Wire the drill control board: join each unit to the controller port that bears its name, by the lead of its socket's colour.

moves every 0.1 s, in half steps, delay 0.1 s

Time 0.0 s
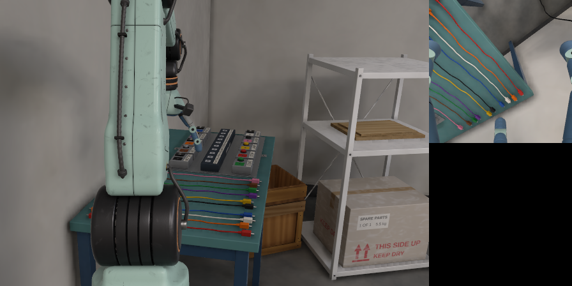C517 R470581513500600501402500481142t500418647i571541647m429541647e469485432

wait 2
B500498499
B499495499
B499492498
B499490497
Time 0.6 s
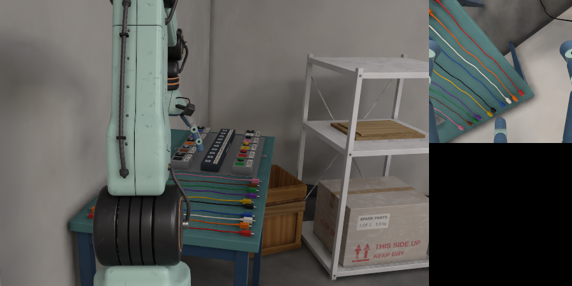C517 R472581513500600501402500482142t500418647i571541647m429541647e470485432

B499488496
B499486496
B498483496
B498481495
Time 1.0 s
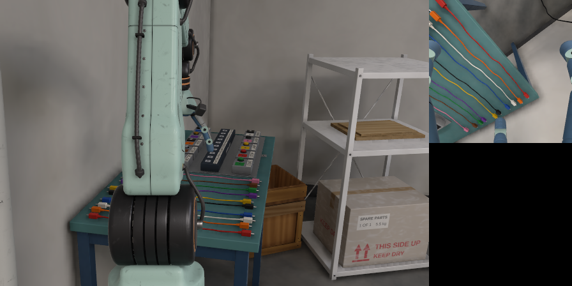C517 R479581513500600501401500483142t500418647i571541647m429541647e476485432

B498479494
B498478493
B497476493
B497474493
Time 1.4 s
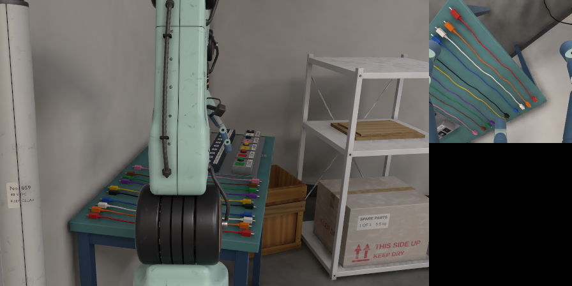C517 R490581514500600501401500485142t500418647i571541647m429541647e485485433

B497472492
B497470491
B497468491
B497467491
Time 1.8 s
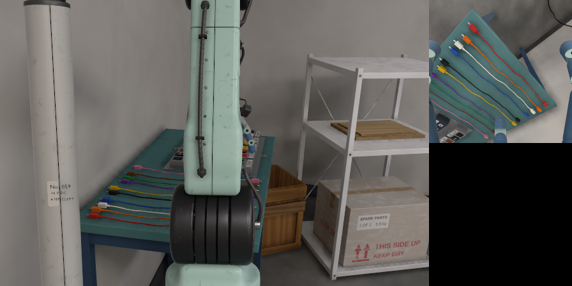C517 R506581515500600501401500487142t500418647i571541647m429541647e498485434

B496466491
B496464490
B496464490
B496463489
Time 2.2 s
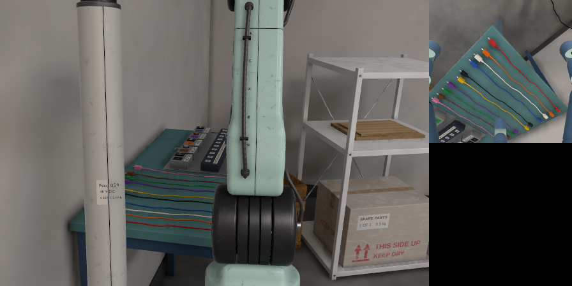C517 R524581515500600501400500490142t500418647i571541647m429541647e514485434

B496463489
B496461489
B496461489
B496461489
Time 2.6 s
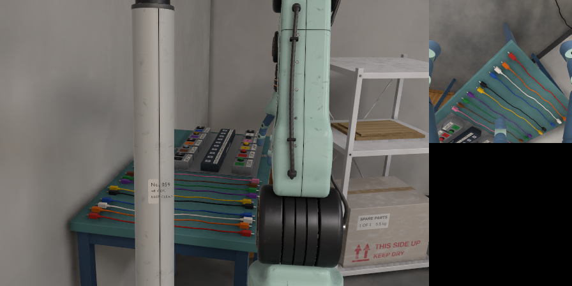C517 R545581514500600501400500494142t500418647i571541647m429541647e532485434

B496460489
B495460489
B495460489
B496461489
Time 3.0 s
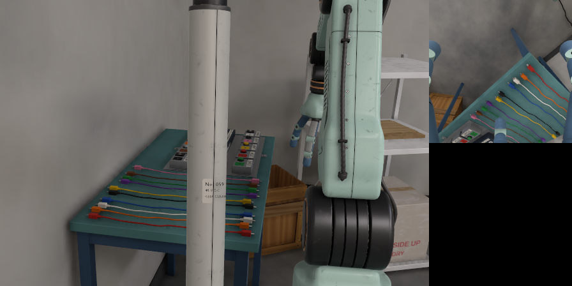C517 R567581513500600501400500497142t500418647i571541647m429541647e551485433

B496461489
B496462489
B496463489
B496464490
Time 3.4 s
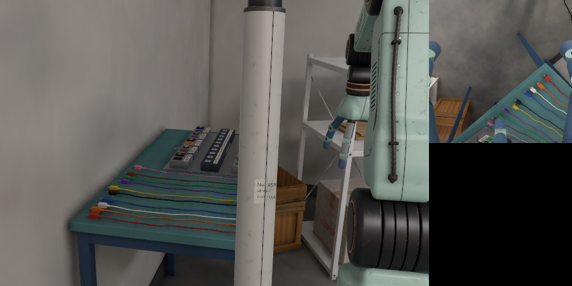C517 R587581511500600501400500500142t500418647i571541647m429541647e569485432

B496464490
B496465490
B496467490
B497468491
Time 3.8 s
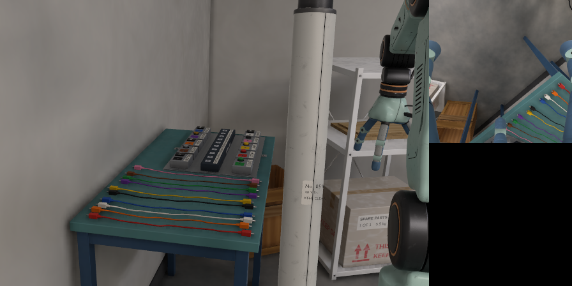C517 R606581508500600501400500503142t500418647i571541647m429541647e586485430

B497469491
B497470492
B497473492
B497474493
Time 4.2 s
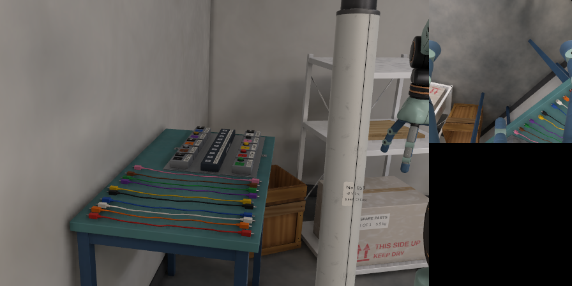C517 R622581506500600501400500506142t500418647i571541647m429541647e600485428

B498477494
B498479494
B498480494
B498483495
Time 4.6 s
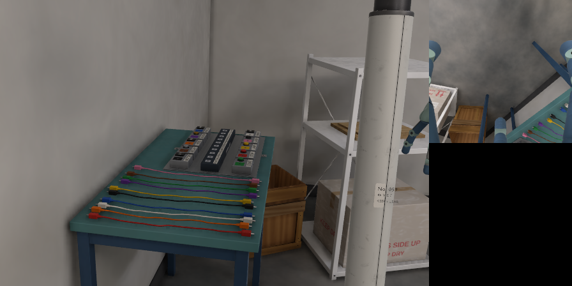C517 R634581504500600501400500508142t500418647i571541647m429541647e611485426

B498485496
B499487496
B499489497
B499492498
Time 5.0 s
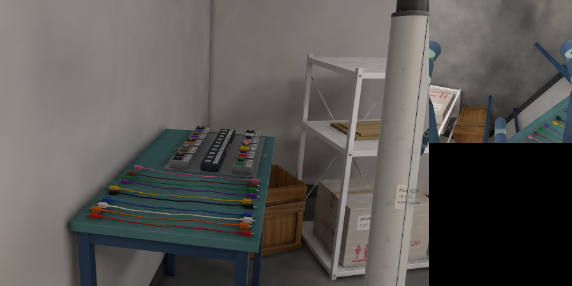C517 R642581502500600501400500509142t500418647i571541647m429541647e618485425

B499494498
B500496499
hold
B502499502
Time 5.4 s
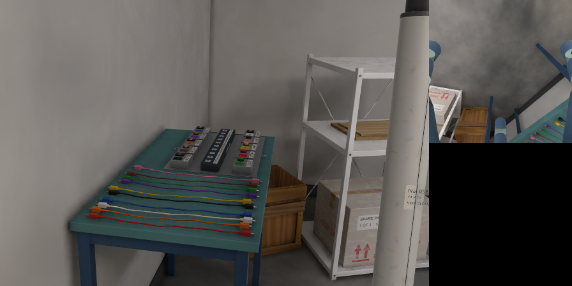C517 R645581502500600501400500510142t500418647i571541647m429541647e621485424

B505497505
B509494509
B513491513
B516489516
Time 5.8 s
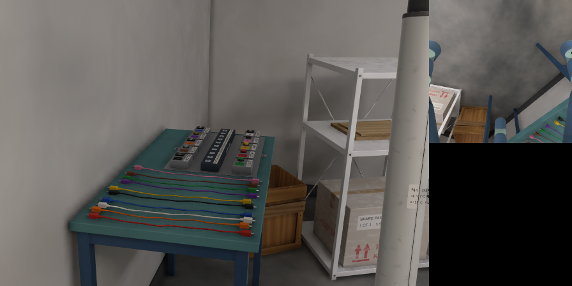C517 R645581505500600501400500508142t500418647i571541647m429541647e622485426

B519487519
B523485523
B526483526
B529480529
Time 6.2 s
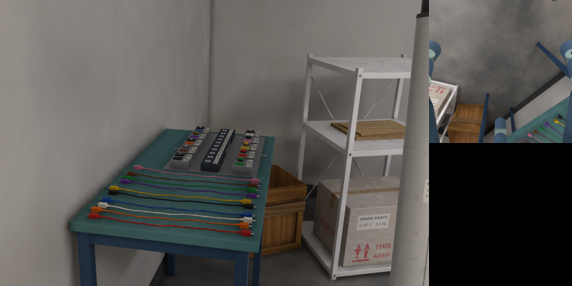C517 R644581515500600501400500501142t500418647i571541647m429541647e627485434

B532478532
B535477535
B539475538
B541474540
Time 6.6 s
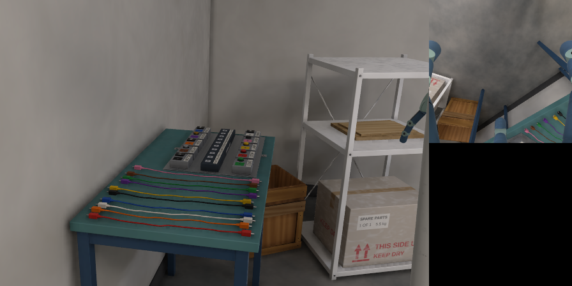C517 R644581531500600501400500491142t500418647i571541647m429541647e634485449

B543473543
B546471545
B548469547
B550468550
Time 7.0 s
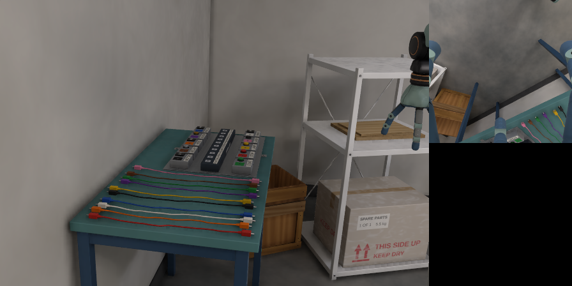C517 R640581550500600501402500480142t500418647i571541647m429541647e641485469

B551468551
B553467552
B554466553
B556465555
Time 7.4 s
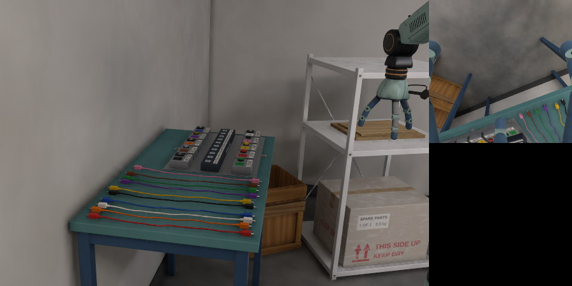C517 R630581577500600501407500463142t500418647i571541647m429541647e645485494

B557465556
B558464557
B558464557
B559464558
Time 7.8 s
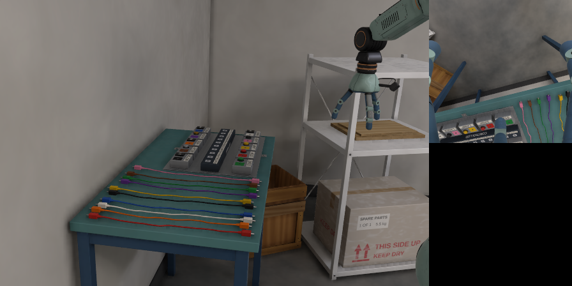C517 R616581602500600501415500447142t500418647i571541647m429541647e645485522

B559463558
B558463557
B558464557
B558464557
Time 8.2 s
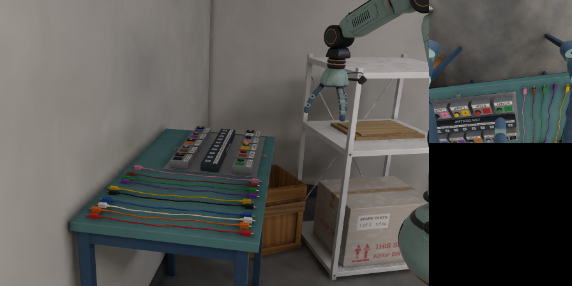C517 R598581624500600500426500433142t500418647i571541647m429541647e641485551

B557465556
B555466554
B554466553
B553467552
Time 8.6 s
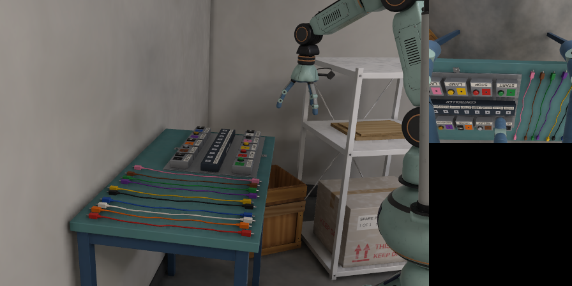C517 R577581642499600500438500421142t500418647i571541647m429541647e631485577

B551468550
B549468549
B547469547
B545471545
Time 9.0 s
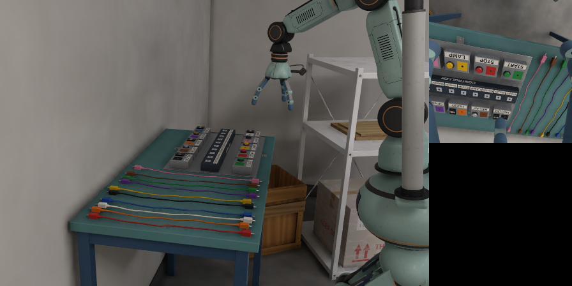C517 R556581654499600500451500413142t500418647i571541647m429541647e619485599

B543473542
B540474540
B537476537
B534478534
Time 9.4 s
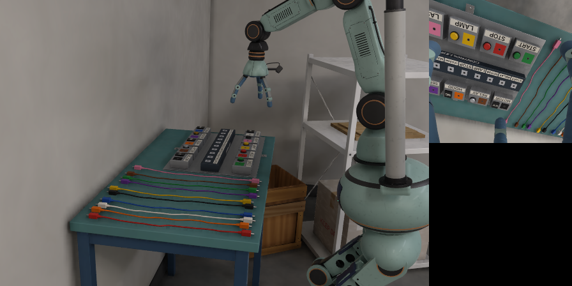C517 R536581663500600500463500407142t500418647i571541647m429541647e606485616

B531480531
B528482528
B525483525
B521485521
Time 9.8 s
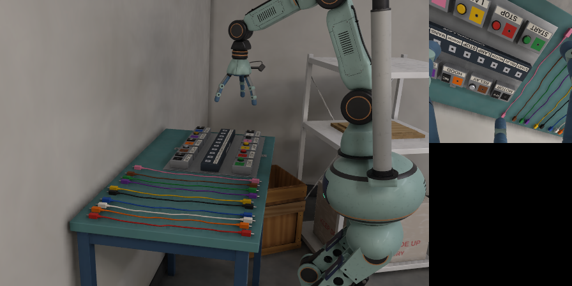C517 R522581667499600500472500404142t500418647i571541647m429541647e595485628

B518488518
B515490515
B511492512
B508495508
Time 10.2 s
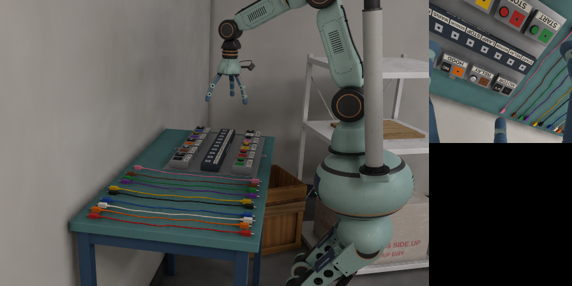C517 R514581668499600500477500403142t500418647i571541647m429541647e588485634

hold
hold
hold
hold
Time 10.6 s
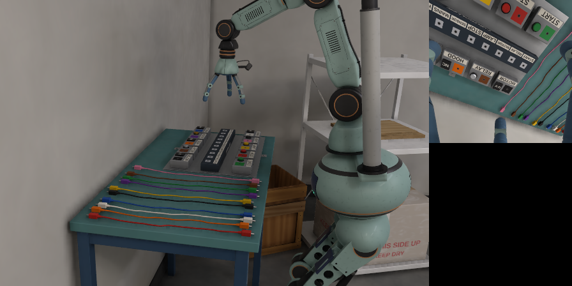C517 R512581668499600500478500403142t500418647i571541647m429541647e586485636

hold
hold
hold
hold
R500504500
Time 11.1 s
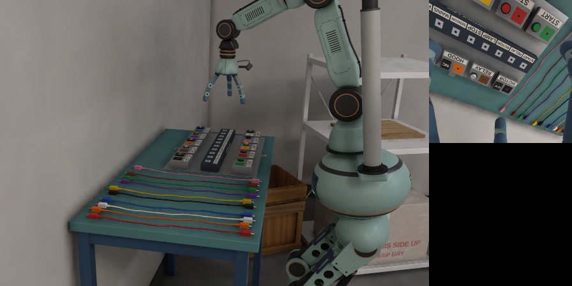C517 R512581669499600500478500403142t500418647i571541647m429541647e586485635

R502516499e500516500
R502532499e502536499
R503544500e500548500
R503548500500500500500e498546501
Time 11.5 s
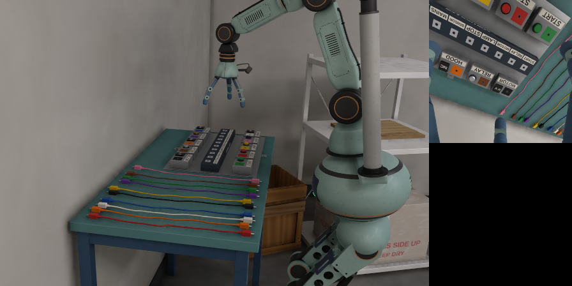C517 R512586669500600500478500403142t500418647i571541647m429541647e586489635

R498546501e498544501
R496542501e500542500
R497536500e502540499
R500540500e502540499
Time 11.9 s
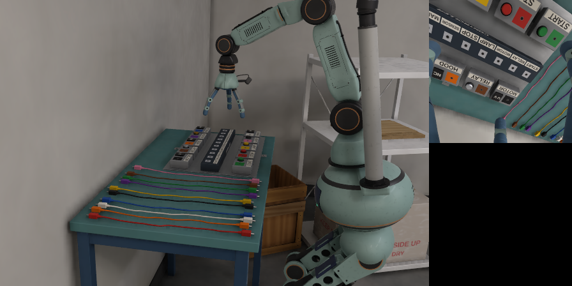C517 R512596669500600500478500403142t500418647i571541647m429541647e586499636

R500538500e502540499
R500530500e503538498
R500520500e505530497
hold
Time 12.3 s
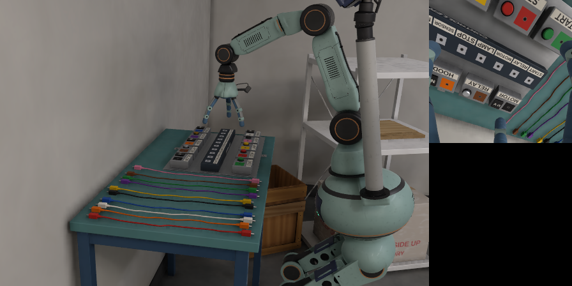C517 R512604669500600500478500403142t500418647i571541647m429541647e586508635

hold
hold
hold
hold
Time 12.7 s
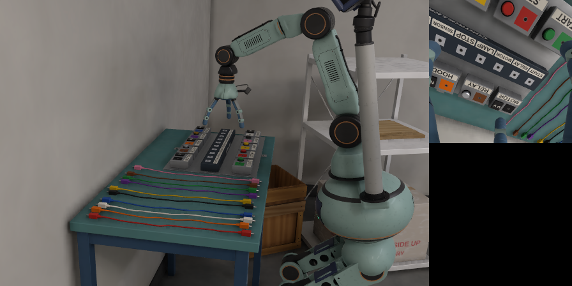C517 R512605669500600500478500403142t500418647i571541647m429541647e586509635

R501498487499502498500t500511500i491495500m509495500
R501492470498504497500t500512500i490494500m510494500
R503484446497506492500t500511500i490495500m510495500
R506480425497508490500t500507499i491495499m509495499
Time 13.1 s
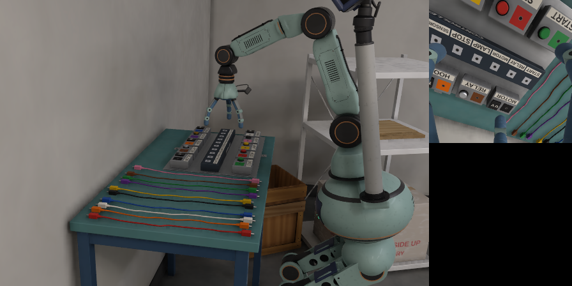C517 R512604665501600499476499403131t500427647i564537647m436537647e587509634

R506474405497510485500t500506500i491495500m509495500
R508470391497510482500t500505500i491494500m509494500
R508468387500510483500t500506500i490494500m510494500
R509470385500508483500t500507500i490494500m510494500
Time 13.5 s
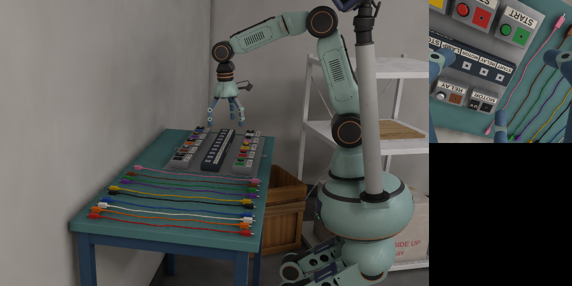C517 R514598645511599498470501405109t500435647i553531647m447531647e589508631

R508470387503506483500t500508500i490494500m510494500
R506470388506506484500t500508500i490494500m510494500
R507470385508506484500t500508500i490494500m510494500
R508470387510504486500t500508500i495497500m505497500
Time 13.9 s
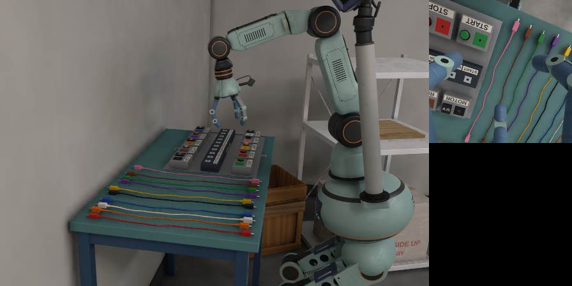C517 R517591620523597500465509407086t500444647i542524647m458524647e587508627

R506472395511504487500t500509500i495498500m505498500
R506476412510504490500t500511500i496498500m504498500
R503484439507504495500t500501500i498499500m502499500
R502492462503502498500t500510498i485491496m515491496
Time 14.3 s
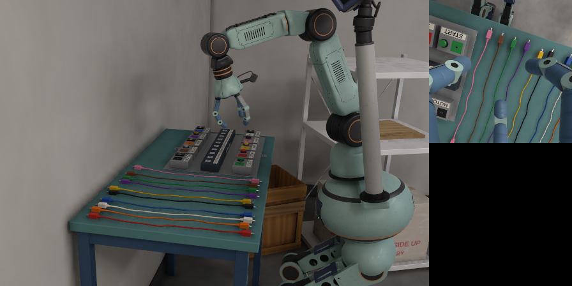C517 R519585598531595509463520409068t500454647i535521647m465521647e581511620

R502496482t500505500i499499500m501499500
Rt500514497i485491495m515491495
Rt500501500i506503501m494503501
Rt500499501
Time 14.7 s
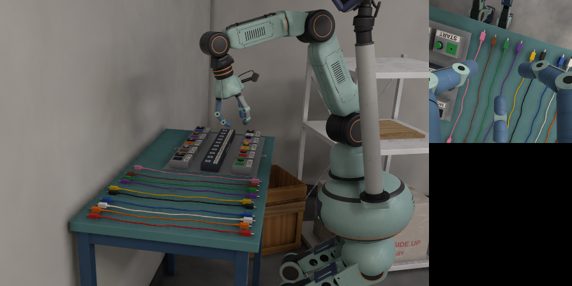C517 R520584592532594510463522410051t500463646i528516646m472516646e580512618

hold
Rt500498501m495503501
hold
hold
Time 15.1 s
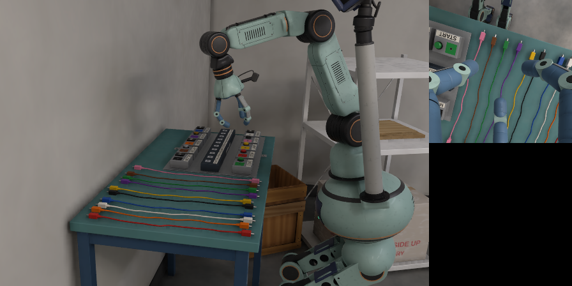C517 R520584593532594510463522410059t500462647i533518646m467519646e580512619

hold
R502506506502510499500t500512500i490495500m510494500
R505514514503522498500
R509524523503538498500t500513500i490494500m510494500
R512534531505556497500t500506500i491495500m509495500
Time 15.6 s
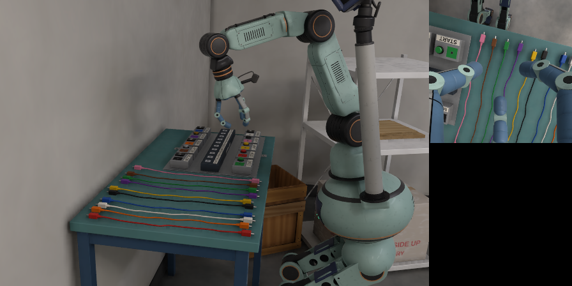C517 R520585594534594508456524413045t500470647i527516646m473516647e580512619

R515542541508570494500t500505500i496498500m504498500
R516546547510580490500i496498500m504498500
R518546546511582487500t500510497i490494496m510494496
R518548546512584486500t500501500i499499500m501499500
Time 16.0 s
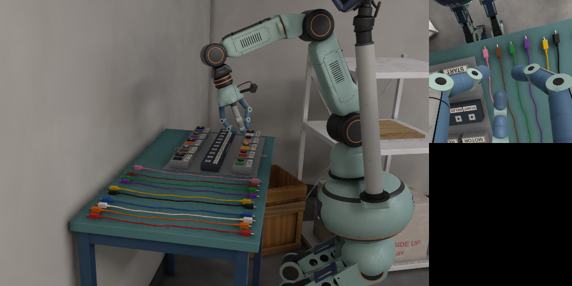C517 R523594602539592494421531447030t500477647i520512646m480512647e581511623

R517546544512582486500t500510496i489493495m512493495
R517546544513582484500t500496501i503502502m497502502
R518546543513582481500t500497501i503502502
R517546542513580481500
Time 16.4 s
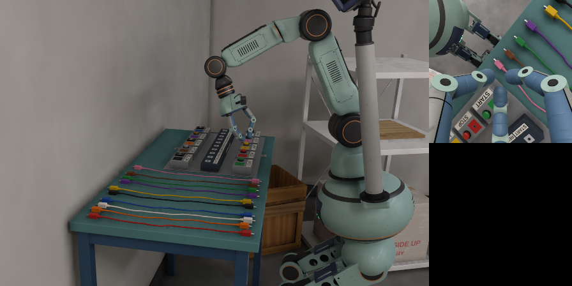C517 R527604612540588476410543508013t500485644i512507644m488507644e581511628

R517548534512572482500
R517552527508560484500
R516562513506544488500
R516568501504526492500
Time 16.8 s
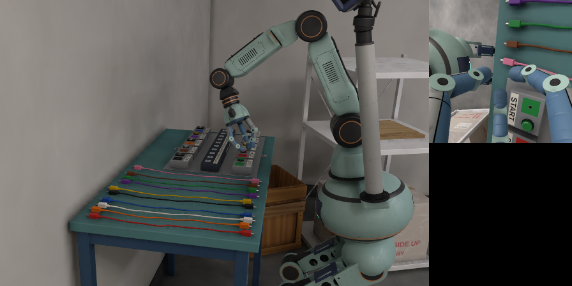C517 R531615619536585462436552556025t500479646i518510647m482510647e579512632

R514566492502512496500
R512558486502504499500
R511544487
R507528493
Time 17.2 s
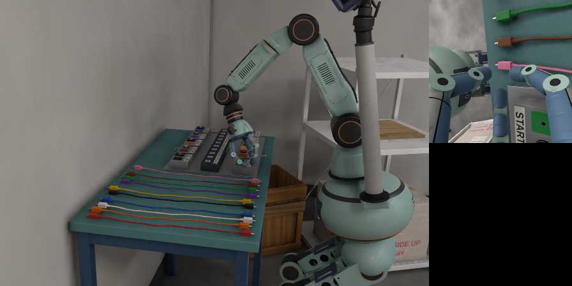C517 R534629618534585459446553565025t500479646i518510647m482510647e574515633

R503514498
hold
hold
R510520490
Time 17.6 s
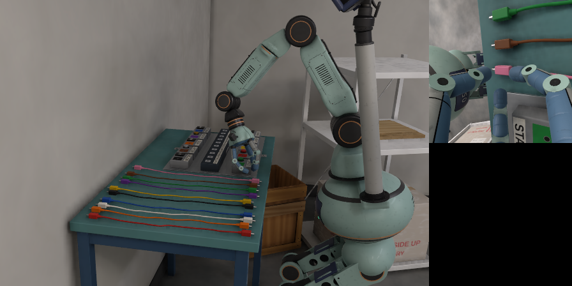C517 R535633617534585459446553565025t500479646i518510647m482510647e572516633

R521540481501502502500
R518540484
R510530493
R500518497
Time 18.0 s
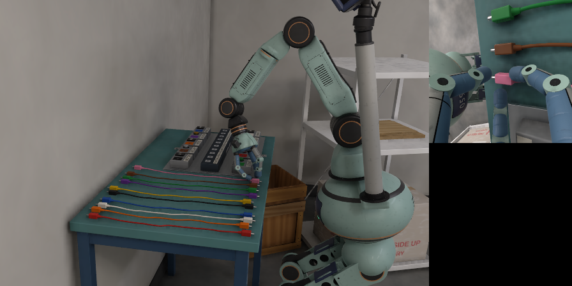C517 R538640615533585459446552566025t500479646i518510647m482510647e570517633

R500510500500496500500
R501506502505480497500
R501504502509460491500
R500502503510450490500i501503501m499503501
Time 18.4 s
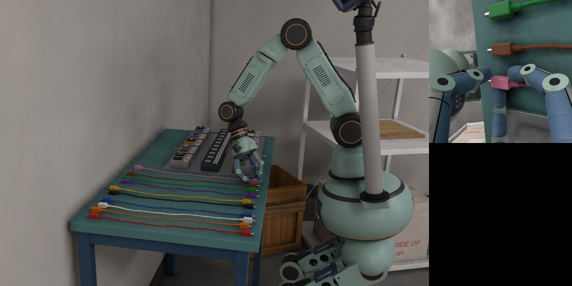C517 R538642615536585463442552563023t500479646i518508646m483508646e567519632

R498502504511448492500i501504501
R495502503510448493500m501505500
R493502505509446491500i502505501m502507500
R493504505510446490500i502505502m501511501
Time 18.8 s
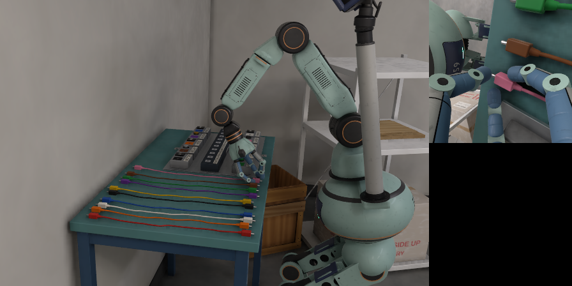C517 R540642615551585486426551543024t500479647i518509646m480501646e563521627

R499504506510452490500t500505500i498501501m504504501
R502506503505470494500m504500500
R501510502t500505500i497501501m504497500
Rt500505500i498501502m504496500
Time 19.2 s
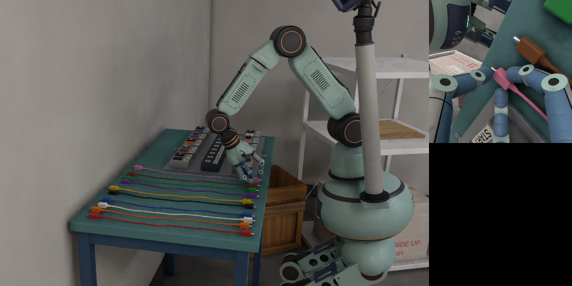C517 R539642617556582509418554520019t500482647i515507645m484510647e559524622

R502506503t500501500i502504502
Rt500504498i497502500m505498498
Rt500506497i496501498m506498496
Rt500507497i494500498m507497496
hold
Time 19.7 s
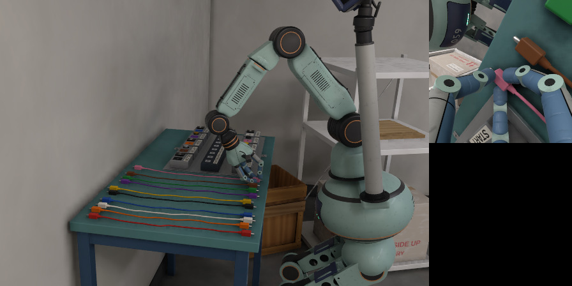C517 R539643617556582509418554520013t500485646i513504644m487507646e559525622

R501504502i495500499
R501502502
hold
R501500502
R501494502i494499498m508497497
R501488502t500505498i492498497m509497496
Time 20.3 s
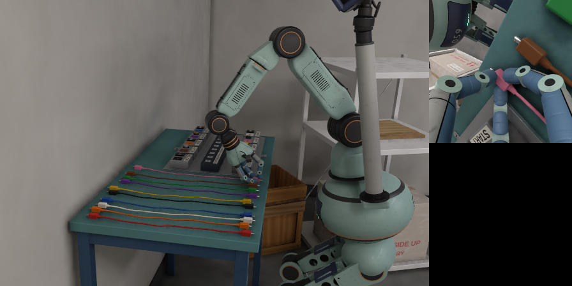C517 R539642617557582509418554520012t500487646i513505645m487508646e559525622

R500478500i490497496m510496495
R500470500t500504498i489496495m511496495
R500480500t500505498i488496494m512495494
Rm512496494
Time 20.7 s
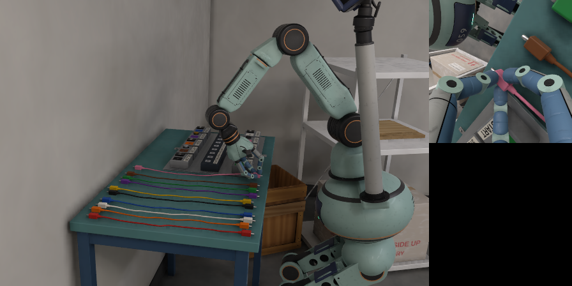C517 R539638617556582509418554520010t500489645i513504645m488507646e562522622

hold
hold
R495490503499500506500m512497494
R489476508498502511500
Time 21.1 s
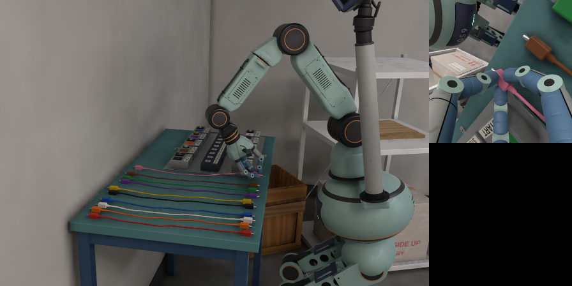C517 R539637617556582509418554520010t500489645i513504645m488507646e562522622

R480460517497504520500m513497494
R469446522495504531500t500504498i488497494
R456430531493506539500i487497494
R446420538495508545500
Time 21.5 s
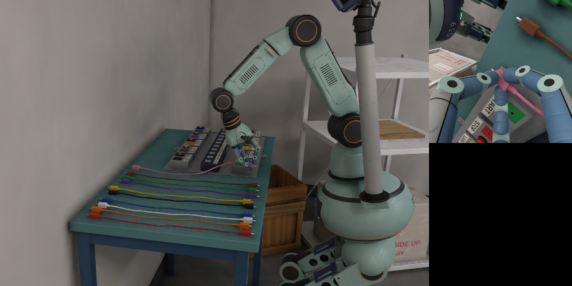C517 R533627621540592505410538521010t500489645i513504645m488508646e572515625

R436420545498508546500
R430422547498508546500i486496493m513497494
R424424552500508544500t500506497i484495492m515496492
R421430554503506542500t500504498i486496493m514497494
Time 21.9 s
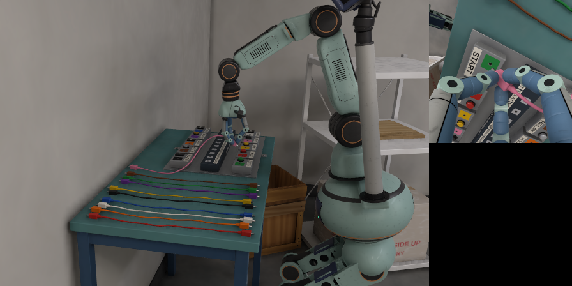C517 R517610631507600500404506526010t500489645i513504645m488508646e589508628

R418432554506504540500t500505497i484496491m515496492
R418434554507504537500t500507496i483495490m517495491
R418432554507502537500i482495490
R418434554508502536500
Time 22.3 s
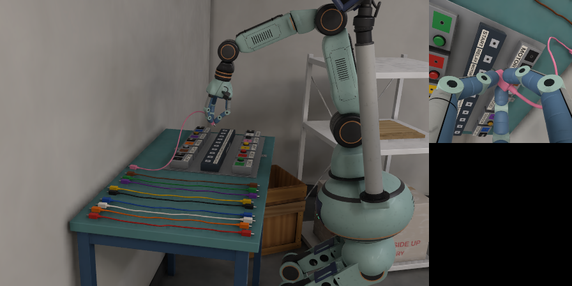C517 R498594643478597504407477529009t500489645i513504645m488508646e594506629

R415438556510502535500m518495491
R411440558512500534500t501506497
R408442558510500532500
R408446558510500532500
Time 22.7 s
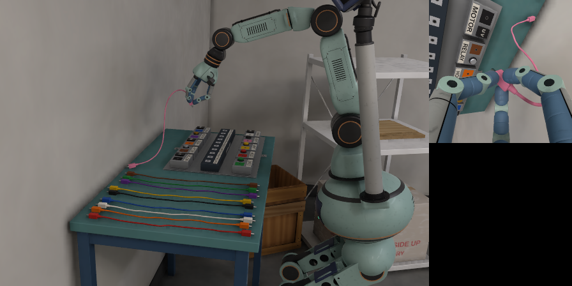C517 R478579655454588510416453527009t500489645i513504645m488508646e592507630

R410448559512500531500
R410450564514502530500
R423458572513504525500i482496490
R441468579511506519500
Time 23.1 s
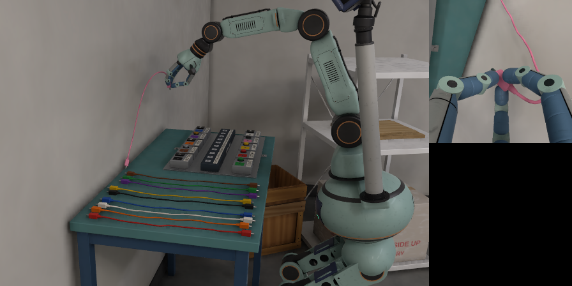C517 R458567669436575518429434523009t500489645i513504645m488508646e583510633

R462476591509510516500
R483484598505512511500
R513494591502510503500t501505498
R541500579502506499500t501503499i484497492m515496492
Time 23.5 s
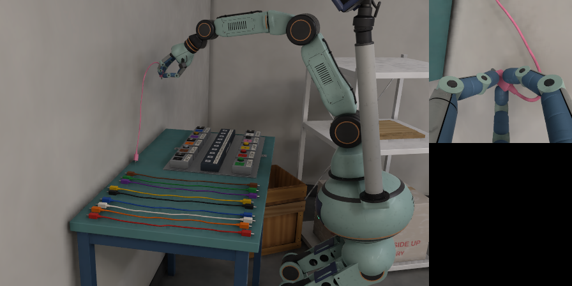C517 R451562690431568526437426524009t500489645i513504645m488508646e575515639

R567502556501500494500t501502500i485498493m514497494
R584504531501492492500t501501499i486498493m513497494
R597508509501486492500t501502499i484497491
R607516495500482490500t501502499i483496491m514496493
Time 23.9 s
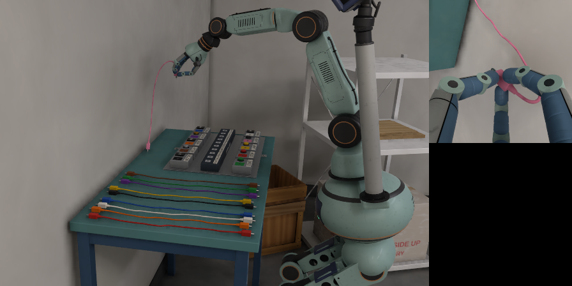C517 R467563701433570525433429522010t500489645i513504645m488508646e582512640

R613526493499482491500t501503499i481496490m516496492
R610536496500484493500t501505498i480495489m517495491
R606550504498486494500t501505497m518495490
R602564509497488495500t501505497i481496489
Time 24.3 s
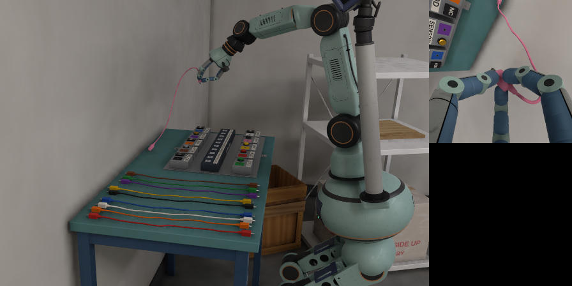C517 R491569700434573517427432512009t500489646i512504645m488508646e596506634

R595572513496490498500t501505498i481496490
R591576514496492498500t501505498
R590580512496496501500t501504498
R588584513497498502500t501504498
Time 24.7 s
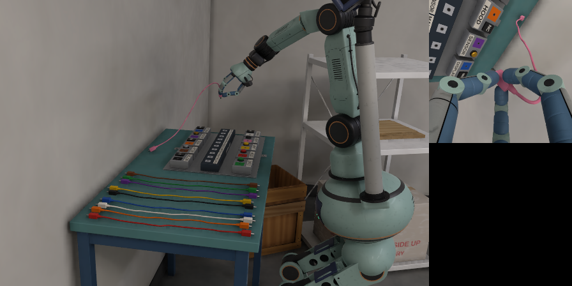C517 R513585703434574510426433510009t500489645i512504645m488508646e600505631

R589584515498502504500t501504498
R588582513499504506500t501502499i483498491m516496492
R579582510501506504500t501502499i486498493m514497493
R569584510501506504500t501502499i485498493
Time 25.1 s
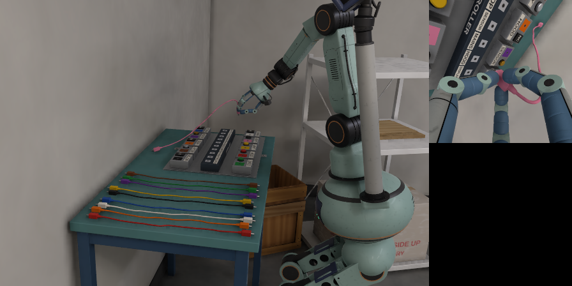C517 R532604706431571510430430512009t500489645i513504645m488508646e599505634

R553584509502504503500m513497494
R536580506502504503500t501501499i484497492
R521570502
R507556500
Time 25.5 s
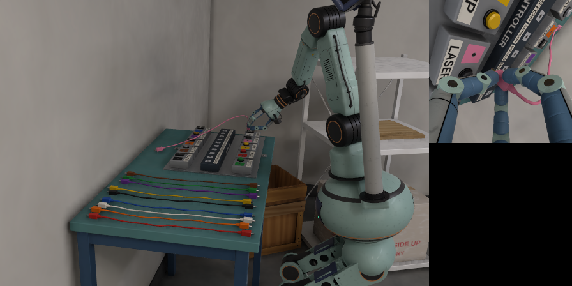C517 R543622708429569514432428514010t500489645i513504645m488508646e596508646

R502536499502498499500
R500520500
Rt501502500
Rt501502500
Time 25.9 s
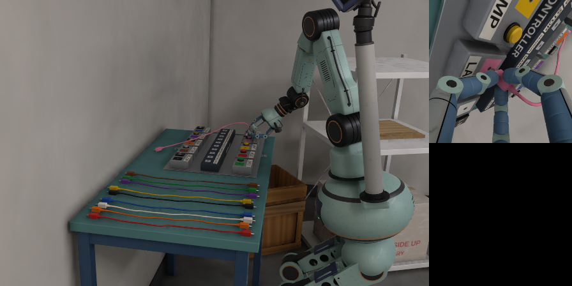C517 R543629708429569513432428513010t500489645i513504645m488508646e593511654

hold
hold
R500504503502500506500t501501499
R500508507503500510500t501501499
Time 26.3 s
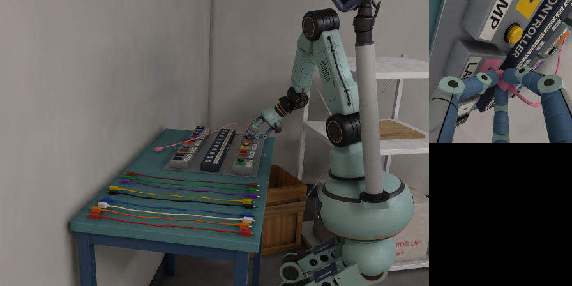C517 R543629708429569514432427513010t500489646i513504645m488508646e593511654

R500508510501500509500t501501499
R497508507t501502499
R495508503t501502499
R497506502t501502499
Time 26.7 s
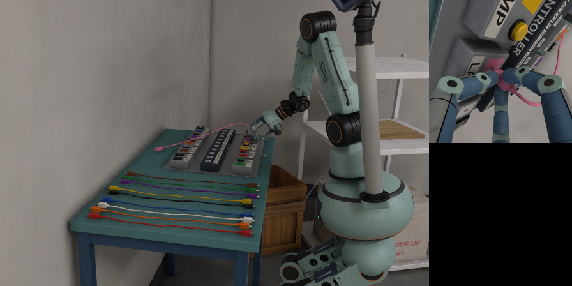C517 R543631710425565514436424512010t500489645i512504645m488508646e592513659

R498506501t500506497i491498496m510493494
R498506501t500507497i489496495m512492493
Rt500508496i487495494m514491492
Rt500508496i485494492m516491491
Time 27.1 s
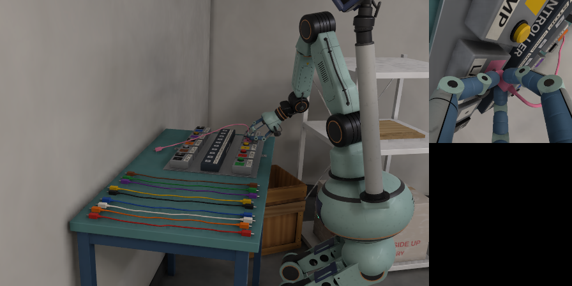C517 R543632710425565514436424512009t500490645i513505645m488507646e592514660

Rm516492491
hold
Rt500509495i482492490m519491489
R497506500t500512493i479490486m522489485
R496508501i478490486m523489485
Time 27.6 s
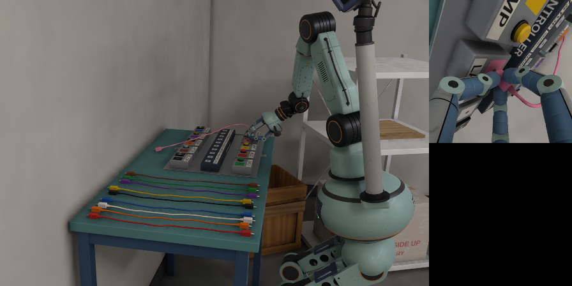C517 R543632710425565514436424512008t500491644i512504645m488507646e592514660

R496512501i478490485
R494514502i477490485m523490485
R494516502
R494516502
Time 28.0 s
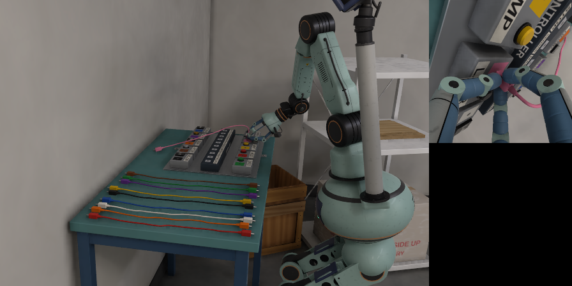C517 R543633710425565514436424512006t500493643i512504645m489507645e591515661

R494514502
Rt500510494i479490486m522486485
hold
hold
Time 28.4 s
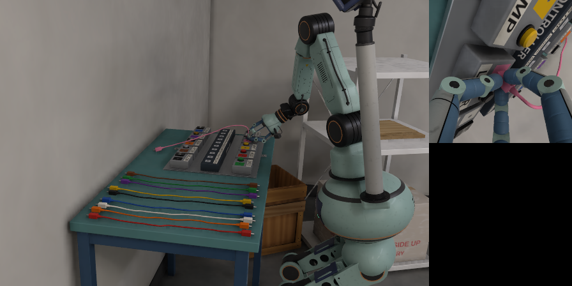C517 R543634710425565514436424512006t500494642i512506645m488508646e591515662

R494514502
R494516502
hold
Rt500506497i484491491m517490490
R496508501t500501499i494497497m506496497
R497500500t500498501i501500500m499500500
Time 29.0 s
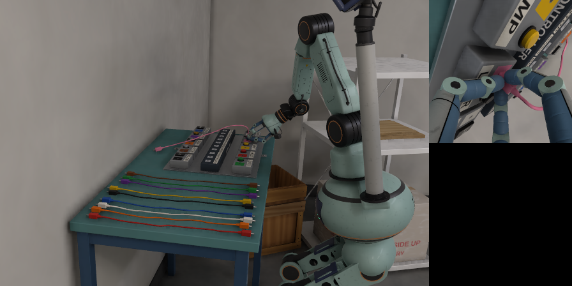C517 R543634710425565514436424512005t500497641i512507645m488508646e591515662

R497498500t500496501i502501500m498502500
R497498500t500499501i500501500m500501500
R498496501t500497501i501502500m499502500
R500492500t500495500i503503500m498502500
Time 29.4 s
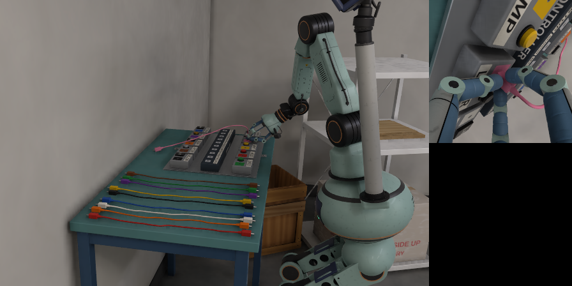C517 R543634710425565514436424512009t500494642i514507645m486508646e591515662

R504484499t500495500m497503500
R510478497m498502500
R519468496t500494502i500500501
R523462494t500492503i501501501m498500500
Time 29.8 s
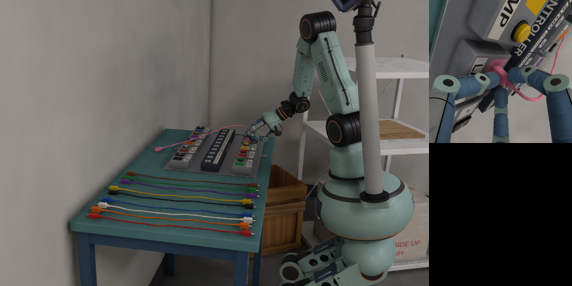C517 R544631709425565514436424512017t500489642i517510645m484510646e593513659

R512462496t500491503i502501501
R496466498497500500500t500493503
R479462498490504500500m498501501
R465454495481510501500
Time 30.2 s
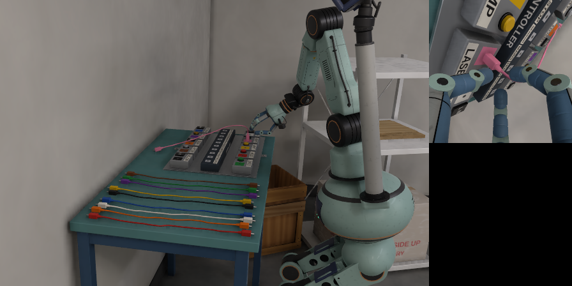C517 R546622709425565514436424513025t500480645i518510646m482510646e596509651

R451456493470518502500
R441464493457526501500t500499500
R434476493447532501500
R431486493441538503500
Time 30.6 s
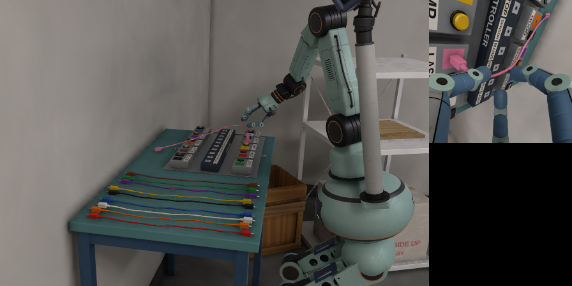C517 R536613707427567509440430538027t500478646i519511646m481511647e596507643

R428492492438544500500
R428492492439544497500
R430490491442546497500
R428490492442548495500
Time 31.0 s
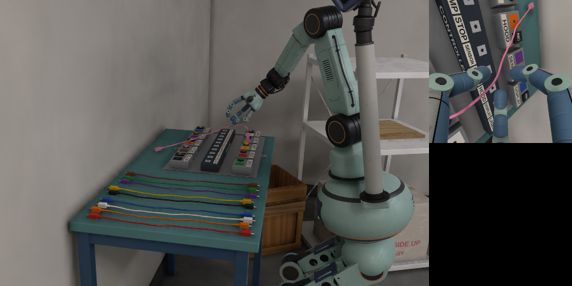C517 R520611705429570500458457580028t500478646i519511646m481511647e592509645

R429492489442548495500
R430496491444550493500
R428498492445552492500
R427502491445554492500
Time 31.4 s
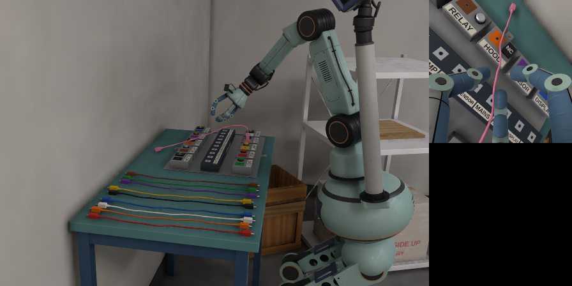C517 R504609702432573495491499600028t500478646i519511646m481511647e587512648

R427504491445558492500
R430506491447558491500
R428506492447558491500
R428504492448560493500
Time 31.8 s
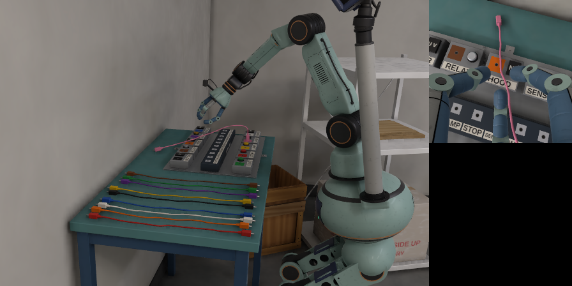C517 R488610700434575493533537587028t500478646i519511646m481511647e579516651

R429504489448560493500
R429506489451560493500
R433514491457556494500
R438524492463550497500
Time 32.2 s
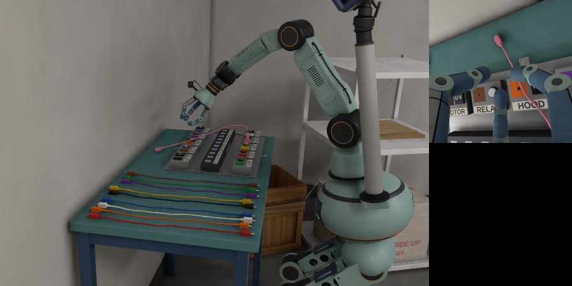C517 R472611698436577492567560544028t500478646i519511646m481511647e571521653

R445538495472538498500
R452552495480524499500
R463558497491512501500
R473556497
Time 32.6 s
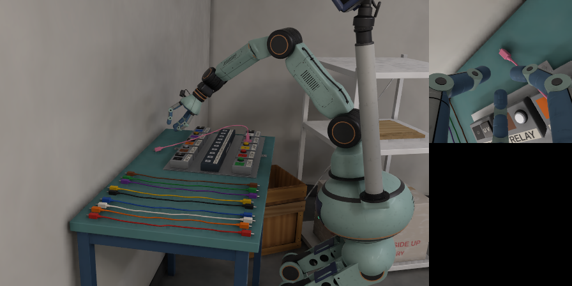C517 R460620696436577493576564509028t500478646i519511646m481511647e562529656

R482540498
R489526498
R496512501
R500504500
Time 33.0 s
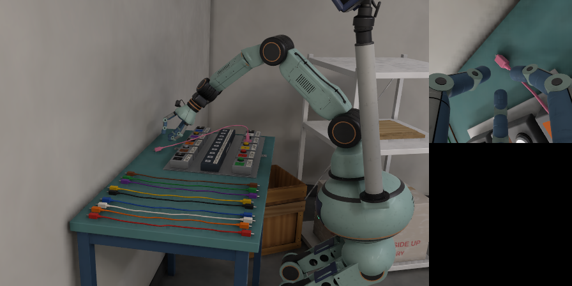C517 R455629696436576494576565507028t500478646i519511646m481511647e557535658

hold
R500500500
R497502500
R483516497500496497500
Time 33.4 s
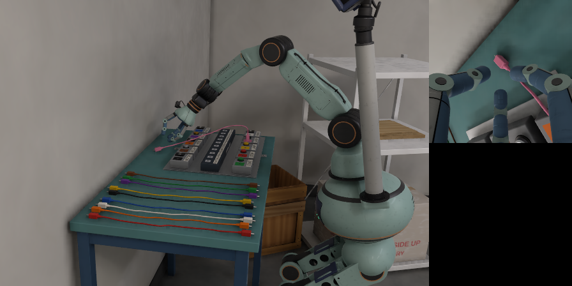C517 R455630696436576494576565507028t500478646i519511646m481511647e557535658

R467530494499492496500
R458536496501492494500
R462534495502492496500
R474530494
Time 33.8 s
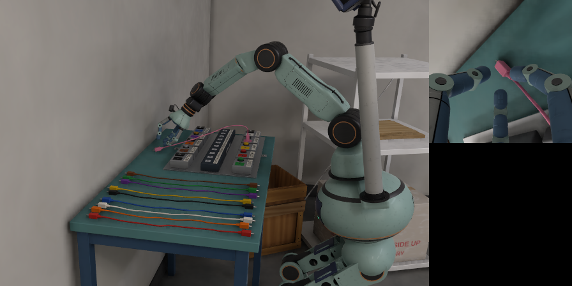C517 R449635695438578491578562511028t500478646i519511646m481511647e552542660

R486524498500498500500t500505500i496498500m505497499
R494516499
R498512501m505497500
Rt500505500i496498500m504498500
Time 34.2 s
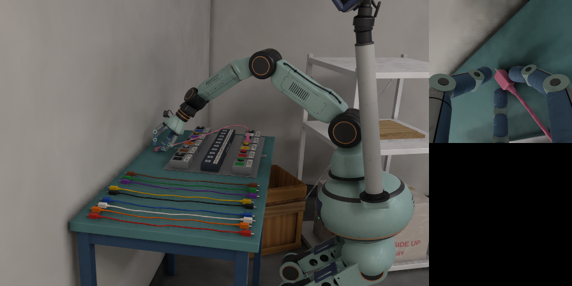C517 R445641694439579490578561513022t500481646i517510646m484510646e548548661

Rt500504500i496498500m504498500
Rt500504500i496498500m504497500
Rt500505500i501500500m500499500
Ri500501499m500500499
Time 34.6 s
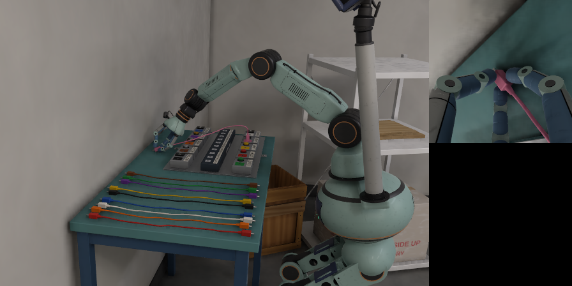C517 R445641694439579490578562513014t500486646i514508647m486507647e548548661

Rt500505500m500501499
Rt500501499i495498498m505498498
R500498500t500505497i489493495m512494495
R500496500t500509494i483490491m517490491
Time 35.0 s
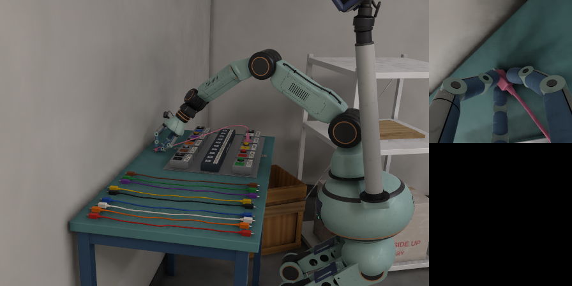C517 R445641694439579490578562513012t500490647i515509646m486508647e548548661

R500496500t500511494i483491491m518491490
R500494500m517493491
R500488500t500509495
R500478500i483493491
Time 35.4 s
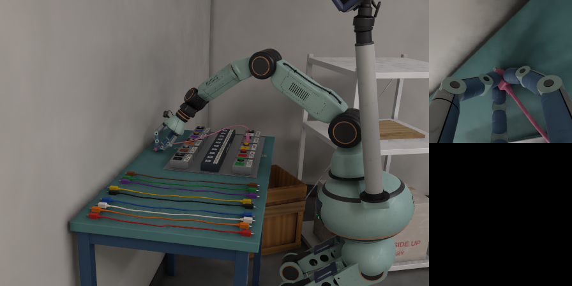C517 R445640694439579490578562513007t500492645i513506646m488504646e548548661

R500470500
R500478500m517494490
hold
hold
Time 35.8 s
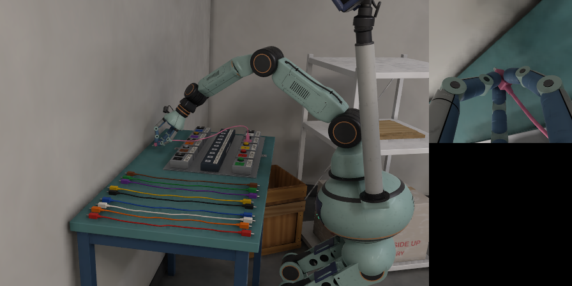C517 R445635694439579490578562513007t500492645i513506646m488505646e549545660

R508488497
R517472496
R530454498506496498500
R545440505515490497500i482494491
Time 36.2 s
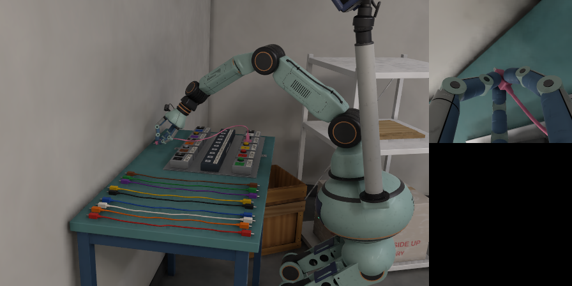C517 R447632693439579490578562513007t500492645i513506646m488505646e551543659

R563432519530478494500
R574434536544468489500m518495490
R583442554556458485500
R590450568565450481500
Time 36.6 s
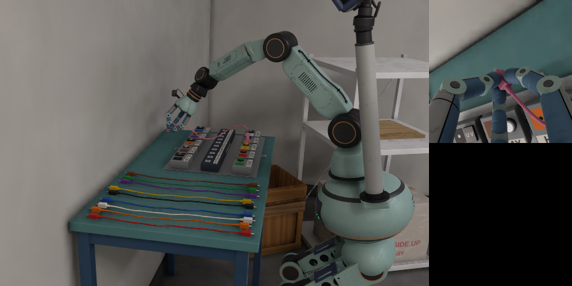C517 R460619698443582499576553537007t500492645i513506646m488505646e561530655

R590458571566448475500t500507496i482494490
R591462573564446469500
R593472576562446463500i481494490
R592486577558446461500
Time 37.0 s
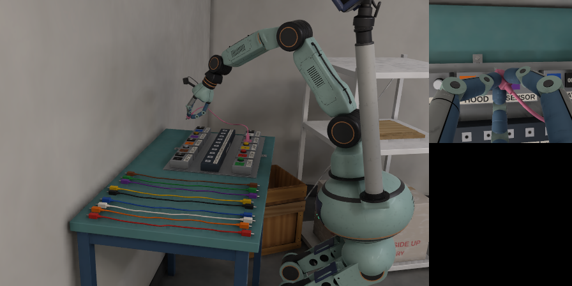C517 R480608714454586520557511581007t500493644i513506646m489505646e572520652

R594498580554446455500m518495490
R597506581550446450500
R590516576543450450500t500506497
R583526569537454452500m518496490
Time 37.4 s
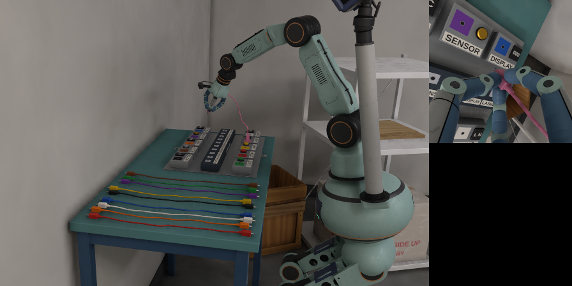C517 R501607732469586540515463592006t500493644i513506646m488505646e577517651

R567546556529462458500
R547564542520474469500m519496490
R526572523512486482500
R511568509504494492500i481495489
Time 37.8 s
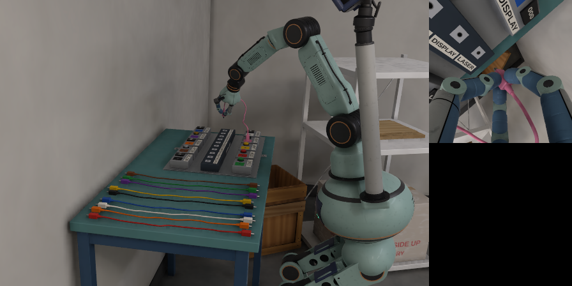C517 R516616745481583552476445580007t500493644i513506646m488505646e577519656

R502548503
R501530502
R500514500
Rt500505498
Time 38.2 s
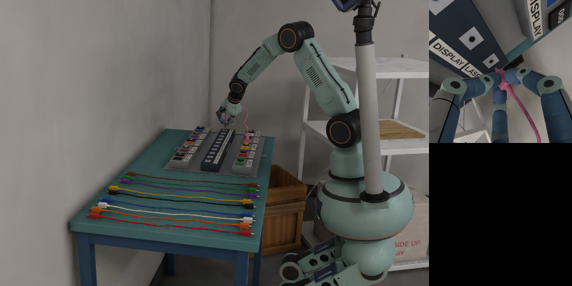C517 R517627746482583553472444578007t500493644i513507646m488506646e573523660

hold
hold
Rt500505497
hold
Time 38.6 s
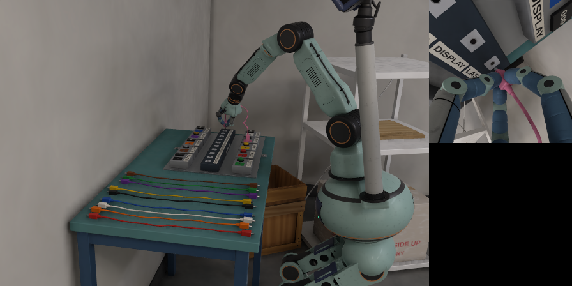C517 R517628746482583553472444578007t500493645i513507646m488506646e573523660

R498502497
R494504492499502498500
R495506493
R499508498t500504498
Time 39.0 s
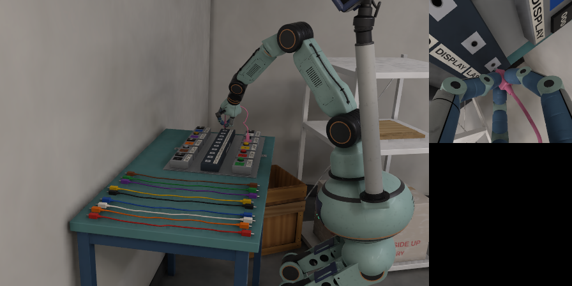C517 R516628745483583553473445579007t500493644i513507646m488506646e573523660

R502508503500502500500
R501508504
R501508504
R501506502m520496489
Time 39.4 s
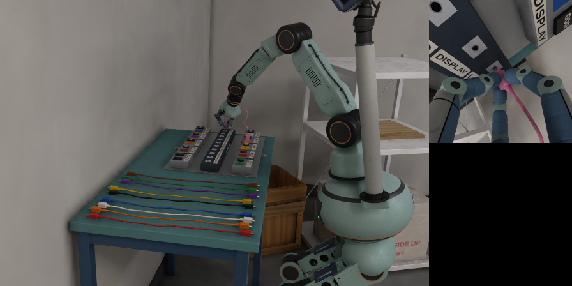C517 R516630745484583553473445579007t500493645i513507646m488506646e572524660

R501506502i480495489
hold
hold
hold
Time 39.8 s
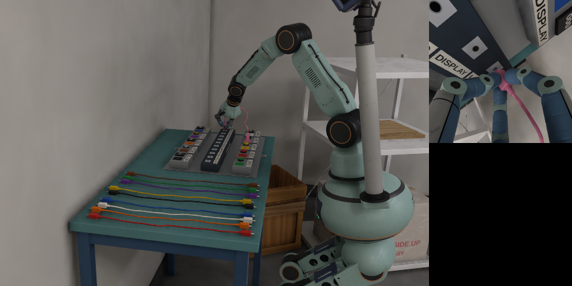C517 R516630746484583553473445579007t500493644i513507646m489506646e572524661

R500508500t500506497i476492485m524494485
R500510500t500510494i471489480m529490480
R500514500t500511494i470488479m530490479
R501518502
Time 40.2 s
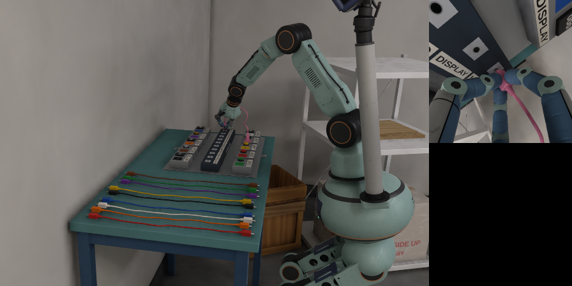C517 R516631745483583553474444579006t500494644i512507646m489506646e572524661

R500520503t500509495i472489481m529490480
R500522503m529490480
hold
Rt500513492i475484483m525485482
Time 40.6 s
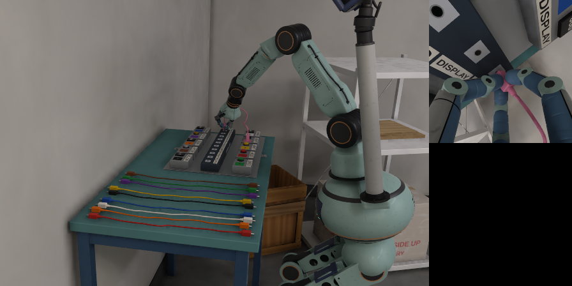C517 R516632745483583553474444579005t500495643i512508646m489507646e571525661

hold
hold
hold
R498508501i475486483
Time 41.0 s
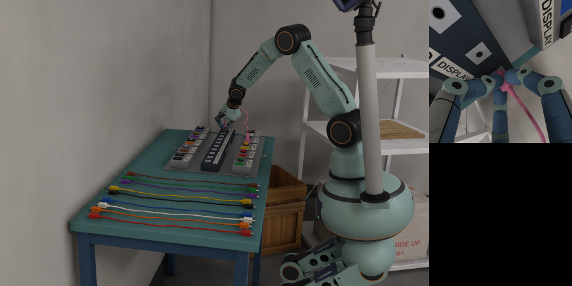C517 R516633745483583553474444579005t500495643i512507646m489506646e571525661

R499506498t500510494i480489488m520489487
R500504500t500503498i493496497m507496497
R498502501t500499500i501501500m499501500
R498502501t500497500i502502500m497502500
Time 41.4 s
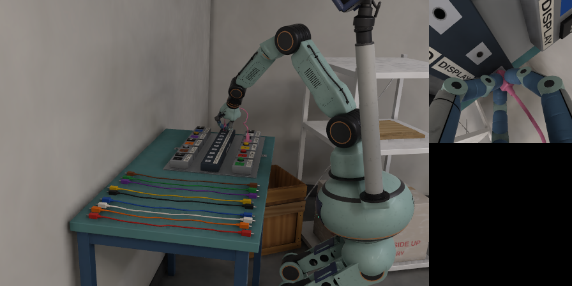C517 R516632745484583553474444579006t500494643i513507646m488506646e571525661

R498500501t500500499i500500499m500500499
R498496501t500498500i501501500m499501500
R500490500t500492501i505503500m496503500
R500482497t500488502i506504500m495504500
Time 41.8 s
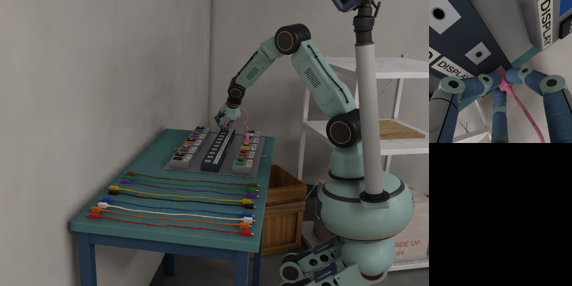C517 R516632745484583553473445579011t500492643i515508646m485507646e571525661

R503476493t500489502i504502500m496504500
R505464487t500493502i501501501m498502501
R506454481
R504458482
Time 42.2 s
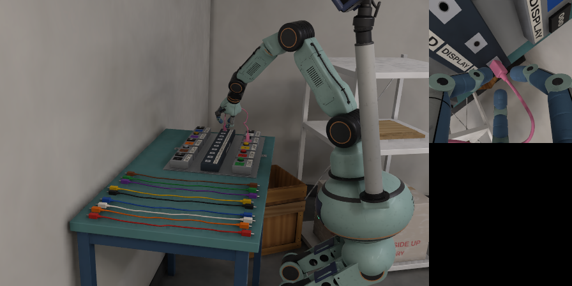C517 R517625743484583553473445579026t500480646i519511646m481511647e574522658

R501464484
R499448478499500498500
R501428467
R502416452498498497500
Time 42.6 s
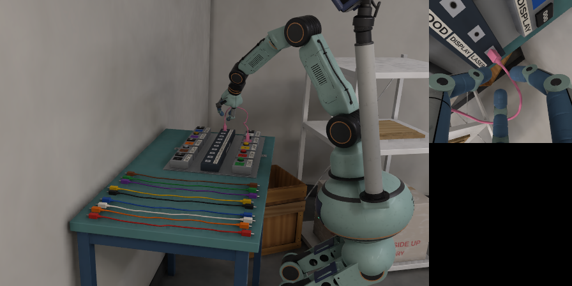C517 R517614738484583553473445579026t500479646i519511647m481511647e578517652

R502422437494496495500
R499444420489492491500
R499472405484488484500
R500494392479486481500
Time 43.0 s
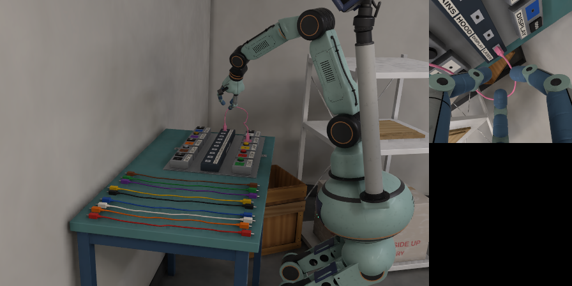C517 R518600723486587547467451580026t500479646i519511647m481511647e586510642

R500510382476484480500
R500518380474480477500
R500522380473478475500
R499522381473478475500
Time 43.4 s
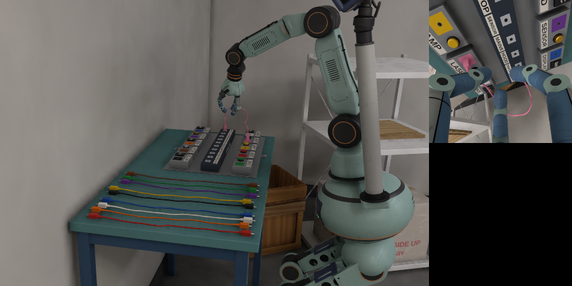C517 R519602697496595531449472581026t500479646i519511647m481511647e590508636

R499520381471476474500
R499520381469474473500
R497522382469474473500
R497522379470472472500
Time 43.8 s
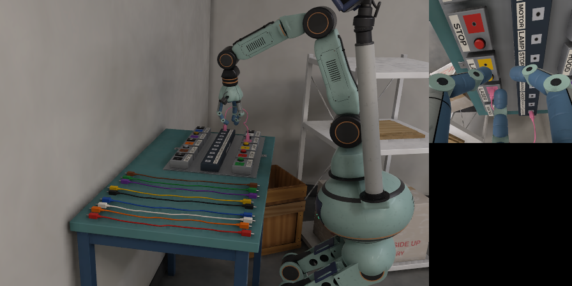C517 R519606670511599511432499573026t500479646i519511647m481511647e588508634

R499522381472472471500
R499522381471470469500
R497524379468468469500
R496524380470468468500
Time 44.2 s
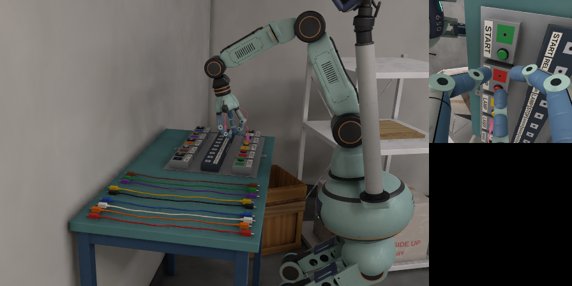C517 R520610642532595496420529553026t500479646i519511647m481511647e579512632

R497524382470468468500
R500530390472470468500
R505538403476476473500
R513550425482482481500
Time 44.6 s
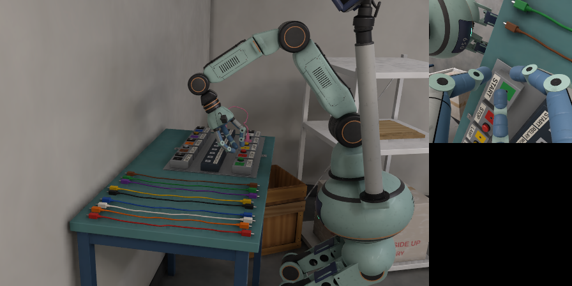C517 R521616617555582489421556526026t500479646i519511647m481511647e564520628

R520560449489488488500
R521562475494494495500
R522558489
R518544497
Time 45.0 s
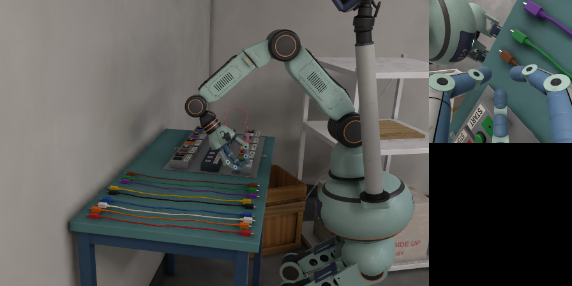C517 R526628608563577488425564515026t500479646i519511647m481511647e556527623

R512528499
R504512499
hold
hold
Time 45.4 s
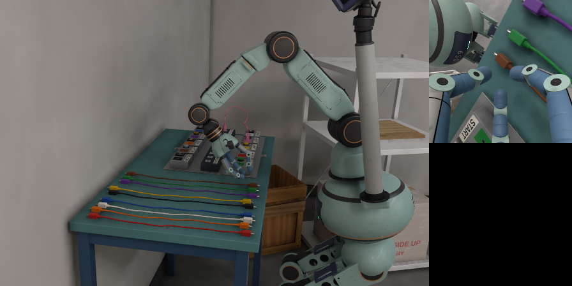C517 R528634607563577487425564515026t500479646i519511647m481511647e554529623

R512512496
R525524490
R528526488
R526524489500502500500
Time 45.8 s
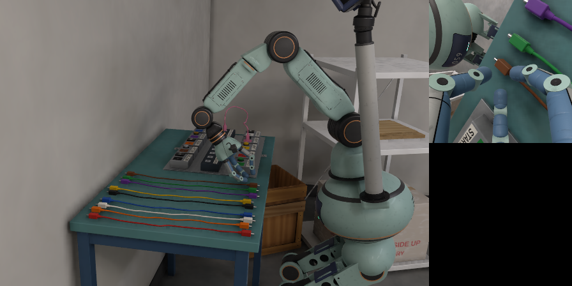C517 R531637606563577487425564515026t500479646i519511647m481511647e555528623

R520524493
R510524497t500504501i495497500m505497500
R504518499
R502512499t500505501m505497500
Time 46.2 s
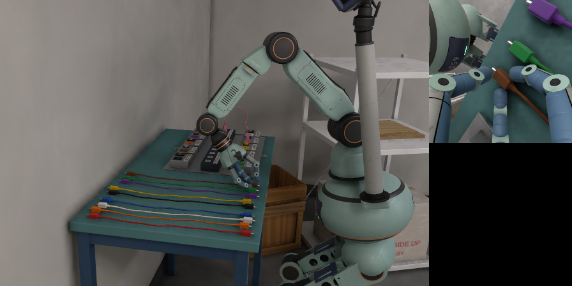C517 R535642605563577487425564516022t500481647i517509647m483509647e554529622

Rt500506500i495498500m505499500
Rt500506499i500502500m501502500
hold
Rt500505497i494499497m507499497
Rt500509495i487495494m513495494
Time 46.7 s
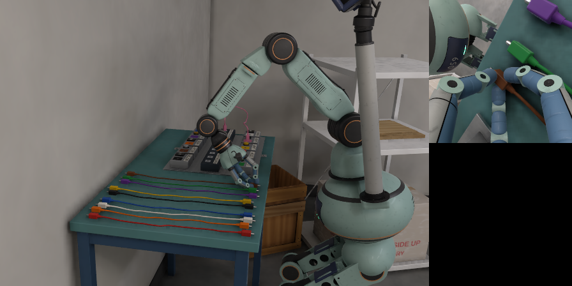C517 R535643605563577487425564516013t500486647i514506646m486505646e553530622

Rt500513493i483492491m518492491
hold
R500500500t500511494
R498498501i484494492m516494491
R498496501
R500492500
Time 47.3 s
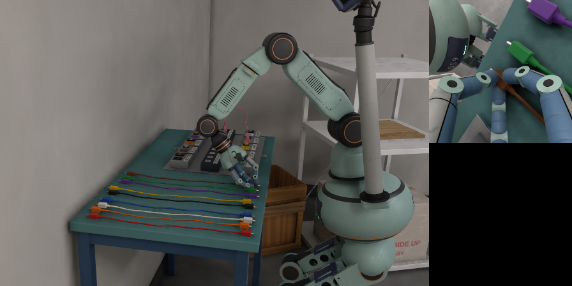C517 R535643605563577487425564516009t500488646i512505645m488504646e553530622

R500488500
R500478500
R500470500
R500478500
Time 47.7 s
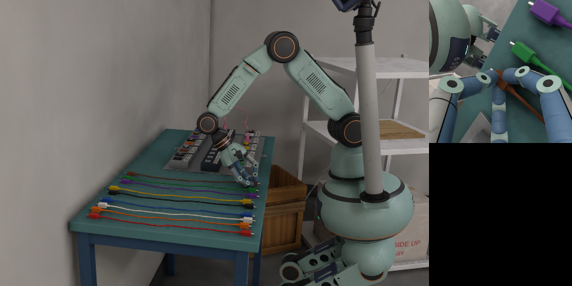C517 R535640605562577487425564516009t500488646i512505645m488504646e555528622

R500494500
hold
hold
hold
R495490503501500504500
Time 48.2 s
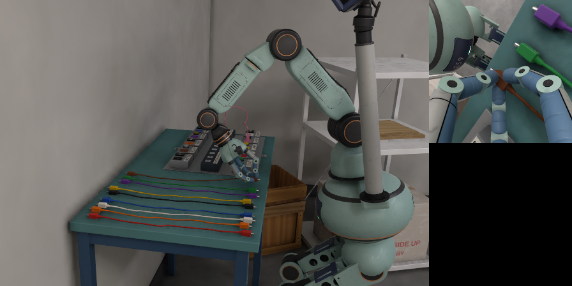C517 R535637605562577487425564516009t500488646i512505645m488504646e557527622

R489476508499500513500t500510495i483494491m517494491
R479460515499502523500
R469444522500502532500
R456428531502504540500
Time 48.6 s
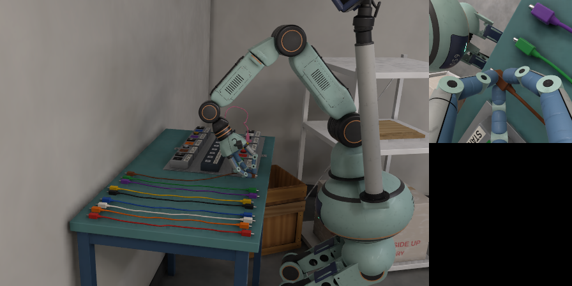C517 R532632607555583486419556516009t500488646i512505645m488505646e562522624

R446418538502506548500
R435416544503504552500
R427418549504504551500
R421424551506506547500
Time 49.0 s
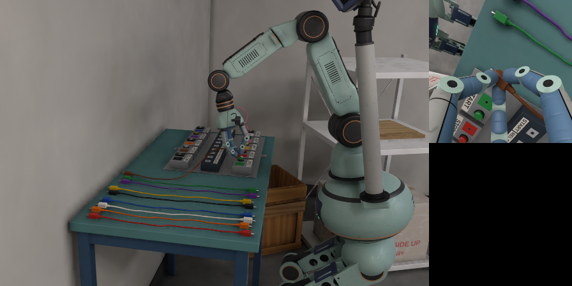C517 R519615615522596486405525519009t500488646i512505645m488505646e581511627

R417428552510506545500
R415428553510504545500
R418430554510502542500
R416432555512504541500m518494490
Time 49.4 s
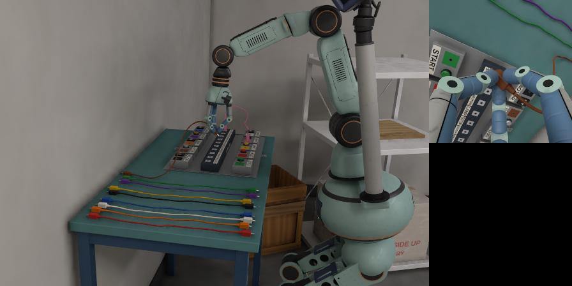C517 R500598626488599491403490523009t500488646i512505645m488505646e590507629

R413434554512504538500
R411438554514502537500
R407440556514502537500
R407442559514502534500
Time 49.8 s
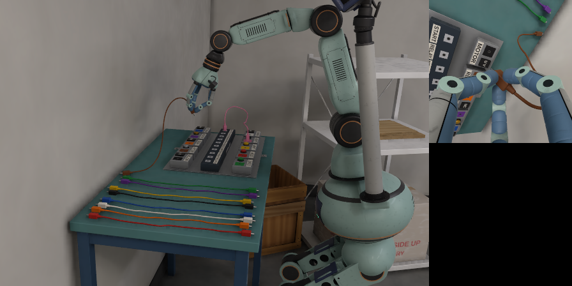C517 R480583638460591499411461523009t500488646i512505645m488505646e590507629

R405444560514502534500
R408448563515502531500
R414452569515504528500i482495490
R434464579513508522500
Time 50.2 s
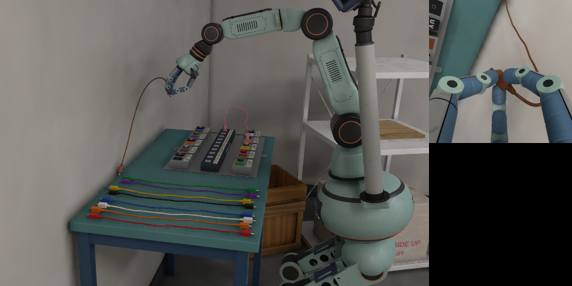C517 R459570652439578509424438519009t500488646i512505645m488505646e583510631

R453472590510510517500
R475482603507514510500
R497492613504518502500
R511498622502520499500
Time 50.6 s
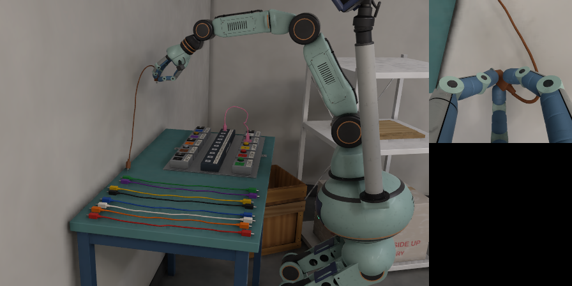C517 R448562672431569519433428519009t500488646i512505645m488505646e575514636

R517500628500522497500
R520500628499522498500
R520500628499522498500
R520500625500520500500
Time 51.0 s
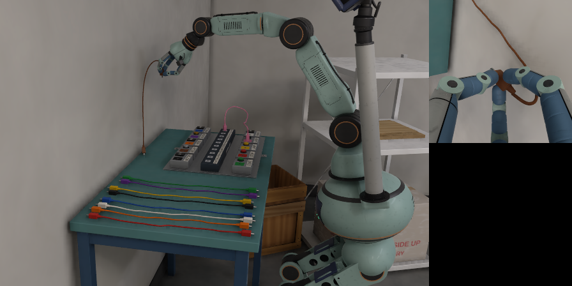C517 R451562700436571530436429529009t500488646i512505645m488505646e570519644

R520502628502520499500
R520500625503518500500t500509496m518495490
R520500621502518503500
R520500608502518503500
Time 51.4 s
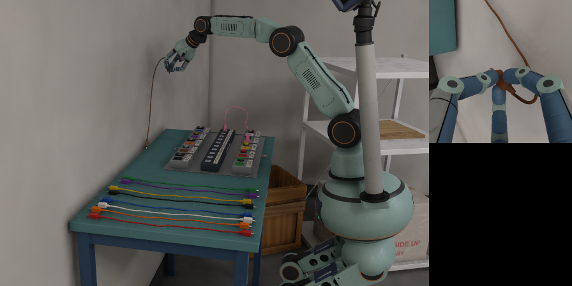C517 R455562728441571538440430538009t500488646i512505645m488505646e564527656

R518502588502516503500
R518500549501516502500
R517500507500518500500
R518498463500520497500
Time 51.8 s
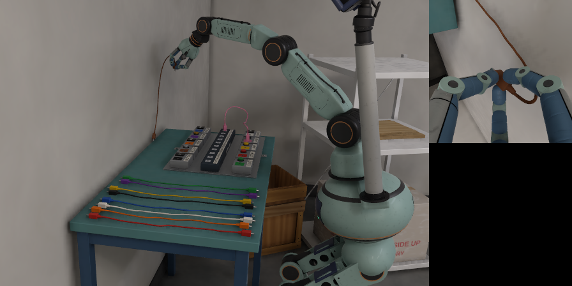C517 R459562748445570546447428545009t500489646i512505645m488505646e561536665

R519500427501518494500
R520502404501518494500
R521504392502516496500
R522506386503514498500
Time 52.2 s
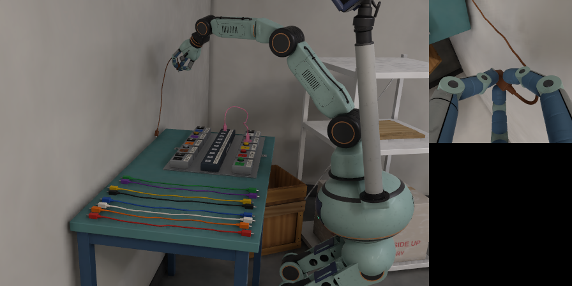C517 R464563734454571553452429552009t500489646i512505645m488505646e566525653

R527510385504512499500
R532522386506508501500
R535532394506504501500
R541544402506502501500
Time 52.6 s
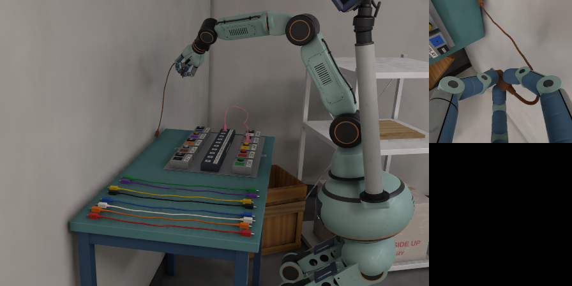C517 R470565709458568560456427553009t500489646i512505645m488505646e577514639

R544558407506500501500
R548570412506496501500t500508496i482496490m519495489
R547576418504492502500
R546582420501490502500
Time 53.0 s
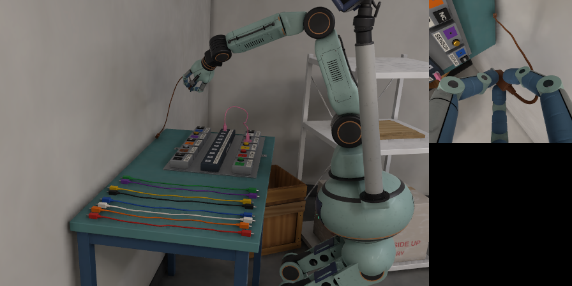C517 R480577688457565563457424549009t500489646i512505645m488505646e588508631

R546586420498490501500t500504498
R548584419497486502500m519496489
R546580420493484505500i481496490
R542582428490484503500
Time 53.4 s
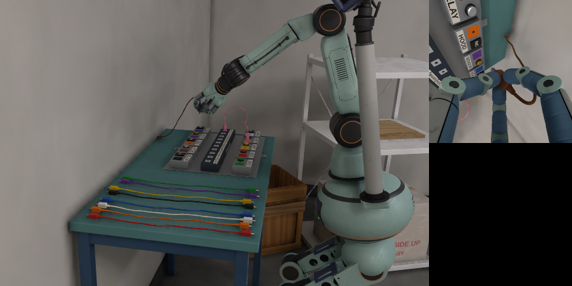C517 R490595670450563559454423544007t500491645i512506645m488505646e594506629

R536586440488486501500m520496489
R527586451489490498500
R520580466489494498500t500503499
R511570480492496499500
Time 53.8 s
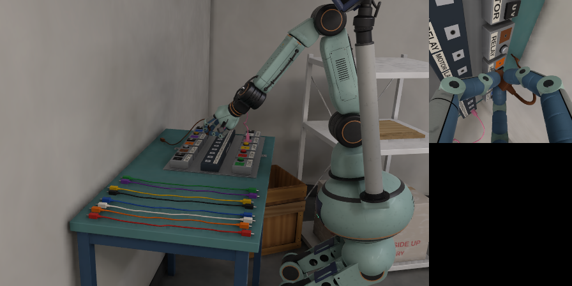C517 R499614656444567549451426545007t500491645i512506646m488505646e592507628

R504556492494498499500
R502538499
R500522500497500500500
hold
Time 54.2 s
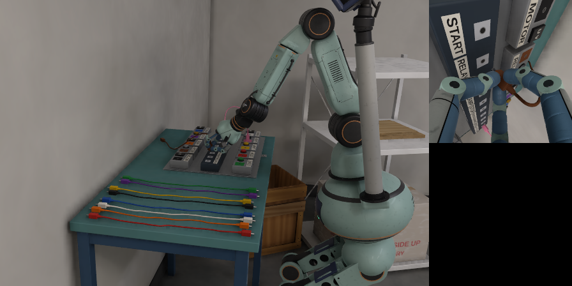C517 R500627653444569545449428547007t500491645i512506646m488505646e583510628

Ri480496489
hold
hold
R504504492499496496500
R508510487498492494500
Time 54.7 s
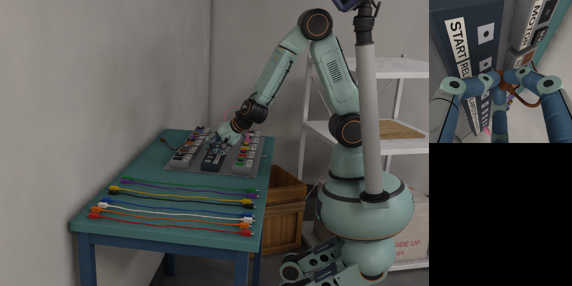C517 R500628653444570545449428548007t500491645i512506646m488505646e582510628

R505510494m521496488
R500508503t500502499
R499508506
R498508504
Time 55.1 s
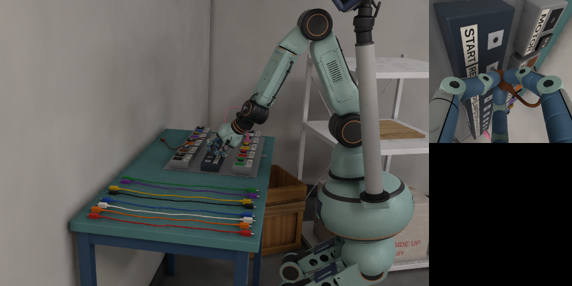C517 R501630652444571542445430546007t500491645i512506646m488505646e582511628

R500506503
R500506500
R500504500
hold
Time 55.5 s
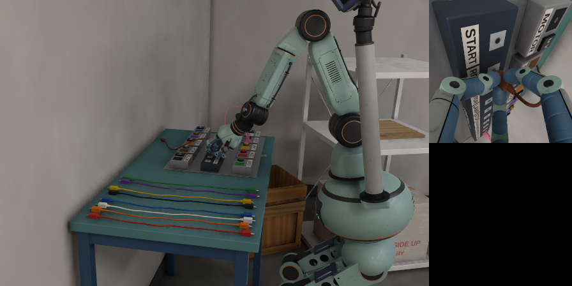C517 R501631653444571542446430546007t500491645i512506646m488505645e580511628

hold
hold
hold
R500502500t500503499i476494486m522496487
R498506501t500504498i475494484m524495486
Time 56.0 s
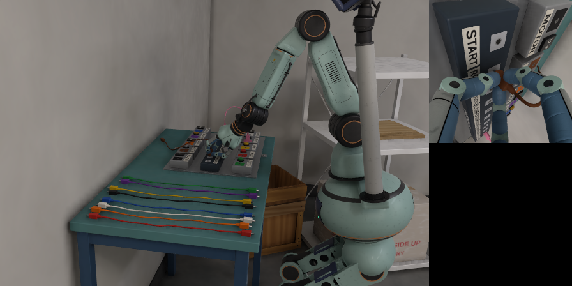C517 R501632653444571542445430546007t500491645i512506646m488505645e580511628

R498510501i476494485
R498512501
R498516501t500502499
R497518502m525495485
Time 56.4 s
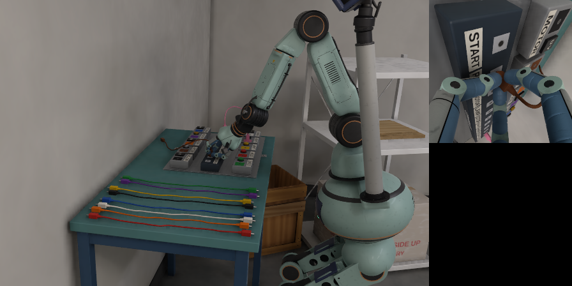C517 R501633653444571542446430546006t500493644i512507645m488506645e579512628

hold
hold
R498514501
R498516501
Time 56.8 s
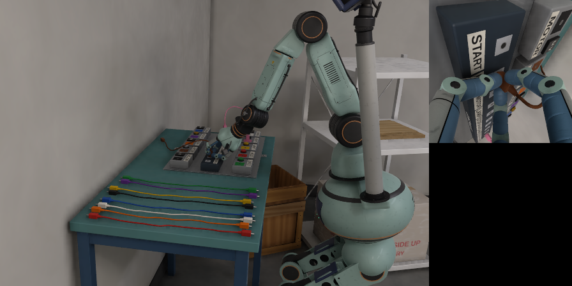C517 R501634653444571542446430546006t500494644i512508645m488507645e578512628

Ri475492485
Rt500506496i486490492m514491492
R497506500t500502499i495496498m505496498
R497500500t500498500i501500500m499500500
R498498501t500495501i502502500m498502500
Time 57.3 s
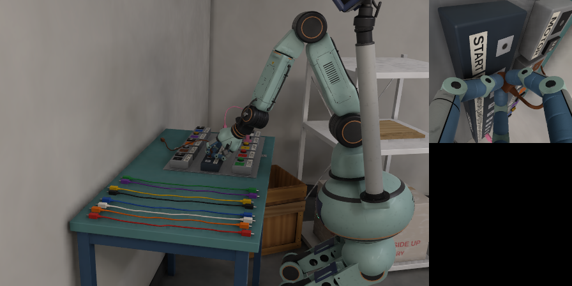C517 R501634653444571542446430546006t500496642i512508645m488507645e578512628

R498498501t500498501i500501500m501501500
R498496501t500497501i501502500m499502500
R500490500t500493501i504503500m497503500
R503484498t500490501i506504500m495504500
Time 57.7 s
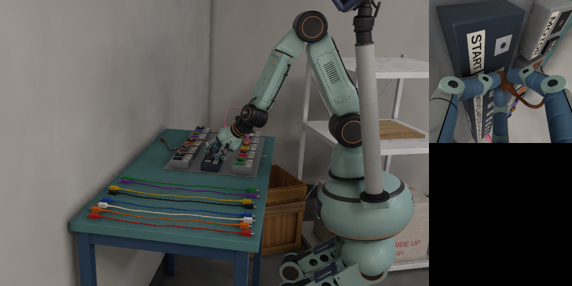C517 R501633653444572542445430546011t500492644i514509646m486508646e578512628

R508476494t500490502i505502501m495503501
R515466490i501500501m498501501
R517458486t500495502i500499501m499500501
R510462493502500499500
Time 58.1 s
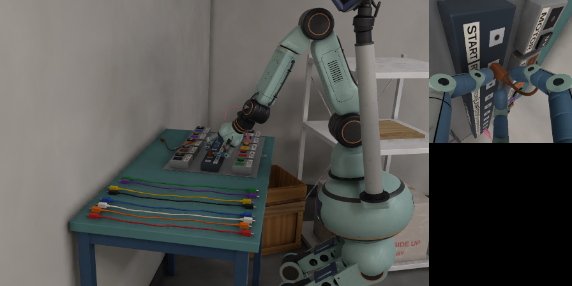C517 R503628652444571542446430546026t500481645i519512646m481512646e585509628

R499468506503498498500
R486464518508494494500
R478456528516488488500
R469458536525478480500
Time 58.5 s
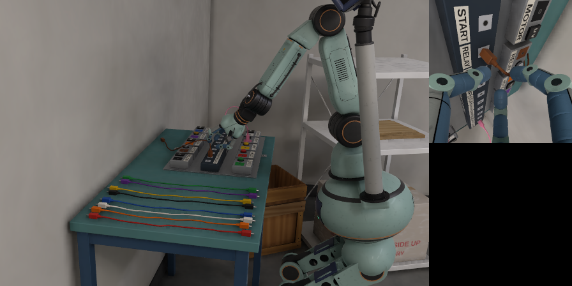C517 R503619652444571543443430543027t500478647i519511647m481511647e592507628

R462466544534470471500
R459478549541464464500
R458486552544460459500
R458490552544458454500
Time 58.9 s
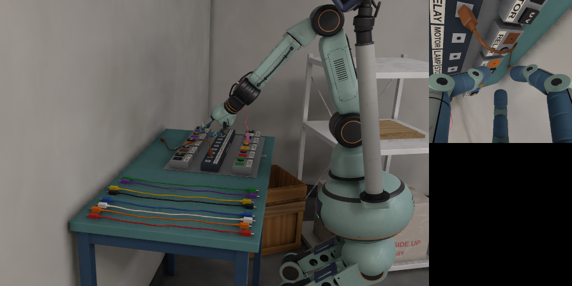C517 R495612662449571549424437512028t500478647i519511647m481511647e590507629

R455490551542456453500
R455492551538456453500
R458492552535456453500
R458492552534456451500
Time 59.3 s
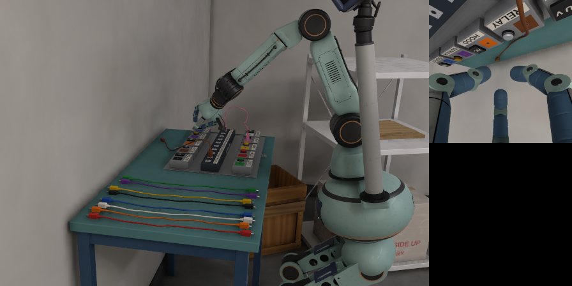C517 R485610673456571555410469469028t500478647i519511647m481511647e581511631

R457494553534456451500
R457500550531454451500
R457502553527454449500
R457504553525452448500
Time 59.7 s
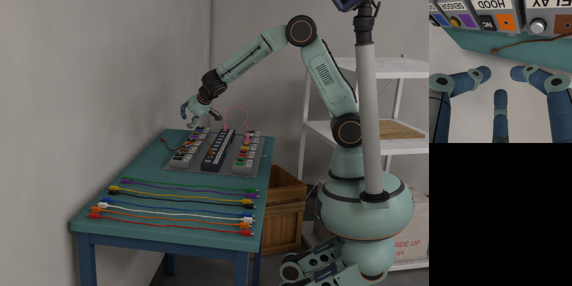C517 R476609685463571560423512437028t500478647i519511647m481511647e571516634

R457506553523450449500
R457506553523450449500
R457506553521450451500
R455506551518448453500
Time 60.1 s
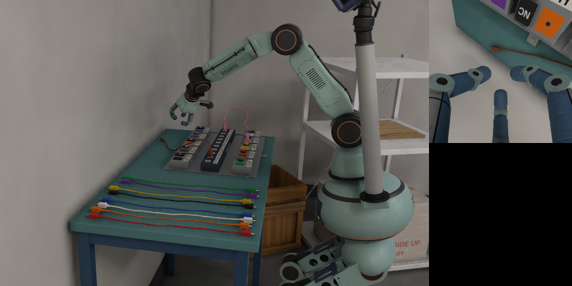C517 R466610697469574560462548421027t500478647i519511647m481511647e561524639

R458506552518448456500
R462512549515450460500
R463524548513456466500
R470540544510468476500
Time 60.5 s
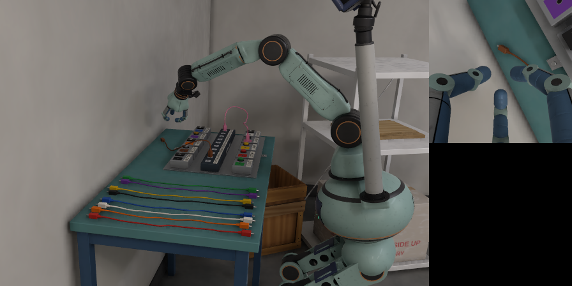C517 R457612708472576559512563424027t500478647i519511647m481511647e552534645

R476552539507480485500
R482556530503488493500
R489554523502496499500
R494542516
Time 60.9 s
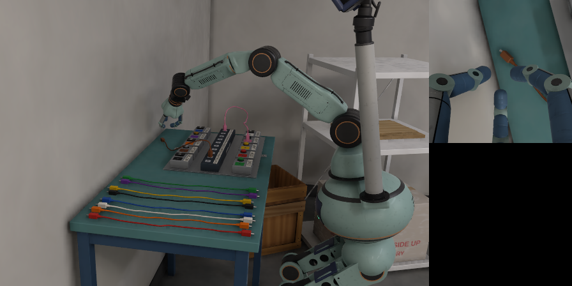C517 R451623716472577557533564431027t500478647i519511647m481511647e545545651

R494526509
R498512504
hold
hold
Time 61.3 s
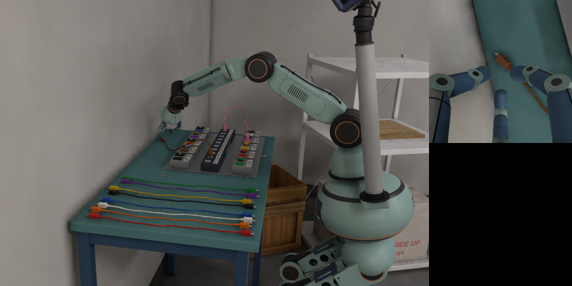C517 R450630719472576558533564431027t500478647i519511647m481511647e543549652

hold
R490518514500504500500
R482536530500508500500
R478546535500508500500
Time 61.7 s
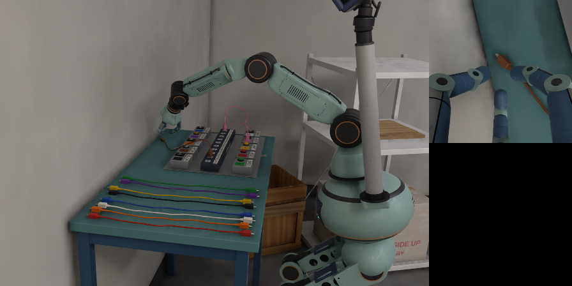C517 R450631720472576558532565431027t500478647i519511647m481511647e542551653

R480542531500508500500
R487534524
R495526513t500505500i496497500m504497500
R497516507
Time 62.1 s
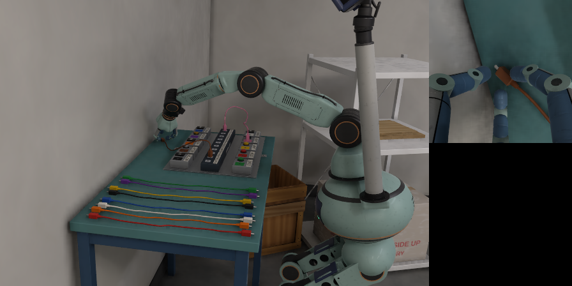C517 R446640727476577559529564429027t500478647i519511647m481511647e537565657

R498512501t500505500i495497500m505497500
Rt500505500i495497500m505498500
Rt500505500i495498500m505499500
Rt500505500i498500500m502500500
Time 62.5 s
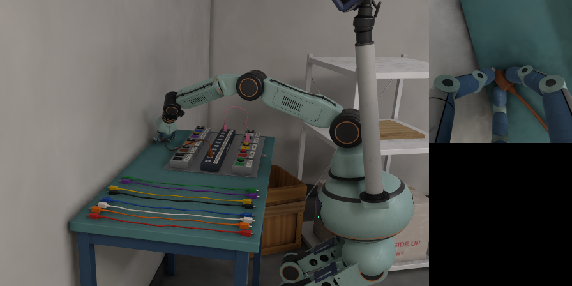C517 R445642727476577560529564429016t500484647i514507647m486507646e537567657

Rt500505500i500501500m500501500
Rt500505500
Rt500503499i494498498m505498498
Rt500505497i490496496m510496496
R500502500t500504497
R500500500t500505497
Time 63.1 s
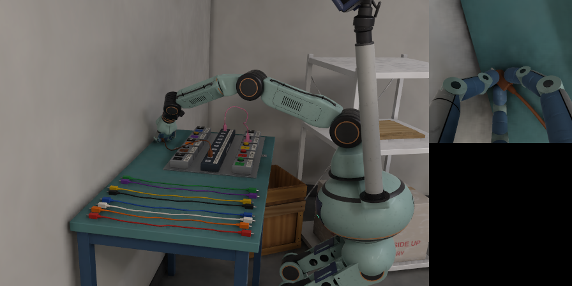C517 R445642727476576560529564429010t500489647i513506647m487506646e537567657

R500498500t500505497i489496495m510496495
R500492500t500506497i488495494m511496494
R500486500i487495493m513495493
R502478499t500505497i486494492m514495492
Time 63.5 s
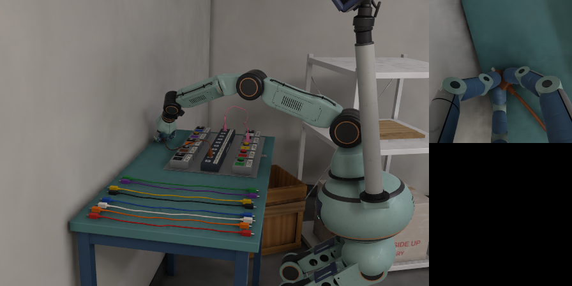C517 R445641727476577560529564429007t500492645i513505647m487505646e537567657

R500472500t500505497i484494491m515495492
R500478500t500506497i483494491m516494492
Rt500506497i482494490m517494491
Rt500507496i481493489m518493490
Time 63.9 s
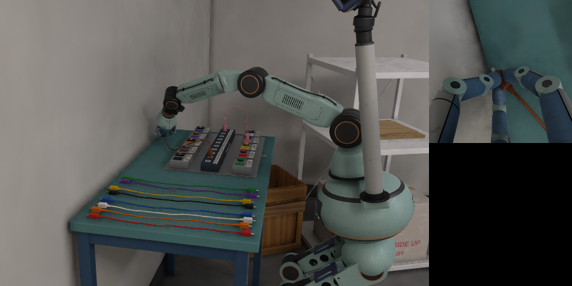C517 R445637727476577560529564429006t500493644i512505646m488505646e538564657

hold
R502498499i481494489m519494489
R506488498t500506497
R513474494i480494489
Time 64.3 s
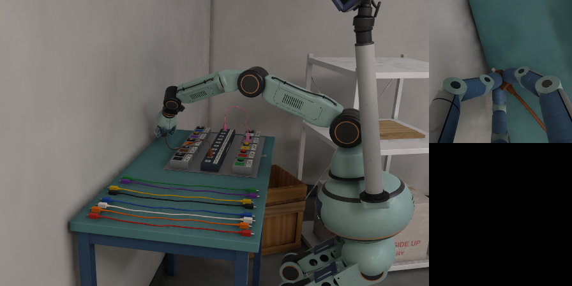C517 R446636727476577560529564429006t500493644i512505646m488505646e538564657

R521456485498506504500
R529444475497512510500t500505498
R532438465493524522500m519495490
R530444459489538533500i480495489
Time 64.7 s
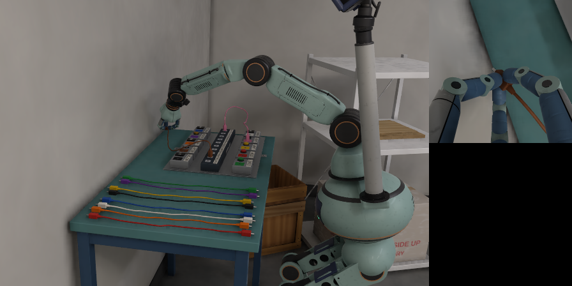C517 R450628724475576560523565427006t500494644i512505646m488505646e542553654

R526452454486550542500
R521462451482558550500
R521468451479560554500m519496489
R521468451479560557500i480495489
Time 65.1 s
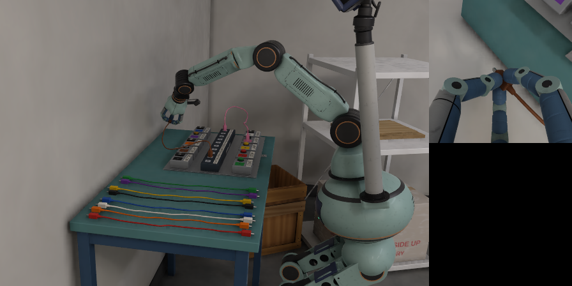C517 R456616713473575561469553421006t500494644i512505646m488505646e549539648

R520468452479560557500t500504498m520496489
R520470452476558556500t500503498
R521474451475558557500
R522476448473558559500
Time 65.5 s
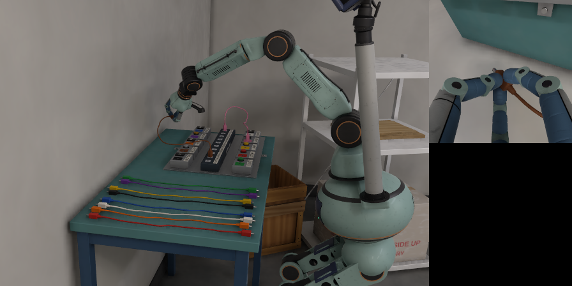C517 R461609702468573561421515440006t500494644i512505646m488506646e557529642

R521486446472556557500t500503499
R522494448469556554500
R522502445467556553500t500502499i479496489
R523506442465554554500
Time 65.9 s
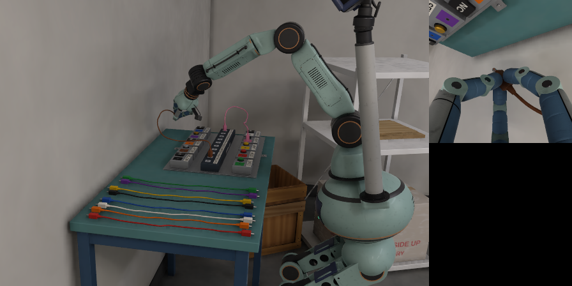C517 R466606690463571559407468480006t500494644i512505646m488506646e564522637

R525508443464554553500
R524510444464554550500i479496488
R522516448465550547500
R518524450465546544500m521496489
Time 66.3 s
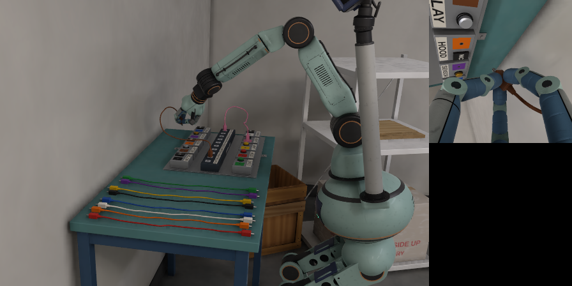C517 R471608677458572556428436528006t500494644i512506646m488506646e570517633

R515544462473536534500t500501500
R511560475482524523500
R505568487489514513500
R501564494
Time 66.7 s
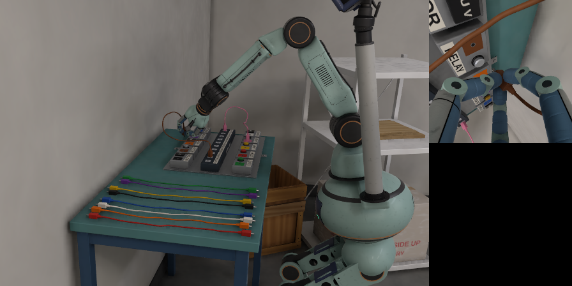C517 R474619670455572553453431555006t500493645i512506646m488506646e570517631

R499548498i478496488
R500528500498500501500t500508495i483491490m517491490
hold
R503502500
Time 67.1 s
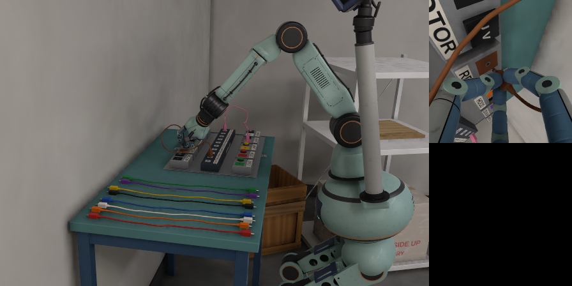C517 R474628669455572553455431556005t500494644i512505646m488505646e564521632

R500500500i482492490
hold
hold
hold
R500506497500498500500
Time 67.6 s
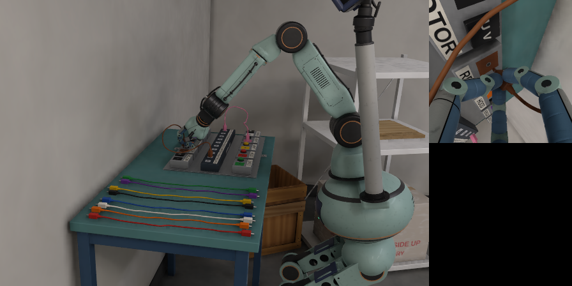C517 R474628669455572552455431556005t500494644i512504646m488505646e564521632

R501510494
R502510499
R501510504
R499510506
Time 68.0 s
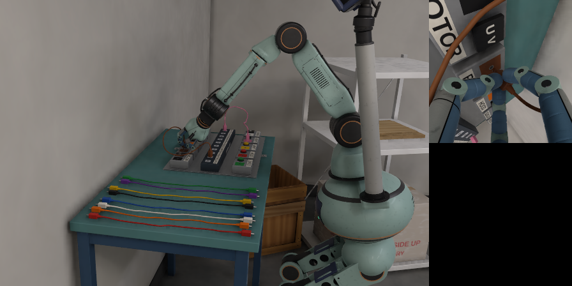C517 R474629669455572552454431556005t500494644i512504646m488505646e563521632

R498508504
R500506503
R500506503
R498506504
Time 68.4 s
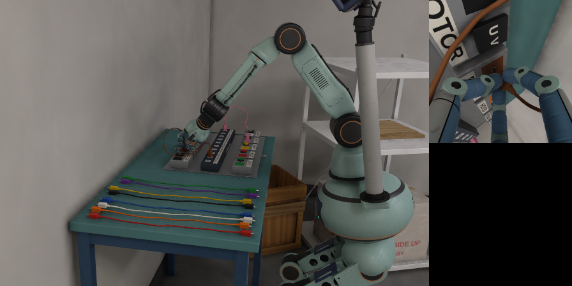C517 R474631669455572552454431556005t500494644i512505646m488505646e563522632

R497506502502500499500
hold
R500504503
R500504503t500509495i480490487m520490488
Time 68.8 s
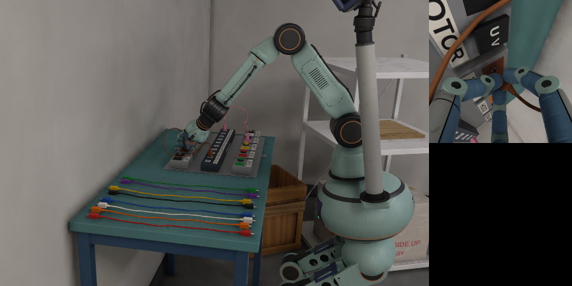C517 R474631669455572552454431556005t500495643i512505647m488505646e562522632

R498506504t500511494i477489485m523489486
R498510504t500512493i477488484m523489485
R498514504
R498518504m523488485
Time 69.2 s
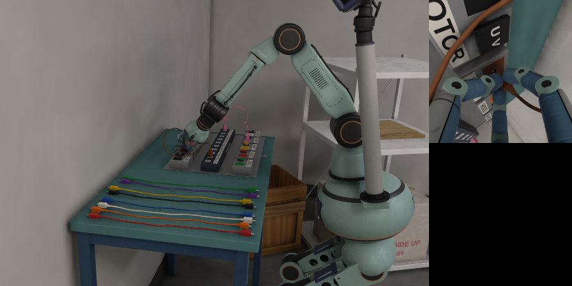C517 R474631669455572552454431556004t500495643i512505646m488506646e562522632

R496520505
R496522505
hold
hold
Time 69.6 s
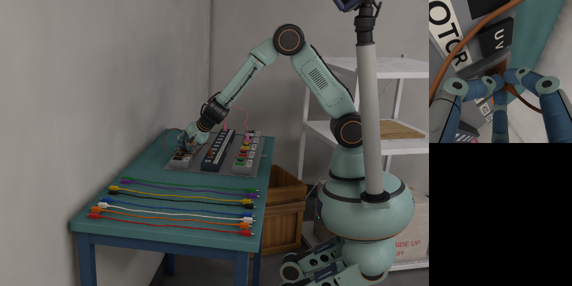C517 R475633669454572553454430555003t500498642i512505646m488506646e561523632

hold
R497508502t500505497i479489487m521489487
R499500498t500497501i489495493m511494493
R499498498t500487504i500502499m500501499
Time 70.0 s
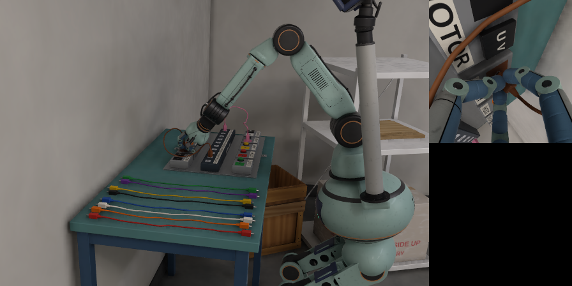C517 R475633669455572553454430555003t500498642i512505646m488506646e561523632

R500498500499500498500t500484505i504505501m496505501
R501494502493500493500t500484505i505506501m496506501
R500488503484500487500t500492502i504506501m496505501
R498490504480500482500i502503500m498502500
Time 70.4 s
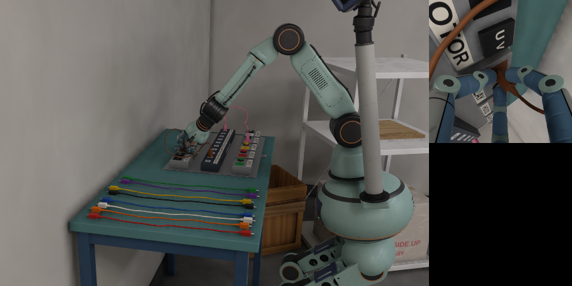C517 R475632669457574551453433557018t500484646i515508647m485509646e562522632

R496490505477500482500i500501500m499500500
R496492505477500482500t500501500i499499500
R496492508476500480500
R494490509468500472500m501499500
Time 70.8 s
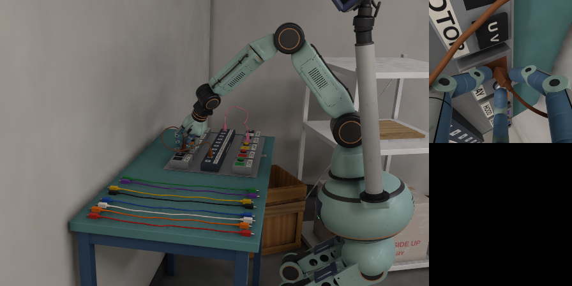C517 R474630670467586538445450567024t500480647i517511647m483510647e563522635

R490486510458500466500t500506500i495497500m504497500
R490486510455500464500
R490488510457500467500t500506500i495497500m505497500
R493492505473498480500t500502499i498498499m502499499
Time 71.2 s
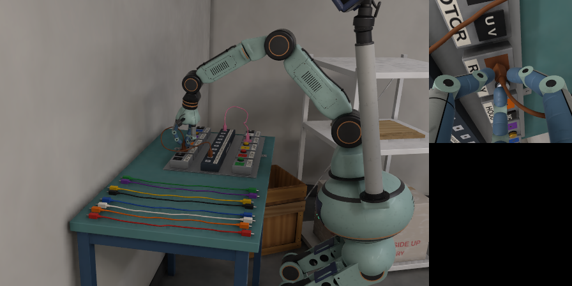C517 R473627672490599512437484576016t500485647i514508647m485508647e556530642

R498498501490498493500t500506497i492495496m508496496
Rt500501500i499499500m502499500
hold
R502506499
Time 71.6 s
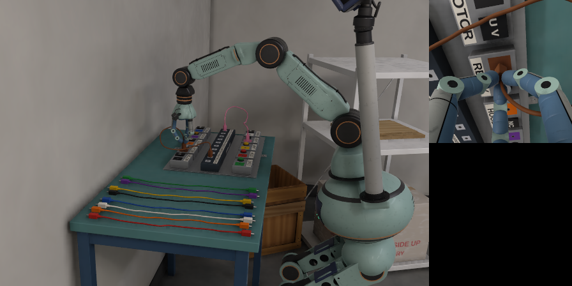C517 R472626672499600500436500576005t500490645i509505645m490505645e551536646

R502510499
R502510499
R502514499
R502520499
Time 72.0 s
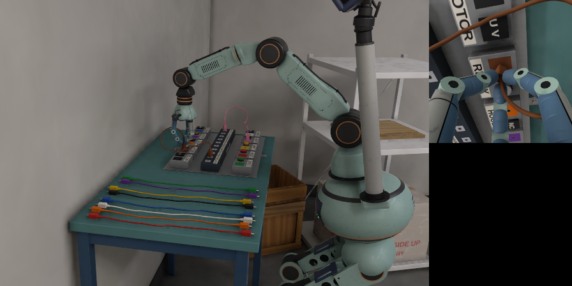C517 R473627672499600500436500577008t500488647i510506646m489506646e551536646

R502524499
R502528499
R502532496i500501501
hold
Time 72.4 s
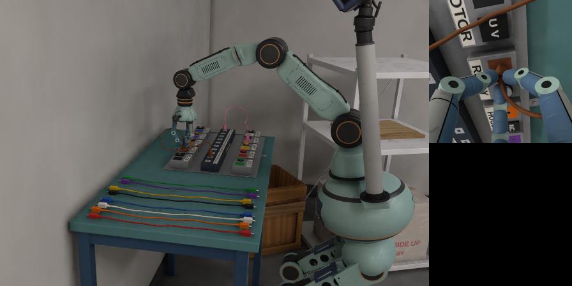C517 R472629672498600500436499577008t500488647i511505646m489505646e551536646

hold
R502524499m501501502
hold
R502522499t500493499i506506502m495505502
R500512497t500491499i508507502m493506502
R499502498i509507502m491507502
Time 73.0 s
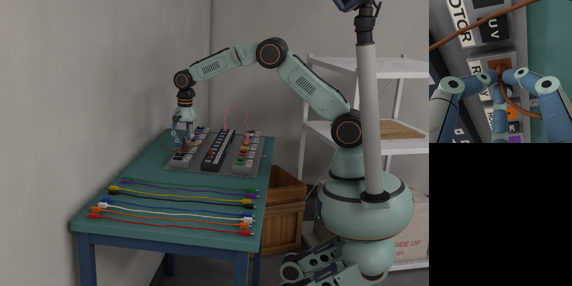C517 R473629672498600500436499577008t500487647i511505646m490505646e551536646

R497496500t500497500i507506501m492506502
R500490500t500499500i503501499m495503500
R502488499504500502500i500499499m499500499
R500482500509500506500t500499501m501498499
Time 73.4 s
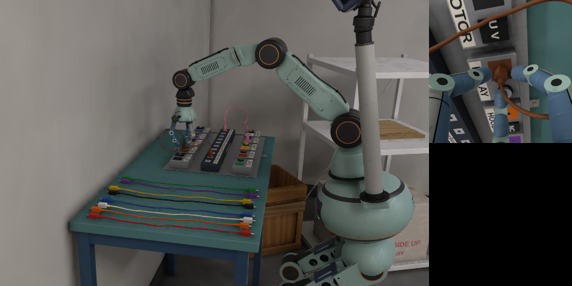C517 R472628671499600500436500577028t500479646i520513647m480512648e551536645

R500468497519500516500
R504458495525500521500
R507458493518500514500
R509464489
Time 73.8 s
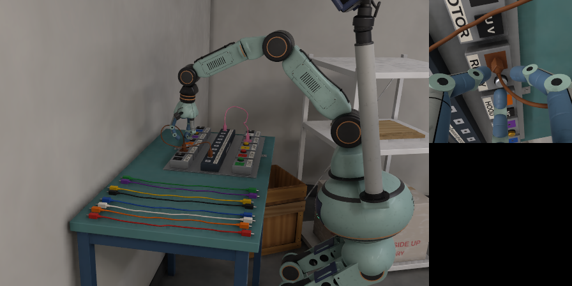C517 R472622671489599512437483575027t500478647i519511647m481511647e557528641

R512452482
R518432473497496500500
R527424459493492497500
R534430444491490494500
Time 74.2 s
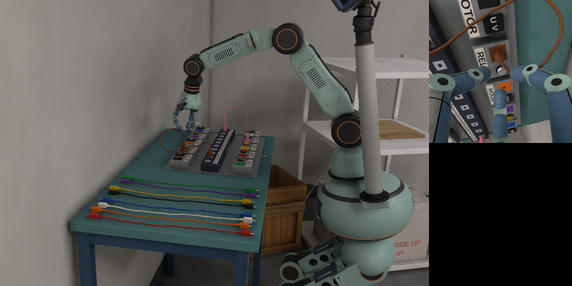C517 R475610667486598514436480574027t500478647i519511647m481510647e564522638

R541450429488486486500
R550474418484482482500
R554498410483480476500
R556514403482476471500
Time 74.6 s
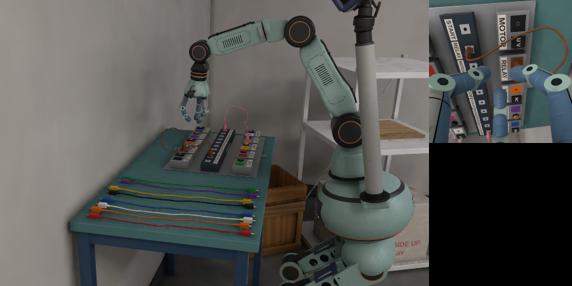C517 R485599652493600505427492568027t500478647i519511647m481510647e572516634

R557528401481476467500
R557534401480474465500
R555536405480474465500
R556536403481472462500
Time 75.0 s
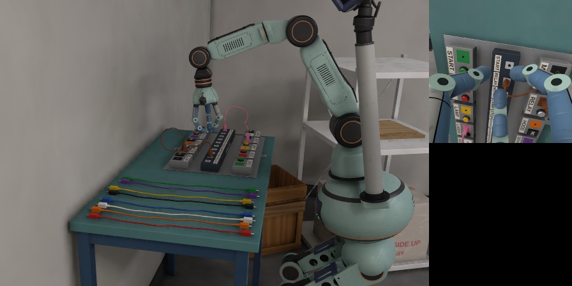C517 R498604631517598493417518553027t500478647i519511647m481510647e571516630

R555536402479472461500
R555538402479472461500
R553542413482474464500
R550548422485476469500
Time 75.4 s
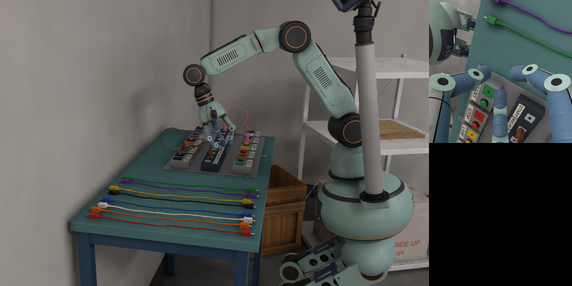C517 R512611609545588487417547531027t500478647i519511647m481510647e563521625

R546558440488482476500
R539564462492490486500
R532564480495496493500
R525558490
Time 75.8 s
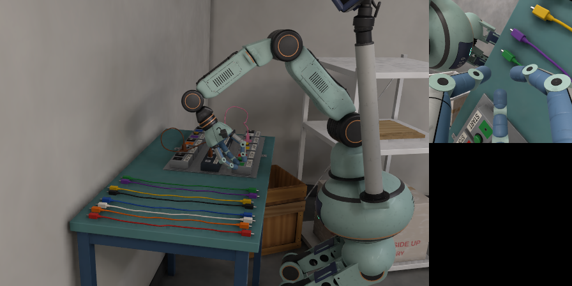C517 R521621597561578488424562516027t500478647i519511647m481510647e556527619

R518542497500500500500
R510526500
R504512499
hold
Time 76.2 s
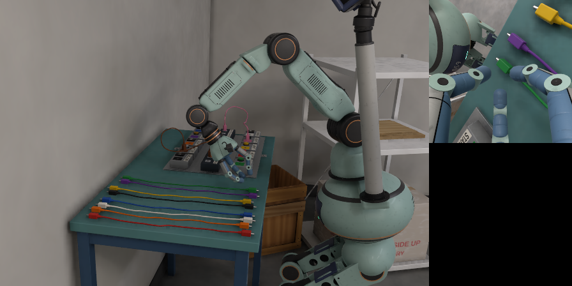C517 R527632595563577488425564515027t500478647i519511647m481510647e554530618

hold
hold
R510512500
R519526499
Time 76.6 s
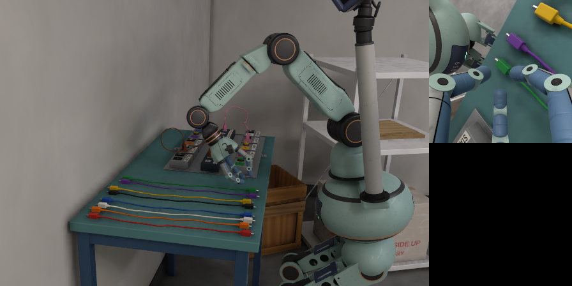C517 R527633595563577488425564515027t500478647i519511647m481510647e554530618

R523530498500502500500
R523530498
R517528500
R510524497t500506500i496497500m505498500
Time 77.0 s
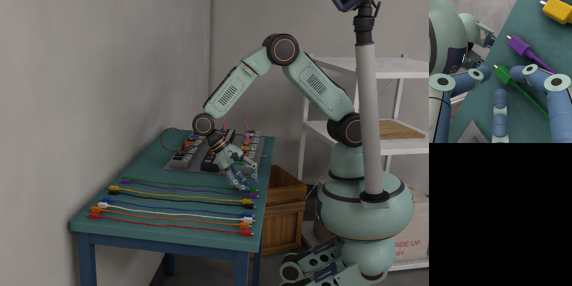C517 R532640595563577487425564515027t500478647i519511647m481510647e553530618

R504518499
R502510499t500506500i496498500m505498500
R502508499t500506499i496499500m504499500
Rt500506500i496500501m504500501
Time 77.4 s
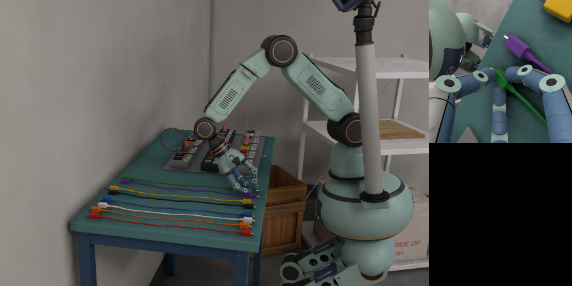C517 R533643594563577487425564515015t500485647i515506646m486506646e552531617

Rt500501499i500503500m501502500
Rt500505497i494500497m507499497
Rt500510494i488496493m512496493
R500502500t500513493i484494492m516494491
hold
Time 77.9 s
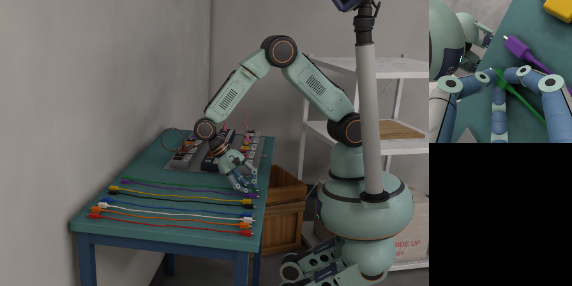C517 R533643594563577487425564515010t500487646i513505645m488505645e552532617

R500500500
R500498500
R500496500
R500492500
R500488500t500507497i485494492m516494491
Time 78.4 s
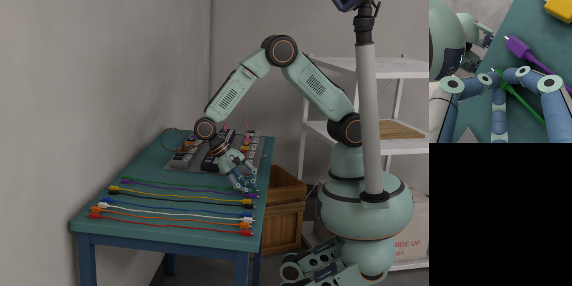C517 R533642594563577487425564515007t500492644i513505645m488505645e552531617

R500478500t500504498i484494491
R500472500m517494491
R500480500
hold
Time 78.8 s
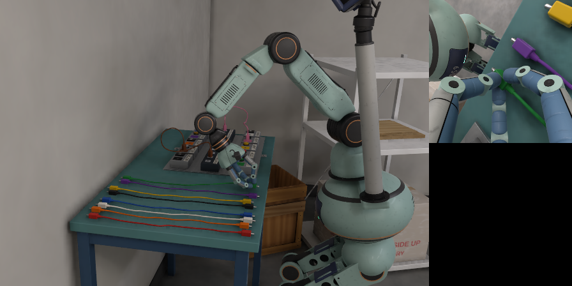C517 R533638594562577487425564515007t500492644i513505645m488505645e554529618

Rt500504498i483495491m517494490
hold
Rm518495490
R498498501
R495490503499500506500t500503499
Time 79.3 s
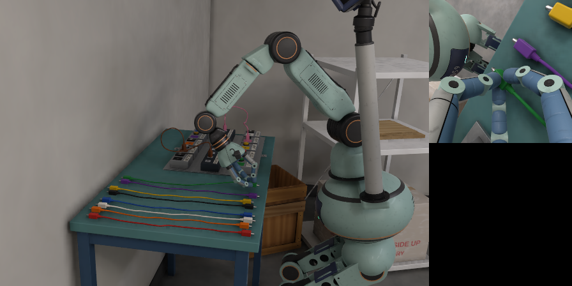C517 R533637594563577487425564515007t500492644i513505645m488505645e555529618

R489478508499500513500i482495490
R480460514498502521500
R471444521498502531500i482496490
R458430530499502540500m519496489
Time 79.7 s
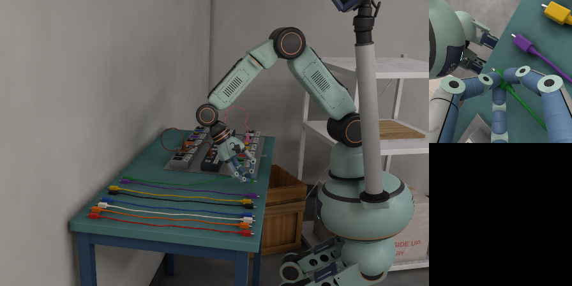C517 R530632596555582486419557515007t500492644i513505645m488505645e560524620

R446420538501502546500
R435418544500504549500m518496490
R430422547500504549500m518496490
R424424549504504547500t500502499i482496490
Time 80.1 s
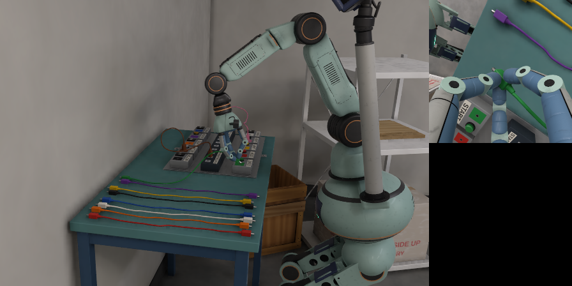C517 R517616604524596484405527517007t500492644i513505645m488505645e577513625

R421426551505504545500
R419430552507504544500
R421432551510504542500m519497490
R419432552512502541500t500501500
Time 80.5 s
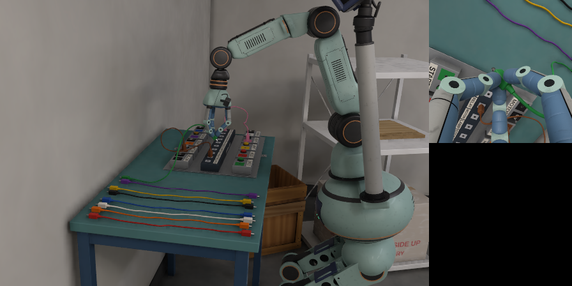C517 R499599615490599487402493520007t500492644i513506645m488505645e588508627

R418436554511502539500
R413436554511502539500i482497490
R412438555514502537500
R408442558514502534500m519497489
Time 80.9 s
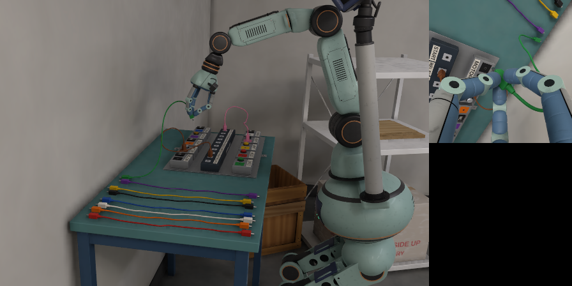C517 R480584627461592494409463520007t500492644i513506645m488505645e589507628

R408446558514500534500i481497490
R408448560514502534500
R413450564515502531500
R427458574513506525500
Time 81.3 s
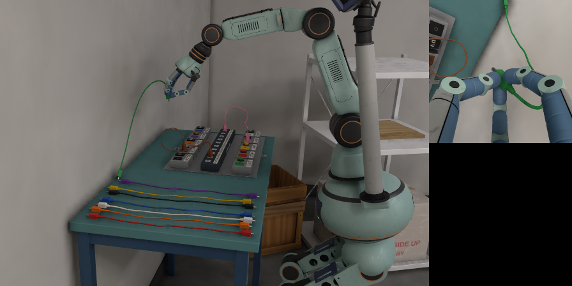C517 R459571640440580504422440516007t500492644i513506645m488506645e583510630

R446468583511510519500
R468478594509512513500
R488488607507516507500
R505494614504518502500
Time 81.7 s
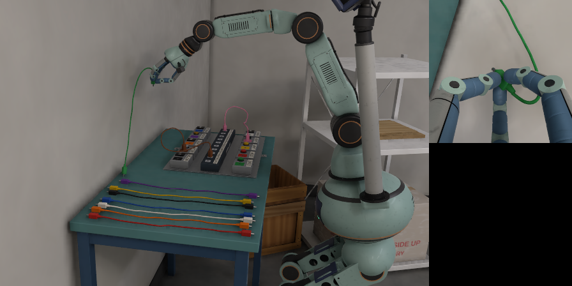C517 R447563659429569514432428515007t500492644i513506645m488506645e577513633

R515500622500520500500
R519500624499522498500
R520500625500522497500
R519500624502522499500
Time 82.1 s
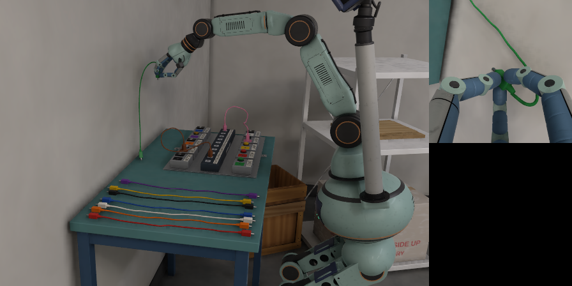C517 R449562685432569524435428524007t500492644i513506645m488506645e573516639

R519502624500520500500
R519502624501518502500
R519500619501518502500
R520500611501518502500
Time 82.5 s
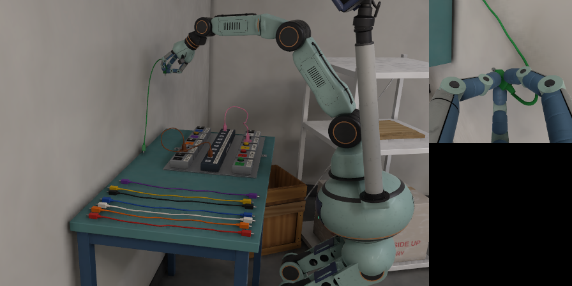C517 R453562713437570534439428533007t500492644i513506645m488506645e568521649

R521500598501518502500
R521500561501518502500
R521500519500518500500
R520500469499518498500
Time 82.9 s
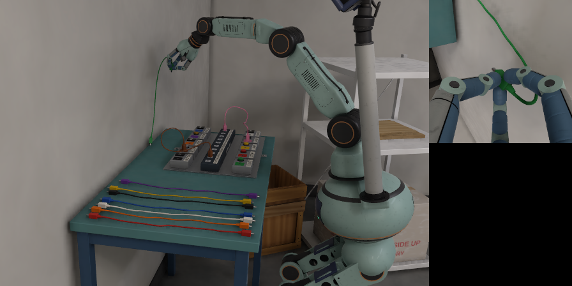C517 R458562734441569542444428541007t500492644i513506645m488506645e565527657

R521502429498516497500
R521502402496514498500
R522502386496512498500
R526508381499510498500
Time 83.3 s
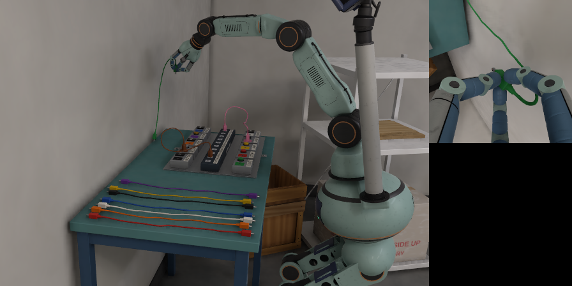C517 R462563721447571547449429549007t500492644i513506645m488506645e571520647

R528514384500510500500
R530522390500508500500
R535534394
R542548404499504498500
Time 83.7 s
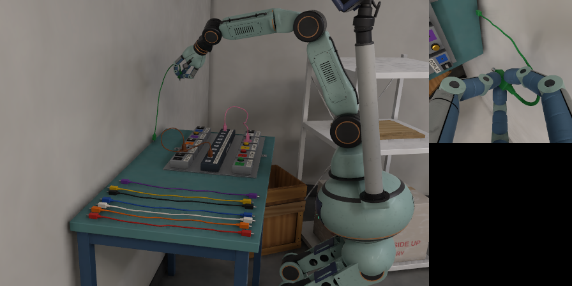C517 R469566695451570551453429552007t500492644i513506645m488506645e582511635

R546560409500502497500
R546570413
R545576419500498497500
R543578423500496497500
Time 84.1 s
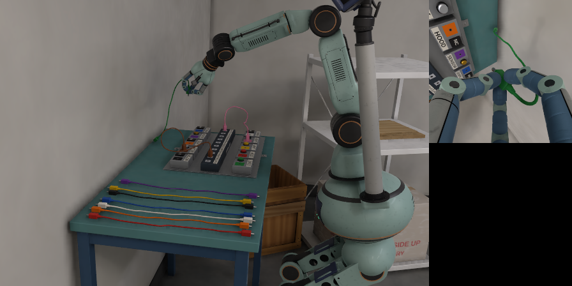C517 R479579675452570552452429552007t500492644i513506645m488506645e591507630

R543580423499494498500
R545582422498492501500
R546580423497490500500
R542582431497490500500
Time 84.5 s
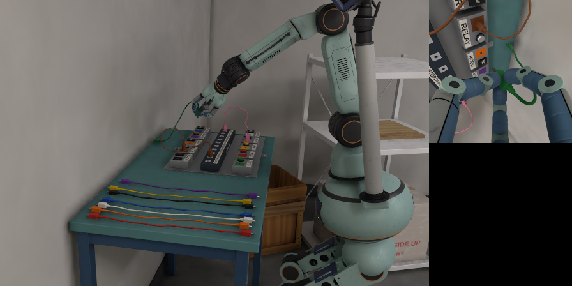C517 R489596657450570551450429549007t500492644i513506645m488506645e595506628

R534582441497492500500
R525584453494494499500
R518578467493494497500
R511568480
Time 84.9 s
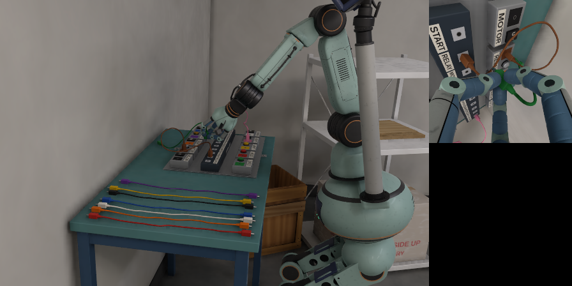C517 R497614644447571546447430547007t500492644i513506645m488506645e590507626

R503554493
R500538500499500498500
R501520502
R501508502
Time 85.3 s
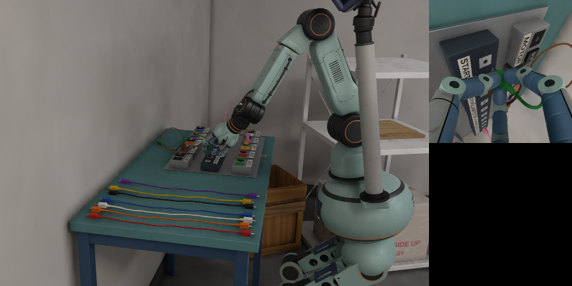C517 R498627641447573544445432548007t500492644i513506645m488506645e581510625

R500502500
hold
hold
hold
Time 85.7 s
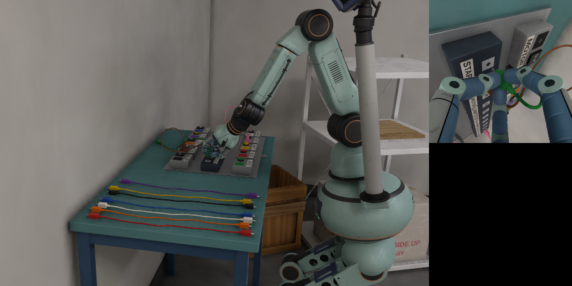C517 R498628641448573544445432548007t500492644i513506645m488506645e581511625

R504504495
R505508489499498498500
R504510495
R500510503
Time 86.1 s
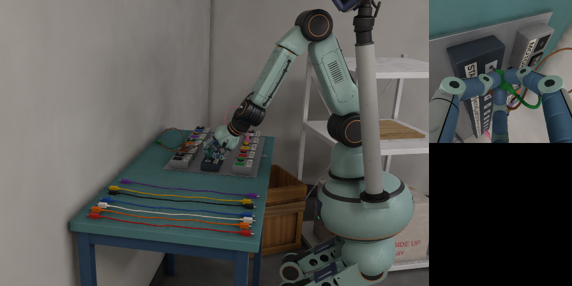C517 R499629640448574543444432548007t500492644i513506645m488506645e580511625

R499508506
R498506504
R500506503
R500506500i481497489
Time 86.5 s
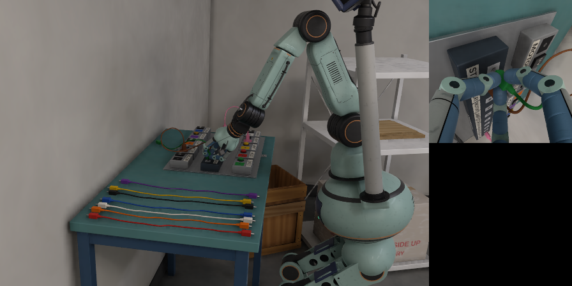C517 R499631641448574543444432548007t500492644i513506645m488506645e579512625

hold
hold
Ri481497490
hold
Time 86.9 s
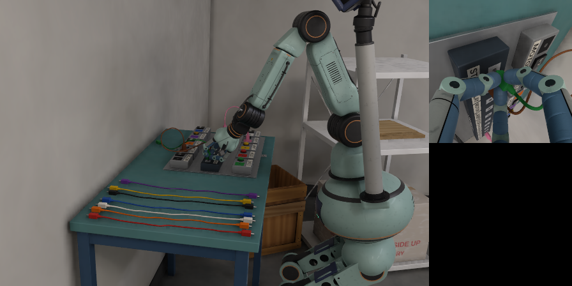C517 R499631641448574543444432548007t500492644i512506644m488507645e578512625

hold
R500506500t500502499i477495487m524492485
R500508500t500503498i475494485m526491483
R500512500m525492484
R497514500t500503499i475495486m524492485
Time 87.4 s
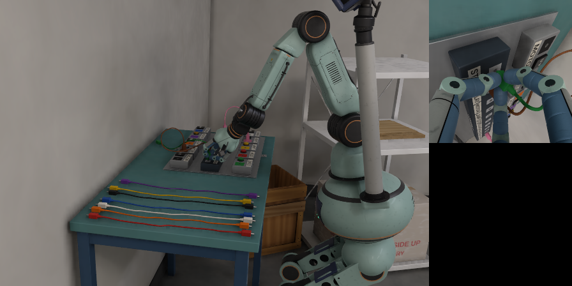C517 R499632641448574543444432548007t500493644i512506644m489507645e578512625

R497516500t500502500i476496486
R498518501t500501500
R498518501
Rt500508495i482489489m519487488
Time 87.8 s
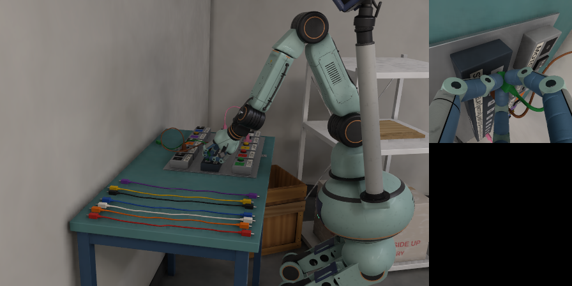C517 R499633641447573543444432547006t500495643i512508644m489509645e577513624

hold
hold
Rt500507495i481490489
hold
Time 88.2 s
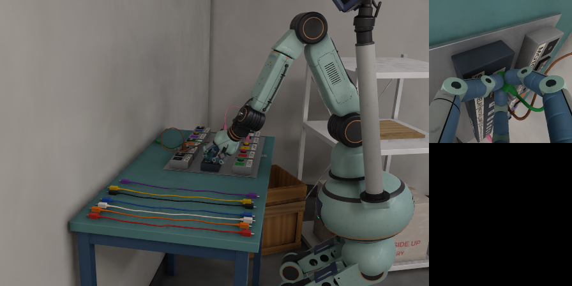C517 R499634641447573543444432547005t500496642i512507644m488507645e576513624

R498512501m520489488
R497514500t500506496
Rt500505497
Rt500503498i485492492m516492491
R497504500t500501500i495497498m506497498
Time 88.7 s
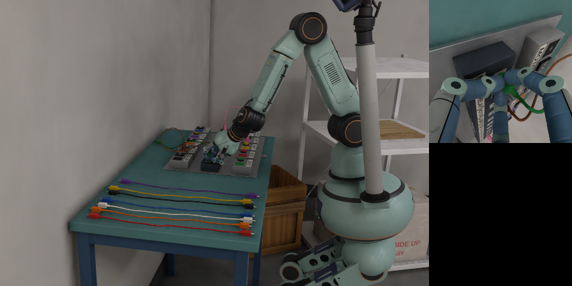C517 R499634641447573543444432547004t500497641i512507644m488507645e576513624

R499498498t500499500i501501500m499500500
R499498498t500497500i502502500m498501500
R497498500t500499500i500501500m501500500
R498494501t500498501i501501500m500501500
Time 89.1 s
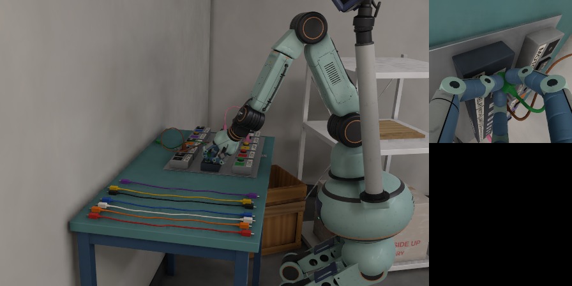C517 R499634641448574543444432548009t500495641i514508645m485508646e576513624

R500488500t500496501i503502500m498503500
R503484498t500497500m498503499
R508478494i502501500m498503499
R514468488t500495501i500500501m499500500
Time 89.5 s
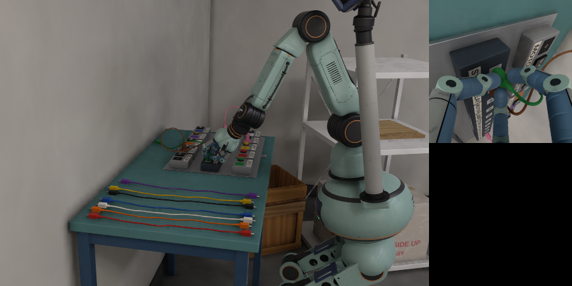C517 R499631640448574543444432548014t500492642i516509645m484510645e578512624

R517458486t500490503i501501501m498501501
R511460495t500489504i502501501
R499462506502500499500t500491503i502501501m498501501
R489452515507492495500t500495502i502501501
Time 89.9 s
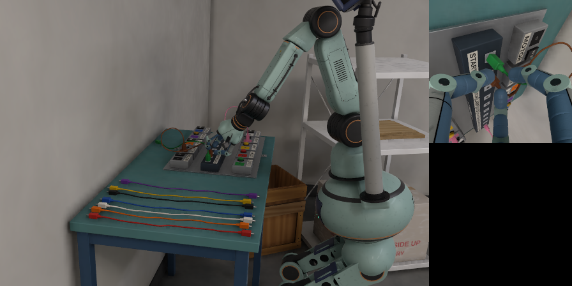C517 R502622639448574543444432547023t500482645i517510646m482511646e587508625

R485436520513484494500
R485426523522472487500
R481422528531462481500
R476436535537454473500t500499500
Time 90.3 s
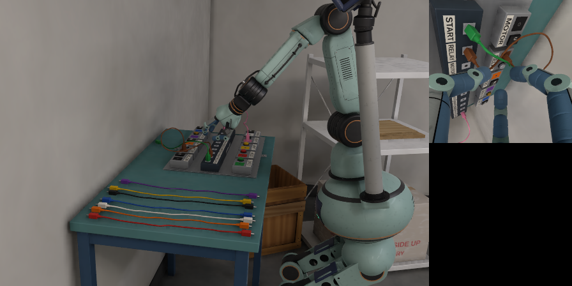C517 R498608643446572543432432529027t500479646i519511646m481511646e596505627

R470452541543450467500
R463470548543452464500
R457484557544454462500
R454492562543452457500
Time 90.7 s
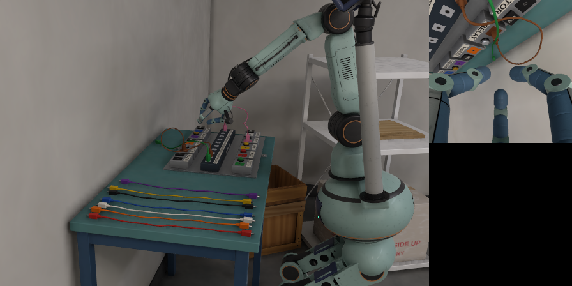C517 R491598653447571546416450481027t500478646i519511646m481511646e598505628

R452498564540452457500
R451500566540452457500
R451500566539450458500
R451500566538448456500
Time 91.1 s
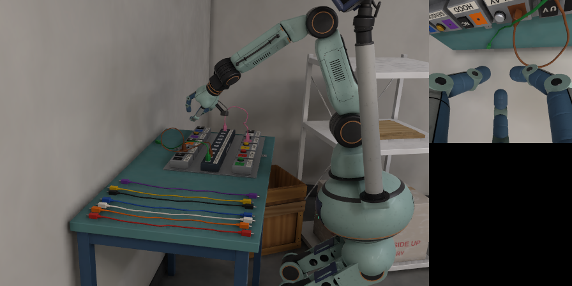C517 R480598668453573550420489440027t500478646i519511646m481511646e587508629

R451502566538446456500
R453508565536446457500
R453514565535444456500
R455524561532442455500
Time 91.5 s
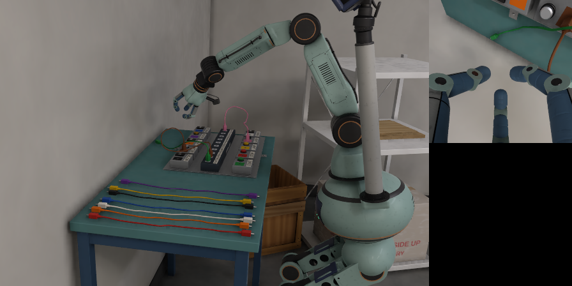C517 R470599682456574552454531417027t500478646i519511646m481511646e575514633

R455532561532440452500
R457534560532440455500
R457536557531440458500
R459540556528444463500
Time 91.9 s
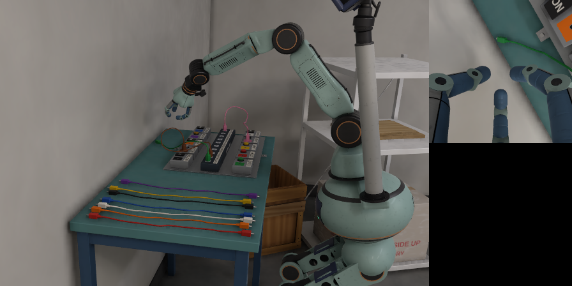C517 R460606696459576551508558419027t500478646i519511646m481511646e563523640

R461546552523452467500
R466556546519464474500
R471564538514476485500
R476564529507486495500
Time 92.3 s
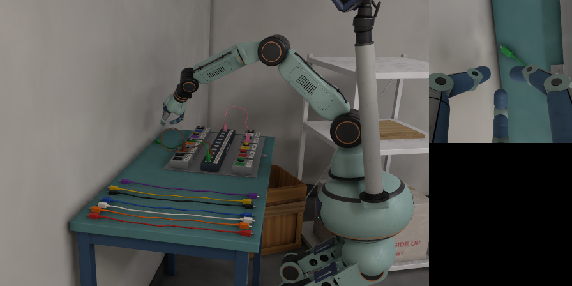C517 R452617707460577550545564438027t500478646i519511646m481511646e553534646

R483558522
R490542514500500500500
R493526507
R497512502
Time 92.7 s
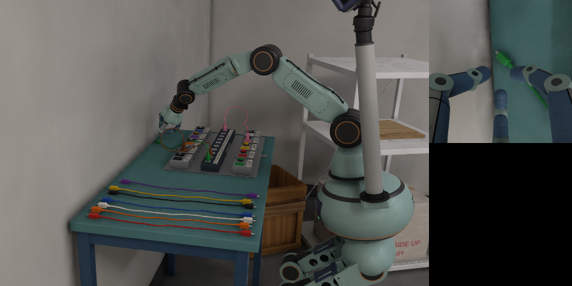C517 R448629711459577549548564440027t500478646i519511646m481511646e547542650

hold
hold
hold
R488518514500502500500
R476536529500506500500
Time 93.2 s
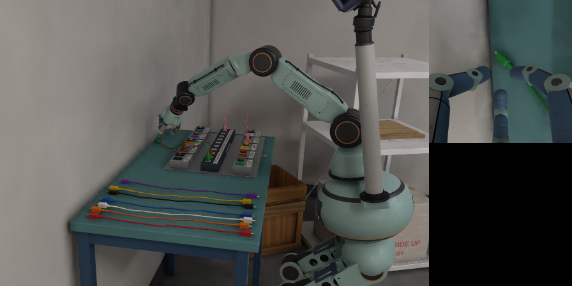C517 R448630711459577550548564440027t500478646i519511646m481511646e546544651

R473544534500508500500
R475540530501506502500
R482534520
R491526511t500504500i496498500m504498500
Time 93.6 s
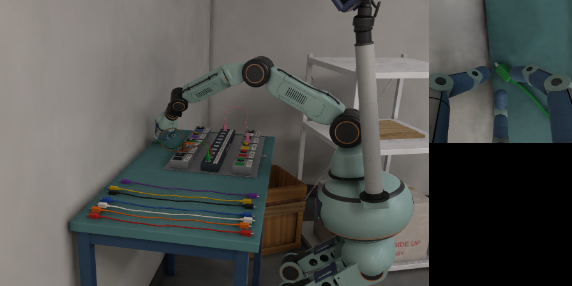C517 R443638718462577551545564438027t500478646i519511646m481511646e541555654

R496516505
R500510500t500504500i496498500m504497500
R500506500t500504500i496498500m504498500
Rt500504500i496498500m504499500
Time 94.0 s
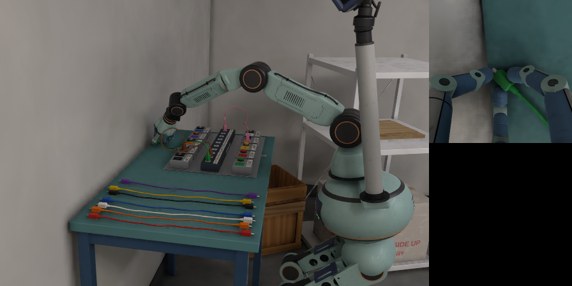C517 R441642719461576552545565438019t500481646i515508646m485508646e539559655

Rt500504500i496499500m504499500
Rt500504500i501502500m499502500
Rt500504500i501502500m499502500
Rt500504500
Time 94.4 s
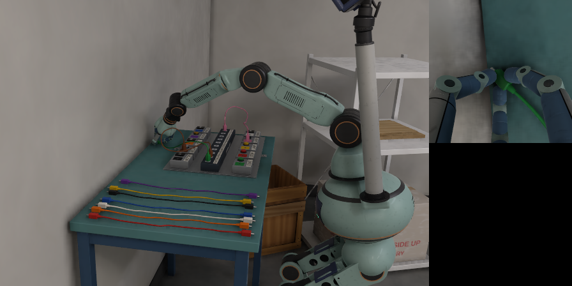C517 R441642719461576552545565438013t500486646i514506647m487506646e539559656

Rt500504500
R500500500t500503498i494498498m505498498
Rt500504498i492497497m507497497
R500498500
R502492499t500504498i492496497m508496497
R502486499t500505498i491496496m510496496
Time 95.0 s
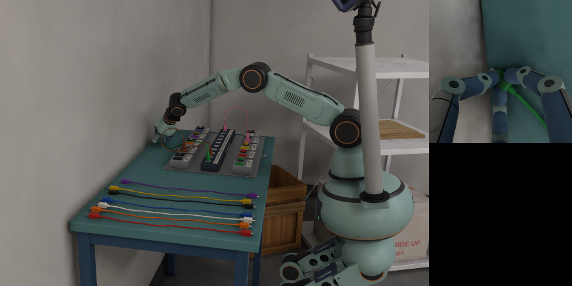C517 R441642719461576552545565438010t500490646i513506646m487506646e539559656

R500478500t500505497i490496495m511496495
R500472500i488496494m512496494
R500478500t500505497i487495493m513495493
Ri486495492m514495492
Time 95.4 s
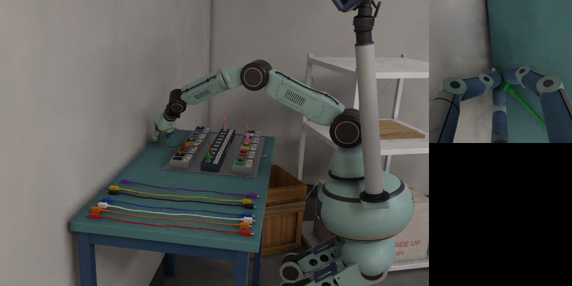C517 R441638719461576552545565438007t500492644i513505646m487506646e540557655

Rt500505498i485494492m515494492
Rt500506497i484494491m516494491
R502498499i483494491m517494491
R505488497
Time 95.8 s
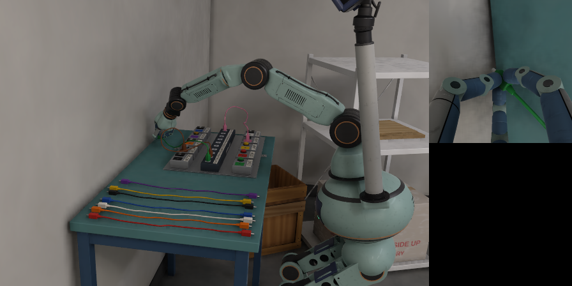C517 R441637719461576552545565438006t500493644i512505646m488505645e540556655

R513474494500502500500i482494490m518494490
R526456484497506502500
R537440473492514506500i482495490m518495490
R548432461488528514500
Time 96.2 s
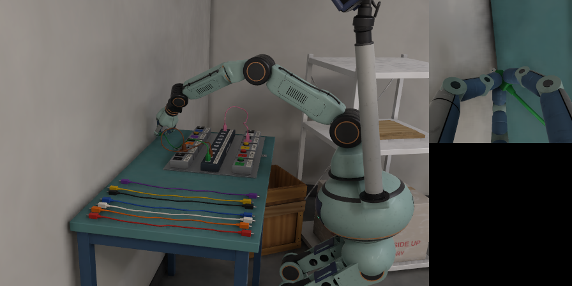C517 R444631717462576552543564437006t500493644i512505646m488505645e543550653

R552434453481544521500
R555442443476558529500
R558452439473568534500
R558454437472572537500t500505498i481495490
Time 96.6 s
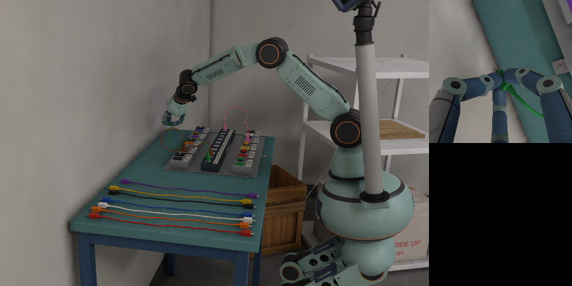C517 R456617707466578553511559420006t500493644i512505646m488506645e553534646

R561454437475574540500m519495490
R561454437476574542500
R558456437477574543500i481495490m518496491
R560456436478572545500t500504498m518496490
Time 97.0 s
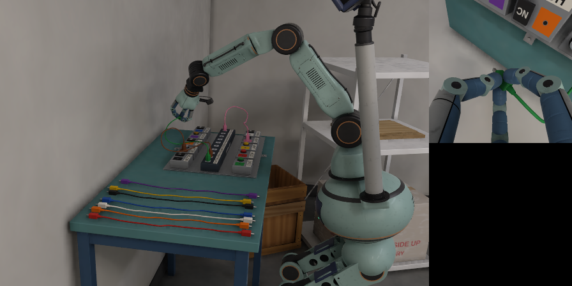C517 R469607694471579554451536421006t500493644i512506646m488506645e565522638

R560458436480572544500m519496490
R561464434480570544500
R563474433481570546500i481496490
R566484431481568546500t500503498
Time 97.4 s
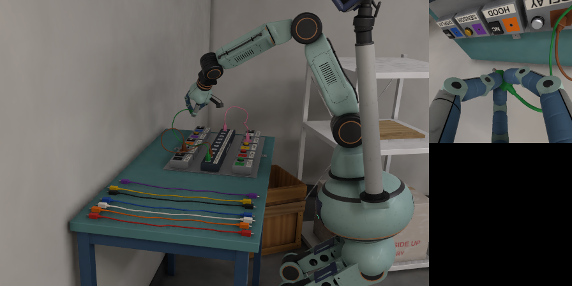C517 R483598680474578556410501456006t500494644i512506646m488506646e578512632

R567492428481566546500
R568498427482566544500
R569504424482564544500t500503499
R566512426485562545500
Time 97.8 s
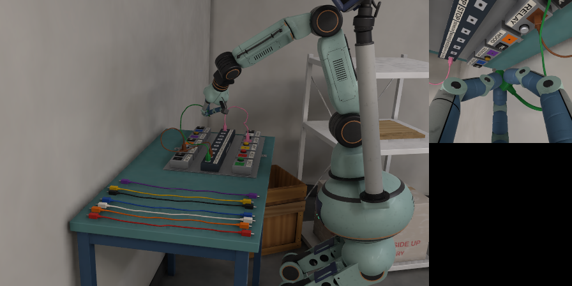C517 R498595664476577558406465507006t500493644i512506646m488506646e591507628

R565522429487560544500t500502499
R563532430486556542500
R561540434489552540500
R560550436492548537500i481496489
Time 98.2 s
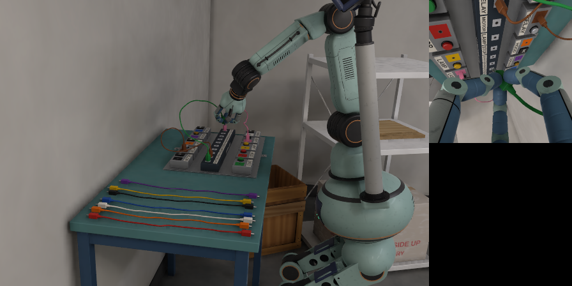C517 R513600649476576561435441548006t500493644i512506646m488506646e599505627

R552558441493540535500
R539568455495530528500t500502499i480496489
R530578469497520520500
R514580482498512511500
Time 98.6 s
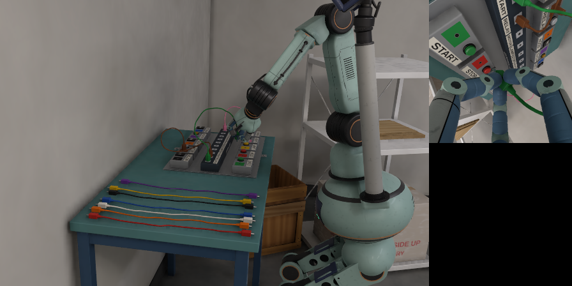C517 R525612637476573564469431566006t500493644i512506646m488506646e595506625

R504570492t500501499m520496489
R502548499
R500526500497500500500t500501500
R500510500
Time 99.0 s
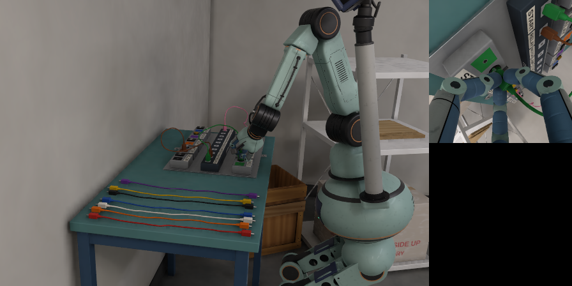C517 R527627634476572565476430568006t500493644i512506646m488506646e583510619

hold
hold
hold
hold
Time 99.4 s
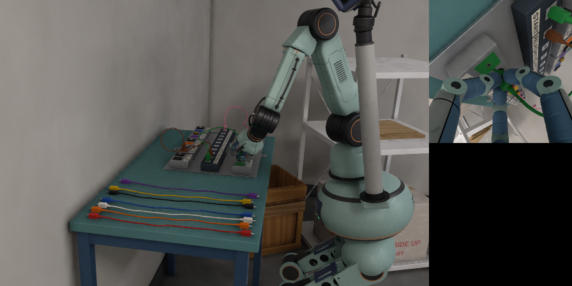C517 R527628634476572565476431569006t500493645i512506646m488506646e583510619

hold
hold
hold
R500506497
R500510493499498498500
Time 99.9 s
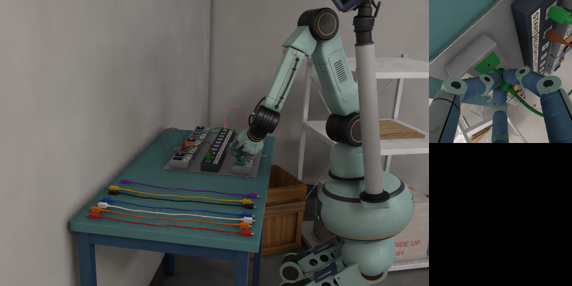C517 R527628634476573565476431569006t500493645i512506646m488506646e583510619

R502510496
R502508503
R502508506
R501508504
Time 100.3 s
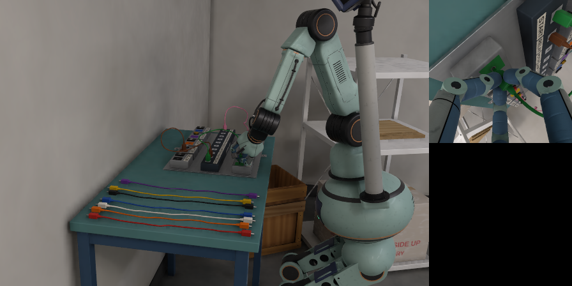C517 R527630634476573564475432569006t500493645i512506646m488506646e581511619

hold
R500506503i480496489
hold
hold
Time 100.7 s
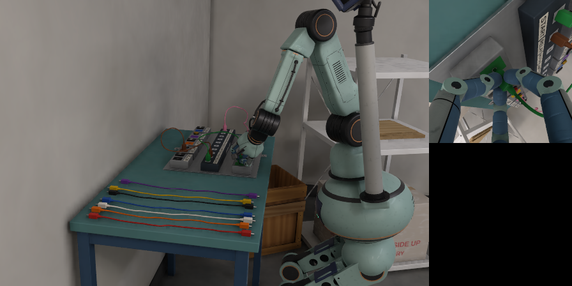C517 R527631634476573564475432569006t500493644i512507646m488506646e581511618

R500504500
hold
hold
R500504503
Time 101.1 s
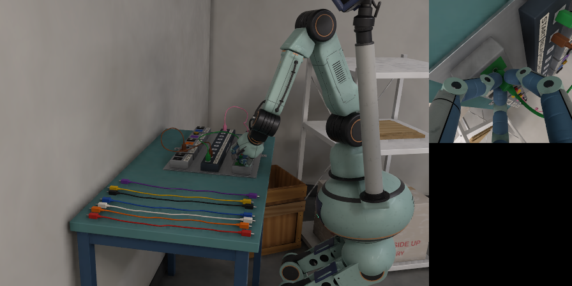C517 R527631634476573564475432569006t500494644i512507646m488507646e581511618

hold
hold
hold
R500506503
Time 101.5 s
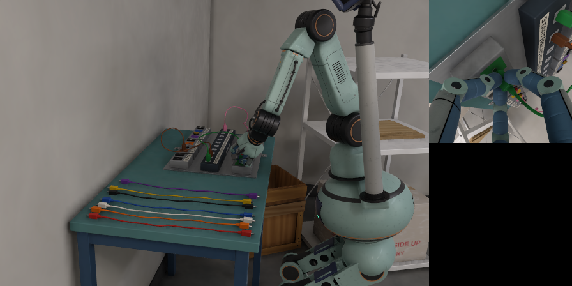C517 R527631634476573564475432569006t500494644i512507646m488507646e580511618

R500510503t500504498i474492483m527492483
R500514503i473491482m528491482
R500516503t500504498i474492483m527492482
R498518504m526492484
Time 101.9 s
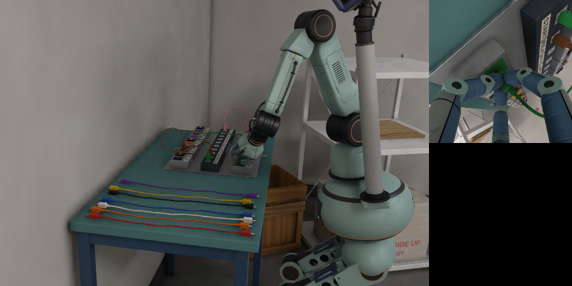C517 R527632634476573564475431568006t500495644i511507645m488507646e580511618

R498522504m526492483
Rt500510493i479486486m521486486
Rt500509494
hold
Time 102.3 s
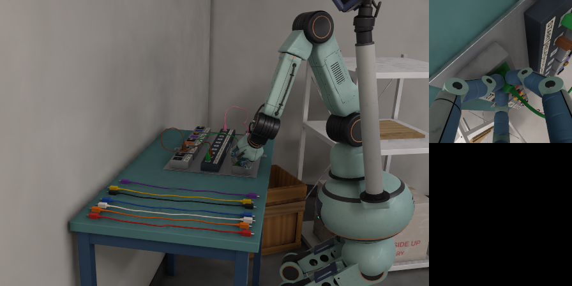C517 R527634634476573564475431568005t500497642i512508645m488508645e578512617

hold
R499512506m521488487
R499514506
hold
R499510506t500505498i484490491m516491491
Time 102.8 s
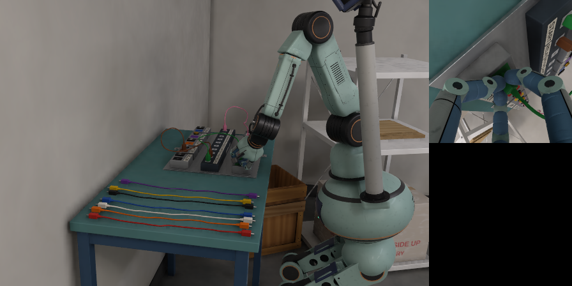C517 R527635634476573564475431569003t500499641i512507645m488507645e578513617

R500506503t500501499i494497497m506497497
R498500501t500498500i501501500m499500500
R498498501t500496500i502502500m497502500
R498498501t500499500i500501500m500501500
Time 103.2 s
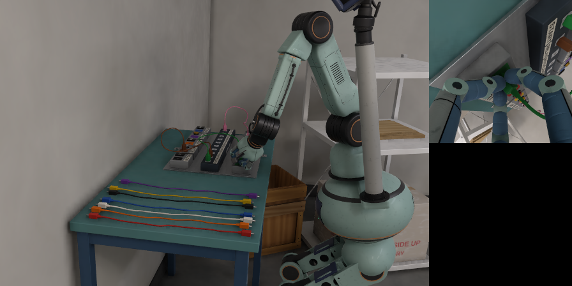C517 R527634634476573564475432569006t500498641i513507645m486507646e578513617

R498494501t500498501i501501500m499501500
R500490500t500492501i504503500m497503500
R502484496t500488503i505503500m495504500
R503478490t500487504i503502501m495503501
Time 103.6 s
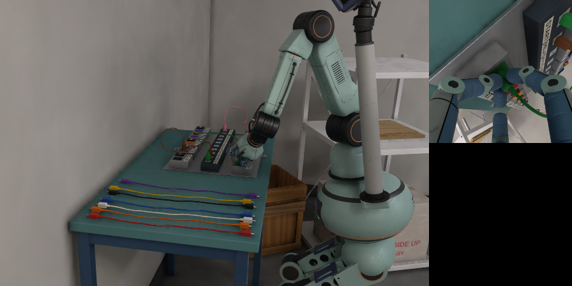C517 R527633634476573564475432569013t500492642i516509645m484509645e579512618

R506466484t500491504m498501501
R509458479t500494503
R506462481
R500464486t500498501
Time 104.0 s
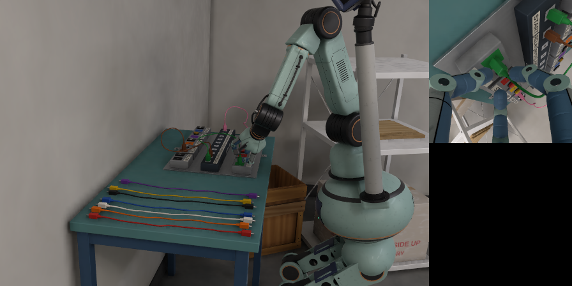C517 R529625630476573564475432569025t500481646i518510646m481511646e585509619

R496450483498500494500
R495432476495498486500
R492420471490496475500
R488422466483494463500
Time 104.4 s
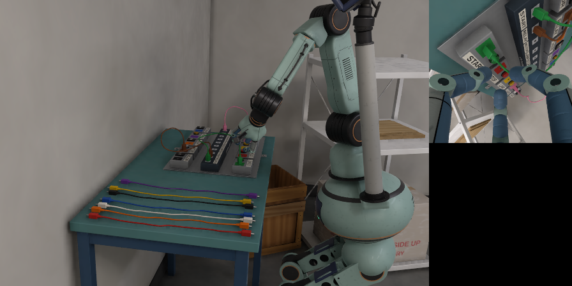C517 R528612625481576561469436570026t500479647i518510646m481511646e593506623

R484442457475488451500
R481468450469482443500
R480498441464476439500
R480520438459470439500
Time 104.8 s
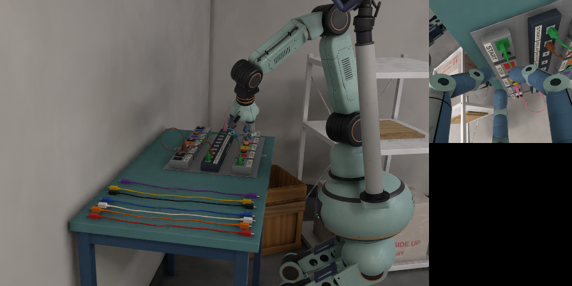C517 R526602616503588547446462575026t500479647i518510646m481511646e593506623

R479532436452466439500
R479536436446466445500
R480538438442468453500
R483540441438468458500
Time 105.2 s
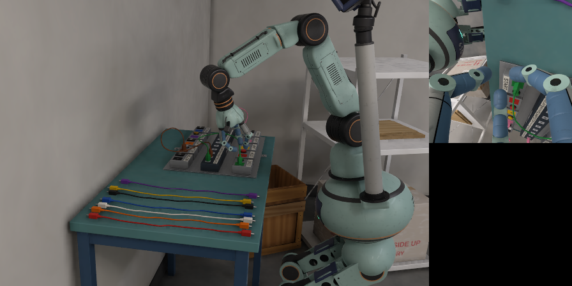C517 R522608599539591516422523559026t500479647i518510646m481511646e574514618

R487544448438472465500
R496548456444478473500
R508556467460484482500
R517564476476490490500
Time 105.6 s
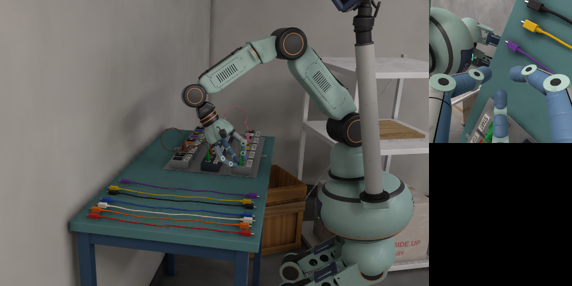C517 R521618588560580490424560525026t500479647i518510646m481511646e559525616

R521564485488496496500
R521558492
R518542497
R512526499
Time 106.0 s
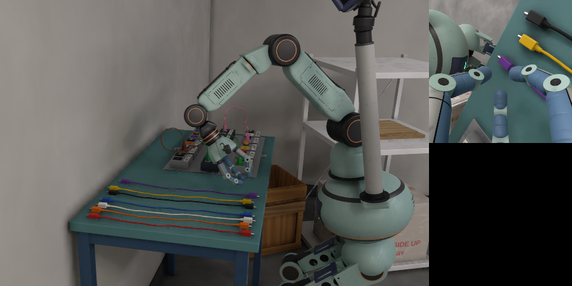C517 R525631585563577486425564517026t500479647i518510646m481511646e553530614

R504514499
hold
hold
R500498500
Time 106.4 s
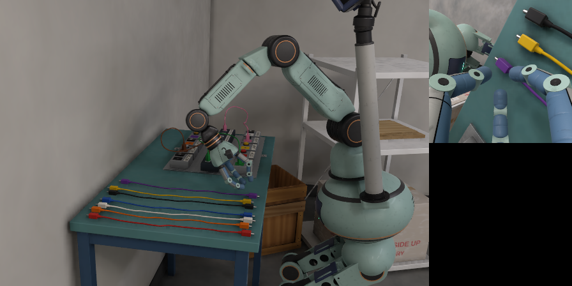C517 R526633584562577486425564517026t500479647i518510646m481511646e553531614

hold
hold
R510514497
R521526495
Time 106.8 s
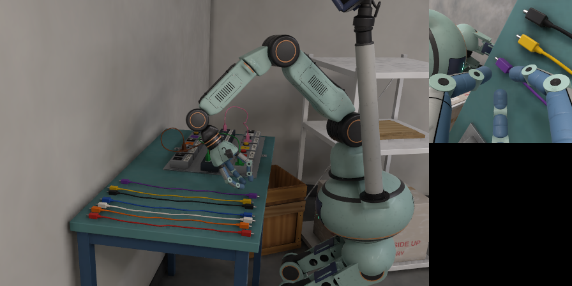C517 R527633584562577485425564518026t500479647i518510646m481511646e553531614

R525530494
R524528495500502500500
R518526497
R510522497t500505500i496498500m504498500
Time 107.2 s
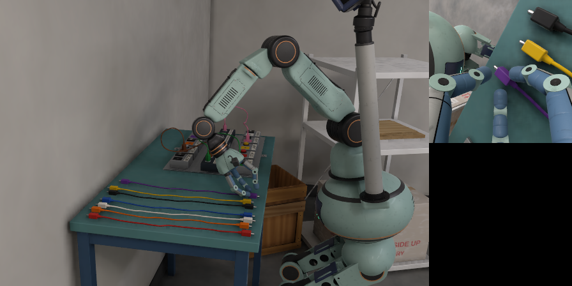C517 R532640583562577485425564518026t500479647i518510646m481511646e553531613

R503518498
R500512500t500505500i496498500m504498500
Rt500505500i496499501m504500501
Rt500505500m503501501
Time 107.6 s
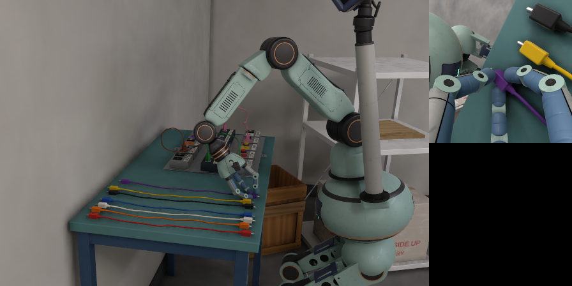C517 R532643583562577485425564518015t500484647i514506646m485506645e552533613

Rt500501500i500503501m500503501
Rt500505497i494499497m506499497
Rt500510494i488496493m512496493
Rt500513493i484494491m516494491
Rm515494492
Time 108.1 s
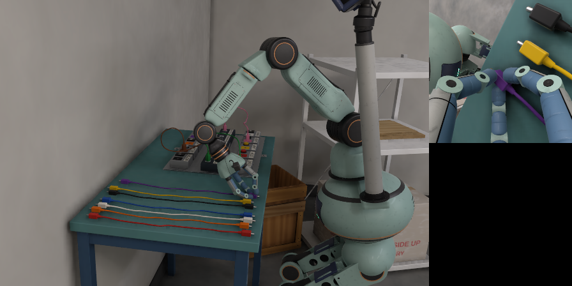C517 R533643583562577485425564518011t500487646i513505645m487505645e551533613

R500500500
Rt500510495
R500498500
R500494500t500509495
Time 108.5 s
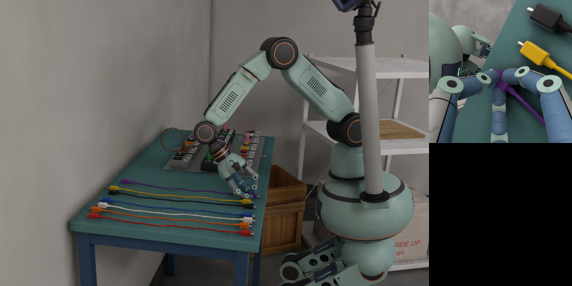C517 R533643583562577485425564518009t500489645i512505645m487505645e552533613

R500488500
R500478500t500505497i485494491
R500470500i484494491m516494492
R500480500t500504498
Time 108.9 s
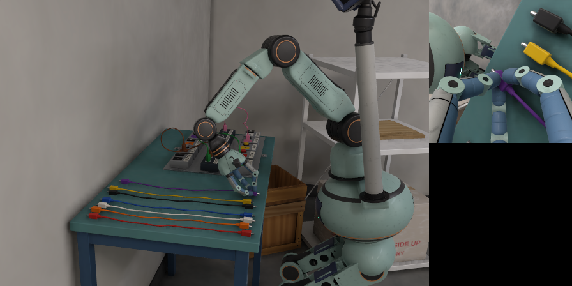C517 R533639583562577485425564518006t500493643i512504645m487504645e553531613

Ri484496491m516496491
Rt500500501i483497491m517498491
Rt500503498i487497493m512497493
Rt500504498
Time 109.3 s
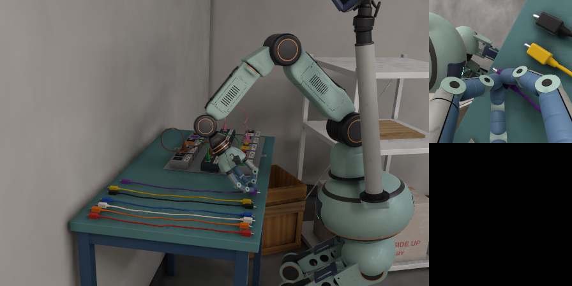C517 R533638583562577485425564518003t500494643i511502644m489502644e554530613

hold
hold
hold
hold
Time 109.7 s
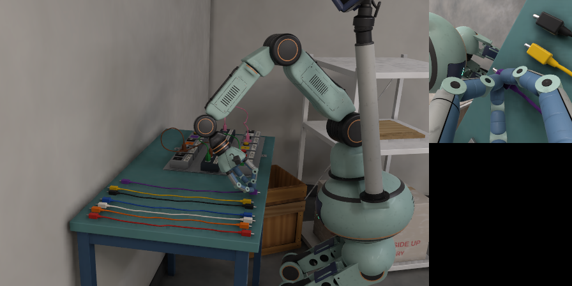C517 R533638583562577485425564518002t500495642i511502644m489502644e554530613

Rt500497501i494501498m505502498
Rt500493504i499504501m500504501
R500508500t500493503
R500518500t500497501i498501499m502502499
R500520500t500505497i492496495m509497495
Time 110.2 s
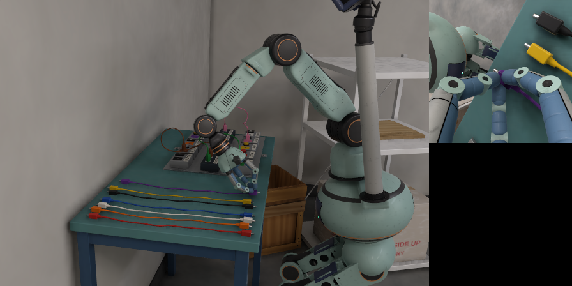C517 R533638583562577485425564518007t500490645i511505645m488505645e554530613

R500516500t500508496i489494493m512494493
Rt500503498i492498496m508497496
R500504500t500493502i500504500m500503500
Rt500487504i506507503m494507503
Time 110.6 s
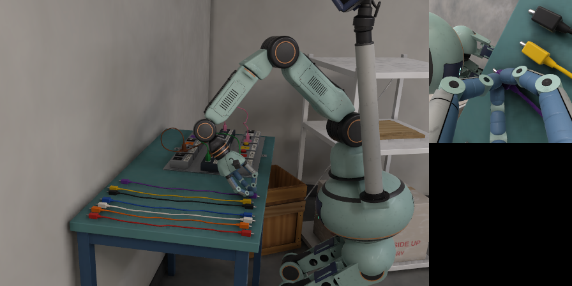C517 R533641583562577485425564518003t500493643i511501644m488502643e552532613

Rt500488503i508508503m493508503
Rt500492502i509510504m492509504
Ri505507502m496506502
Ri501502501m499502501
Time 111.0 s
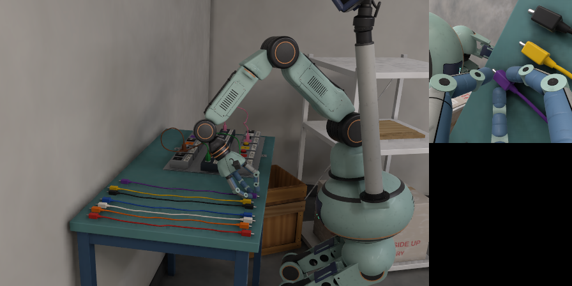C517 R533642583562577485425564518022t500481646i517508646m483509646e552532613

Ri499500500m501500500
R500504500
R500508500
R500508500
R500508500
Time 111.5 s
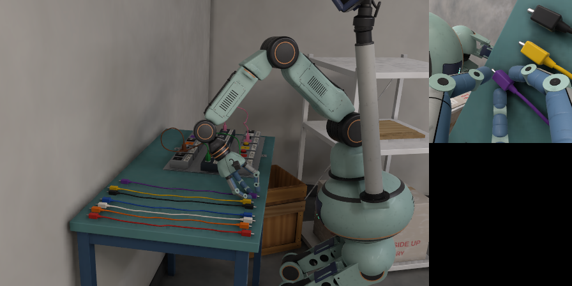C517 R532642583562577485425564518024t500480646i518509646m482509646e552532613

R503508500
Rm500503501
Ri500504501m500504501
Ri500505501m499505501
Rt500504500i496502501m504502501
Rt500505500i496501501m504501501
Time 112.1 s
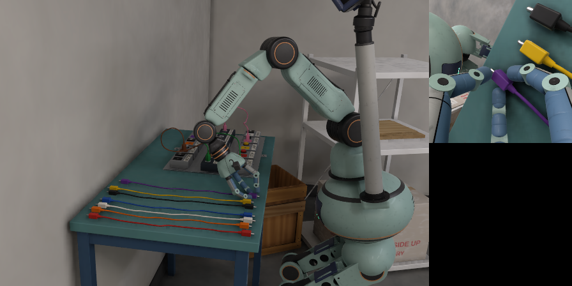C517 R532642583562577485425564518023t500480646i518507646m483508646e552532613

R502504499m504500501
Rt500505500i496500501m504500501
Rt500505500i496500500m504500500
Ri500502500m500502500
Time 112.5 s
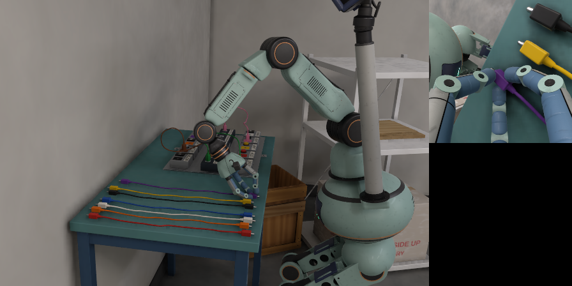C517 R533643583562577485425564518013t500486646i514506646m486506647e552532613

Rt500505500
Rt500504498i493498497m507498497
Rt500508496i487494494m513494494
Rt500504497i491496496m509496496
Ri491497496m509497496
Rt500505497i490497496m510497496
Rt500506496i489496495m511496495
hold
Rt500508496i487495494m513495494
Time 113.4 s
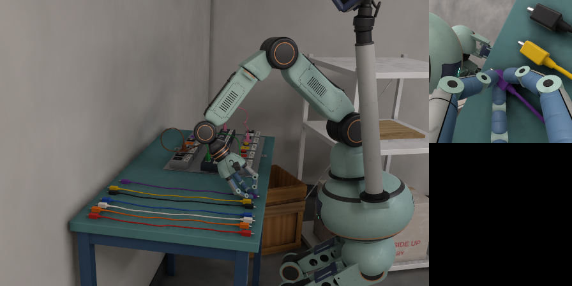C517 R533643583562577485425564518009t500489645i513505646m488505646e552532613

Ri486495493m514495493
Rt500508497i485494492m515494492
R500502500t500508496i484494491m517494491
Rt500509495i483494490m518493490
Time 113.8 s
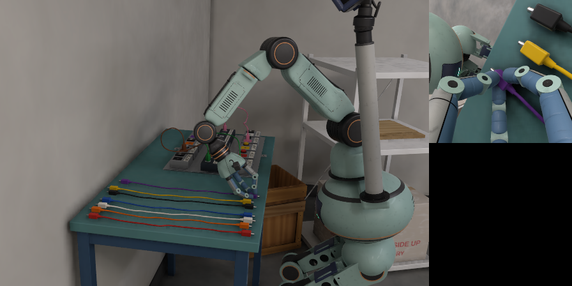C517 R533643583562577485426564518008t500490645i513505646m488504646e552532613

R500500500
hold
R500496500
R500490500t500507497i482494490m518494490
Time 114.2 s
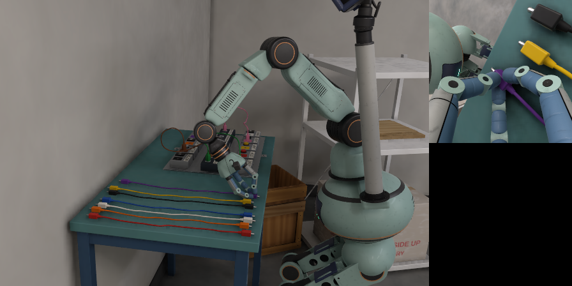C517 R533642583562577485425564518006t500492644i513504646m488504646e552532613

R500478500t500505498
R500470500i481494490m519494489
R500478500
Ri481495490m519495489
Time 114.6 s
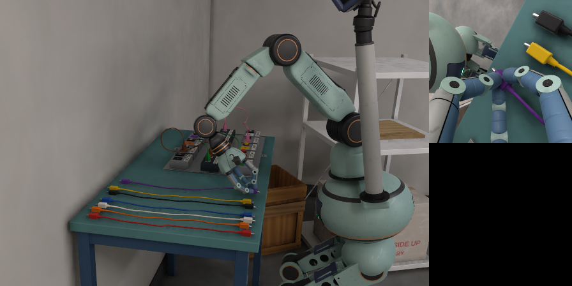C517 R533637583562577485425564518006t500493644i513504646m488504646e554530613

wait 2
Rt500504498i481495490m519495490
R498496501500500503500i481496490
R493486505499500508500m519496490
R485472510498500514500m520496489
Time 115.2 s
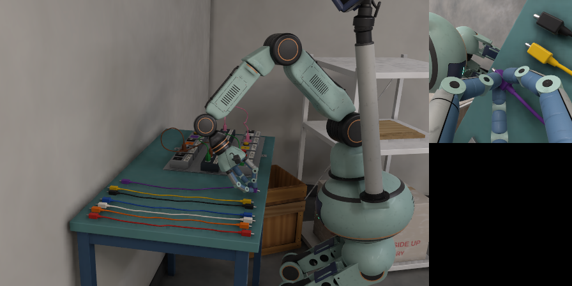C517 R532637583562577485425563518006t500493644i512505646m488505646e555529614

R475454520496500522500t500503499
R464438528496500532500
R451426535497502541500
R443420541498504546500i480496490
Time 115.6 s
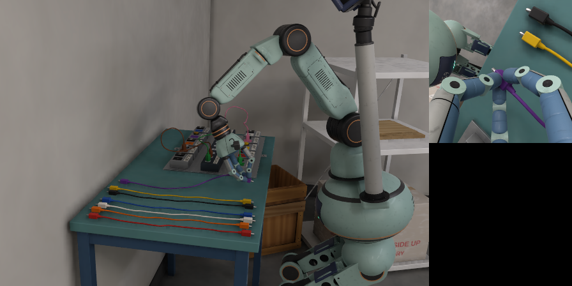C517 R526627587547586483415550517006t500493644i512505646m488505646e564521618

R435420546500502549500
R427424549502502548500t500502499i480496489
R419428552504504547500
R419432555504504544500m520496489
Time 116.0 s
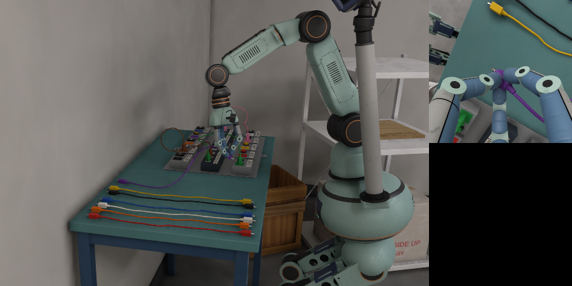C517 R511610597514597481403517518006t500493644i512505646m488505646e580511624

R419434555506502543500
R418434554507502541500
R416434555511502539500t500501500
R415436556512500538500
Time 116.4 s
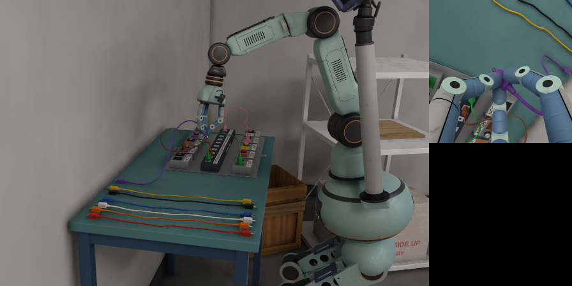C517 R492595609482597484403485520006t500493644i512505646m488505646e586508627

R413440557512500538500i479496489
R413442557514500537500
R408444558515500536500m521496488
R405448560516502533500
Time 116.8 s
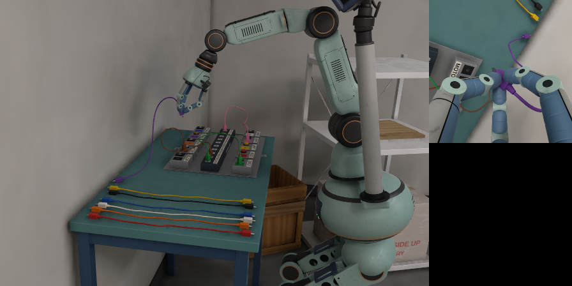C517 R472580622455589493412457518006t500493644i512505646m488505646e586509628

R406450562516502533500t500501500i479496488
R416454565516500530500t501500500
R435460568514502527500
R461470572512502521500
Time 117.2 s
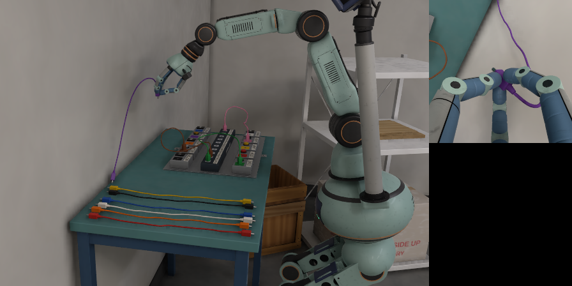C517 R451568636435576503424436512006t500493644i512505646m488505646e579512629

R493480573511500512500
R529490575508498504500
R564504572506496498500
R583516569504494495500
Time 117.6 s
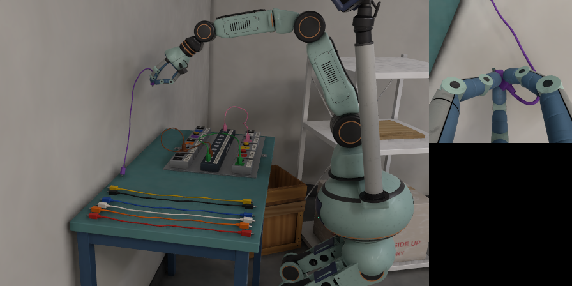C517 R449563652428569508431428507006t500492644i512505646m488505646e580512632

R590528564501492492500
R588542562501490492500
R584554560501492492500
R583564561499492491500
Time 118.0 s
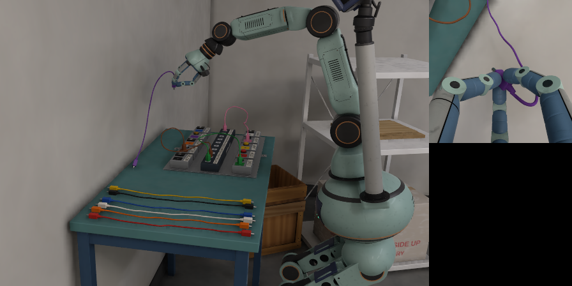C517 R468569667431572505428431501006t500492644i512505646m488505646e591507633

R578572558497494492500
R573578558497496495500
R572582557496496498500
R572582557497498500500
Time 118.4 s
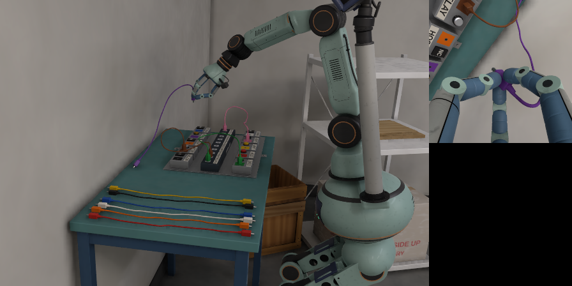C517 R485584681434575501425434499006t500492644i512505646m488505646e594507634

R571582555498500501500
R569582552498502504500
R561582548500504503500
R551584540500504503500
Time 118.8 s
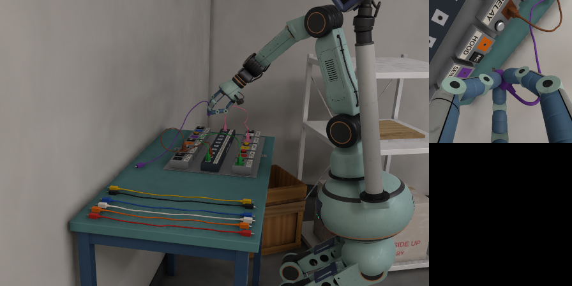C517 R501603693433574499426433500006t500492644i512505646m488505646e591508639

R537582528500502503500
R526576519501500502500
R513564511
R504548502
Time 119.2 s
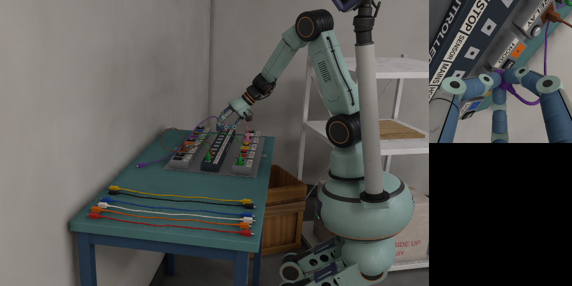C517 R510620700431573500427431502006t500492644i512505646m488505646e586512649

R500530500
R500516500501498502500
hold
hold
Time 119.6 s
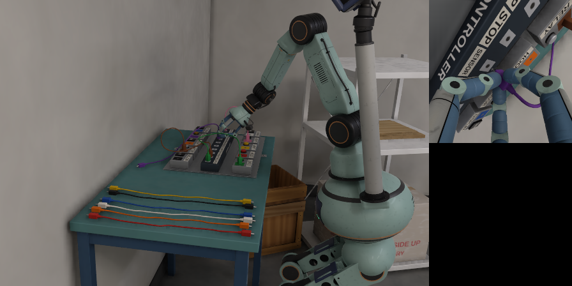C517 R510628701431572500428431501006t500492644i512505646m488505646e582515654

hold
R503502500
R505506504
R502508503
R497508502
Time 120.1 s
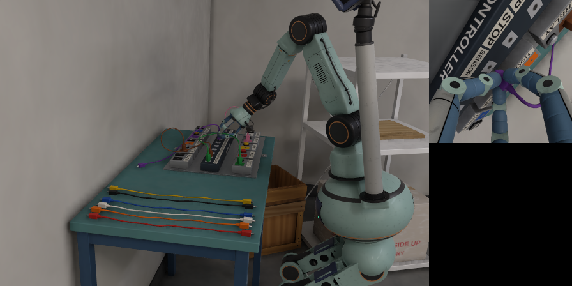C517 R511629701431572500428431501006t500492644i512505646m488505646e582516654

R495508503
R497508502
R498506501
R500506500
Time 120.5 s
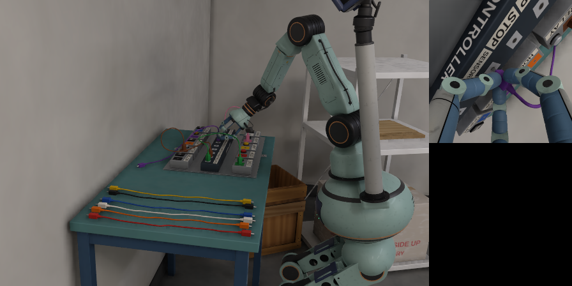C517 R510631702431572499428431501006t500492644i512505646m488505646e581517656

hold
hold
hold
R497506500t500504498i471492481m528492481
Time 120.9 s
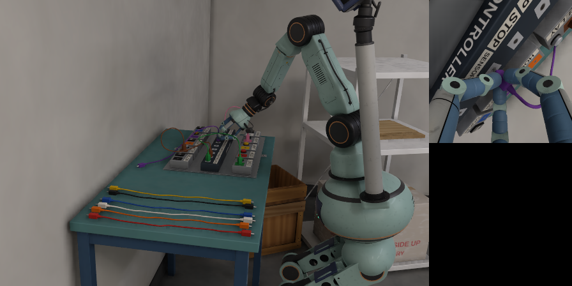C517 R510631702431572500428431501006t500493644i512506646m488506646e581517656

R497510500t500505497i470491479m530491479
R497512500t500505498i470491480
R497516500i472492481m528492481
R497518500
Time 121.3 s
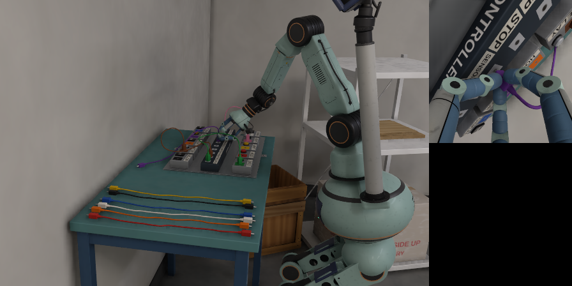C517 R510632702431572500428431501005t500494643i512506646m489506646e581517656

R496520501500498500500t500503499
hold
R494514499t500510493i477486485m523486484
hold
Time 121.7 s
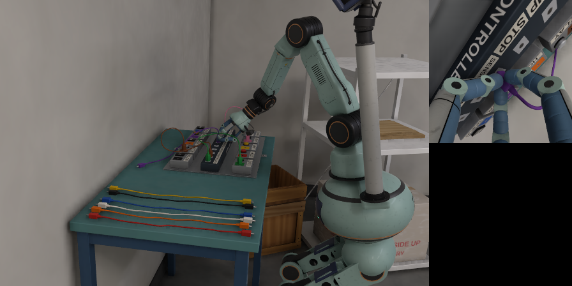C517 R510633702430572499428430500005t500495643i512507646m489507646e580518658

hold
R496512501
R496516501
hold
R496512501t500506497i481491489m518490489
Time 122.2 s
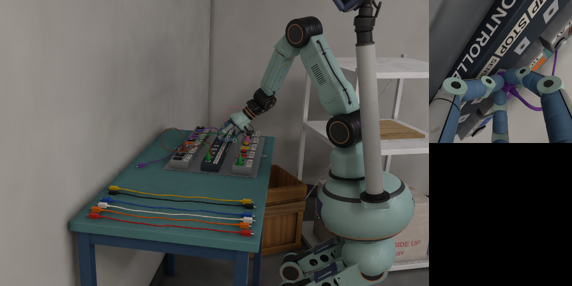C517 R510634702430572499428430500004t500497641i512506646m488506646e580518658

R497506500t500501499i493497497m507497497
R499500498t500498501i501501500m499501500
R499498498t500496501i503502500m498502500
R499498498t500499501i500501500m500501500
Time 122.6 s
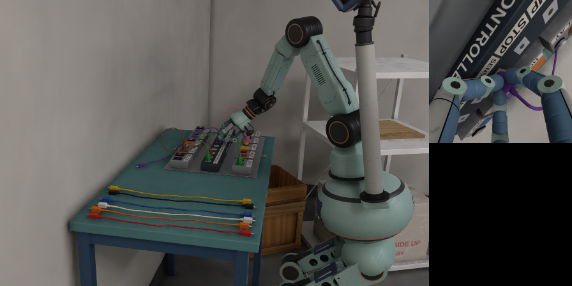C517 R511634702430572499428430500006t500496642i513506646m487506646e580518658

R498494501t500497500i501501500m499501500
R500490500t500493501i504503500m496503500
R504484499t500488502i505503500m495504500
R509476499t500489503i503503500m497503500
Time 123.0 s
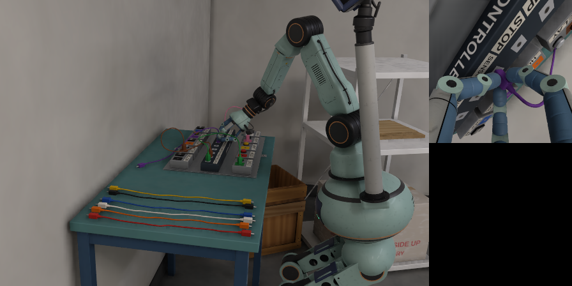C517 R511632701430572499428430500014t500490643i516508646m484508646e580517657

R517466500t500492503
R522460499t500495502i501501501m499501501
R512462496m499501500
R497464495497502500500
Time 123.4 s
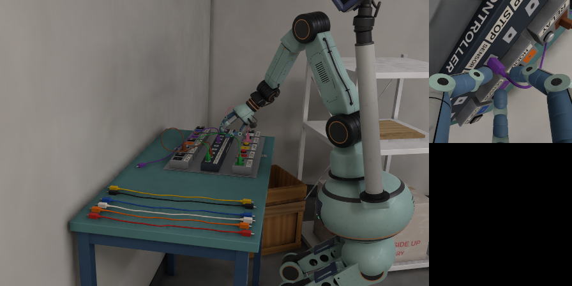C517 R514624701430572499428430500026t500480646i519511646m482511647e585514653

R480458489487508499500t500499500
R468452483476514500500
R455450475461522501500
R448454471447532498500
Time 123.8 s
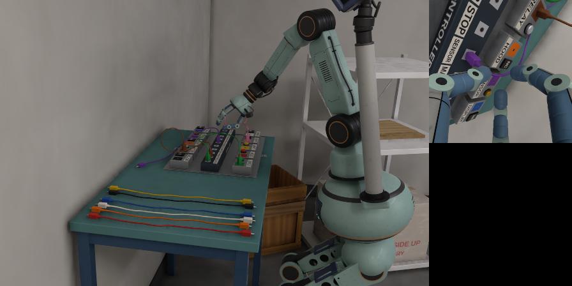C517 R509614698430571495429432515028t500478646i519511647m481511646e588511647

R442460470439538494500
R440464467431542490500
R438468465429542487500
R440472467432542484500
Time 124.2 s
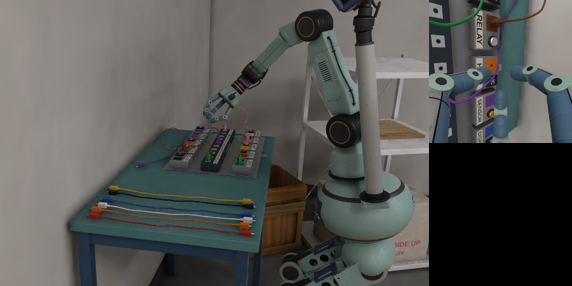C517 R496606690431570482437455563028t500478646i519511647m481511646e586512646

R438472468435542478500
R437472466434542473500
R437478466438542471500
R437484466440544467500
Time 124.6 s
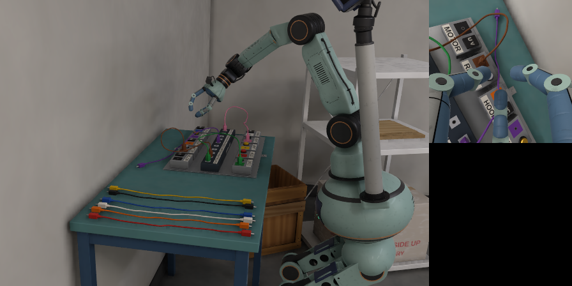C517 R482600682437570468459504591028t500478646i519511647m481511646e580515649

R436490465445544463500
R433494464447544459500
R433498464449546455500
R433500464453548455500
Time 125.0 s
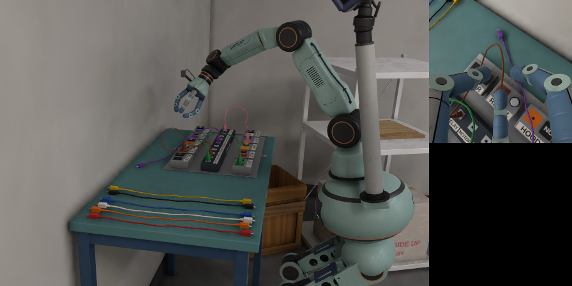C517 R468598674446573458498549587028t500478646i519511647m481511646e570521652

R432500463460548457500
R432500463466544463500
R437502464475534471500
R446504469483524480500
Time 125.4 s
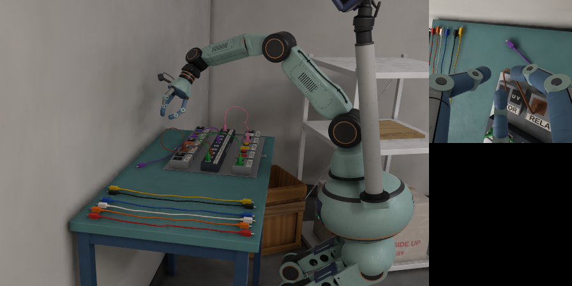C517 R454598665455576453542565564028t500478646i519511647m481511646e559531654

R461504479492514489500
R475504486
R488502494
hold
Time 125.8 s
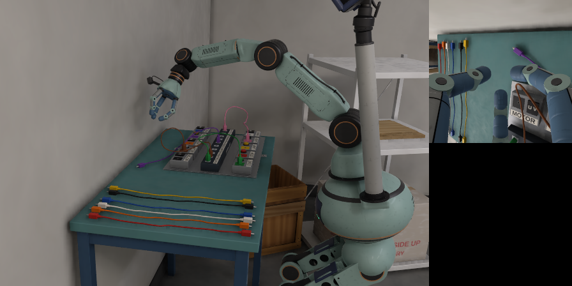C517 R446599661457577453552564557028t500478646i519511647m481511646e552538653

hold
hold
R485504486
R468510469500498500500
R454520452
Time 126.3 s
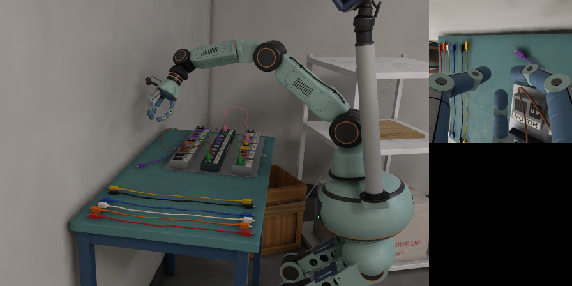C517 R444599658456576453551564557028t500478646i519511647m481511646e551539653

R447534447500498500500
R462558463500498500500
R480580482497498500500
R494588495
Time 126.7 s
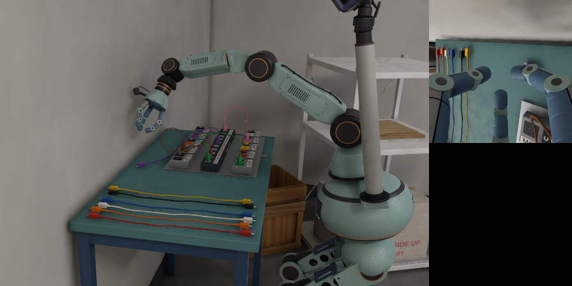C517 R435610649458577452551564557028t500478646i519511647m481511646e543548650

R499592498
R499594498
R500590500501500502500
R500570500
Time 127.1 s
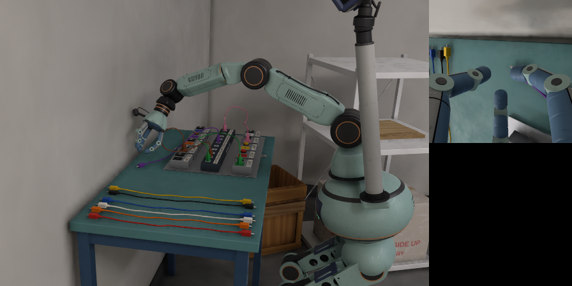C517 R434630648458576451551565557028t500478646i519511647m481511646e539555651

R500548500
R499536498
R495526496t500504501i495497500m503498501
R495516496
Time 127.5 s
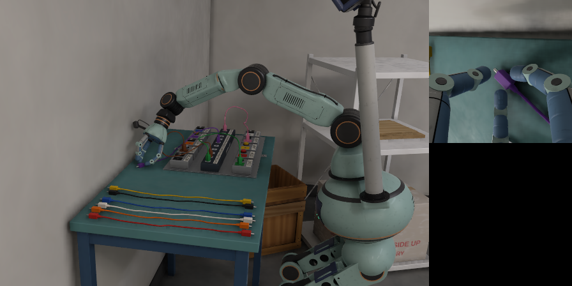C517 R434641648458576451550565557028t500478646i519511647m481511646e537560652

R499512498t500505500m504497500
Rt500506500i495498500m505498500
Rt500506500i495499500m505499500
Rt500505500i495499500
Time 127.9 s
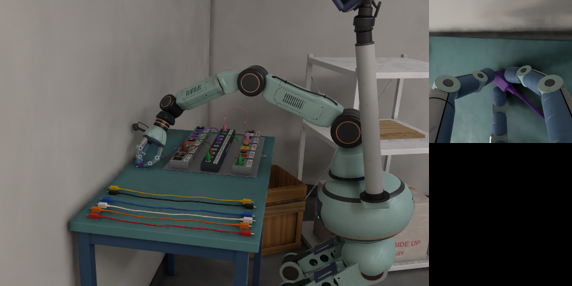C517 R434642648457576451550565557015t500485647i514506647m485506646e537562652

Rt500506500i500502500m500502500
Rt500504498i495499498m505499498
Rt500508496i489495494m511496495
R500502500t500511493i482492490m517492491
Rt500512493i482491489m518492490
R500498500i483492490
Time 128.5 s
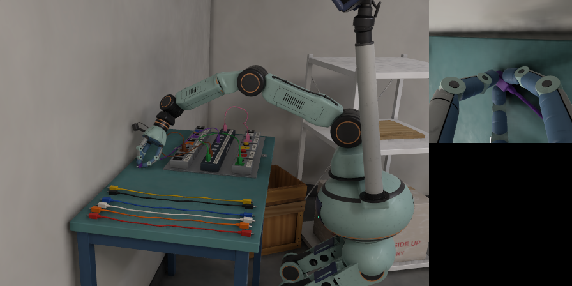C517 R433642648457576451550565557009t500489646i512505646m487505646e537562652

R500496500
R500492500
R500488500
R501478502
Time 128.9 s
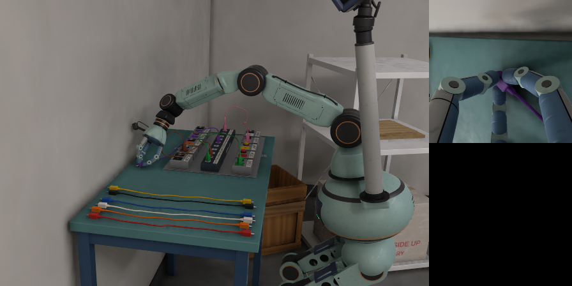C517 R433641648457576451550565557008t500489646i511505646m487505646e537562652

R501470502
R500478500
hold
hold
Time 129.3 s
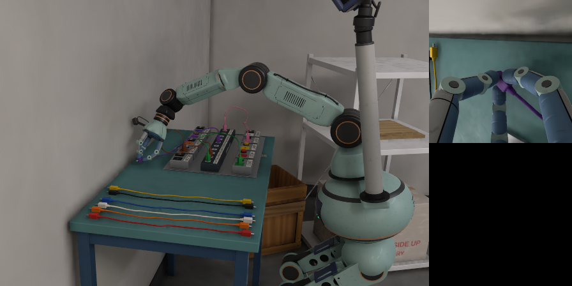C517 R434637648457576451550565557008t500489646i511505646m487505646e538559651

hold
R507488500
R516472498503500500500i483494491m518493490
R531454505509498499500
R540438515517496500500i483492491m517493491
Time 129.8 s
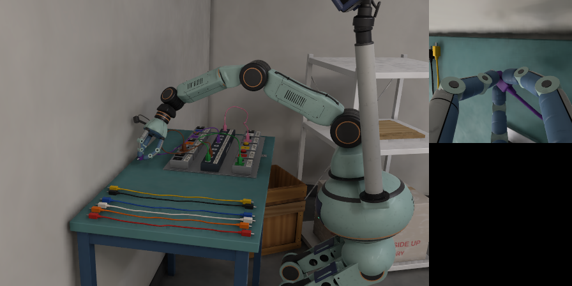C517 R435634648457577452550564558008t500489646i511505646m487505646e539556651

R550430536533492501500
R557432553550486501500i483492490
R559438573566480500500
R559448586576476497500m517493490
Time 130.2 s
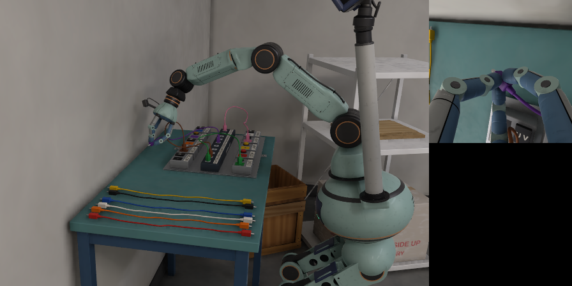C517 R446620656458585469545549575006t500493644i512504646m487505646e550538647

R558454592578472496500
R560460595579468493500
R561470599576466490500
R562482601573464485500
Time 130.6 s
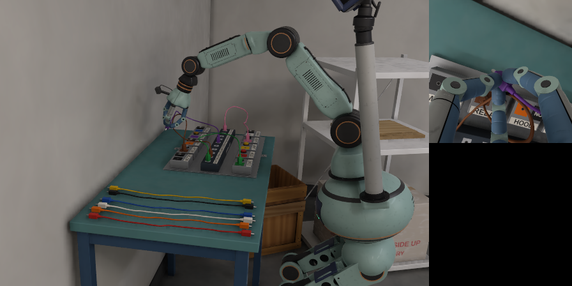C517 R459610677461591512527498596006t500493644i512504646m487505646e561525642

R561496604568462481500
R561508604563462478500
R560518598556462475500
R555528591550464474500
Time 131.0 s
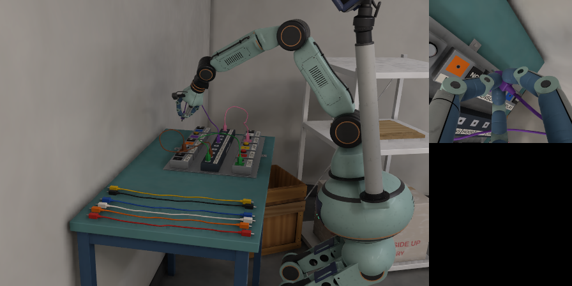C517 R472608700463581546496449586006t500493644i512504646m487505646e569519642

R542546573537472479500
R530564552524480483500
R515572528513488491500
R505566511
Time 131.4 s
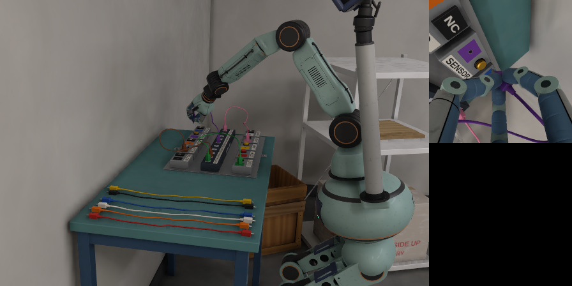C517 R482617717463571559470430565006t500493644i512504646m487505646e568521646

R502548503502498499500
R500528500
R500512500
R500504500
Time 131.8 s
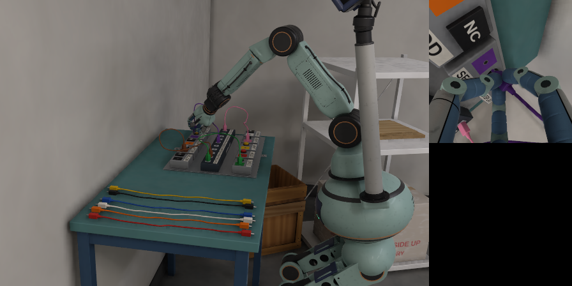C517 R483628718463571560467429563006t500493644i512504646m487505646e563525649

hold
hold
hold
R500504493499498498500
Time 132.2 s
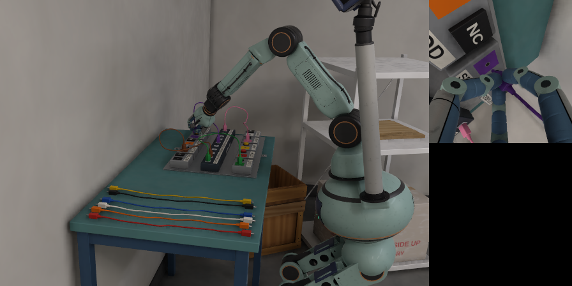C517 R483628718463571560467429563006t500493644i512504646m487505646e563526649

R499510488497494495500
R501510494
R501508504
R499508506
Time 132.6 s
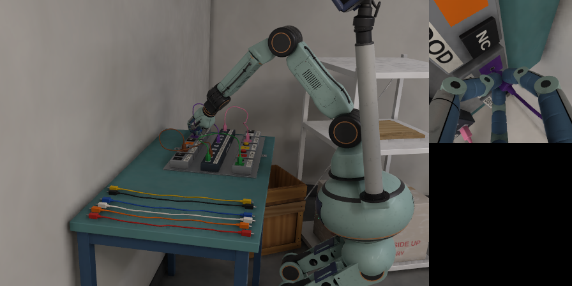C517 R483630717463572558464431563006t500493644i512504646m487505646e563526649

R500508503
R501508502
hold
R500506503
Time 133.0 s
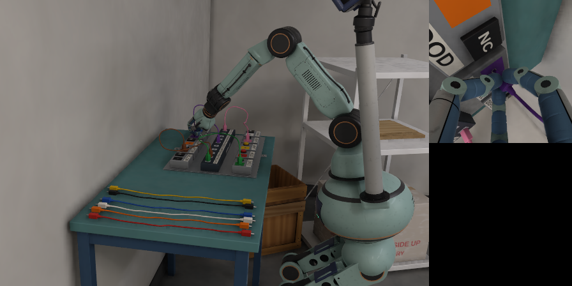C517 R483631718462572558464431563005t500494643i511504646m487505646e562527650

hold
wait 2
R500506503t500510495i479490486m521490487
R500510503m522490486
R500514503t500510494i478489485
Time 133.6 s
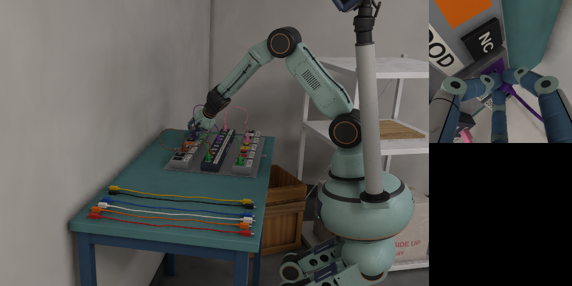C517 R483632718462572558464431563005t500494643i511505646m487505646e562527650

R499516506
R499520506
R497520507
hold
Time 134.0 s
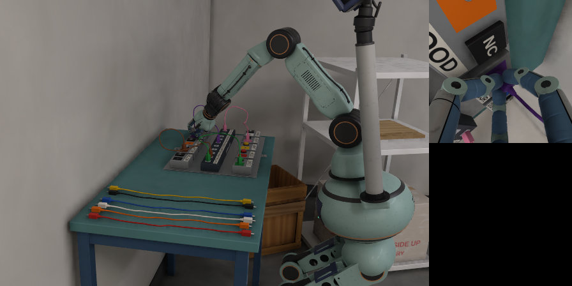C517 R483633718462572558464431563004t500495643i511505646m487506646e561528650

R499514506
hold
Rt500508496m522488485
hold
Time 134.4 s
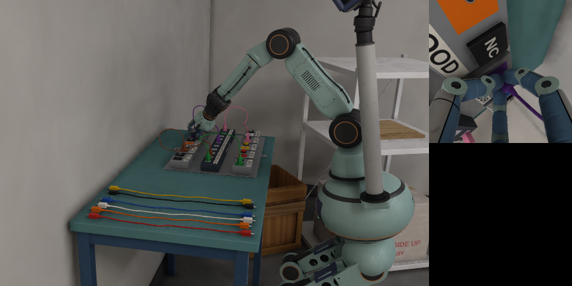C517 R483634717462572558464431562004t500496642i511505646m487506646e561528650

R498510504
R498506501t500506497i483491490m517491490
R498504501t500502499i494497497m506497497
R500504503t500499500i501501500m499501500
R500502503t500497500i503502500m498502500
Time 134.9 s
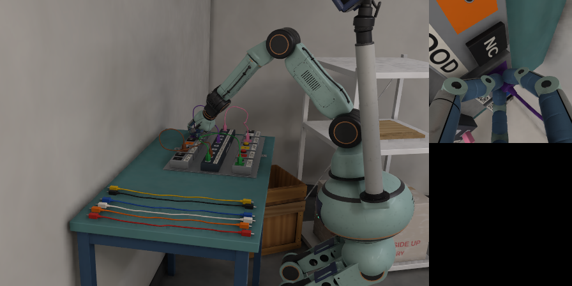C517 R483633717462572558464431563005t500495643i512505646m487506646e561528650

R500500503t500500499i499500500m501500500
R500496500t500498500i501501500m499501500
R500490500t500493501i504503500m495503500
R502484496t500487503i506505500m494505500
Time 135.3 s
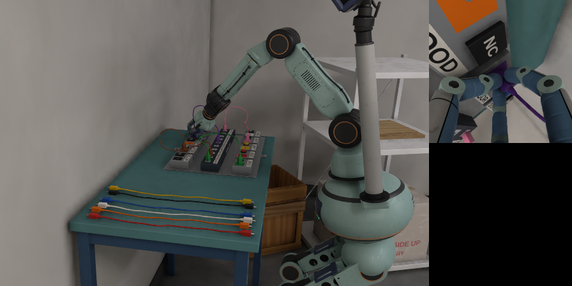C517 R483633718463572558464431563009t500494643i514506647m485507646e561527650

R504478492i505504500m496504500
R510468486t500492502i502502500m499501500
R513458481t500496501m501500500
R512460482t500498501
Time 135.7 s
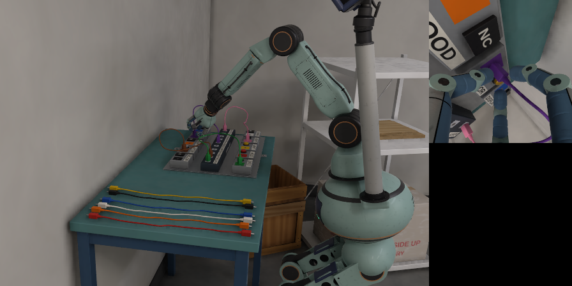C517 R484628716462572558464431563026t500481645i519510647m481511646e564524648

R507462485
R503448480
R505426472502502499500
R509416457502504499500
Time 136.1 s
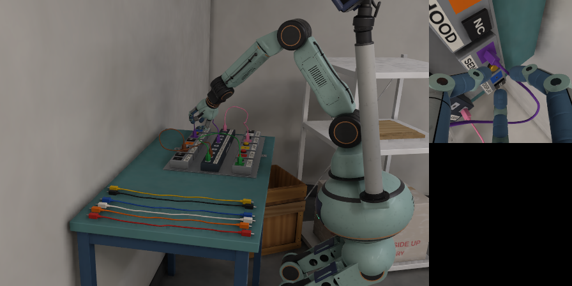C517 R485618712462572558464431563026t500479646i519510647m482511646e570519644

R510416441500504497500
R513436425496502491500
R515458411492500486500
R517480397490496483500
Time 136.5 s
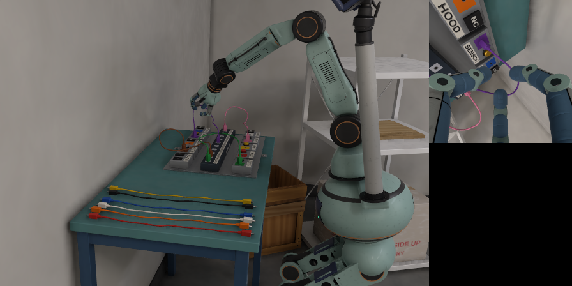C517 R488600699466573559463432563026t500479646i519510647m482511646e581512636

R520494387485494479500
R521500384483492476500
R520500383480488475500
R520502383479486473500
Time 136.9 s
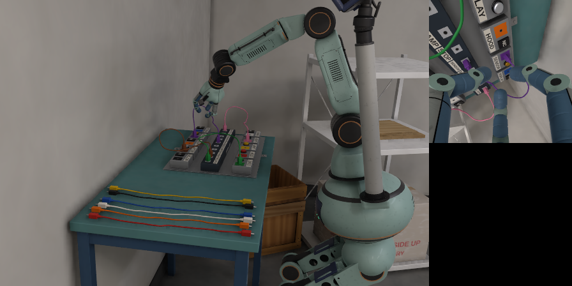C517 R493598675475583550451445567026t500479646i519510647m482511646e587509631

R519500381479486473500
R518500384478484472500
R519504381475482471500
R518510384474482470500
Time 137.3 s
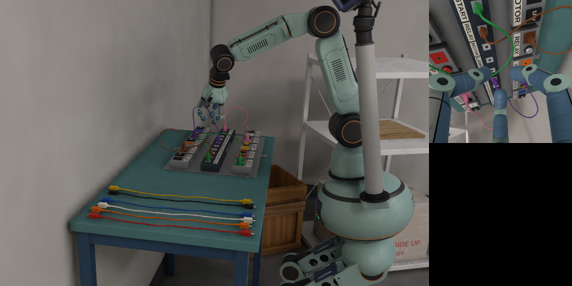C517 R498598648488593535434467567026t500479646i519510647m482511646e587508628

R518516387473480465500
R517524385472478461500
R516532388472480461500
R516538388471478459500
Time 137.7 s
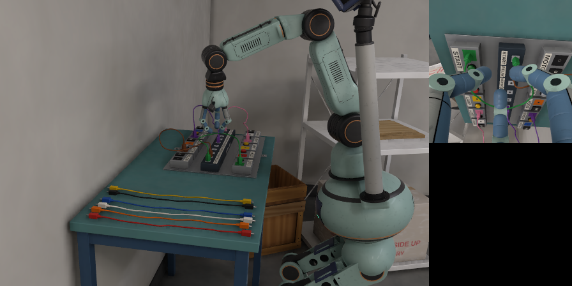C517 R503601622509598516419498559026t500479646i519510647m482511646e580511625

R514540389468478459500
R515540386467476457500
R516542391467476457500
R517546400468478462500
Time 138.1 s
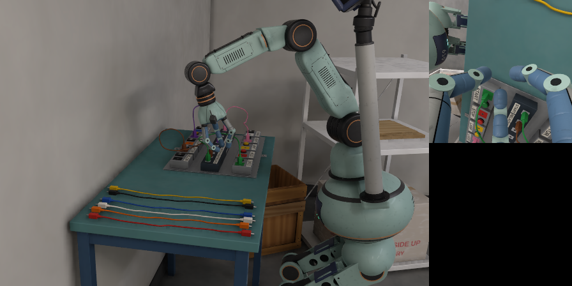C517 R508608596538593498416535541026t500479646i519510647m482511646e564521618

R519552413472482468500
R524562434478488476500
R526568454486492483500
R525566477493496493500
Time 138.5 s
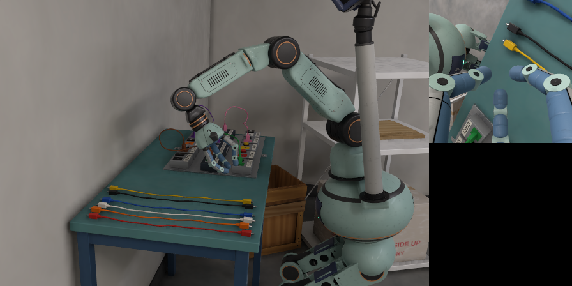C517 R514619577560579488423561519026t500479646i519510647m482511646e552533610

R522560489
R517544496
R510528497
R504514499
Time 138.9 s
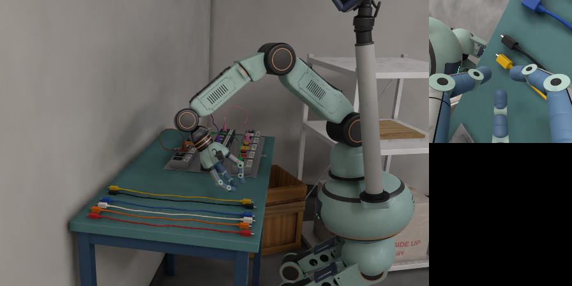C517 R519631573563577487425564516026t500479646i519510647m482511646e549537608

hold
hold
R512512499500502500500
R525524497500506500500
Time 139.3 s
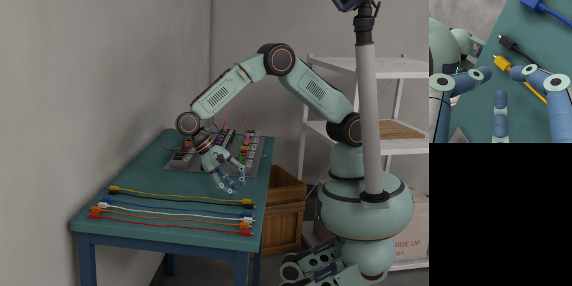C517 R520633573562577487425564516026t500479646i519510647m482511646e548537608

R530528494500508500500
R527526493500506500500
R519526496
R510524497t500504500i495498500m504498500
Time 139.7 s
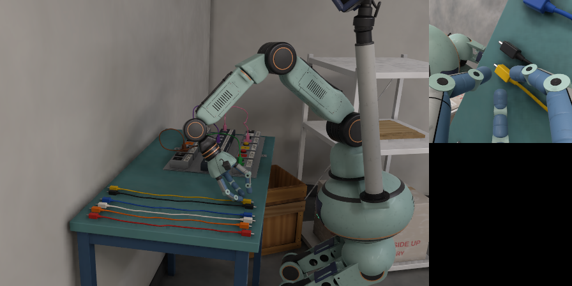C517 R525639572562577484426564519026t500479646i519510647m482511646e549536608

R504518499
R500510500t500505500i495498500m504498500
Rt500505500i496499500m504499500
R500504500i496499501m504500501
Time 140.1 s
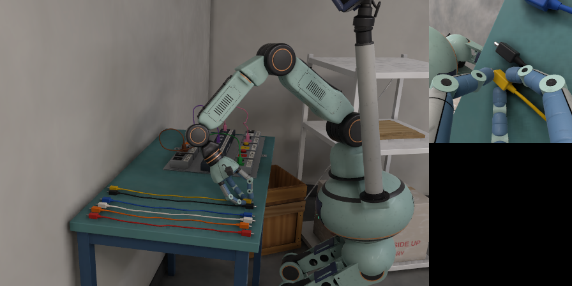C517 R527642572562577484426564519017t500483646i514507646m485507646e549537607

Rt500505500i500502500m499502500
Rt500505500m499503500
Rt500502499i496500499m503500499
Rt500505497i491497497m509497497
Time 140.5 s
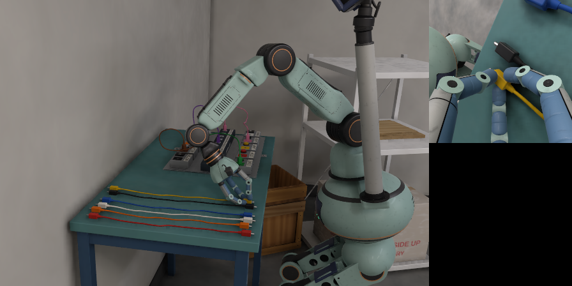C517 R527643572562577484426564519012t500487647i514506646m486506646e549537607

Rt500504497
R500500500i491497496
Rt500506497i490497495m509497496
R500498500i489496495m510496495
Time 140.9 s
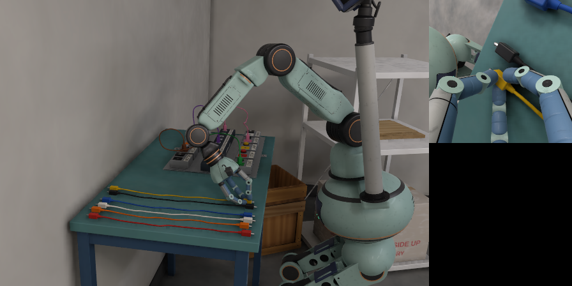C517 R527643572562577484426564519010t500488646i512505646m487505646e549537607

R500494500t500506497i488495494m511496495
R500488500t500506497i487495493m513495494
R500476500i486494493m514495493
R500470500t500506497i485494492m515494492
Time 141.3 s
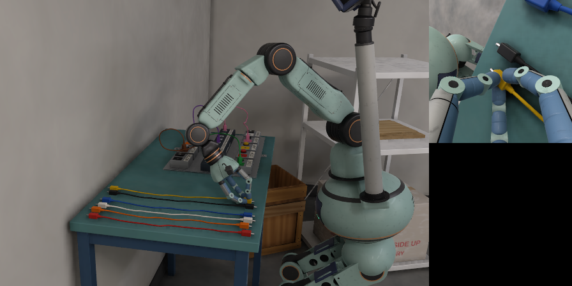C517 R527641572562577484426564519007t500491644i512504646m487505646e549536608

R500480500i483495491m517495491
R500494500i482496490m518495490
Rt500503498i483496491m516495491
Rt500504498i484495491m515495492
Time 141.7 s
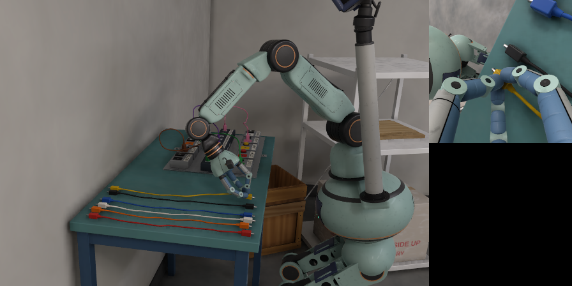C517 R527637572562577484426564519002t500496642i511502645m489503645e551534608

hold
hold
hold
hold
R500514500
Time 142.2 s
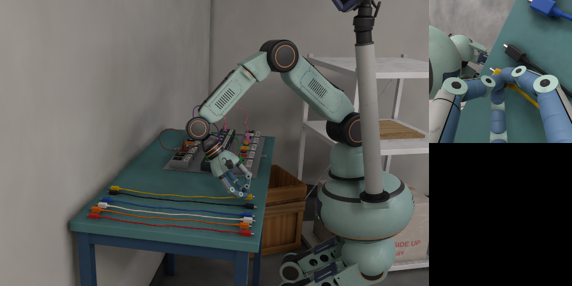C517 R527637572562577484426564519001t500496642i511501645m489502645e551534608

R500528500t500498501i490500496m508500497
R500530500t500494503i496503499m503503500
R500522500i496502499m503502500
R500516500t500494502i500503500m501503500
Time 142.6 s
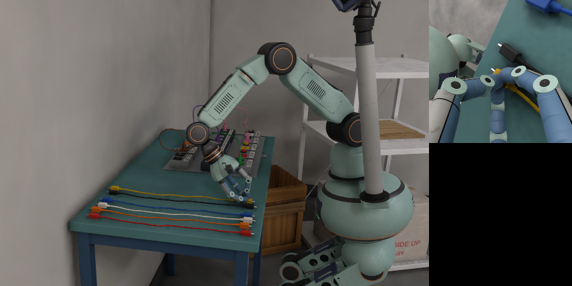C517 R527641572562577484426564519003t500494643i511500645m488501645e549536608

Rt500492502i504507502m497505501
Rt500490502i507510503m495507501
Ri508511504m495507502
Rt500495501i504509502m497507501
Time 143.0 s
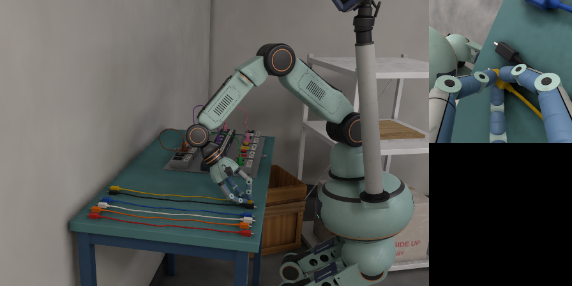C517 R527643572562577484426564519013t500485646i514502645m485504646e548537607

Rm497508502
R503502500i503507502m496508502
R504502499t500505500i497504502m502504502
Ri497502502m502502502
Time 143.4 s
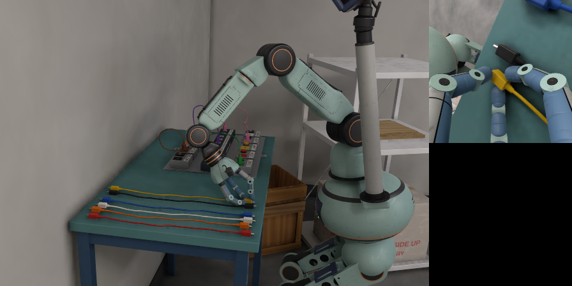C517 R527643572562577484426564519019t500480647i516506645m485506645e549537607

Rt500505500
Rt500505500i495500501m504500501
Rt500505500i499503500m500503501
Rt500501499i498502499m501502500
Rt500505497i492498496m507498497
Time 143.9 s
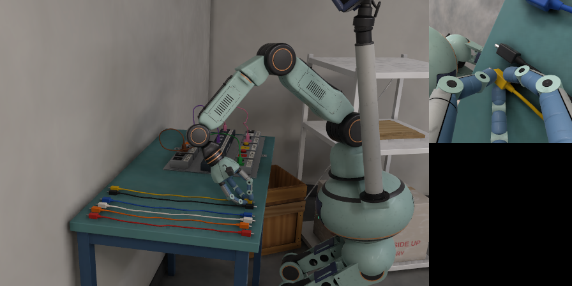C517 R527643572562577484426564519012t500487647i514505647m486505646e549537607

Rt500510494i486494493m513495493
Rt500512493i483492491m516493491
Ri484493491
hold
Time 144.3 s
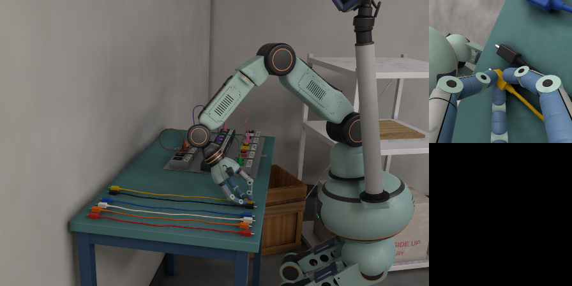C517 R527643572562577484426564519009t500488646i512504646m487505645e549537607

Rt500510496
Rt500509496i484494491m516494491
hold
hold
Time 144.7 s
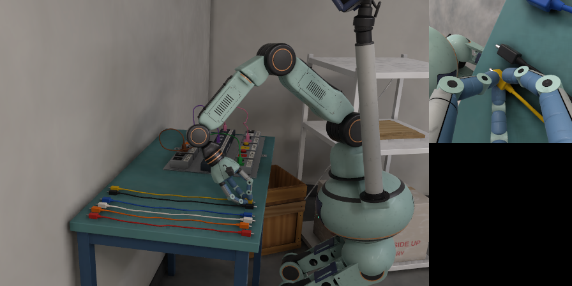C517 R527643572562577484426564519008t500490645i512504645m487504645e549537607

R500498500
R500490500
R502476499
R502468499t500506498i483494491m517494491
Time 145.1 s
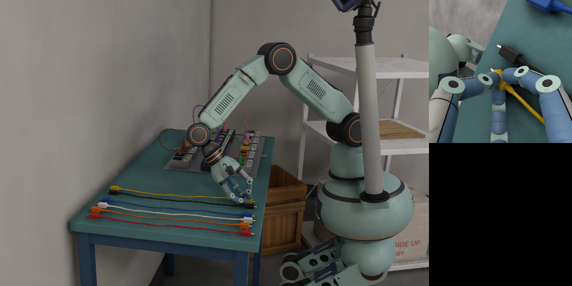C517 R527641572562577484426564519007t500491644i512504645m487504645e549536607

R500476500
Rt500505497m518494490
hold
Rt500505497i482494490
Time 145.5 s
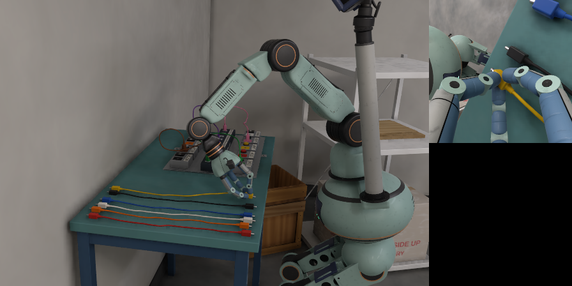C517 R528637572562577484426564519007t500492644i512504646m488505645e551534608

Rm518495490
R498498501
R495490503499500506500t500505498i482495490
R489478508498500511500
R480460517497500520500
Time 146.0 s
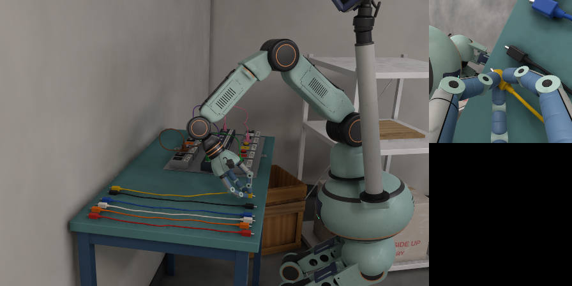C517 R527636572561578484425563519007t500491644i512504646m488505645e552533609

R469446525495500528500t500504498m519495490
R454428532495500538500i481495490
R445420539495500545500
R433416548498500548500
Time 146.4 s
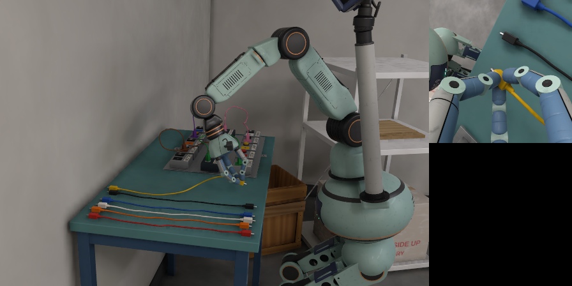C517 R519625577543588481413547517007t500492644i512504646m488505646e562523614

R427420549499502547500i481495489
R422426553501502546500
R417428556502500548500
R417430556505500545500m519496489
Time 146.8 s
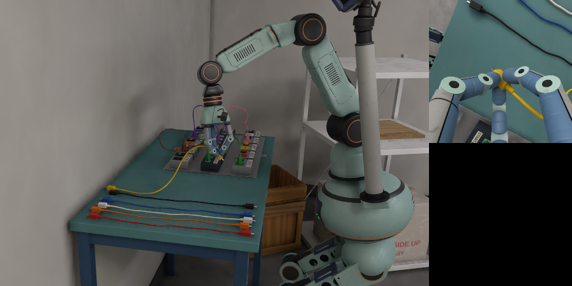C517 R502607588509597479402513517007t500492644i512505646m488505646e575514621

R419432555507500541500t500503498
R416434555507500541500i481496490
R413434557510500542500t500503499m519496490
R413438557511500539500
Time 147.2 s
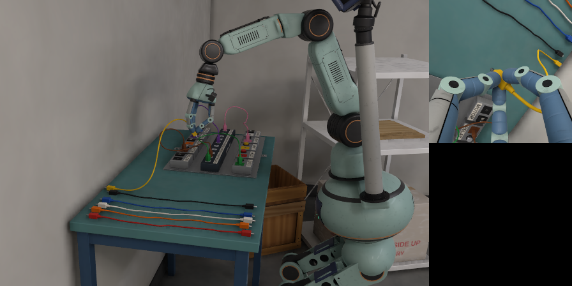C517 R483591600477596482404480517007t500491644i512505646m488505645e581511625

R411440558512500538500t500503499
R405442560515500538500
R404444561517498537500i481496489m519496489
R409448562517498534500t500502499
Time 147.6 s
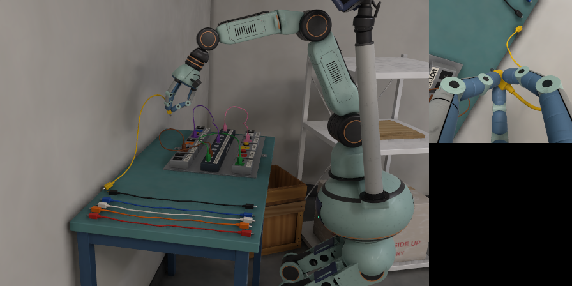C517 R462577613450586490413452514007t500491645i512505646m488505646e579512626

R418452561518498532500
R447460560516494526500
R477470558513492518500m520496489
R519484555510490510500
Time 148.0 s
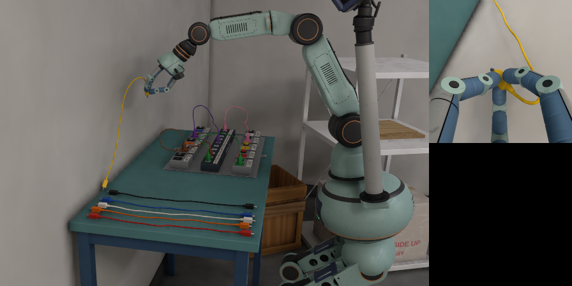C517 R444566627432574498426432504007t500491645i512505646m488505645e574514628

R554496555510486503500i480496489
R579514556505484497500
R594530556503484493500
R596546559501486492500
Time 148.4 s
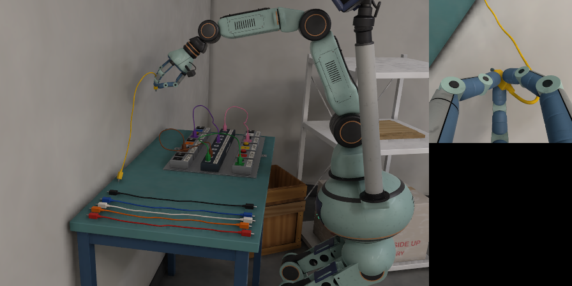C517 R454565640430571496429430493007t500491645i512505646m488505645e584510630

R590558561499488491500
R581568558497490492500
R575576557498492494500
R575580557497494495500
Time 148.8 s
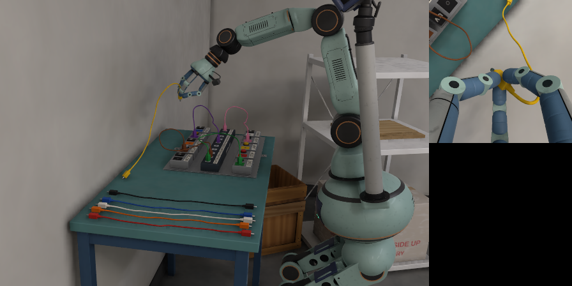C517 R474577653434575489427433486007t500491645i512505646m488505645e594506631

R572582557496498498500
R572582557497500500500
R572582557498502501500
R567584553500504503500
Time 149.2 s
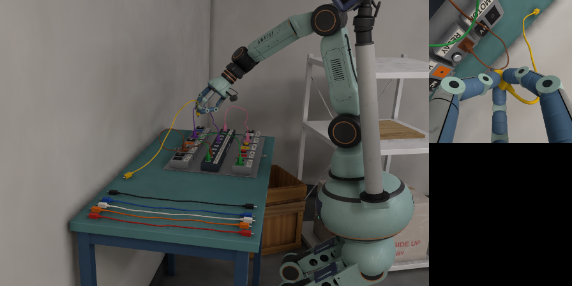C517 R490595666436575486426434487007t500491645i512505646m488505645e595506633

R558586544500504503500
R544584535500504503500
R533582526i479497488
R518570514501500502500
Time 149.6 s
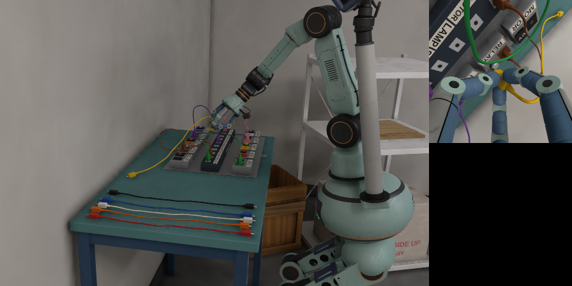C517 R503614676433573487428432490007t500491645i512505646m488505645e590508639

R508556504t500508495i484493491m516492491
R503538500
R500522500
hold
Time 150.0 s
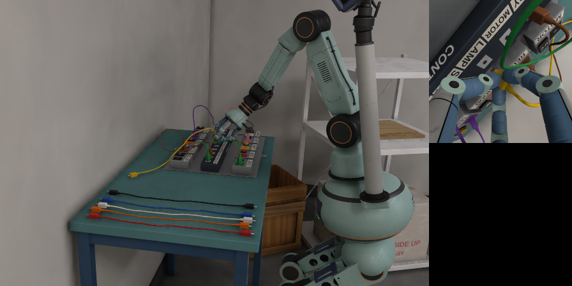C517 R506627678433573487428431490006t500493644i512504646m487505645e583512646

R500502500t500507497
hold
hold
R504504499500498500500
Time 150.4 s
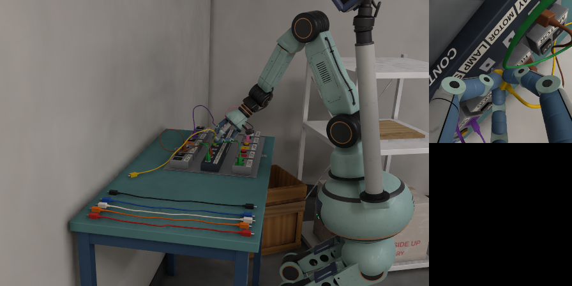C517 R506628678433573487428431489006t500493644i512504646m487505646e583513647

R509508499500494500500
R503508500
R497508502
R494508502
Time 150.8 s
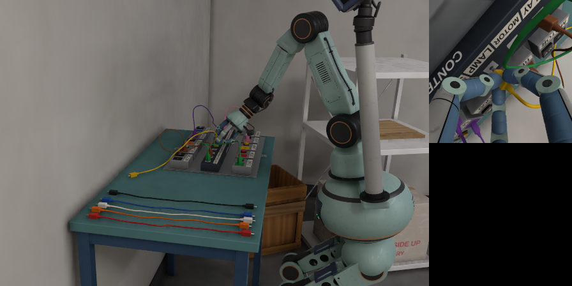C517 R507629678433573485428431488006t500493644i512504646m487505646e582513648

R496508501
R498506501
R498506501
hold
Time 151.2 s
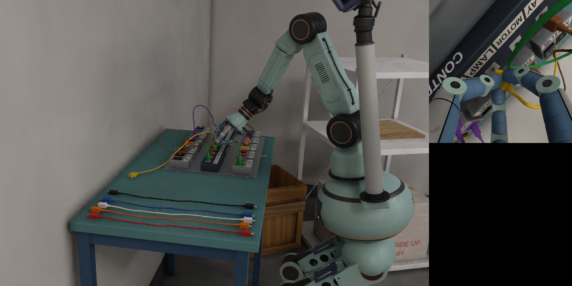C517 R506630679433573485428431488005t500494643i512505646m487505646e581514649

hold
R497506500t500508496i481491489m519492489
R497510500t500510494i478490486m522490486
R497512500t500510494i478489486
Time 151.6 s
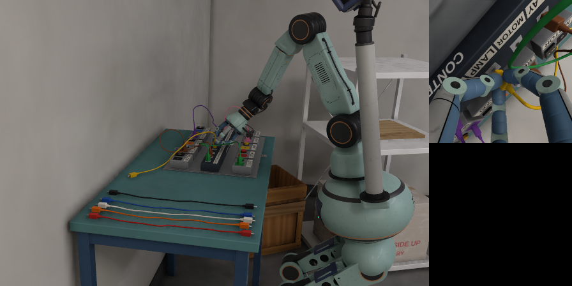C517 R506631679433573485428431487005t500494643i512505646m487505646e581514649

R497516500t500510494m522489486
R496518498i477489485
R494520499
hold
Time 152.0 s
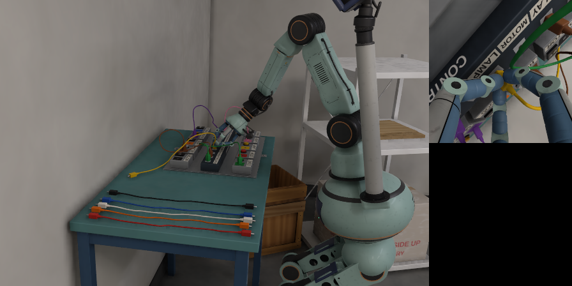C517 R506633679433573485428431487004t500495642i512505646m488506646e580515650

hold
hold
hold
R497508500
R498506501i478488486
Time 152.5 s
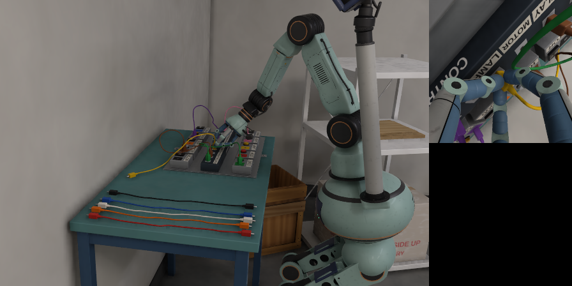C517 R506633679433573485429431487004t500496642i512506646m488506646e579516650

R500504500t500503498i484491490m516491490
Rt500493502i495498497m505498497
R500502500t500486504i503503500m497503500
Rt500484505i505505501m495504501
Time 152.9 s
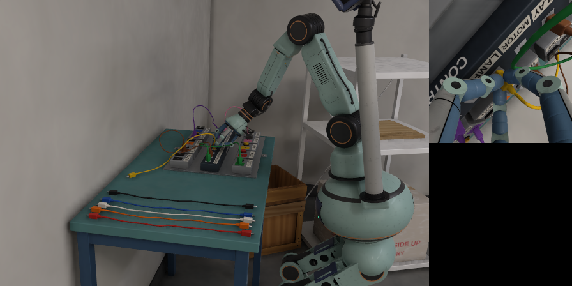C517 R506633679433573485428431487005t500495642i512506646m487506646e580515650

R500496500i505505501m495504501
R500492500t500490503i506505501m495504501
R504486502t500491502i503502500m498502500
R510478503t500492502i501500500
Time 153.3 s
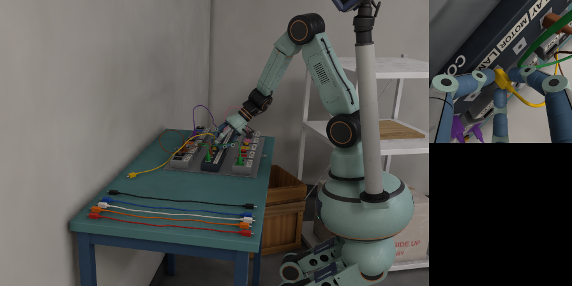C517 R506632679433573485428431488022t500483646i517511647m482510647e580515649

R517466503t500496501
R521458502t500500499i501500500m499500500
R513460501t500502499i501500500
R497466495499502498500
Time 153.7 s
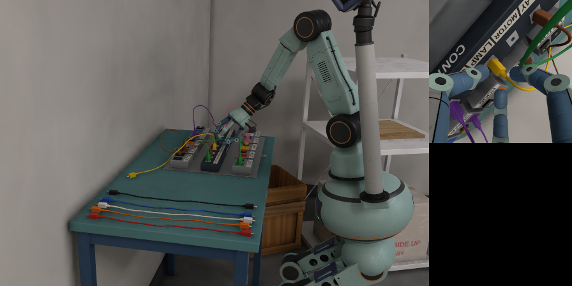C517 R509625680433573485428431488028t500476647i518511647m482511646e586511645

R482454488492508499500
R473440480483516497500
R465432476470528496500
R458430471459538495500
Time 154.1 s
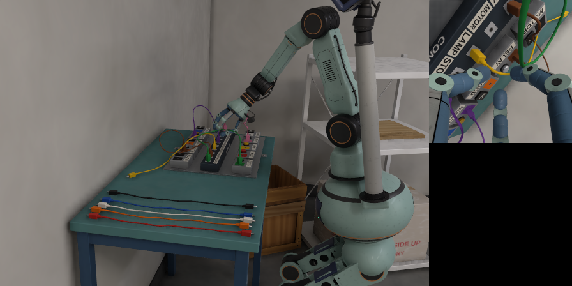C517 R506614677433573485427432497028t500478646i519511647m481511646e591508639

R454438469453544492500
R450450464447548491500
R445466461442550487500
R439480460441550483500
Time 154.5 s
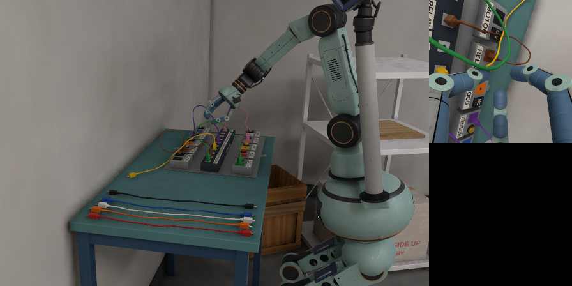C517 R496601670432571482430443543028t500478646i519511647m481511646e594507634

R433492457439550480500
R432500455441548478500
R433508454441550476500
R432514453441552473500
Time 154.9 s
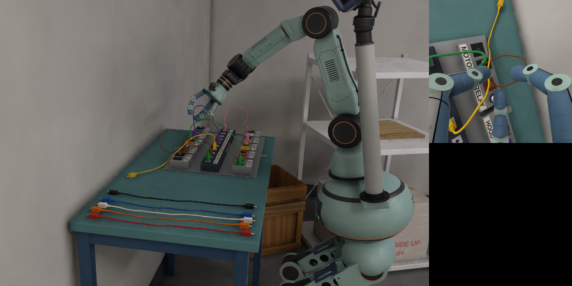C517 R482598660435572475448482584028t500478646i519511647m481511646e587509637

R433518454443554472500
R433524454444556469500
R433526454445556468500
R434528456448558468500
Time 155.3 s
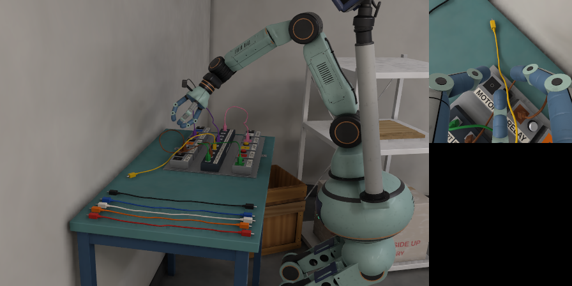C517 R467602649440574469487529595028t500478646i519511647m481511646e576515639

R434526456451558469500
R434526456452558468500
R438532458458554471500
R442540460463550475500
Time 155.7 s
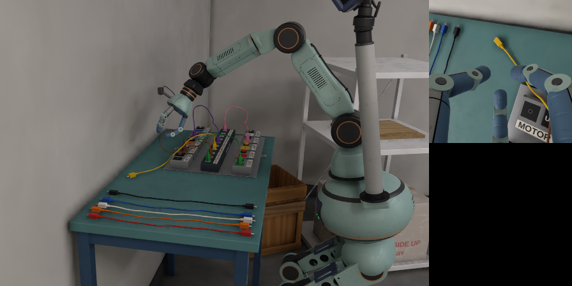C517 R453608639445576465536559572028t500478646i519511647m481511646e563523639

R450550467473538482500
R459560473483524490500
R469562480492512496500
R478556486497504500500
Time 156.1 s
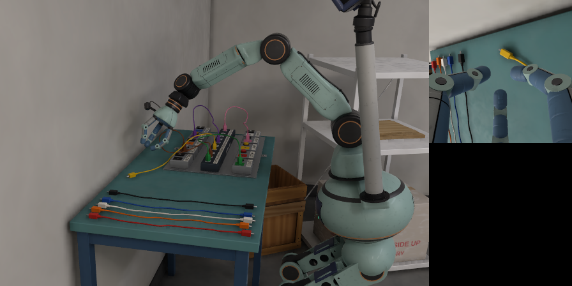C517 R442620631447577464563564544028t500478646i519511647m481511646e552533638

R486540490
R493528493
R496512498
hold
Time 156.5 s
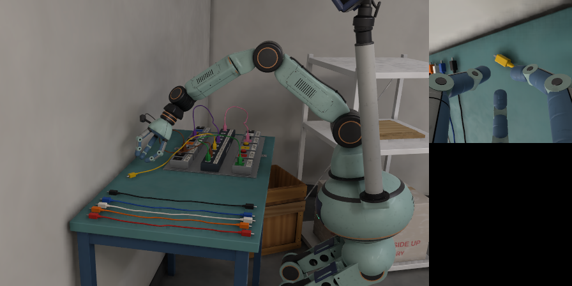C517 R438629628446577464564564543028t500478646i519511647m481511646e547538638

R500500500
hold
R499502498500498500500
R484518492500490500500
R471534484500480500500
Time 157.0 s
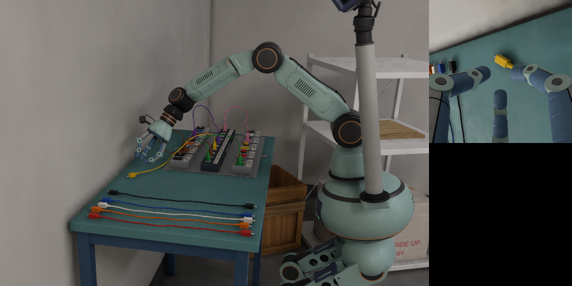C517 R438630628447576464563565543028t500478646i519511647m481511646e546539638

R465544478500474500500
R467542482500476500500
R478534486
R489526491498496501500t500505500i496498500m504498500
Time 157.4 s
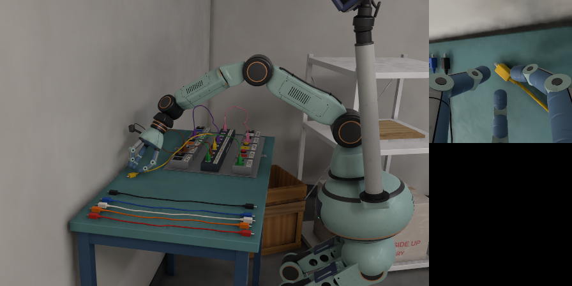C517 R431638624454577456555564553028t500478646i519511647m481511646e538552639

R497518495
R499512498t500505500i496497500m504498500
R500508500t500505500i496498500m504498500
Rt500505500i496499500m504499500
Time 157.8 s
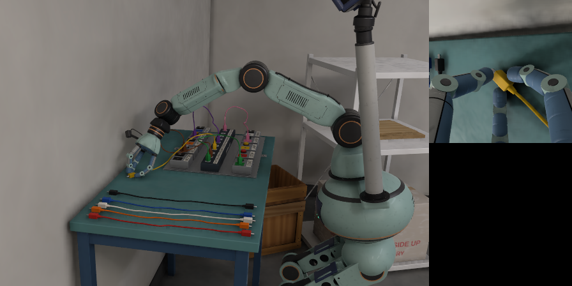C517 R430642622454576454554565554019t500482646i516508646m484508646e536556639

Rt500505500i496499500
Rt500505500i500502500m500502500
Rt500501500i499502500m501502500
Rt500504497i493498497m507498497
R500502500t500508495i487494494m513494494
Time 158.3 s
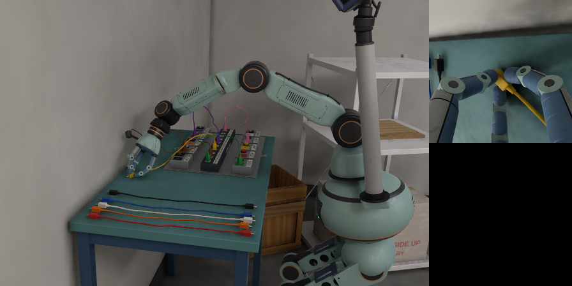C517 R430642622454576454554565554012t500488647i514506646m486507646e536556639

Rt500512493i483492490m517492490
R502498499t500510495m516492491
R502498499m516494491
R500494500t500507497i484494491
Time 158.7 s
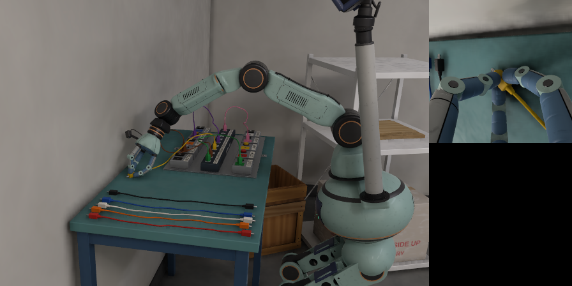C517 R430642622454576454554565554007t500492644i512505645m487505645e536556639

R500488500
R500476500t500506497i483494491m517494491
R500470500
R500478500
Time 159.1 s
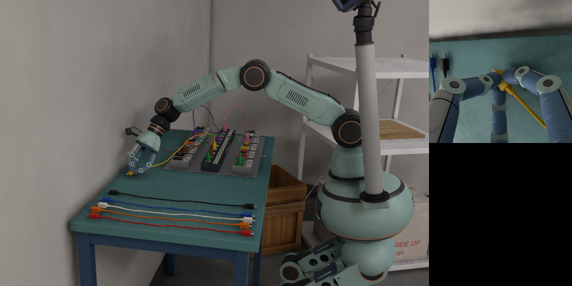C517 R430638622454576454554565554006t500492644i512505645m488505645e537554638

hold
Ri482495490
Rt500505497m517495490
R501498502m518495490
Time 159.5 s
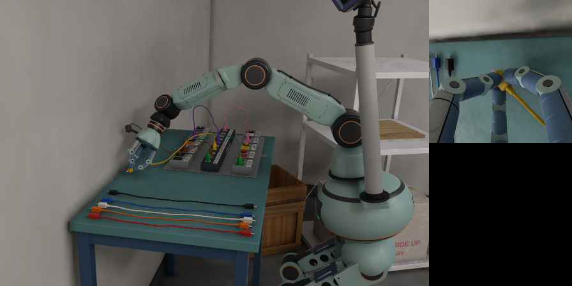C517 R430637622454576454554565554006t500492644i512505646m488505645e537553638

R507488500
R517474500
R532452504505494504500
R548436512510484507500i482495490m518495490
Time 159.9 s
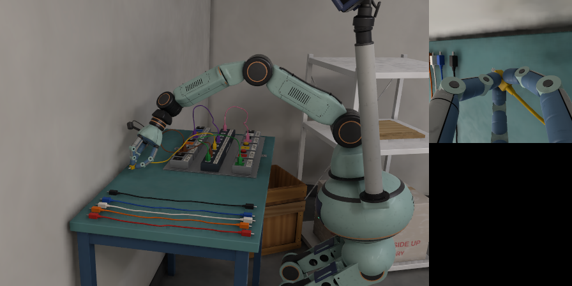C517 R432633622454576455554565554006t500492644i512505646m488505645e539550638

R565430525518470514500t500504498
R580428536523458523500m518496490
R591432548532446531500i481496490
R595438558539436538500
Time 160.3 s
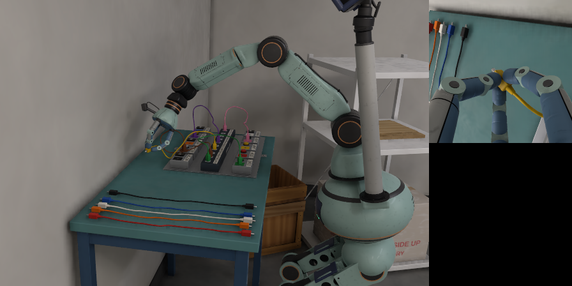C517 R448617629454576455528561574006t500493644i512505645m488505645e551534639

R595444558541434540500t500502499
R596446559543434543500t500501500m518497491
R596446559546434544500i481497490
R596448559548436544500t500500501
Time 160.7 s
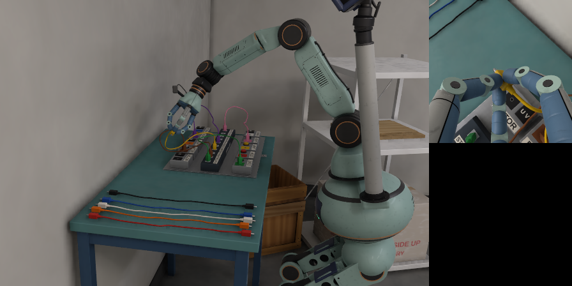C517 R468605642451575456470533590005t500494643i512505646m488505645e569519641

R596458559549440541500m519497490
R600470561549442538500
R604484563550446536500
R602496565549448534500t500499500
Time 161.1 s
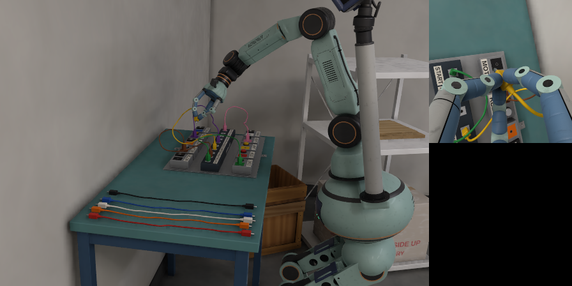C517 R490596656445574461430486570005t500494644i512505646m488505645e586510638

R602510565549450531500
R602522565550452528500i480497489
R602532565550454526500
R598540563549458524500t500499501
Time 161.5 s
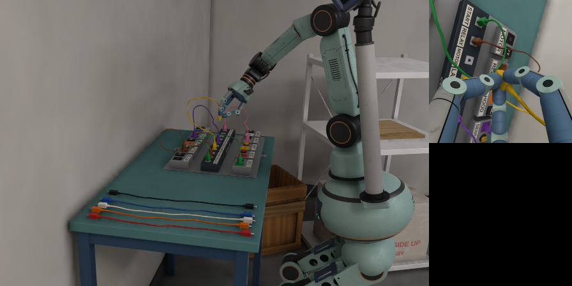C517 R513599670441573467420448529005t500494644i512505645m488505645e596506634

R593546559545460522500m520498490
R588554555541464520500i480498489
R568568545532474514500
R548578532524482510500t500499500
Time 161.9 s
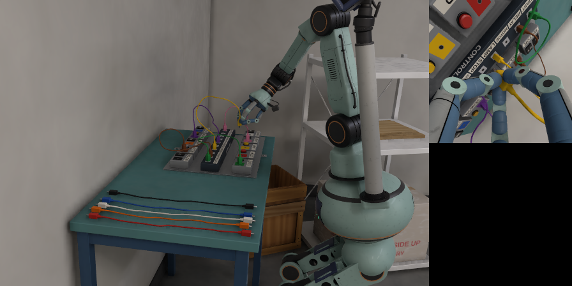C517 R532610683436572474428432488006t500493644i512505645m488505645e597506638

R527578518515490504500
R510570507507496500500
R502548503
R501528502
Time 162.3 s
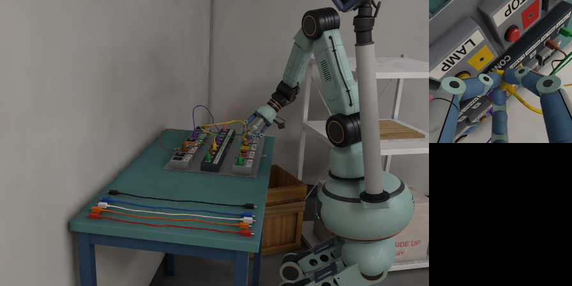C517 R537626687436573476431431477006t500492644i512505645m488505645e592510650

R502512499
hold
R500500500m520497489
hold
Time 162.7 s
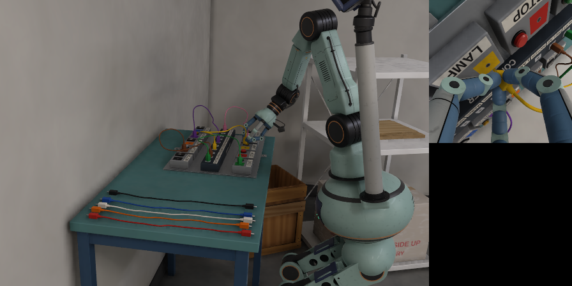C517 R537628687436573476431431476006t500492644i512505645m488505645e591512653

hold
R504504499503498498500
R508508501505496497500
R503510500
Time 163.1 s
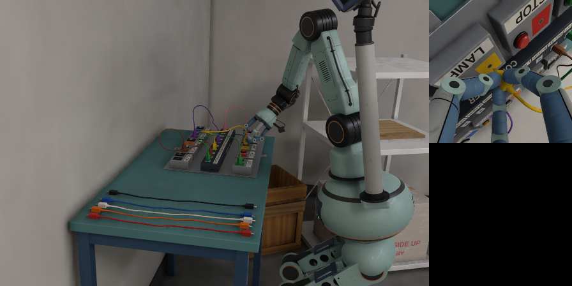C517 R538629687437574477431433475006t500492644i512505645m488505645e591511652

R498510501
R496508501
R496506501
R497506500
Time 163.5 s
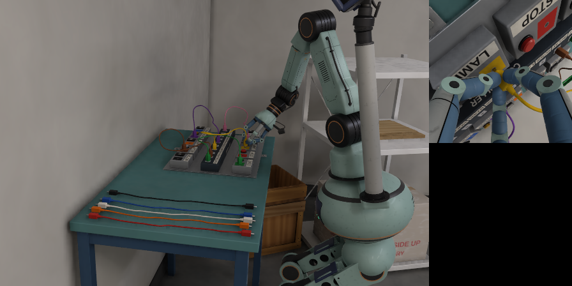C517 R538631687437574476430433474006t500492644i512505645m488505645e590512654

R498506501
hold
hold
R499504498
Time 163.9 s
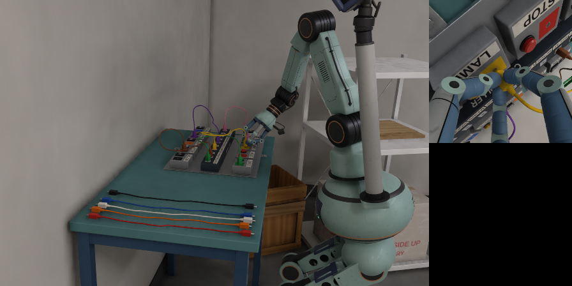C517 R538631687437574476431433474006t500492644i512505645m488505645e590512654

hold
hold
hold
R497506500t500502500i475495486m524495486
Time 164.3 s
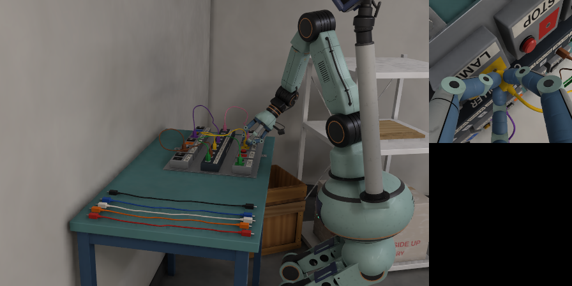C517 R538631687437574476431433474006t500492644i512505645m488505645e590512654

R497508500t500506497i471492481m528492481
R497512500t500506497i471491480m529491480
R496516498i472492482m528492482
R496518498m527493483
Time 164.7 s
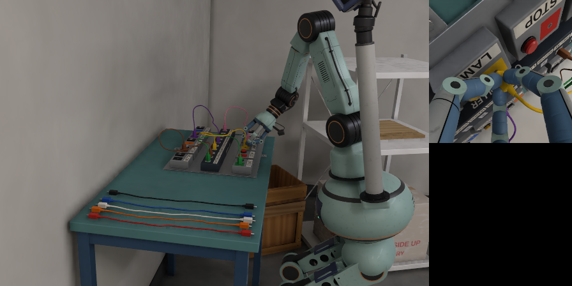C517 R538632687437574477431433474005t500494644i512505645m488505644e589513655

R494520499t500504498i472493482
R494516499
Rt500512492i477488485m522488485
hold
hold
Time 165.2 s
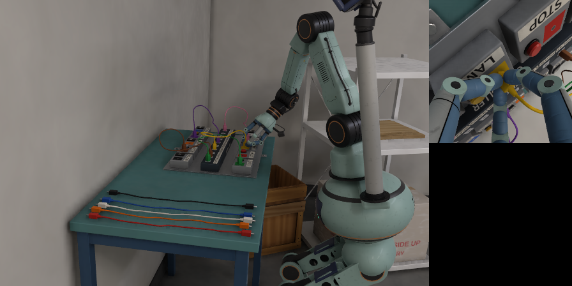C517 R538634687437574476431433474004t500495642i512506645m488506644e589514656

R494514499t500511493
R494516499
R494516499
R494514499t500507496i482491490m518491490
R496508498t500502499i493496497m506497497
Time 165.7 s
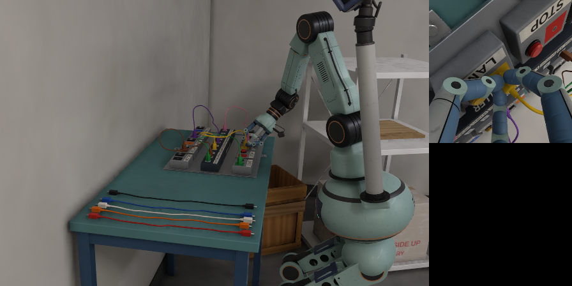C517 R538634687437574476431433474003t500497641i512506645m488506644e589514657

R499502498t500498500i501500500m499500500
R499500498t500496501i502502500m498502500
R497498500t500499500i500500499m501500499
R498494501t500498501i501501500m500501500
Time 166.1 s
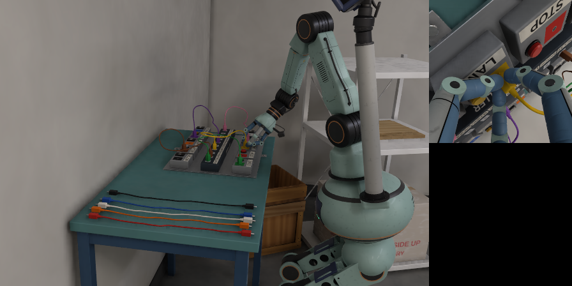C517 R538634687437574476430433474007t500495642i514506645m486506645e589514656

R500490500t500493501i503503500m497503500
R503484500t500488503i505505501m495505501
R510478503t500487503i505505501m495505501
R516466506t500492503i502502501m498502501
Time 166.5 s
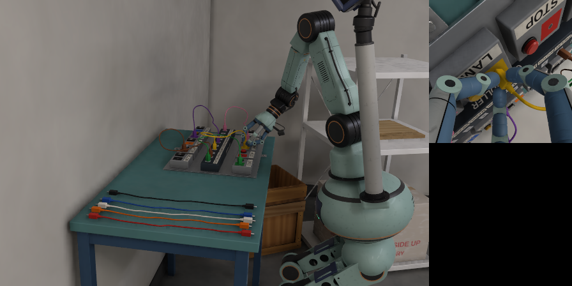C517 R538632687437574476430433474016t500488643i516508645m484508645e590513655

R521458505t500496502
R514460500m500500501
R503464493
R496448483497504500500t500499500
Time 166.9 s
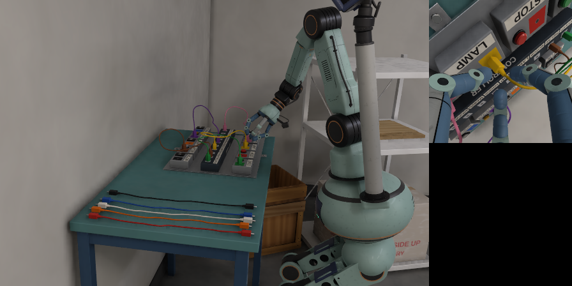C517 R542623688437574477430433474026t500480646i519510646m482511646e594509648

R495428472493506497500
R491418457487508495500
R486418446480508489500
R480434431473506482500
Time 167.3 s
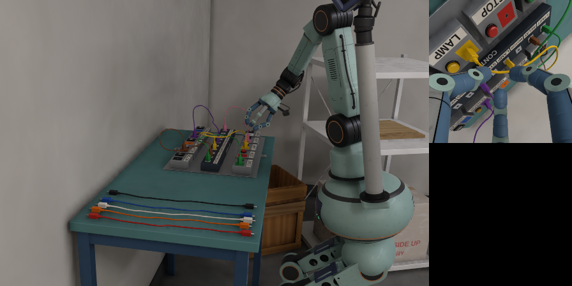C517 R540609682438574476428433481026t500479646i518510646m481511647e600505634

R477456416465504476500
R473478404460500467500
R471494393458494461500
R467500388462490456500
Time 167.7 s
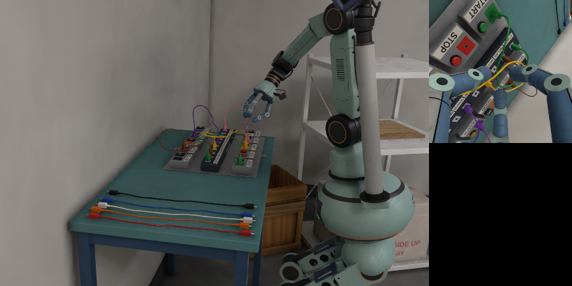C517 R536598663451577459416446498026t500479646i518510646m481511647e605504625

R468502390468488452500
R469504387475486447500
R466508387482486444500
R466516387491484443500
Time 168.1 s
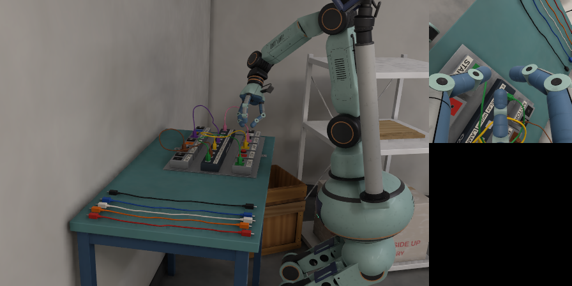C517 R530598637484577439402480500026t500479646i518510646m481511647e600505630

R467522388498484442500
R466528389508486443500
R467532388517486444500
R467536384526488450500
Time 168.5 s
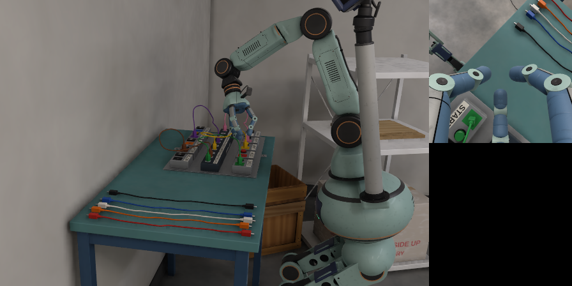C517 R525602613525576440403524489026t500479646i518510646m481511647e582511633

R468536383533490457500
R469534384541494464500
R471534383546496472500
R477538396544500483500
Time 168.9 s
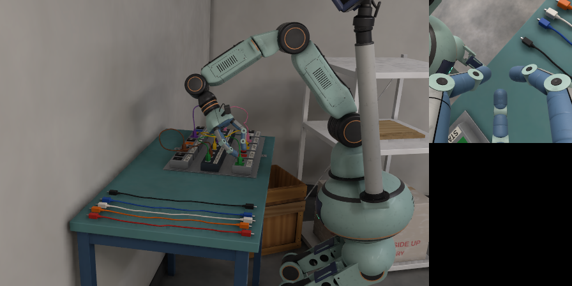C517 R519610587556574463419558493026t500479646i518510646m481511647e561523622

R487544409539504489500
R501554436528504495500
R511562457519504499500
R518562477
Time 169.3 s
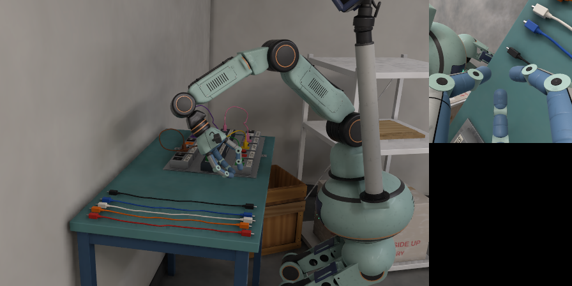C517 R517620568563576485425565512026t500479646i518510646m481511647e551535607

R520558491
R518542497
R510526497500500500500
R504512499
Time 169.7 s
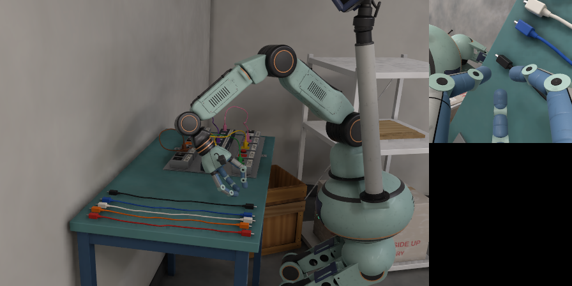C517 R521632565563577487425564515026t500479646i518510646m481511647e549538604

hold
hold
R500500500
R502502499
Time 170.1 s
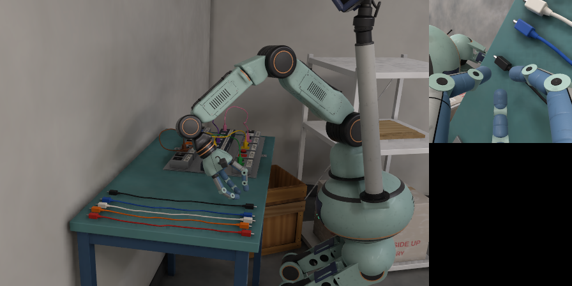C517 R521633565563577487425564515026t500479646i518510646m481511647e549538604

R512512496500498500500
R523524494500494500500
R526528491500492500500
R526528491500494500500
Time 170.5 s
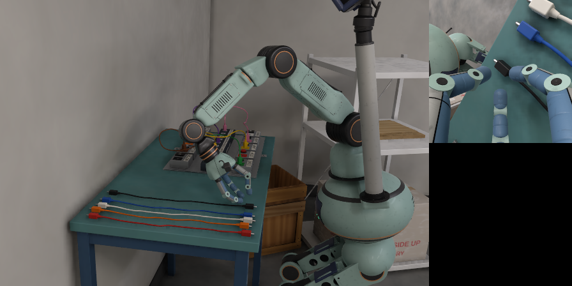C517 R525637564563577489425564513026t500479646i518510646m481511647e549538603

R519528496
R512524499
R504516499
R502510499
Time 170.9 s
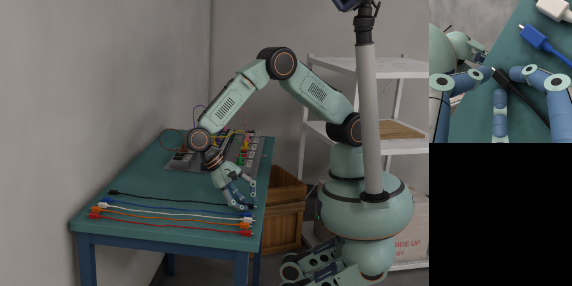C517 R528642563564577490424564512025t500479646i518509646m482509646e548539601

R502508499i500502501
Rm499504501
Rt500505500i498501501m503501501
hold
Ri497501501
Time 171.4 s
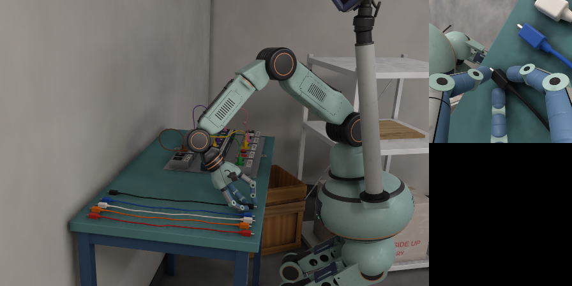C517 R528643563563577490424564512022t500479646i517507645m482507645e548540601

Rt500505500i497501501m503501501
Rt500505500m504501501
Ri497501501
Rt500502499i498501500m503502500
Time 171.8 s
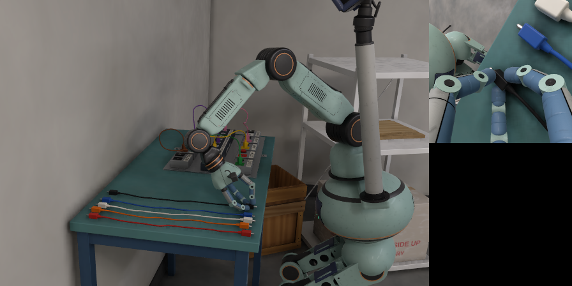C517 R528643563563577490424564512013t500486647i514505645m486505646e548540601

Rt500506496i492498496m508498496
Rt500511494i486495492m514495492
Rt500512494i485494492m515494491
Rt500510495
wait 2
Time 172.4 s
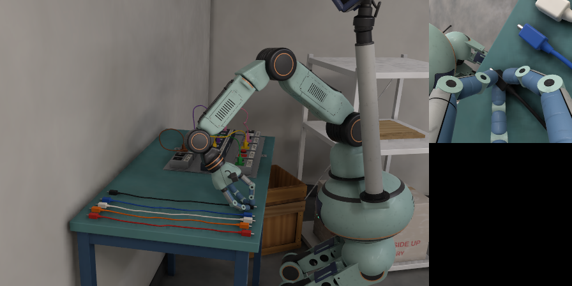C517 R528643563564577490424564512009t500488645i513505645m488504645e548540601

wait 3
R500500500
R500498500
R499496498
R499490498
R500482500
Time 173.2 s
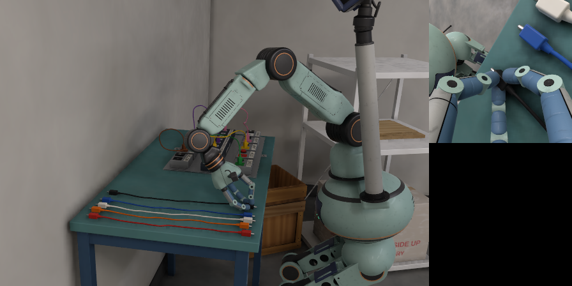C517 R528642563564577490424564512007t500491644i513504645m488504645e548540601

R500472500t500505498i485495492m515495492
R500474500
Ri484495491
Rm516495491
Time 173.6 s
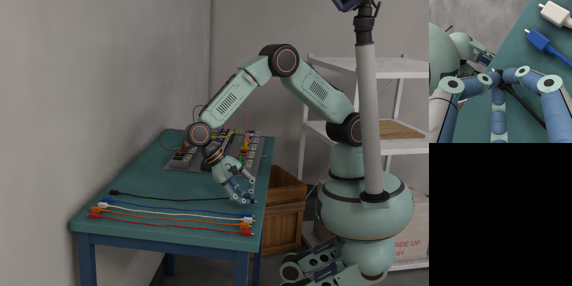C517 R528637563563577490424564512007t500491644i512505645m488504645e550537602

hold
Rm516496491
R497494502500500503500i484495491
R492484506497500507500t500504498
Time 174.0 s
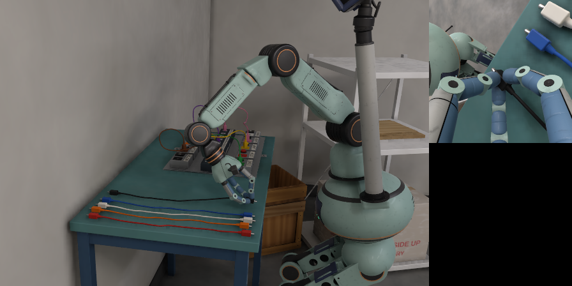C517 R528637563563577490424564512007t500491644i512505645m488505645e550537602

R484470512496500515500
R474454519493500522500m517496491
R460438526492500530500i483496491
R447426535492500537500
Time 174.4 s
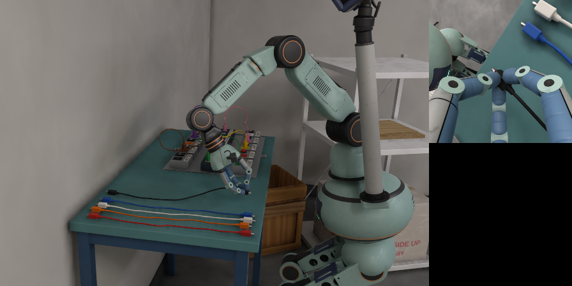C517 R523629566552584487416554509007t500491644i512505645m488505645e555531606

R436420541493502542500
R429422545494502543500t500503498
R423426547495502545500
R418430551498502546500
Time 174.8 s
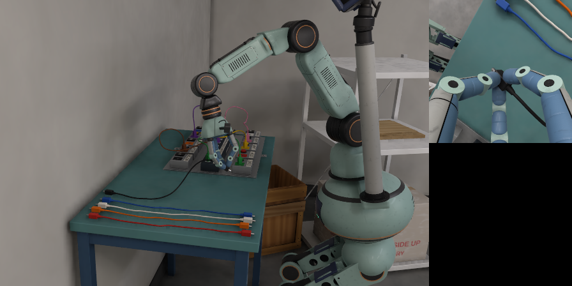C517 R507612575523595481403525508007t500491644i512505645m488505645e567519614

R417434552499502543500
R414434551500502542500t500503499
R415434550505502541500i482496490m518497490
R414436551505502541500
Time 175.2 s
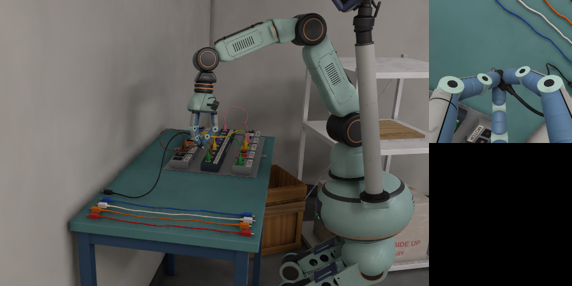C517 R487597586491598480401493510007t500491644i512505645m488505645e574514620

R414438551506500540500
R412440553508500539500i483497491m517497491
R408442553509500537500t500502499
R406446554511500536500
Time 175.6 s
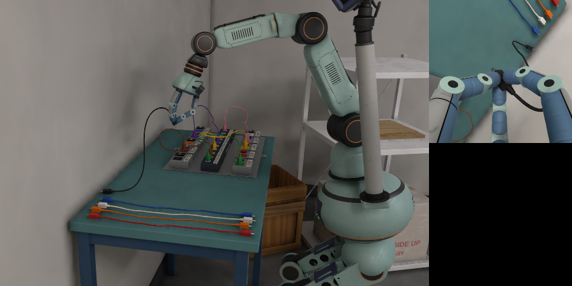C517 R467583598463591484407464509007t500491644i512505645m488505645e576513623

R405448556511500536500i482497490m518497490
R403450554514500537500
R412454555514500534500
R429458555515496528500
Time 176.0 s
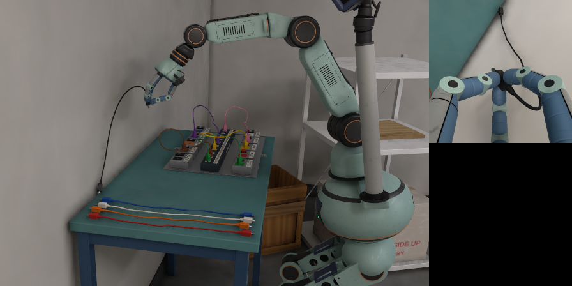C517 R445571610440579492420440504007t500491644i512506645m488505645e571516624

R461466552515490521500
R497476551515486511500t500501500
R536488548514482502500
R571500548514476495500
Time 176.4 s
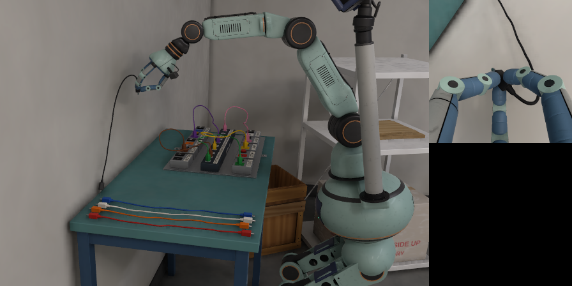C517 R439564622431572495428431490008t500491644i512506645m488505645e569517626

R592514550512474489500
R597528554511474487500
R593542554508474487500
R587554556504474485500
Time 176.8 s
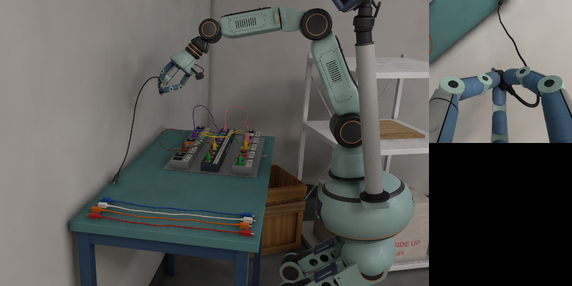C517 R459568634437577489428437470008t500491644i512506645m488505645e583510630

R582564560502476486500m519497490
R574574560501478487500
R572578559497478490500
R571582558494480492500
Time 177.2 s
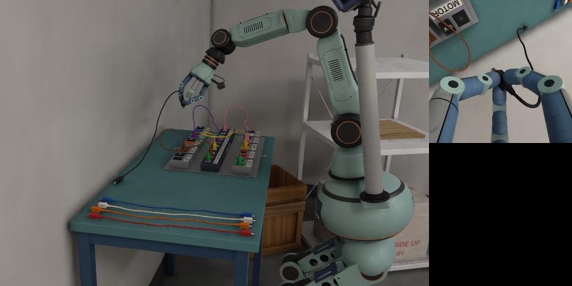C517 R477583647447582479429444457008t500491644i512506645m488505645e589508632

R569582556493484497500
R571582558491486501500
R568580555491488504500
R560582550490490507500
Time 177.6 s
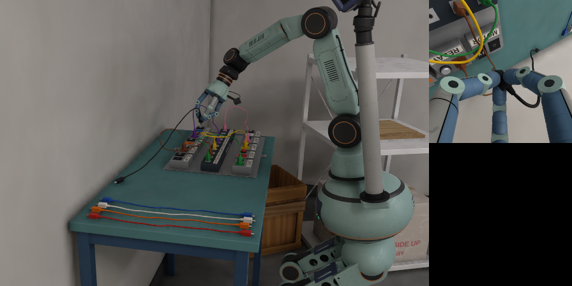C517 R492601660451581468435441452008t500491644i512506645m488505645e588509637

R548582540490492507500
R536582531491492509500
R523574518493494507500
R511564509496496505500
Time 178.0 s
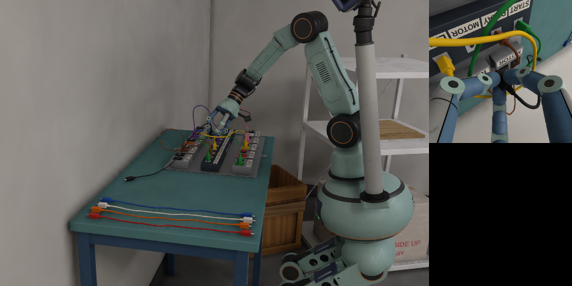C517 R502619668448575459441434453008t500491644i512506645m488505645e582513646

R504548502498496504500t500508496i485493492m515493492
R500528500
R500514500
hold
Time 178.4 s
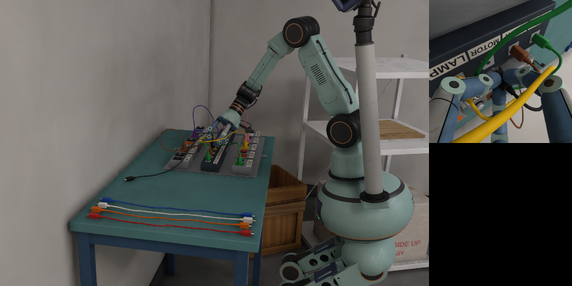C517 R503627668447573456444432453007t500492644i512505645m488505645e577518652

Rt500507496i485493492
Rm516493491
hold
R503504500
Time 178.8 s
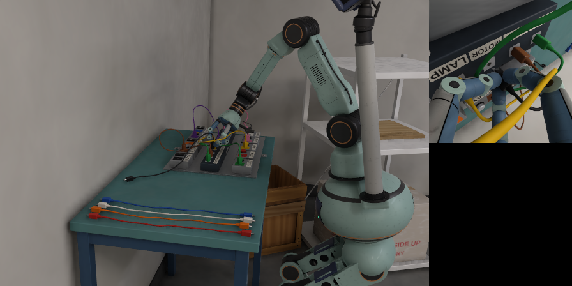C517 R503628668447573457444432453006t500493644i512505645m488505645e576518652

R504508499
R504510499
R500510500
R496510501
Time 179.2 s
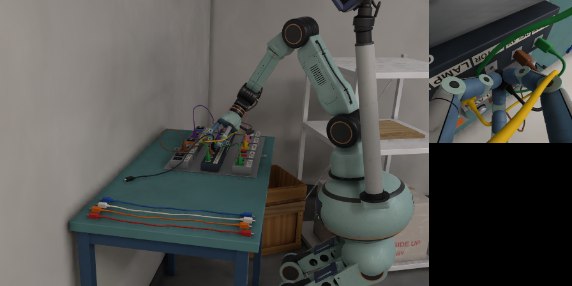C517 R504630668447573457444432453006t500493644i512505645m488505645e576518653

R494508499
R496508498
R497508500
hold
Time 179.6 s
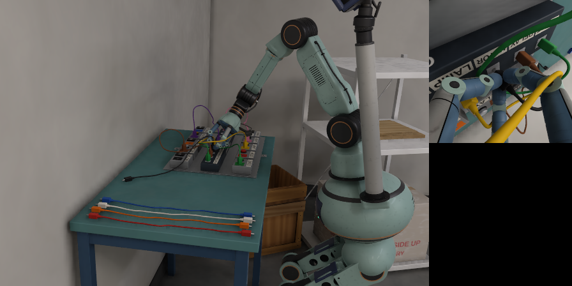C517 R503631668447573457444432453006t500494643i512505645m488505645e575519654

hold
hold
R496508498t500508496i482491489m519491489
R496510498t500513493i476488484m524488484
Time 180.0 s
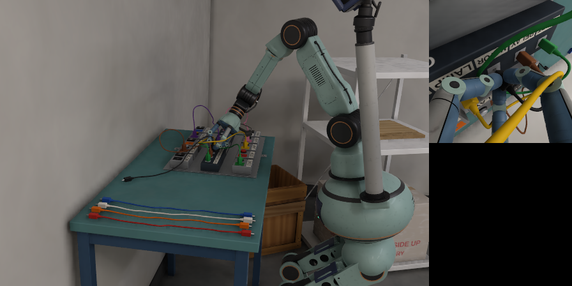C517 R503631668447573457444432453006t500494643i512505645m488505645e575519654

R495514496t500513492i476488483m525488483
R495518496i476487483
R495520496
R494520495500500500500m525486482
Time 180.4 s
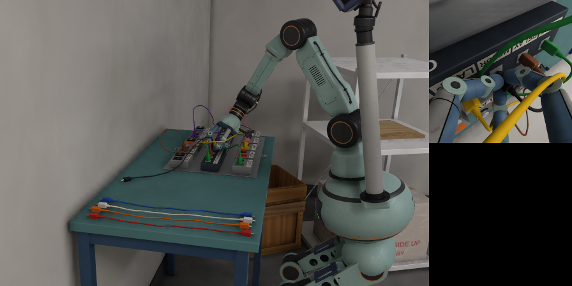C517 R503633669447573457444432453005t500495642i512506645m488506645e574520654

R494516495
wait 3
R492516496
R492518496
R492520496
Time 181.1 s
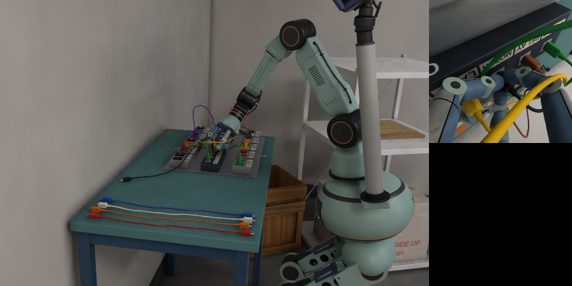C517 R503634669447573457444432453004t500496641i512506645m488506645e574520655

hold
hold
hold
R496512498
R500508500t500509495m524486483
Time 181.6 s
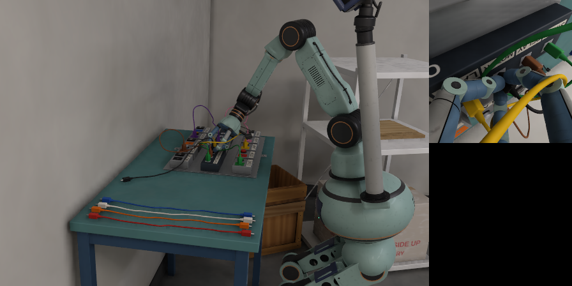C517 R503634669447573457444432453003t500497640i512506645m488506645e573521655

R500506500t500503498i482490489m518490489
R500504500t500493503i494498497m506497497
Rt500485505i503503501m497502501
R500504500t500483505i505505501m495504501
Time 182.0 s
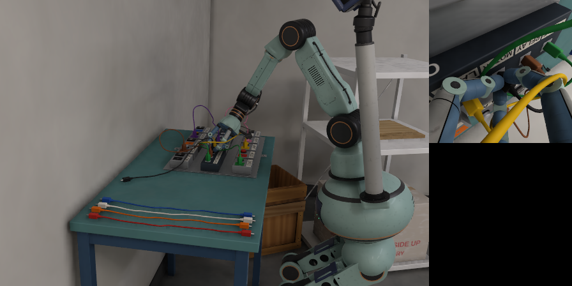C517 R503634669447573457444432453006t500495642i513506645m488506646e574520655

R500498500t500486504i505505501m494504501
R500494500t500484505i505505501m494505501
R504488502t500484505i503502501m494504501
R507480507t500485504i501500500
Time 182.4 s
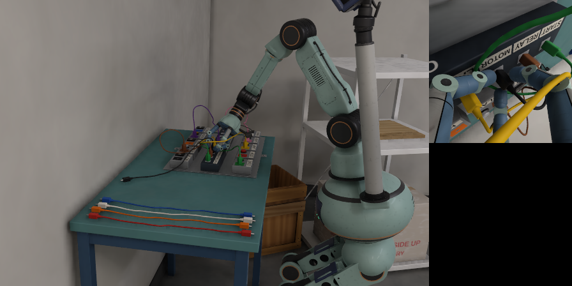C517 R503632669447573457444432453023t500484645i518511647m482511647e574520654

R515470511t500488503
R518460514t500492502m500499500
R509458506t500499500m502499499
R496462498499502498500t500503499
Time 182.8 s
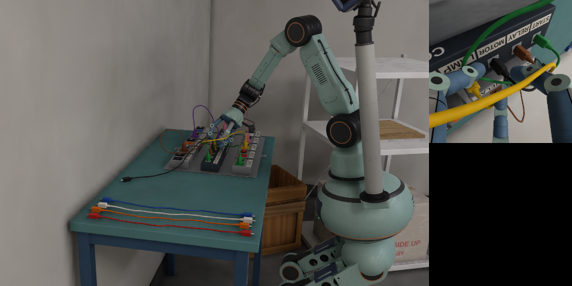C517 R506625671447573457444432453035t500470649i519511647m479512647e578517652

R486452490497508495500t500507498
R481436487491518491500t500507499m501499500
R479426481482532486500
R475424479476546480500
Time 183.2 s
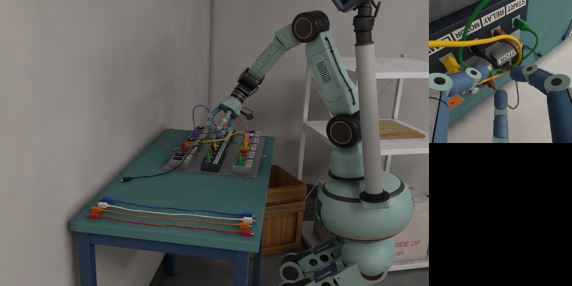C517 R503613669446574459436433463029t500477647i519511647m481512646e583513646

R468434476471554476500
R460448472463560472500
R451468466458562471500
R442482460455562471500
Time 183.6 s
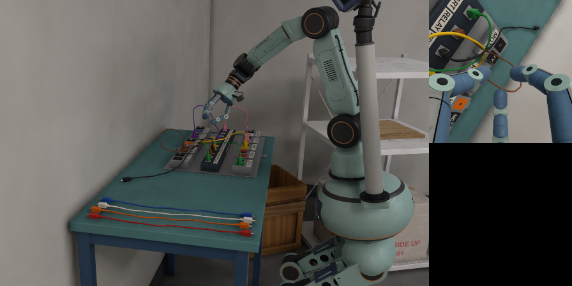C517 R495599663445575464418444510027t500478647i519511647m481511647e589509639

R438496458455560468500
R436504455454560466500
R435510453454560466500
R435514453452562468500
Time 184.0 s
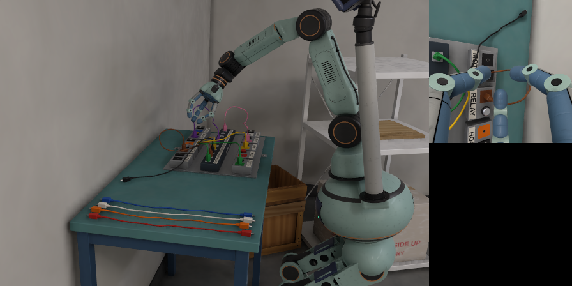C517 R482599653447576463424477561027t500478647i519511647m481511647e584511638

R436518455454564466500
R437520456456564465500
R437522456457566467500
R439522455458566469500
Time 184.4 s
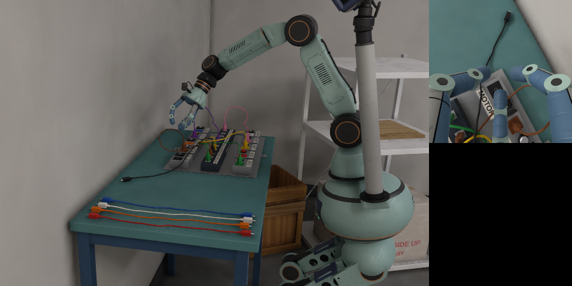C517 R467603642450577462461519590027t500478647i519511647m481511647e574516639

R439522455456566470500
R437522456456568470500
R438520458456568470500
R439522455458566471500
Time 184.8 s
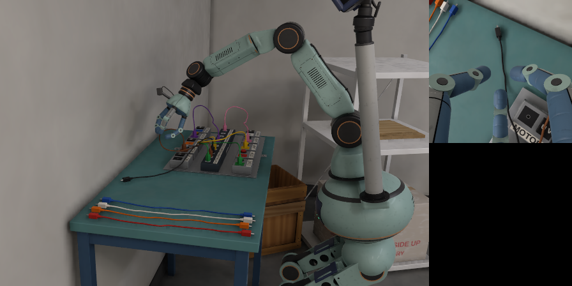C517 R454608632449578462516552584027t500478647i519511647m481511647e564522638

R443528457463560475500
R448534461468552479500
R454546469475538486500
R461558473484524492500
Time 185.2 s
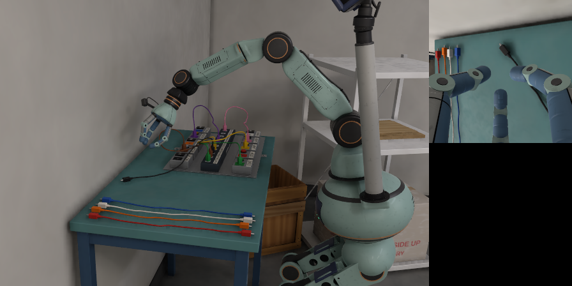C517 R441615623448577463557563553027t500478647i519511647m481511647e554530635

R471562479492512496500
R477556485497504500500
R486540490
R492526496
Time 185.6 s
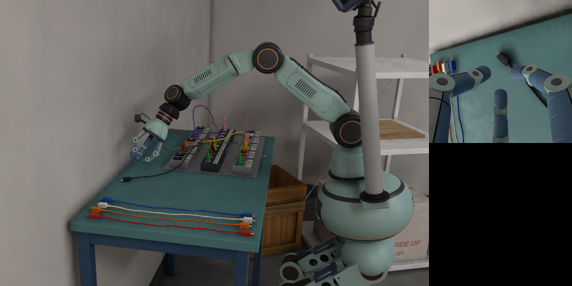C517 R435627619448577463563564544027t500478647i519511647m481511647e546539634

R497512500
R500504500
hold
hold
R487518489500504500500
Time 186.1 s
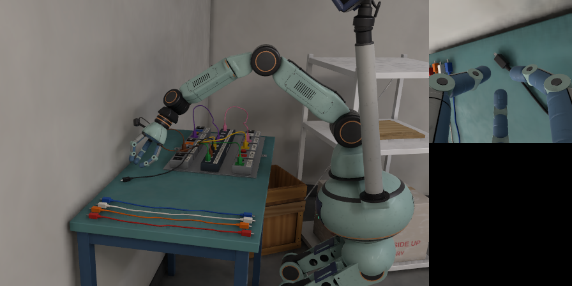C517 R434630618447577463562564544027t500478647i519511647m481511647e544541634

R474536477500510500500
R469542473500510500500
R470540475500510500500
R478534483
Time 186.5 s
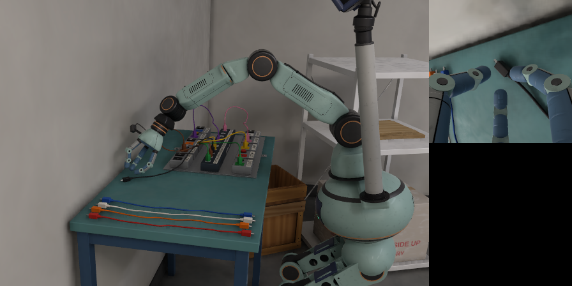C517 R430636615446577466565564541027t500478647i519511647m481511647e541546632

R490526493t500506500i496497500m504497500
R496516498
R500510500t500506500i496497500m504497500
R500508500t500506499i495498500m505498500
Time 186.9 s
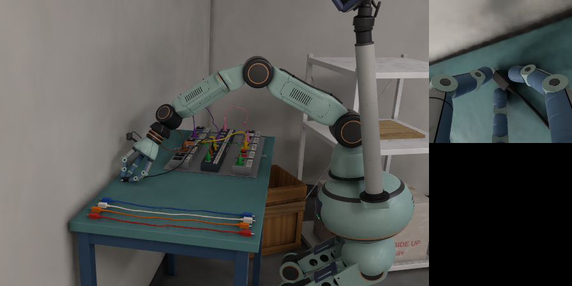C517 R427642612445577467566564539021t500482647i517509647m483509647e538551630

Rt500506499i495499500
Rt500506499i495499500m504499500
Rt500501500i499501500m501501500
Rt500504498i493498497m508498497
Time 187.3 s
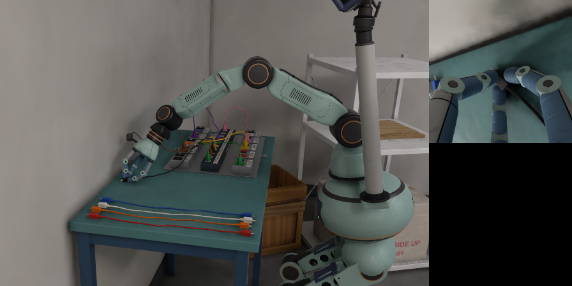C517 R427642612445577467566564539011t500488647i513506647m486506647e537551630

Rt500508495i487494492m514494492
R500502500t500512493i483492489m518492489
R500500500i483492490m517493490
R500500500t500509495i483494491
R500498500
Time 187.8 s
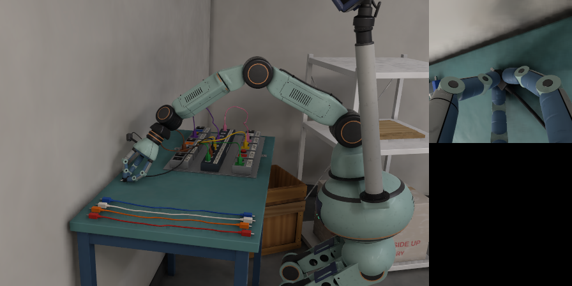C517 R427642612445577467566564539007t500491644i512504646m488504646e537551630

R500494500
R500488500t500507497
R500478500t500506497i483494490m517494490
R500470500i482494490m518494490
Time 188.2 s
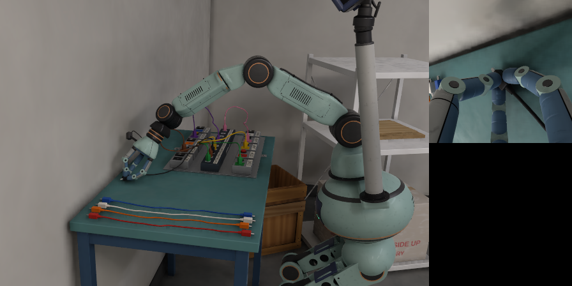C517 R427640612445577467566564539006t500492644i512505646m488505646e538550630

R500478500
Rt500505498
Rm518495490
hold
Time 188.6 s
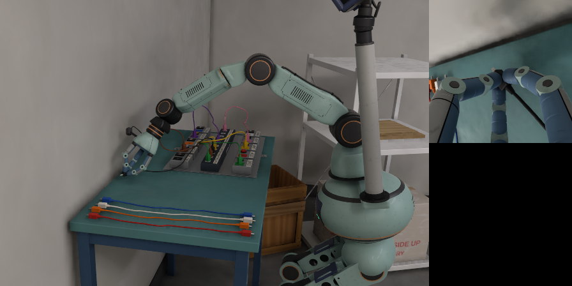C517 R427637612445577467566564539006t500493644i512505646m488505646e539548630

R501498502
R508488501i481495490
R516474501
R525454504506496501500
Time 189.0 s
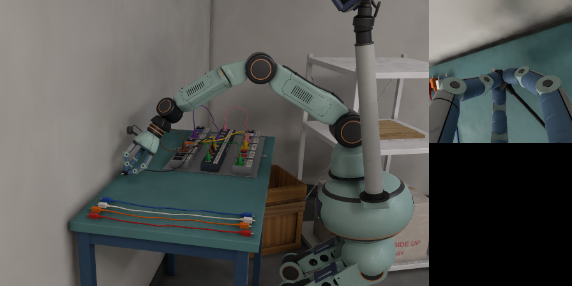C517 R428635612445577467566564539006t500493644i512505646m488505646e540547630

R537438511513490501500t500504498m519495490
R546430519527478500500i481495489
R551432527539466499500m519496490
R552438535552456497500
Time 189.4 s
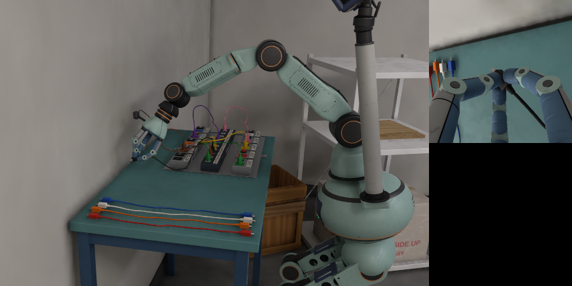C517 R437621616447580472559558556006t500493644i512505646m488505646e548536630

R549448541564452496500i481496490
R547454545571450493500t500503498
R548458544571450489500
R548468544570452485500t500503499
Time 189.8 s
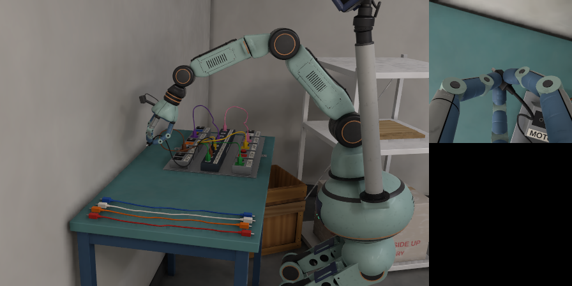C517 R448610625456589496532520592006t500493644i512506646m488505646e557526628

R550482546572454481500
R551496547574454477500t500502499
R550506546572456473500
R550516546568460471500
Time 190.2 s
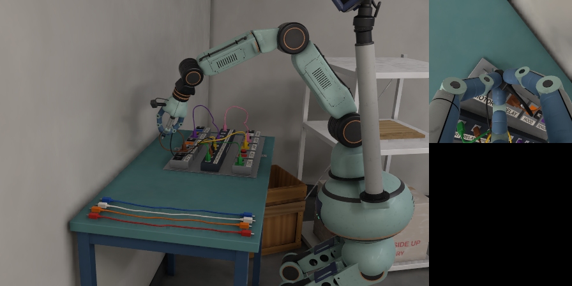C517 R459607637464588530497467594006t500493644i512506646m488505646e563521625

R546528541562464473500i480496489
R534546530548472478500
R524564520534480483500m520496489
R513570511520488491500t500501500
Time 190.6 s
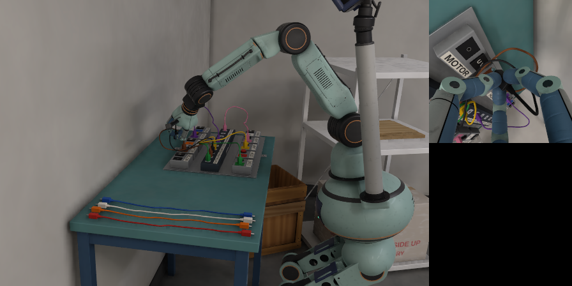C517 R468615645467576556468436569006t500493644i512506646m488505646e563521622

R505566504
R501550502
R500528500
hold
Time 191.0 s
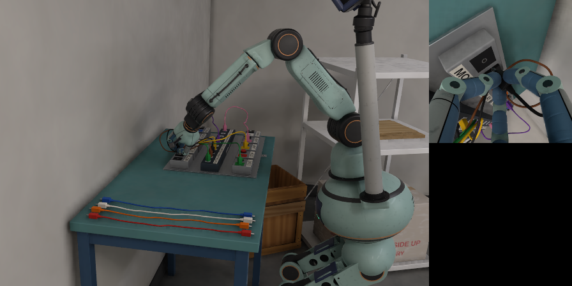C517 R469627646467574559464432564007t500492644i512505646m488505646e557526621

R500502500
Rt500501500
hold
R502502499
R503508493500500503500
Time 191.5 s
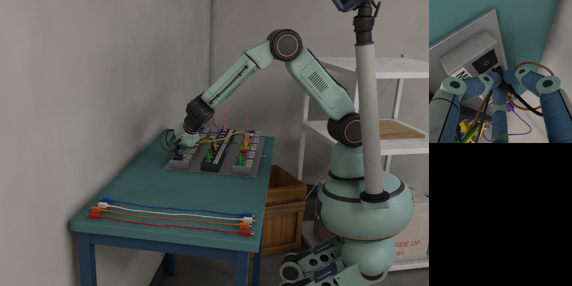C517 R469628646467574559464432564007t500492645i512505646m488505646e556527621

R502512486499502506500m521497489
R501512492
R501510502
R500508507
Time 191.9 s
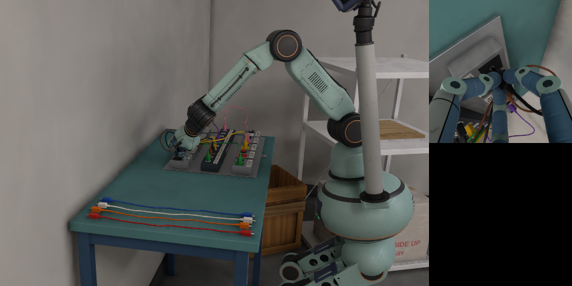C517 R469630645466573559466432565006t500492645i512505646m488506646e556527620

R501506504i479497489
R500508503
R500508503
hold
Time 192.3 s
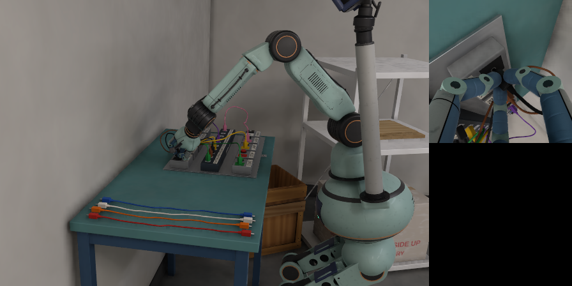C517 R469631645466573559466432565007t500493645i512506646m488507646e555528620

hold
R500508503t500505497i471491480m528490480
R500510503t500507496i469489478m531489478
R500514503i469489477m531489477
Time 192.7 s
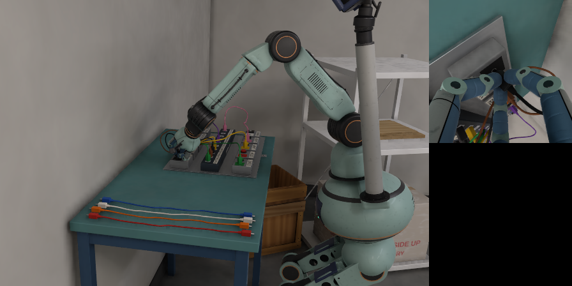C517 R469632645466573559466432565006t500493644i512507646m488507646e555528620

R499518506i471490480m529490480
R499520506
R499524506
Rt500513492i475486483m525485483
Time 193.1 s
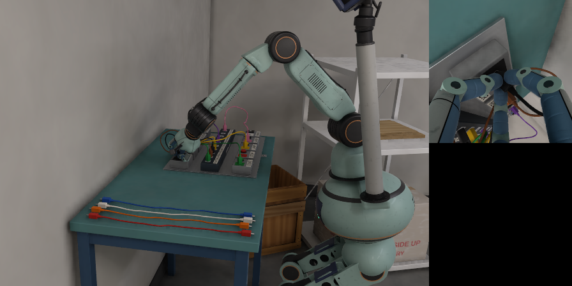C517 R470633645465573559466432565006t500494643i512507645m488507646e555528620

hold
hold
R498510504m525486483
R501506502t500509494i480489488m519489488
R501504502t500503499i493496497m507496497
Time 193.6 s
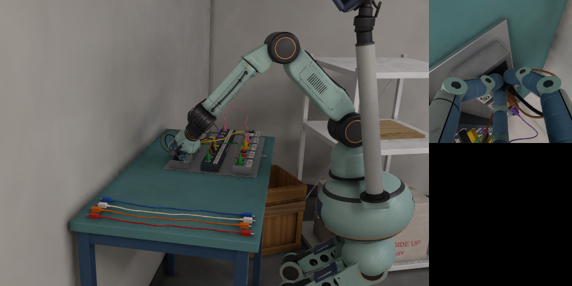C517 R469633645466573559466432565005t500495643i512506646m488506646e554529620

Rt500498500i501501500m499501500
R500504503t500496501i502502500m498502500
R500502503t500499500i499500499m500500499
R500496503t500497501i500501500m499501500
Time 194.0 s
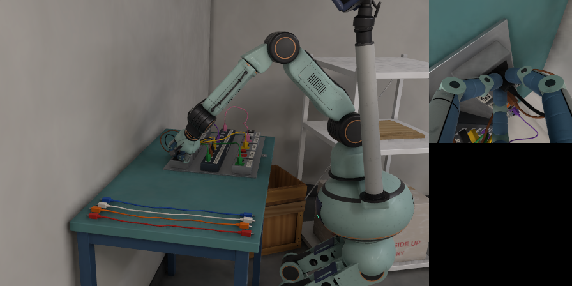C517 R470634645466573559466432565009t500493643i514507646m486507646e554529620

R500490500t500492501i504503500m496503500
R502484496t500487502i505505500m494504500
R504476492t500488502i505504500m496503500
R510466486t500493502i502502501m498501501
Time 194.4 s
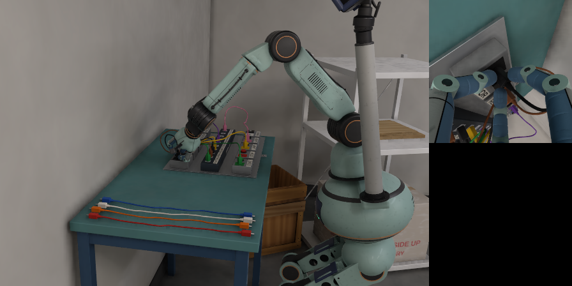C517 R470631645466573559466432565021t500484645i518510646m482510646e555528620

R513458481i500500501
R510460483
R507464485
R507448483497502500500
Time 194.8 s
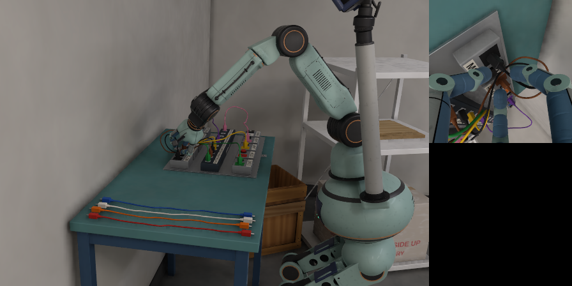C517 R472622641466573559466432565026t500479646i519511647m481511647e560523620

R511430475496504498500
R516420464491504494500
R520420452484502492500
R528440436478500483500
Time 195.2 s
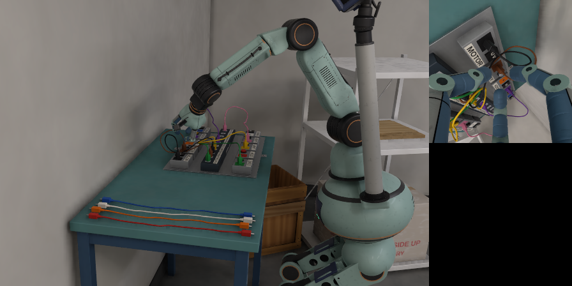C517 R475607634469577556465436569026t500479646i518511647m481510647e568518619

R534468424477496475500
R535496411475490469500
R540512401472488464500
R545522397469484460500
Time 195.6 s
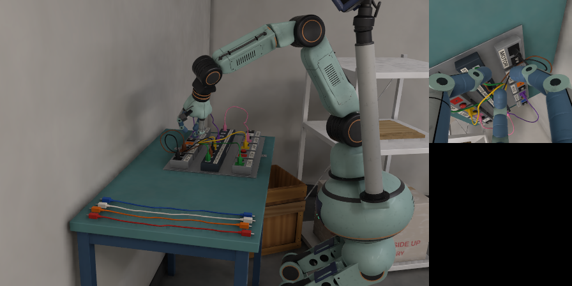C517 R483601616483590539451458576026t500479646i518511647m481510647e572515618

R543526398468482459500
R541526399465482458500
R543526398464480459500
R543526398459478460500
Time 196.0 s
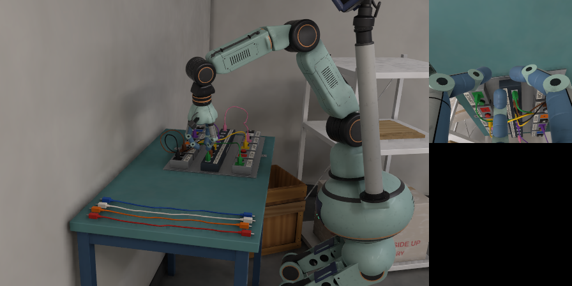C517 R494607593508598516433493574026t500479646i518511647m481510647e567519614

R543526395457476460500
R542528397455476458500
R542530397454476459500
R540536408456478465500
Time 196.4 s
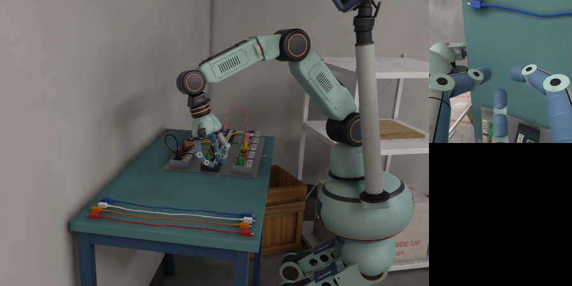C517 R505612569537592490425536556026t500479646i518511647m481510647e559526609

R539542421461482469500
R538554439471486476500
R533564457481492484500
R529564475490498493500
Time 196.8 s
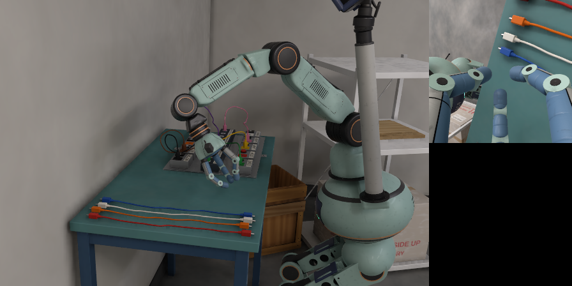C517 R514621553557578475429562534026t500479646i518511647m481510647e551535603

R522558487
R515542494
R509528496
R504512499
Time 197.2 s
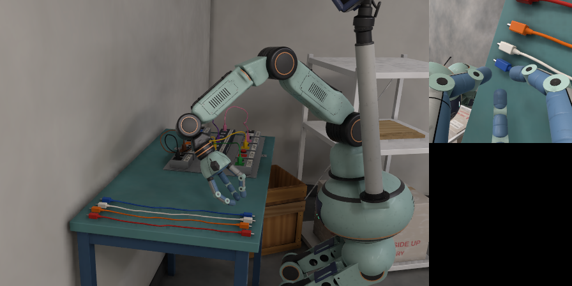C517 R519632550559577473430564532026t500479646i518511647m481510647e549539601

R503504500
R500500500
hold
R502502499
R512510496500498500500
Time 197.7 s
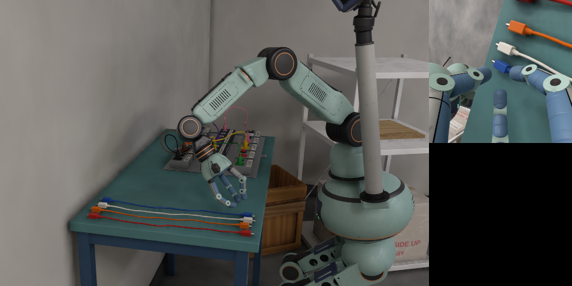C517 R519633550558577473430564532026t500479646i518511647m481510647e549539601

R523518494
R527522493
R525522494
R518524494
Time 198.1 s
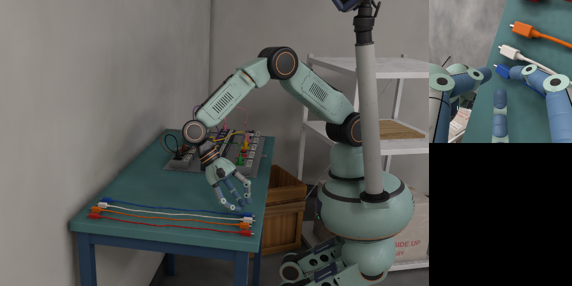C517 R523637549559577474430564531026t500479646i518511647m481510647e549539600

R509522496
R503518498
R500512500500498500500
R501506504500490500500
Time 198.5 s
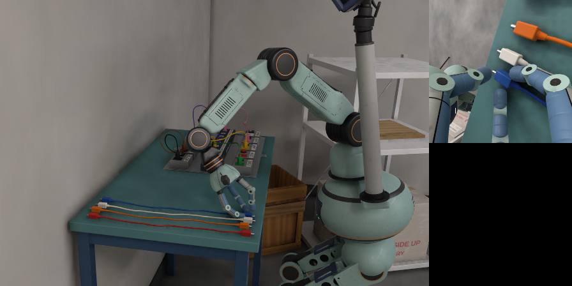C517 R526641548559577474430564531026t500479646i518511647m481510647e549540599

R501502509500480500500
R501502509500476500500i500501500m500501500
R501502509500476500500
R503502510500476500500
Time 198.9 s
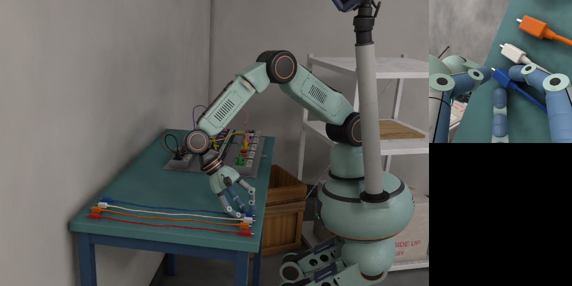C517 R526642550561577481427564522025t500479646i519509647m482510646e548542597

R501502509500478500500t500504501i495499500m504499501
R501506504502488499500
R501508502503496500500t500504500i495499500m504498500
Rt500506500i495499500m504499500
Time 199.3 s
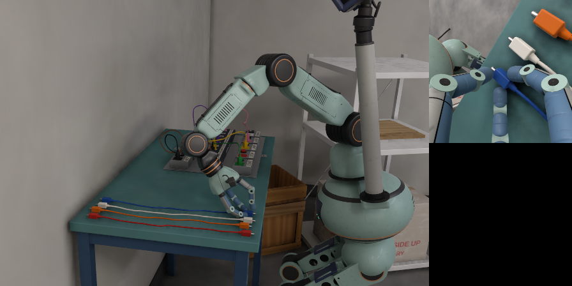C517 R526642552564577490424564511019t500482647i516508646m485508646e547544595

R502506499500500500500t500506500i500502501m500502501
hold
Rt500501499i498501500m502501500
Rt500505497i492498497m508498497
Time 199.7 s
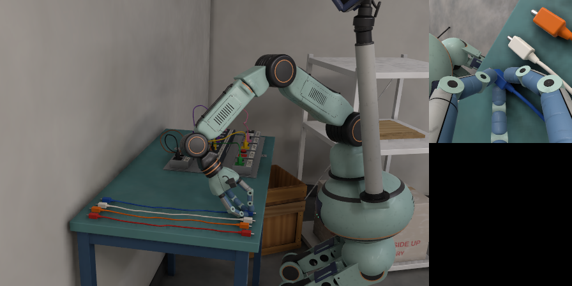C517 R526643552563577491424564511012t500487647i514506646m486506646e547544595

Rt500510494i486494493m514494493
R502502499t500513493i483493490m517493490
Ri484493491
R500500500t500510495
R500498500i484494491m517494491
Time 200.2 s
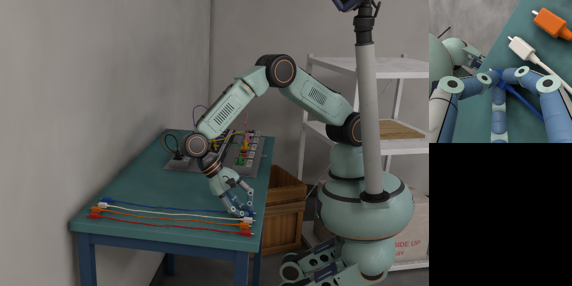C517 R526643552564577491424564511008t500490645i512504645m488505646e547544595

R500494500
R500490500
R500478500t500506497i483494490
R500470500m518494490
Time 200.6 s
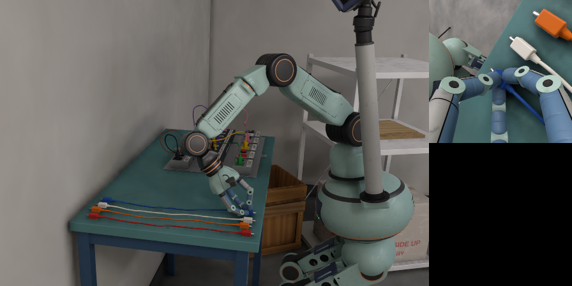C517 R526641552563577491424564511007t500492644i512504645m488505646e548543595

R500478500i482495490
hold
hold
Rm519495490
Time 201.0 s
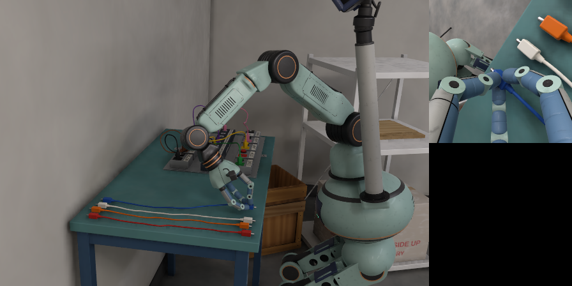C517 R526637552563577491424564511007t500492644i512505645m488505646e549541596

R500498500t500505498
R495490503498500504500
R490478510495500511500i482495490
R480460517494500519500m519495490
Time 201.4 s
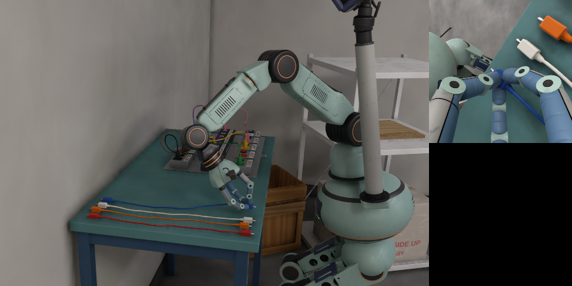C517 R526636552563577490423563511007t500492644i512505645m488505646e549540596

R470444524494500526500i481496490
R457430533491500536500t500504498m519496490
R446420541489500543500
R434414549491500546500
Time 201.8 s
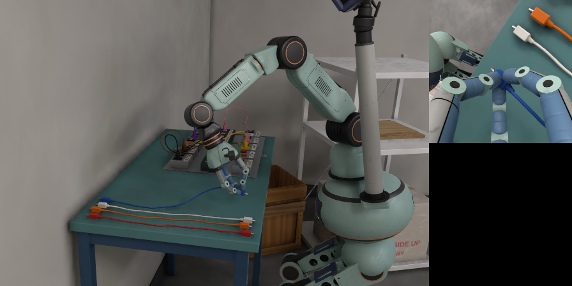C517 R519625557546588485412548508007t500492644i512505646m488505646e557529603

R429420553494500546500i482496490
R423424554495502548500
R420426557496502547500t500503498
R421430558500500544500
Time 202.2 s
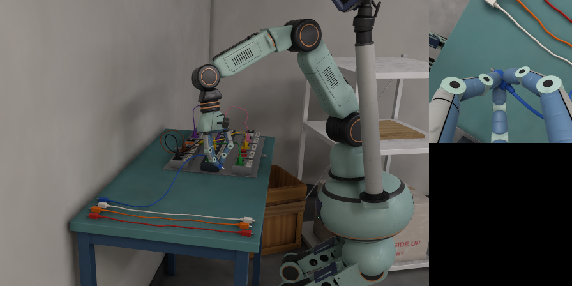C517 R502607568513597479401514506007t500492644i512506646m488506646e570517614

R420432557502500545500t500503499i481496490
R418432558504500544500m520496489
R418434558506500543500t500502499
R414436559507500544500
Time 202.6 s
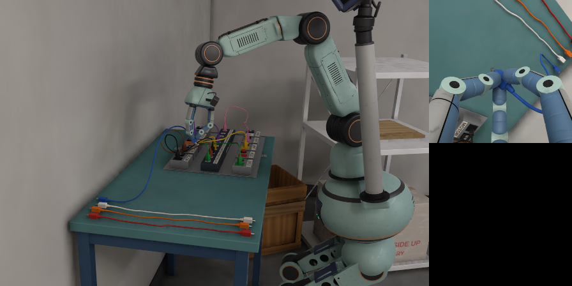C517 R483591581480596479402481506007t500492644i512506646m488506646e577513620

R412438560509500543500
R409440562512500541500t500502499
R409446562512500538500
R411448565514500537500
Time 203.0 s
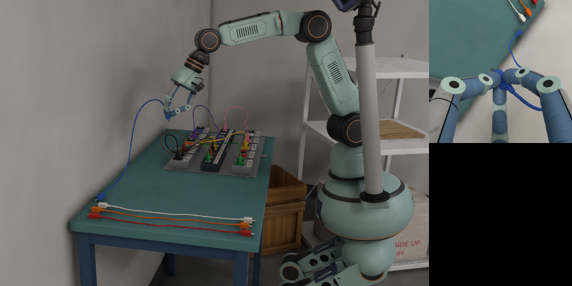C517 R463577594451586484413451504007t500492644i512506646m488506646e578512622

R416452572514502534500t500501500
R434460579512506528500
R451470589511508522500
R473480600508512514500i480497489
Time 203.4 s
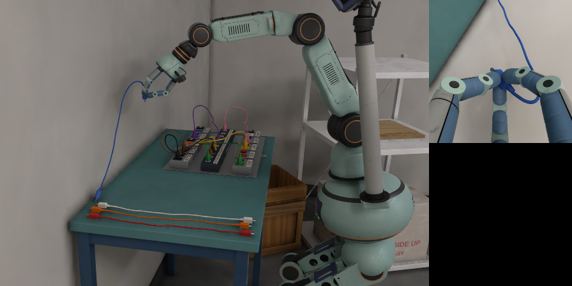C517 R444565610432573493427431499007t500492645i512505646m488506646e574514624

R492488613506516508500m521496488
R507496620505520504500
R516500623503522500500
R519500624500522500500
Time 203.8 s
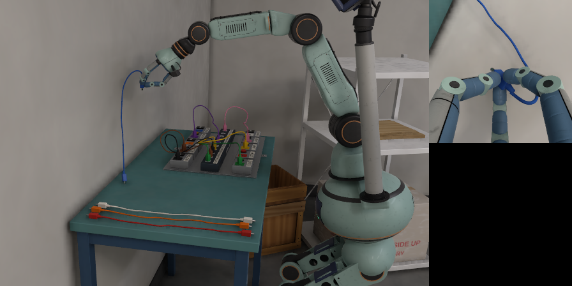C517 R441562635426568504432426504007t500492645i512506646m488506646e574514629

R520500625500522500500
R522502624500520500500
R525502622500520500500
R537502614501518502500
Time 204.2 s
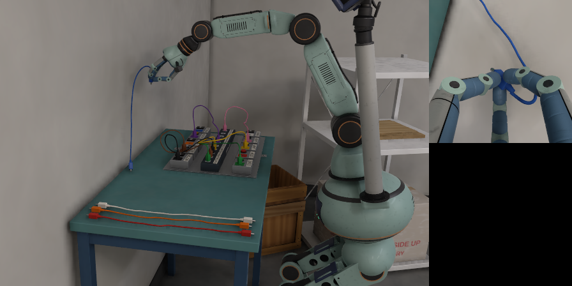C517 R445562663428568515434426515007t500492645i512506646m488506646e576514634

R550502605500514500500
R565504591
R579510584500504500500
R589520574498504501500
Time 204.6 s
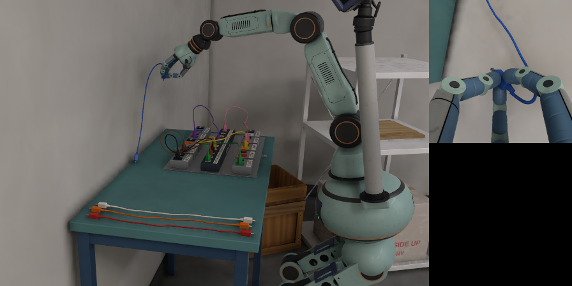C517 R456563687430568522436426521007t500492645i512506646m488506646e580513638

R594532566497504500500
R591546563496504498500
R587556563496506498500
R579564559499506498500
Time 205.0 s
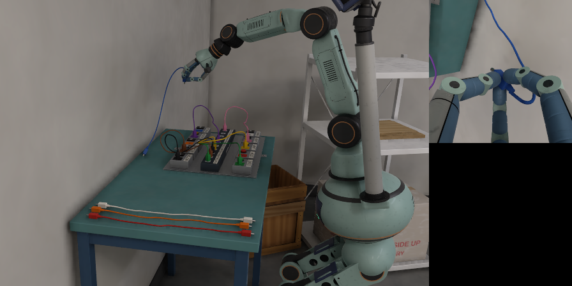C517 R476570703430568522437427525007t500492645i512506646m488506646e588509638

R578576558499508498500
R574580556496510498500
R571582555496510498500
R570582553499510498500
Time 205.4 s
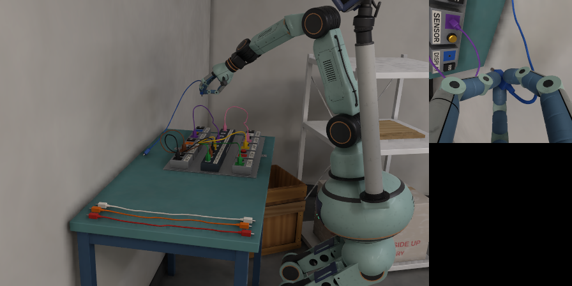C517 R493586717432569525438428530007t500492645i512506646m488506646e590509641

R571584552500512497500
R566586549502512496500
R556588544502512496500
R543586533501510494500
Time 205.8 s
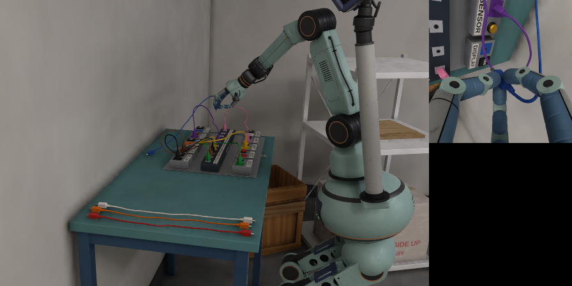C517 R509604728435570530439429535007t500492645i512506646m488506646e588511648

R531580522501506494500
R516570513
R506556505500502497500
R501536502500500497500
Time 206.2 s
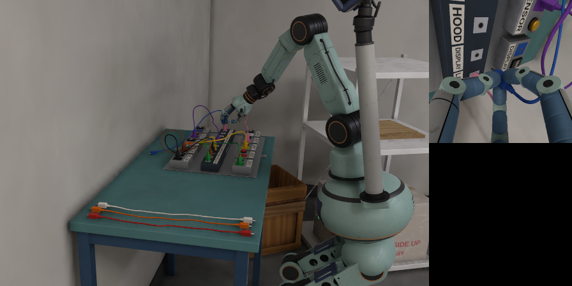C517 R516622734439572534439430538007t500492645i512506646m488506646e583516658

R500520500
Rt500509495i484492491m516492491
R500502500
hold
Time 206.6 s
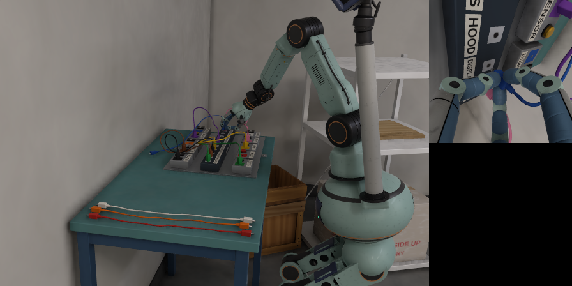C517 R516628734440573534438431538007t500492644i512505646m488505646e581519660

hold
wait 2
Rt500507496
hold
R502504499497498500500
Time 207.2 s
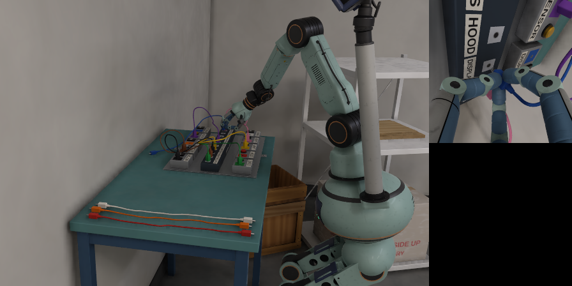C517 R516628734440572534438431538006t500493644i512505646m488505646e581519660

R502508499494496499500
R501510502
R498508504
R498508504
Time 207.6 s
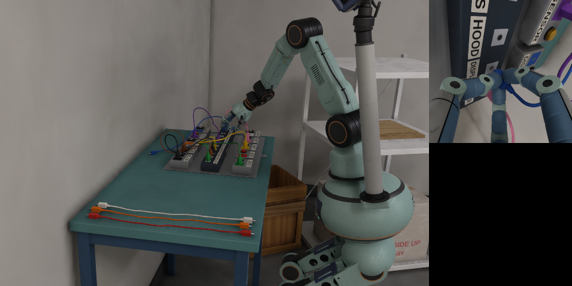C517 R517630735440574531437432538006t500493644i512505646m488505646e581519662

R500508503
R498506501
R498506501
hold
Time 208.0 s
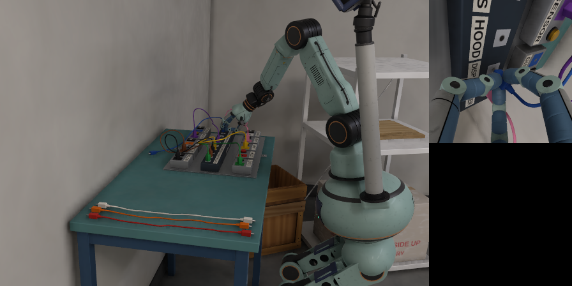C517 R516631735440573531437432539006t500493644i512505646m488505646e581520663

hold
R498506501
R498508501t500512493i477489485m523489485
R498512501t500513492i476488483m525488483
R497516502
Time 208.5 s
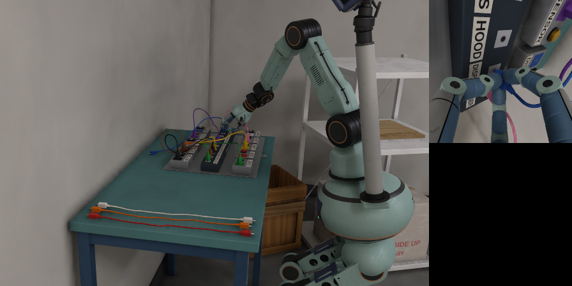C517 R516631735440573531437432538006t500494643i512505646m488505646e580520663

R497518502
R497518502
hold
hold
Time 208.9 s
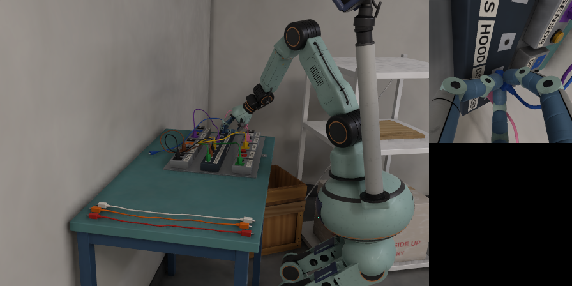C517 R516633735439573531438432538005t500495643i512506645m488506646e580521664

R498510501
R500506500i476487484
R500504500t500506496i482491489m518491488
R501504502t500495502i494498497m506498497
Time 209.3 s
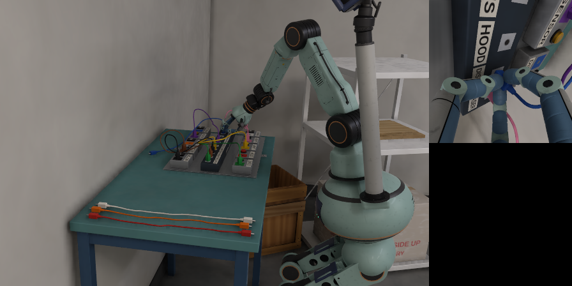C517 R517633735439573531437432538004t500495642i512506645m488506646e580521664

R501502502t500487504i503503501m497503501
R500500500t500485504i505505501m495504501
R500498500t500487503i505505501m495505501
R502492499t500491501i505505500m495504500
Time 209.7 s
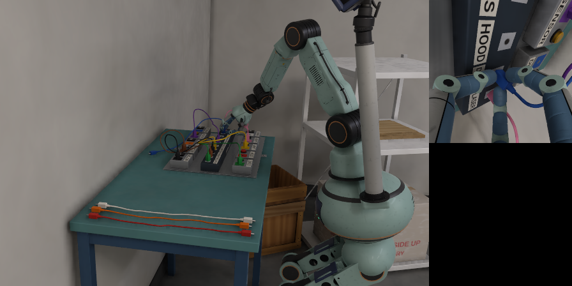C517 R517632735440573531437432538017t500485645i515508646m485508647e580521664

R505486497t500492502i503502500m497502500
R509478496t500493502i501500500m499500500
R514466492t500499501
R517458490m499500500
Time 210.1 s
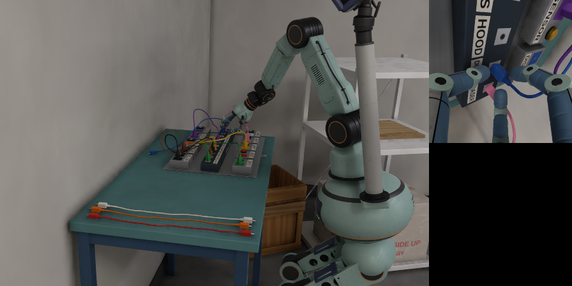C517 R518629734440574531437432539029t500476647i519511647m481511647e582519662

R510458490498502501500t500502499
R497462492494502502500i501500500
R484452492487508506500
R477434489479518515500
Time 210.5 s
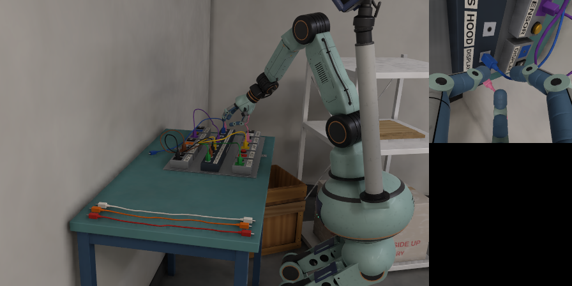C517 R519619732439574530439433542028t500478646i519511647m481511647e586515656

R471422484465528523500
R466424480451538528500
R458438479438542527500
R449456473429540524500
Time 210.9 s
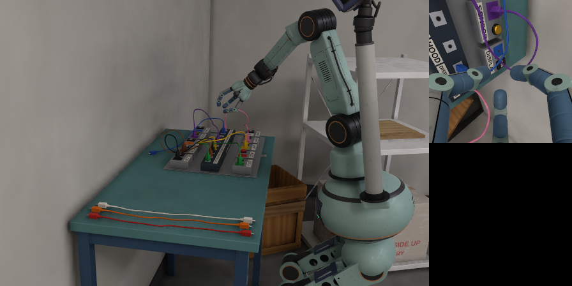C517 R512603728433570523464442573028t500478646i520511647m481511647e589511649

R438476468422540518500
R430490464422538511500
R425496460421536502500
R422498460420538495500
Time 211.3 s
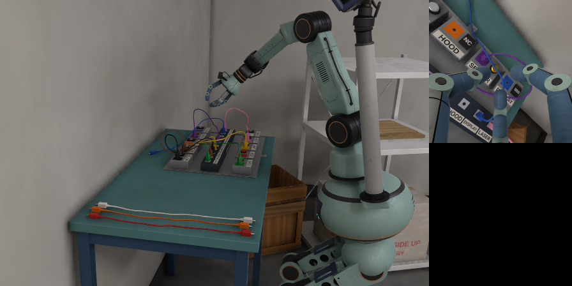C517 R498598720430571502495491599028t500478646i520511647m481511647e586513652

R421500461423538488500
R419498459425538484500
R421498458429540479500
R421500458435540475500
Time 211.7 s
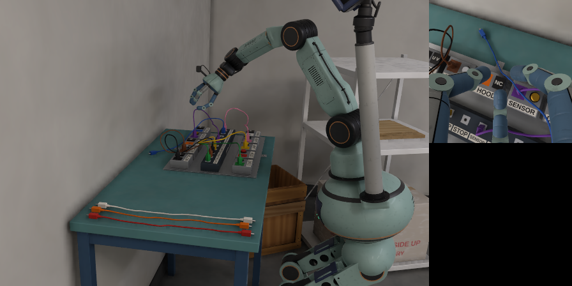C517 R480598710435573480525545586028t500478646i520511647m481511647e576521659

R421500458443538472500
R424502458452534470500
R432504463465528476500
R442504470478520483500
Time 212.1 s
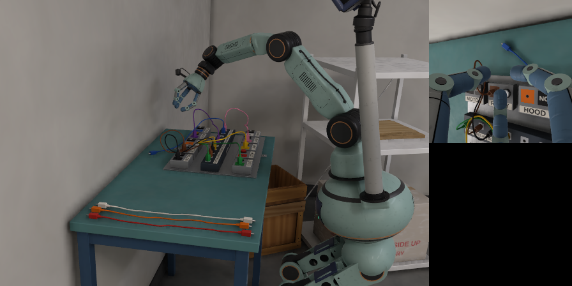C517 R463598700445576466556564552028t500478646i520511647m481511647e564532664

R459502477488512494500
R475504486
R488502494498502501500
R494500499500500500500
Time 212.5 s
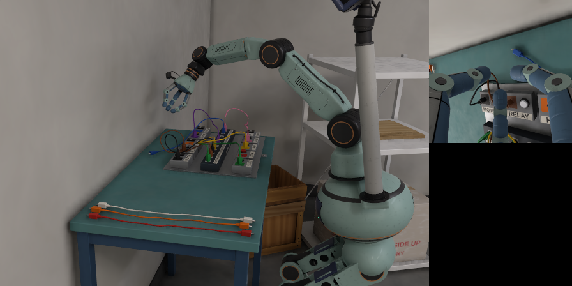C517 R456599695446576464563564543028t500478646i520511647m481511647e558538665

hold
hold
R487502492500496500500
R470506482499492498500
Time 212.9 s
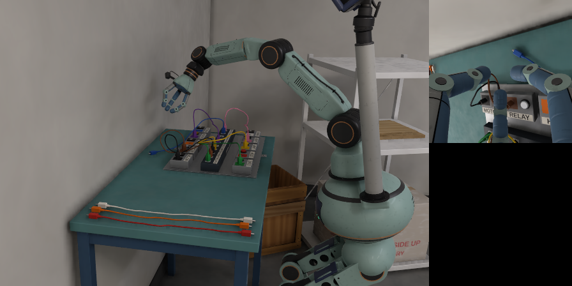C517 R455599695446576464563564543028t500478646i520511647m481511647e558539665

R451514469499490498500
R439522462498488501500
R452544470498488501500
R470568482498492501500
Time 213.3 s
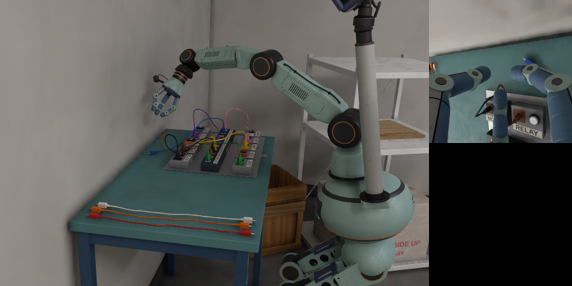C517 R444603687450577459560564548028t500478646i520511647m481511647e550549666

R485586493
R496602498
R500604500
R500602500
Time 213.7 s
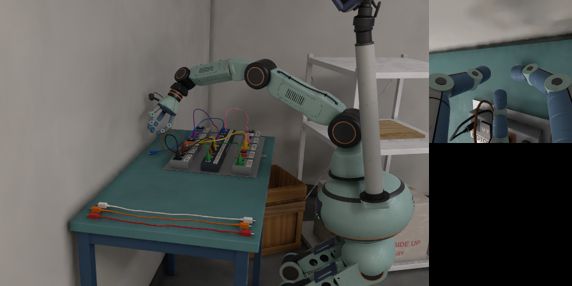C517 R442623686451576458558565549028t500478646i520511647m481511647e545558667

R500578500503500500500
R500554500
R498538497
R495528496t500504500i495498500m505498500
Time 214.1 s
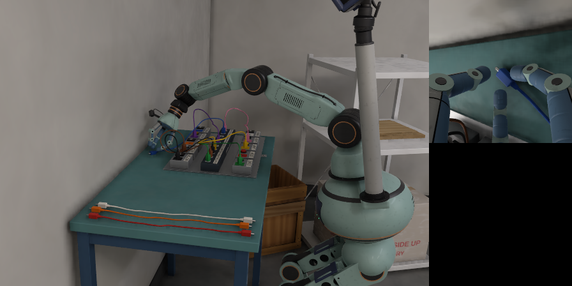C517 R441639686451577458558564550028t500478646i520511647m481511647e543564668

R496516498
R499510498t500504500i495498500m505498500
Rt500504500i495498500m504498500
Rt500504500i496498500m504498500
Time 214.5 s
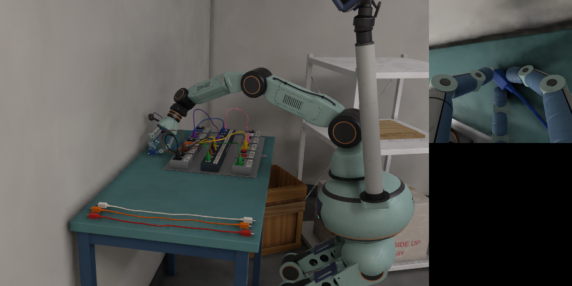C517 R441642685451577459558564550018t500482646i515507646m485508646e542566668

Rt500504500i496499500m504499500
Rt500504500i500502500m500502500
Rt500504500
Rt500504500
Rt500499500i498501500m501501500
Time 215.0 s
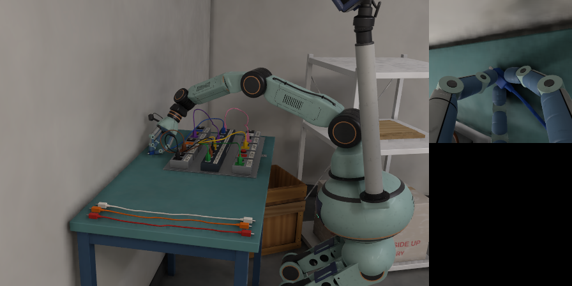C517 R441642685451577459558564550012t500488647i514506646m486507646e542566668

R500500500t500504498i492497497m508497497
Rt500508495i486493493m514493493
R500498500t500512493i483491490m517491490
R500492500
R500488500t500507496i483494490
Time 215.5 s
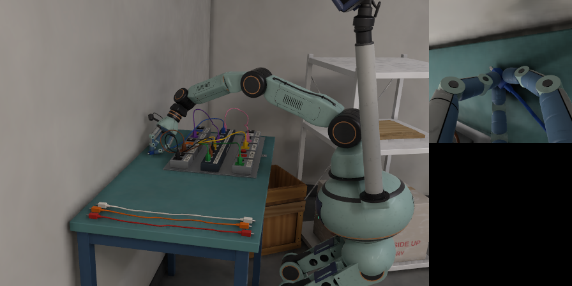C517 R441642685451577459558564550006t500492644i512504646m488504646e542566668

R500478500t500505498m517494491
R502470499
R502478499i483494490
Rm518495490
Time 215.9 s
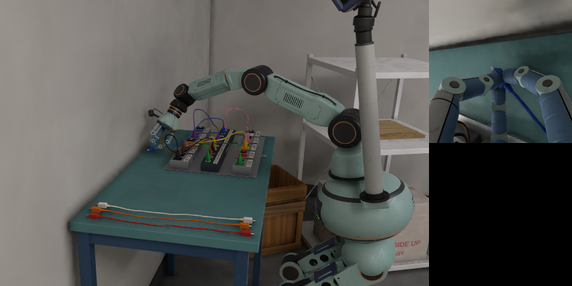C517 R441637685451577459558564550006t500493644i512504646m488504646e543564667

R498500501
Ri482495490
hold
R502498499
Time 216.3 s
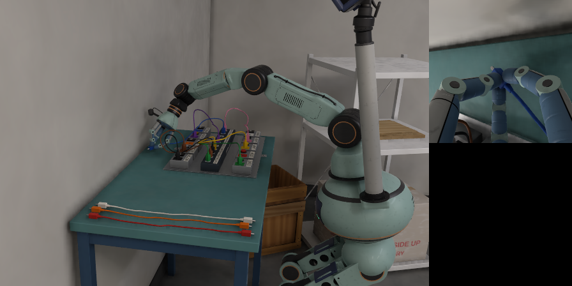C517 R441637685451577459558564550006t500493644i512504646m488505646e543564667

R508488497t500504498
R515472497i481495490m519495490
R527452500505496504500i481496490m519496490
R538436505511490509500
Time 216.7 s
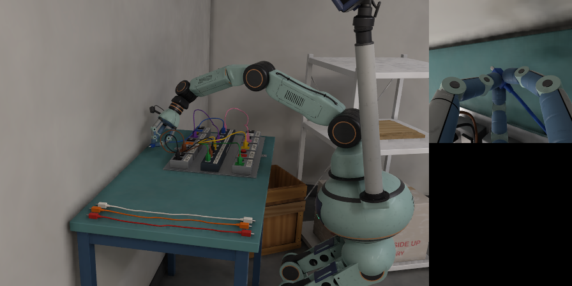C517 R443633685451577459558564550006t500493644i512505646m488505646e544560667

R547428521524480517500
R551428537537470525500t500503499m518496490
R551432552552460532500
R551440562560456533500i481496490
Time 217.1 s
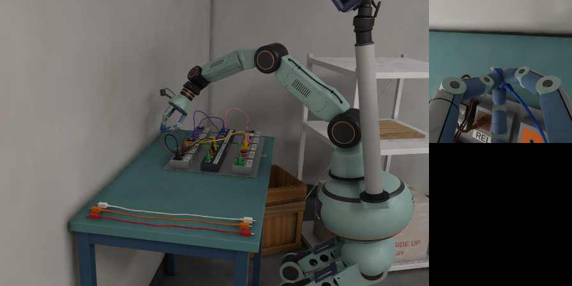C517 R453617691445576467537558573006t500493644i512505646m488505646e553543664

R550444567565454530500m519496490
R550444570571452528500t500502499
R549446568575452523500
R549452566576454517500
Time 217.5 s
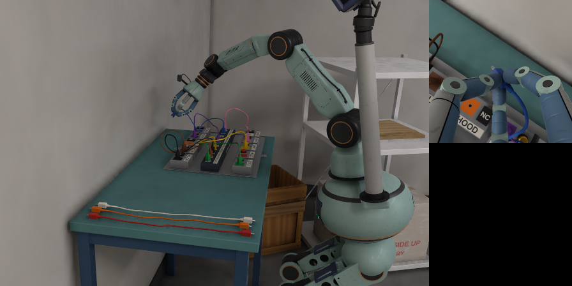C517 R464604707435575485496516599006t500493644i512505646m488505646e565530662

R550468570576454510500
R552486573577454504500m519497489
R551508575575456498500t500501499i481496489
R553526578575454491500
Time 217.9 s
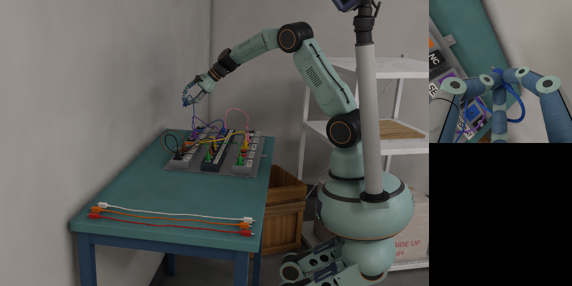C517 R475598724431573505464460584006t500493644i512505646m488505646e573523660

R551544575570456485500t500501500
R547556570564458484500t500501500i480497489
R537568552550466484500
R528578539535476487500m520497490
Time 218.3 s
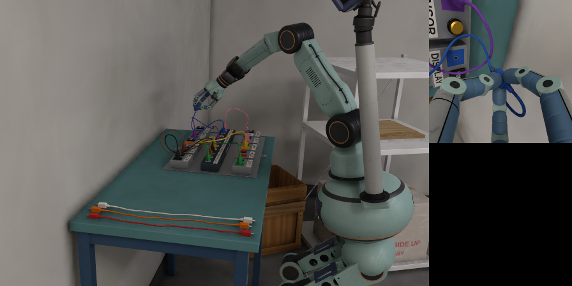C517 R486609740434573520438433540006t500493644i512505646m488506645e574524664

R513578522521488492500
R504570509510496497500t500500501
R500550500m520497489
R502528499t500507496i484492491m516492491
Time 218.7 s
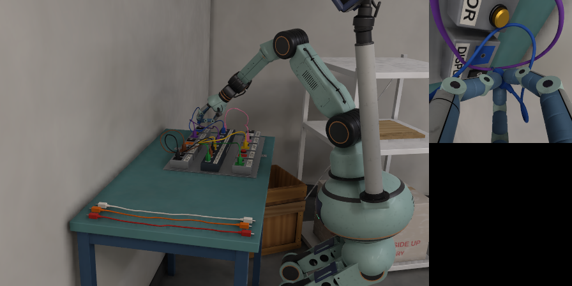C517 R489625744436573525432431525006t500493644i512506646m488506646e571530670

hold
R500502500t500507496m517492491
hold
hold
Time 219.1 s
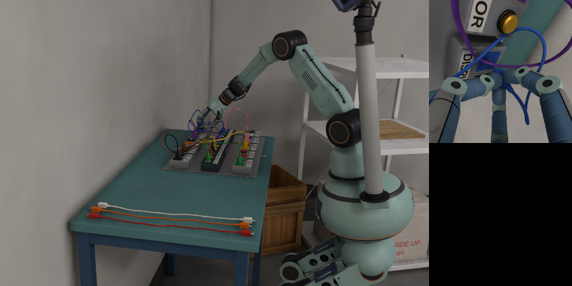C517 R489627744436573525432431525005t500494644i512505646m488505646e570531671

R500504507
R502508513500502500500
R501510504
R493508490
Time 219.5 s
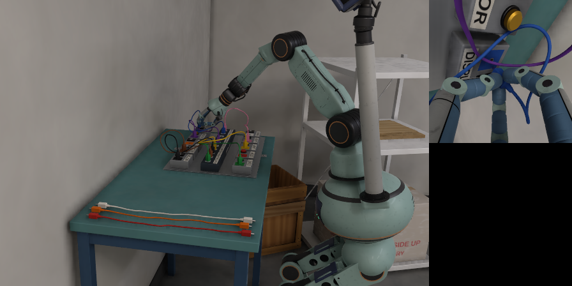C517 R489628746436573525432431526005t500494644i512505646m488505646e570532672

R487504478
R486500473
R492498481
R497498492
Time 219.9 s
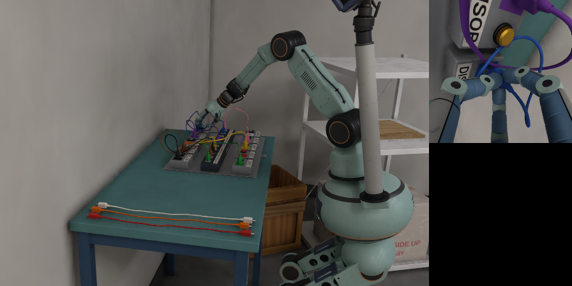C517 R487629741436573525432431526005t500494644i512505646m488505646e569531670

R502496506
R509494516
R510494517
R506496513
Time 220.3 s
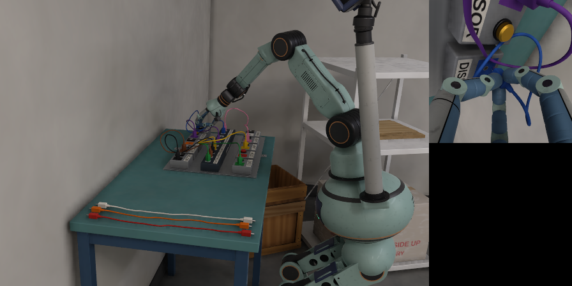C517 R488628743436573525432431526005t500494644i512505646m488505646e570531670

R503498508
hold
hold
hold
R497504495
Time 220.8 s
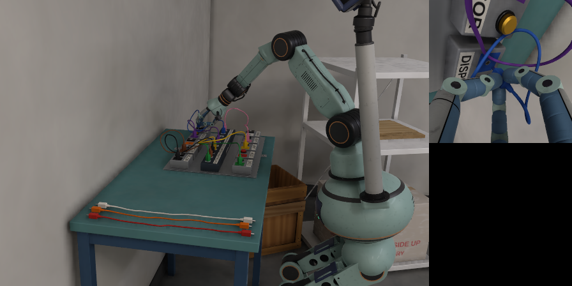C517 R488628744436573525432431526005t500494644i512505646m488505646e570531671

R491508491500502500500
R485508486
R479506481
R481502479
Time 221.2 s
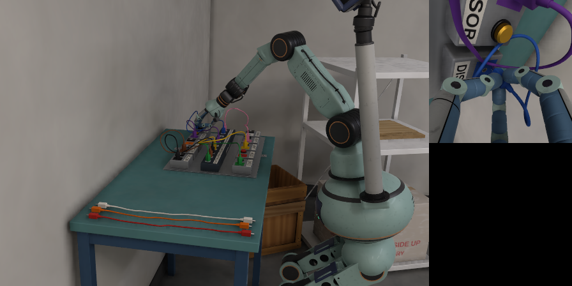C517 R486629742436573526432431526005t500494644i512505646m488505646e569532670

R487500485
R499500498
R511498512
R518496519
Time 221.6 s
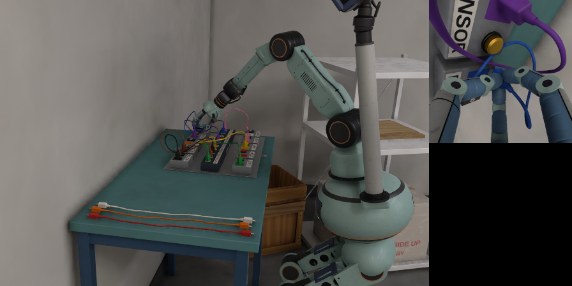C517 R484629740436573526432431526005t500494644i512505646m488505646e568532669

R521494519
R516494516
R510496510
R506498505
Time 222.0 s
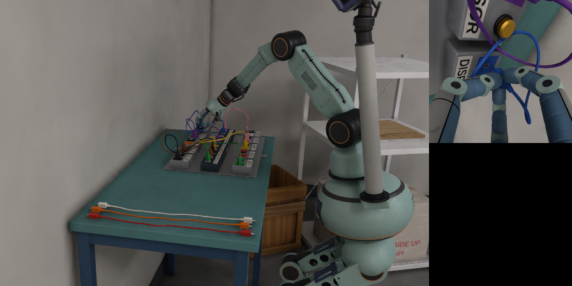C517 R488628744436573526432431526005t500494644i512505646m488505646e570531670

hold
hold
hold
R503504498499502498500
R505506494499504498500
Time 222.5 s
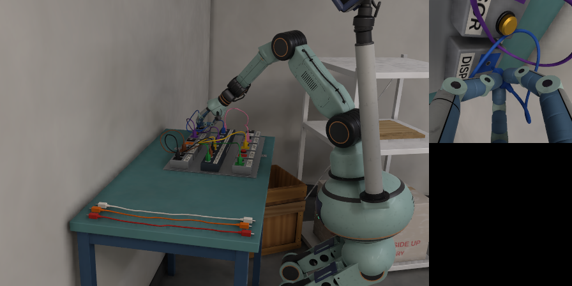C517 R488628744437573526432431527005t500494644i512505646m488505646e570531670

R502508496
R498508501
R498508504
R498506504
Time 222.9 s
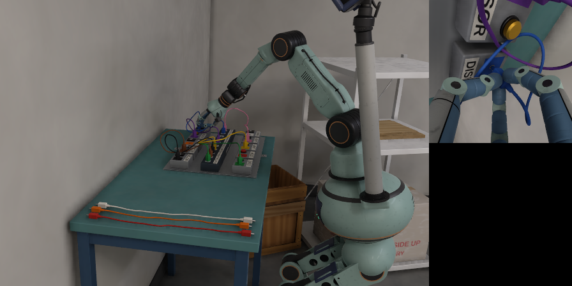C517 R489630744437573527432432528005t500494644i512505646m488505646e570531670

R500508503
R498508501
R498508501
hold
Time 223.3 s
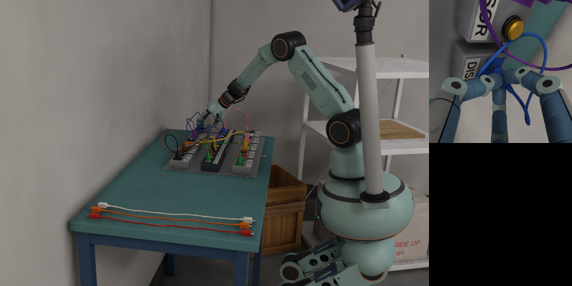C517 R489630744437573527432432528005t500494643i512505646m488505646e569532671

hold
R497508502t500508496i481491489m519491489
R497512502t500509495i480490488m520490488
R497516502i480490487m520490487
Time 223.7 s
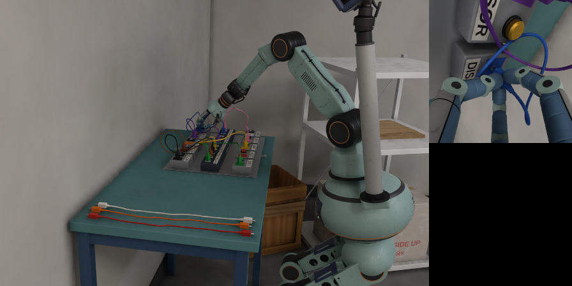C517 R489630744437573527432432528005t500495643i512506646m488505646e569532671

R497518502
R497522502i480489487
R494524502
R494522502
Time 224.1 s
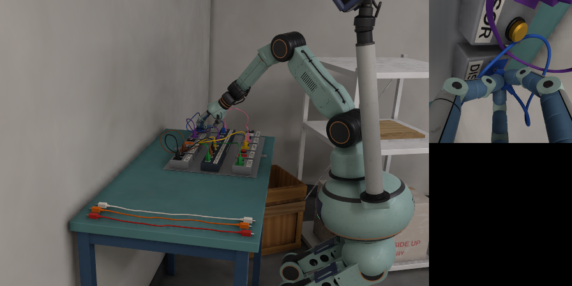C517 R489631744437573527433432528004t500497642i511507646m487506646e569533671

hold
hold
R498510501t500504498i482489489m519491489
R500502500t500496502i491494495m510496495
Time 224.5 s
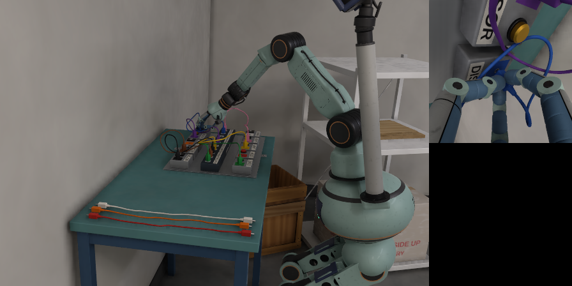C517 R489632744437573527433432528003t500498641i511507646m487505646e569533671

R500498500t500487504i501501499m500502499
R500498500499500498500t500484505i505503501m496505501
R498494501495500493500t500484504i505504501m496506501
R497488500492498486500t500493502i504504501m496506501
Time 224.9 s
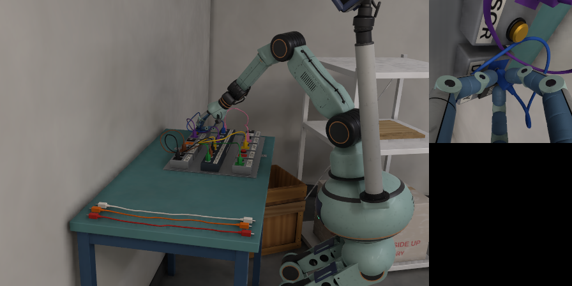C517 R489631744438574526432433528016t500485646i515508646m485507646e569532671

R494488502490498475500t500498500i502502500m498502500
R492490503487500468500
R491490504486502463500i499499500m501499500
R490488507483502458500
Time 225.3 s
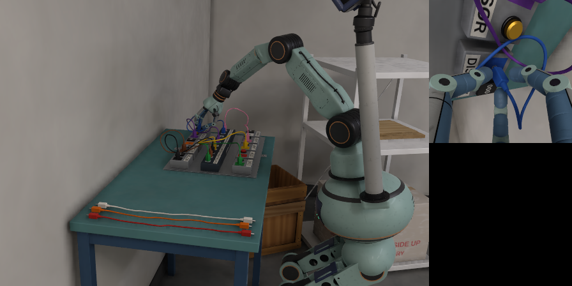C517 R488629744453587518420450533024t500480647i517510646m483510647e567534672

R490488510483500458500t500505500i496498500m504497500
R489490508483500458500i496497500m504497500
R492490506486502466500t500505500i496497500m505497500
R497494502494502482500t500504500i496497500m504498500
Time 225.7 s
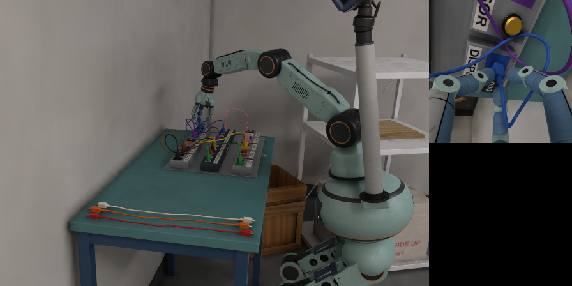C517 R486627745482598507409481537016t500485647i514508647m486508647e559549678

Rt500504498i495497497m506497497
Rt500502500i498499500m502499500
R500502500t500505497i493496496m507496496
R500506500t500510495i487493492m513492492
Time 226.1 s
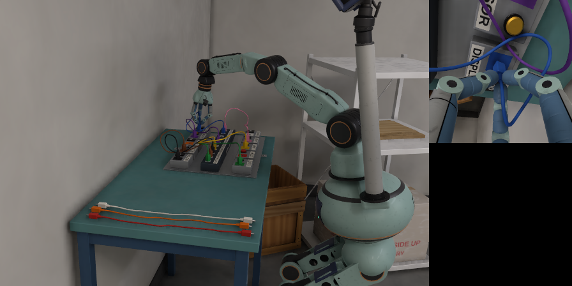C517 R486626745487599506409486538007t500488646i510506646m490506646e556556680

R502510499t500512494i485491490m515491490
R502514499t500511494i485492491m514492491
R500518500t500512494i484491490m516491490
R500522503
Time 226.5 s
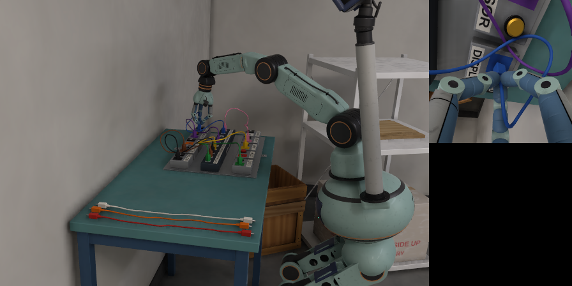C517 R487627745486599506409485538001t500491645i508504644m493504644e556555680

R500528503
R498532501t500512493
R498528501
hold
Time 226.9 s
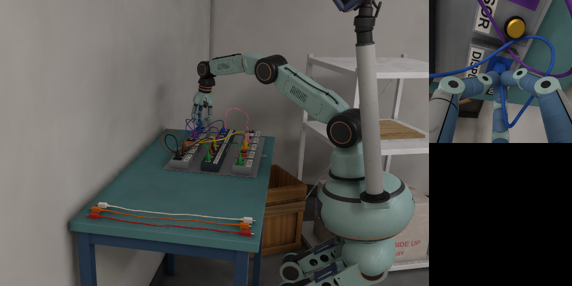C517 R486628745486599506409485538001t500491644i508504644m494503644e556555680

R500528503
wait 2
R501514502t500510494i485492491m513492491
R500502500t500503498i493497497m505497497
R500498500t500494501i503503501m494503501
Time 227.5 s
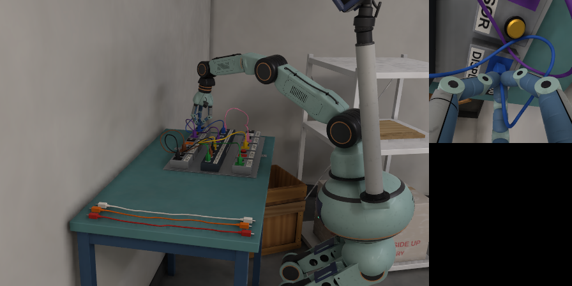C517 R486628745487599506409485538001t500491644i509504644m494504644e556555680

R500496500t500490502i508506502m489506502
R501490502501500504500t500488502i511507502m487508502
R502482499503500510500m491506502
R503468498509498523500t500497500i504502501m496503501
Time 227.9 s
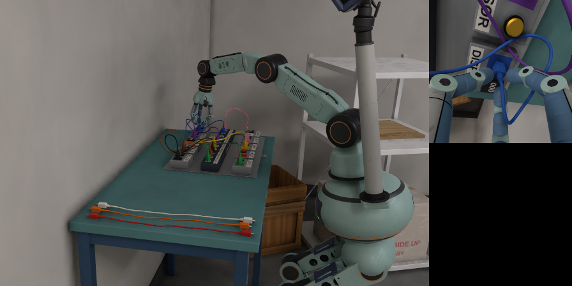C517 R486627745485599506409483538022t500480646i516510646m484509646e557554680

R502458496514498530500
R506458491509500520500t500501500
R505464487503502508500m500499500
R503448476498506504500
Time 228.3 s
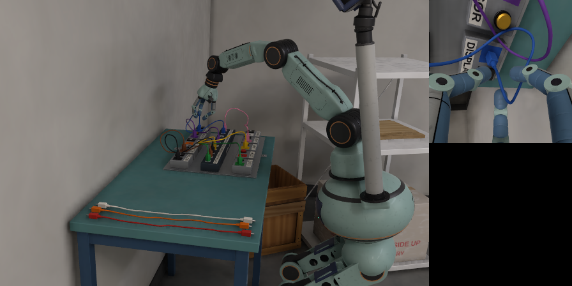C517 R487618743469594513413467536027t500479646i518511646m481511646e563540674

R504430460495508503500
R507422441492510503500
R510428424490512503500
R511452409484512499500
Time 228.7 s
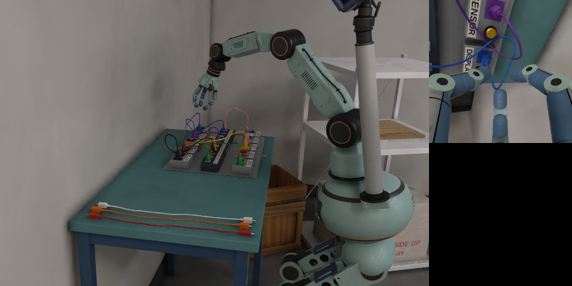C517 R488603733467594511417466543026t500479646i518511646m481510646e568530666

R512474396479512495500
R514490382476510490500
R515498376475508489500
R514500375475506489500
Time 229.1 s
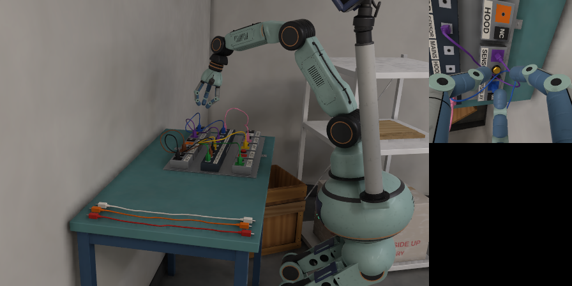C517 R491598709472596500420476554026t500479646i518511646m481510646e573520655

R513500373476506487500
R514502375478504486500
R514502375478504486500
R514502375480502485500
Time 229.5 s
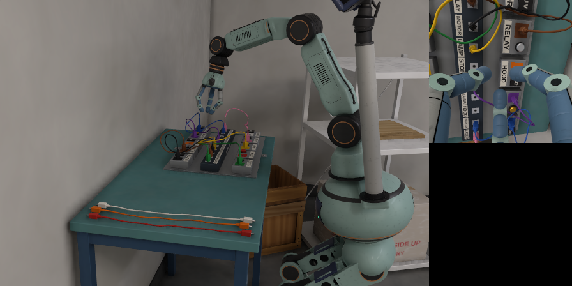C517 R495598681480597485421493561026t500479646i518511646m481510646e578515645

R514502375480500485500
R512502376481498484500
R513500373482498481500
R513502373482496481500
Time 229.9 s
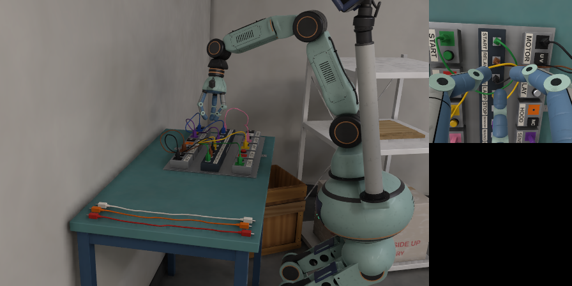C517 R499598653491596472421511561026t500479646i518511646m481510646e581512638

R513506373483494480500
R511512374485492479500
R510518375487492478500
R511524377490492475500
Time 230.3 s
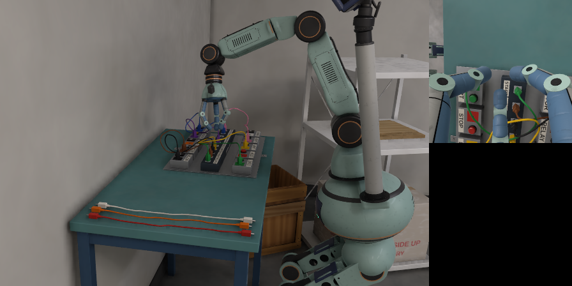C517 R503599625507592462422529555026t500479646i518511646m481510646e579512633

R511528374490492473500
R511528374491490474500
R511528377493488476500
R511528374495488476500
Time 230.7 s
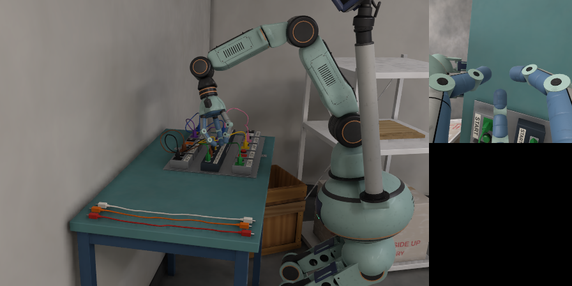C517 R506605597528587459426547548026t500479646i518511646m481510646e571516628

R511528374498490477500
R510528373501490480500
R511530374502490482500
R515534386503490483500
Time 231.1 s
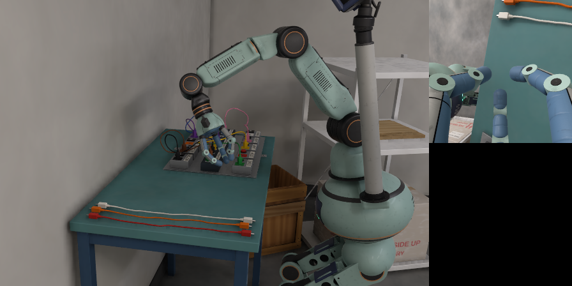C517 R510611570545581462431558542026t500479646i518511646m481510646e560524617

R515540396502492486500
R517550417501496492500
R522560441499498496500
R523562464
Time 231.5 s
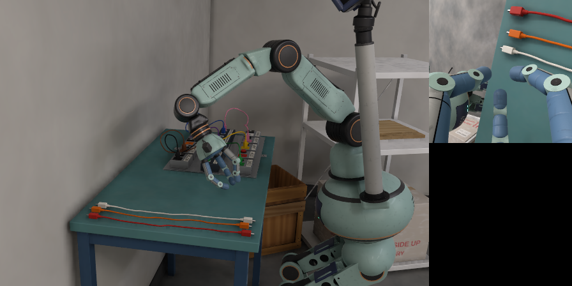C517 R514621549554577467434564540026t500479646i518511646m481510646e552534605

R521558481500500500500
R516546491
R509528496
R503512498
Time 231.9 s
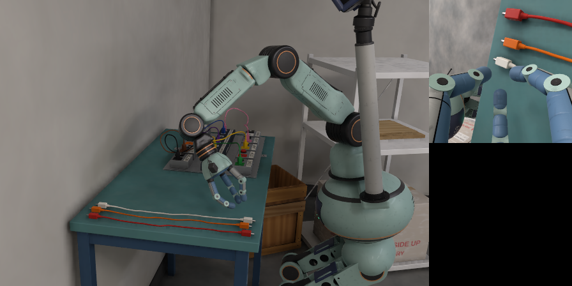C517 R519632545555577467434564540026t500479646i518511646m481510646e550538600

R502504499
hold
hold
R510510493500496500500
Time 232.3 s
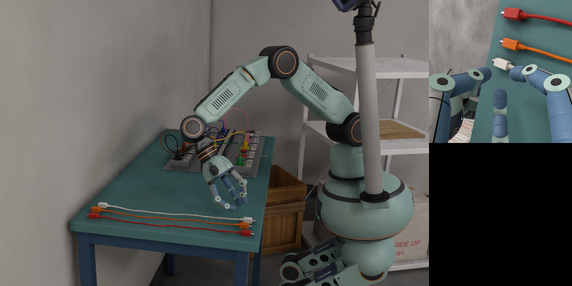C517 R519633544555577467434564540026t500479646i518511646m481510646e550538600

R520520486500492500500
R524522483500492500500
R523522484500492500500
R516524488
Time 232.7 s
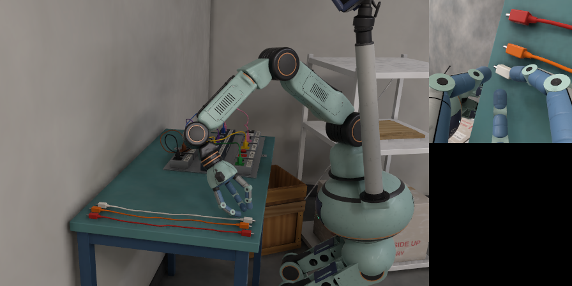C517 R523637542556577470432564536026t500479646i518511646m481510646e550539598

R510524493
R503518498
R501510502500498500500
R499504506500486500500
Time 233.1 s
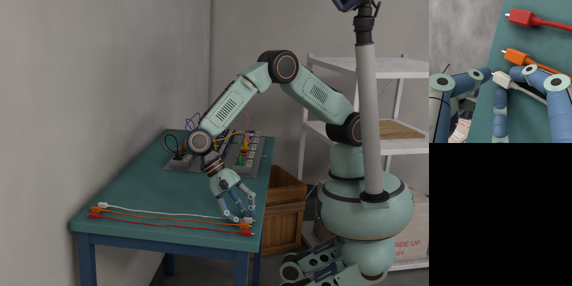C517 R525641540557577471432564535026t500479646i518511646m481510646e549541596

R500502507500476500500
R500502507500472500500
R501500509500470500500
R503500510500470500500
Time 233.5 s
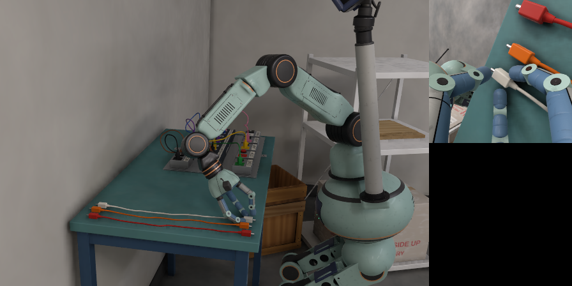C517 R525642542561577481426564522026t500479646i519510646m482510646e548544594

R503502508500472500500t500505500i496498500m504498500
R501506504500482500500
R500508503i496498500
Rt500505500i496499500m504499500
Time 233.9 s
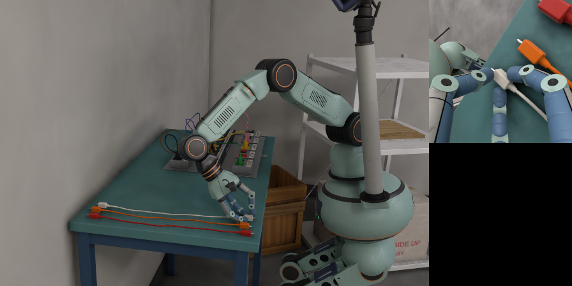C517 R526642544563577492424564510018t500483646i516507646m484507646e547547591

R500504500t500504500i496500501m504500501
R502504499t500505500i496500501m504500501
Rt500505500i500502500m499502500
Rt500502499i496500498m504500498
Rt500506496i489496494m510496494
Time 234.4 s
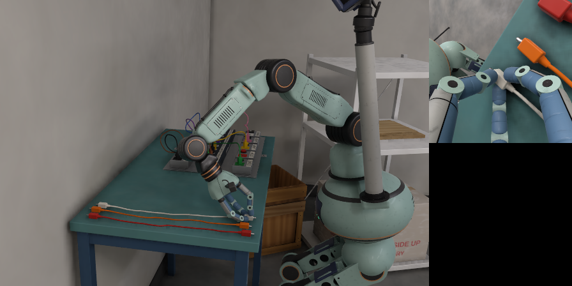C517 R526642544563577492424564510011t500488647i513505647m487506647e547547591

Rt500506496m511495495
R500500500
Rt500506497i489496495m512496495
R500498500t500506497i487495494m513495494
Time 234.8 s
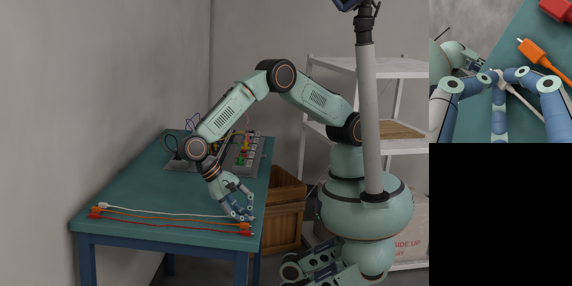C517 R526643544564577492424564510009t500490645i512505646m487505646e547547591

R500494500t500507497i486495493m514495493
R500488500t500507497i485494492m516494492
R499478498t500506497i483494491m517494491
R499470498i483494490m518494490
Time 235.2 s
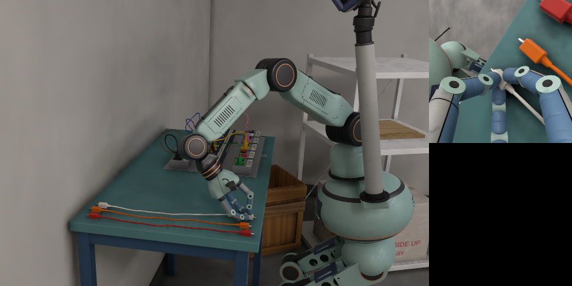C517 R526641544563577492424564510007t500492644i512505646m487505646e547546591

R500480500i482494490
hold
R502500499
hold
Rm518495490
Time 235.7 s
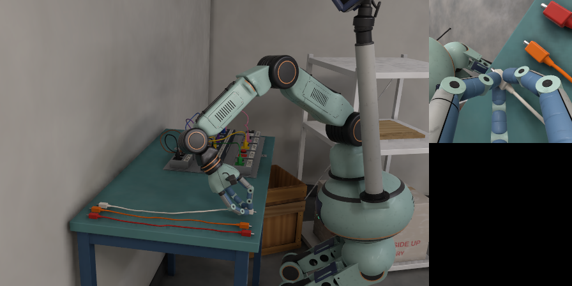C517 R526637544563577492424564510006t500492644i512505646m488505646e548545591

Ri482495490
R497494502500500503500
R492484506497500507500m519495490
R485470513495500513500t500504498i481495490
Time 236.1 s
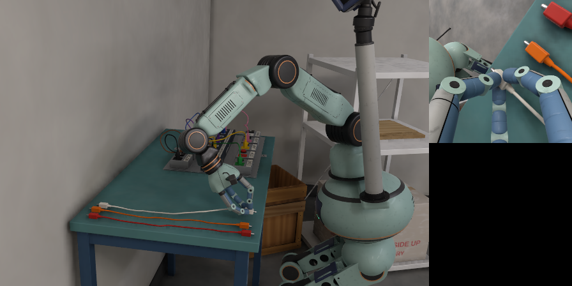C517 R525637544563577492423563510006t500492644i512505646m488505646e549544592

R473452521493500522500m519495489
R462434529492500530500
R451422538488498538500m519496490
R438416544487498544500i481496490
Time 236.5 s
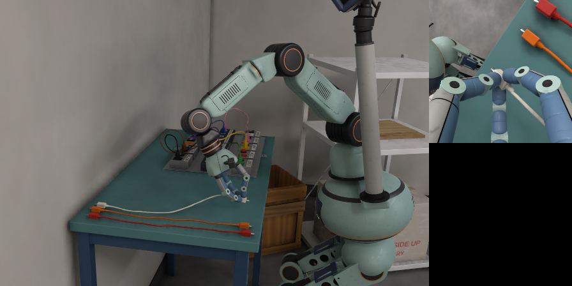C517 R519627548550586487414551507006t500492644i512505646m488505646e554534598

R431416551491500546500
R423420554494502546500
R420426557494502546500
R418430558496500547500t500503499
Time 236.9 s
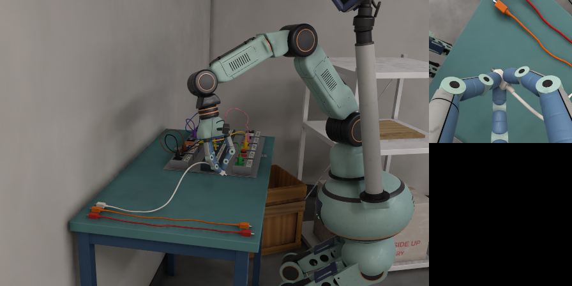C517 R503609559519596480402520504006t500492644i512505646m488505646e565521609

R418430558499500547500
R419430555500500544500
R417432556504500544500m519496489
R416436557506500543500
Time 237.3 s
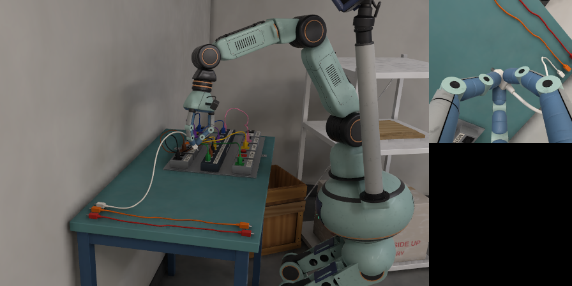C517 R484593571485596477401485504006t500492644i512505646m488505646e573515616

R411438558507498541500i481496489
R411442561510498542500t500502499
R408444560510500542500m520497489
R409444562512500541500
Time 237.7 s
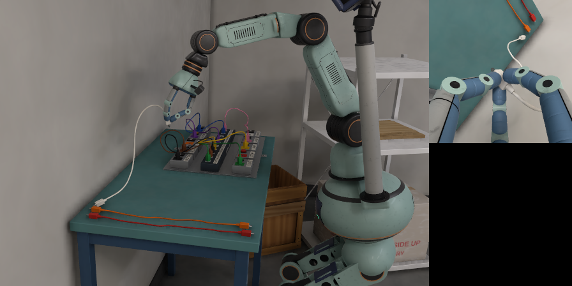C517 R463579585456588481411455501006t500492644i512505646m488505646e575514620

R413450567514500537500
R424458573515504531500i480497489
R440464584513506525500t500501499
R462474595508510519500
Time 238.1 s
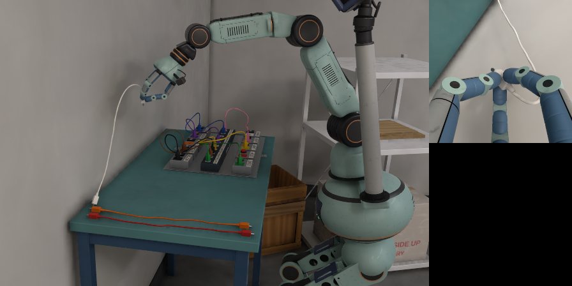C517 R444567600433574490426433496007t500492644i512505646m488506646e572516622

R485486606505514511500t500501500
R500492618505518507500t500501500
R512496624502520503500
R518500625500520500500
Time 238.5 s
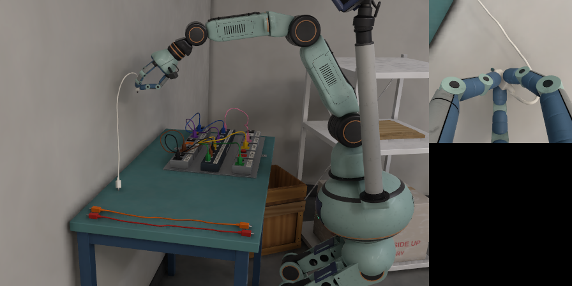C517 R439562624426567500433426500007t500492645i512505646m488506646e572515627

R520502625500520500500
R530502618502518499500
R543502612505514497500i479497489
R555504598505506494500
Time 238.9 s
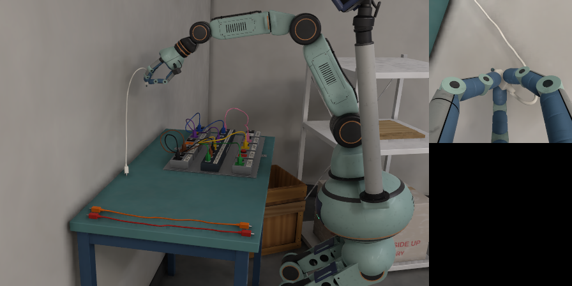C517 R443562652427567510433426509007t500492645i512505646m488506646e576514632

R571506589506500491500
R582516577506494488500
R593526572506490484500
R591538566504486485500
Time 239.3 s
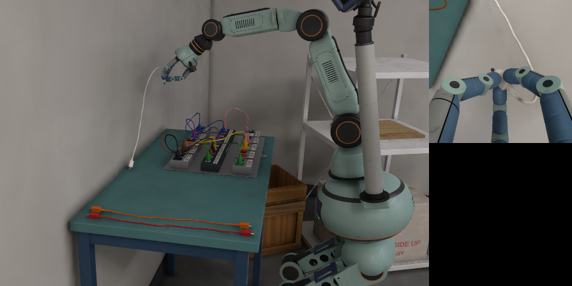C517 R458564672431571513429430506007t500492645i512506646m488506646e584510635

R587550563502486486500
R584562563498486487500
R580572561496486488500
R574578560496486491500
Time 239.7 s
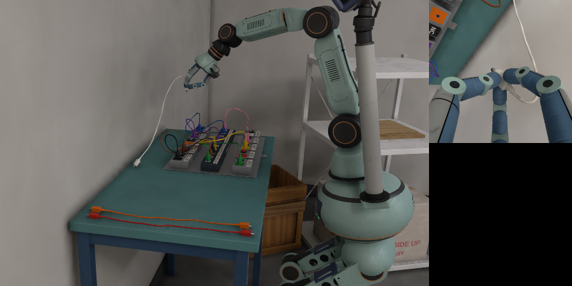C517 R478575687437578507422437498007t500492645i512506646m488506646e589508636

R572580557494486495500
R573582558493488497500
R573582558494490502500
R571582555495492506500
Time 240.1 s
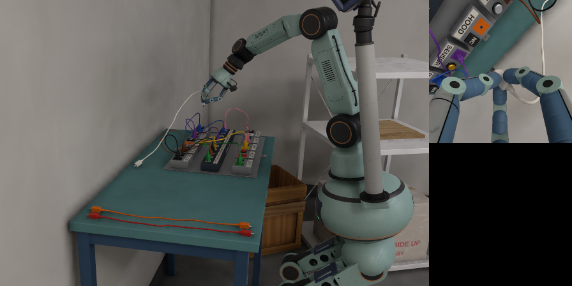C517 R495593700440580498420440492007t500492645i512506646m488506646e588510643

R566586551494494509500
R553584541495494511500
R539584531497494510500
R526576519499496508500
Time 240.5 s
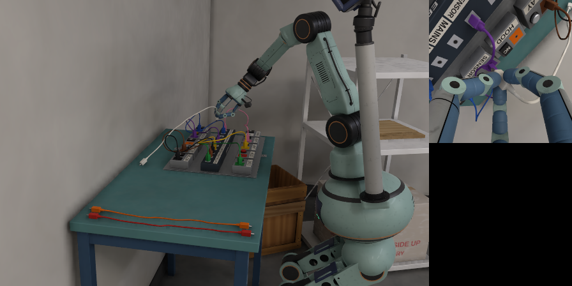C517 R509611711435576491425435491007t500492645i512506646m488506646e585514654

R513562511499496506500
R505546504
R500530500
R499516498500500500500
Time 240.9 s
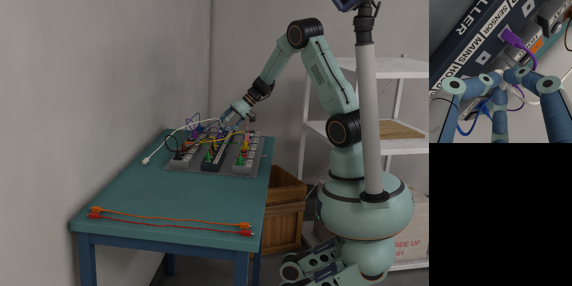C517 R512625714432573488428431490007t500492645i512506646m488506646e582520664

hold
hold
hold
R506504498498496501500
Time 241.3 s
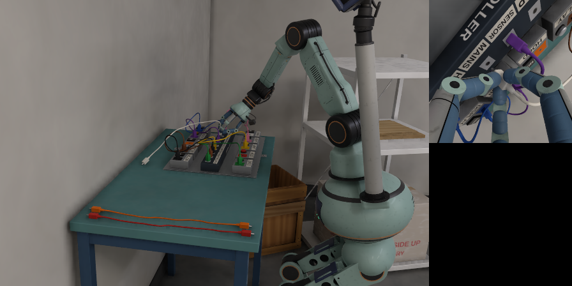C517 R512627714432573488428431490007t500492645i512506646m488506646e581521665

R508510497
R503512500498496501500
R498510501
R497508502500500500500t500508496i484492491m516492491
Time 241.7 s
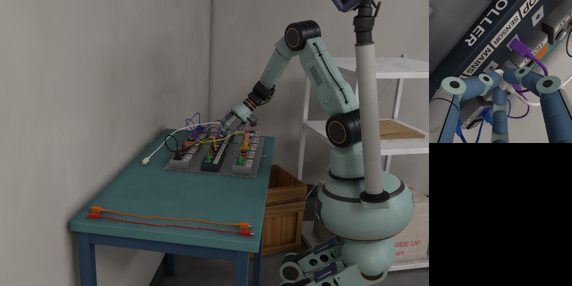C517 R513629713432572485429431489007t500492645i512506646m488506646e581522667

R497506502
R497506500i483492491
R497506500
hold
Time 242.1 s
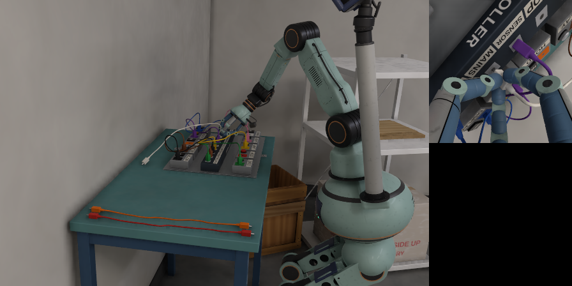C517 R513631714432572485429431489005t500494644i512505646m488504646e580523667

Ri483492490
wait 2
R497506500t500512493i477488484m523490485
R497508500t500513492i475488483m525489484
R497512500m525489483
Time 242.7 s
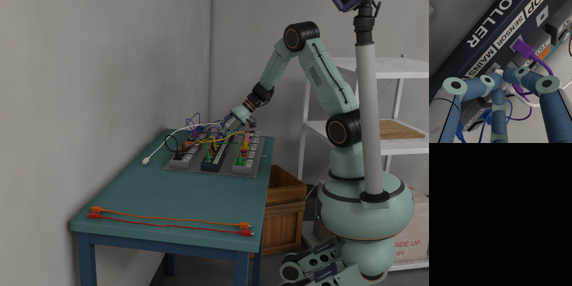C517 R512631714432572485429431489005t500494643i512505646m488504646e580523668

R497514500
R496516498
R494518499i475487483
R494514499
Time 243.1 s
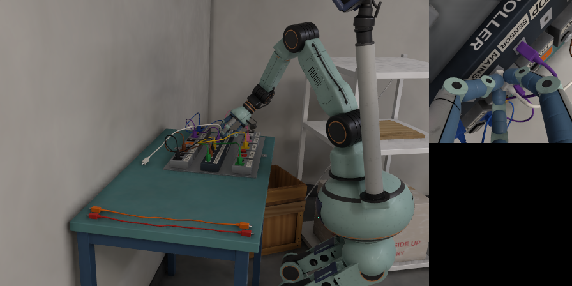C517 R513633714432572485429431489004t500496643i512506646m488505645e580524668

Ri475486482m525487483
hold
hold
hold
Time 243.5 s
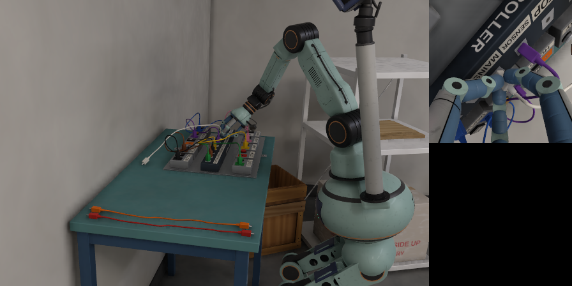C517 R513633714432572485429430489004t500496642i512506646m488505646e579524669

R497508500
R500504500t500508495i480489487m519490488
Rt500503499i493496497m507496497
R500502500t500499500i501501500m499501500
Rt500497500i502502500m498502500
R499500498t500499500i499500500m500500499
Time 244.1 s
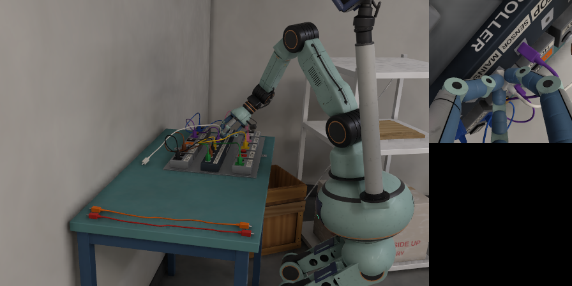C517 R513633714432572485429431489006t500496643i513507647m487506646e580524669

R499496498t500498500i501501499m499501499
R500490500t500492501i504503500m496503500
R504482502t500489502i506504499m494505500
R508476501t500489503i504503500m495505501
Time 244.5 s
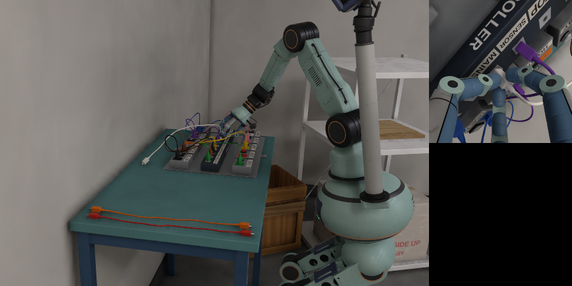C517 R513631714432572485429431489014t500490643i516508646m484507646e580523668

R517468503t500492503m499502501
R522460504t500494502i501501501m500501501
R513460501t500496501
R497464495497502500500
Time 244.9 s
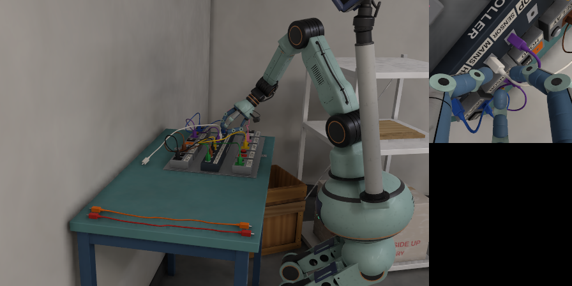C517 R516624714432572485429431489026t500480646i519510646m481511647e583520665

R484452492489510498500
R478434486480518497500t500499500
R474424481468530493500
R471424479456542490500
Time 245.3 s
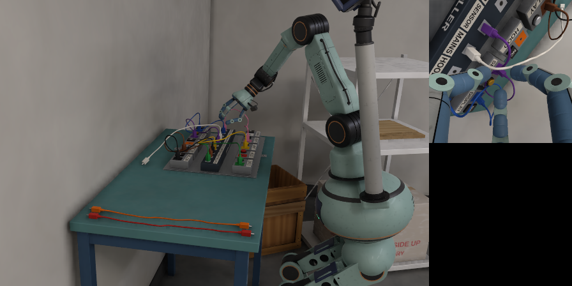C517 R513611712432572484427432504028t500478646i519511647m481511647e586516659

R461436476445548488500
R452452470438550485500
R441472466436550479500
R435488460434548476500
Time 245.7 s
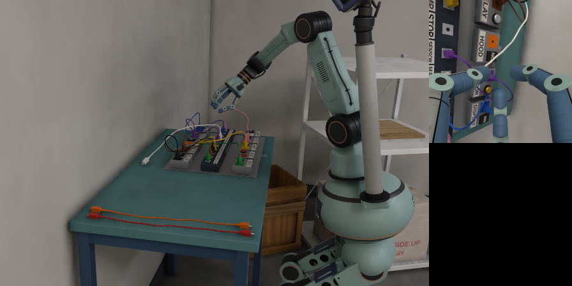C517 R504599706434572479431453555028t500478646i519511647m481511647e586513653

R429496455433548471500
R427498456436548469500
R426500454438548465500
R426500454442550463500
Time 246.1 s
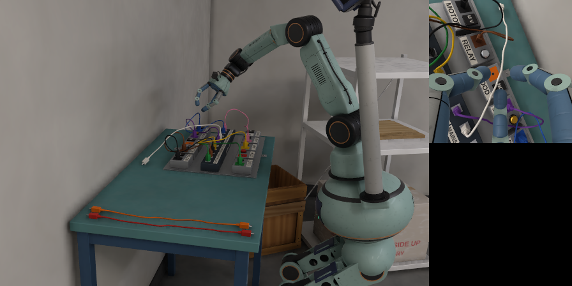C517 R488598695441573466453503588028t500478646i519511647m481511647e579517655

R426500454445550461500
R426500454448550458500
R426500454453554458500
R426500454455554458500
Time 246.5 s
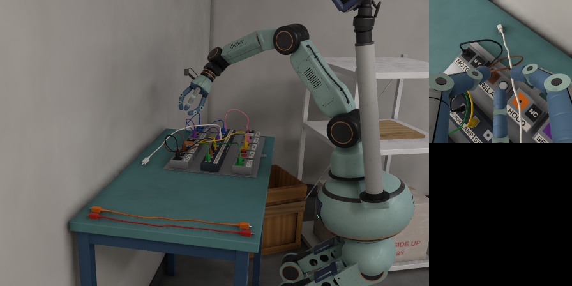C517 R472598684450575457496548588028t500478646i519511647m481511647e569525658

R428500453459550460500
R429502455467546464500
R434504459475538471500
R443504465482528481500
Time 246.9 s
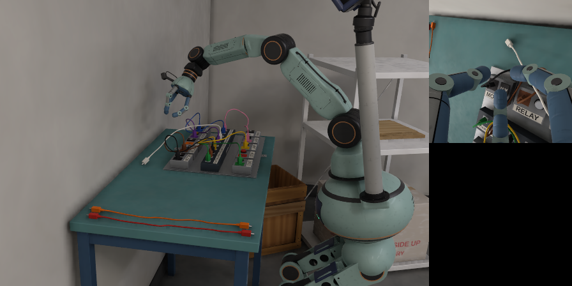C517 R456598674456577453542564565028t500478646i519511647m481511647e558534658

R461504476491514491500
R477504485498506497500
R490502493
hold
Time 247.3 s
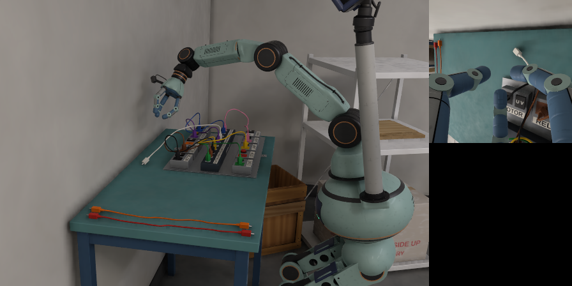C517 R449599669457577453552564557028t500478646i519511647m481511647e552540657

hold
hold
hold
R486502488502500496500
R473506473507500493500
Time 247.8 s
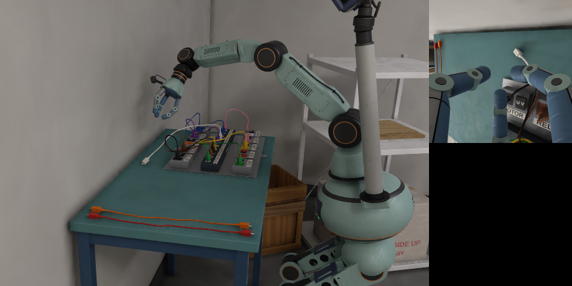C517 R448599668457577453552564557028t500478646i519511647m481511647e552540657

R456514455512500489500
R449522445515502487500
R459544456512504489500
R474566474507502493500
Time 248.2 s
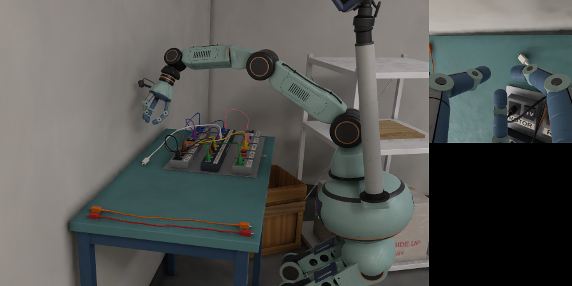C517 R439603658464584461558554562028t500478646i519511647m481511647e545547653

R489584491
R495596496
R499598498
R500592500
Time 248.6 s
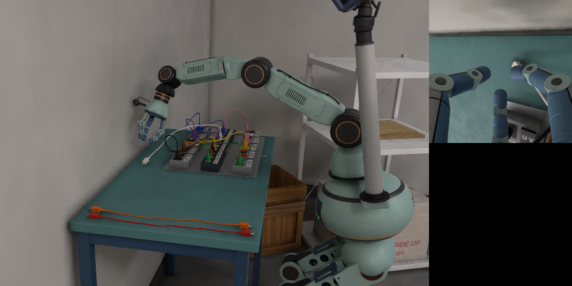C517 R437623656466586462559551562028t500478646i519511647m481511647e540554651

R501572502501502502500
R501552502
R500534497
R497526495t500504500i495498500m505497500
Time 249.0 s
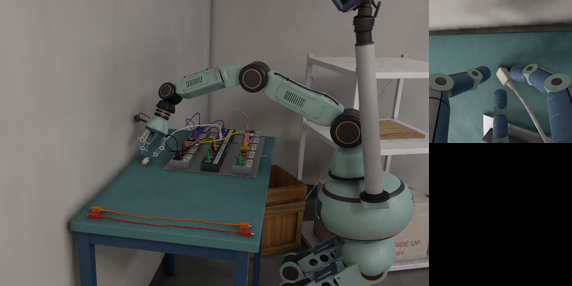C517 R437637656465586463559551562028t500478646i519511647m481511647e538558652

R496518498
R497512500t500504500i495497500m505497500
Rt500504500i495497499m505497499
Rt500504501i495497500m505497500
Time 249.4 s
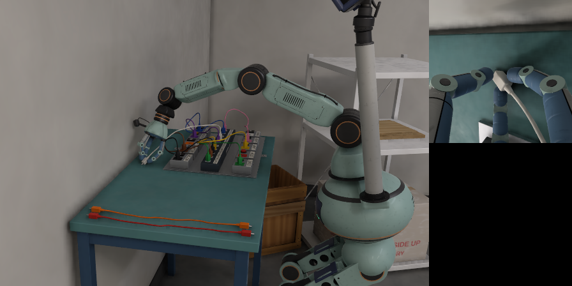C517 R436641656465586463559551562018t500482646i515509647m485508647e537561652

Rt500504501i499500500m501500500
Rt500505500
Rt500506499
Rt500506499
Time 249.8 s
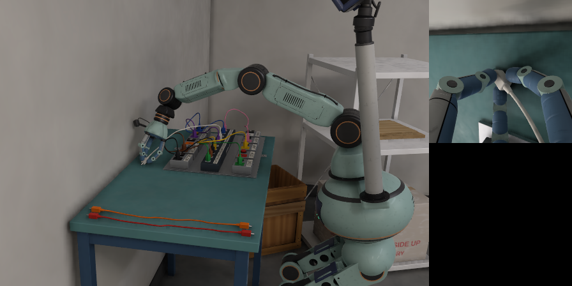C517 R436641656465586463559551562014t500487647i514508647m486507647e537561652

Rt500505500
R501498502t500503498i492495496m508496496
R501496502t500507495i486492492m514492492
R500496500t500510493i481489489m519489489
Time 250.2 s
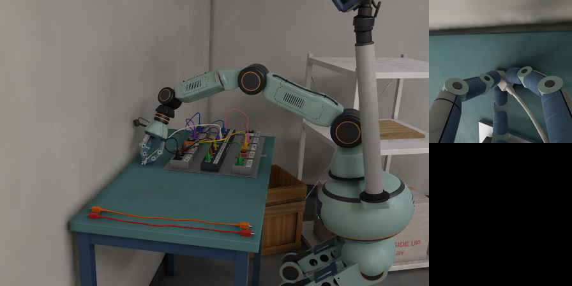C517 R436640656465586463559551562010t500491646i513507647m487507647e537560652

R500492500i483492490m518491490
R500488500
R500478500i483494491m517493490
R500470500
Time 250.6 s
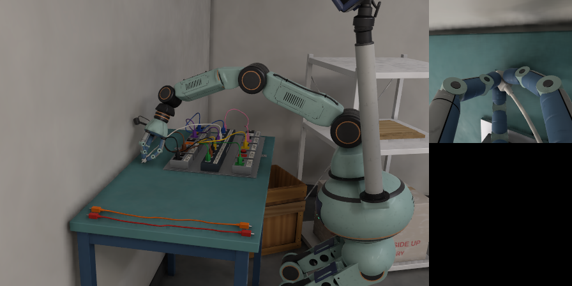C517 R437638656465586463559551562007t500492645i512505646m488505646e537560652

R500480500
R500494500t500506497m518494490
Ri482495490m518495490
hold
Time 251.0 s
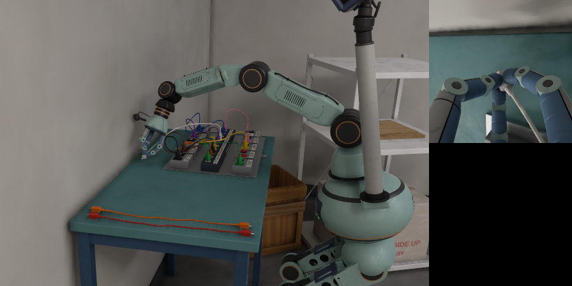C517 R436635656465586463559551562005t500494644i512505646m488505646e538558651

hold
R508488497t500505497m519495490
R516472498i481496490
R530448501502494503500
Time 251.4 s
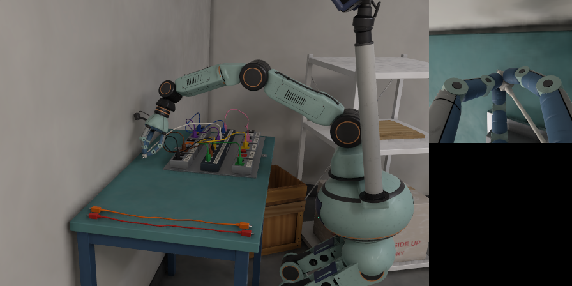C517 R438633656464586463559551562005t500494644i512505646m488505646e539557651

R542428504506488508500m518496490
R554412513512478514500i482496491
R563406526519466521500t500504498
R567406539527456527500m519496490
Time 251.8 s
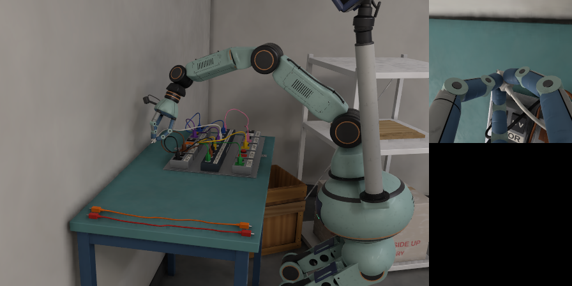C517 R447616658461585464546551573005t500495644i512506646m488505646e548541650

R570412546532452531500i481496490
R577430553535452529500
R583446559537452525500
R588468565538454522500
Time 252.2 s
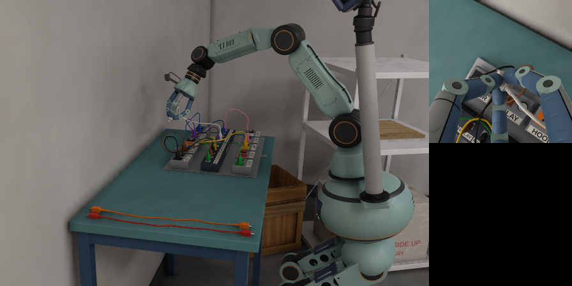C517 R464598669453583471506536593005t500494644i512506646m488505646e565524648

R595484572538454519500t500503498
R599494574538456515500i481497490
R599500574539460514500
R602502575541462513500t500503499m520497490
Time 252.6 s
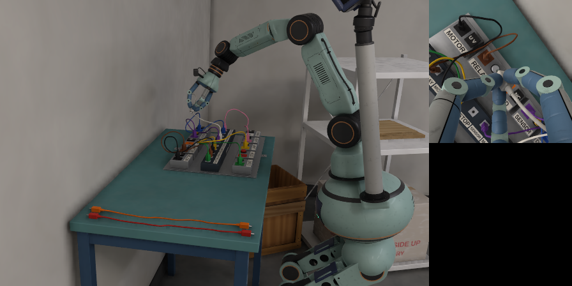C517 R484595686449583479470506595005t500494644i512506646m488505646e578515647

R602502575543462509500
R600500576545462508500t500502499i480497490
R600502576543462506500
R599508574544462503500
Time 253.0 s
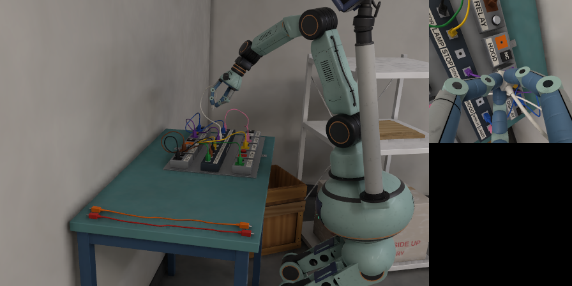C517 R507595703446584491446474580005t500494644i512506646m488506646e589510644

R598514573544464500500
R595524572542464497500
R594536573540462494500m520497489
R586550569536462492500t500501499
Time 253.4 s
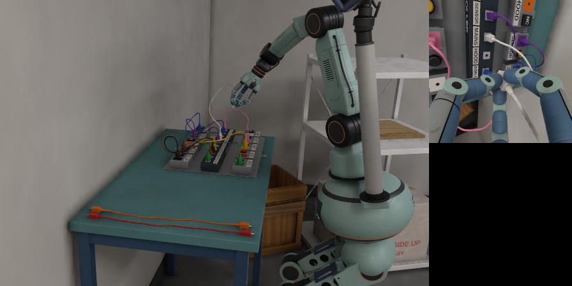C517 R528599719446584503427452549005t500494644i512506646m488506646e594508644

R578562562531466492500i480497489
R564574548525474494500t500501500
R544582535518480494500m521497489
R524580520511488495500
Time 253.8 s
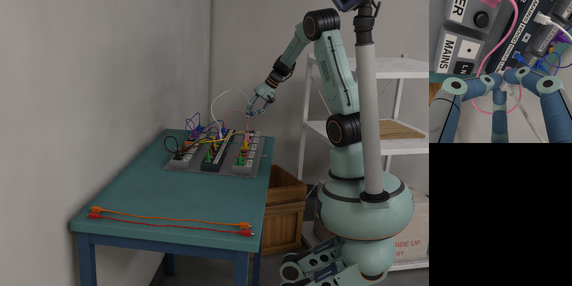C517 R544613732448585509417448520006t500494644i512506646m488506646e594511654

R509572509
R501548502
R500528500502500499500
R500512500
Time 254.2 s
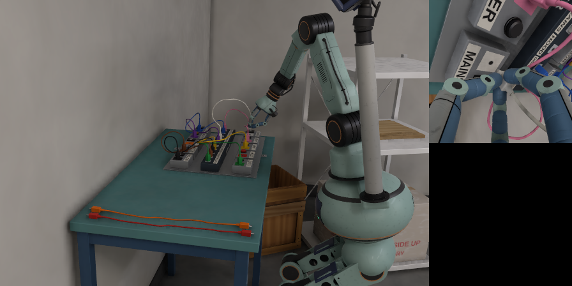C517 R546627734450586510416449515006t500494644i512506646m488506646e592515663

hold
hold
R500500500
hold
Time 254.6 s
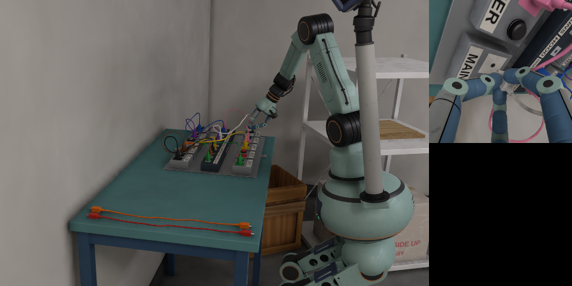C517 R546628734450586510415449515006t500494644i512506646m488506646e591516663

hold
hold
R502504496497502492500
R505508494495504486500
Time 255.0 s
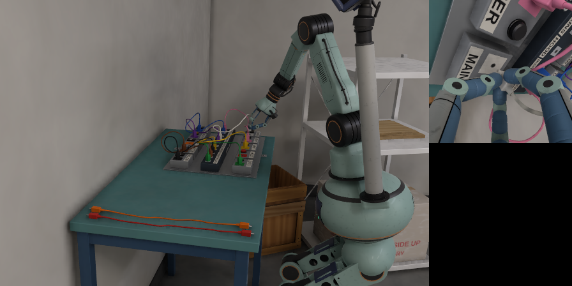C517 R547628734451586510415450515005t500494644i512506646m488506646e591516663

R502508499
R498508504t500501500
R498508504
R498508504
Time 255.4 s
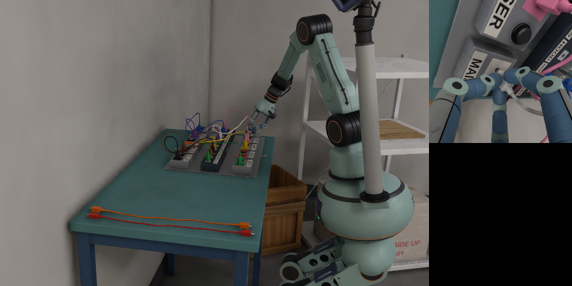C517 R547630733455589509413454518006t500494645i512506646m488506646e590516664

R498508501
hold
R500504500
hold
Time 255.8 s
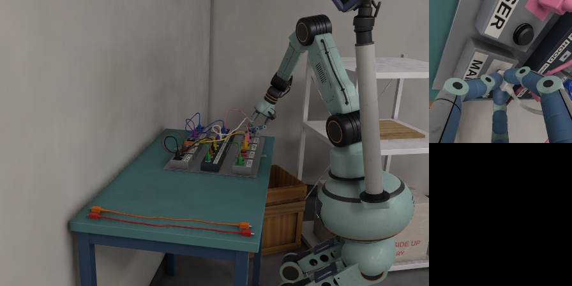C517 R547631734455589509413454517005t500494645i512506646m488506646e590517664

hold
R498506501t500503498i475494485m525494484
R498508501t500504498i473493484m527493483
R498512501i474494485m526494484
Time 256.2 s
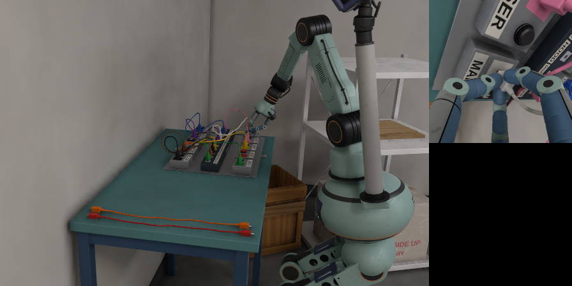C517 R547631734455589509413454517005t500495644i512506646m488506646e590517665

R497516500i475495485m525494485
R497518500
R498516501
R497514500m526495485
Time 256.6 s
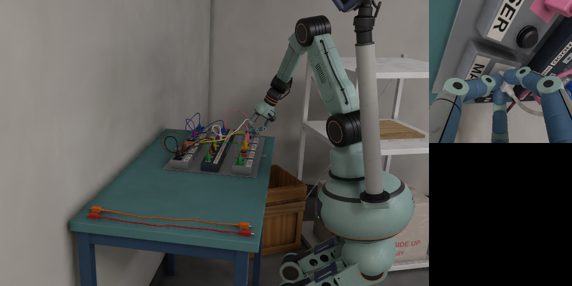C517 R547633734455589510413454517005t500495644i512506645m488506646e589518666

Rt500502499
hold
Ri475495486
hold
R498508501
R500504500t500501500i480496490m520495489
R500504500t500501500i493499497m507498497
R500502500t500499500i501500500m499500500
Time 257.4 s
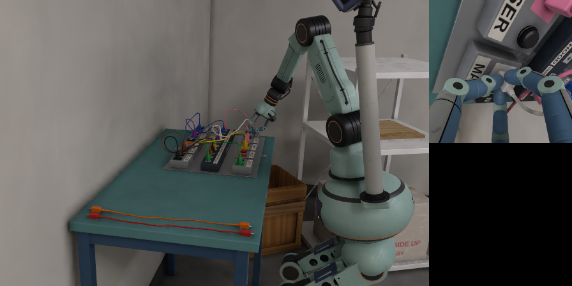C517 R547633734455589510413454517005t500495644i512507645m488506646e590518666

Rt500497500i502501500m498501500
R500500500t500499500i499500500m501500500
R500496500t500498500i501501500m499501500
R500490500t500492501i504503500m496503500
R502482499t500488502i507505500m493505500
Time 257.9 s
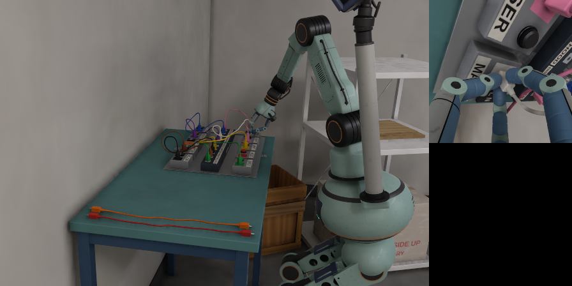C517 R547632734455589509413454518009t500494644i514508646m486507646e590517665

R506474498t500489502m494504500
R512462496t500493501i501501500m498501500
R515454497t500496501i499499501
R510458493
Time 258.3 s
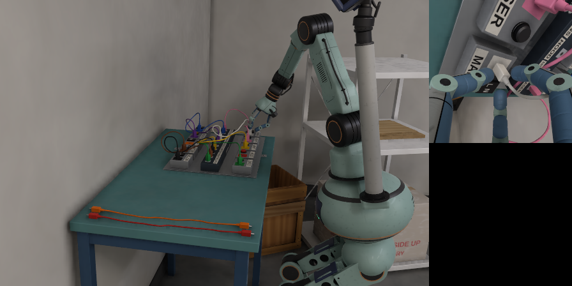C517 R548626733455589509413454517027t500481646i520512646m480511646e591515662

R501460487
R495446476498504501500t500499500
R493426466495508503500
R490418451491510504500
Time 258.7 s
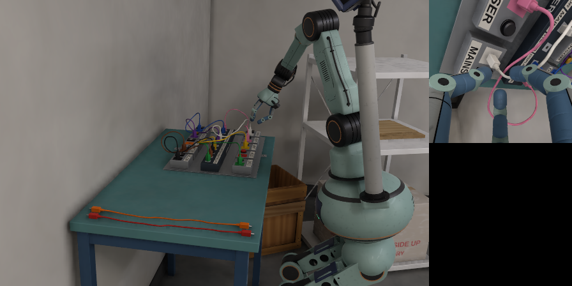C517 R549616730455589510413454519026t500479647i518511647m481510646e594511654

R486424436488510504500
R481444418481510501500
R478466400473508500500
R474484388469506498500
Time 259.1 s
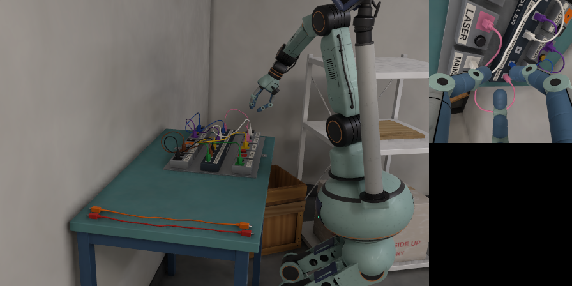C517 R546600716454588505416454530026t500479647i518510647m481510646e599506638

R472496385467504494500
R471500380466500490500
R472502378464496487500
R470502379466494483500
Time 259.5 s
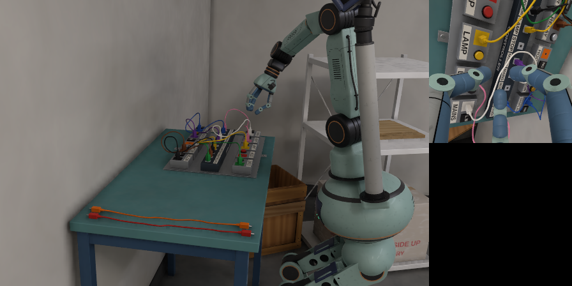C517 R541598690458589486416467543026t500479647i518510647m481510646e602504628

R470502382467492482500
R470502379468490479500
R470502379470486475500
R469500380473482473500
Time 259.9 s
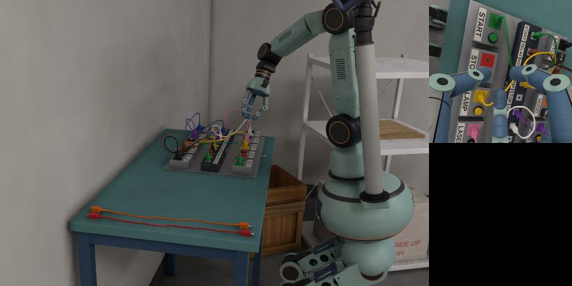C517 R535598662472588463410490543026t500479647i518510647m481510646e604504626

R469502380476480470500
R468504378478480466500
R468508378483478466500
R465512375486476463500
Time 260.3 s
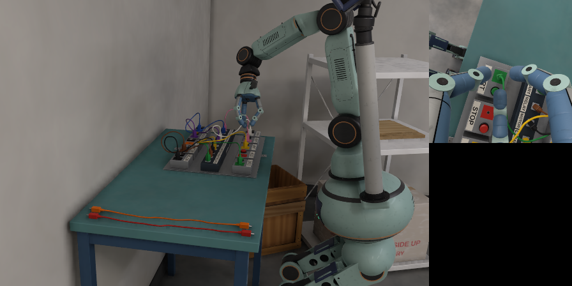C517 R529598635499584446406518530026t500479647i518510647m481510646e598505630

R465518375491476463500
R466522377498476462500
R468526378502476464500
R467526374507478468500
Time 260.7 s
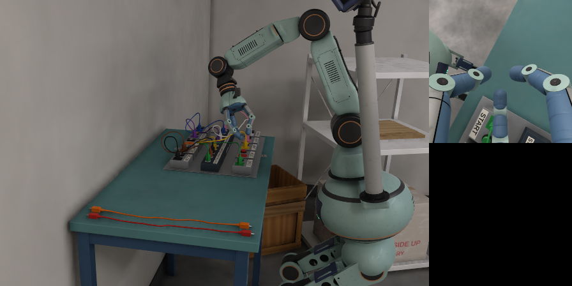C517 R524601608533577446412546512026t500479647i518510647m481510646e580512631

R467528374512480472500
R468528373515482477500
R468528373518482480500
R471526376520486486500
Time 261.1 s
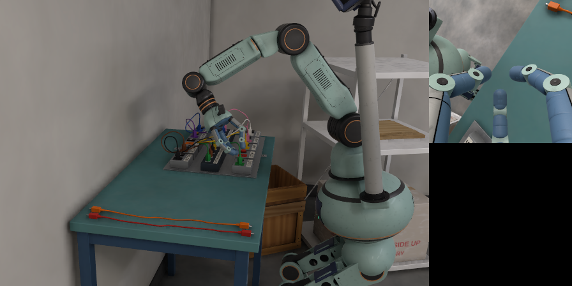C517 R518606581557572460423563505026t500479647i518510647m481510646e560524620

R471526376520490491500
R474524384519492496500
R477526389519494499500
R484528401517498503500
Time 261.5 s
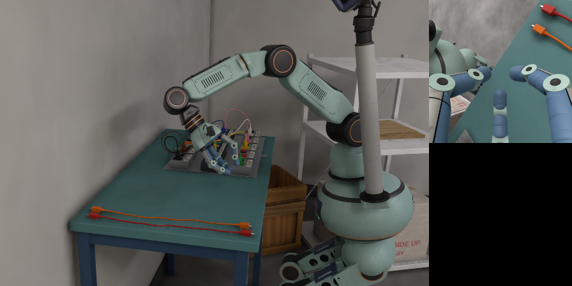C517 R512611555565572478427568509026t500479647i518510647m481510646e548540602

R490534417513500505500
R500546438508502504500
R511558460504502502500
R518562477
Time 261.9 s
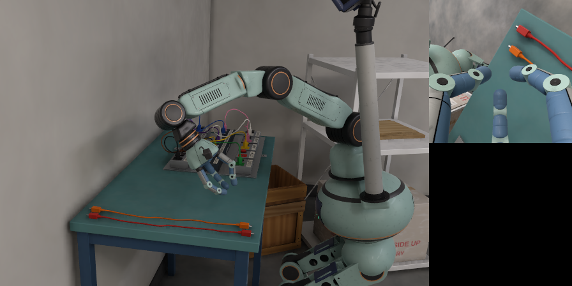C517 R511619537564576487426565515026t500479647i518510647m481510646e544553589

R522558489500500503500
R517544496
R510528497
R504514499
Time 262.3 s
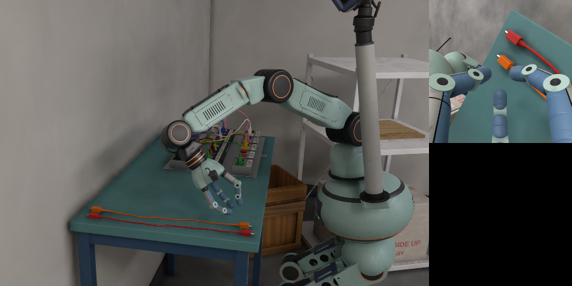C517 R515631534563577487425564516026t500479647i518510647m481510646e544555587

hold
hold
hold
R512512496
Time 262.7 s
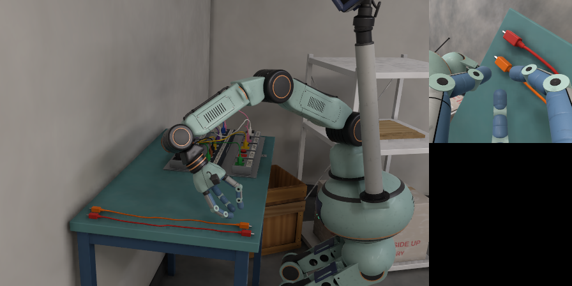C517 R515633534563577487425564516026t500479647i518510647m481510646e544555586

R523524494
R527528493
R525528494
R518526497
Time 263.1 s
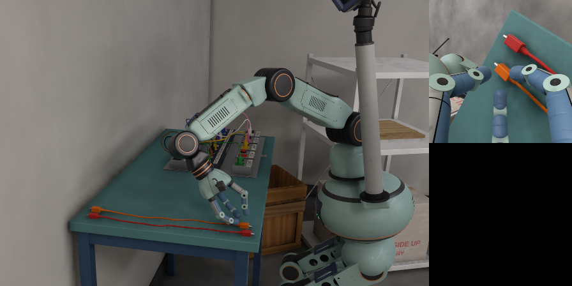C517 R520638532563577487425564516026t500479647i518510647m481510646e545553586

R510524497
R504516499
R502510499500498500500
hold
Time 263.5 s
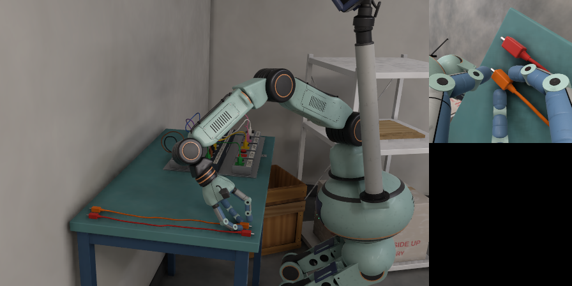C517 R522642532563577487425564516025t500479647i518509646m481510646e545554585

R502504499500500500500i500503500m500502501
Rt500505500i496500501m503500501
hold
Rt500505500m504500501
R501504502t500505500i495499500m504500500
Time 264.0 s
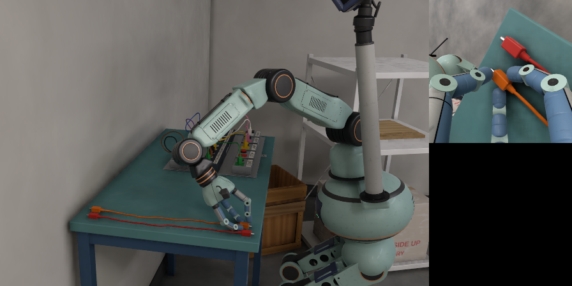C517 R522642532563577487425564515020t500482647i516507646m483508646e545554585

Rt500505500i495499500m504499500
Rt500505500i495499500m504499500
Rt500505500i500502500m500502500
Rt500503498i495499497m504500498
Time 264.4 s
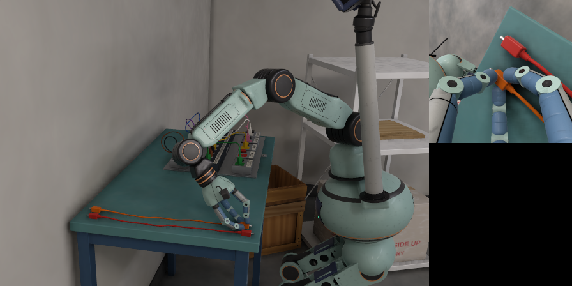C517 R522642532563577487425564516012t500487647i513505647m486506647e545554585

Rt500507496i489495494m511496495
Rt500511493i482491490m517492491
Ri482491490m517492491
Ri483493490
Rm516494491
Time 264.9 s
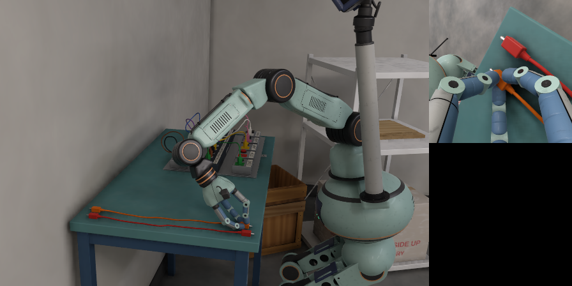C517 R522642532563577487425564515008t500490645i511504646m487505646e545554585

hold
Ri483494490m517494491
R500502500
R500500500
hold
R500498500
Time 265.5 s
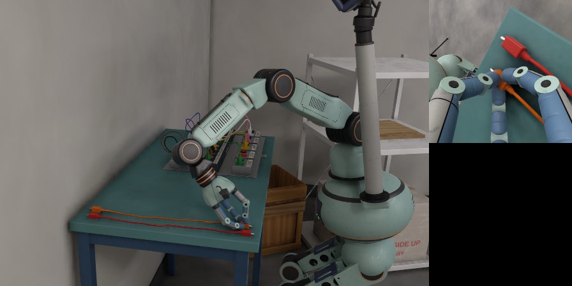C517 R522642532563577487425564515007t500491645i511504646m487505646e545554585

R500494500
R500488500t500506497i482495490m518495491
R500478500
R500470500
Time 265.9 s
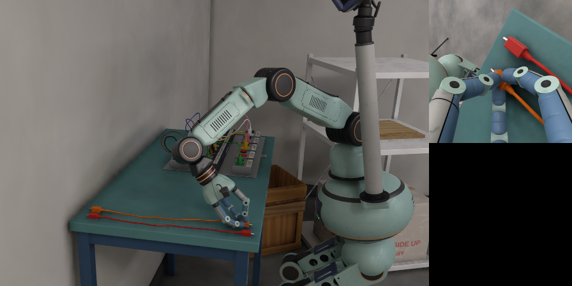C517 R522640532563577487425564516006t500492644i511504646m487505646e546553585

R500478500i481495490m519495490
hold
hold
Ri481495489
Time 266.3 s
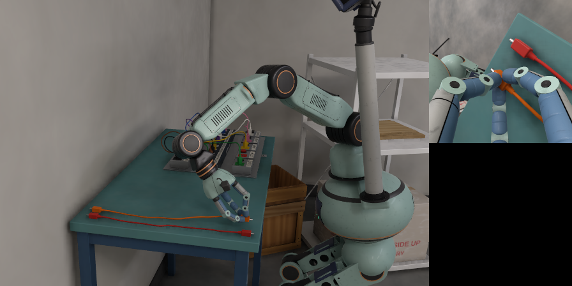C517 R522637532563577487425564515006t500493644i511505646m487506646e547551586

R500498500t500504498
R495490503498500504500m519495490
R489478508497500510500
R480460517494498516500
R471446525492498523500i480496489m519496490
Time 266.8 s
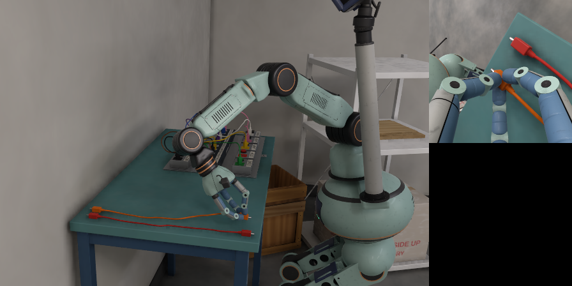C517 R521634533560579486423562515006t500493644i511505646m487506646e548548587

R458432535489498533500t500503499
R445420544489498540500
R438416551490498544500
R433420555491498546500
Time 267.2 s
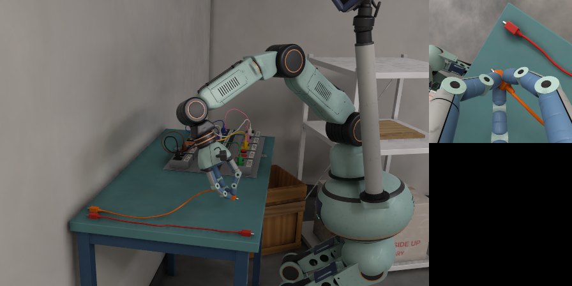C517 R511620540541589480410543509006t500493644i511505646m487506646e554535596

R428426558492500545500
R424430559495500545500
R424432559499498543500t500502499m520496489
R422430560500498544500
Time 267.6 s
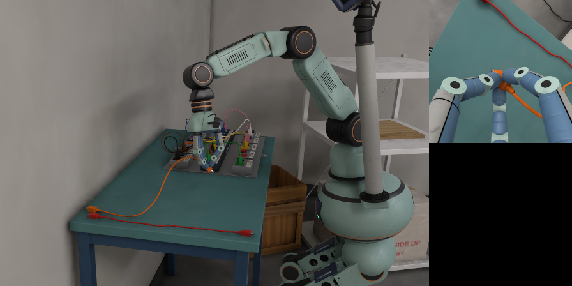C517 R494604552509596474401511507006t500493644i511505646m487506646e564523607

R422434560501498543500
R424436562504498544500
R421438561506498543500
R418440564507498541500t500501500
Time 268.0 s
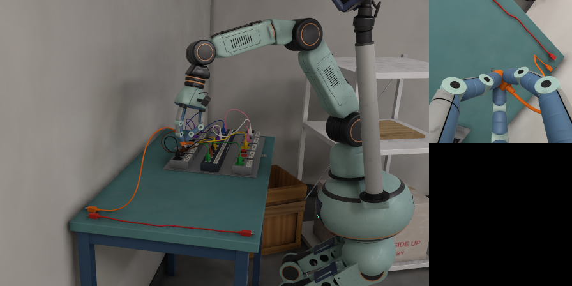C517 R476589566478594475403478505006t500493644i511505646m487506646e570517614

R415444563510496542500i479497488
R413444564513496542500t500499500
R414446566513498540500
R415450570515500538500
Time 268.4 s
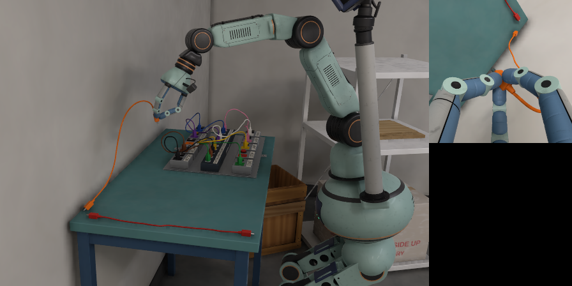C517 R456575580450584480414449500006t500493644i511504646m487506646e571516618

R426458575516502533500
R443464582514504527500
R466474593511508519500m521497489
R484484602506512513500
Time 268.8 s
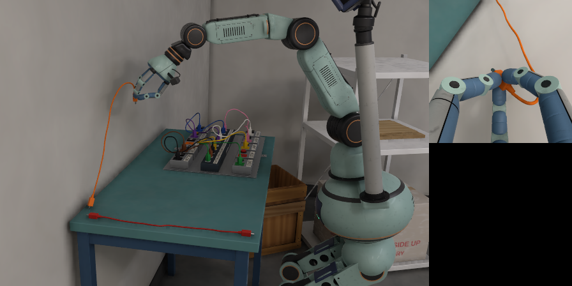C517 R439565597431571489429430494006t500493644i511504646m487505646e568518621

R499490613503516505500
R513496618503518500500
R519500624500520500500
R521500623500520500500
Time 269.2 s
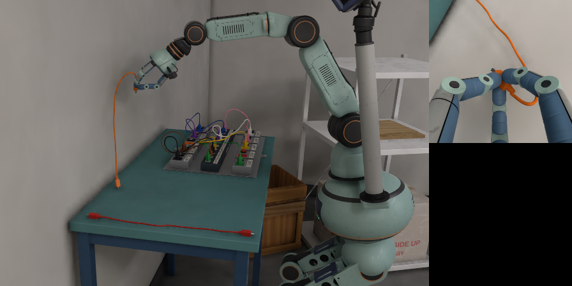C517 R438562622427568499432427499006t500493644i511504646m487506646e571516626

R521502623500522500500
R521502623500522500500
R524500620503520500500
R529500617503518500500
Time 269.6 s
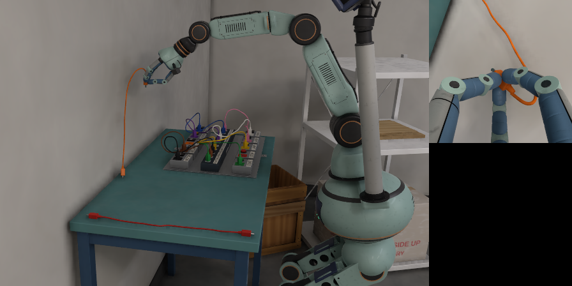C517 R442562646427568508433427509006t500493644i511504646m487506646e575514632

R542500608502514499500
R557504597502510496500
R571508587503504493500
R580512575503498493500
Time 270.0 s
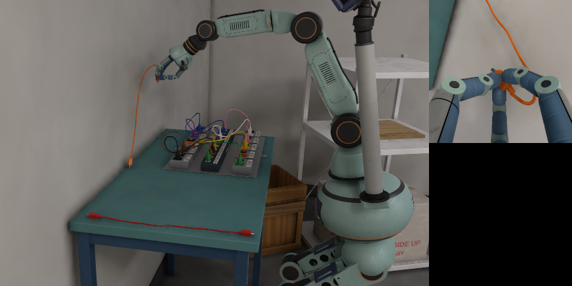C517 R452563674429568518434427516006t500493644i511504646m487506646e579513636

R589522569503496493500
R592534564500496493500
R590548561499496491500
R583560561497494492500
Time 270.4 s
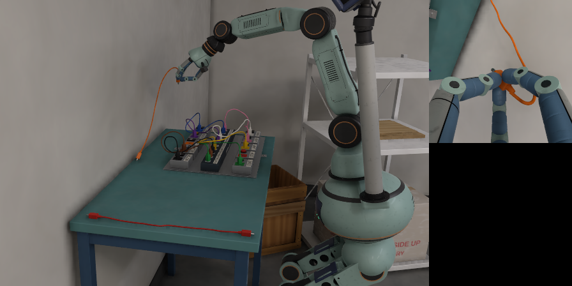C517 R470568690432571517430430513006t500493644i511504646m487506646e588509636

R576570559495496493500
R575574557497496495500
R573578554498498497500
R571582555496500498500
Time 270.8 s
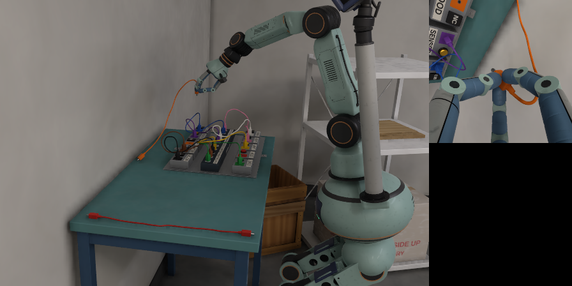C517 R488582704435575513427433513006t500493644i511504646m487506646e590508639

R571582555496500501500
R571582555497502502500
R565582550500502503500
R557584543500502503500
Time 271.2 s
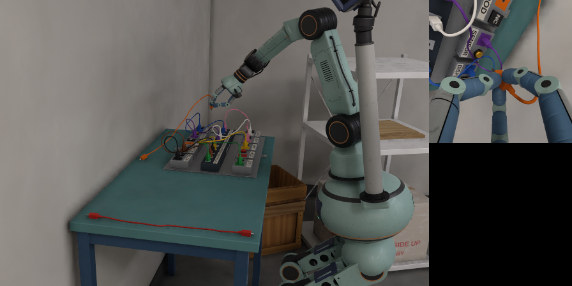C517 R504600716434574511427433515006t500493644i511504646m487506646e588511647

R542582531500502503500
R531580522501500502500
R516568513501498502500i479498489
R506554505
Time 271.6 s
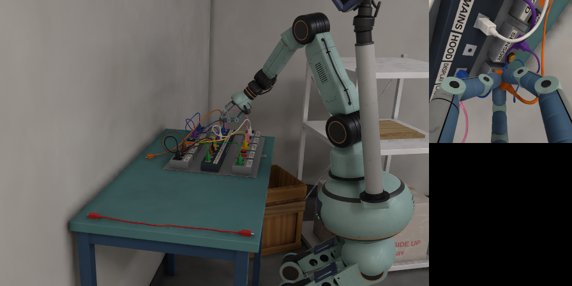C517 R514619724433573511429432516006t500493644i511504646m487506646e585516657

R501534502
R499520498t500508496i484493490m516493491
R499508498
hold
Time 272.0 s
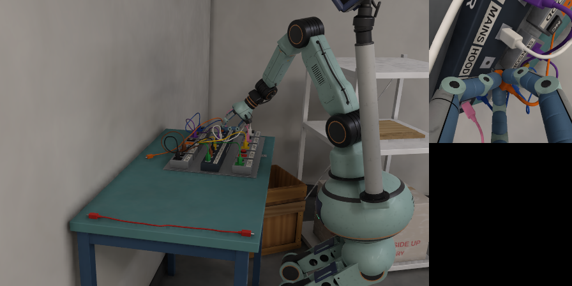C517 R515627724432573511429431515005t500493644i511504646m487505646e583519662

R502500499
Ri483493491
R500500500
hold
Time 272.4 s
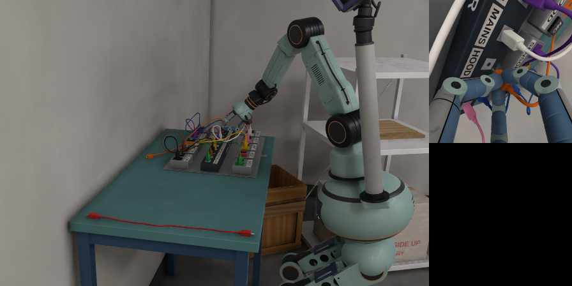C517 R515628724432573511429431515004t500495643i511503646m487505646e582519662

R503506498502496499500
R504510495502494499500
R502510499
R498510501
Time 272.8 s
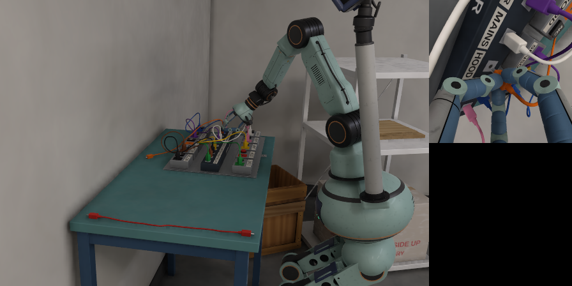C517 R515629724432573510428432513004t500495643i511503646m487504646e582519663

R497508502
R497506502
R498506504
R498506504
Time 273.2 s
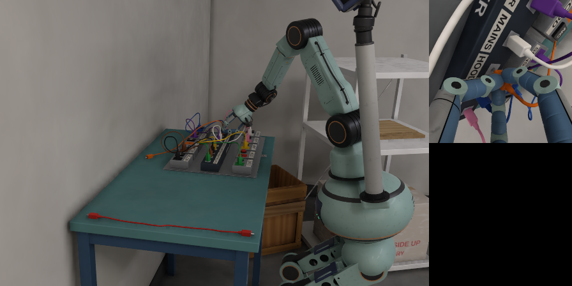C517 R515630724432573509428432513004t500495643i511503646m487505646e582520664

R498506501i483493490
hold
hold
hold
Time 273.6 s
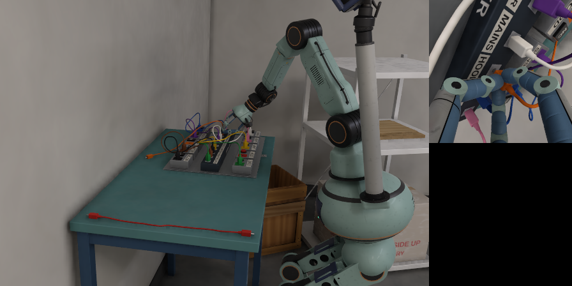C517 R515631724432573509428432513004t500496643i511503646m487505646e581521665

R498506501t500506497i481492489m519492490
R497510502t500508496i480491487m520492488
R497514502i479491487
R497516502m520491488
R496520501
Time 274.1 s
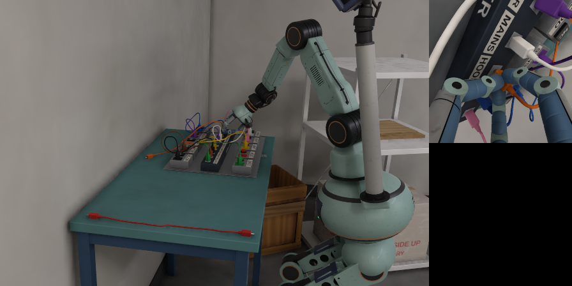C517 R515632724432573509428432513003t500496642i511504646m487505646e581521665

R494522502
hold
hold
R498510501
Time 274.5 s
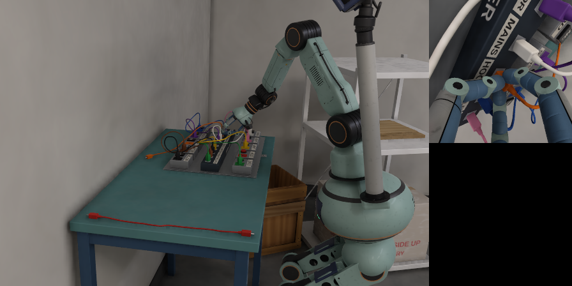C517 R515633724432573510428431513003t500497642i511505646m487506646e581522666

R500506500
R502504499t500501499i485493491m515493492
R502504499t500492502i496499497m505499497
R500502500t500485504i504504500m498503500
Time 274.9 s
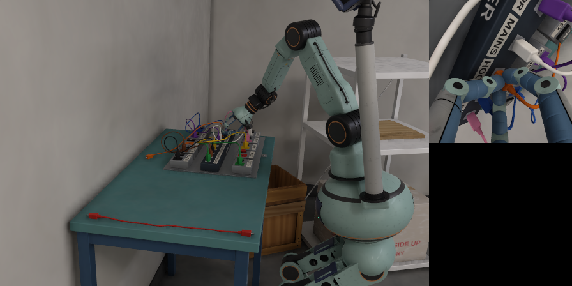C517 R515633724432573510428431513003t500497642i511505646m487506646e581521665

R500500500t500484505i505505501m497504501
R502496499t500489503i506505501m496504501
R502492499t500491502i506505500m496505501
R504486499t500492502i503502500m497502500
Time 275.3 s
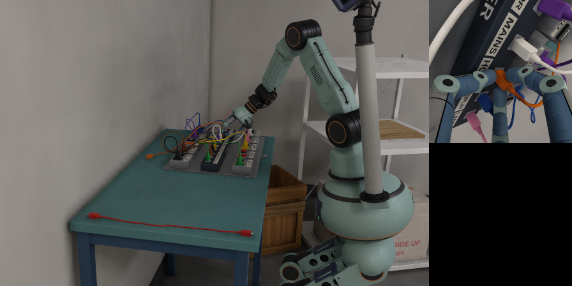C517 R515632724432573510428432513018t500485645i516509647m484509646e581521665

R509478499t500493501m499501500
R518466497t500497500m500499500
R522458497i501500500m499500500
R512460496t500501500
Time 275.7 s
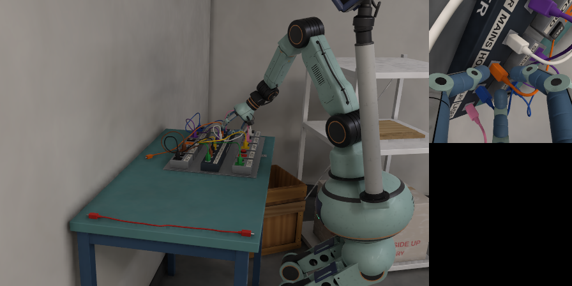C517 R517627723432573509428432513028t500476647i519511647m482511647e584518662

R495464493497502500500t500501500
R484452492490508503500
R479436488479518505500t500501500
R476426483466530507500
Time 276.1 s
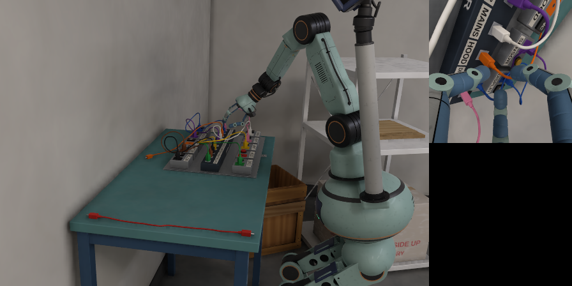C517 R517618722432573509429432517029t500477647i519511647m481511647e587514656

R470424482455538510500
R463438479444544508500
R455454475436548506500
R445472471432548501500
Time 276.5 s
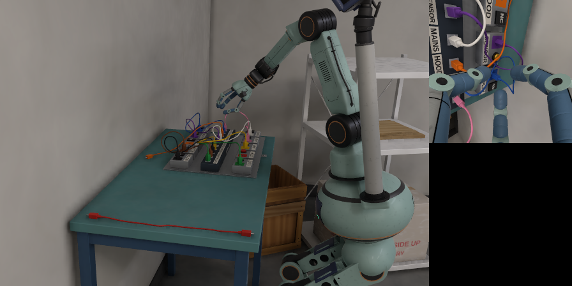C517 R511602718430571504443441557028t500478647i520511647m481511647e589511650

R438486465430544498500
R433494461429544494500
R428498461429544489500
R428500461431544485500
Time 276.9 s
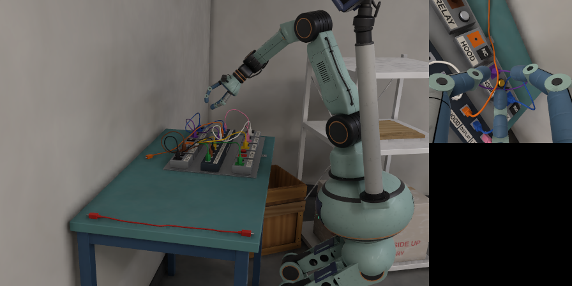C517 R497598710431572491470482594028t500478647i520511647m481511647e585513651

R431500461433544481500
R429500459435546478500
R427500459437548474500
R427500459440548471500
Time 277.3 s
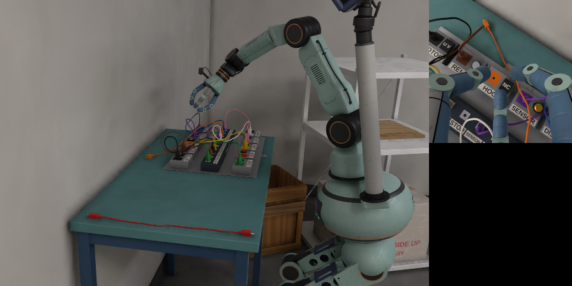C517 R482598700436573477504534594028t500478647i520511647m481511647e577519655

R429500459446548469500
R428500458452548470500
R429502459459544473500
R436502465468534479500
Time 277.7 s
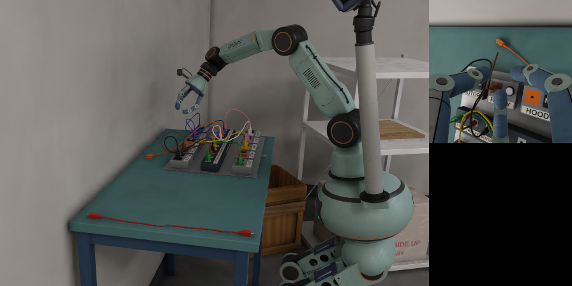C517 R466598690444576467545561565028t500478647i520511647m481511647e567526658

R445504471478524486500
R461504476488514494500
R476502483
R488502494
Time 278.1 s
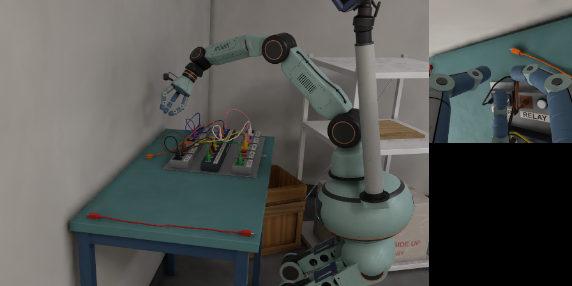C517 R454599683447577464563564543028t500478647i520511647m481511647e559533658

R497502500500500500500
R500500500
hold
hold
R492502496500496500500
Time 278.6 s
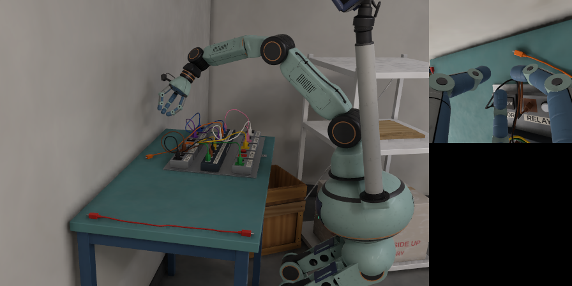C517 R452599682447577464564564543028t500478647i520511647m481511647e558534658

R481504491497492500500
R470506485496486498500
R463508482498480497500
R462508481499480498500
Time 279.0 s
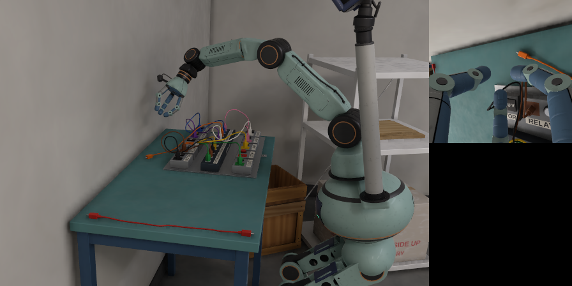C517 R449600680450577460561564546028t500478647i520511647m481511647e554539660

R463510479501482502500
R467516482500482503500
R474528487500486503500
R483554493500492503500
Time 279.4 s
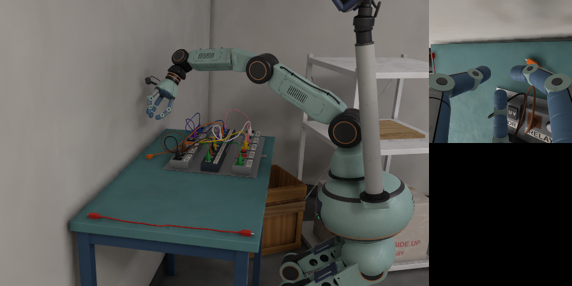C517 R441602675456577453554564555028t500478647i520511647m481511647e545554663

R492574496498496501500
R497586500
R498594501
R500592500
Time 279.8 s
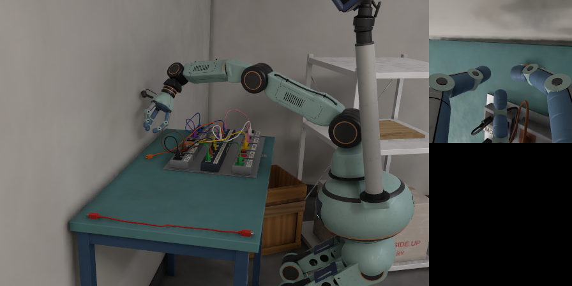C517 R439617674458576451551565556028t500478647i520511647m481511647e542562664

R500590500503500500500
R500570500504500502500
R500546500
R499532498
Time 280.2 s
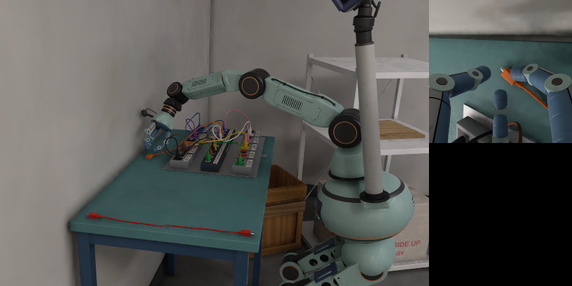C517 R439636674458576452551564557028t500478647i520511647m481511647e540567664

R497526495t500505500i495498500m505497500
R497518495
R499512498t500505500i495498500
Rt500505500i496498500m505498500
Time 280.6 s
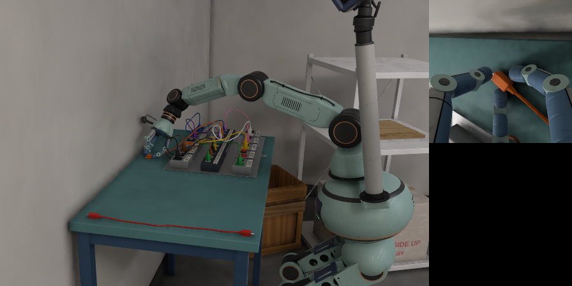C517 R438642673457577452551564558021t500481647i517509647m483509647e539569664

Rt500505500i496498500m505499500
Rt500505500i496499500m505499500
Rt500505500i500501500m500502500
Rt500506500i500502500
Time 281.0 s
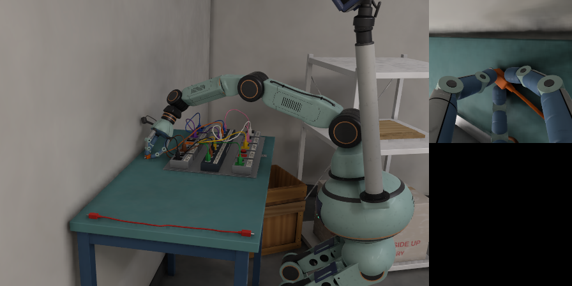C517 R438642673457577452551564558012t500487647i514506647m487506647e539570664

Rt500505498i492497497m508497497
Rt500506496i490496496m510496496
R500502500m510495496
R500500500t500506497i490495496m510495496
R500498500t500506497i489495495m511495495
R500494500t500507497i488495494m513495494
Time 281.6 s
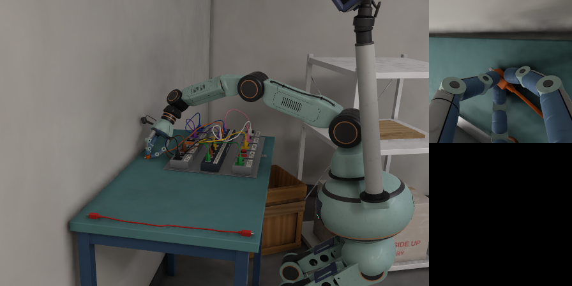C517 R438642673457577452551564557009t500490646i513506647m487506647e539570664

R500488500i487495493m514494493
R500476500t500507496i486494492m515494492
R500470500t500507496i485493492m516493491
R500478500t500508496i484493491
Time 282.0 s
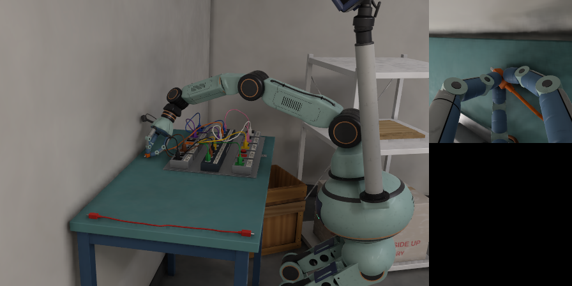C517 R438639673457577452551564557006t500493645i513505647m488505647e539568664

Rt500508496i483492491m518492490
Rt500509495i482492489m518492489
hold
hold
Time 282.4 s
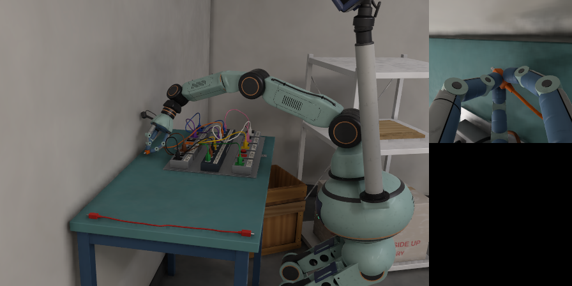C517 R438637673457577452551564557005t500494644i513505647m488505647e540567664

R506488498
R515474497
R527454496506498498500
R535440497515496497500
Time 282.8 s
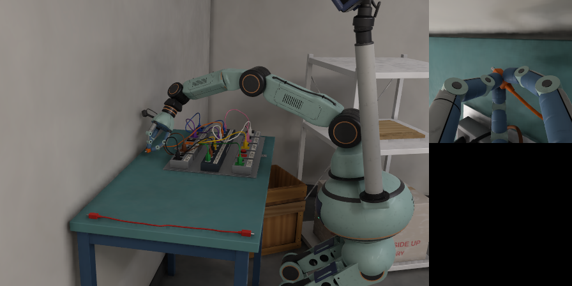C517 R440634673457577452551564557005t500494644i512505646m488505647e541563663

R542432500532492497500
R545432505549486497500
R545440512564478496500
R544448520574470494500
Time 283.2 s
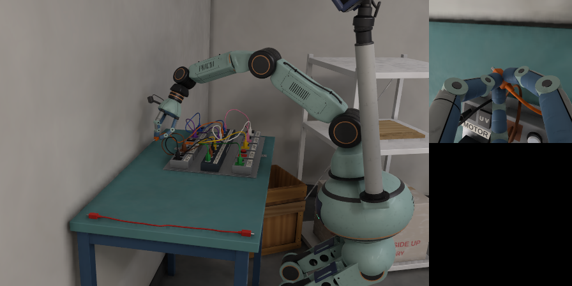C517 R448620674461586468547549573005t500494644i512505646m488505647e549544656

R541454523577466494500
R542456524577462494500
R546464526575456491500
R548474530572452491500
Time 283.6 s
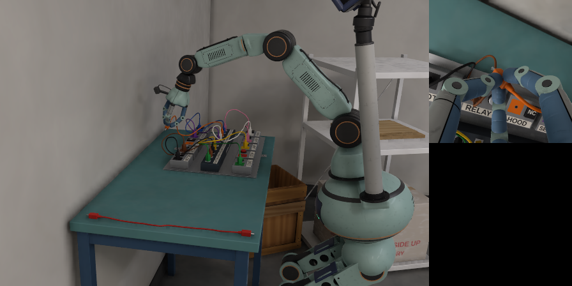C517 R458610680465593511526499597005t500494644i512505646m488505647e559528644

R553488533570448487500
R557500535564446484500
R554516535556448482500
R550530533548450481500
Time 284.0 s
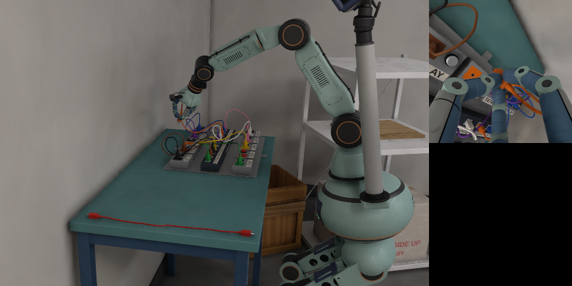C517 R470606688461582543487449585005t500494644i512505646m488504647e569518638

R540548525536460485500
R528564519524472488500
R515570511513484494500
R505564504505494497500
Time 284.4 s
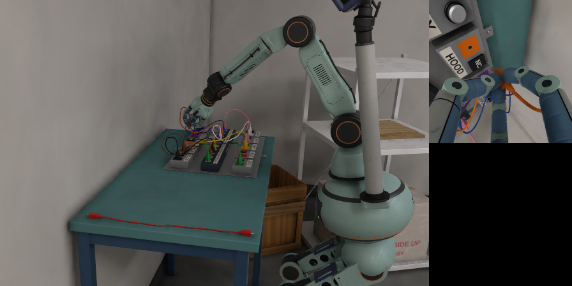C517 R478616694455573551458432560005t500494644i512505646m488504647e571517639

R501546502
R500524500500500500500
R500512500
hold
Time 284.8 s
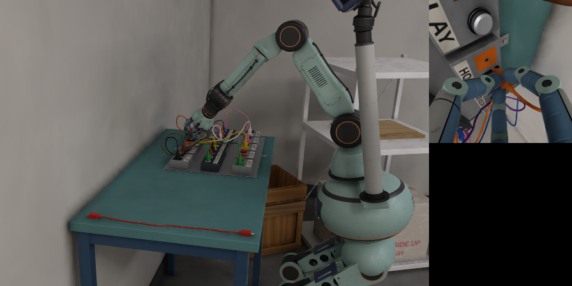C517 R479627694455573552455432558005t500494644i512505646m488504647e567520641

hold
hold
R501504494500496500500
R500510490500494500500
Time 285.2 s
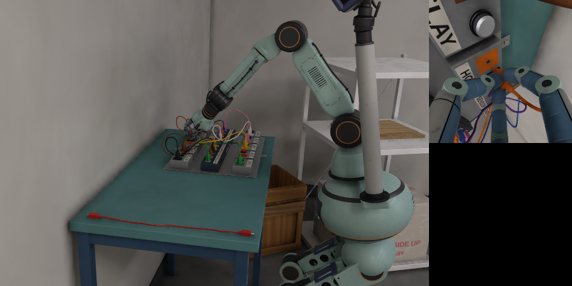C517 R479627694455573551455432557005t500494644i512505646m488504647e566521641

R498510494500496500500
R497508502500498500500
R499508506
R501508504
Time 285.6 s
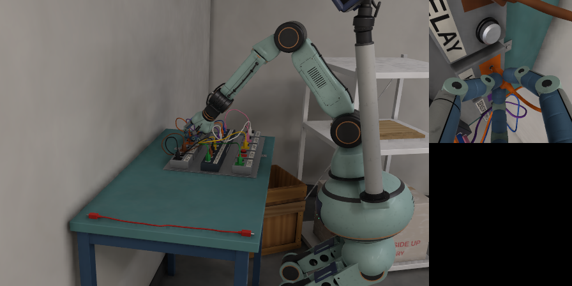C517 R479629694453573550453432556005t500494644i512505646m488504647e566521641

R500506503
R500506503
hold
hold
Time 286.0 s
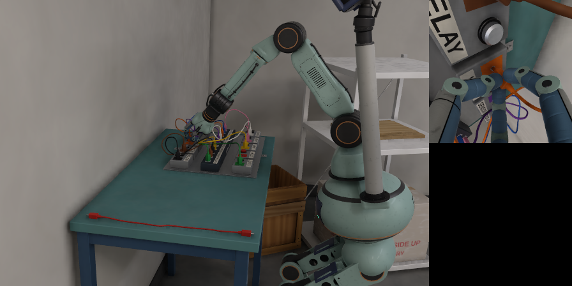C517 R479630694453573550453432556005t500494644i512505646m488505647e565522641

R500508503t500510495i480490488m521490487
R500510503t500511494i478489486m523489485
R498512504
R498516504i477488485
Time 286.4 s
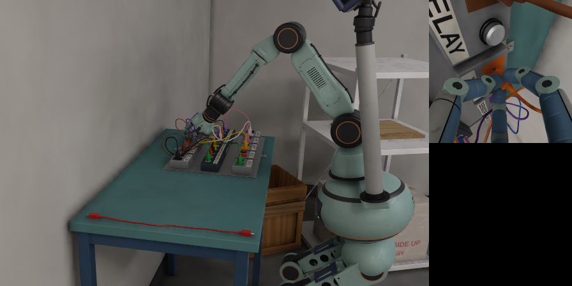C517 R479631694453573550453431556004t500495644i512505646m488505647e565522641

R496520505
R496522505
hold
hold
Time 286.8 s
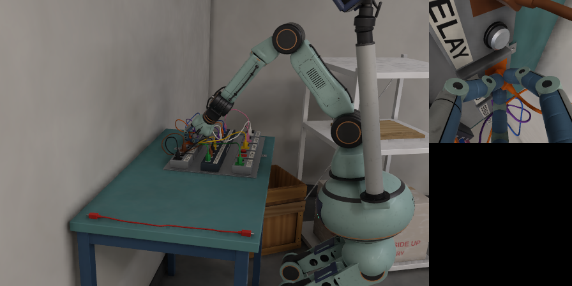C517 R479633694453573550454431556004t500496643i512506646m488506647e564523642

R496512505
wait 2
R500508503
R500504500t500508496i483491490m518490490
R502504499t500503498i494497497m506497497
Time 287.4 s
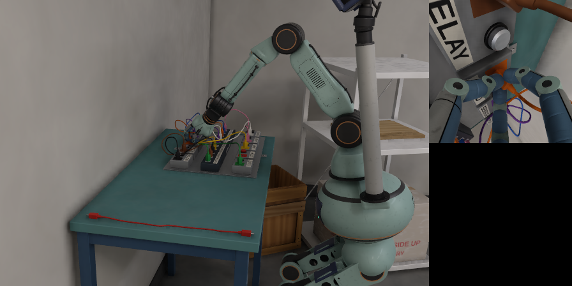C517 R479633694453573550454431556004t500496643i512506646m488506647e564523642

R500502500t500499500i501501500m499501500
Rt500496500i502501500m497502500
R500498500t500499500i499500500m500500499
R500494500t500498500i501501499m499500499
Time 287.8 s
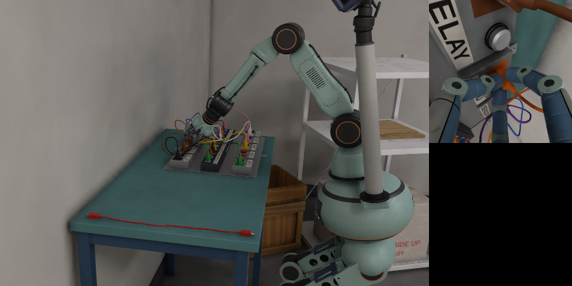C517 R479633693453573550453432556009t500494643i515507647m486507647e564523642

R500490500t500493501i504503500m496502500
R503484498t500488502i507505499m494504500
R508478494t500488503i505504500m496504500
R512468486t500492502i501502500m498502500
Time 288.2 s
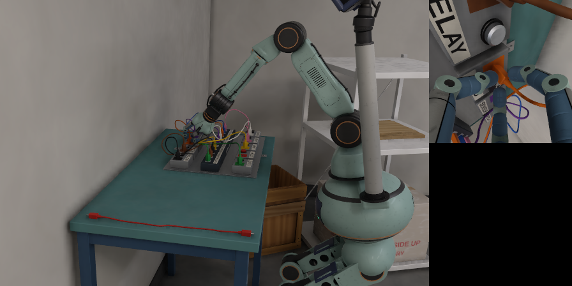C517 R480630693453573550453432556020t500486645i519510646m482509647e565522641

R514458482t500495501
R513460484
R507464485
R502448479503502500500
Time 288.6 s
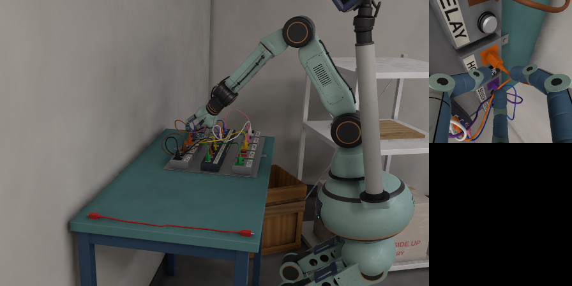C517 R482621690453573550454431556026t500479646i519511647m481510647e572517638

R504426468504506502500
R508418453501508502500
R510420439498508501500
R512440423495506496500
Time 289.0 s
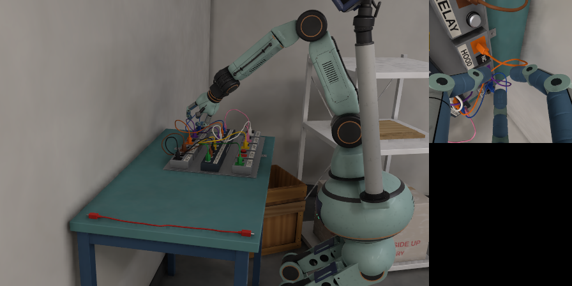C517 R484605681454571553457430557026t500479646i519511647m481510647e581511633

R513460405493504493500
R514480389491500487500
R515494384487498482500
R516502381486496480500
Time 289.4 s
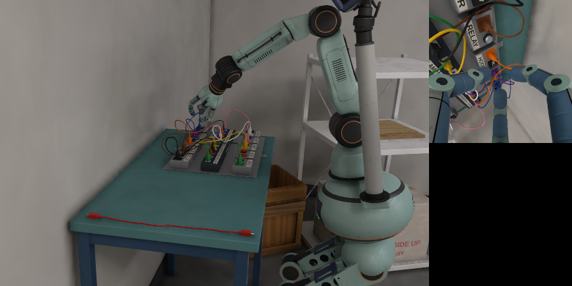C517 R487597659460577550453436561026t500479646i519511647m481510647e589508629

R516504378485496479500
R516506378484494474500
R516510381483494473500
R514514382482494471500
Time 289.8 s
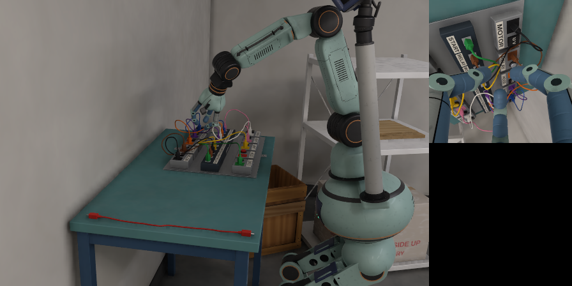C517 R492598632473588540441452565026t500479646i519511647m481510647e588508625

R515518379482492468500
R513520380481492467500
R513520383481492467500
R513520383482492464500
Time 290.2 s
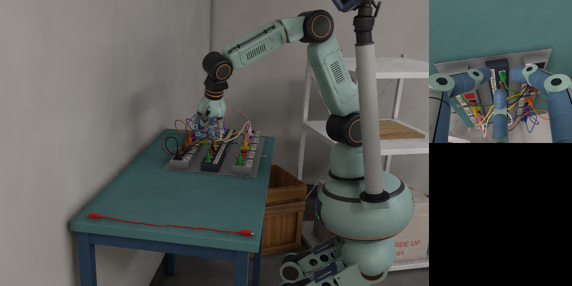C517 R497602605493596527429476566026t500479646i519511647m481510647e579512620

R513522380481490462500
R513524380479488463500
R513524380477488465500
R513524380477488465500
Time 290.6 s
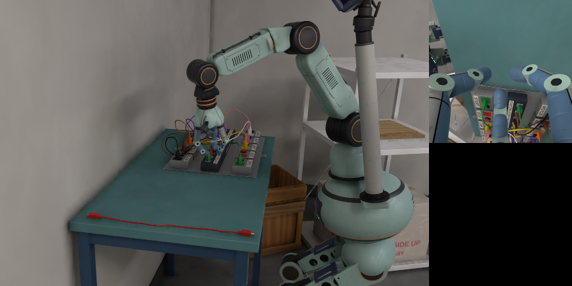C517 R501606579518597513421506561026t500479646i519511647m481510647e566520610

R513524380475486464500
R513524383473484465500
R512524386474482467500
R512526386471480469500
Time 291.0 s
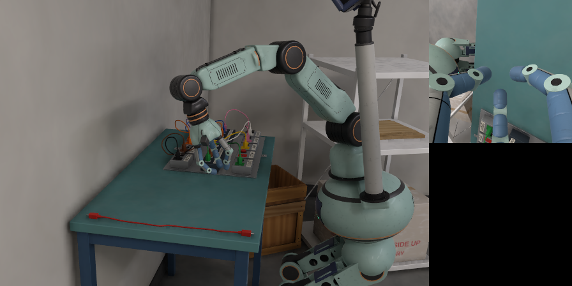C517 R506610552542591500420538547026t500479646i518511647m481510647e554534598

R512526393471482474500
R513528407473482480500
R513536422476484483500
R515550442482488488500
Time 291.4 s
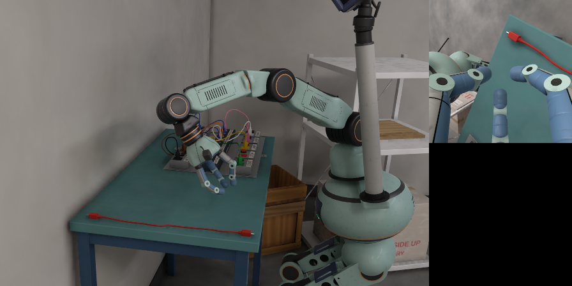C517 R510615530559580490423559525026t500479646i518511647m481510647e546553585

R517560461488494494500
R519562479493498497500
R517560490497498500500
R512544496
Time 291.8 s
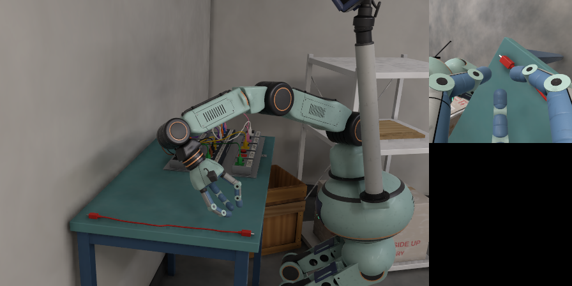C517 R514628522563576487425564516026t500479646i518511647m481510647e544563579

R507528500
R503512500
R501504502
hold
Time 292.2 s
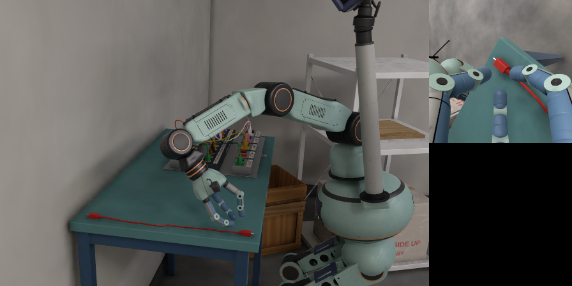C517 R515633522563577487425564516026t500479646i518511647m481510647e544563579

hold
R512512499
R523524498
R528528498
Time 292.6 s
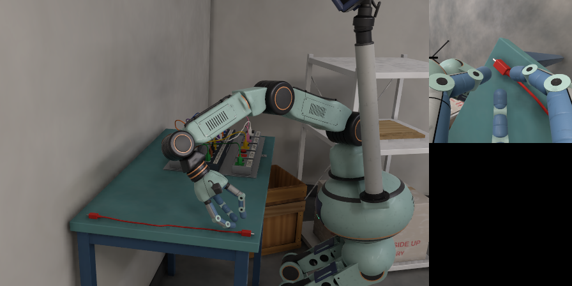C517 R517635522563577487425564516026t500479646i518511647m481510647e544562579

R526528499
R519526499
R512524499
R504518499
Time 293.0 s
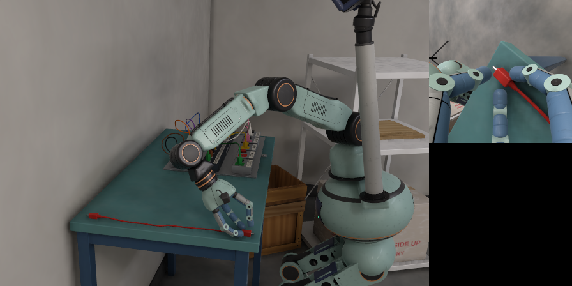C517 R522641521563577487425564516026t500479646i518511647m481510647e546559579

R502510499
hold
R502506499
Rt500504501i497500501m504500501
hold
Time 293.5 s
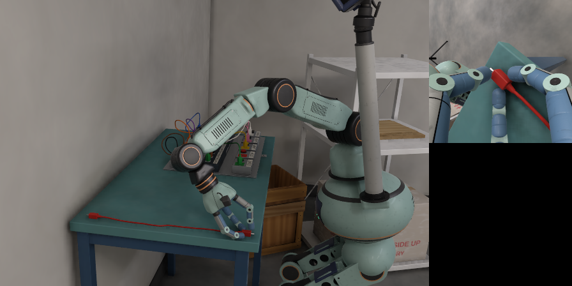C517 R522642521563577487425564516024t500479646i518508646m482508646e546560579

Rt500504500i497500501m504500501
Rt500506500i496500501m505500501
Rt500506500i496500501m505500501
Ri498501501m503501500
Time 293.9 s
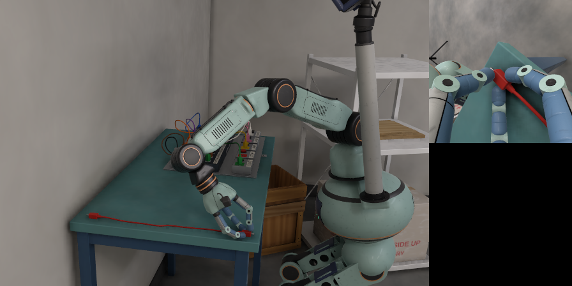C517 R522643521563577487425564516015t500484647i514506646m486506646e546560579

Rt500504499i501502500m500502499
Rt500505497i493498497m508498496
Rt500509494i487495493m515494492
Rt500512493i482492490m519491490
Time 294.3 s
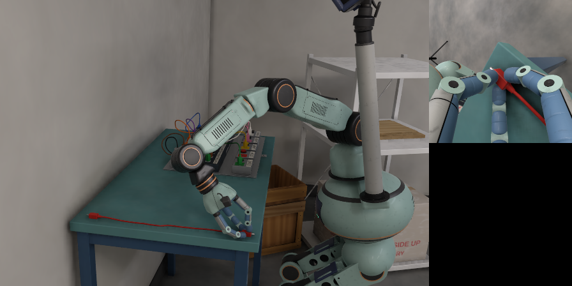C517 R522643521563577487425564516011t500488647i513506646m487505646e546560579

hold
hold
Rm518494490
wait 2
R498502501
R498500501
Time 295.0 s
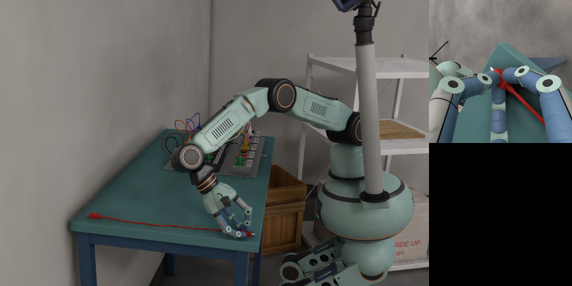C517 R523643521563576487425564516008t500490645i513504646m488504646e546560579

Rt500509496i482495490
R500496500
R500492500
R500484500
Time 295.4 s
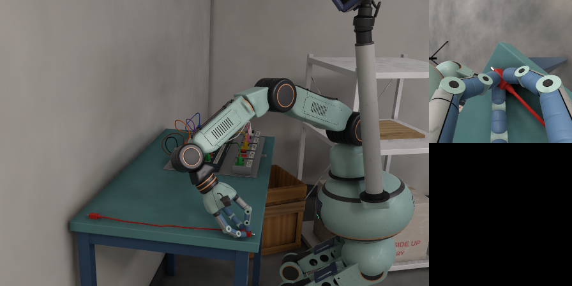C517 R523642521563577487425564516007t500492645i512505646m488504646e546560579

R500472500
R500472500
Rt500506497i481495490m519495490
hold
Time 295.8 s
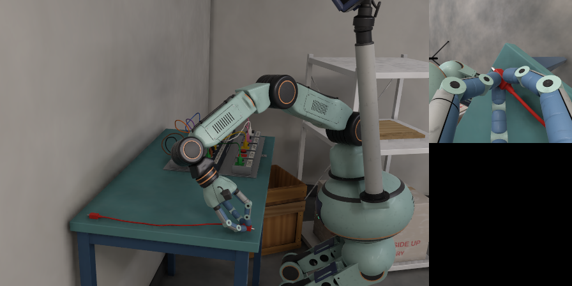C517 R523637521563577487425564516006t500492645i512505646m488504646e547557580

hold
hold
R495490503498500504500t500505497i481495490
R487476509495500511500
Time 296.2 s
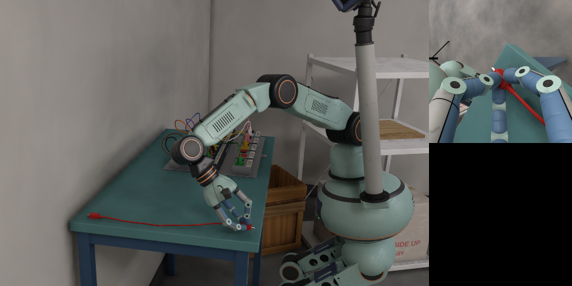C517 R522637521563577487425564516006t500492644i512505646m488505646e547557580

R478460518493498517500m520495489
R470444526492498523500t500505498
R457428536489498530500t500504498m520496489
R445420544488498538500i480496489
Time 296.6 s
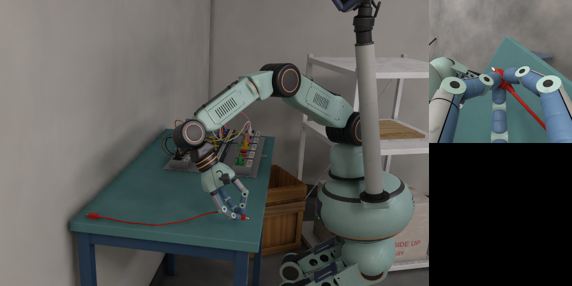C517 R518629525553583484418555512006t500493644i512505646m488505646e550548585

R438420551489498543500
R431420554490498544500
R424424559491498543500t500503499
R421428561494496543500
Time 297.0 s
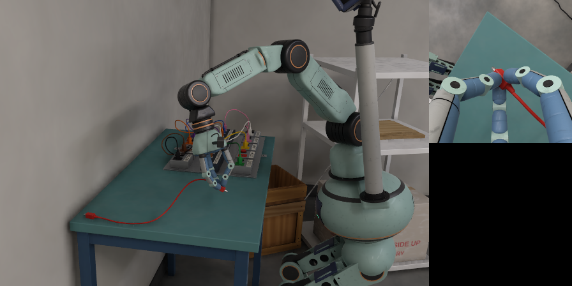C517 R503612535526593476404528507006t500493644i512506646m488505646e557532597

R421432561495496545500
R421432561498498546500m521496489
R421434561501498543500
R419434562502496545500t500502499
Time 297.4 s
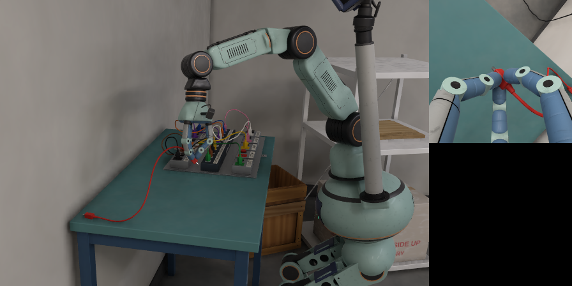C517 R484596548495596472400496504006t500493645i512506646m488505646e564523606

R416436562505496545500i479496489
R415438563507496544500m521495488
R411442565509496543500
R411444565511496544500i479496488
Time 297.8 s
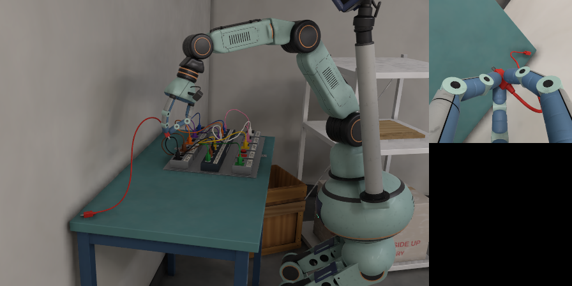C517 R465581562464590474407463500006t500492645i512506646m488505646e567519612

R411446568515496541500t500501499m521496488
R415450570515498538500
R427460577514502534500t500501500
R443466585512504528500
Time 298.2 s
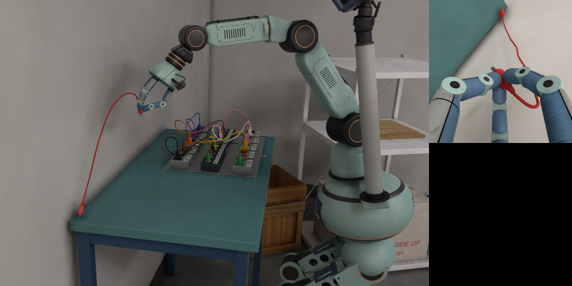C517 R445569577440577480422437493007t500492644i512506646m488505646e566520615

R464474597511508519500m522496488
R483484608508512511500
R501492615505516507500
R513498621501518502500
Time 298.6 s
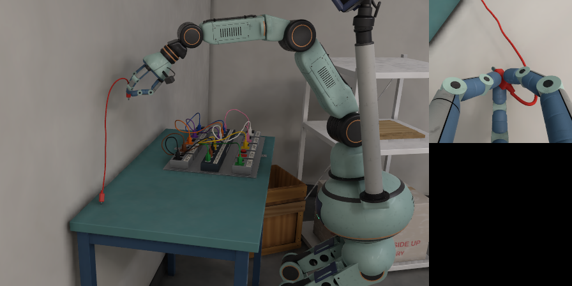C517 R435563599428568490432427491007t500492645i512506646m488505646e567519621

R519500624500520500500
R522500621503518500500
R536502612507512495500
R550502605509506491500
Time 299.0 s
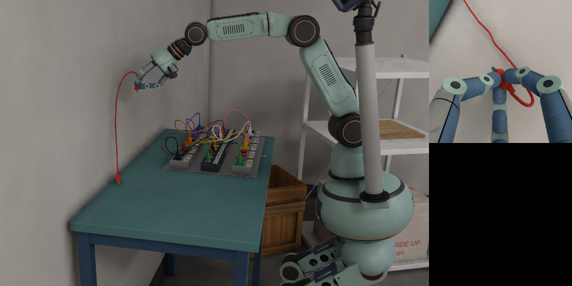C517 R439562626426567500433426499007t500492645i512506646m488505646e572515627

R565506591512496486500
R577512580516486484500
R587522573515478480500
R589532567514474475500
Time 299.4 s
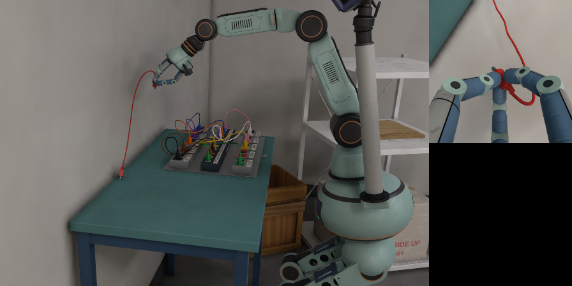C517 R452564648432573504427432491007t500492645i512506646m488505646e581511631

R587546563511470475500
R584558563507468475500
R578568562502468479500
R573576561499468481500
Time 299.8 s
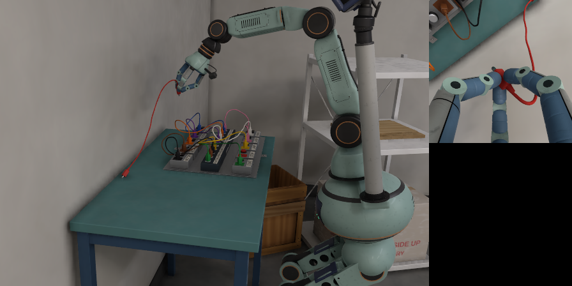C517 R472574662445584498421447469007t500492645i512506646m488505646e587509634

R570580561494466485500
R569582559489466488500
R572582559487470495500
R572580559484472502500
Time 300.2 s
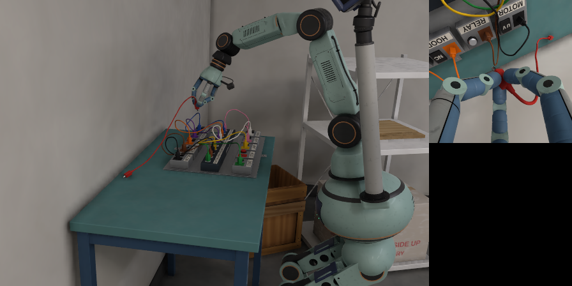C517 R488591676457589482426454451007t500492645i512506646m488505646e584511640

R567580556481472508500
R556584548481474511500
R544584538483478514500
R531578527484484516500
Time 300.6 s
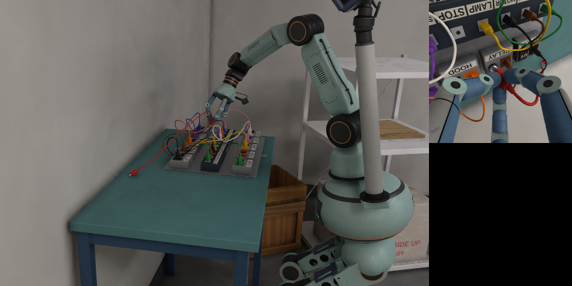C517 R503610688459582461439443444007t500492645i512506646m488505646e579517654

R519570516488488514500
R507556507494490509500
R500538500496494505500
R500522500
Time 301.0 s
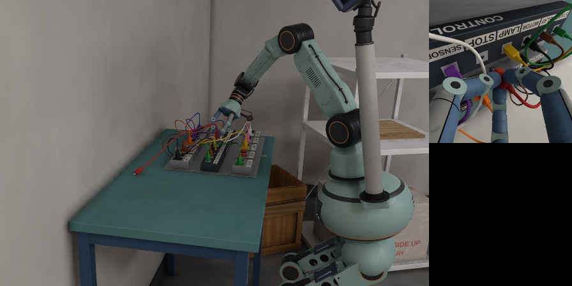C517 R507625691456574449452433444007t500492645i512506646m488505646e574525666

R500508500t500509495i483491491m518491490
hold
hold
Ri482492490
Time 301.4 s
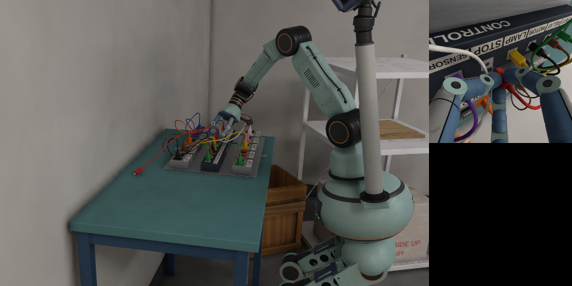C517 R507628691456573448453432444006t500493644i513505646m488504647e573527667

R502504503
R506508505501500502500
R506510505
R500510503
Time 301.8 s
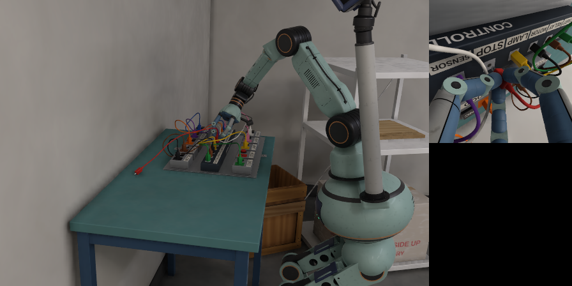C517 R508628692455573449453432444005t500493644i513505646m488504647e573527668

R496508501
R496508498
R497506500
R500506500
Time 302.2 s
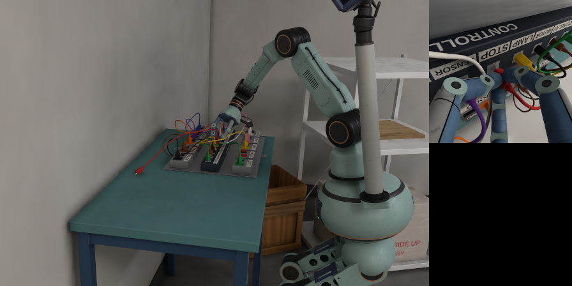C517 R507630692455573449453432444005t500494644i513505646m488504647e573528669

R499506498
R499506498
hold
hold
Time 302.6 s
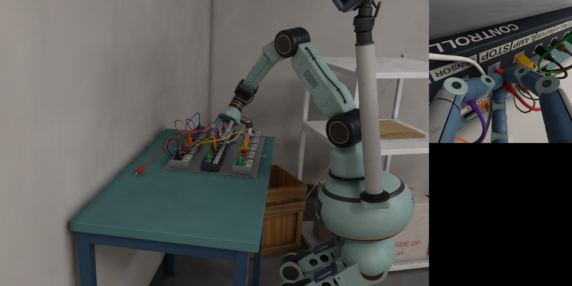C517 R507631692455573449453432444005t500495644i513505646m488504647e572528669

hold
R499508498t500510495i479490487m522490486
R499510498t500510494i478489486m523489485
R499514498t500510494
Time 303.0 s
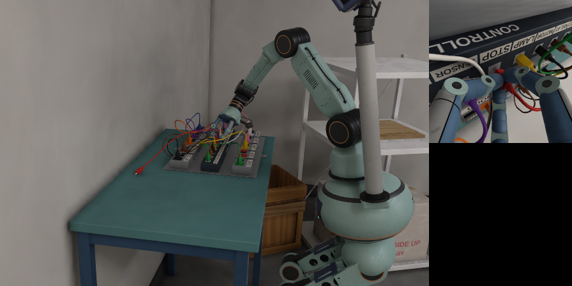C517 R507631692455573449453432444004t500495643i512505646m488505647e572529669

R498518497t500510494
R498520497i477489485
R497522495
hold
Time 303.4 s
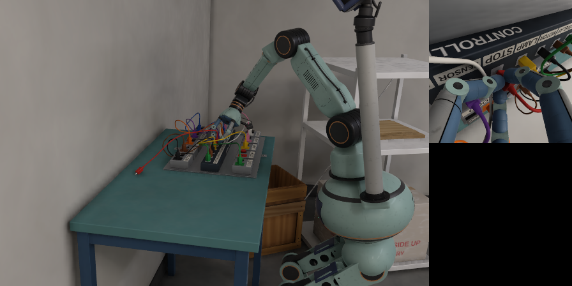C517 R507632692455573449453431444003t500498642i512506646m488506647e572529670

hold
hold
hold
R494514495
R493512493
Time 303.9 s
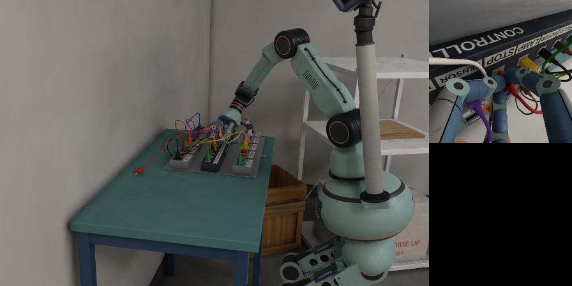C517 R507633692455573449453431444003t500498641i512507646m488506647e572529670

hold
R495512493t500507496i478488486
R498506497t500501499i484491490m517492489
R500502497t500491503i495498497m505499496
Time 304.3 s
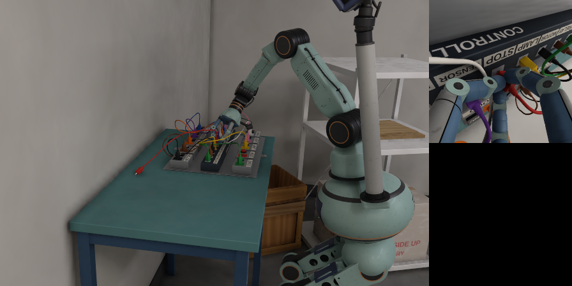C517 R507632692455573449453432444003t500498642i512506646m488505647e572529670

R500500497t500484505i503503500m496504500
R500498500t500484504i504505500m495505500
R500494500507500493500t500488503i505505501m496506501
R499490498517500486500t500493501m497504500
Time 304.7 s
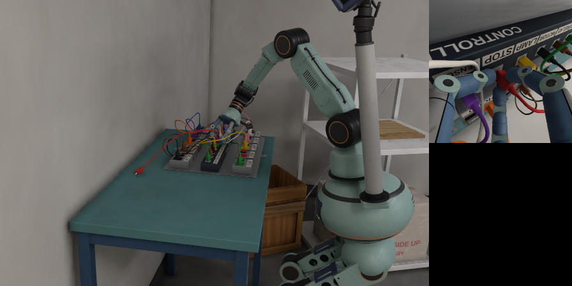C517 R507632692456574449452432444018t500484646i515509646m485508646e572529669

R494486492529500475500i501501500m499501500
R492486489537500466500t500499500
R491484487544500462500t500502500i499499500
R490484490544500462500t500505500i496497500m504497500
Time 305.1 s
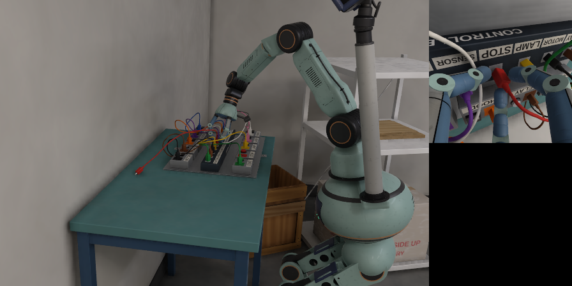C517 R507630691473591469441459431025t500479647i517510646m483510646e573523660

R490486490544500462500t500505500
R489488491541500464500t500505500i496497500m504498500
R492492496525500477500t500505500i496498500m504498500
R497496500t500504498i495497497m505497497
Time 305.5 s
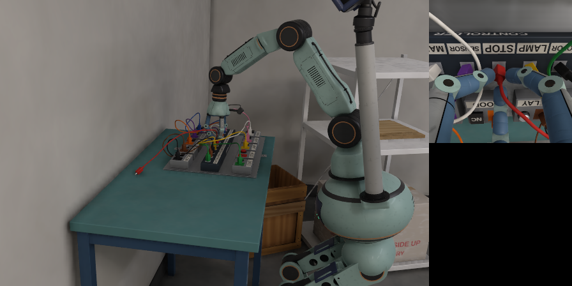C517 R505627689498600498436497424015t500485647i513507647m486508647e570521650

R503500500502500499500t500503500i498499500m503498500
Rt500506497i492496496m508496496
R500504500t500511495i486492492m513492492
R501508502t500502499i497498499m503498499
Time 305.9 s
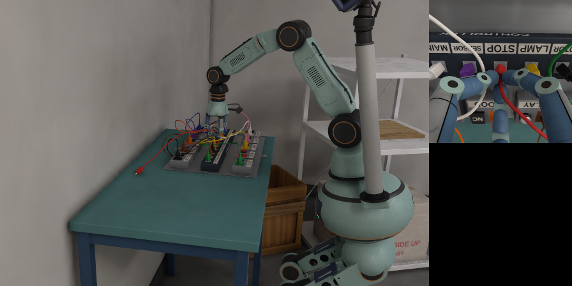C517 R505627689500600500435500424003t500490645i508505645m492505645e569521649

R502512503t500505498i493496496m507496496
R501516502t500510495i487493492m513493492
R503522500t500512494i486492491m515492491
R503526500i486492491m515492491
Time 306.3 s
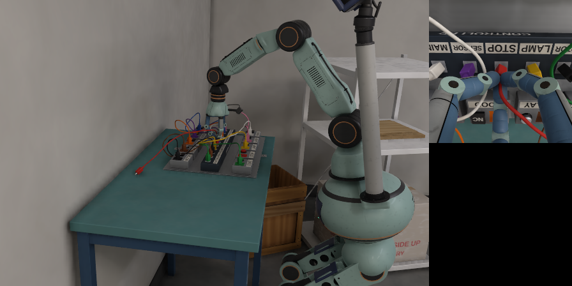C517 R505627690499600501435500424001t500491645i507504644m492504644e569521649

R503530500t500512493i485492490m516492490
R503528500i485492491
hold
R502528503t500512493i484491490m516490490
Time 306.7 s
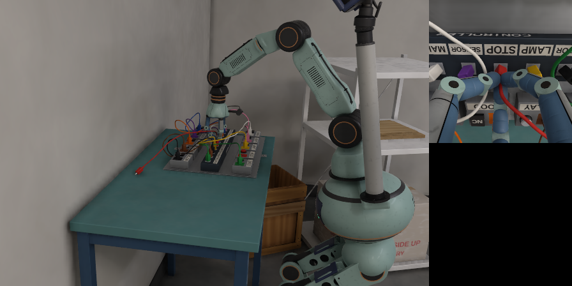C517 R505628690499600501435500424001t500492644i507504643m493504643e569521649

hold
Rm517490490
R501526502m516490490
R501514502t500507496i489494494m511494494
R502504499t500497500i501500500m499500500
R502500499t500490502i508505503m492505503
R503498500t500489502i511506503m489506503
R501492502497500502500t500489502i512507503m488507503
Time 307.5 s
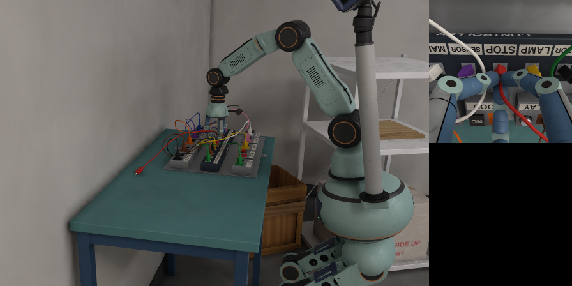C517 R505628689500600500435500424005t500488645i509505644m491505644e569521649

R500484500490500507500t500495501i507504502
R503468500482500516500i502502501m497502501
R502458503476500522500t500499500i501500500
R497460500482502516500
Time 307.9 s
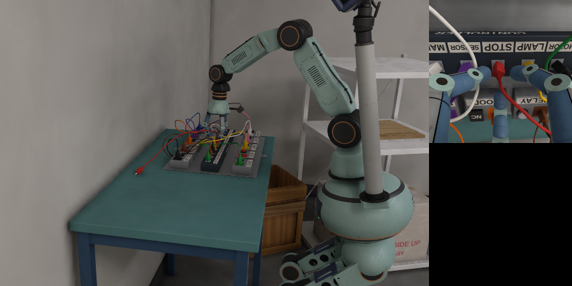C517 R505624689494600493436491424028t500479647i519511647m480512647e572520649

R490468493492506506500
R485462486497520502500
R484452484497534502500
R483444483492554503500
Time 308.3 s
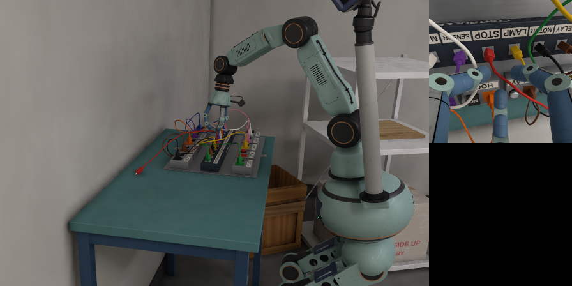C517 R503616688485598485432479430028t500478646i520511647m481511647e575517649

R480440482488570504500
R479446481483576504500
R478456479479580505500
R471470474475580503500
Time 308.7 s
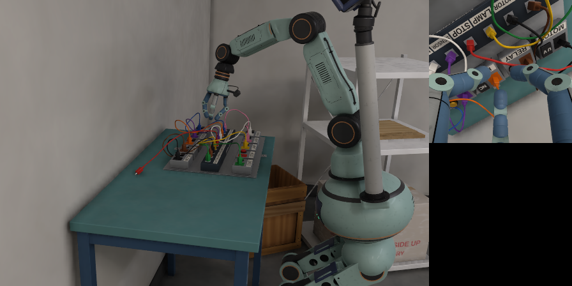C517 R499603684476596486408473473028t500478646i520511647m481511647e581513644

R462480468470580502500
R456492462466578500500
R453498462463576497500
R452500460462576495500
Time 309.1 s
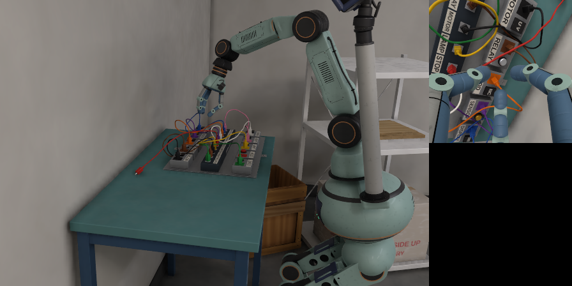C517 R491598677466592483411473536028t500478646i520511647m481511647e582512642

R453500458461574493500
R453500458460574492500
R451502459457574491500
R452502460456572490500
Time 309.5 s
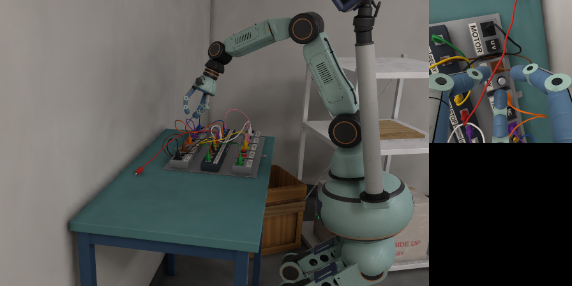C517 R481598668460589478439492579028t500478646i520511647m481511647e578514641

R452500460455572488500
R452500460454570486500
R453500458452570485500
R454500459452568485500
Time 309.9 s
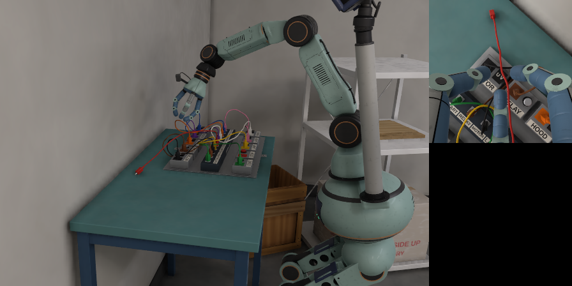C517 R469598658454584471497531595028t500478646i520511647m481511647e573517641

R454500459452566485500
R451502459454562484500
R451504459460554485500
R452504460467542489500
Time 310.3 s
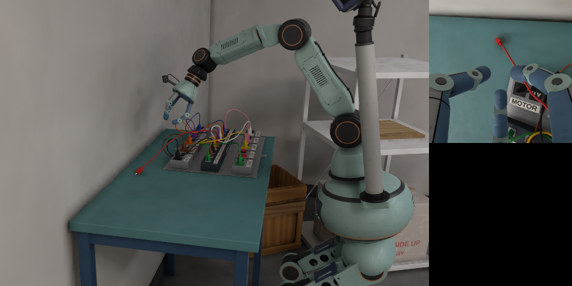C517 R459598648449579466545558568028t500478646i520511647m481511647e568520641

R460504465477528492500
R469504473488516496500
R481504484
R491502491
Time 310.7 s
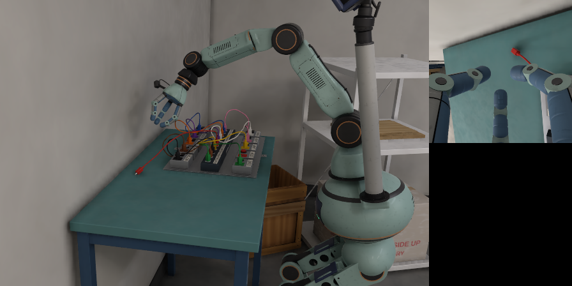C517 R450599641447577464563564544028t500478646i520511647m481511647e563523640

hold
hold
hold
R492500496499496496500
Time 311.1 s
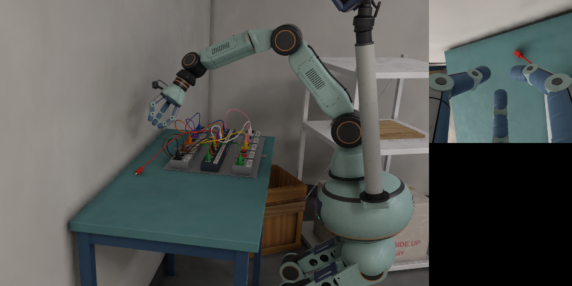C517 R449599639446577464563564543028t500478646i520511647m481511647e562524639

R484502492501492492500
R472506485505488487500
R465506478508486484500
R462506478511488485500
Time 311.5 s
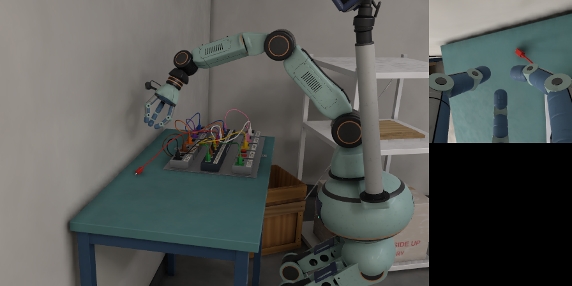C517 R445600637455581463565558549028t500478646i520511647m481511647e557528640

R463506479513490484500
R468508479514492485500
R469516480515494490500
R477538485511498492500
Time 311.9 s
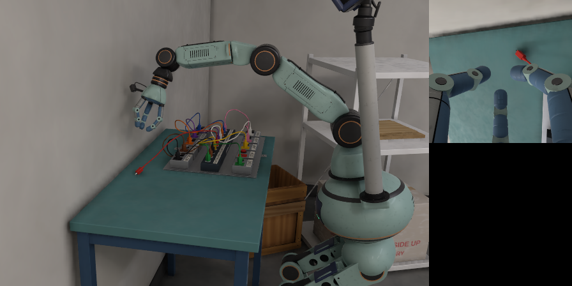C517 R437602632468589469566545560028t500478646i520511647m481511647e545541638

R486562490507500495500
R492580496
R499594498500500500500
R500600500
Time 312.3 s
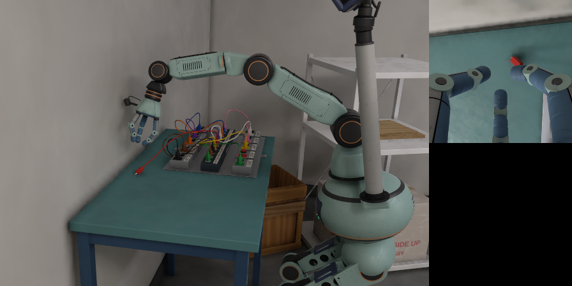C517 R435617630471592472568540562028t500478646i520511647m481511647e539549636

R500594500
R500574500501500502500
R500550500
R499536498
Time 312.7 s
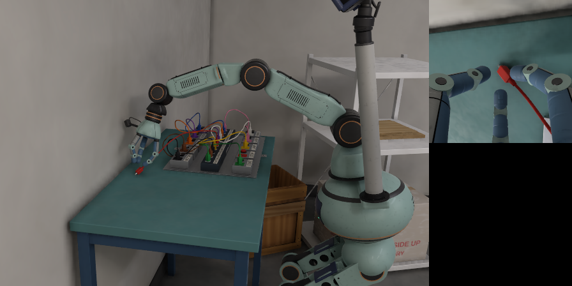C517 R435635630470592473567540562028t500478646i520511647m481511647e537554636

R496526498t500505500i495498500m505497500
R499518498
R500512500m505497499
Rt500505500i495497500m505497499
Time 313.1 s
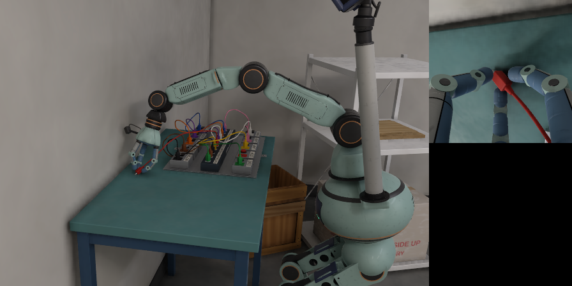C517 R434641630470592473567540562020t500482646i516509647m484509647e535556636

Rt500504500i496497500m505497500
Rt500505500i495497500
Rt500505500i500500499m500501499
Rt500505500i500501499m499501499
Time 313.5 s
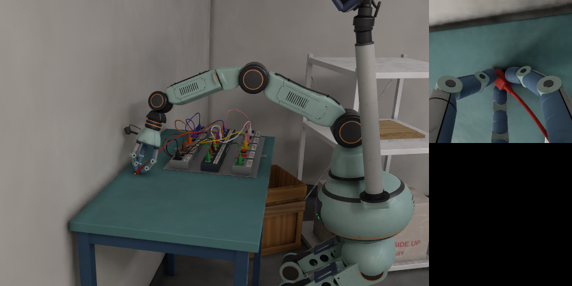C517 R434641630470591473567540562013t500486647i514507648m487507648e535557636

Rt500502499i493497497m507497497
Rt500505497i486493494m514492494
R500500500
R500498500t500506497m514494494
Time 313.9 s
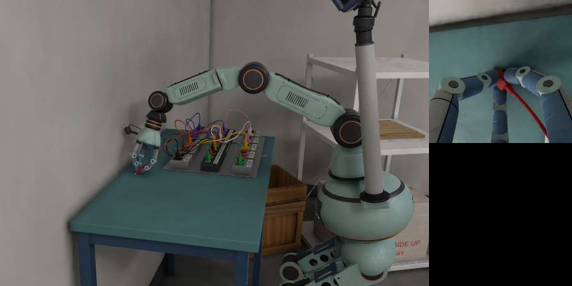C517 R434641630470591473567540562009t500489646i513506647m487505647e535557636

R500496500t500506496i487495493m515495493
R500492500t500507496i485495492m516495492
R500488500t500507496i484495491m517495491
R500478500i482494491m518494490
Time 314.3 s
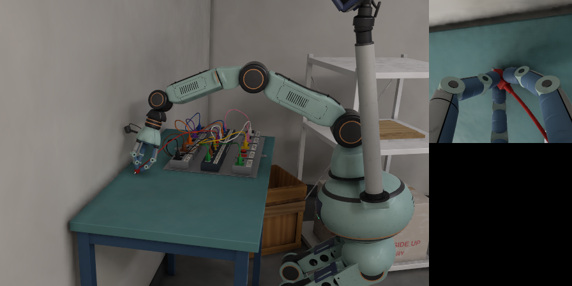C517 R434639630470591473567540562008t500491645i513505647m488505647e535556636

R500470500t500507496i481494490m519493489
R502478499t500508496i481494489m520493488
hold
Rt500507496i480494489
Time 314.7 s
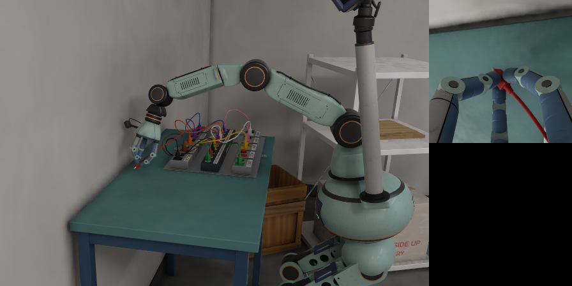C517 R434635630470591473567540562007t500491644i512505647m488505647e536554636

Rm520494489
Rm520495489
Ri481495490
Rt500506497
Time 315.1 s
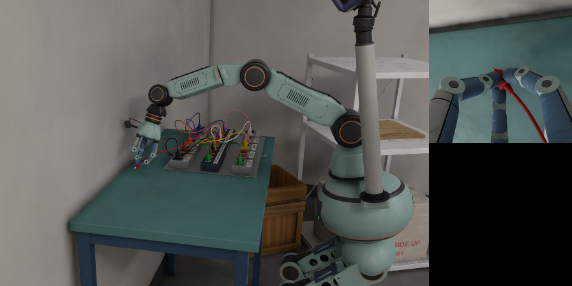C517 R434635630470591473567540562007t500492644i512505647m488505647e536554636

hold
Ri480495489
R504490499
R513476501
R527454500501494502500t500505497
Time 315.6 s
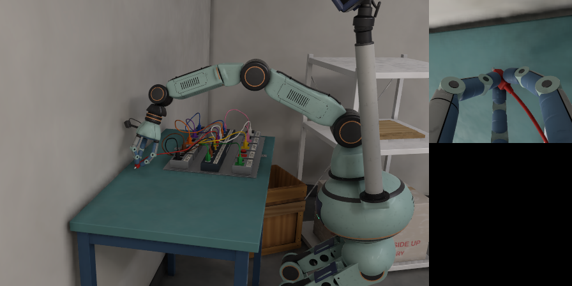C517 R435634630470591473567540562007t500492644i512505647m488505647e537553636

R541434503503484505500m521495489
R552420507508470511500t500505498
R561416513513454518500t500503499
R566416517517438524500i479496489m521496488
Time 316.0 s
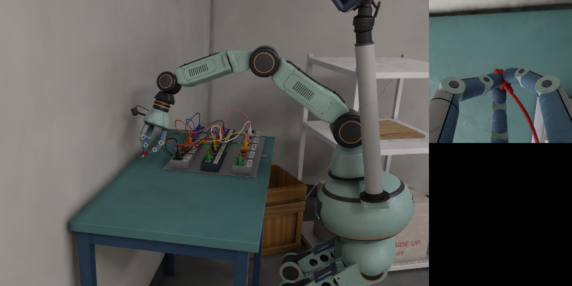C517 R443621631469591472557541571006t500493643i512505647m488505647e546540636

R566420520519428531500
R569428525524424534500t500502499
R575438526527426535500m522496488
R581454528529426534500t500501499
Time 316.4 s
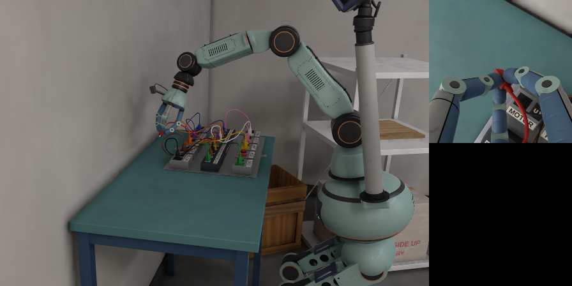C517 R458603635463588469504535594006t500493644i512505647m488505647e562523637

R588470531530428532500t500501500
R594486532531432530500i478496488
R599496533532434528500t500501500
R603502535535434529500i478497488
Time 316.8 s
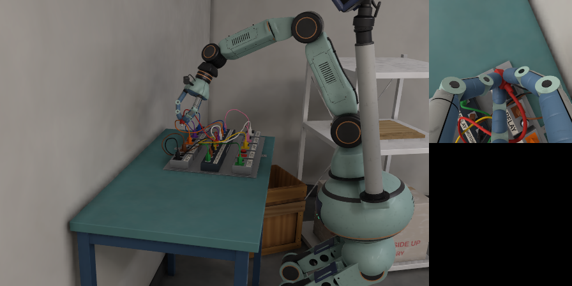C517 R477595642458585467448507585006t500493644i512505647m488505647e580512636

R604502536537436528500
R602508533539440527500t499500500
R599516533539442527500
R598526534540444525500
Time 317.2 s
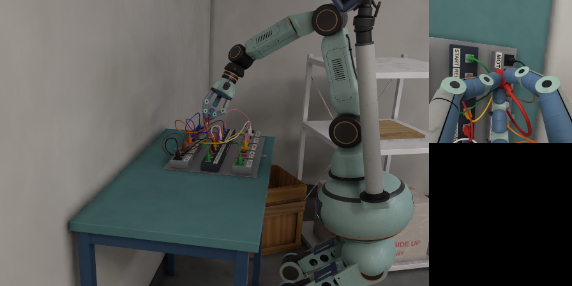C517 R499596650453583470418472550006t500493644i512505647m488505647e597505631

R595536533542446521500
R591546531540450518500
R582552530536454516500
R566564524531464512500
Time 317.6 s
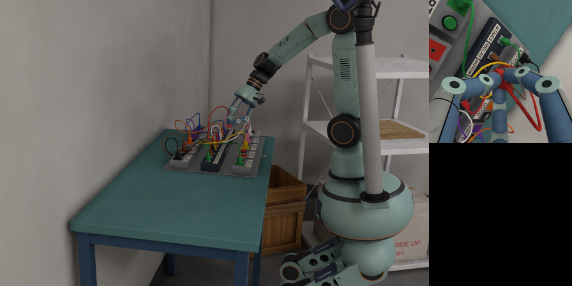C517 R521603658449582475415448502006t500493644i512505647m488505647e606503624

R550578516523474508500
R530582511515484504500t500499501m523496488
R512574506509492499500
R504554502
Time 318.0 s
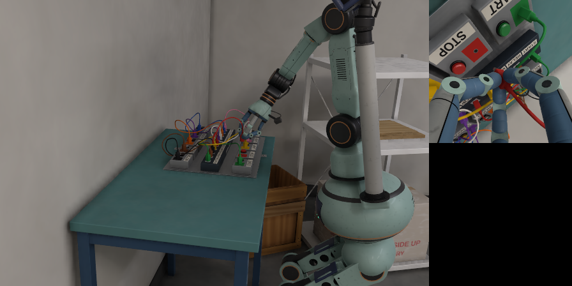C517 R531617662447582479421443477006t500493644i512505647m488505647e602504628

R502532499502500499500m523496487
R500514500
R500504500
hold
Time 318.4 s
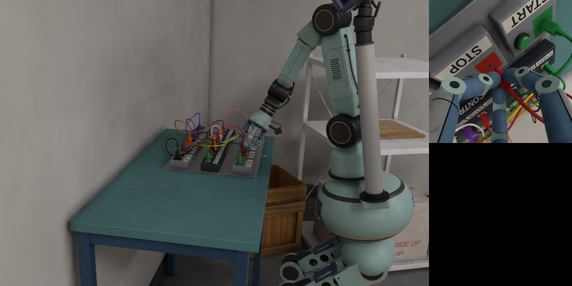C517 R532627662448583480421445473007t500492645i512505647m488505647e597506633

hold
R504504502500496497500
R507506503502494496500
R502508503503496498500
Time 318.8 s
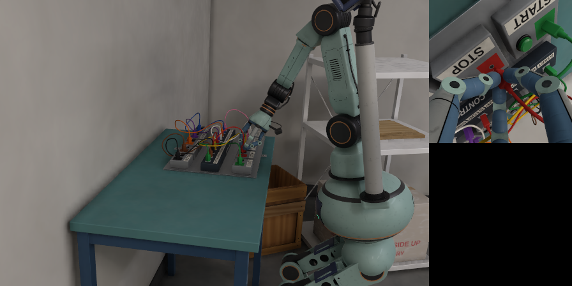C517 R533628662450584479421446472007t500492645i512505647m488505647e597506633

R497508502502498499500
R494508502
R496508501
R497506500
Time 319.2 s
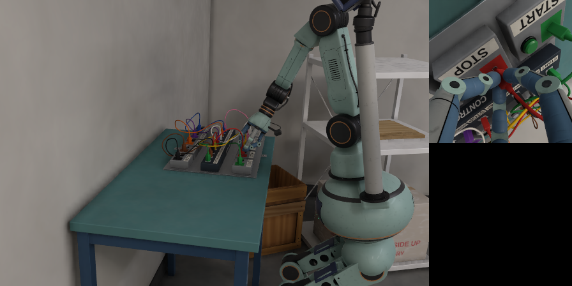C517 R532630663451585480421447470007t500491645i512505647m488505647e595506635

R500504500
hold
hold
hold
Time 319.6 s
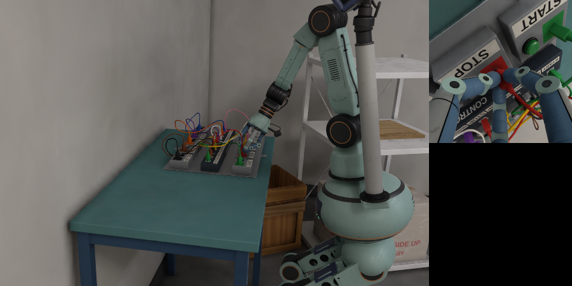C517 R532631663451585480421447470007t500491645i512505647m488505646e595507636

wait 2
R500504500t500506497i470492481m530492481
R499506498t500507496i469491479m531491479
R497508500m531492479
R497512500t500504498i470494481m529494481
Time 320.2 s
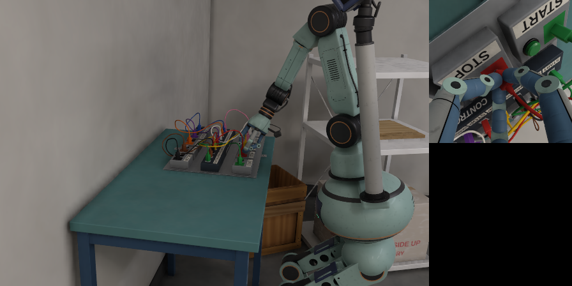C517 R532631663451585480421447470004t500494644i512505646m489504646e594507636

R497516500t500503499
R497516500t500502499
R497514500
hold
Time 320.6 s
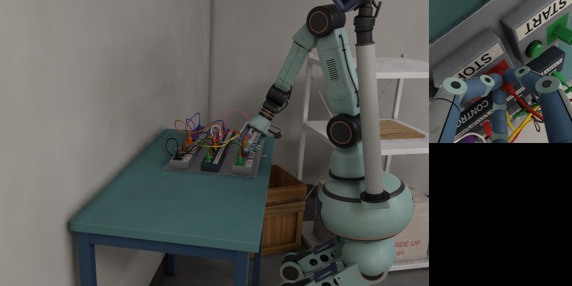C517 R533633663450584480421446470004t500494643i512505646m489505646e593507637

Rt500510494i475487484m524487484
hold
Rt500510494
R497514500
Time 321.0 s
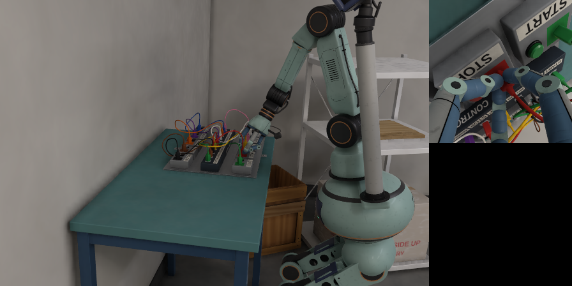C517 R533633663450584479421446470004t500495643i512505646m489504646e593507637

R497516500
hold
Rt500507496i481491489m519491489
R497508500t500502499i493497497m507497497
R499502498t500498500i501500500m499500500
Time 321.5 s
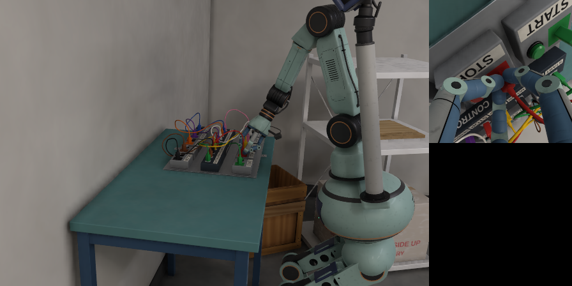C517 R533633663450584480421446470003t500496642i512504646m489504646e593507638

R499500498t500496500i502502500m497501500
R499498498t500499500i500501500m500500499
R500494500t500498501i501501500m499501500
R500490500t500493501i505503500m496504500
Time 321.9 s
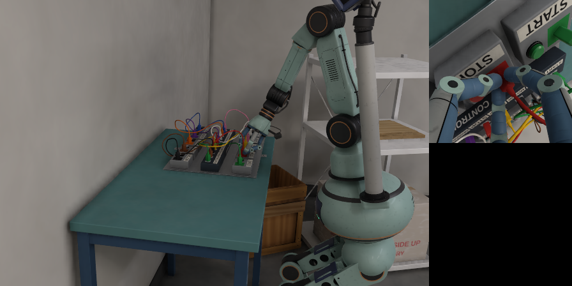C517 R533633663451585480421447470009t500493642i514505646m486505646e593507637

R501484502t500489503i504504500m495506500
R507476503t500489503i503504500
R513464505m498503501
R516454506500498500500t500496501
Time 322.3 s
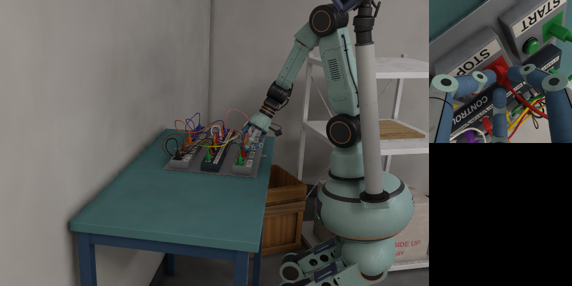C517 R533629663451585480421447470021t500484645i518509646m482509646e596506634

R511462505504492499500t500498501i500501500
R504472502510482500500t500498501
R500466500518468502500
R498450501526454501500
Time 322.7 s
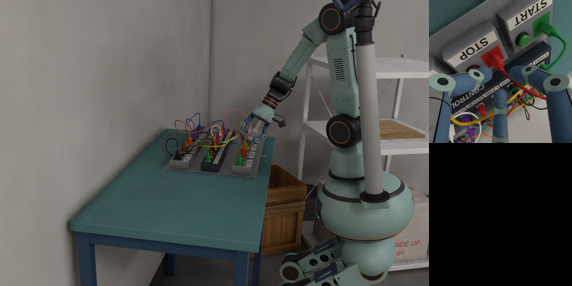C517 R536621664452585480423448463026t500480646i518510646m481511647e602504628

R499438498534440500500
R497430500539430497500
R493430505541428493500
R488436514542428490500t500494500i505503500m495503500
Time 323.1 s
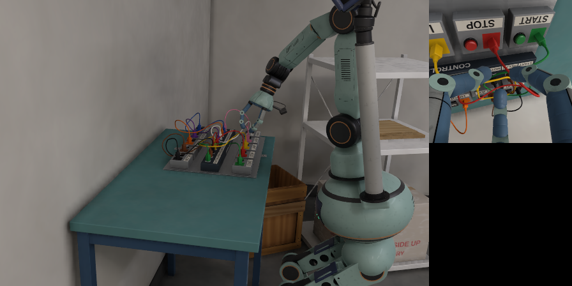C517 R536608664460590482449462423026t500479647i518510646m481511647e609503621

R477446526541430485500t500482500i516509500m485509500
R468454538539432479500t500471500i525515500m475514500
R459462549539432475500t500464500i532518500m469518500
R452466556540434474500t500462500i534520500m466520500
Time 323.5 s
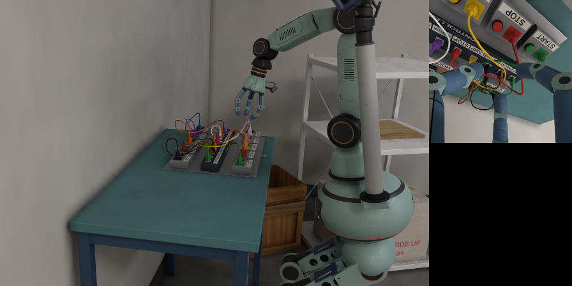C517 R531595669478597495496494400055t500463647i530517647m470517647e610503622

R448468559542436470500t500467500i532518500m469518499
R448468559544440466500t500479499i521512499
R448468561547442462500t500490499
R448468561547446462500
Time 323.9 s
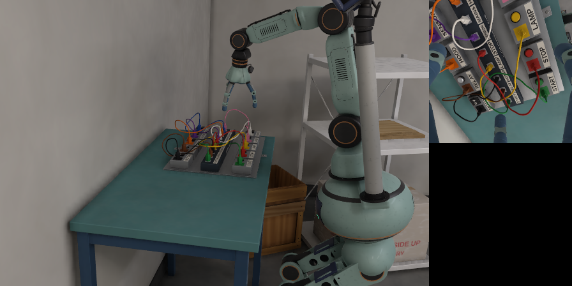C517 R521588682497598520546520413141t500421647i569540647m432539647e598505630

R452470556543454464500
R459474546538464468500
R472482532529476475500
R483490522518486484500
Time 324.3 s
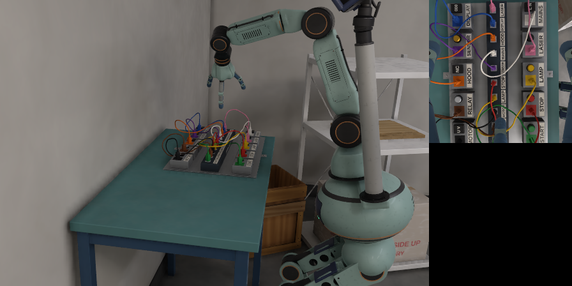C517 R511581695510585552578526443142t500418647i571541647m429541647e585510634

R494496512510494493500
hold
hold
hold
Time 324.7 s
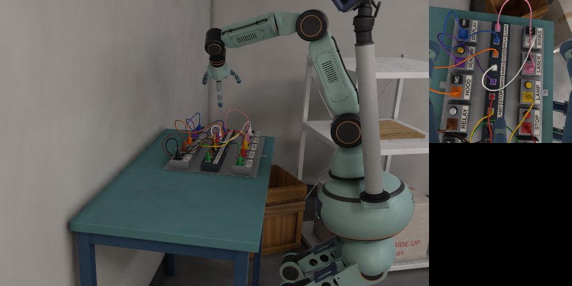C517 R508579698512579560584524451142t500418647i571541647m429541647e582511635

hold
hold
hold
hold
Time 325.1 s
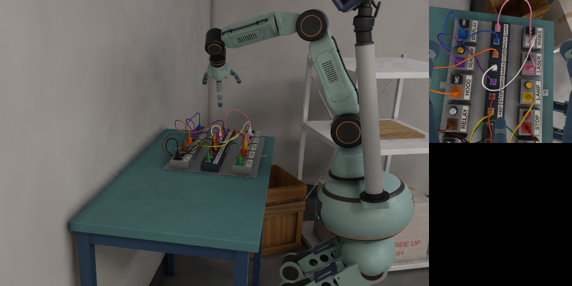C517 R508579698512579560584524451142t500418647i571541647m429541647e582511635

hold
hold
hold
hold
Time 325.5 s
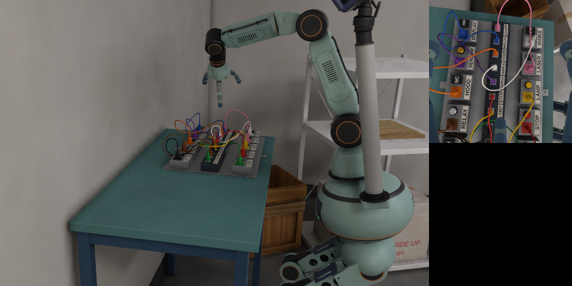C517 R508579698512579560584524451142t500418647i571541647m429541647e582511635

done
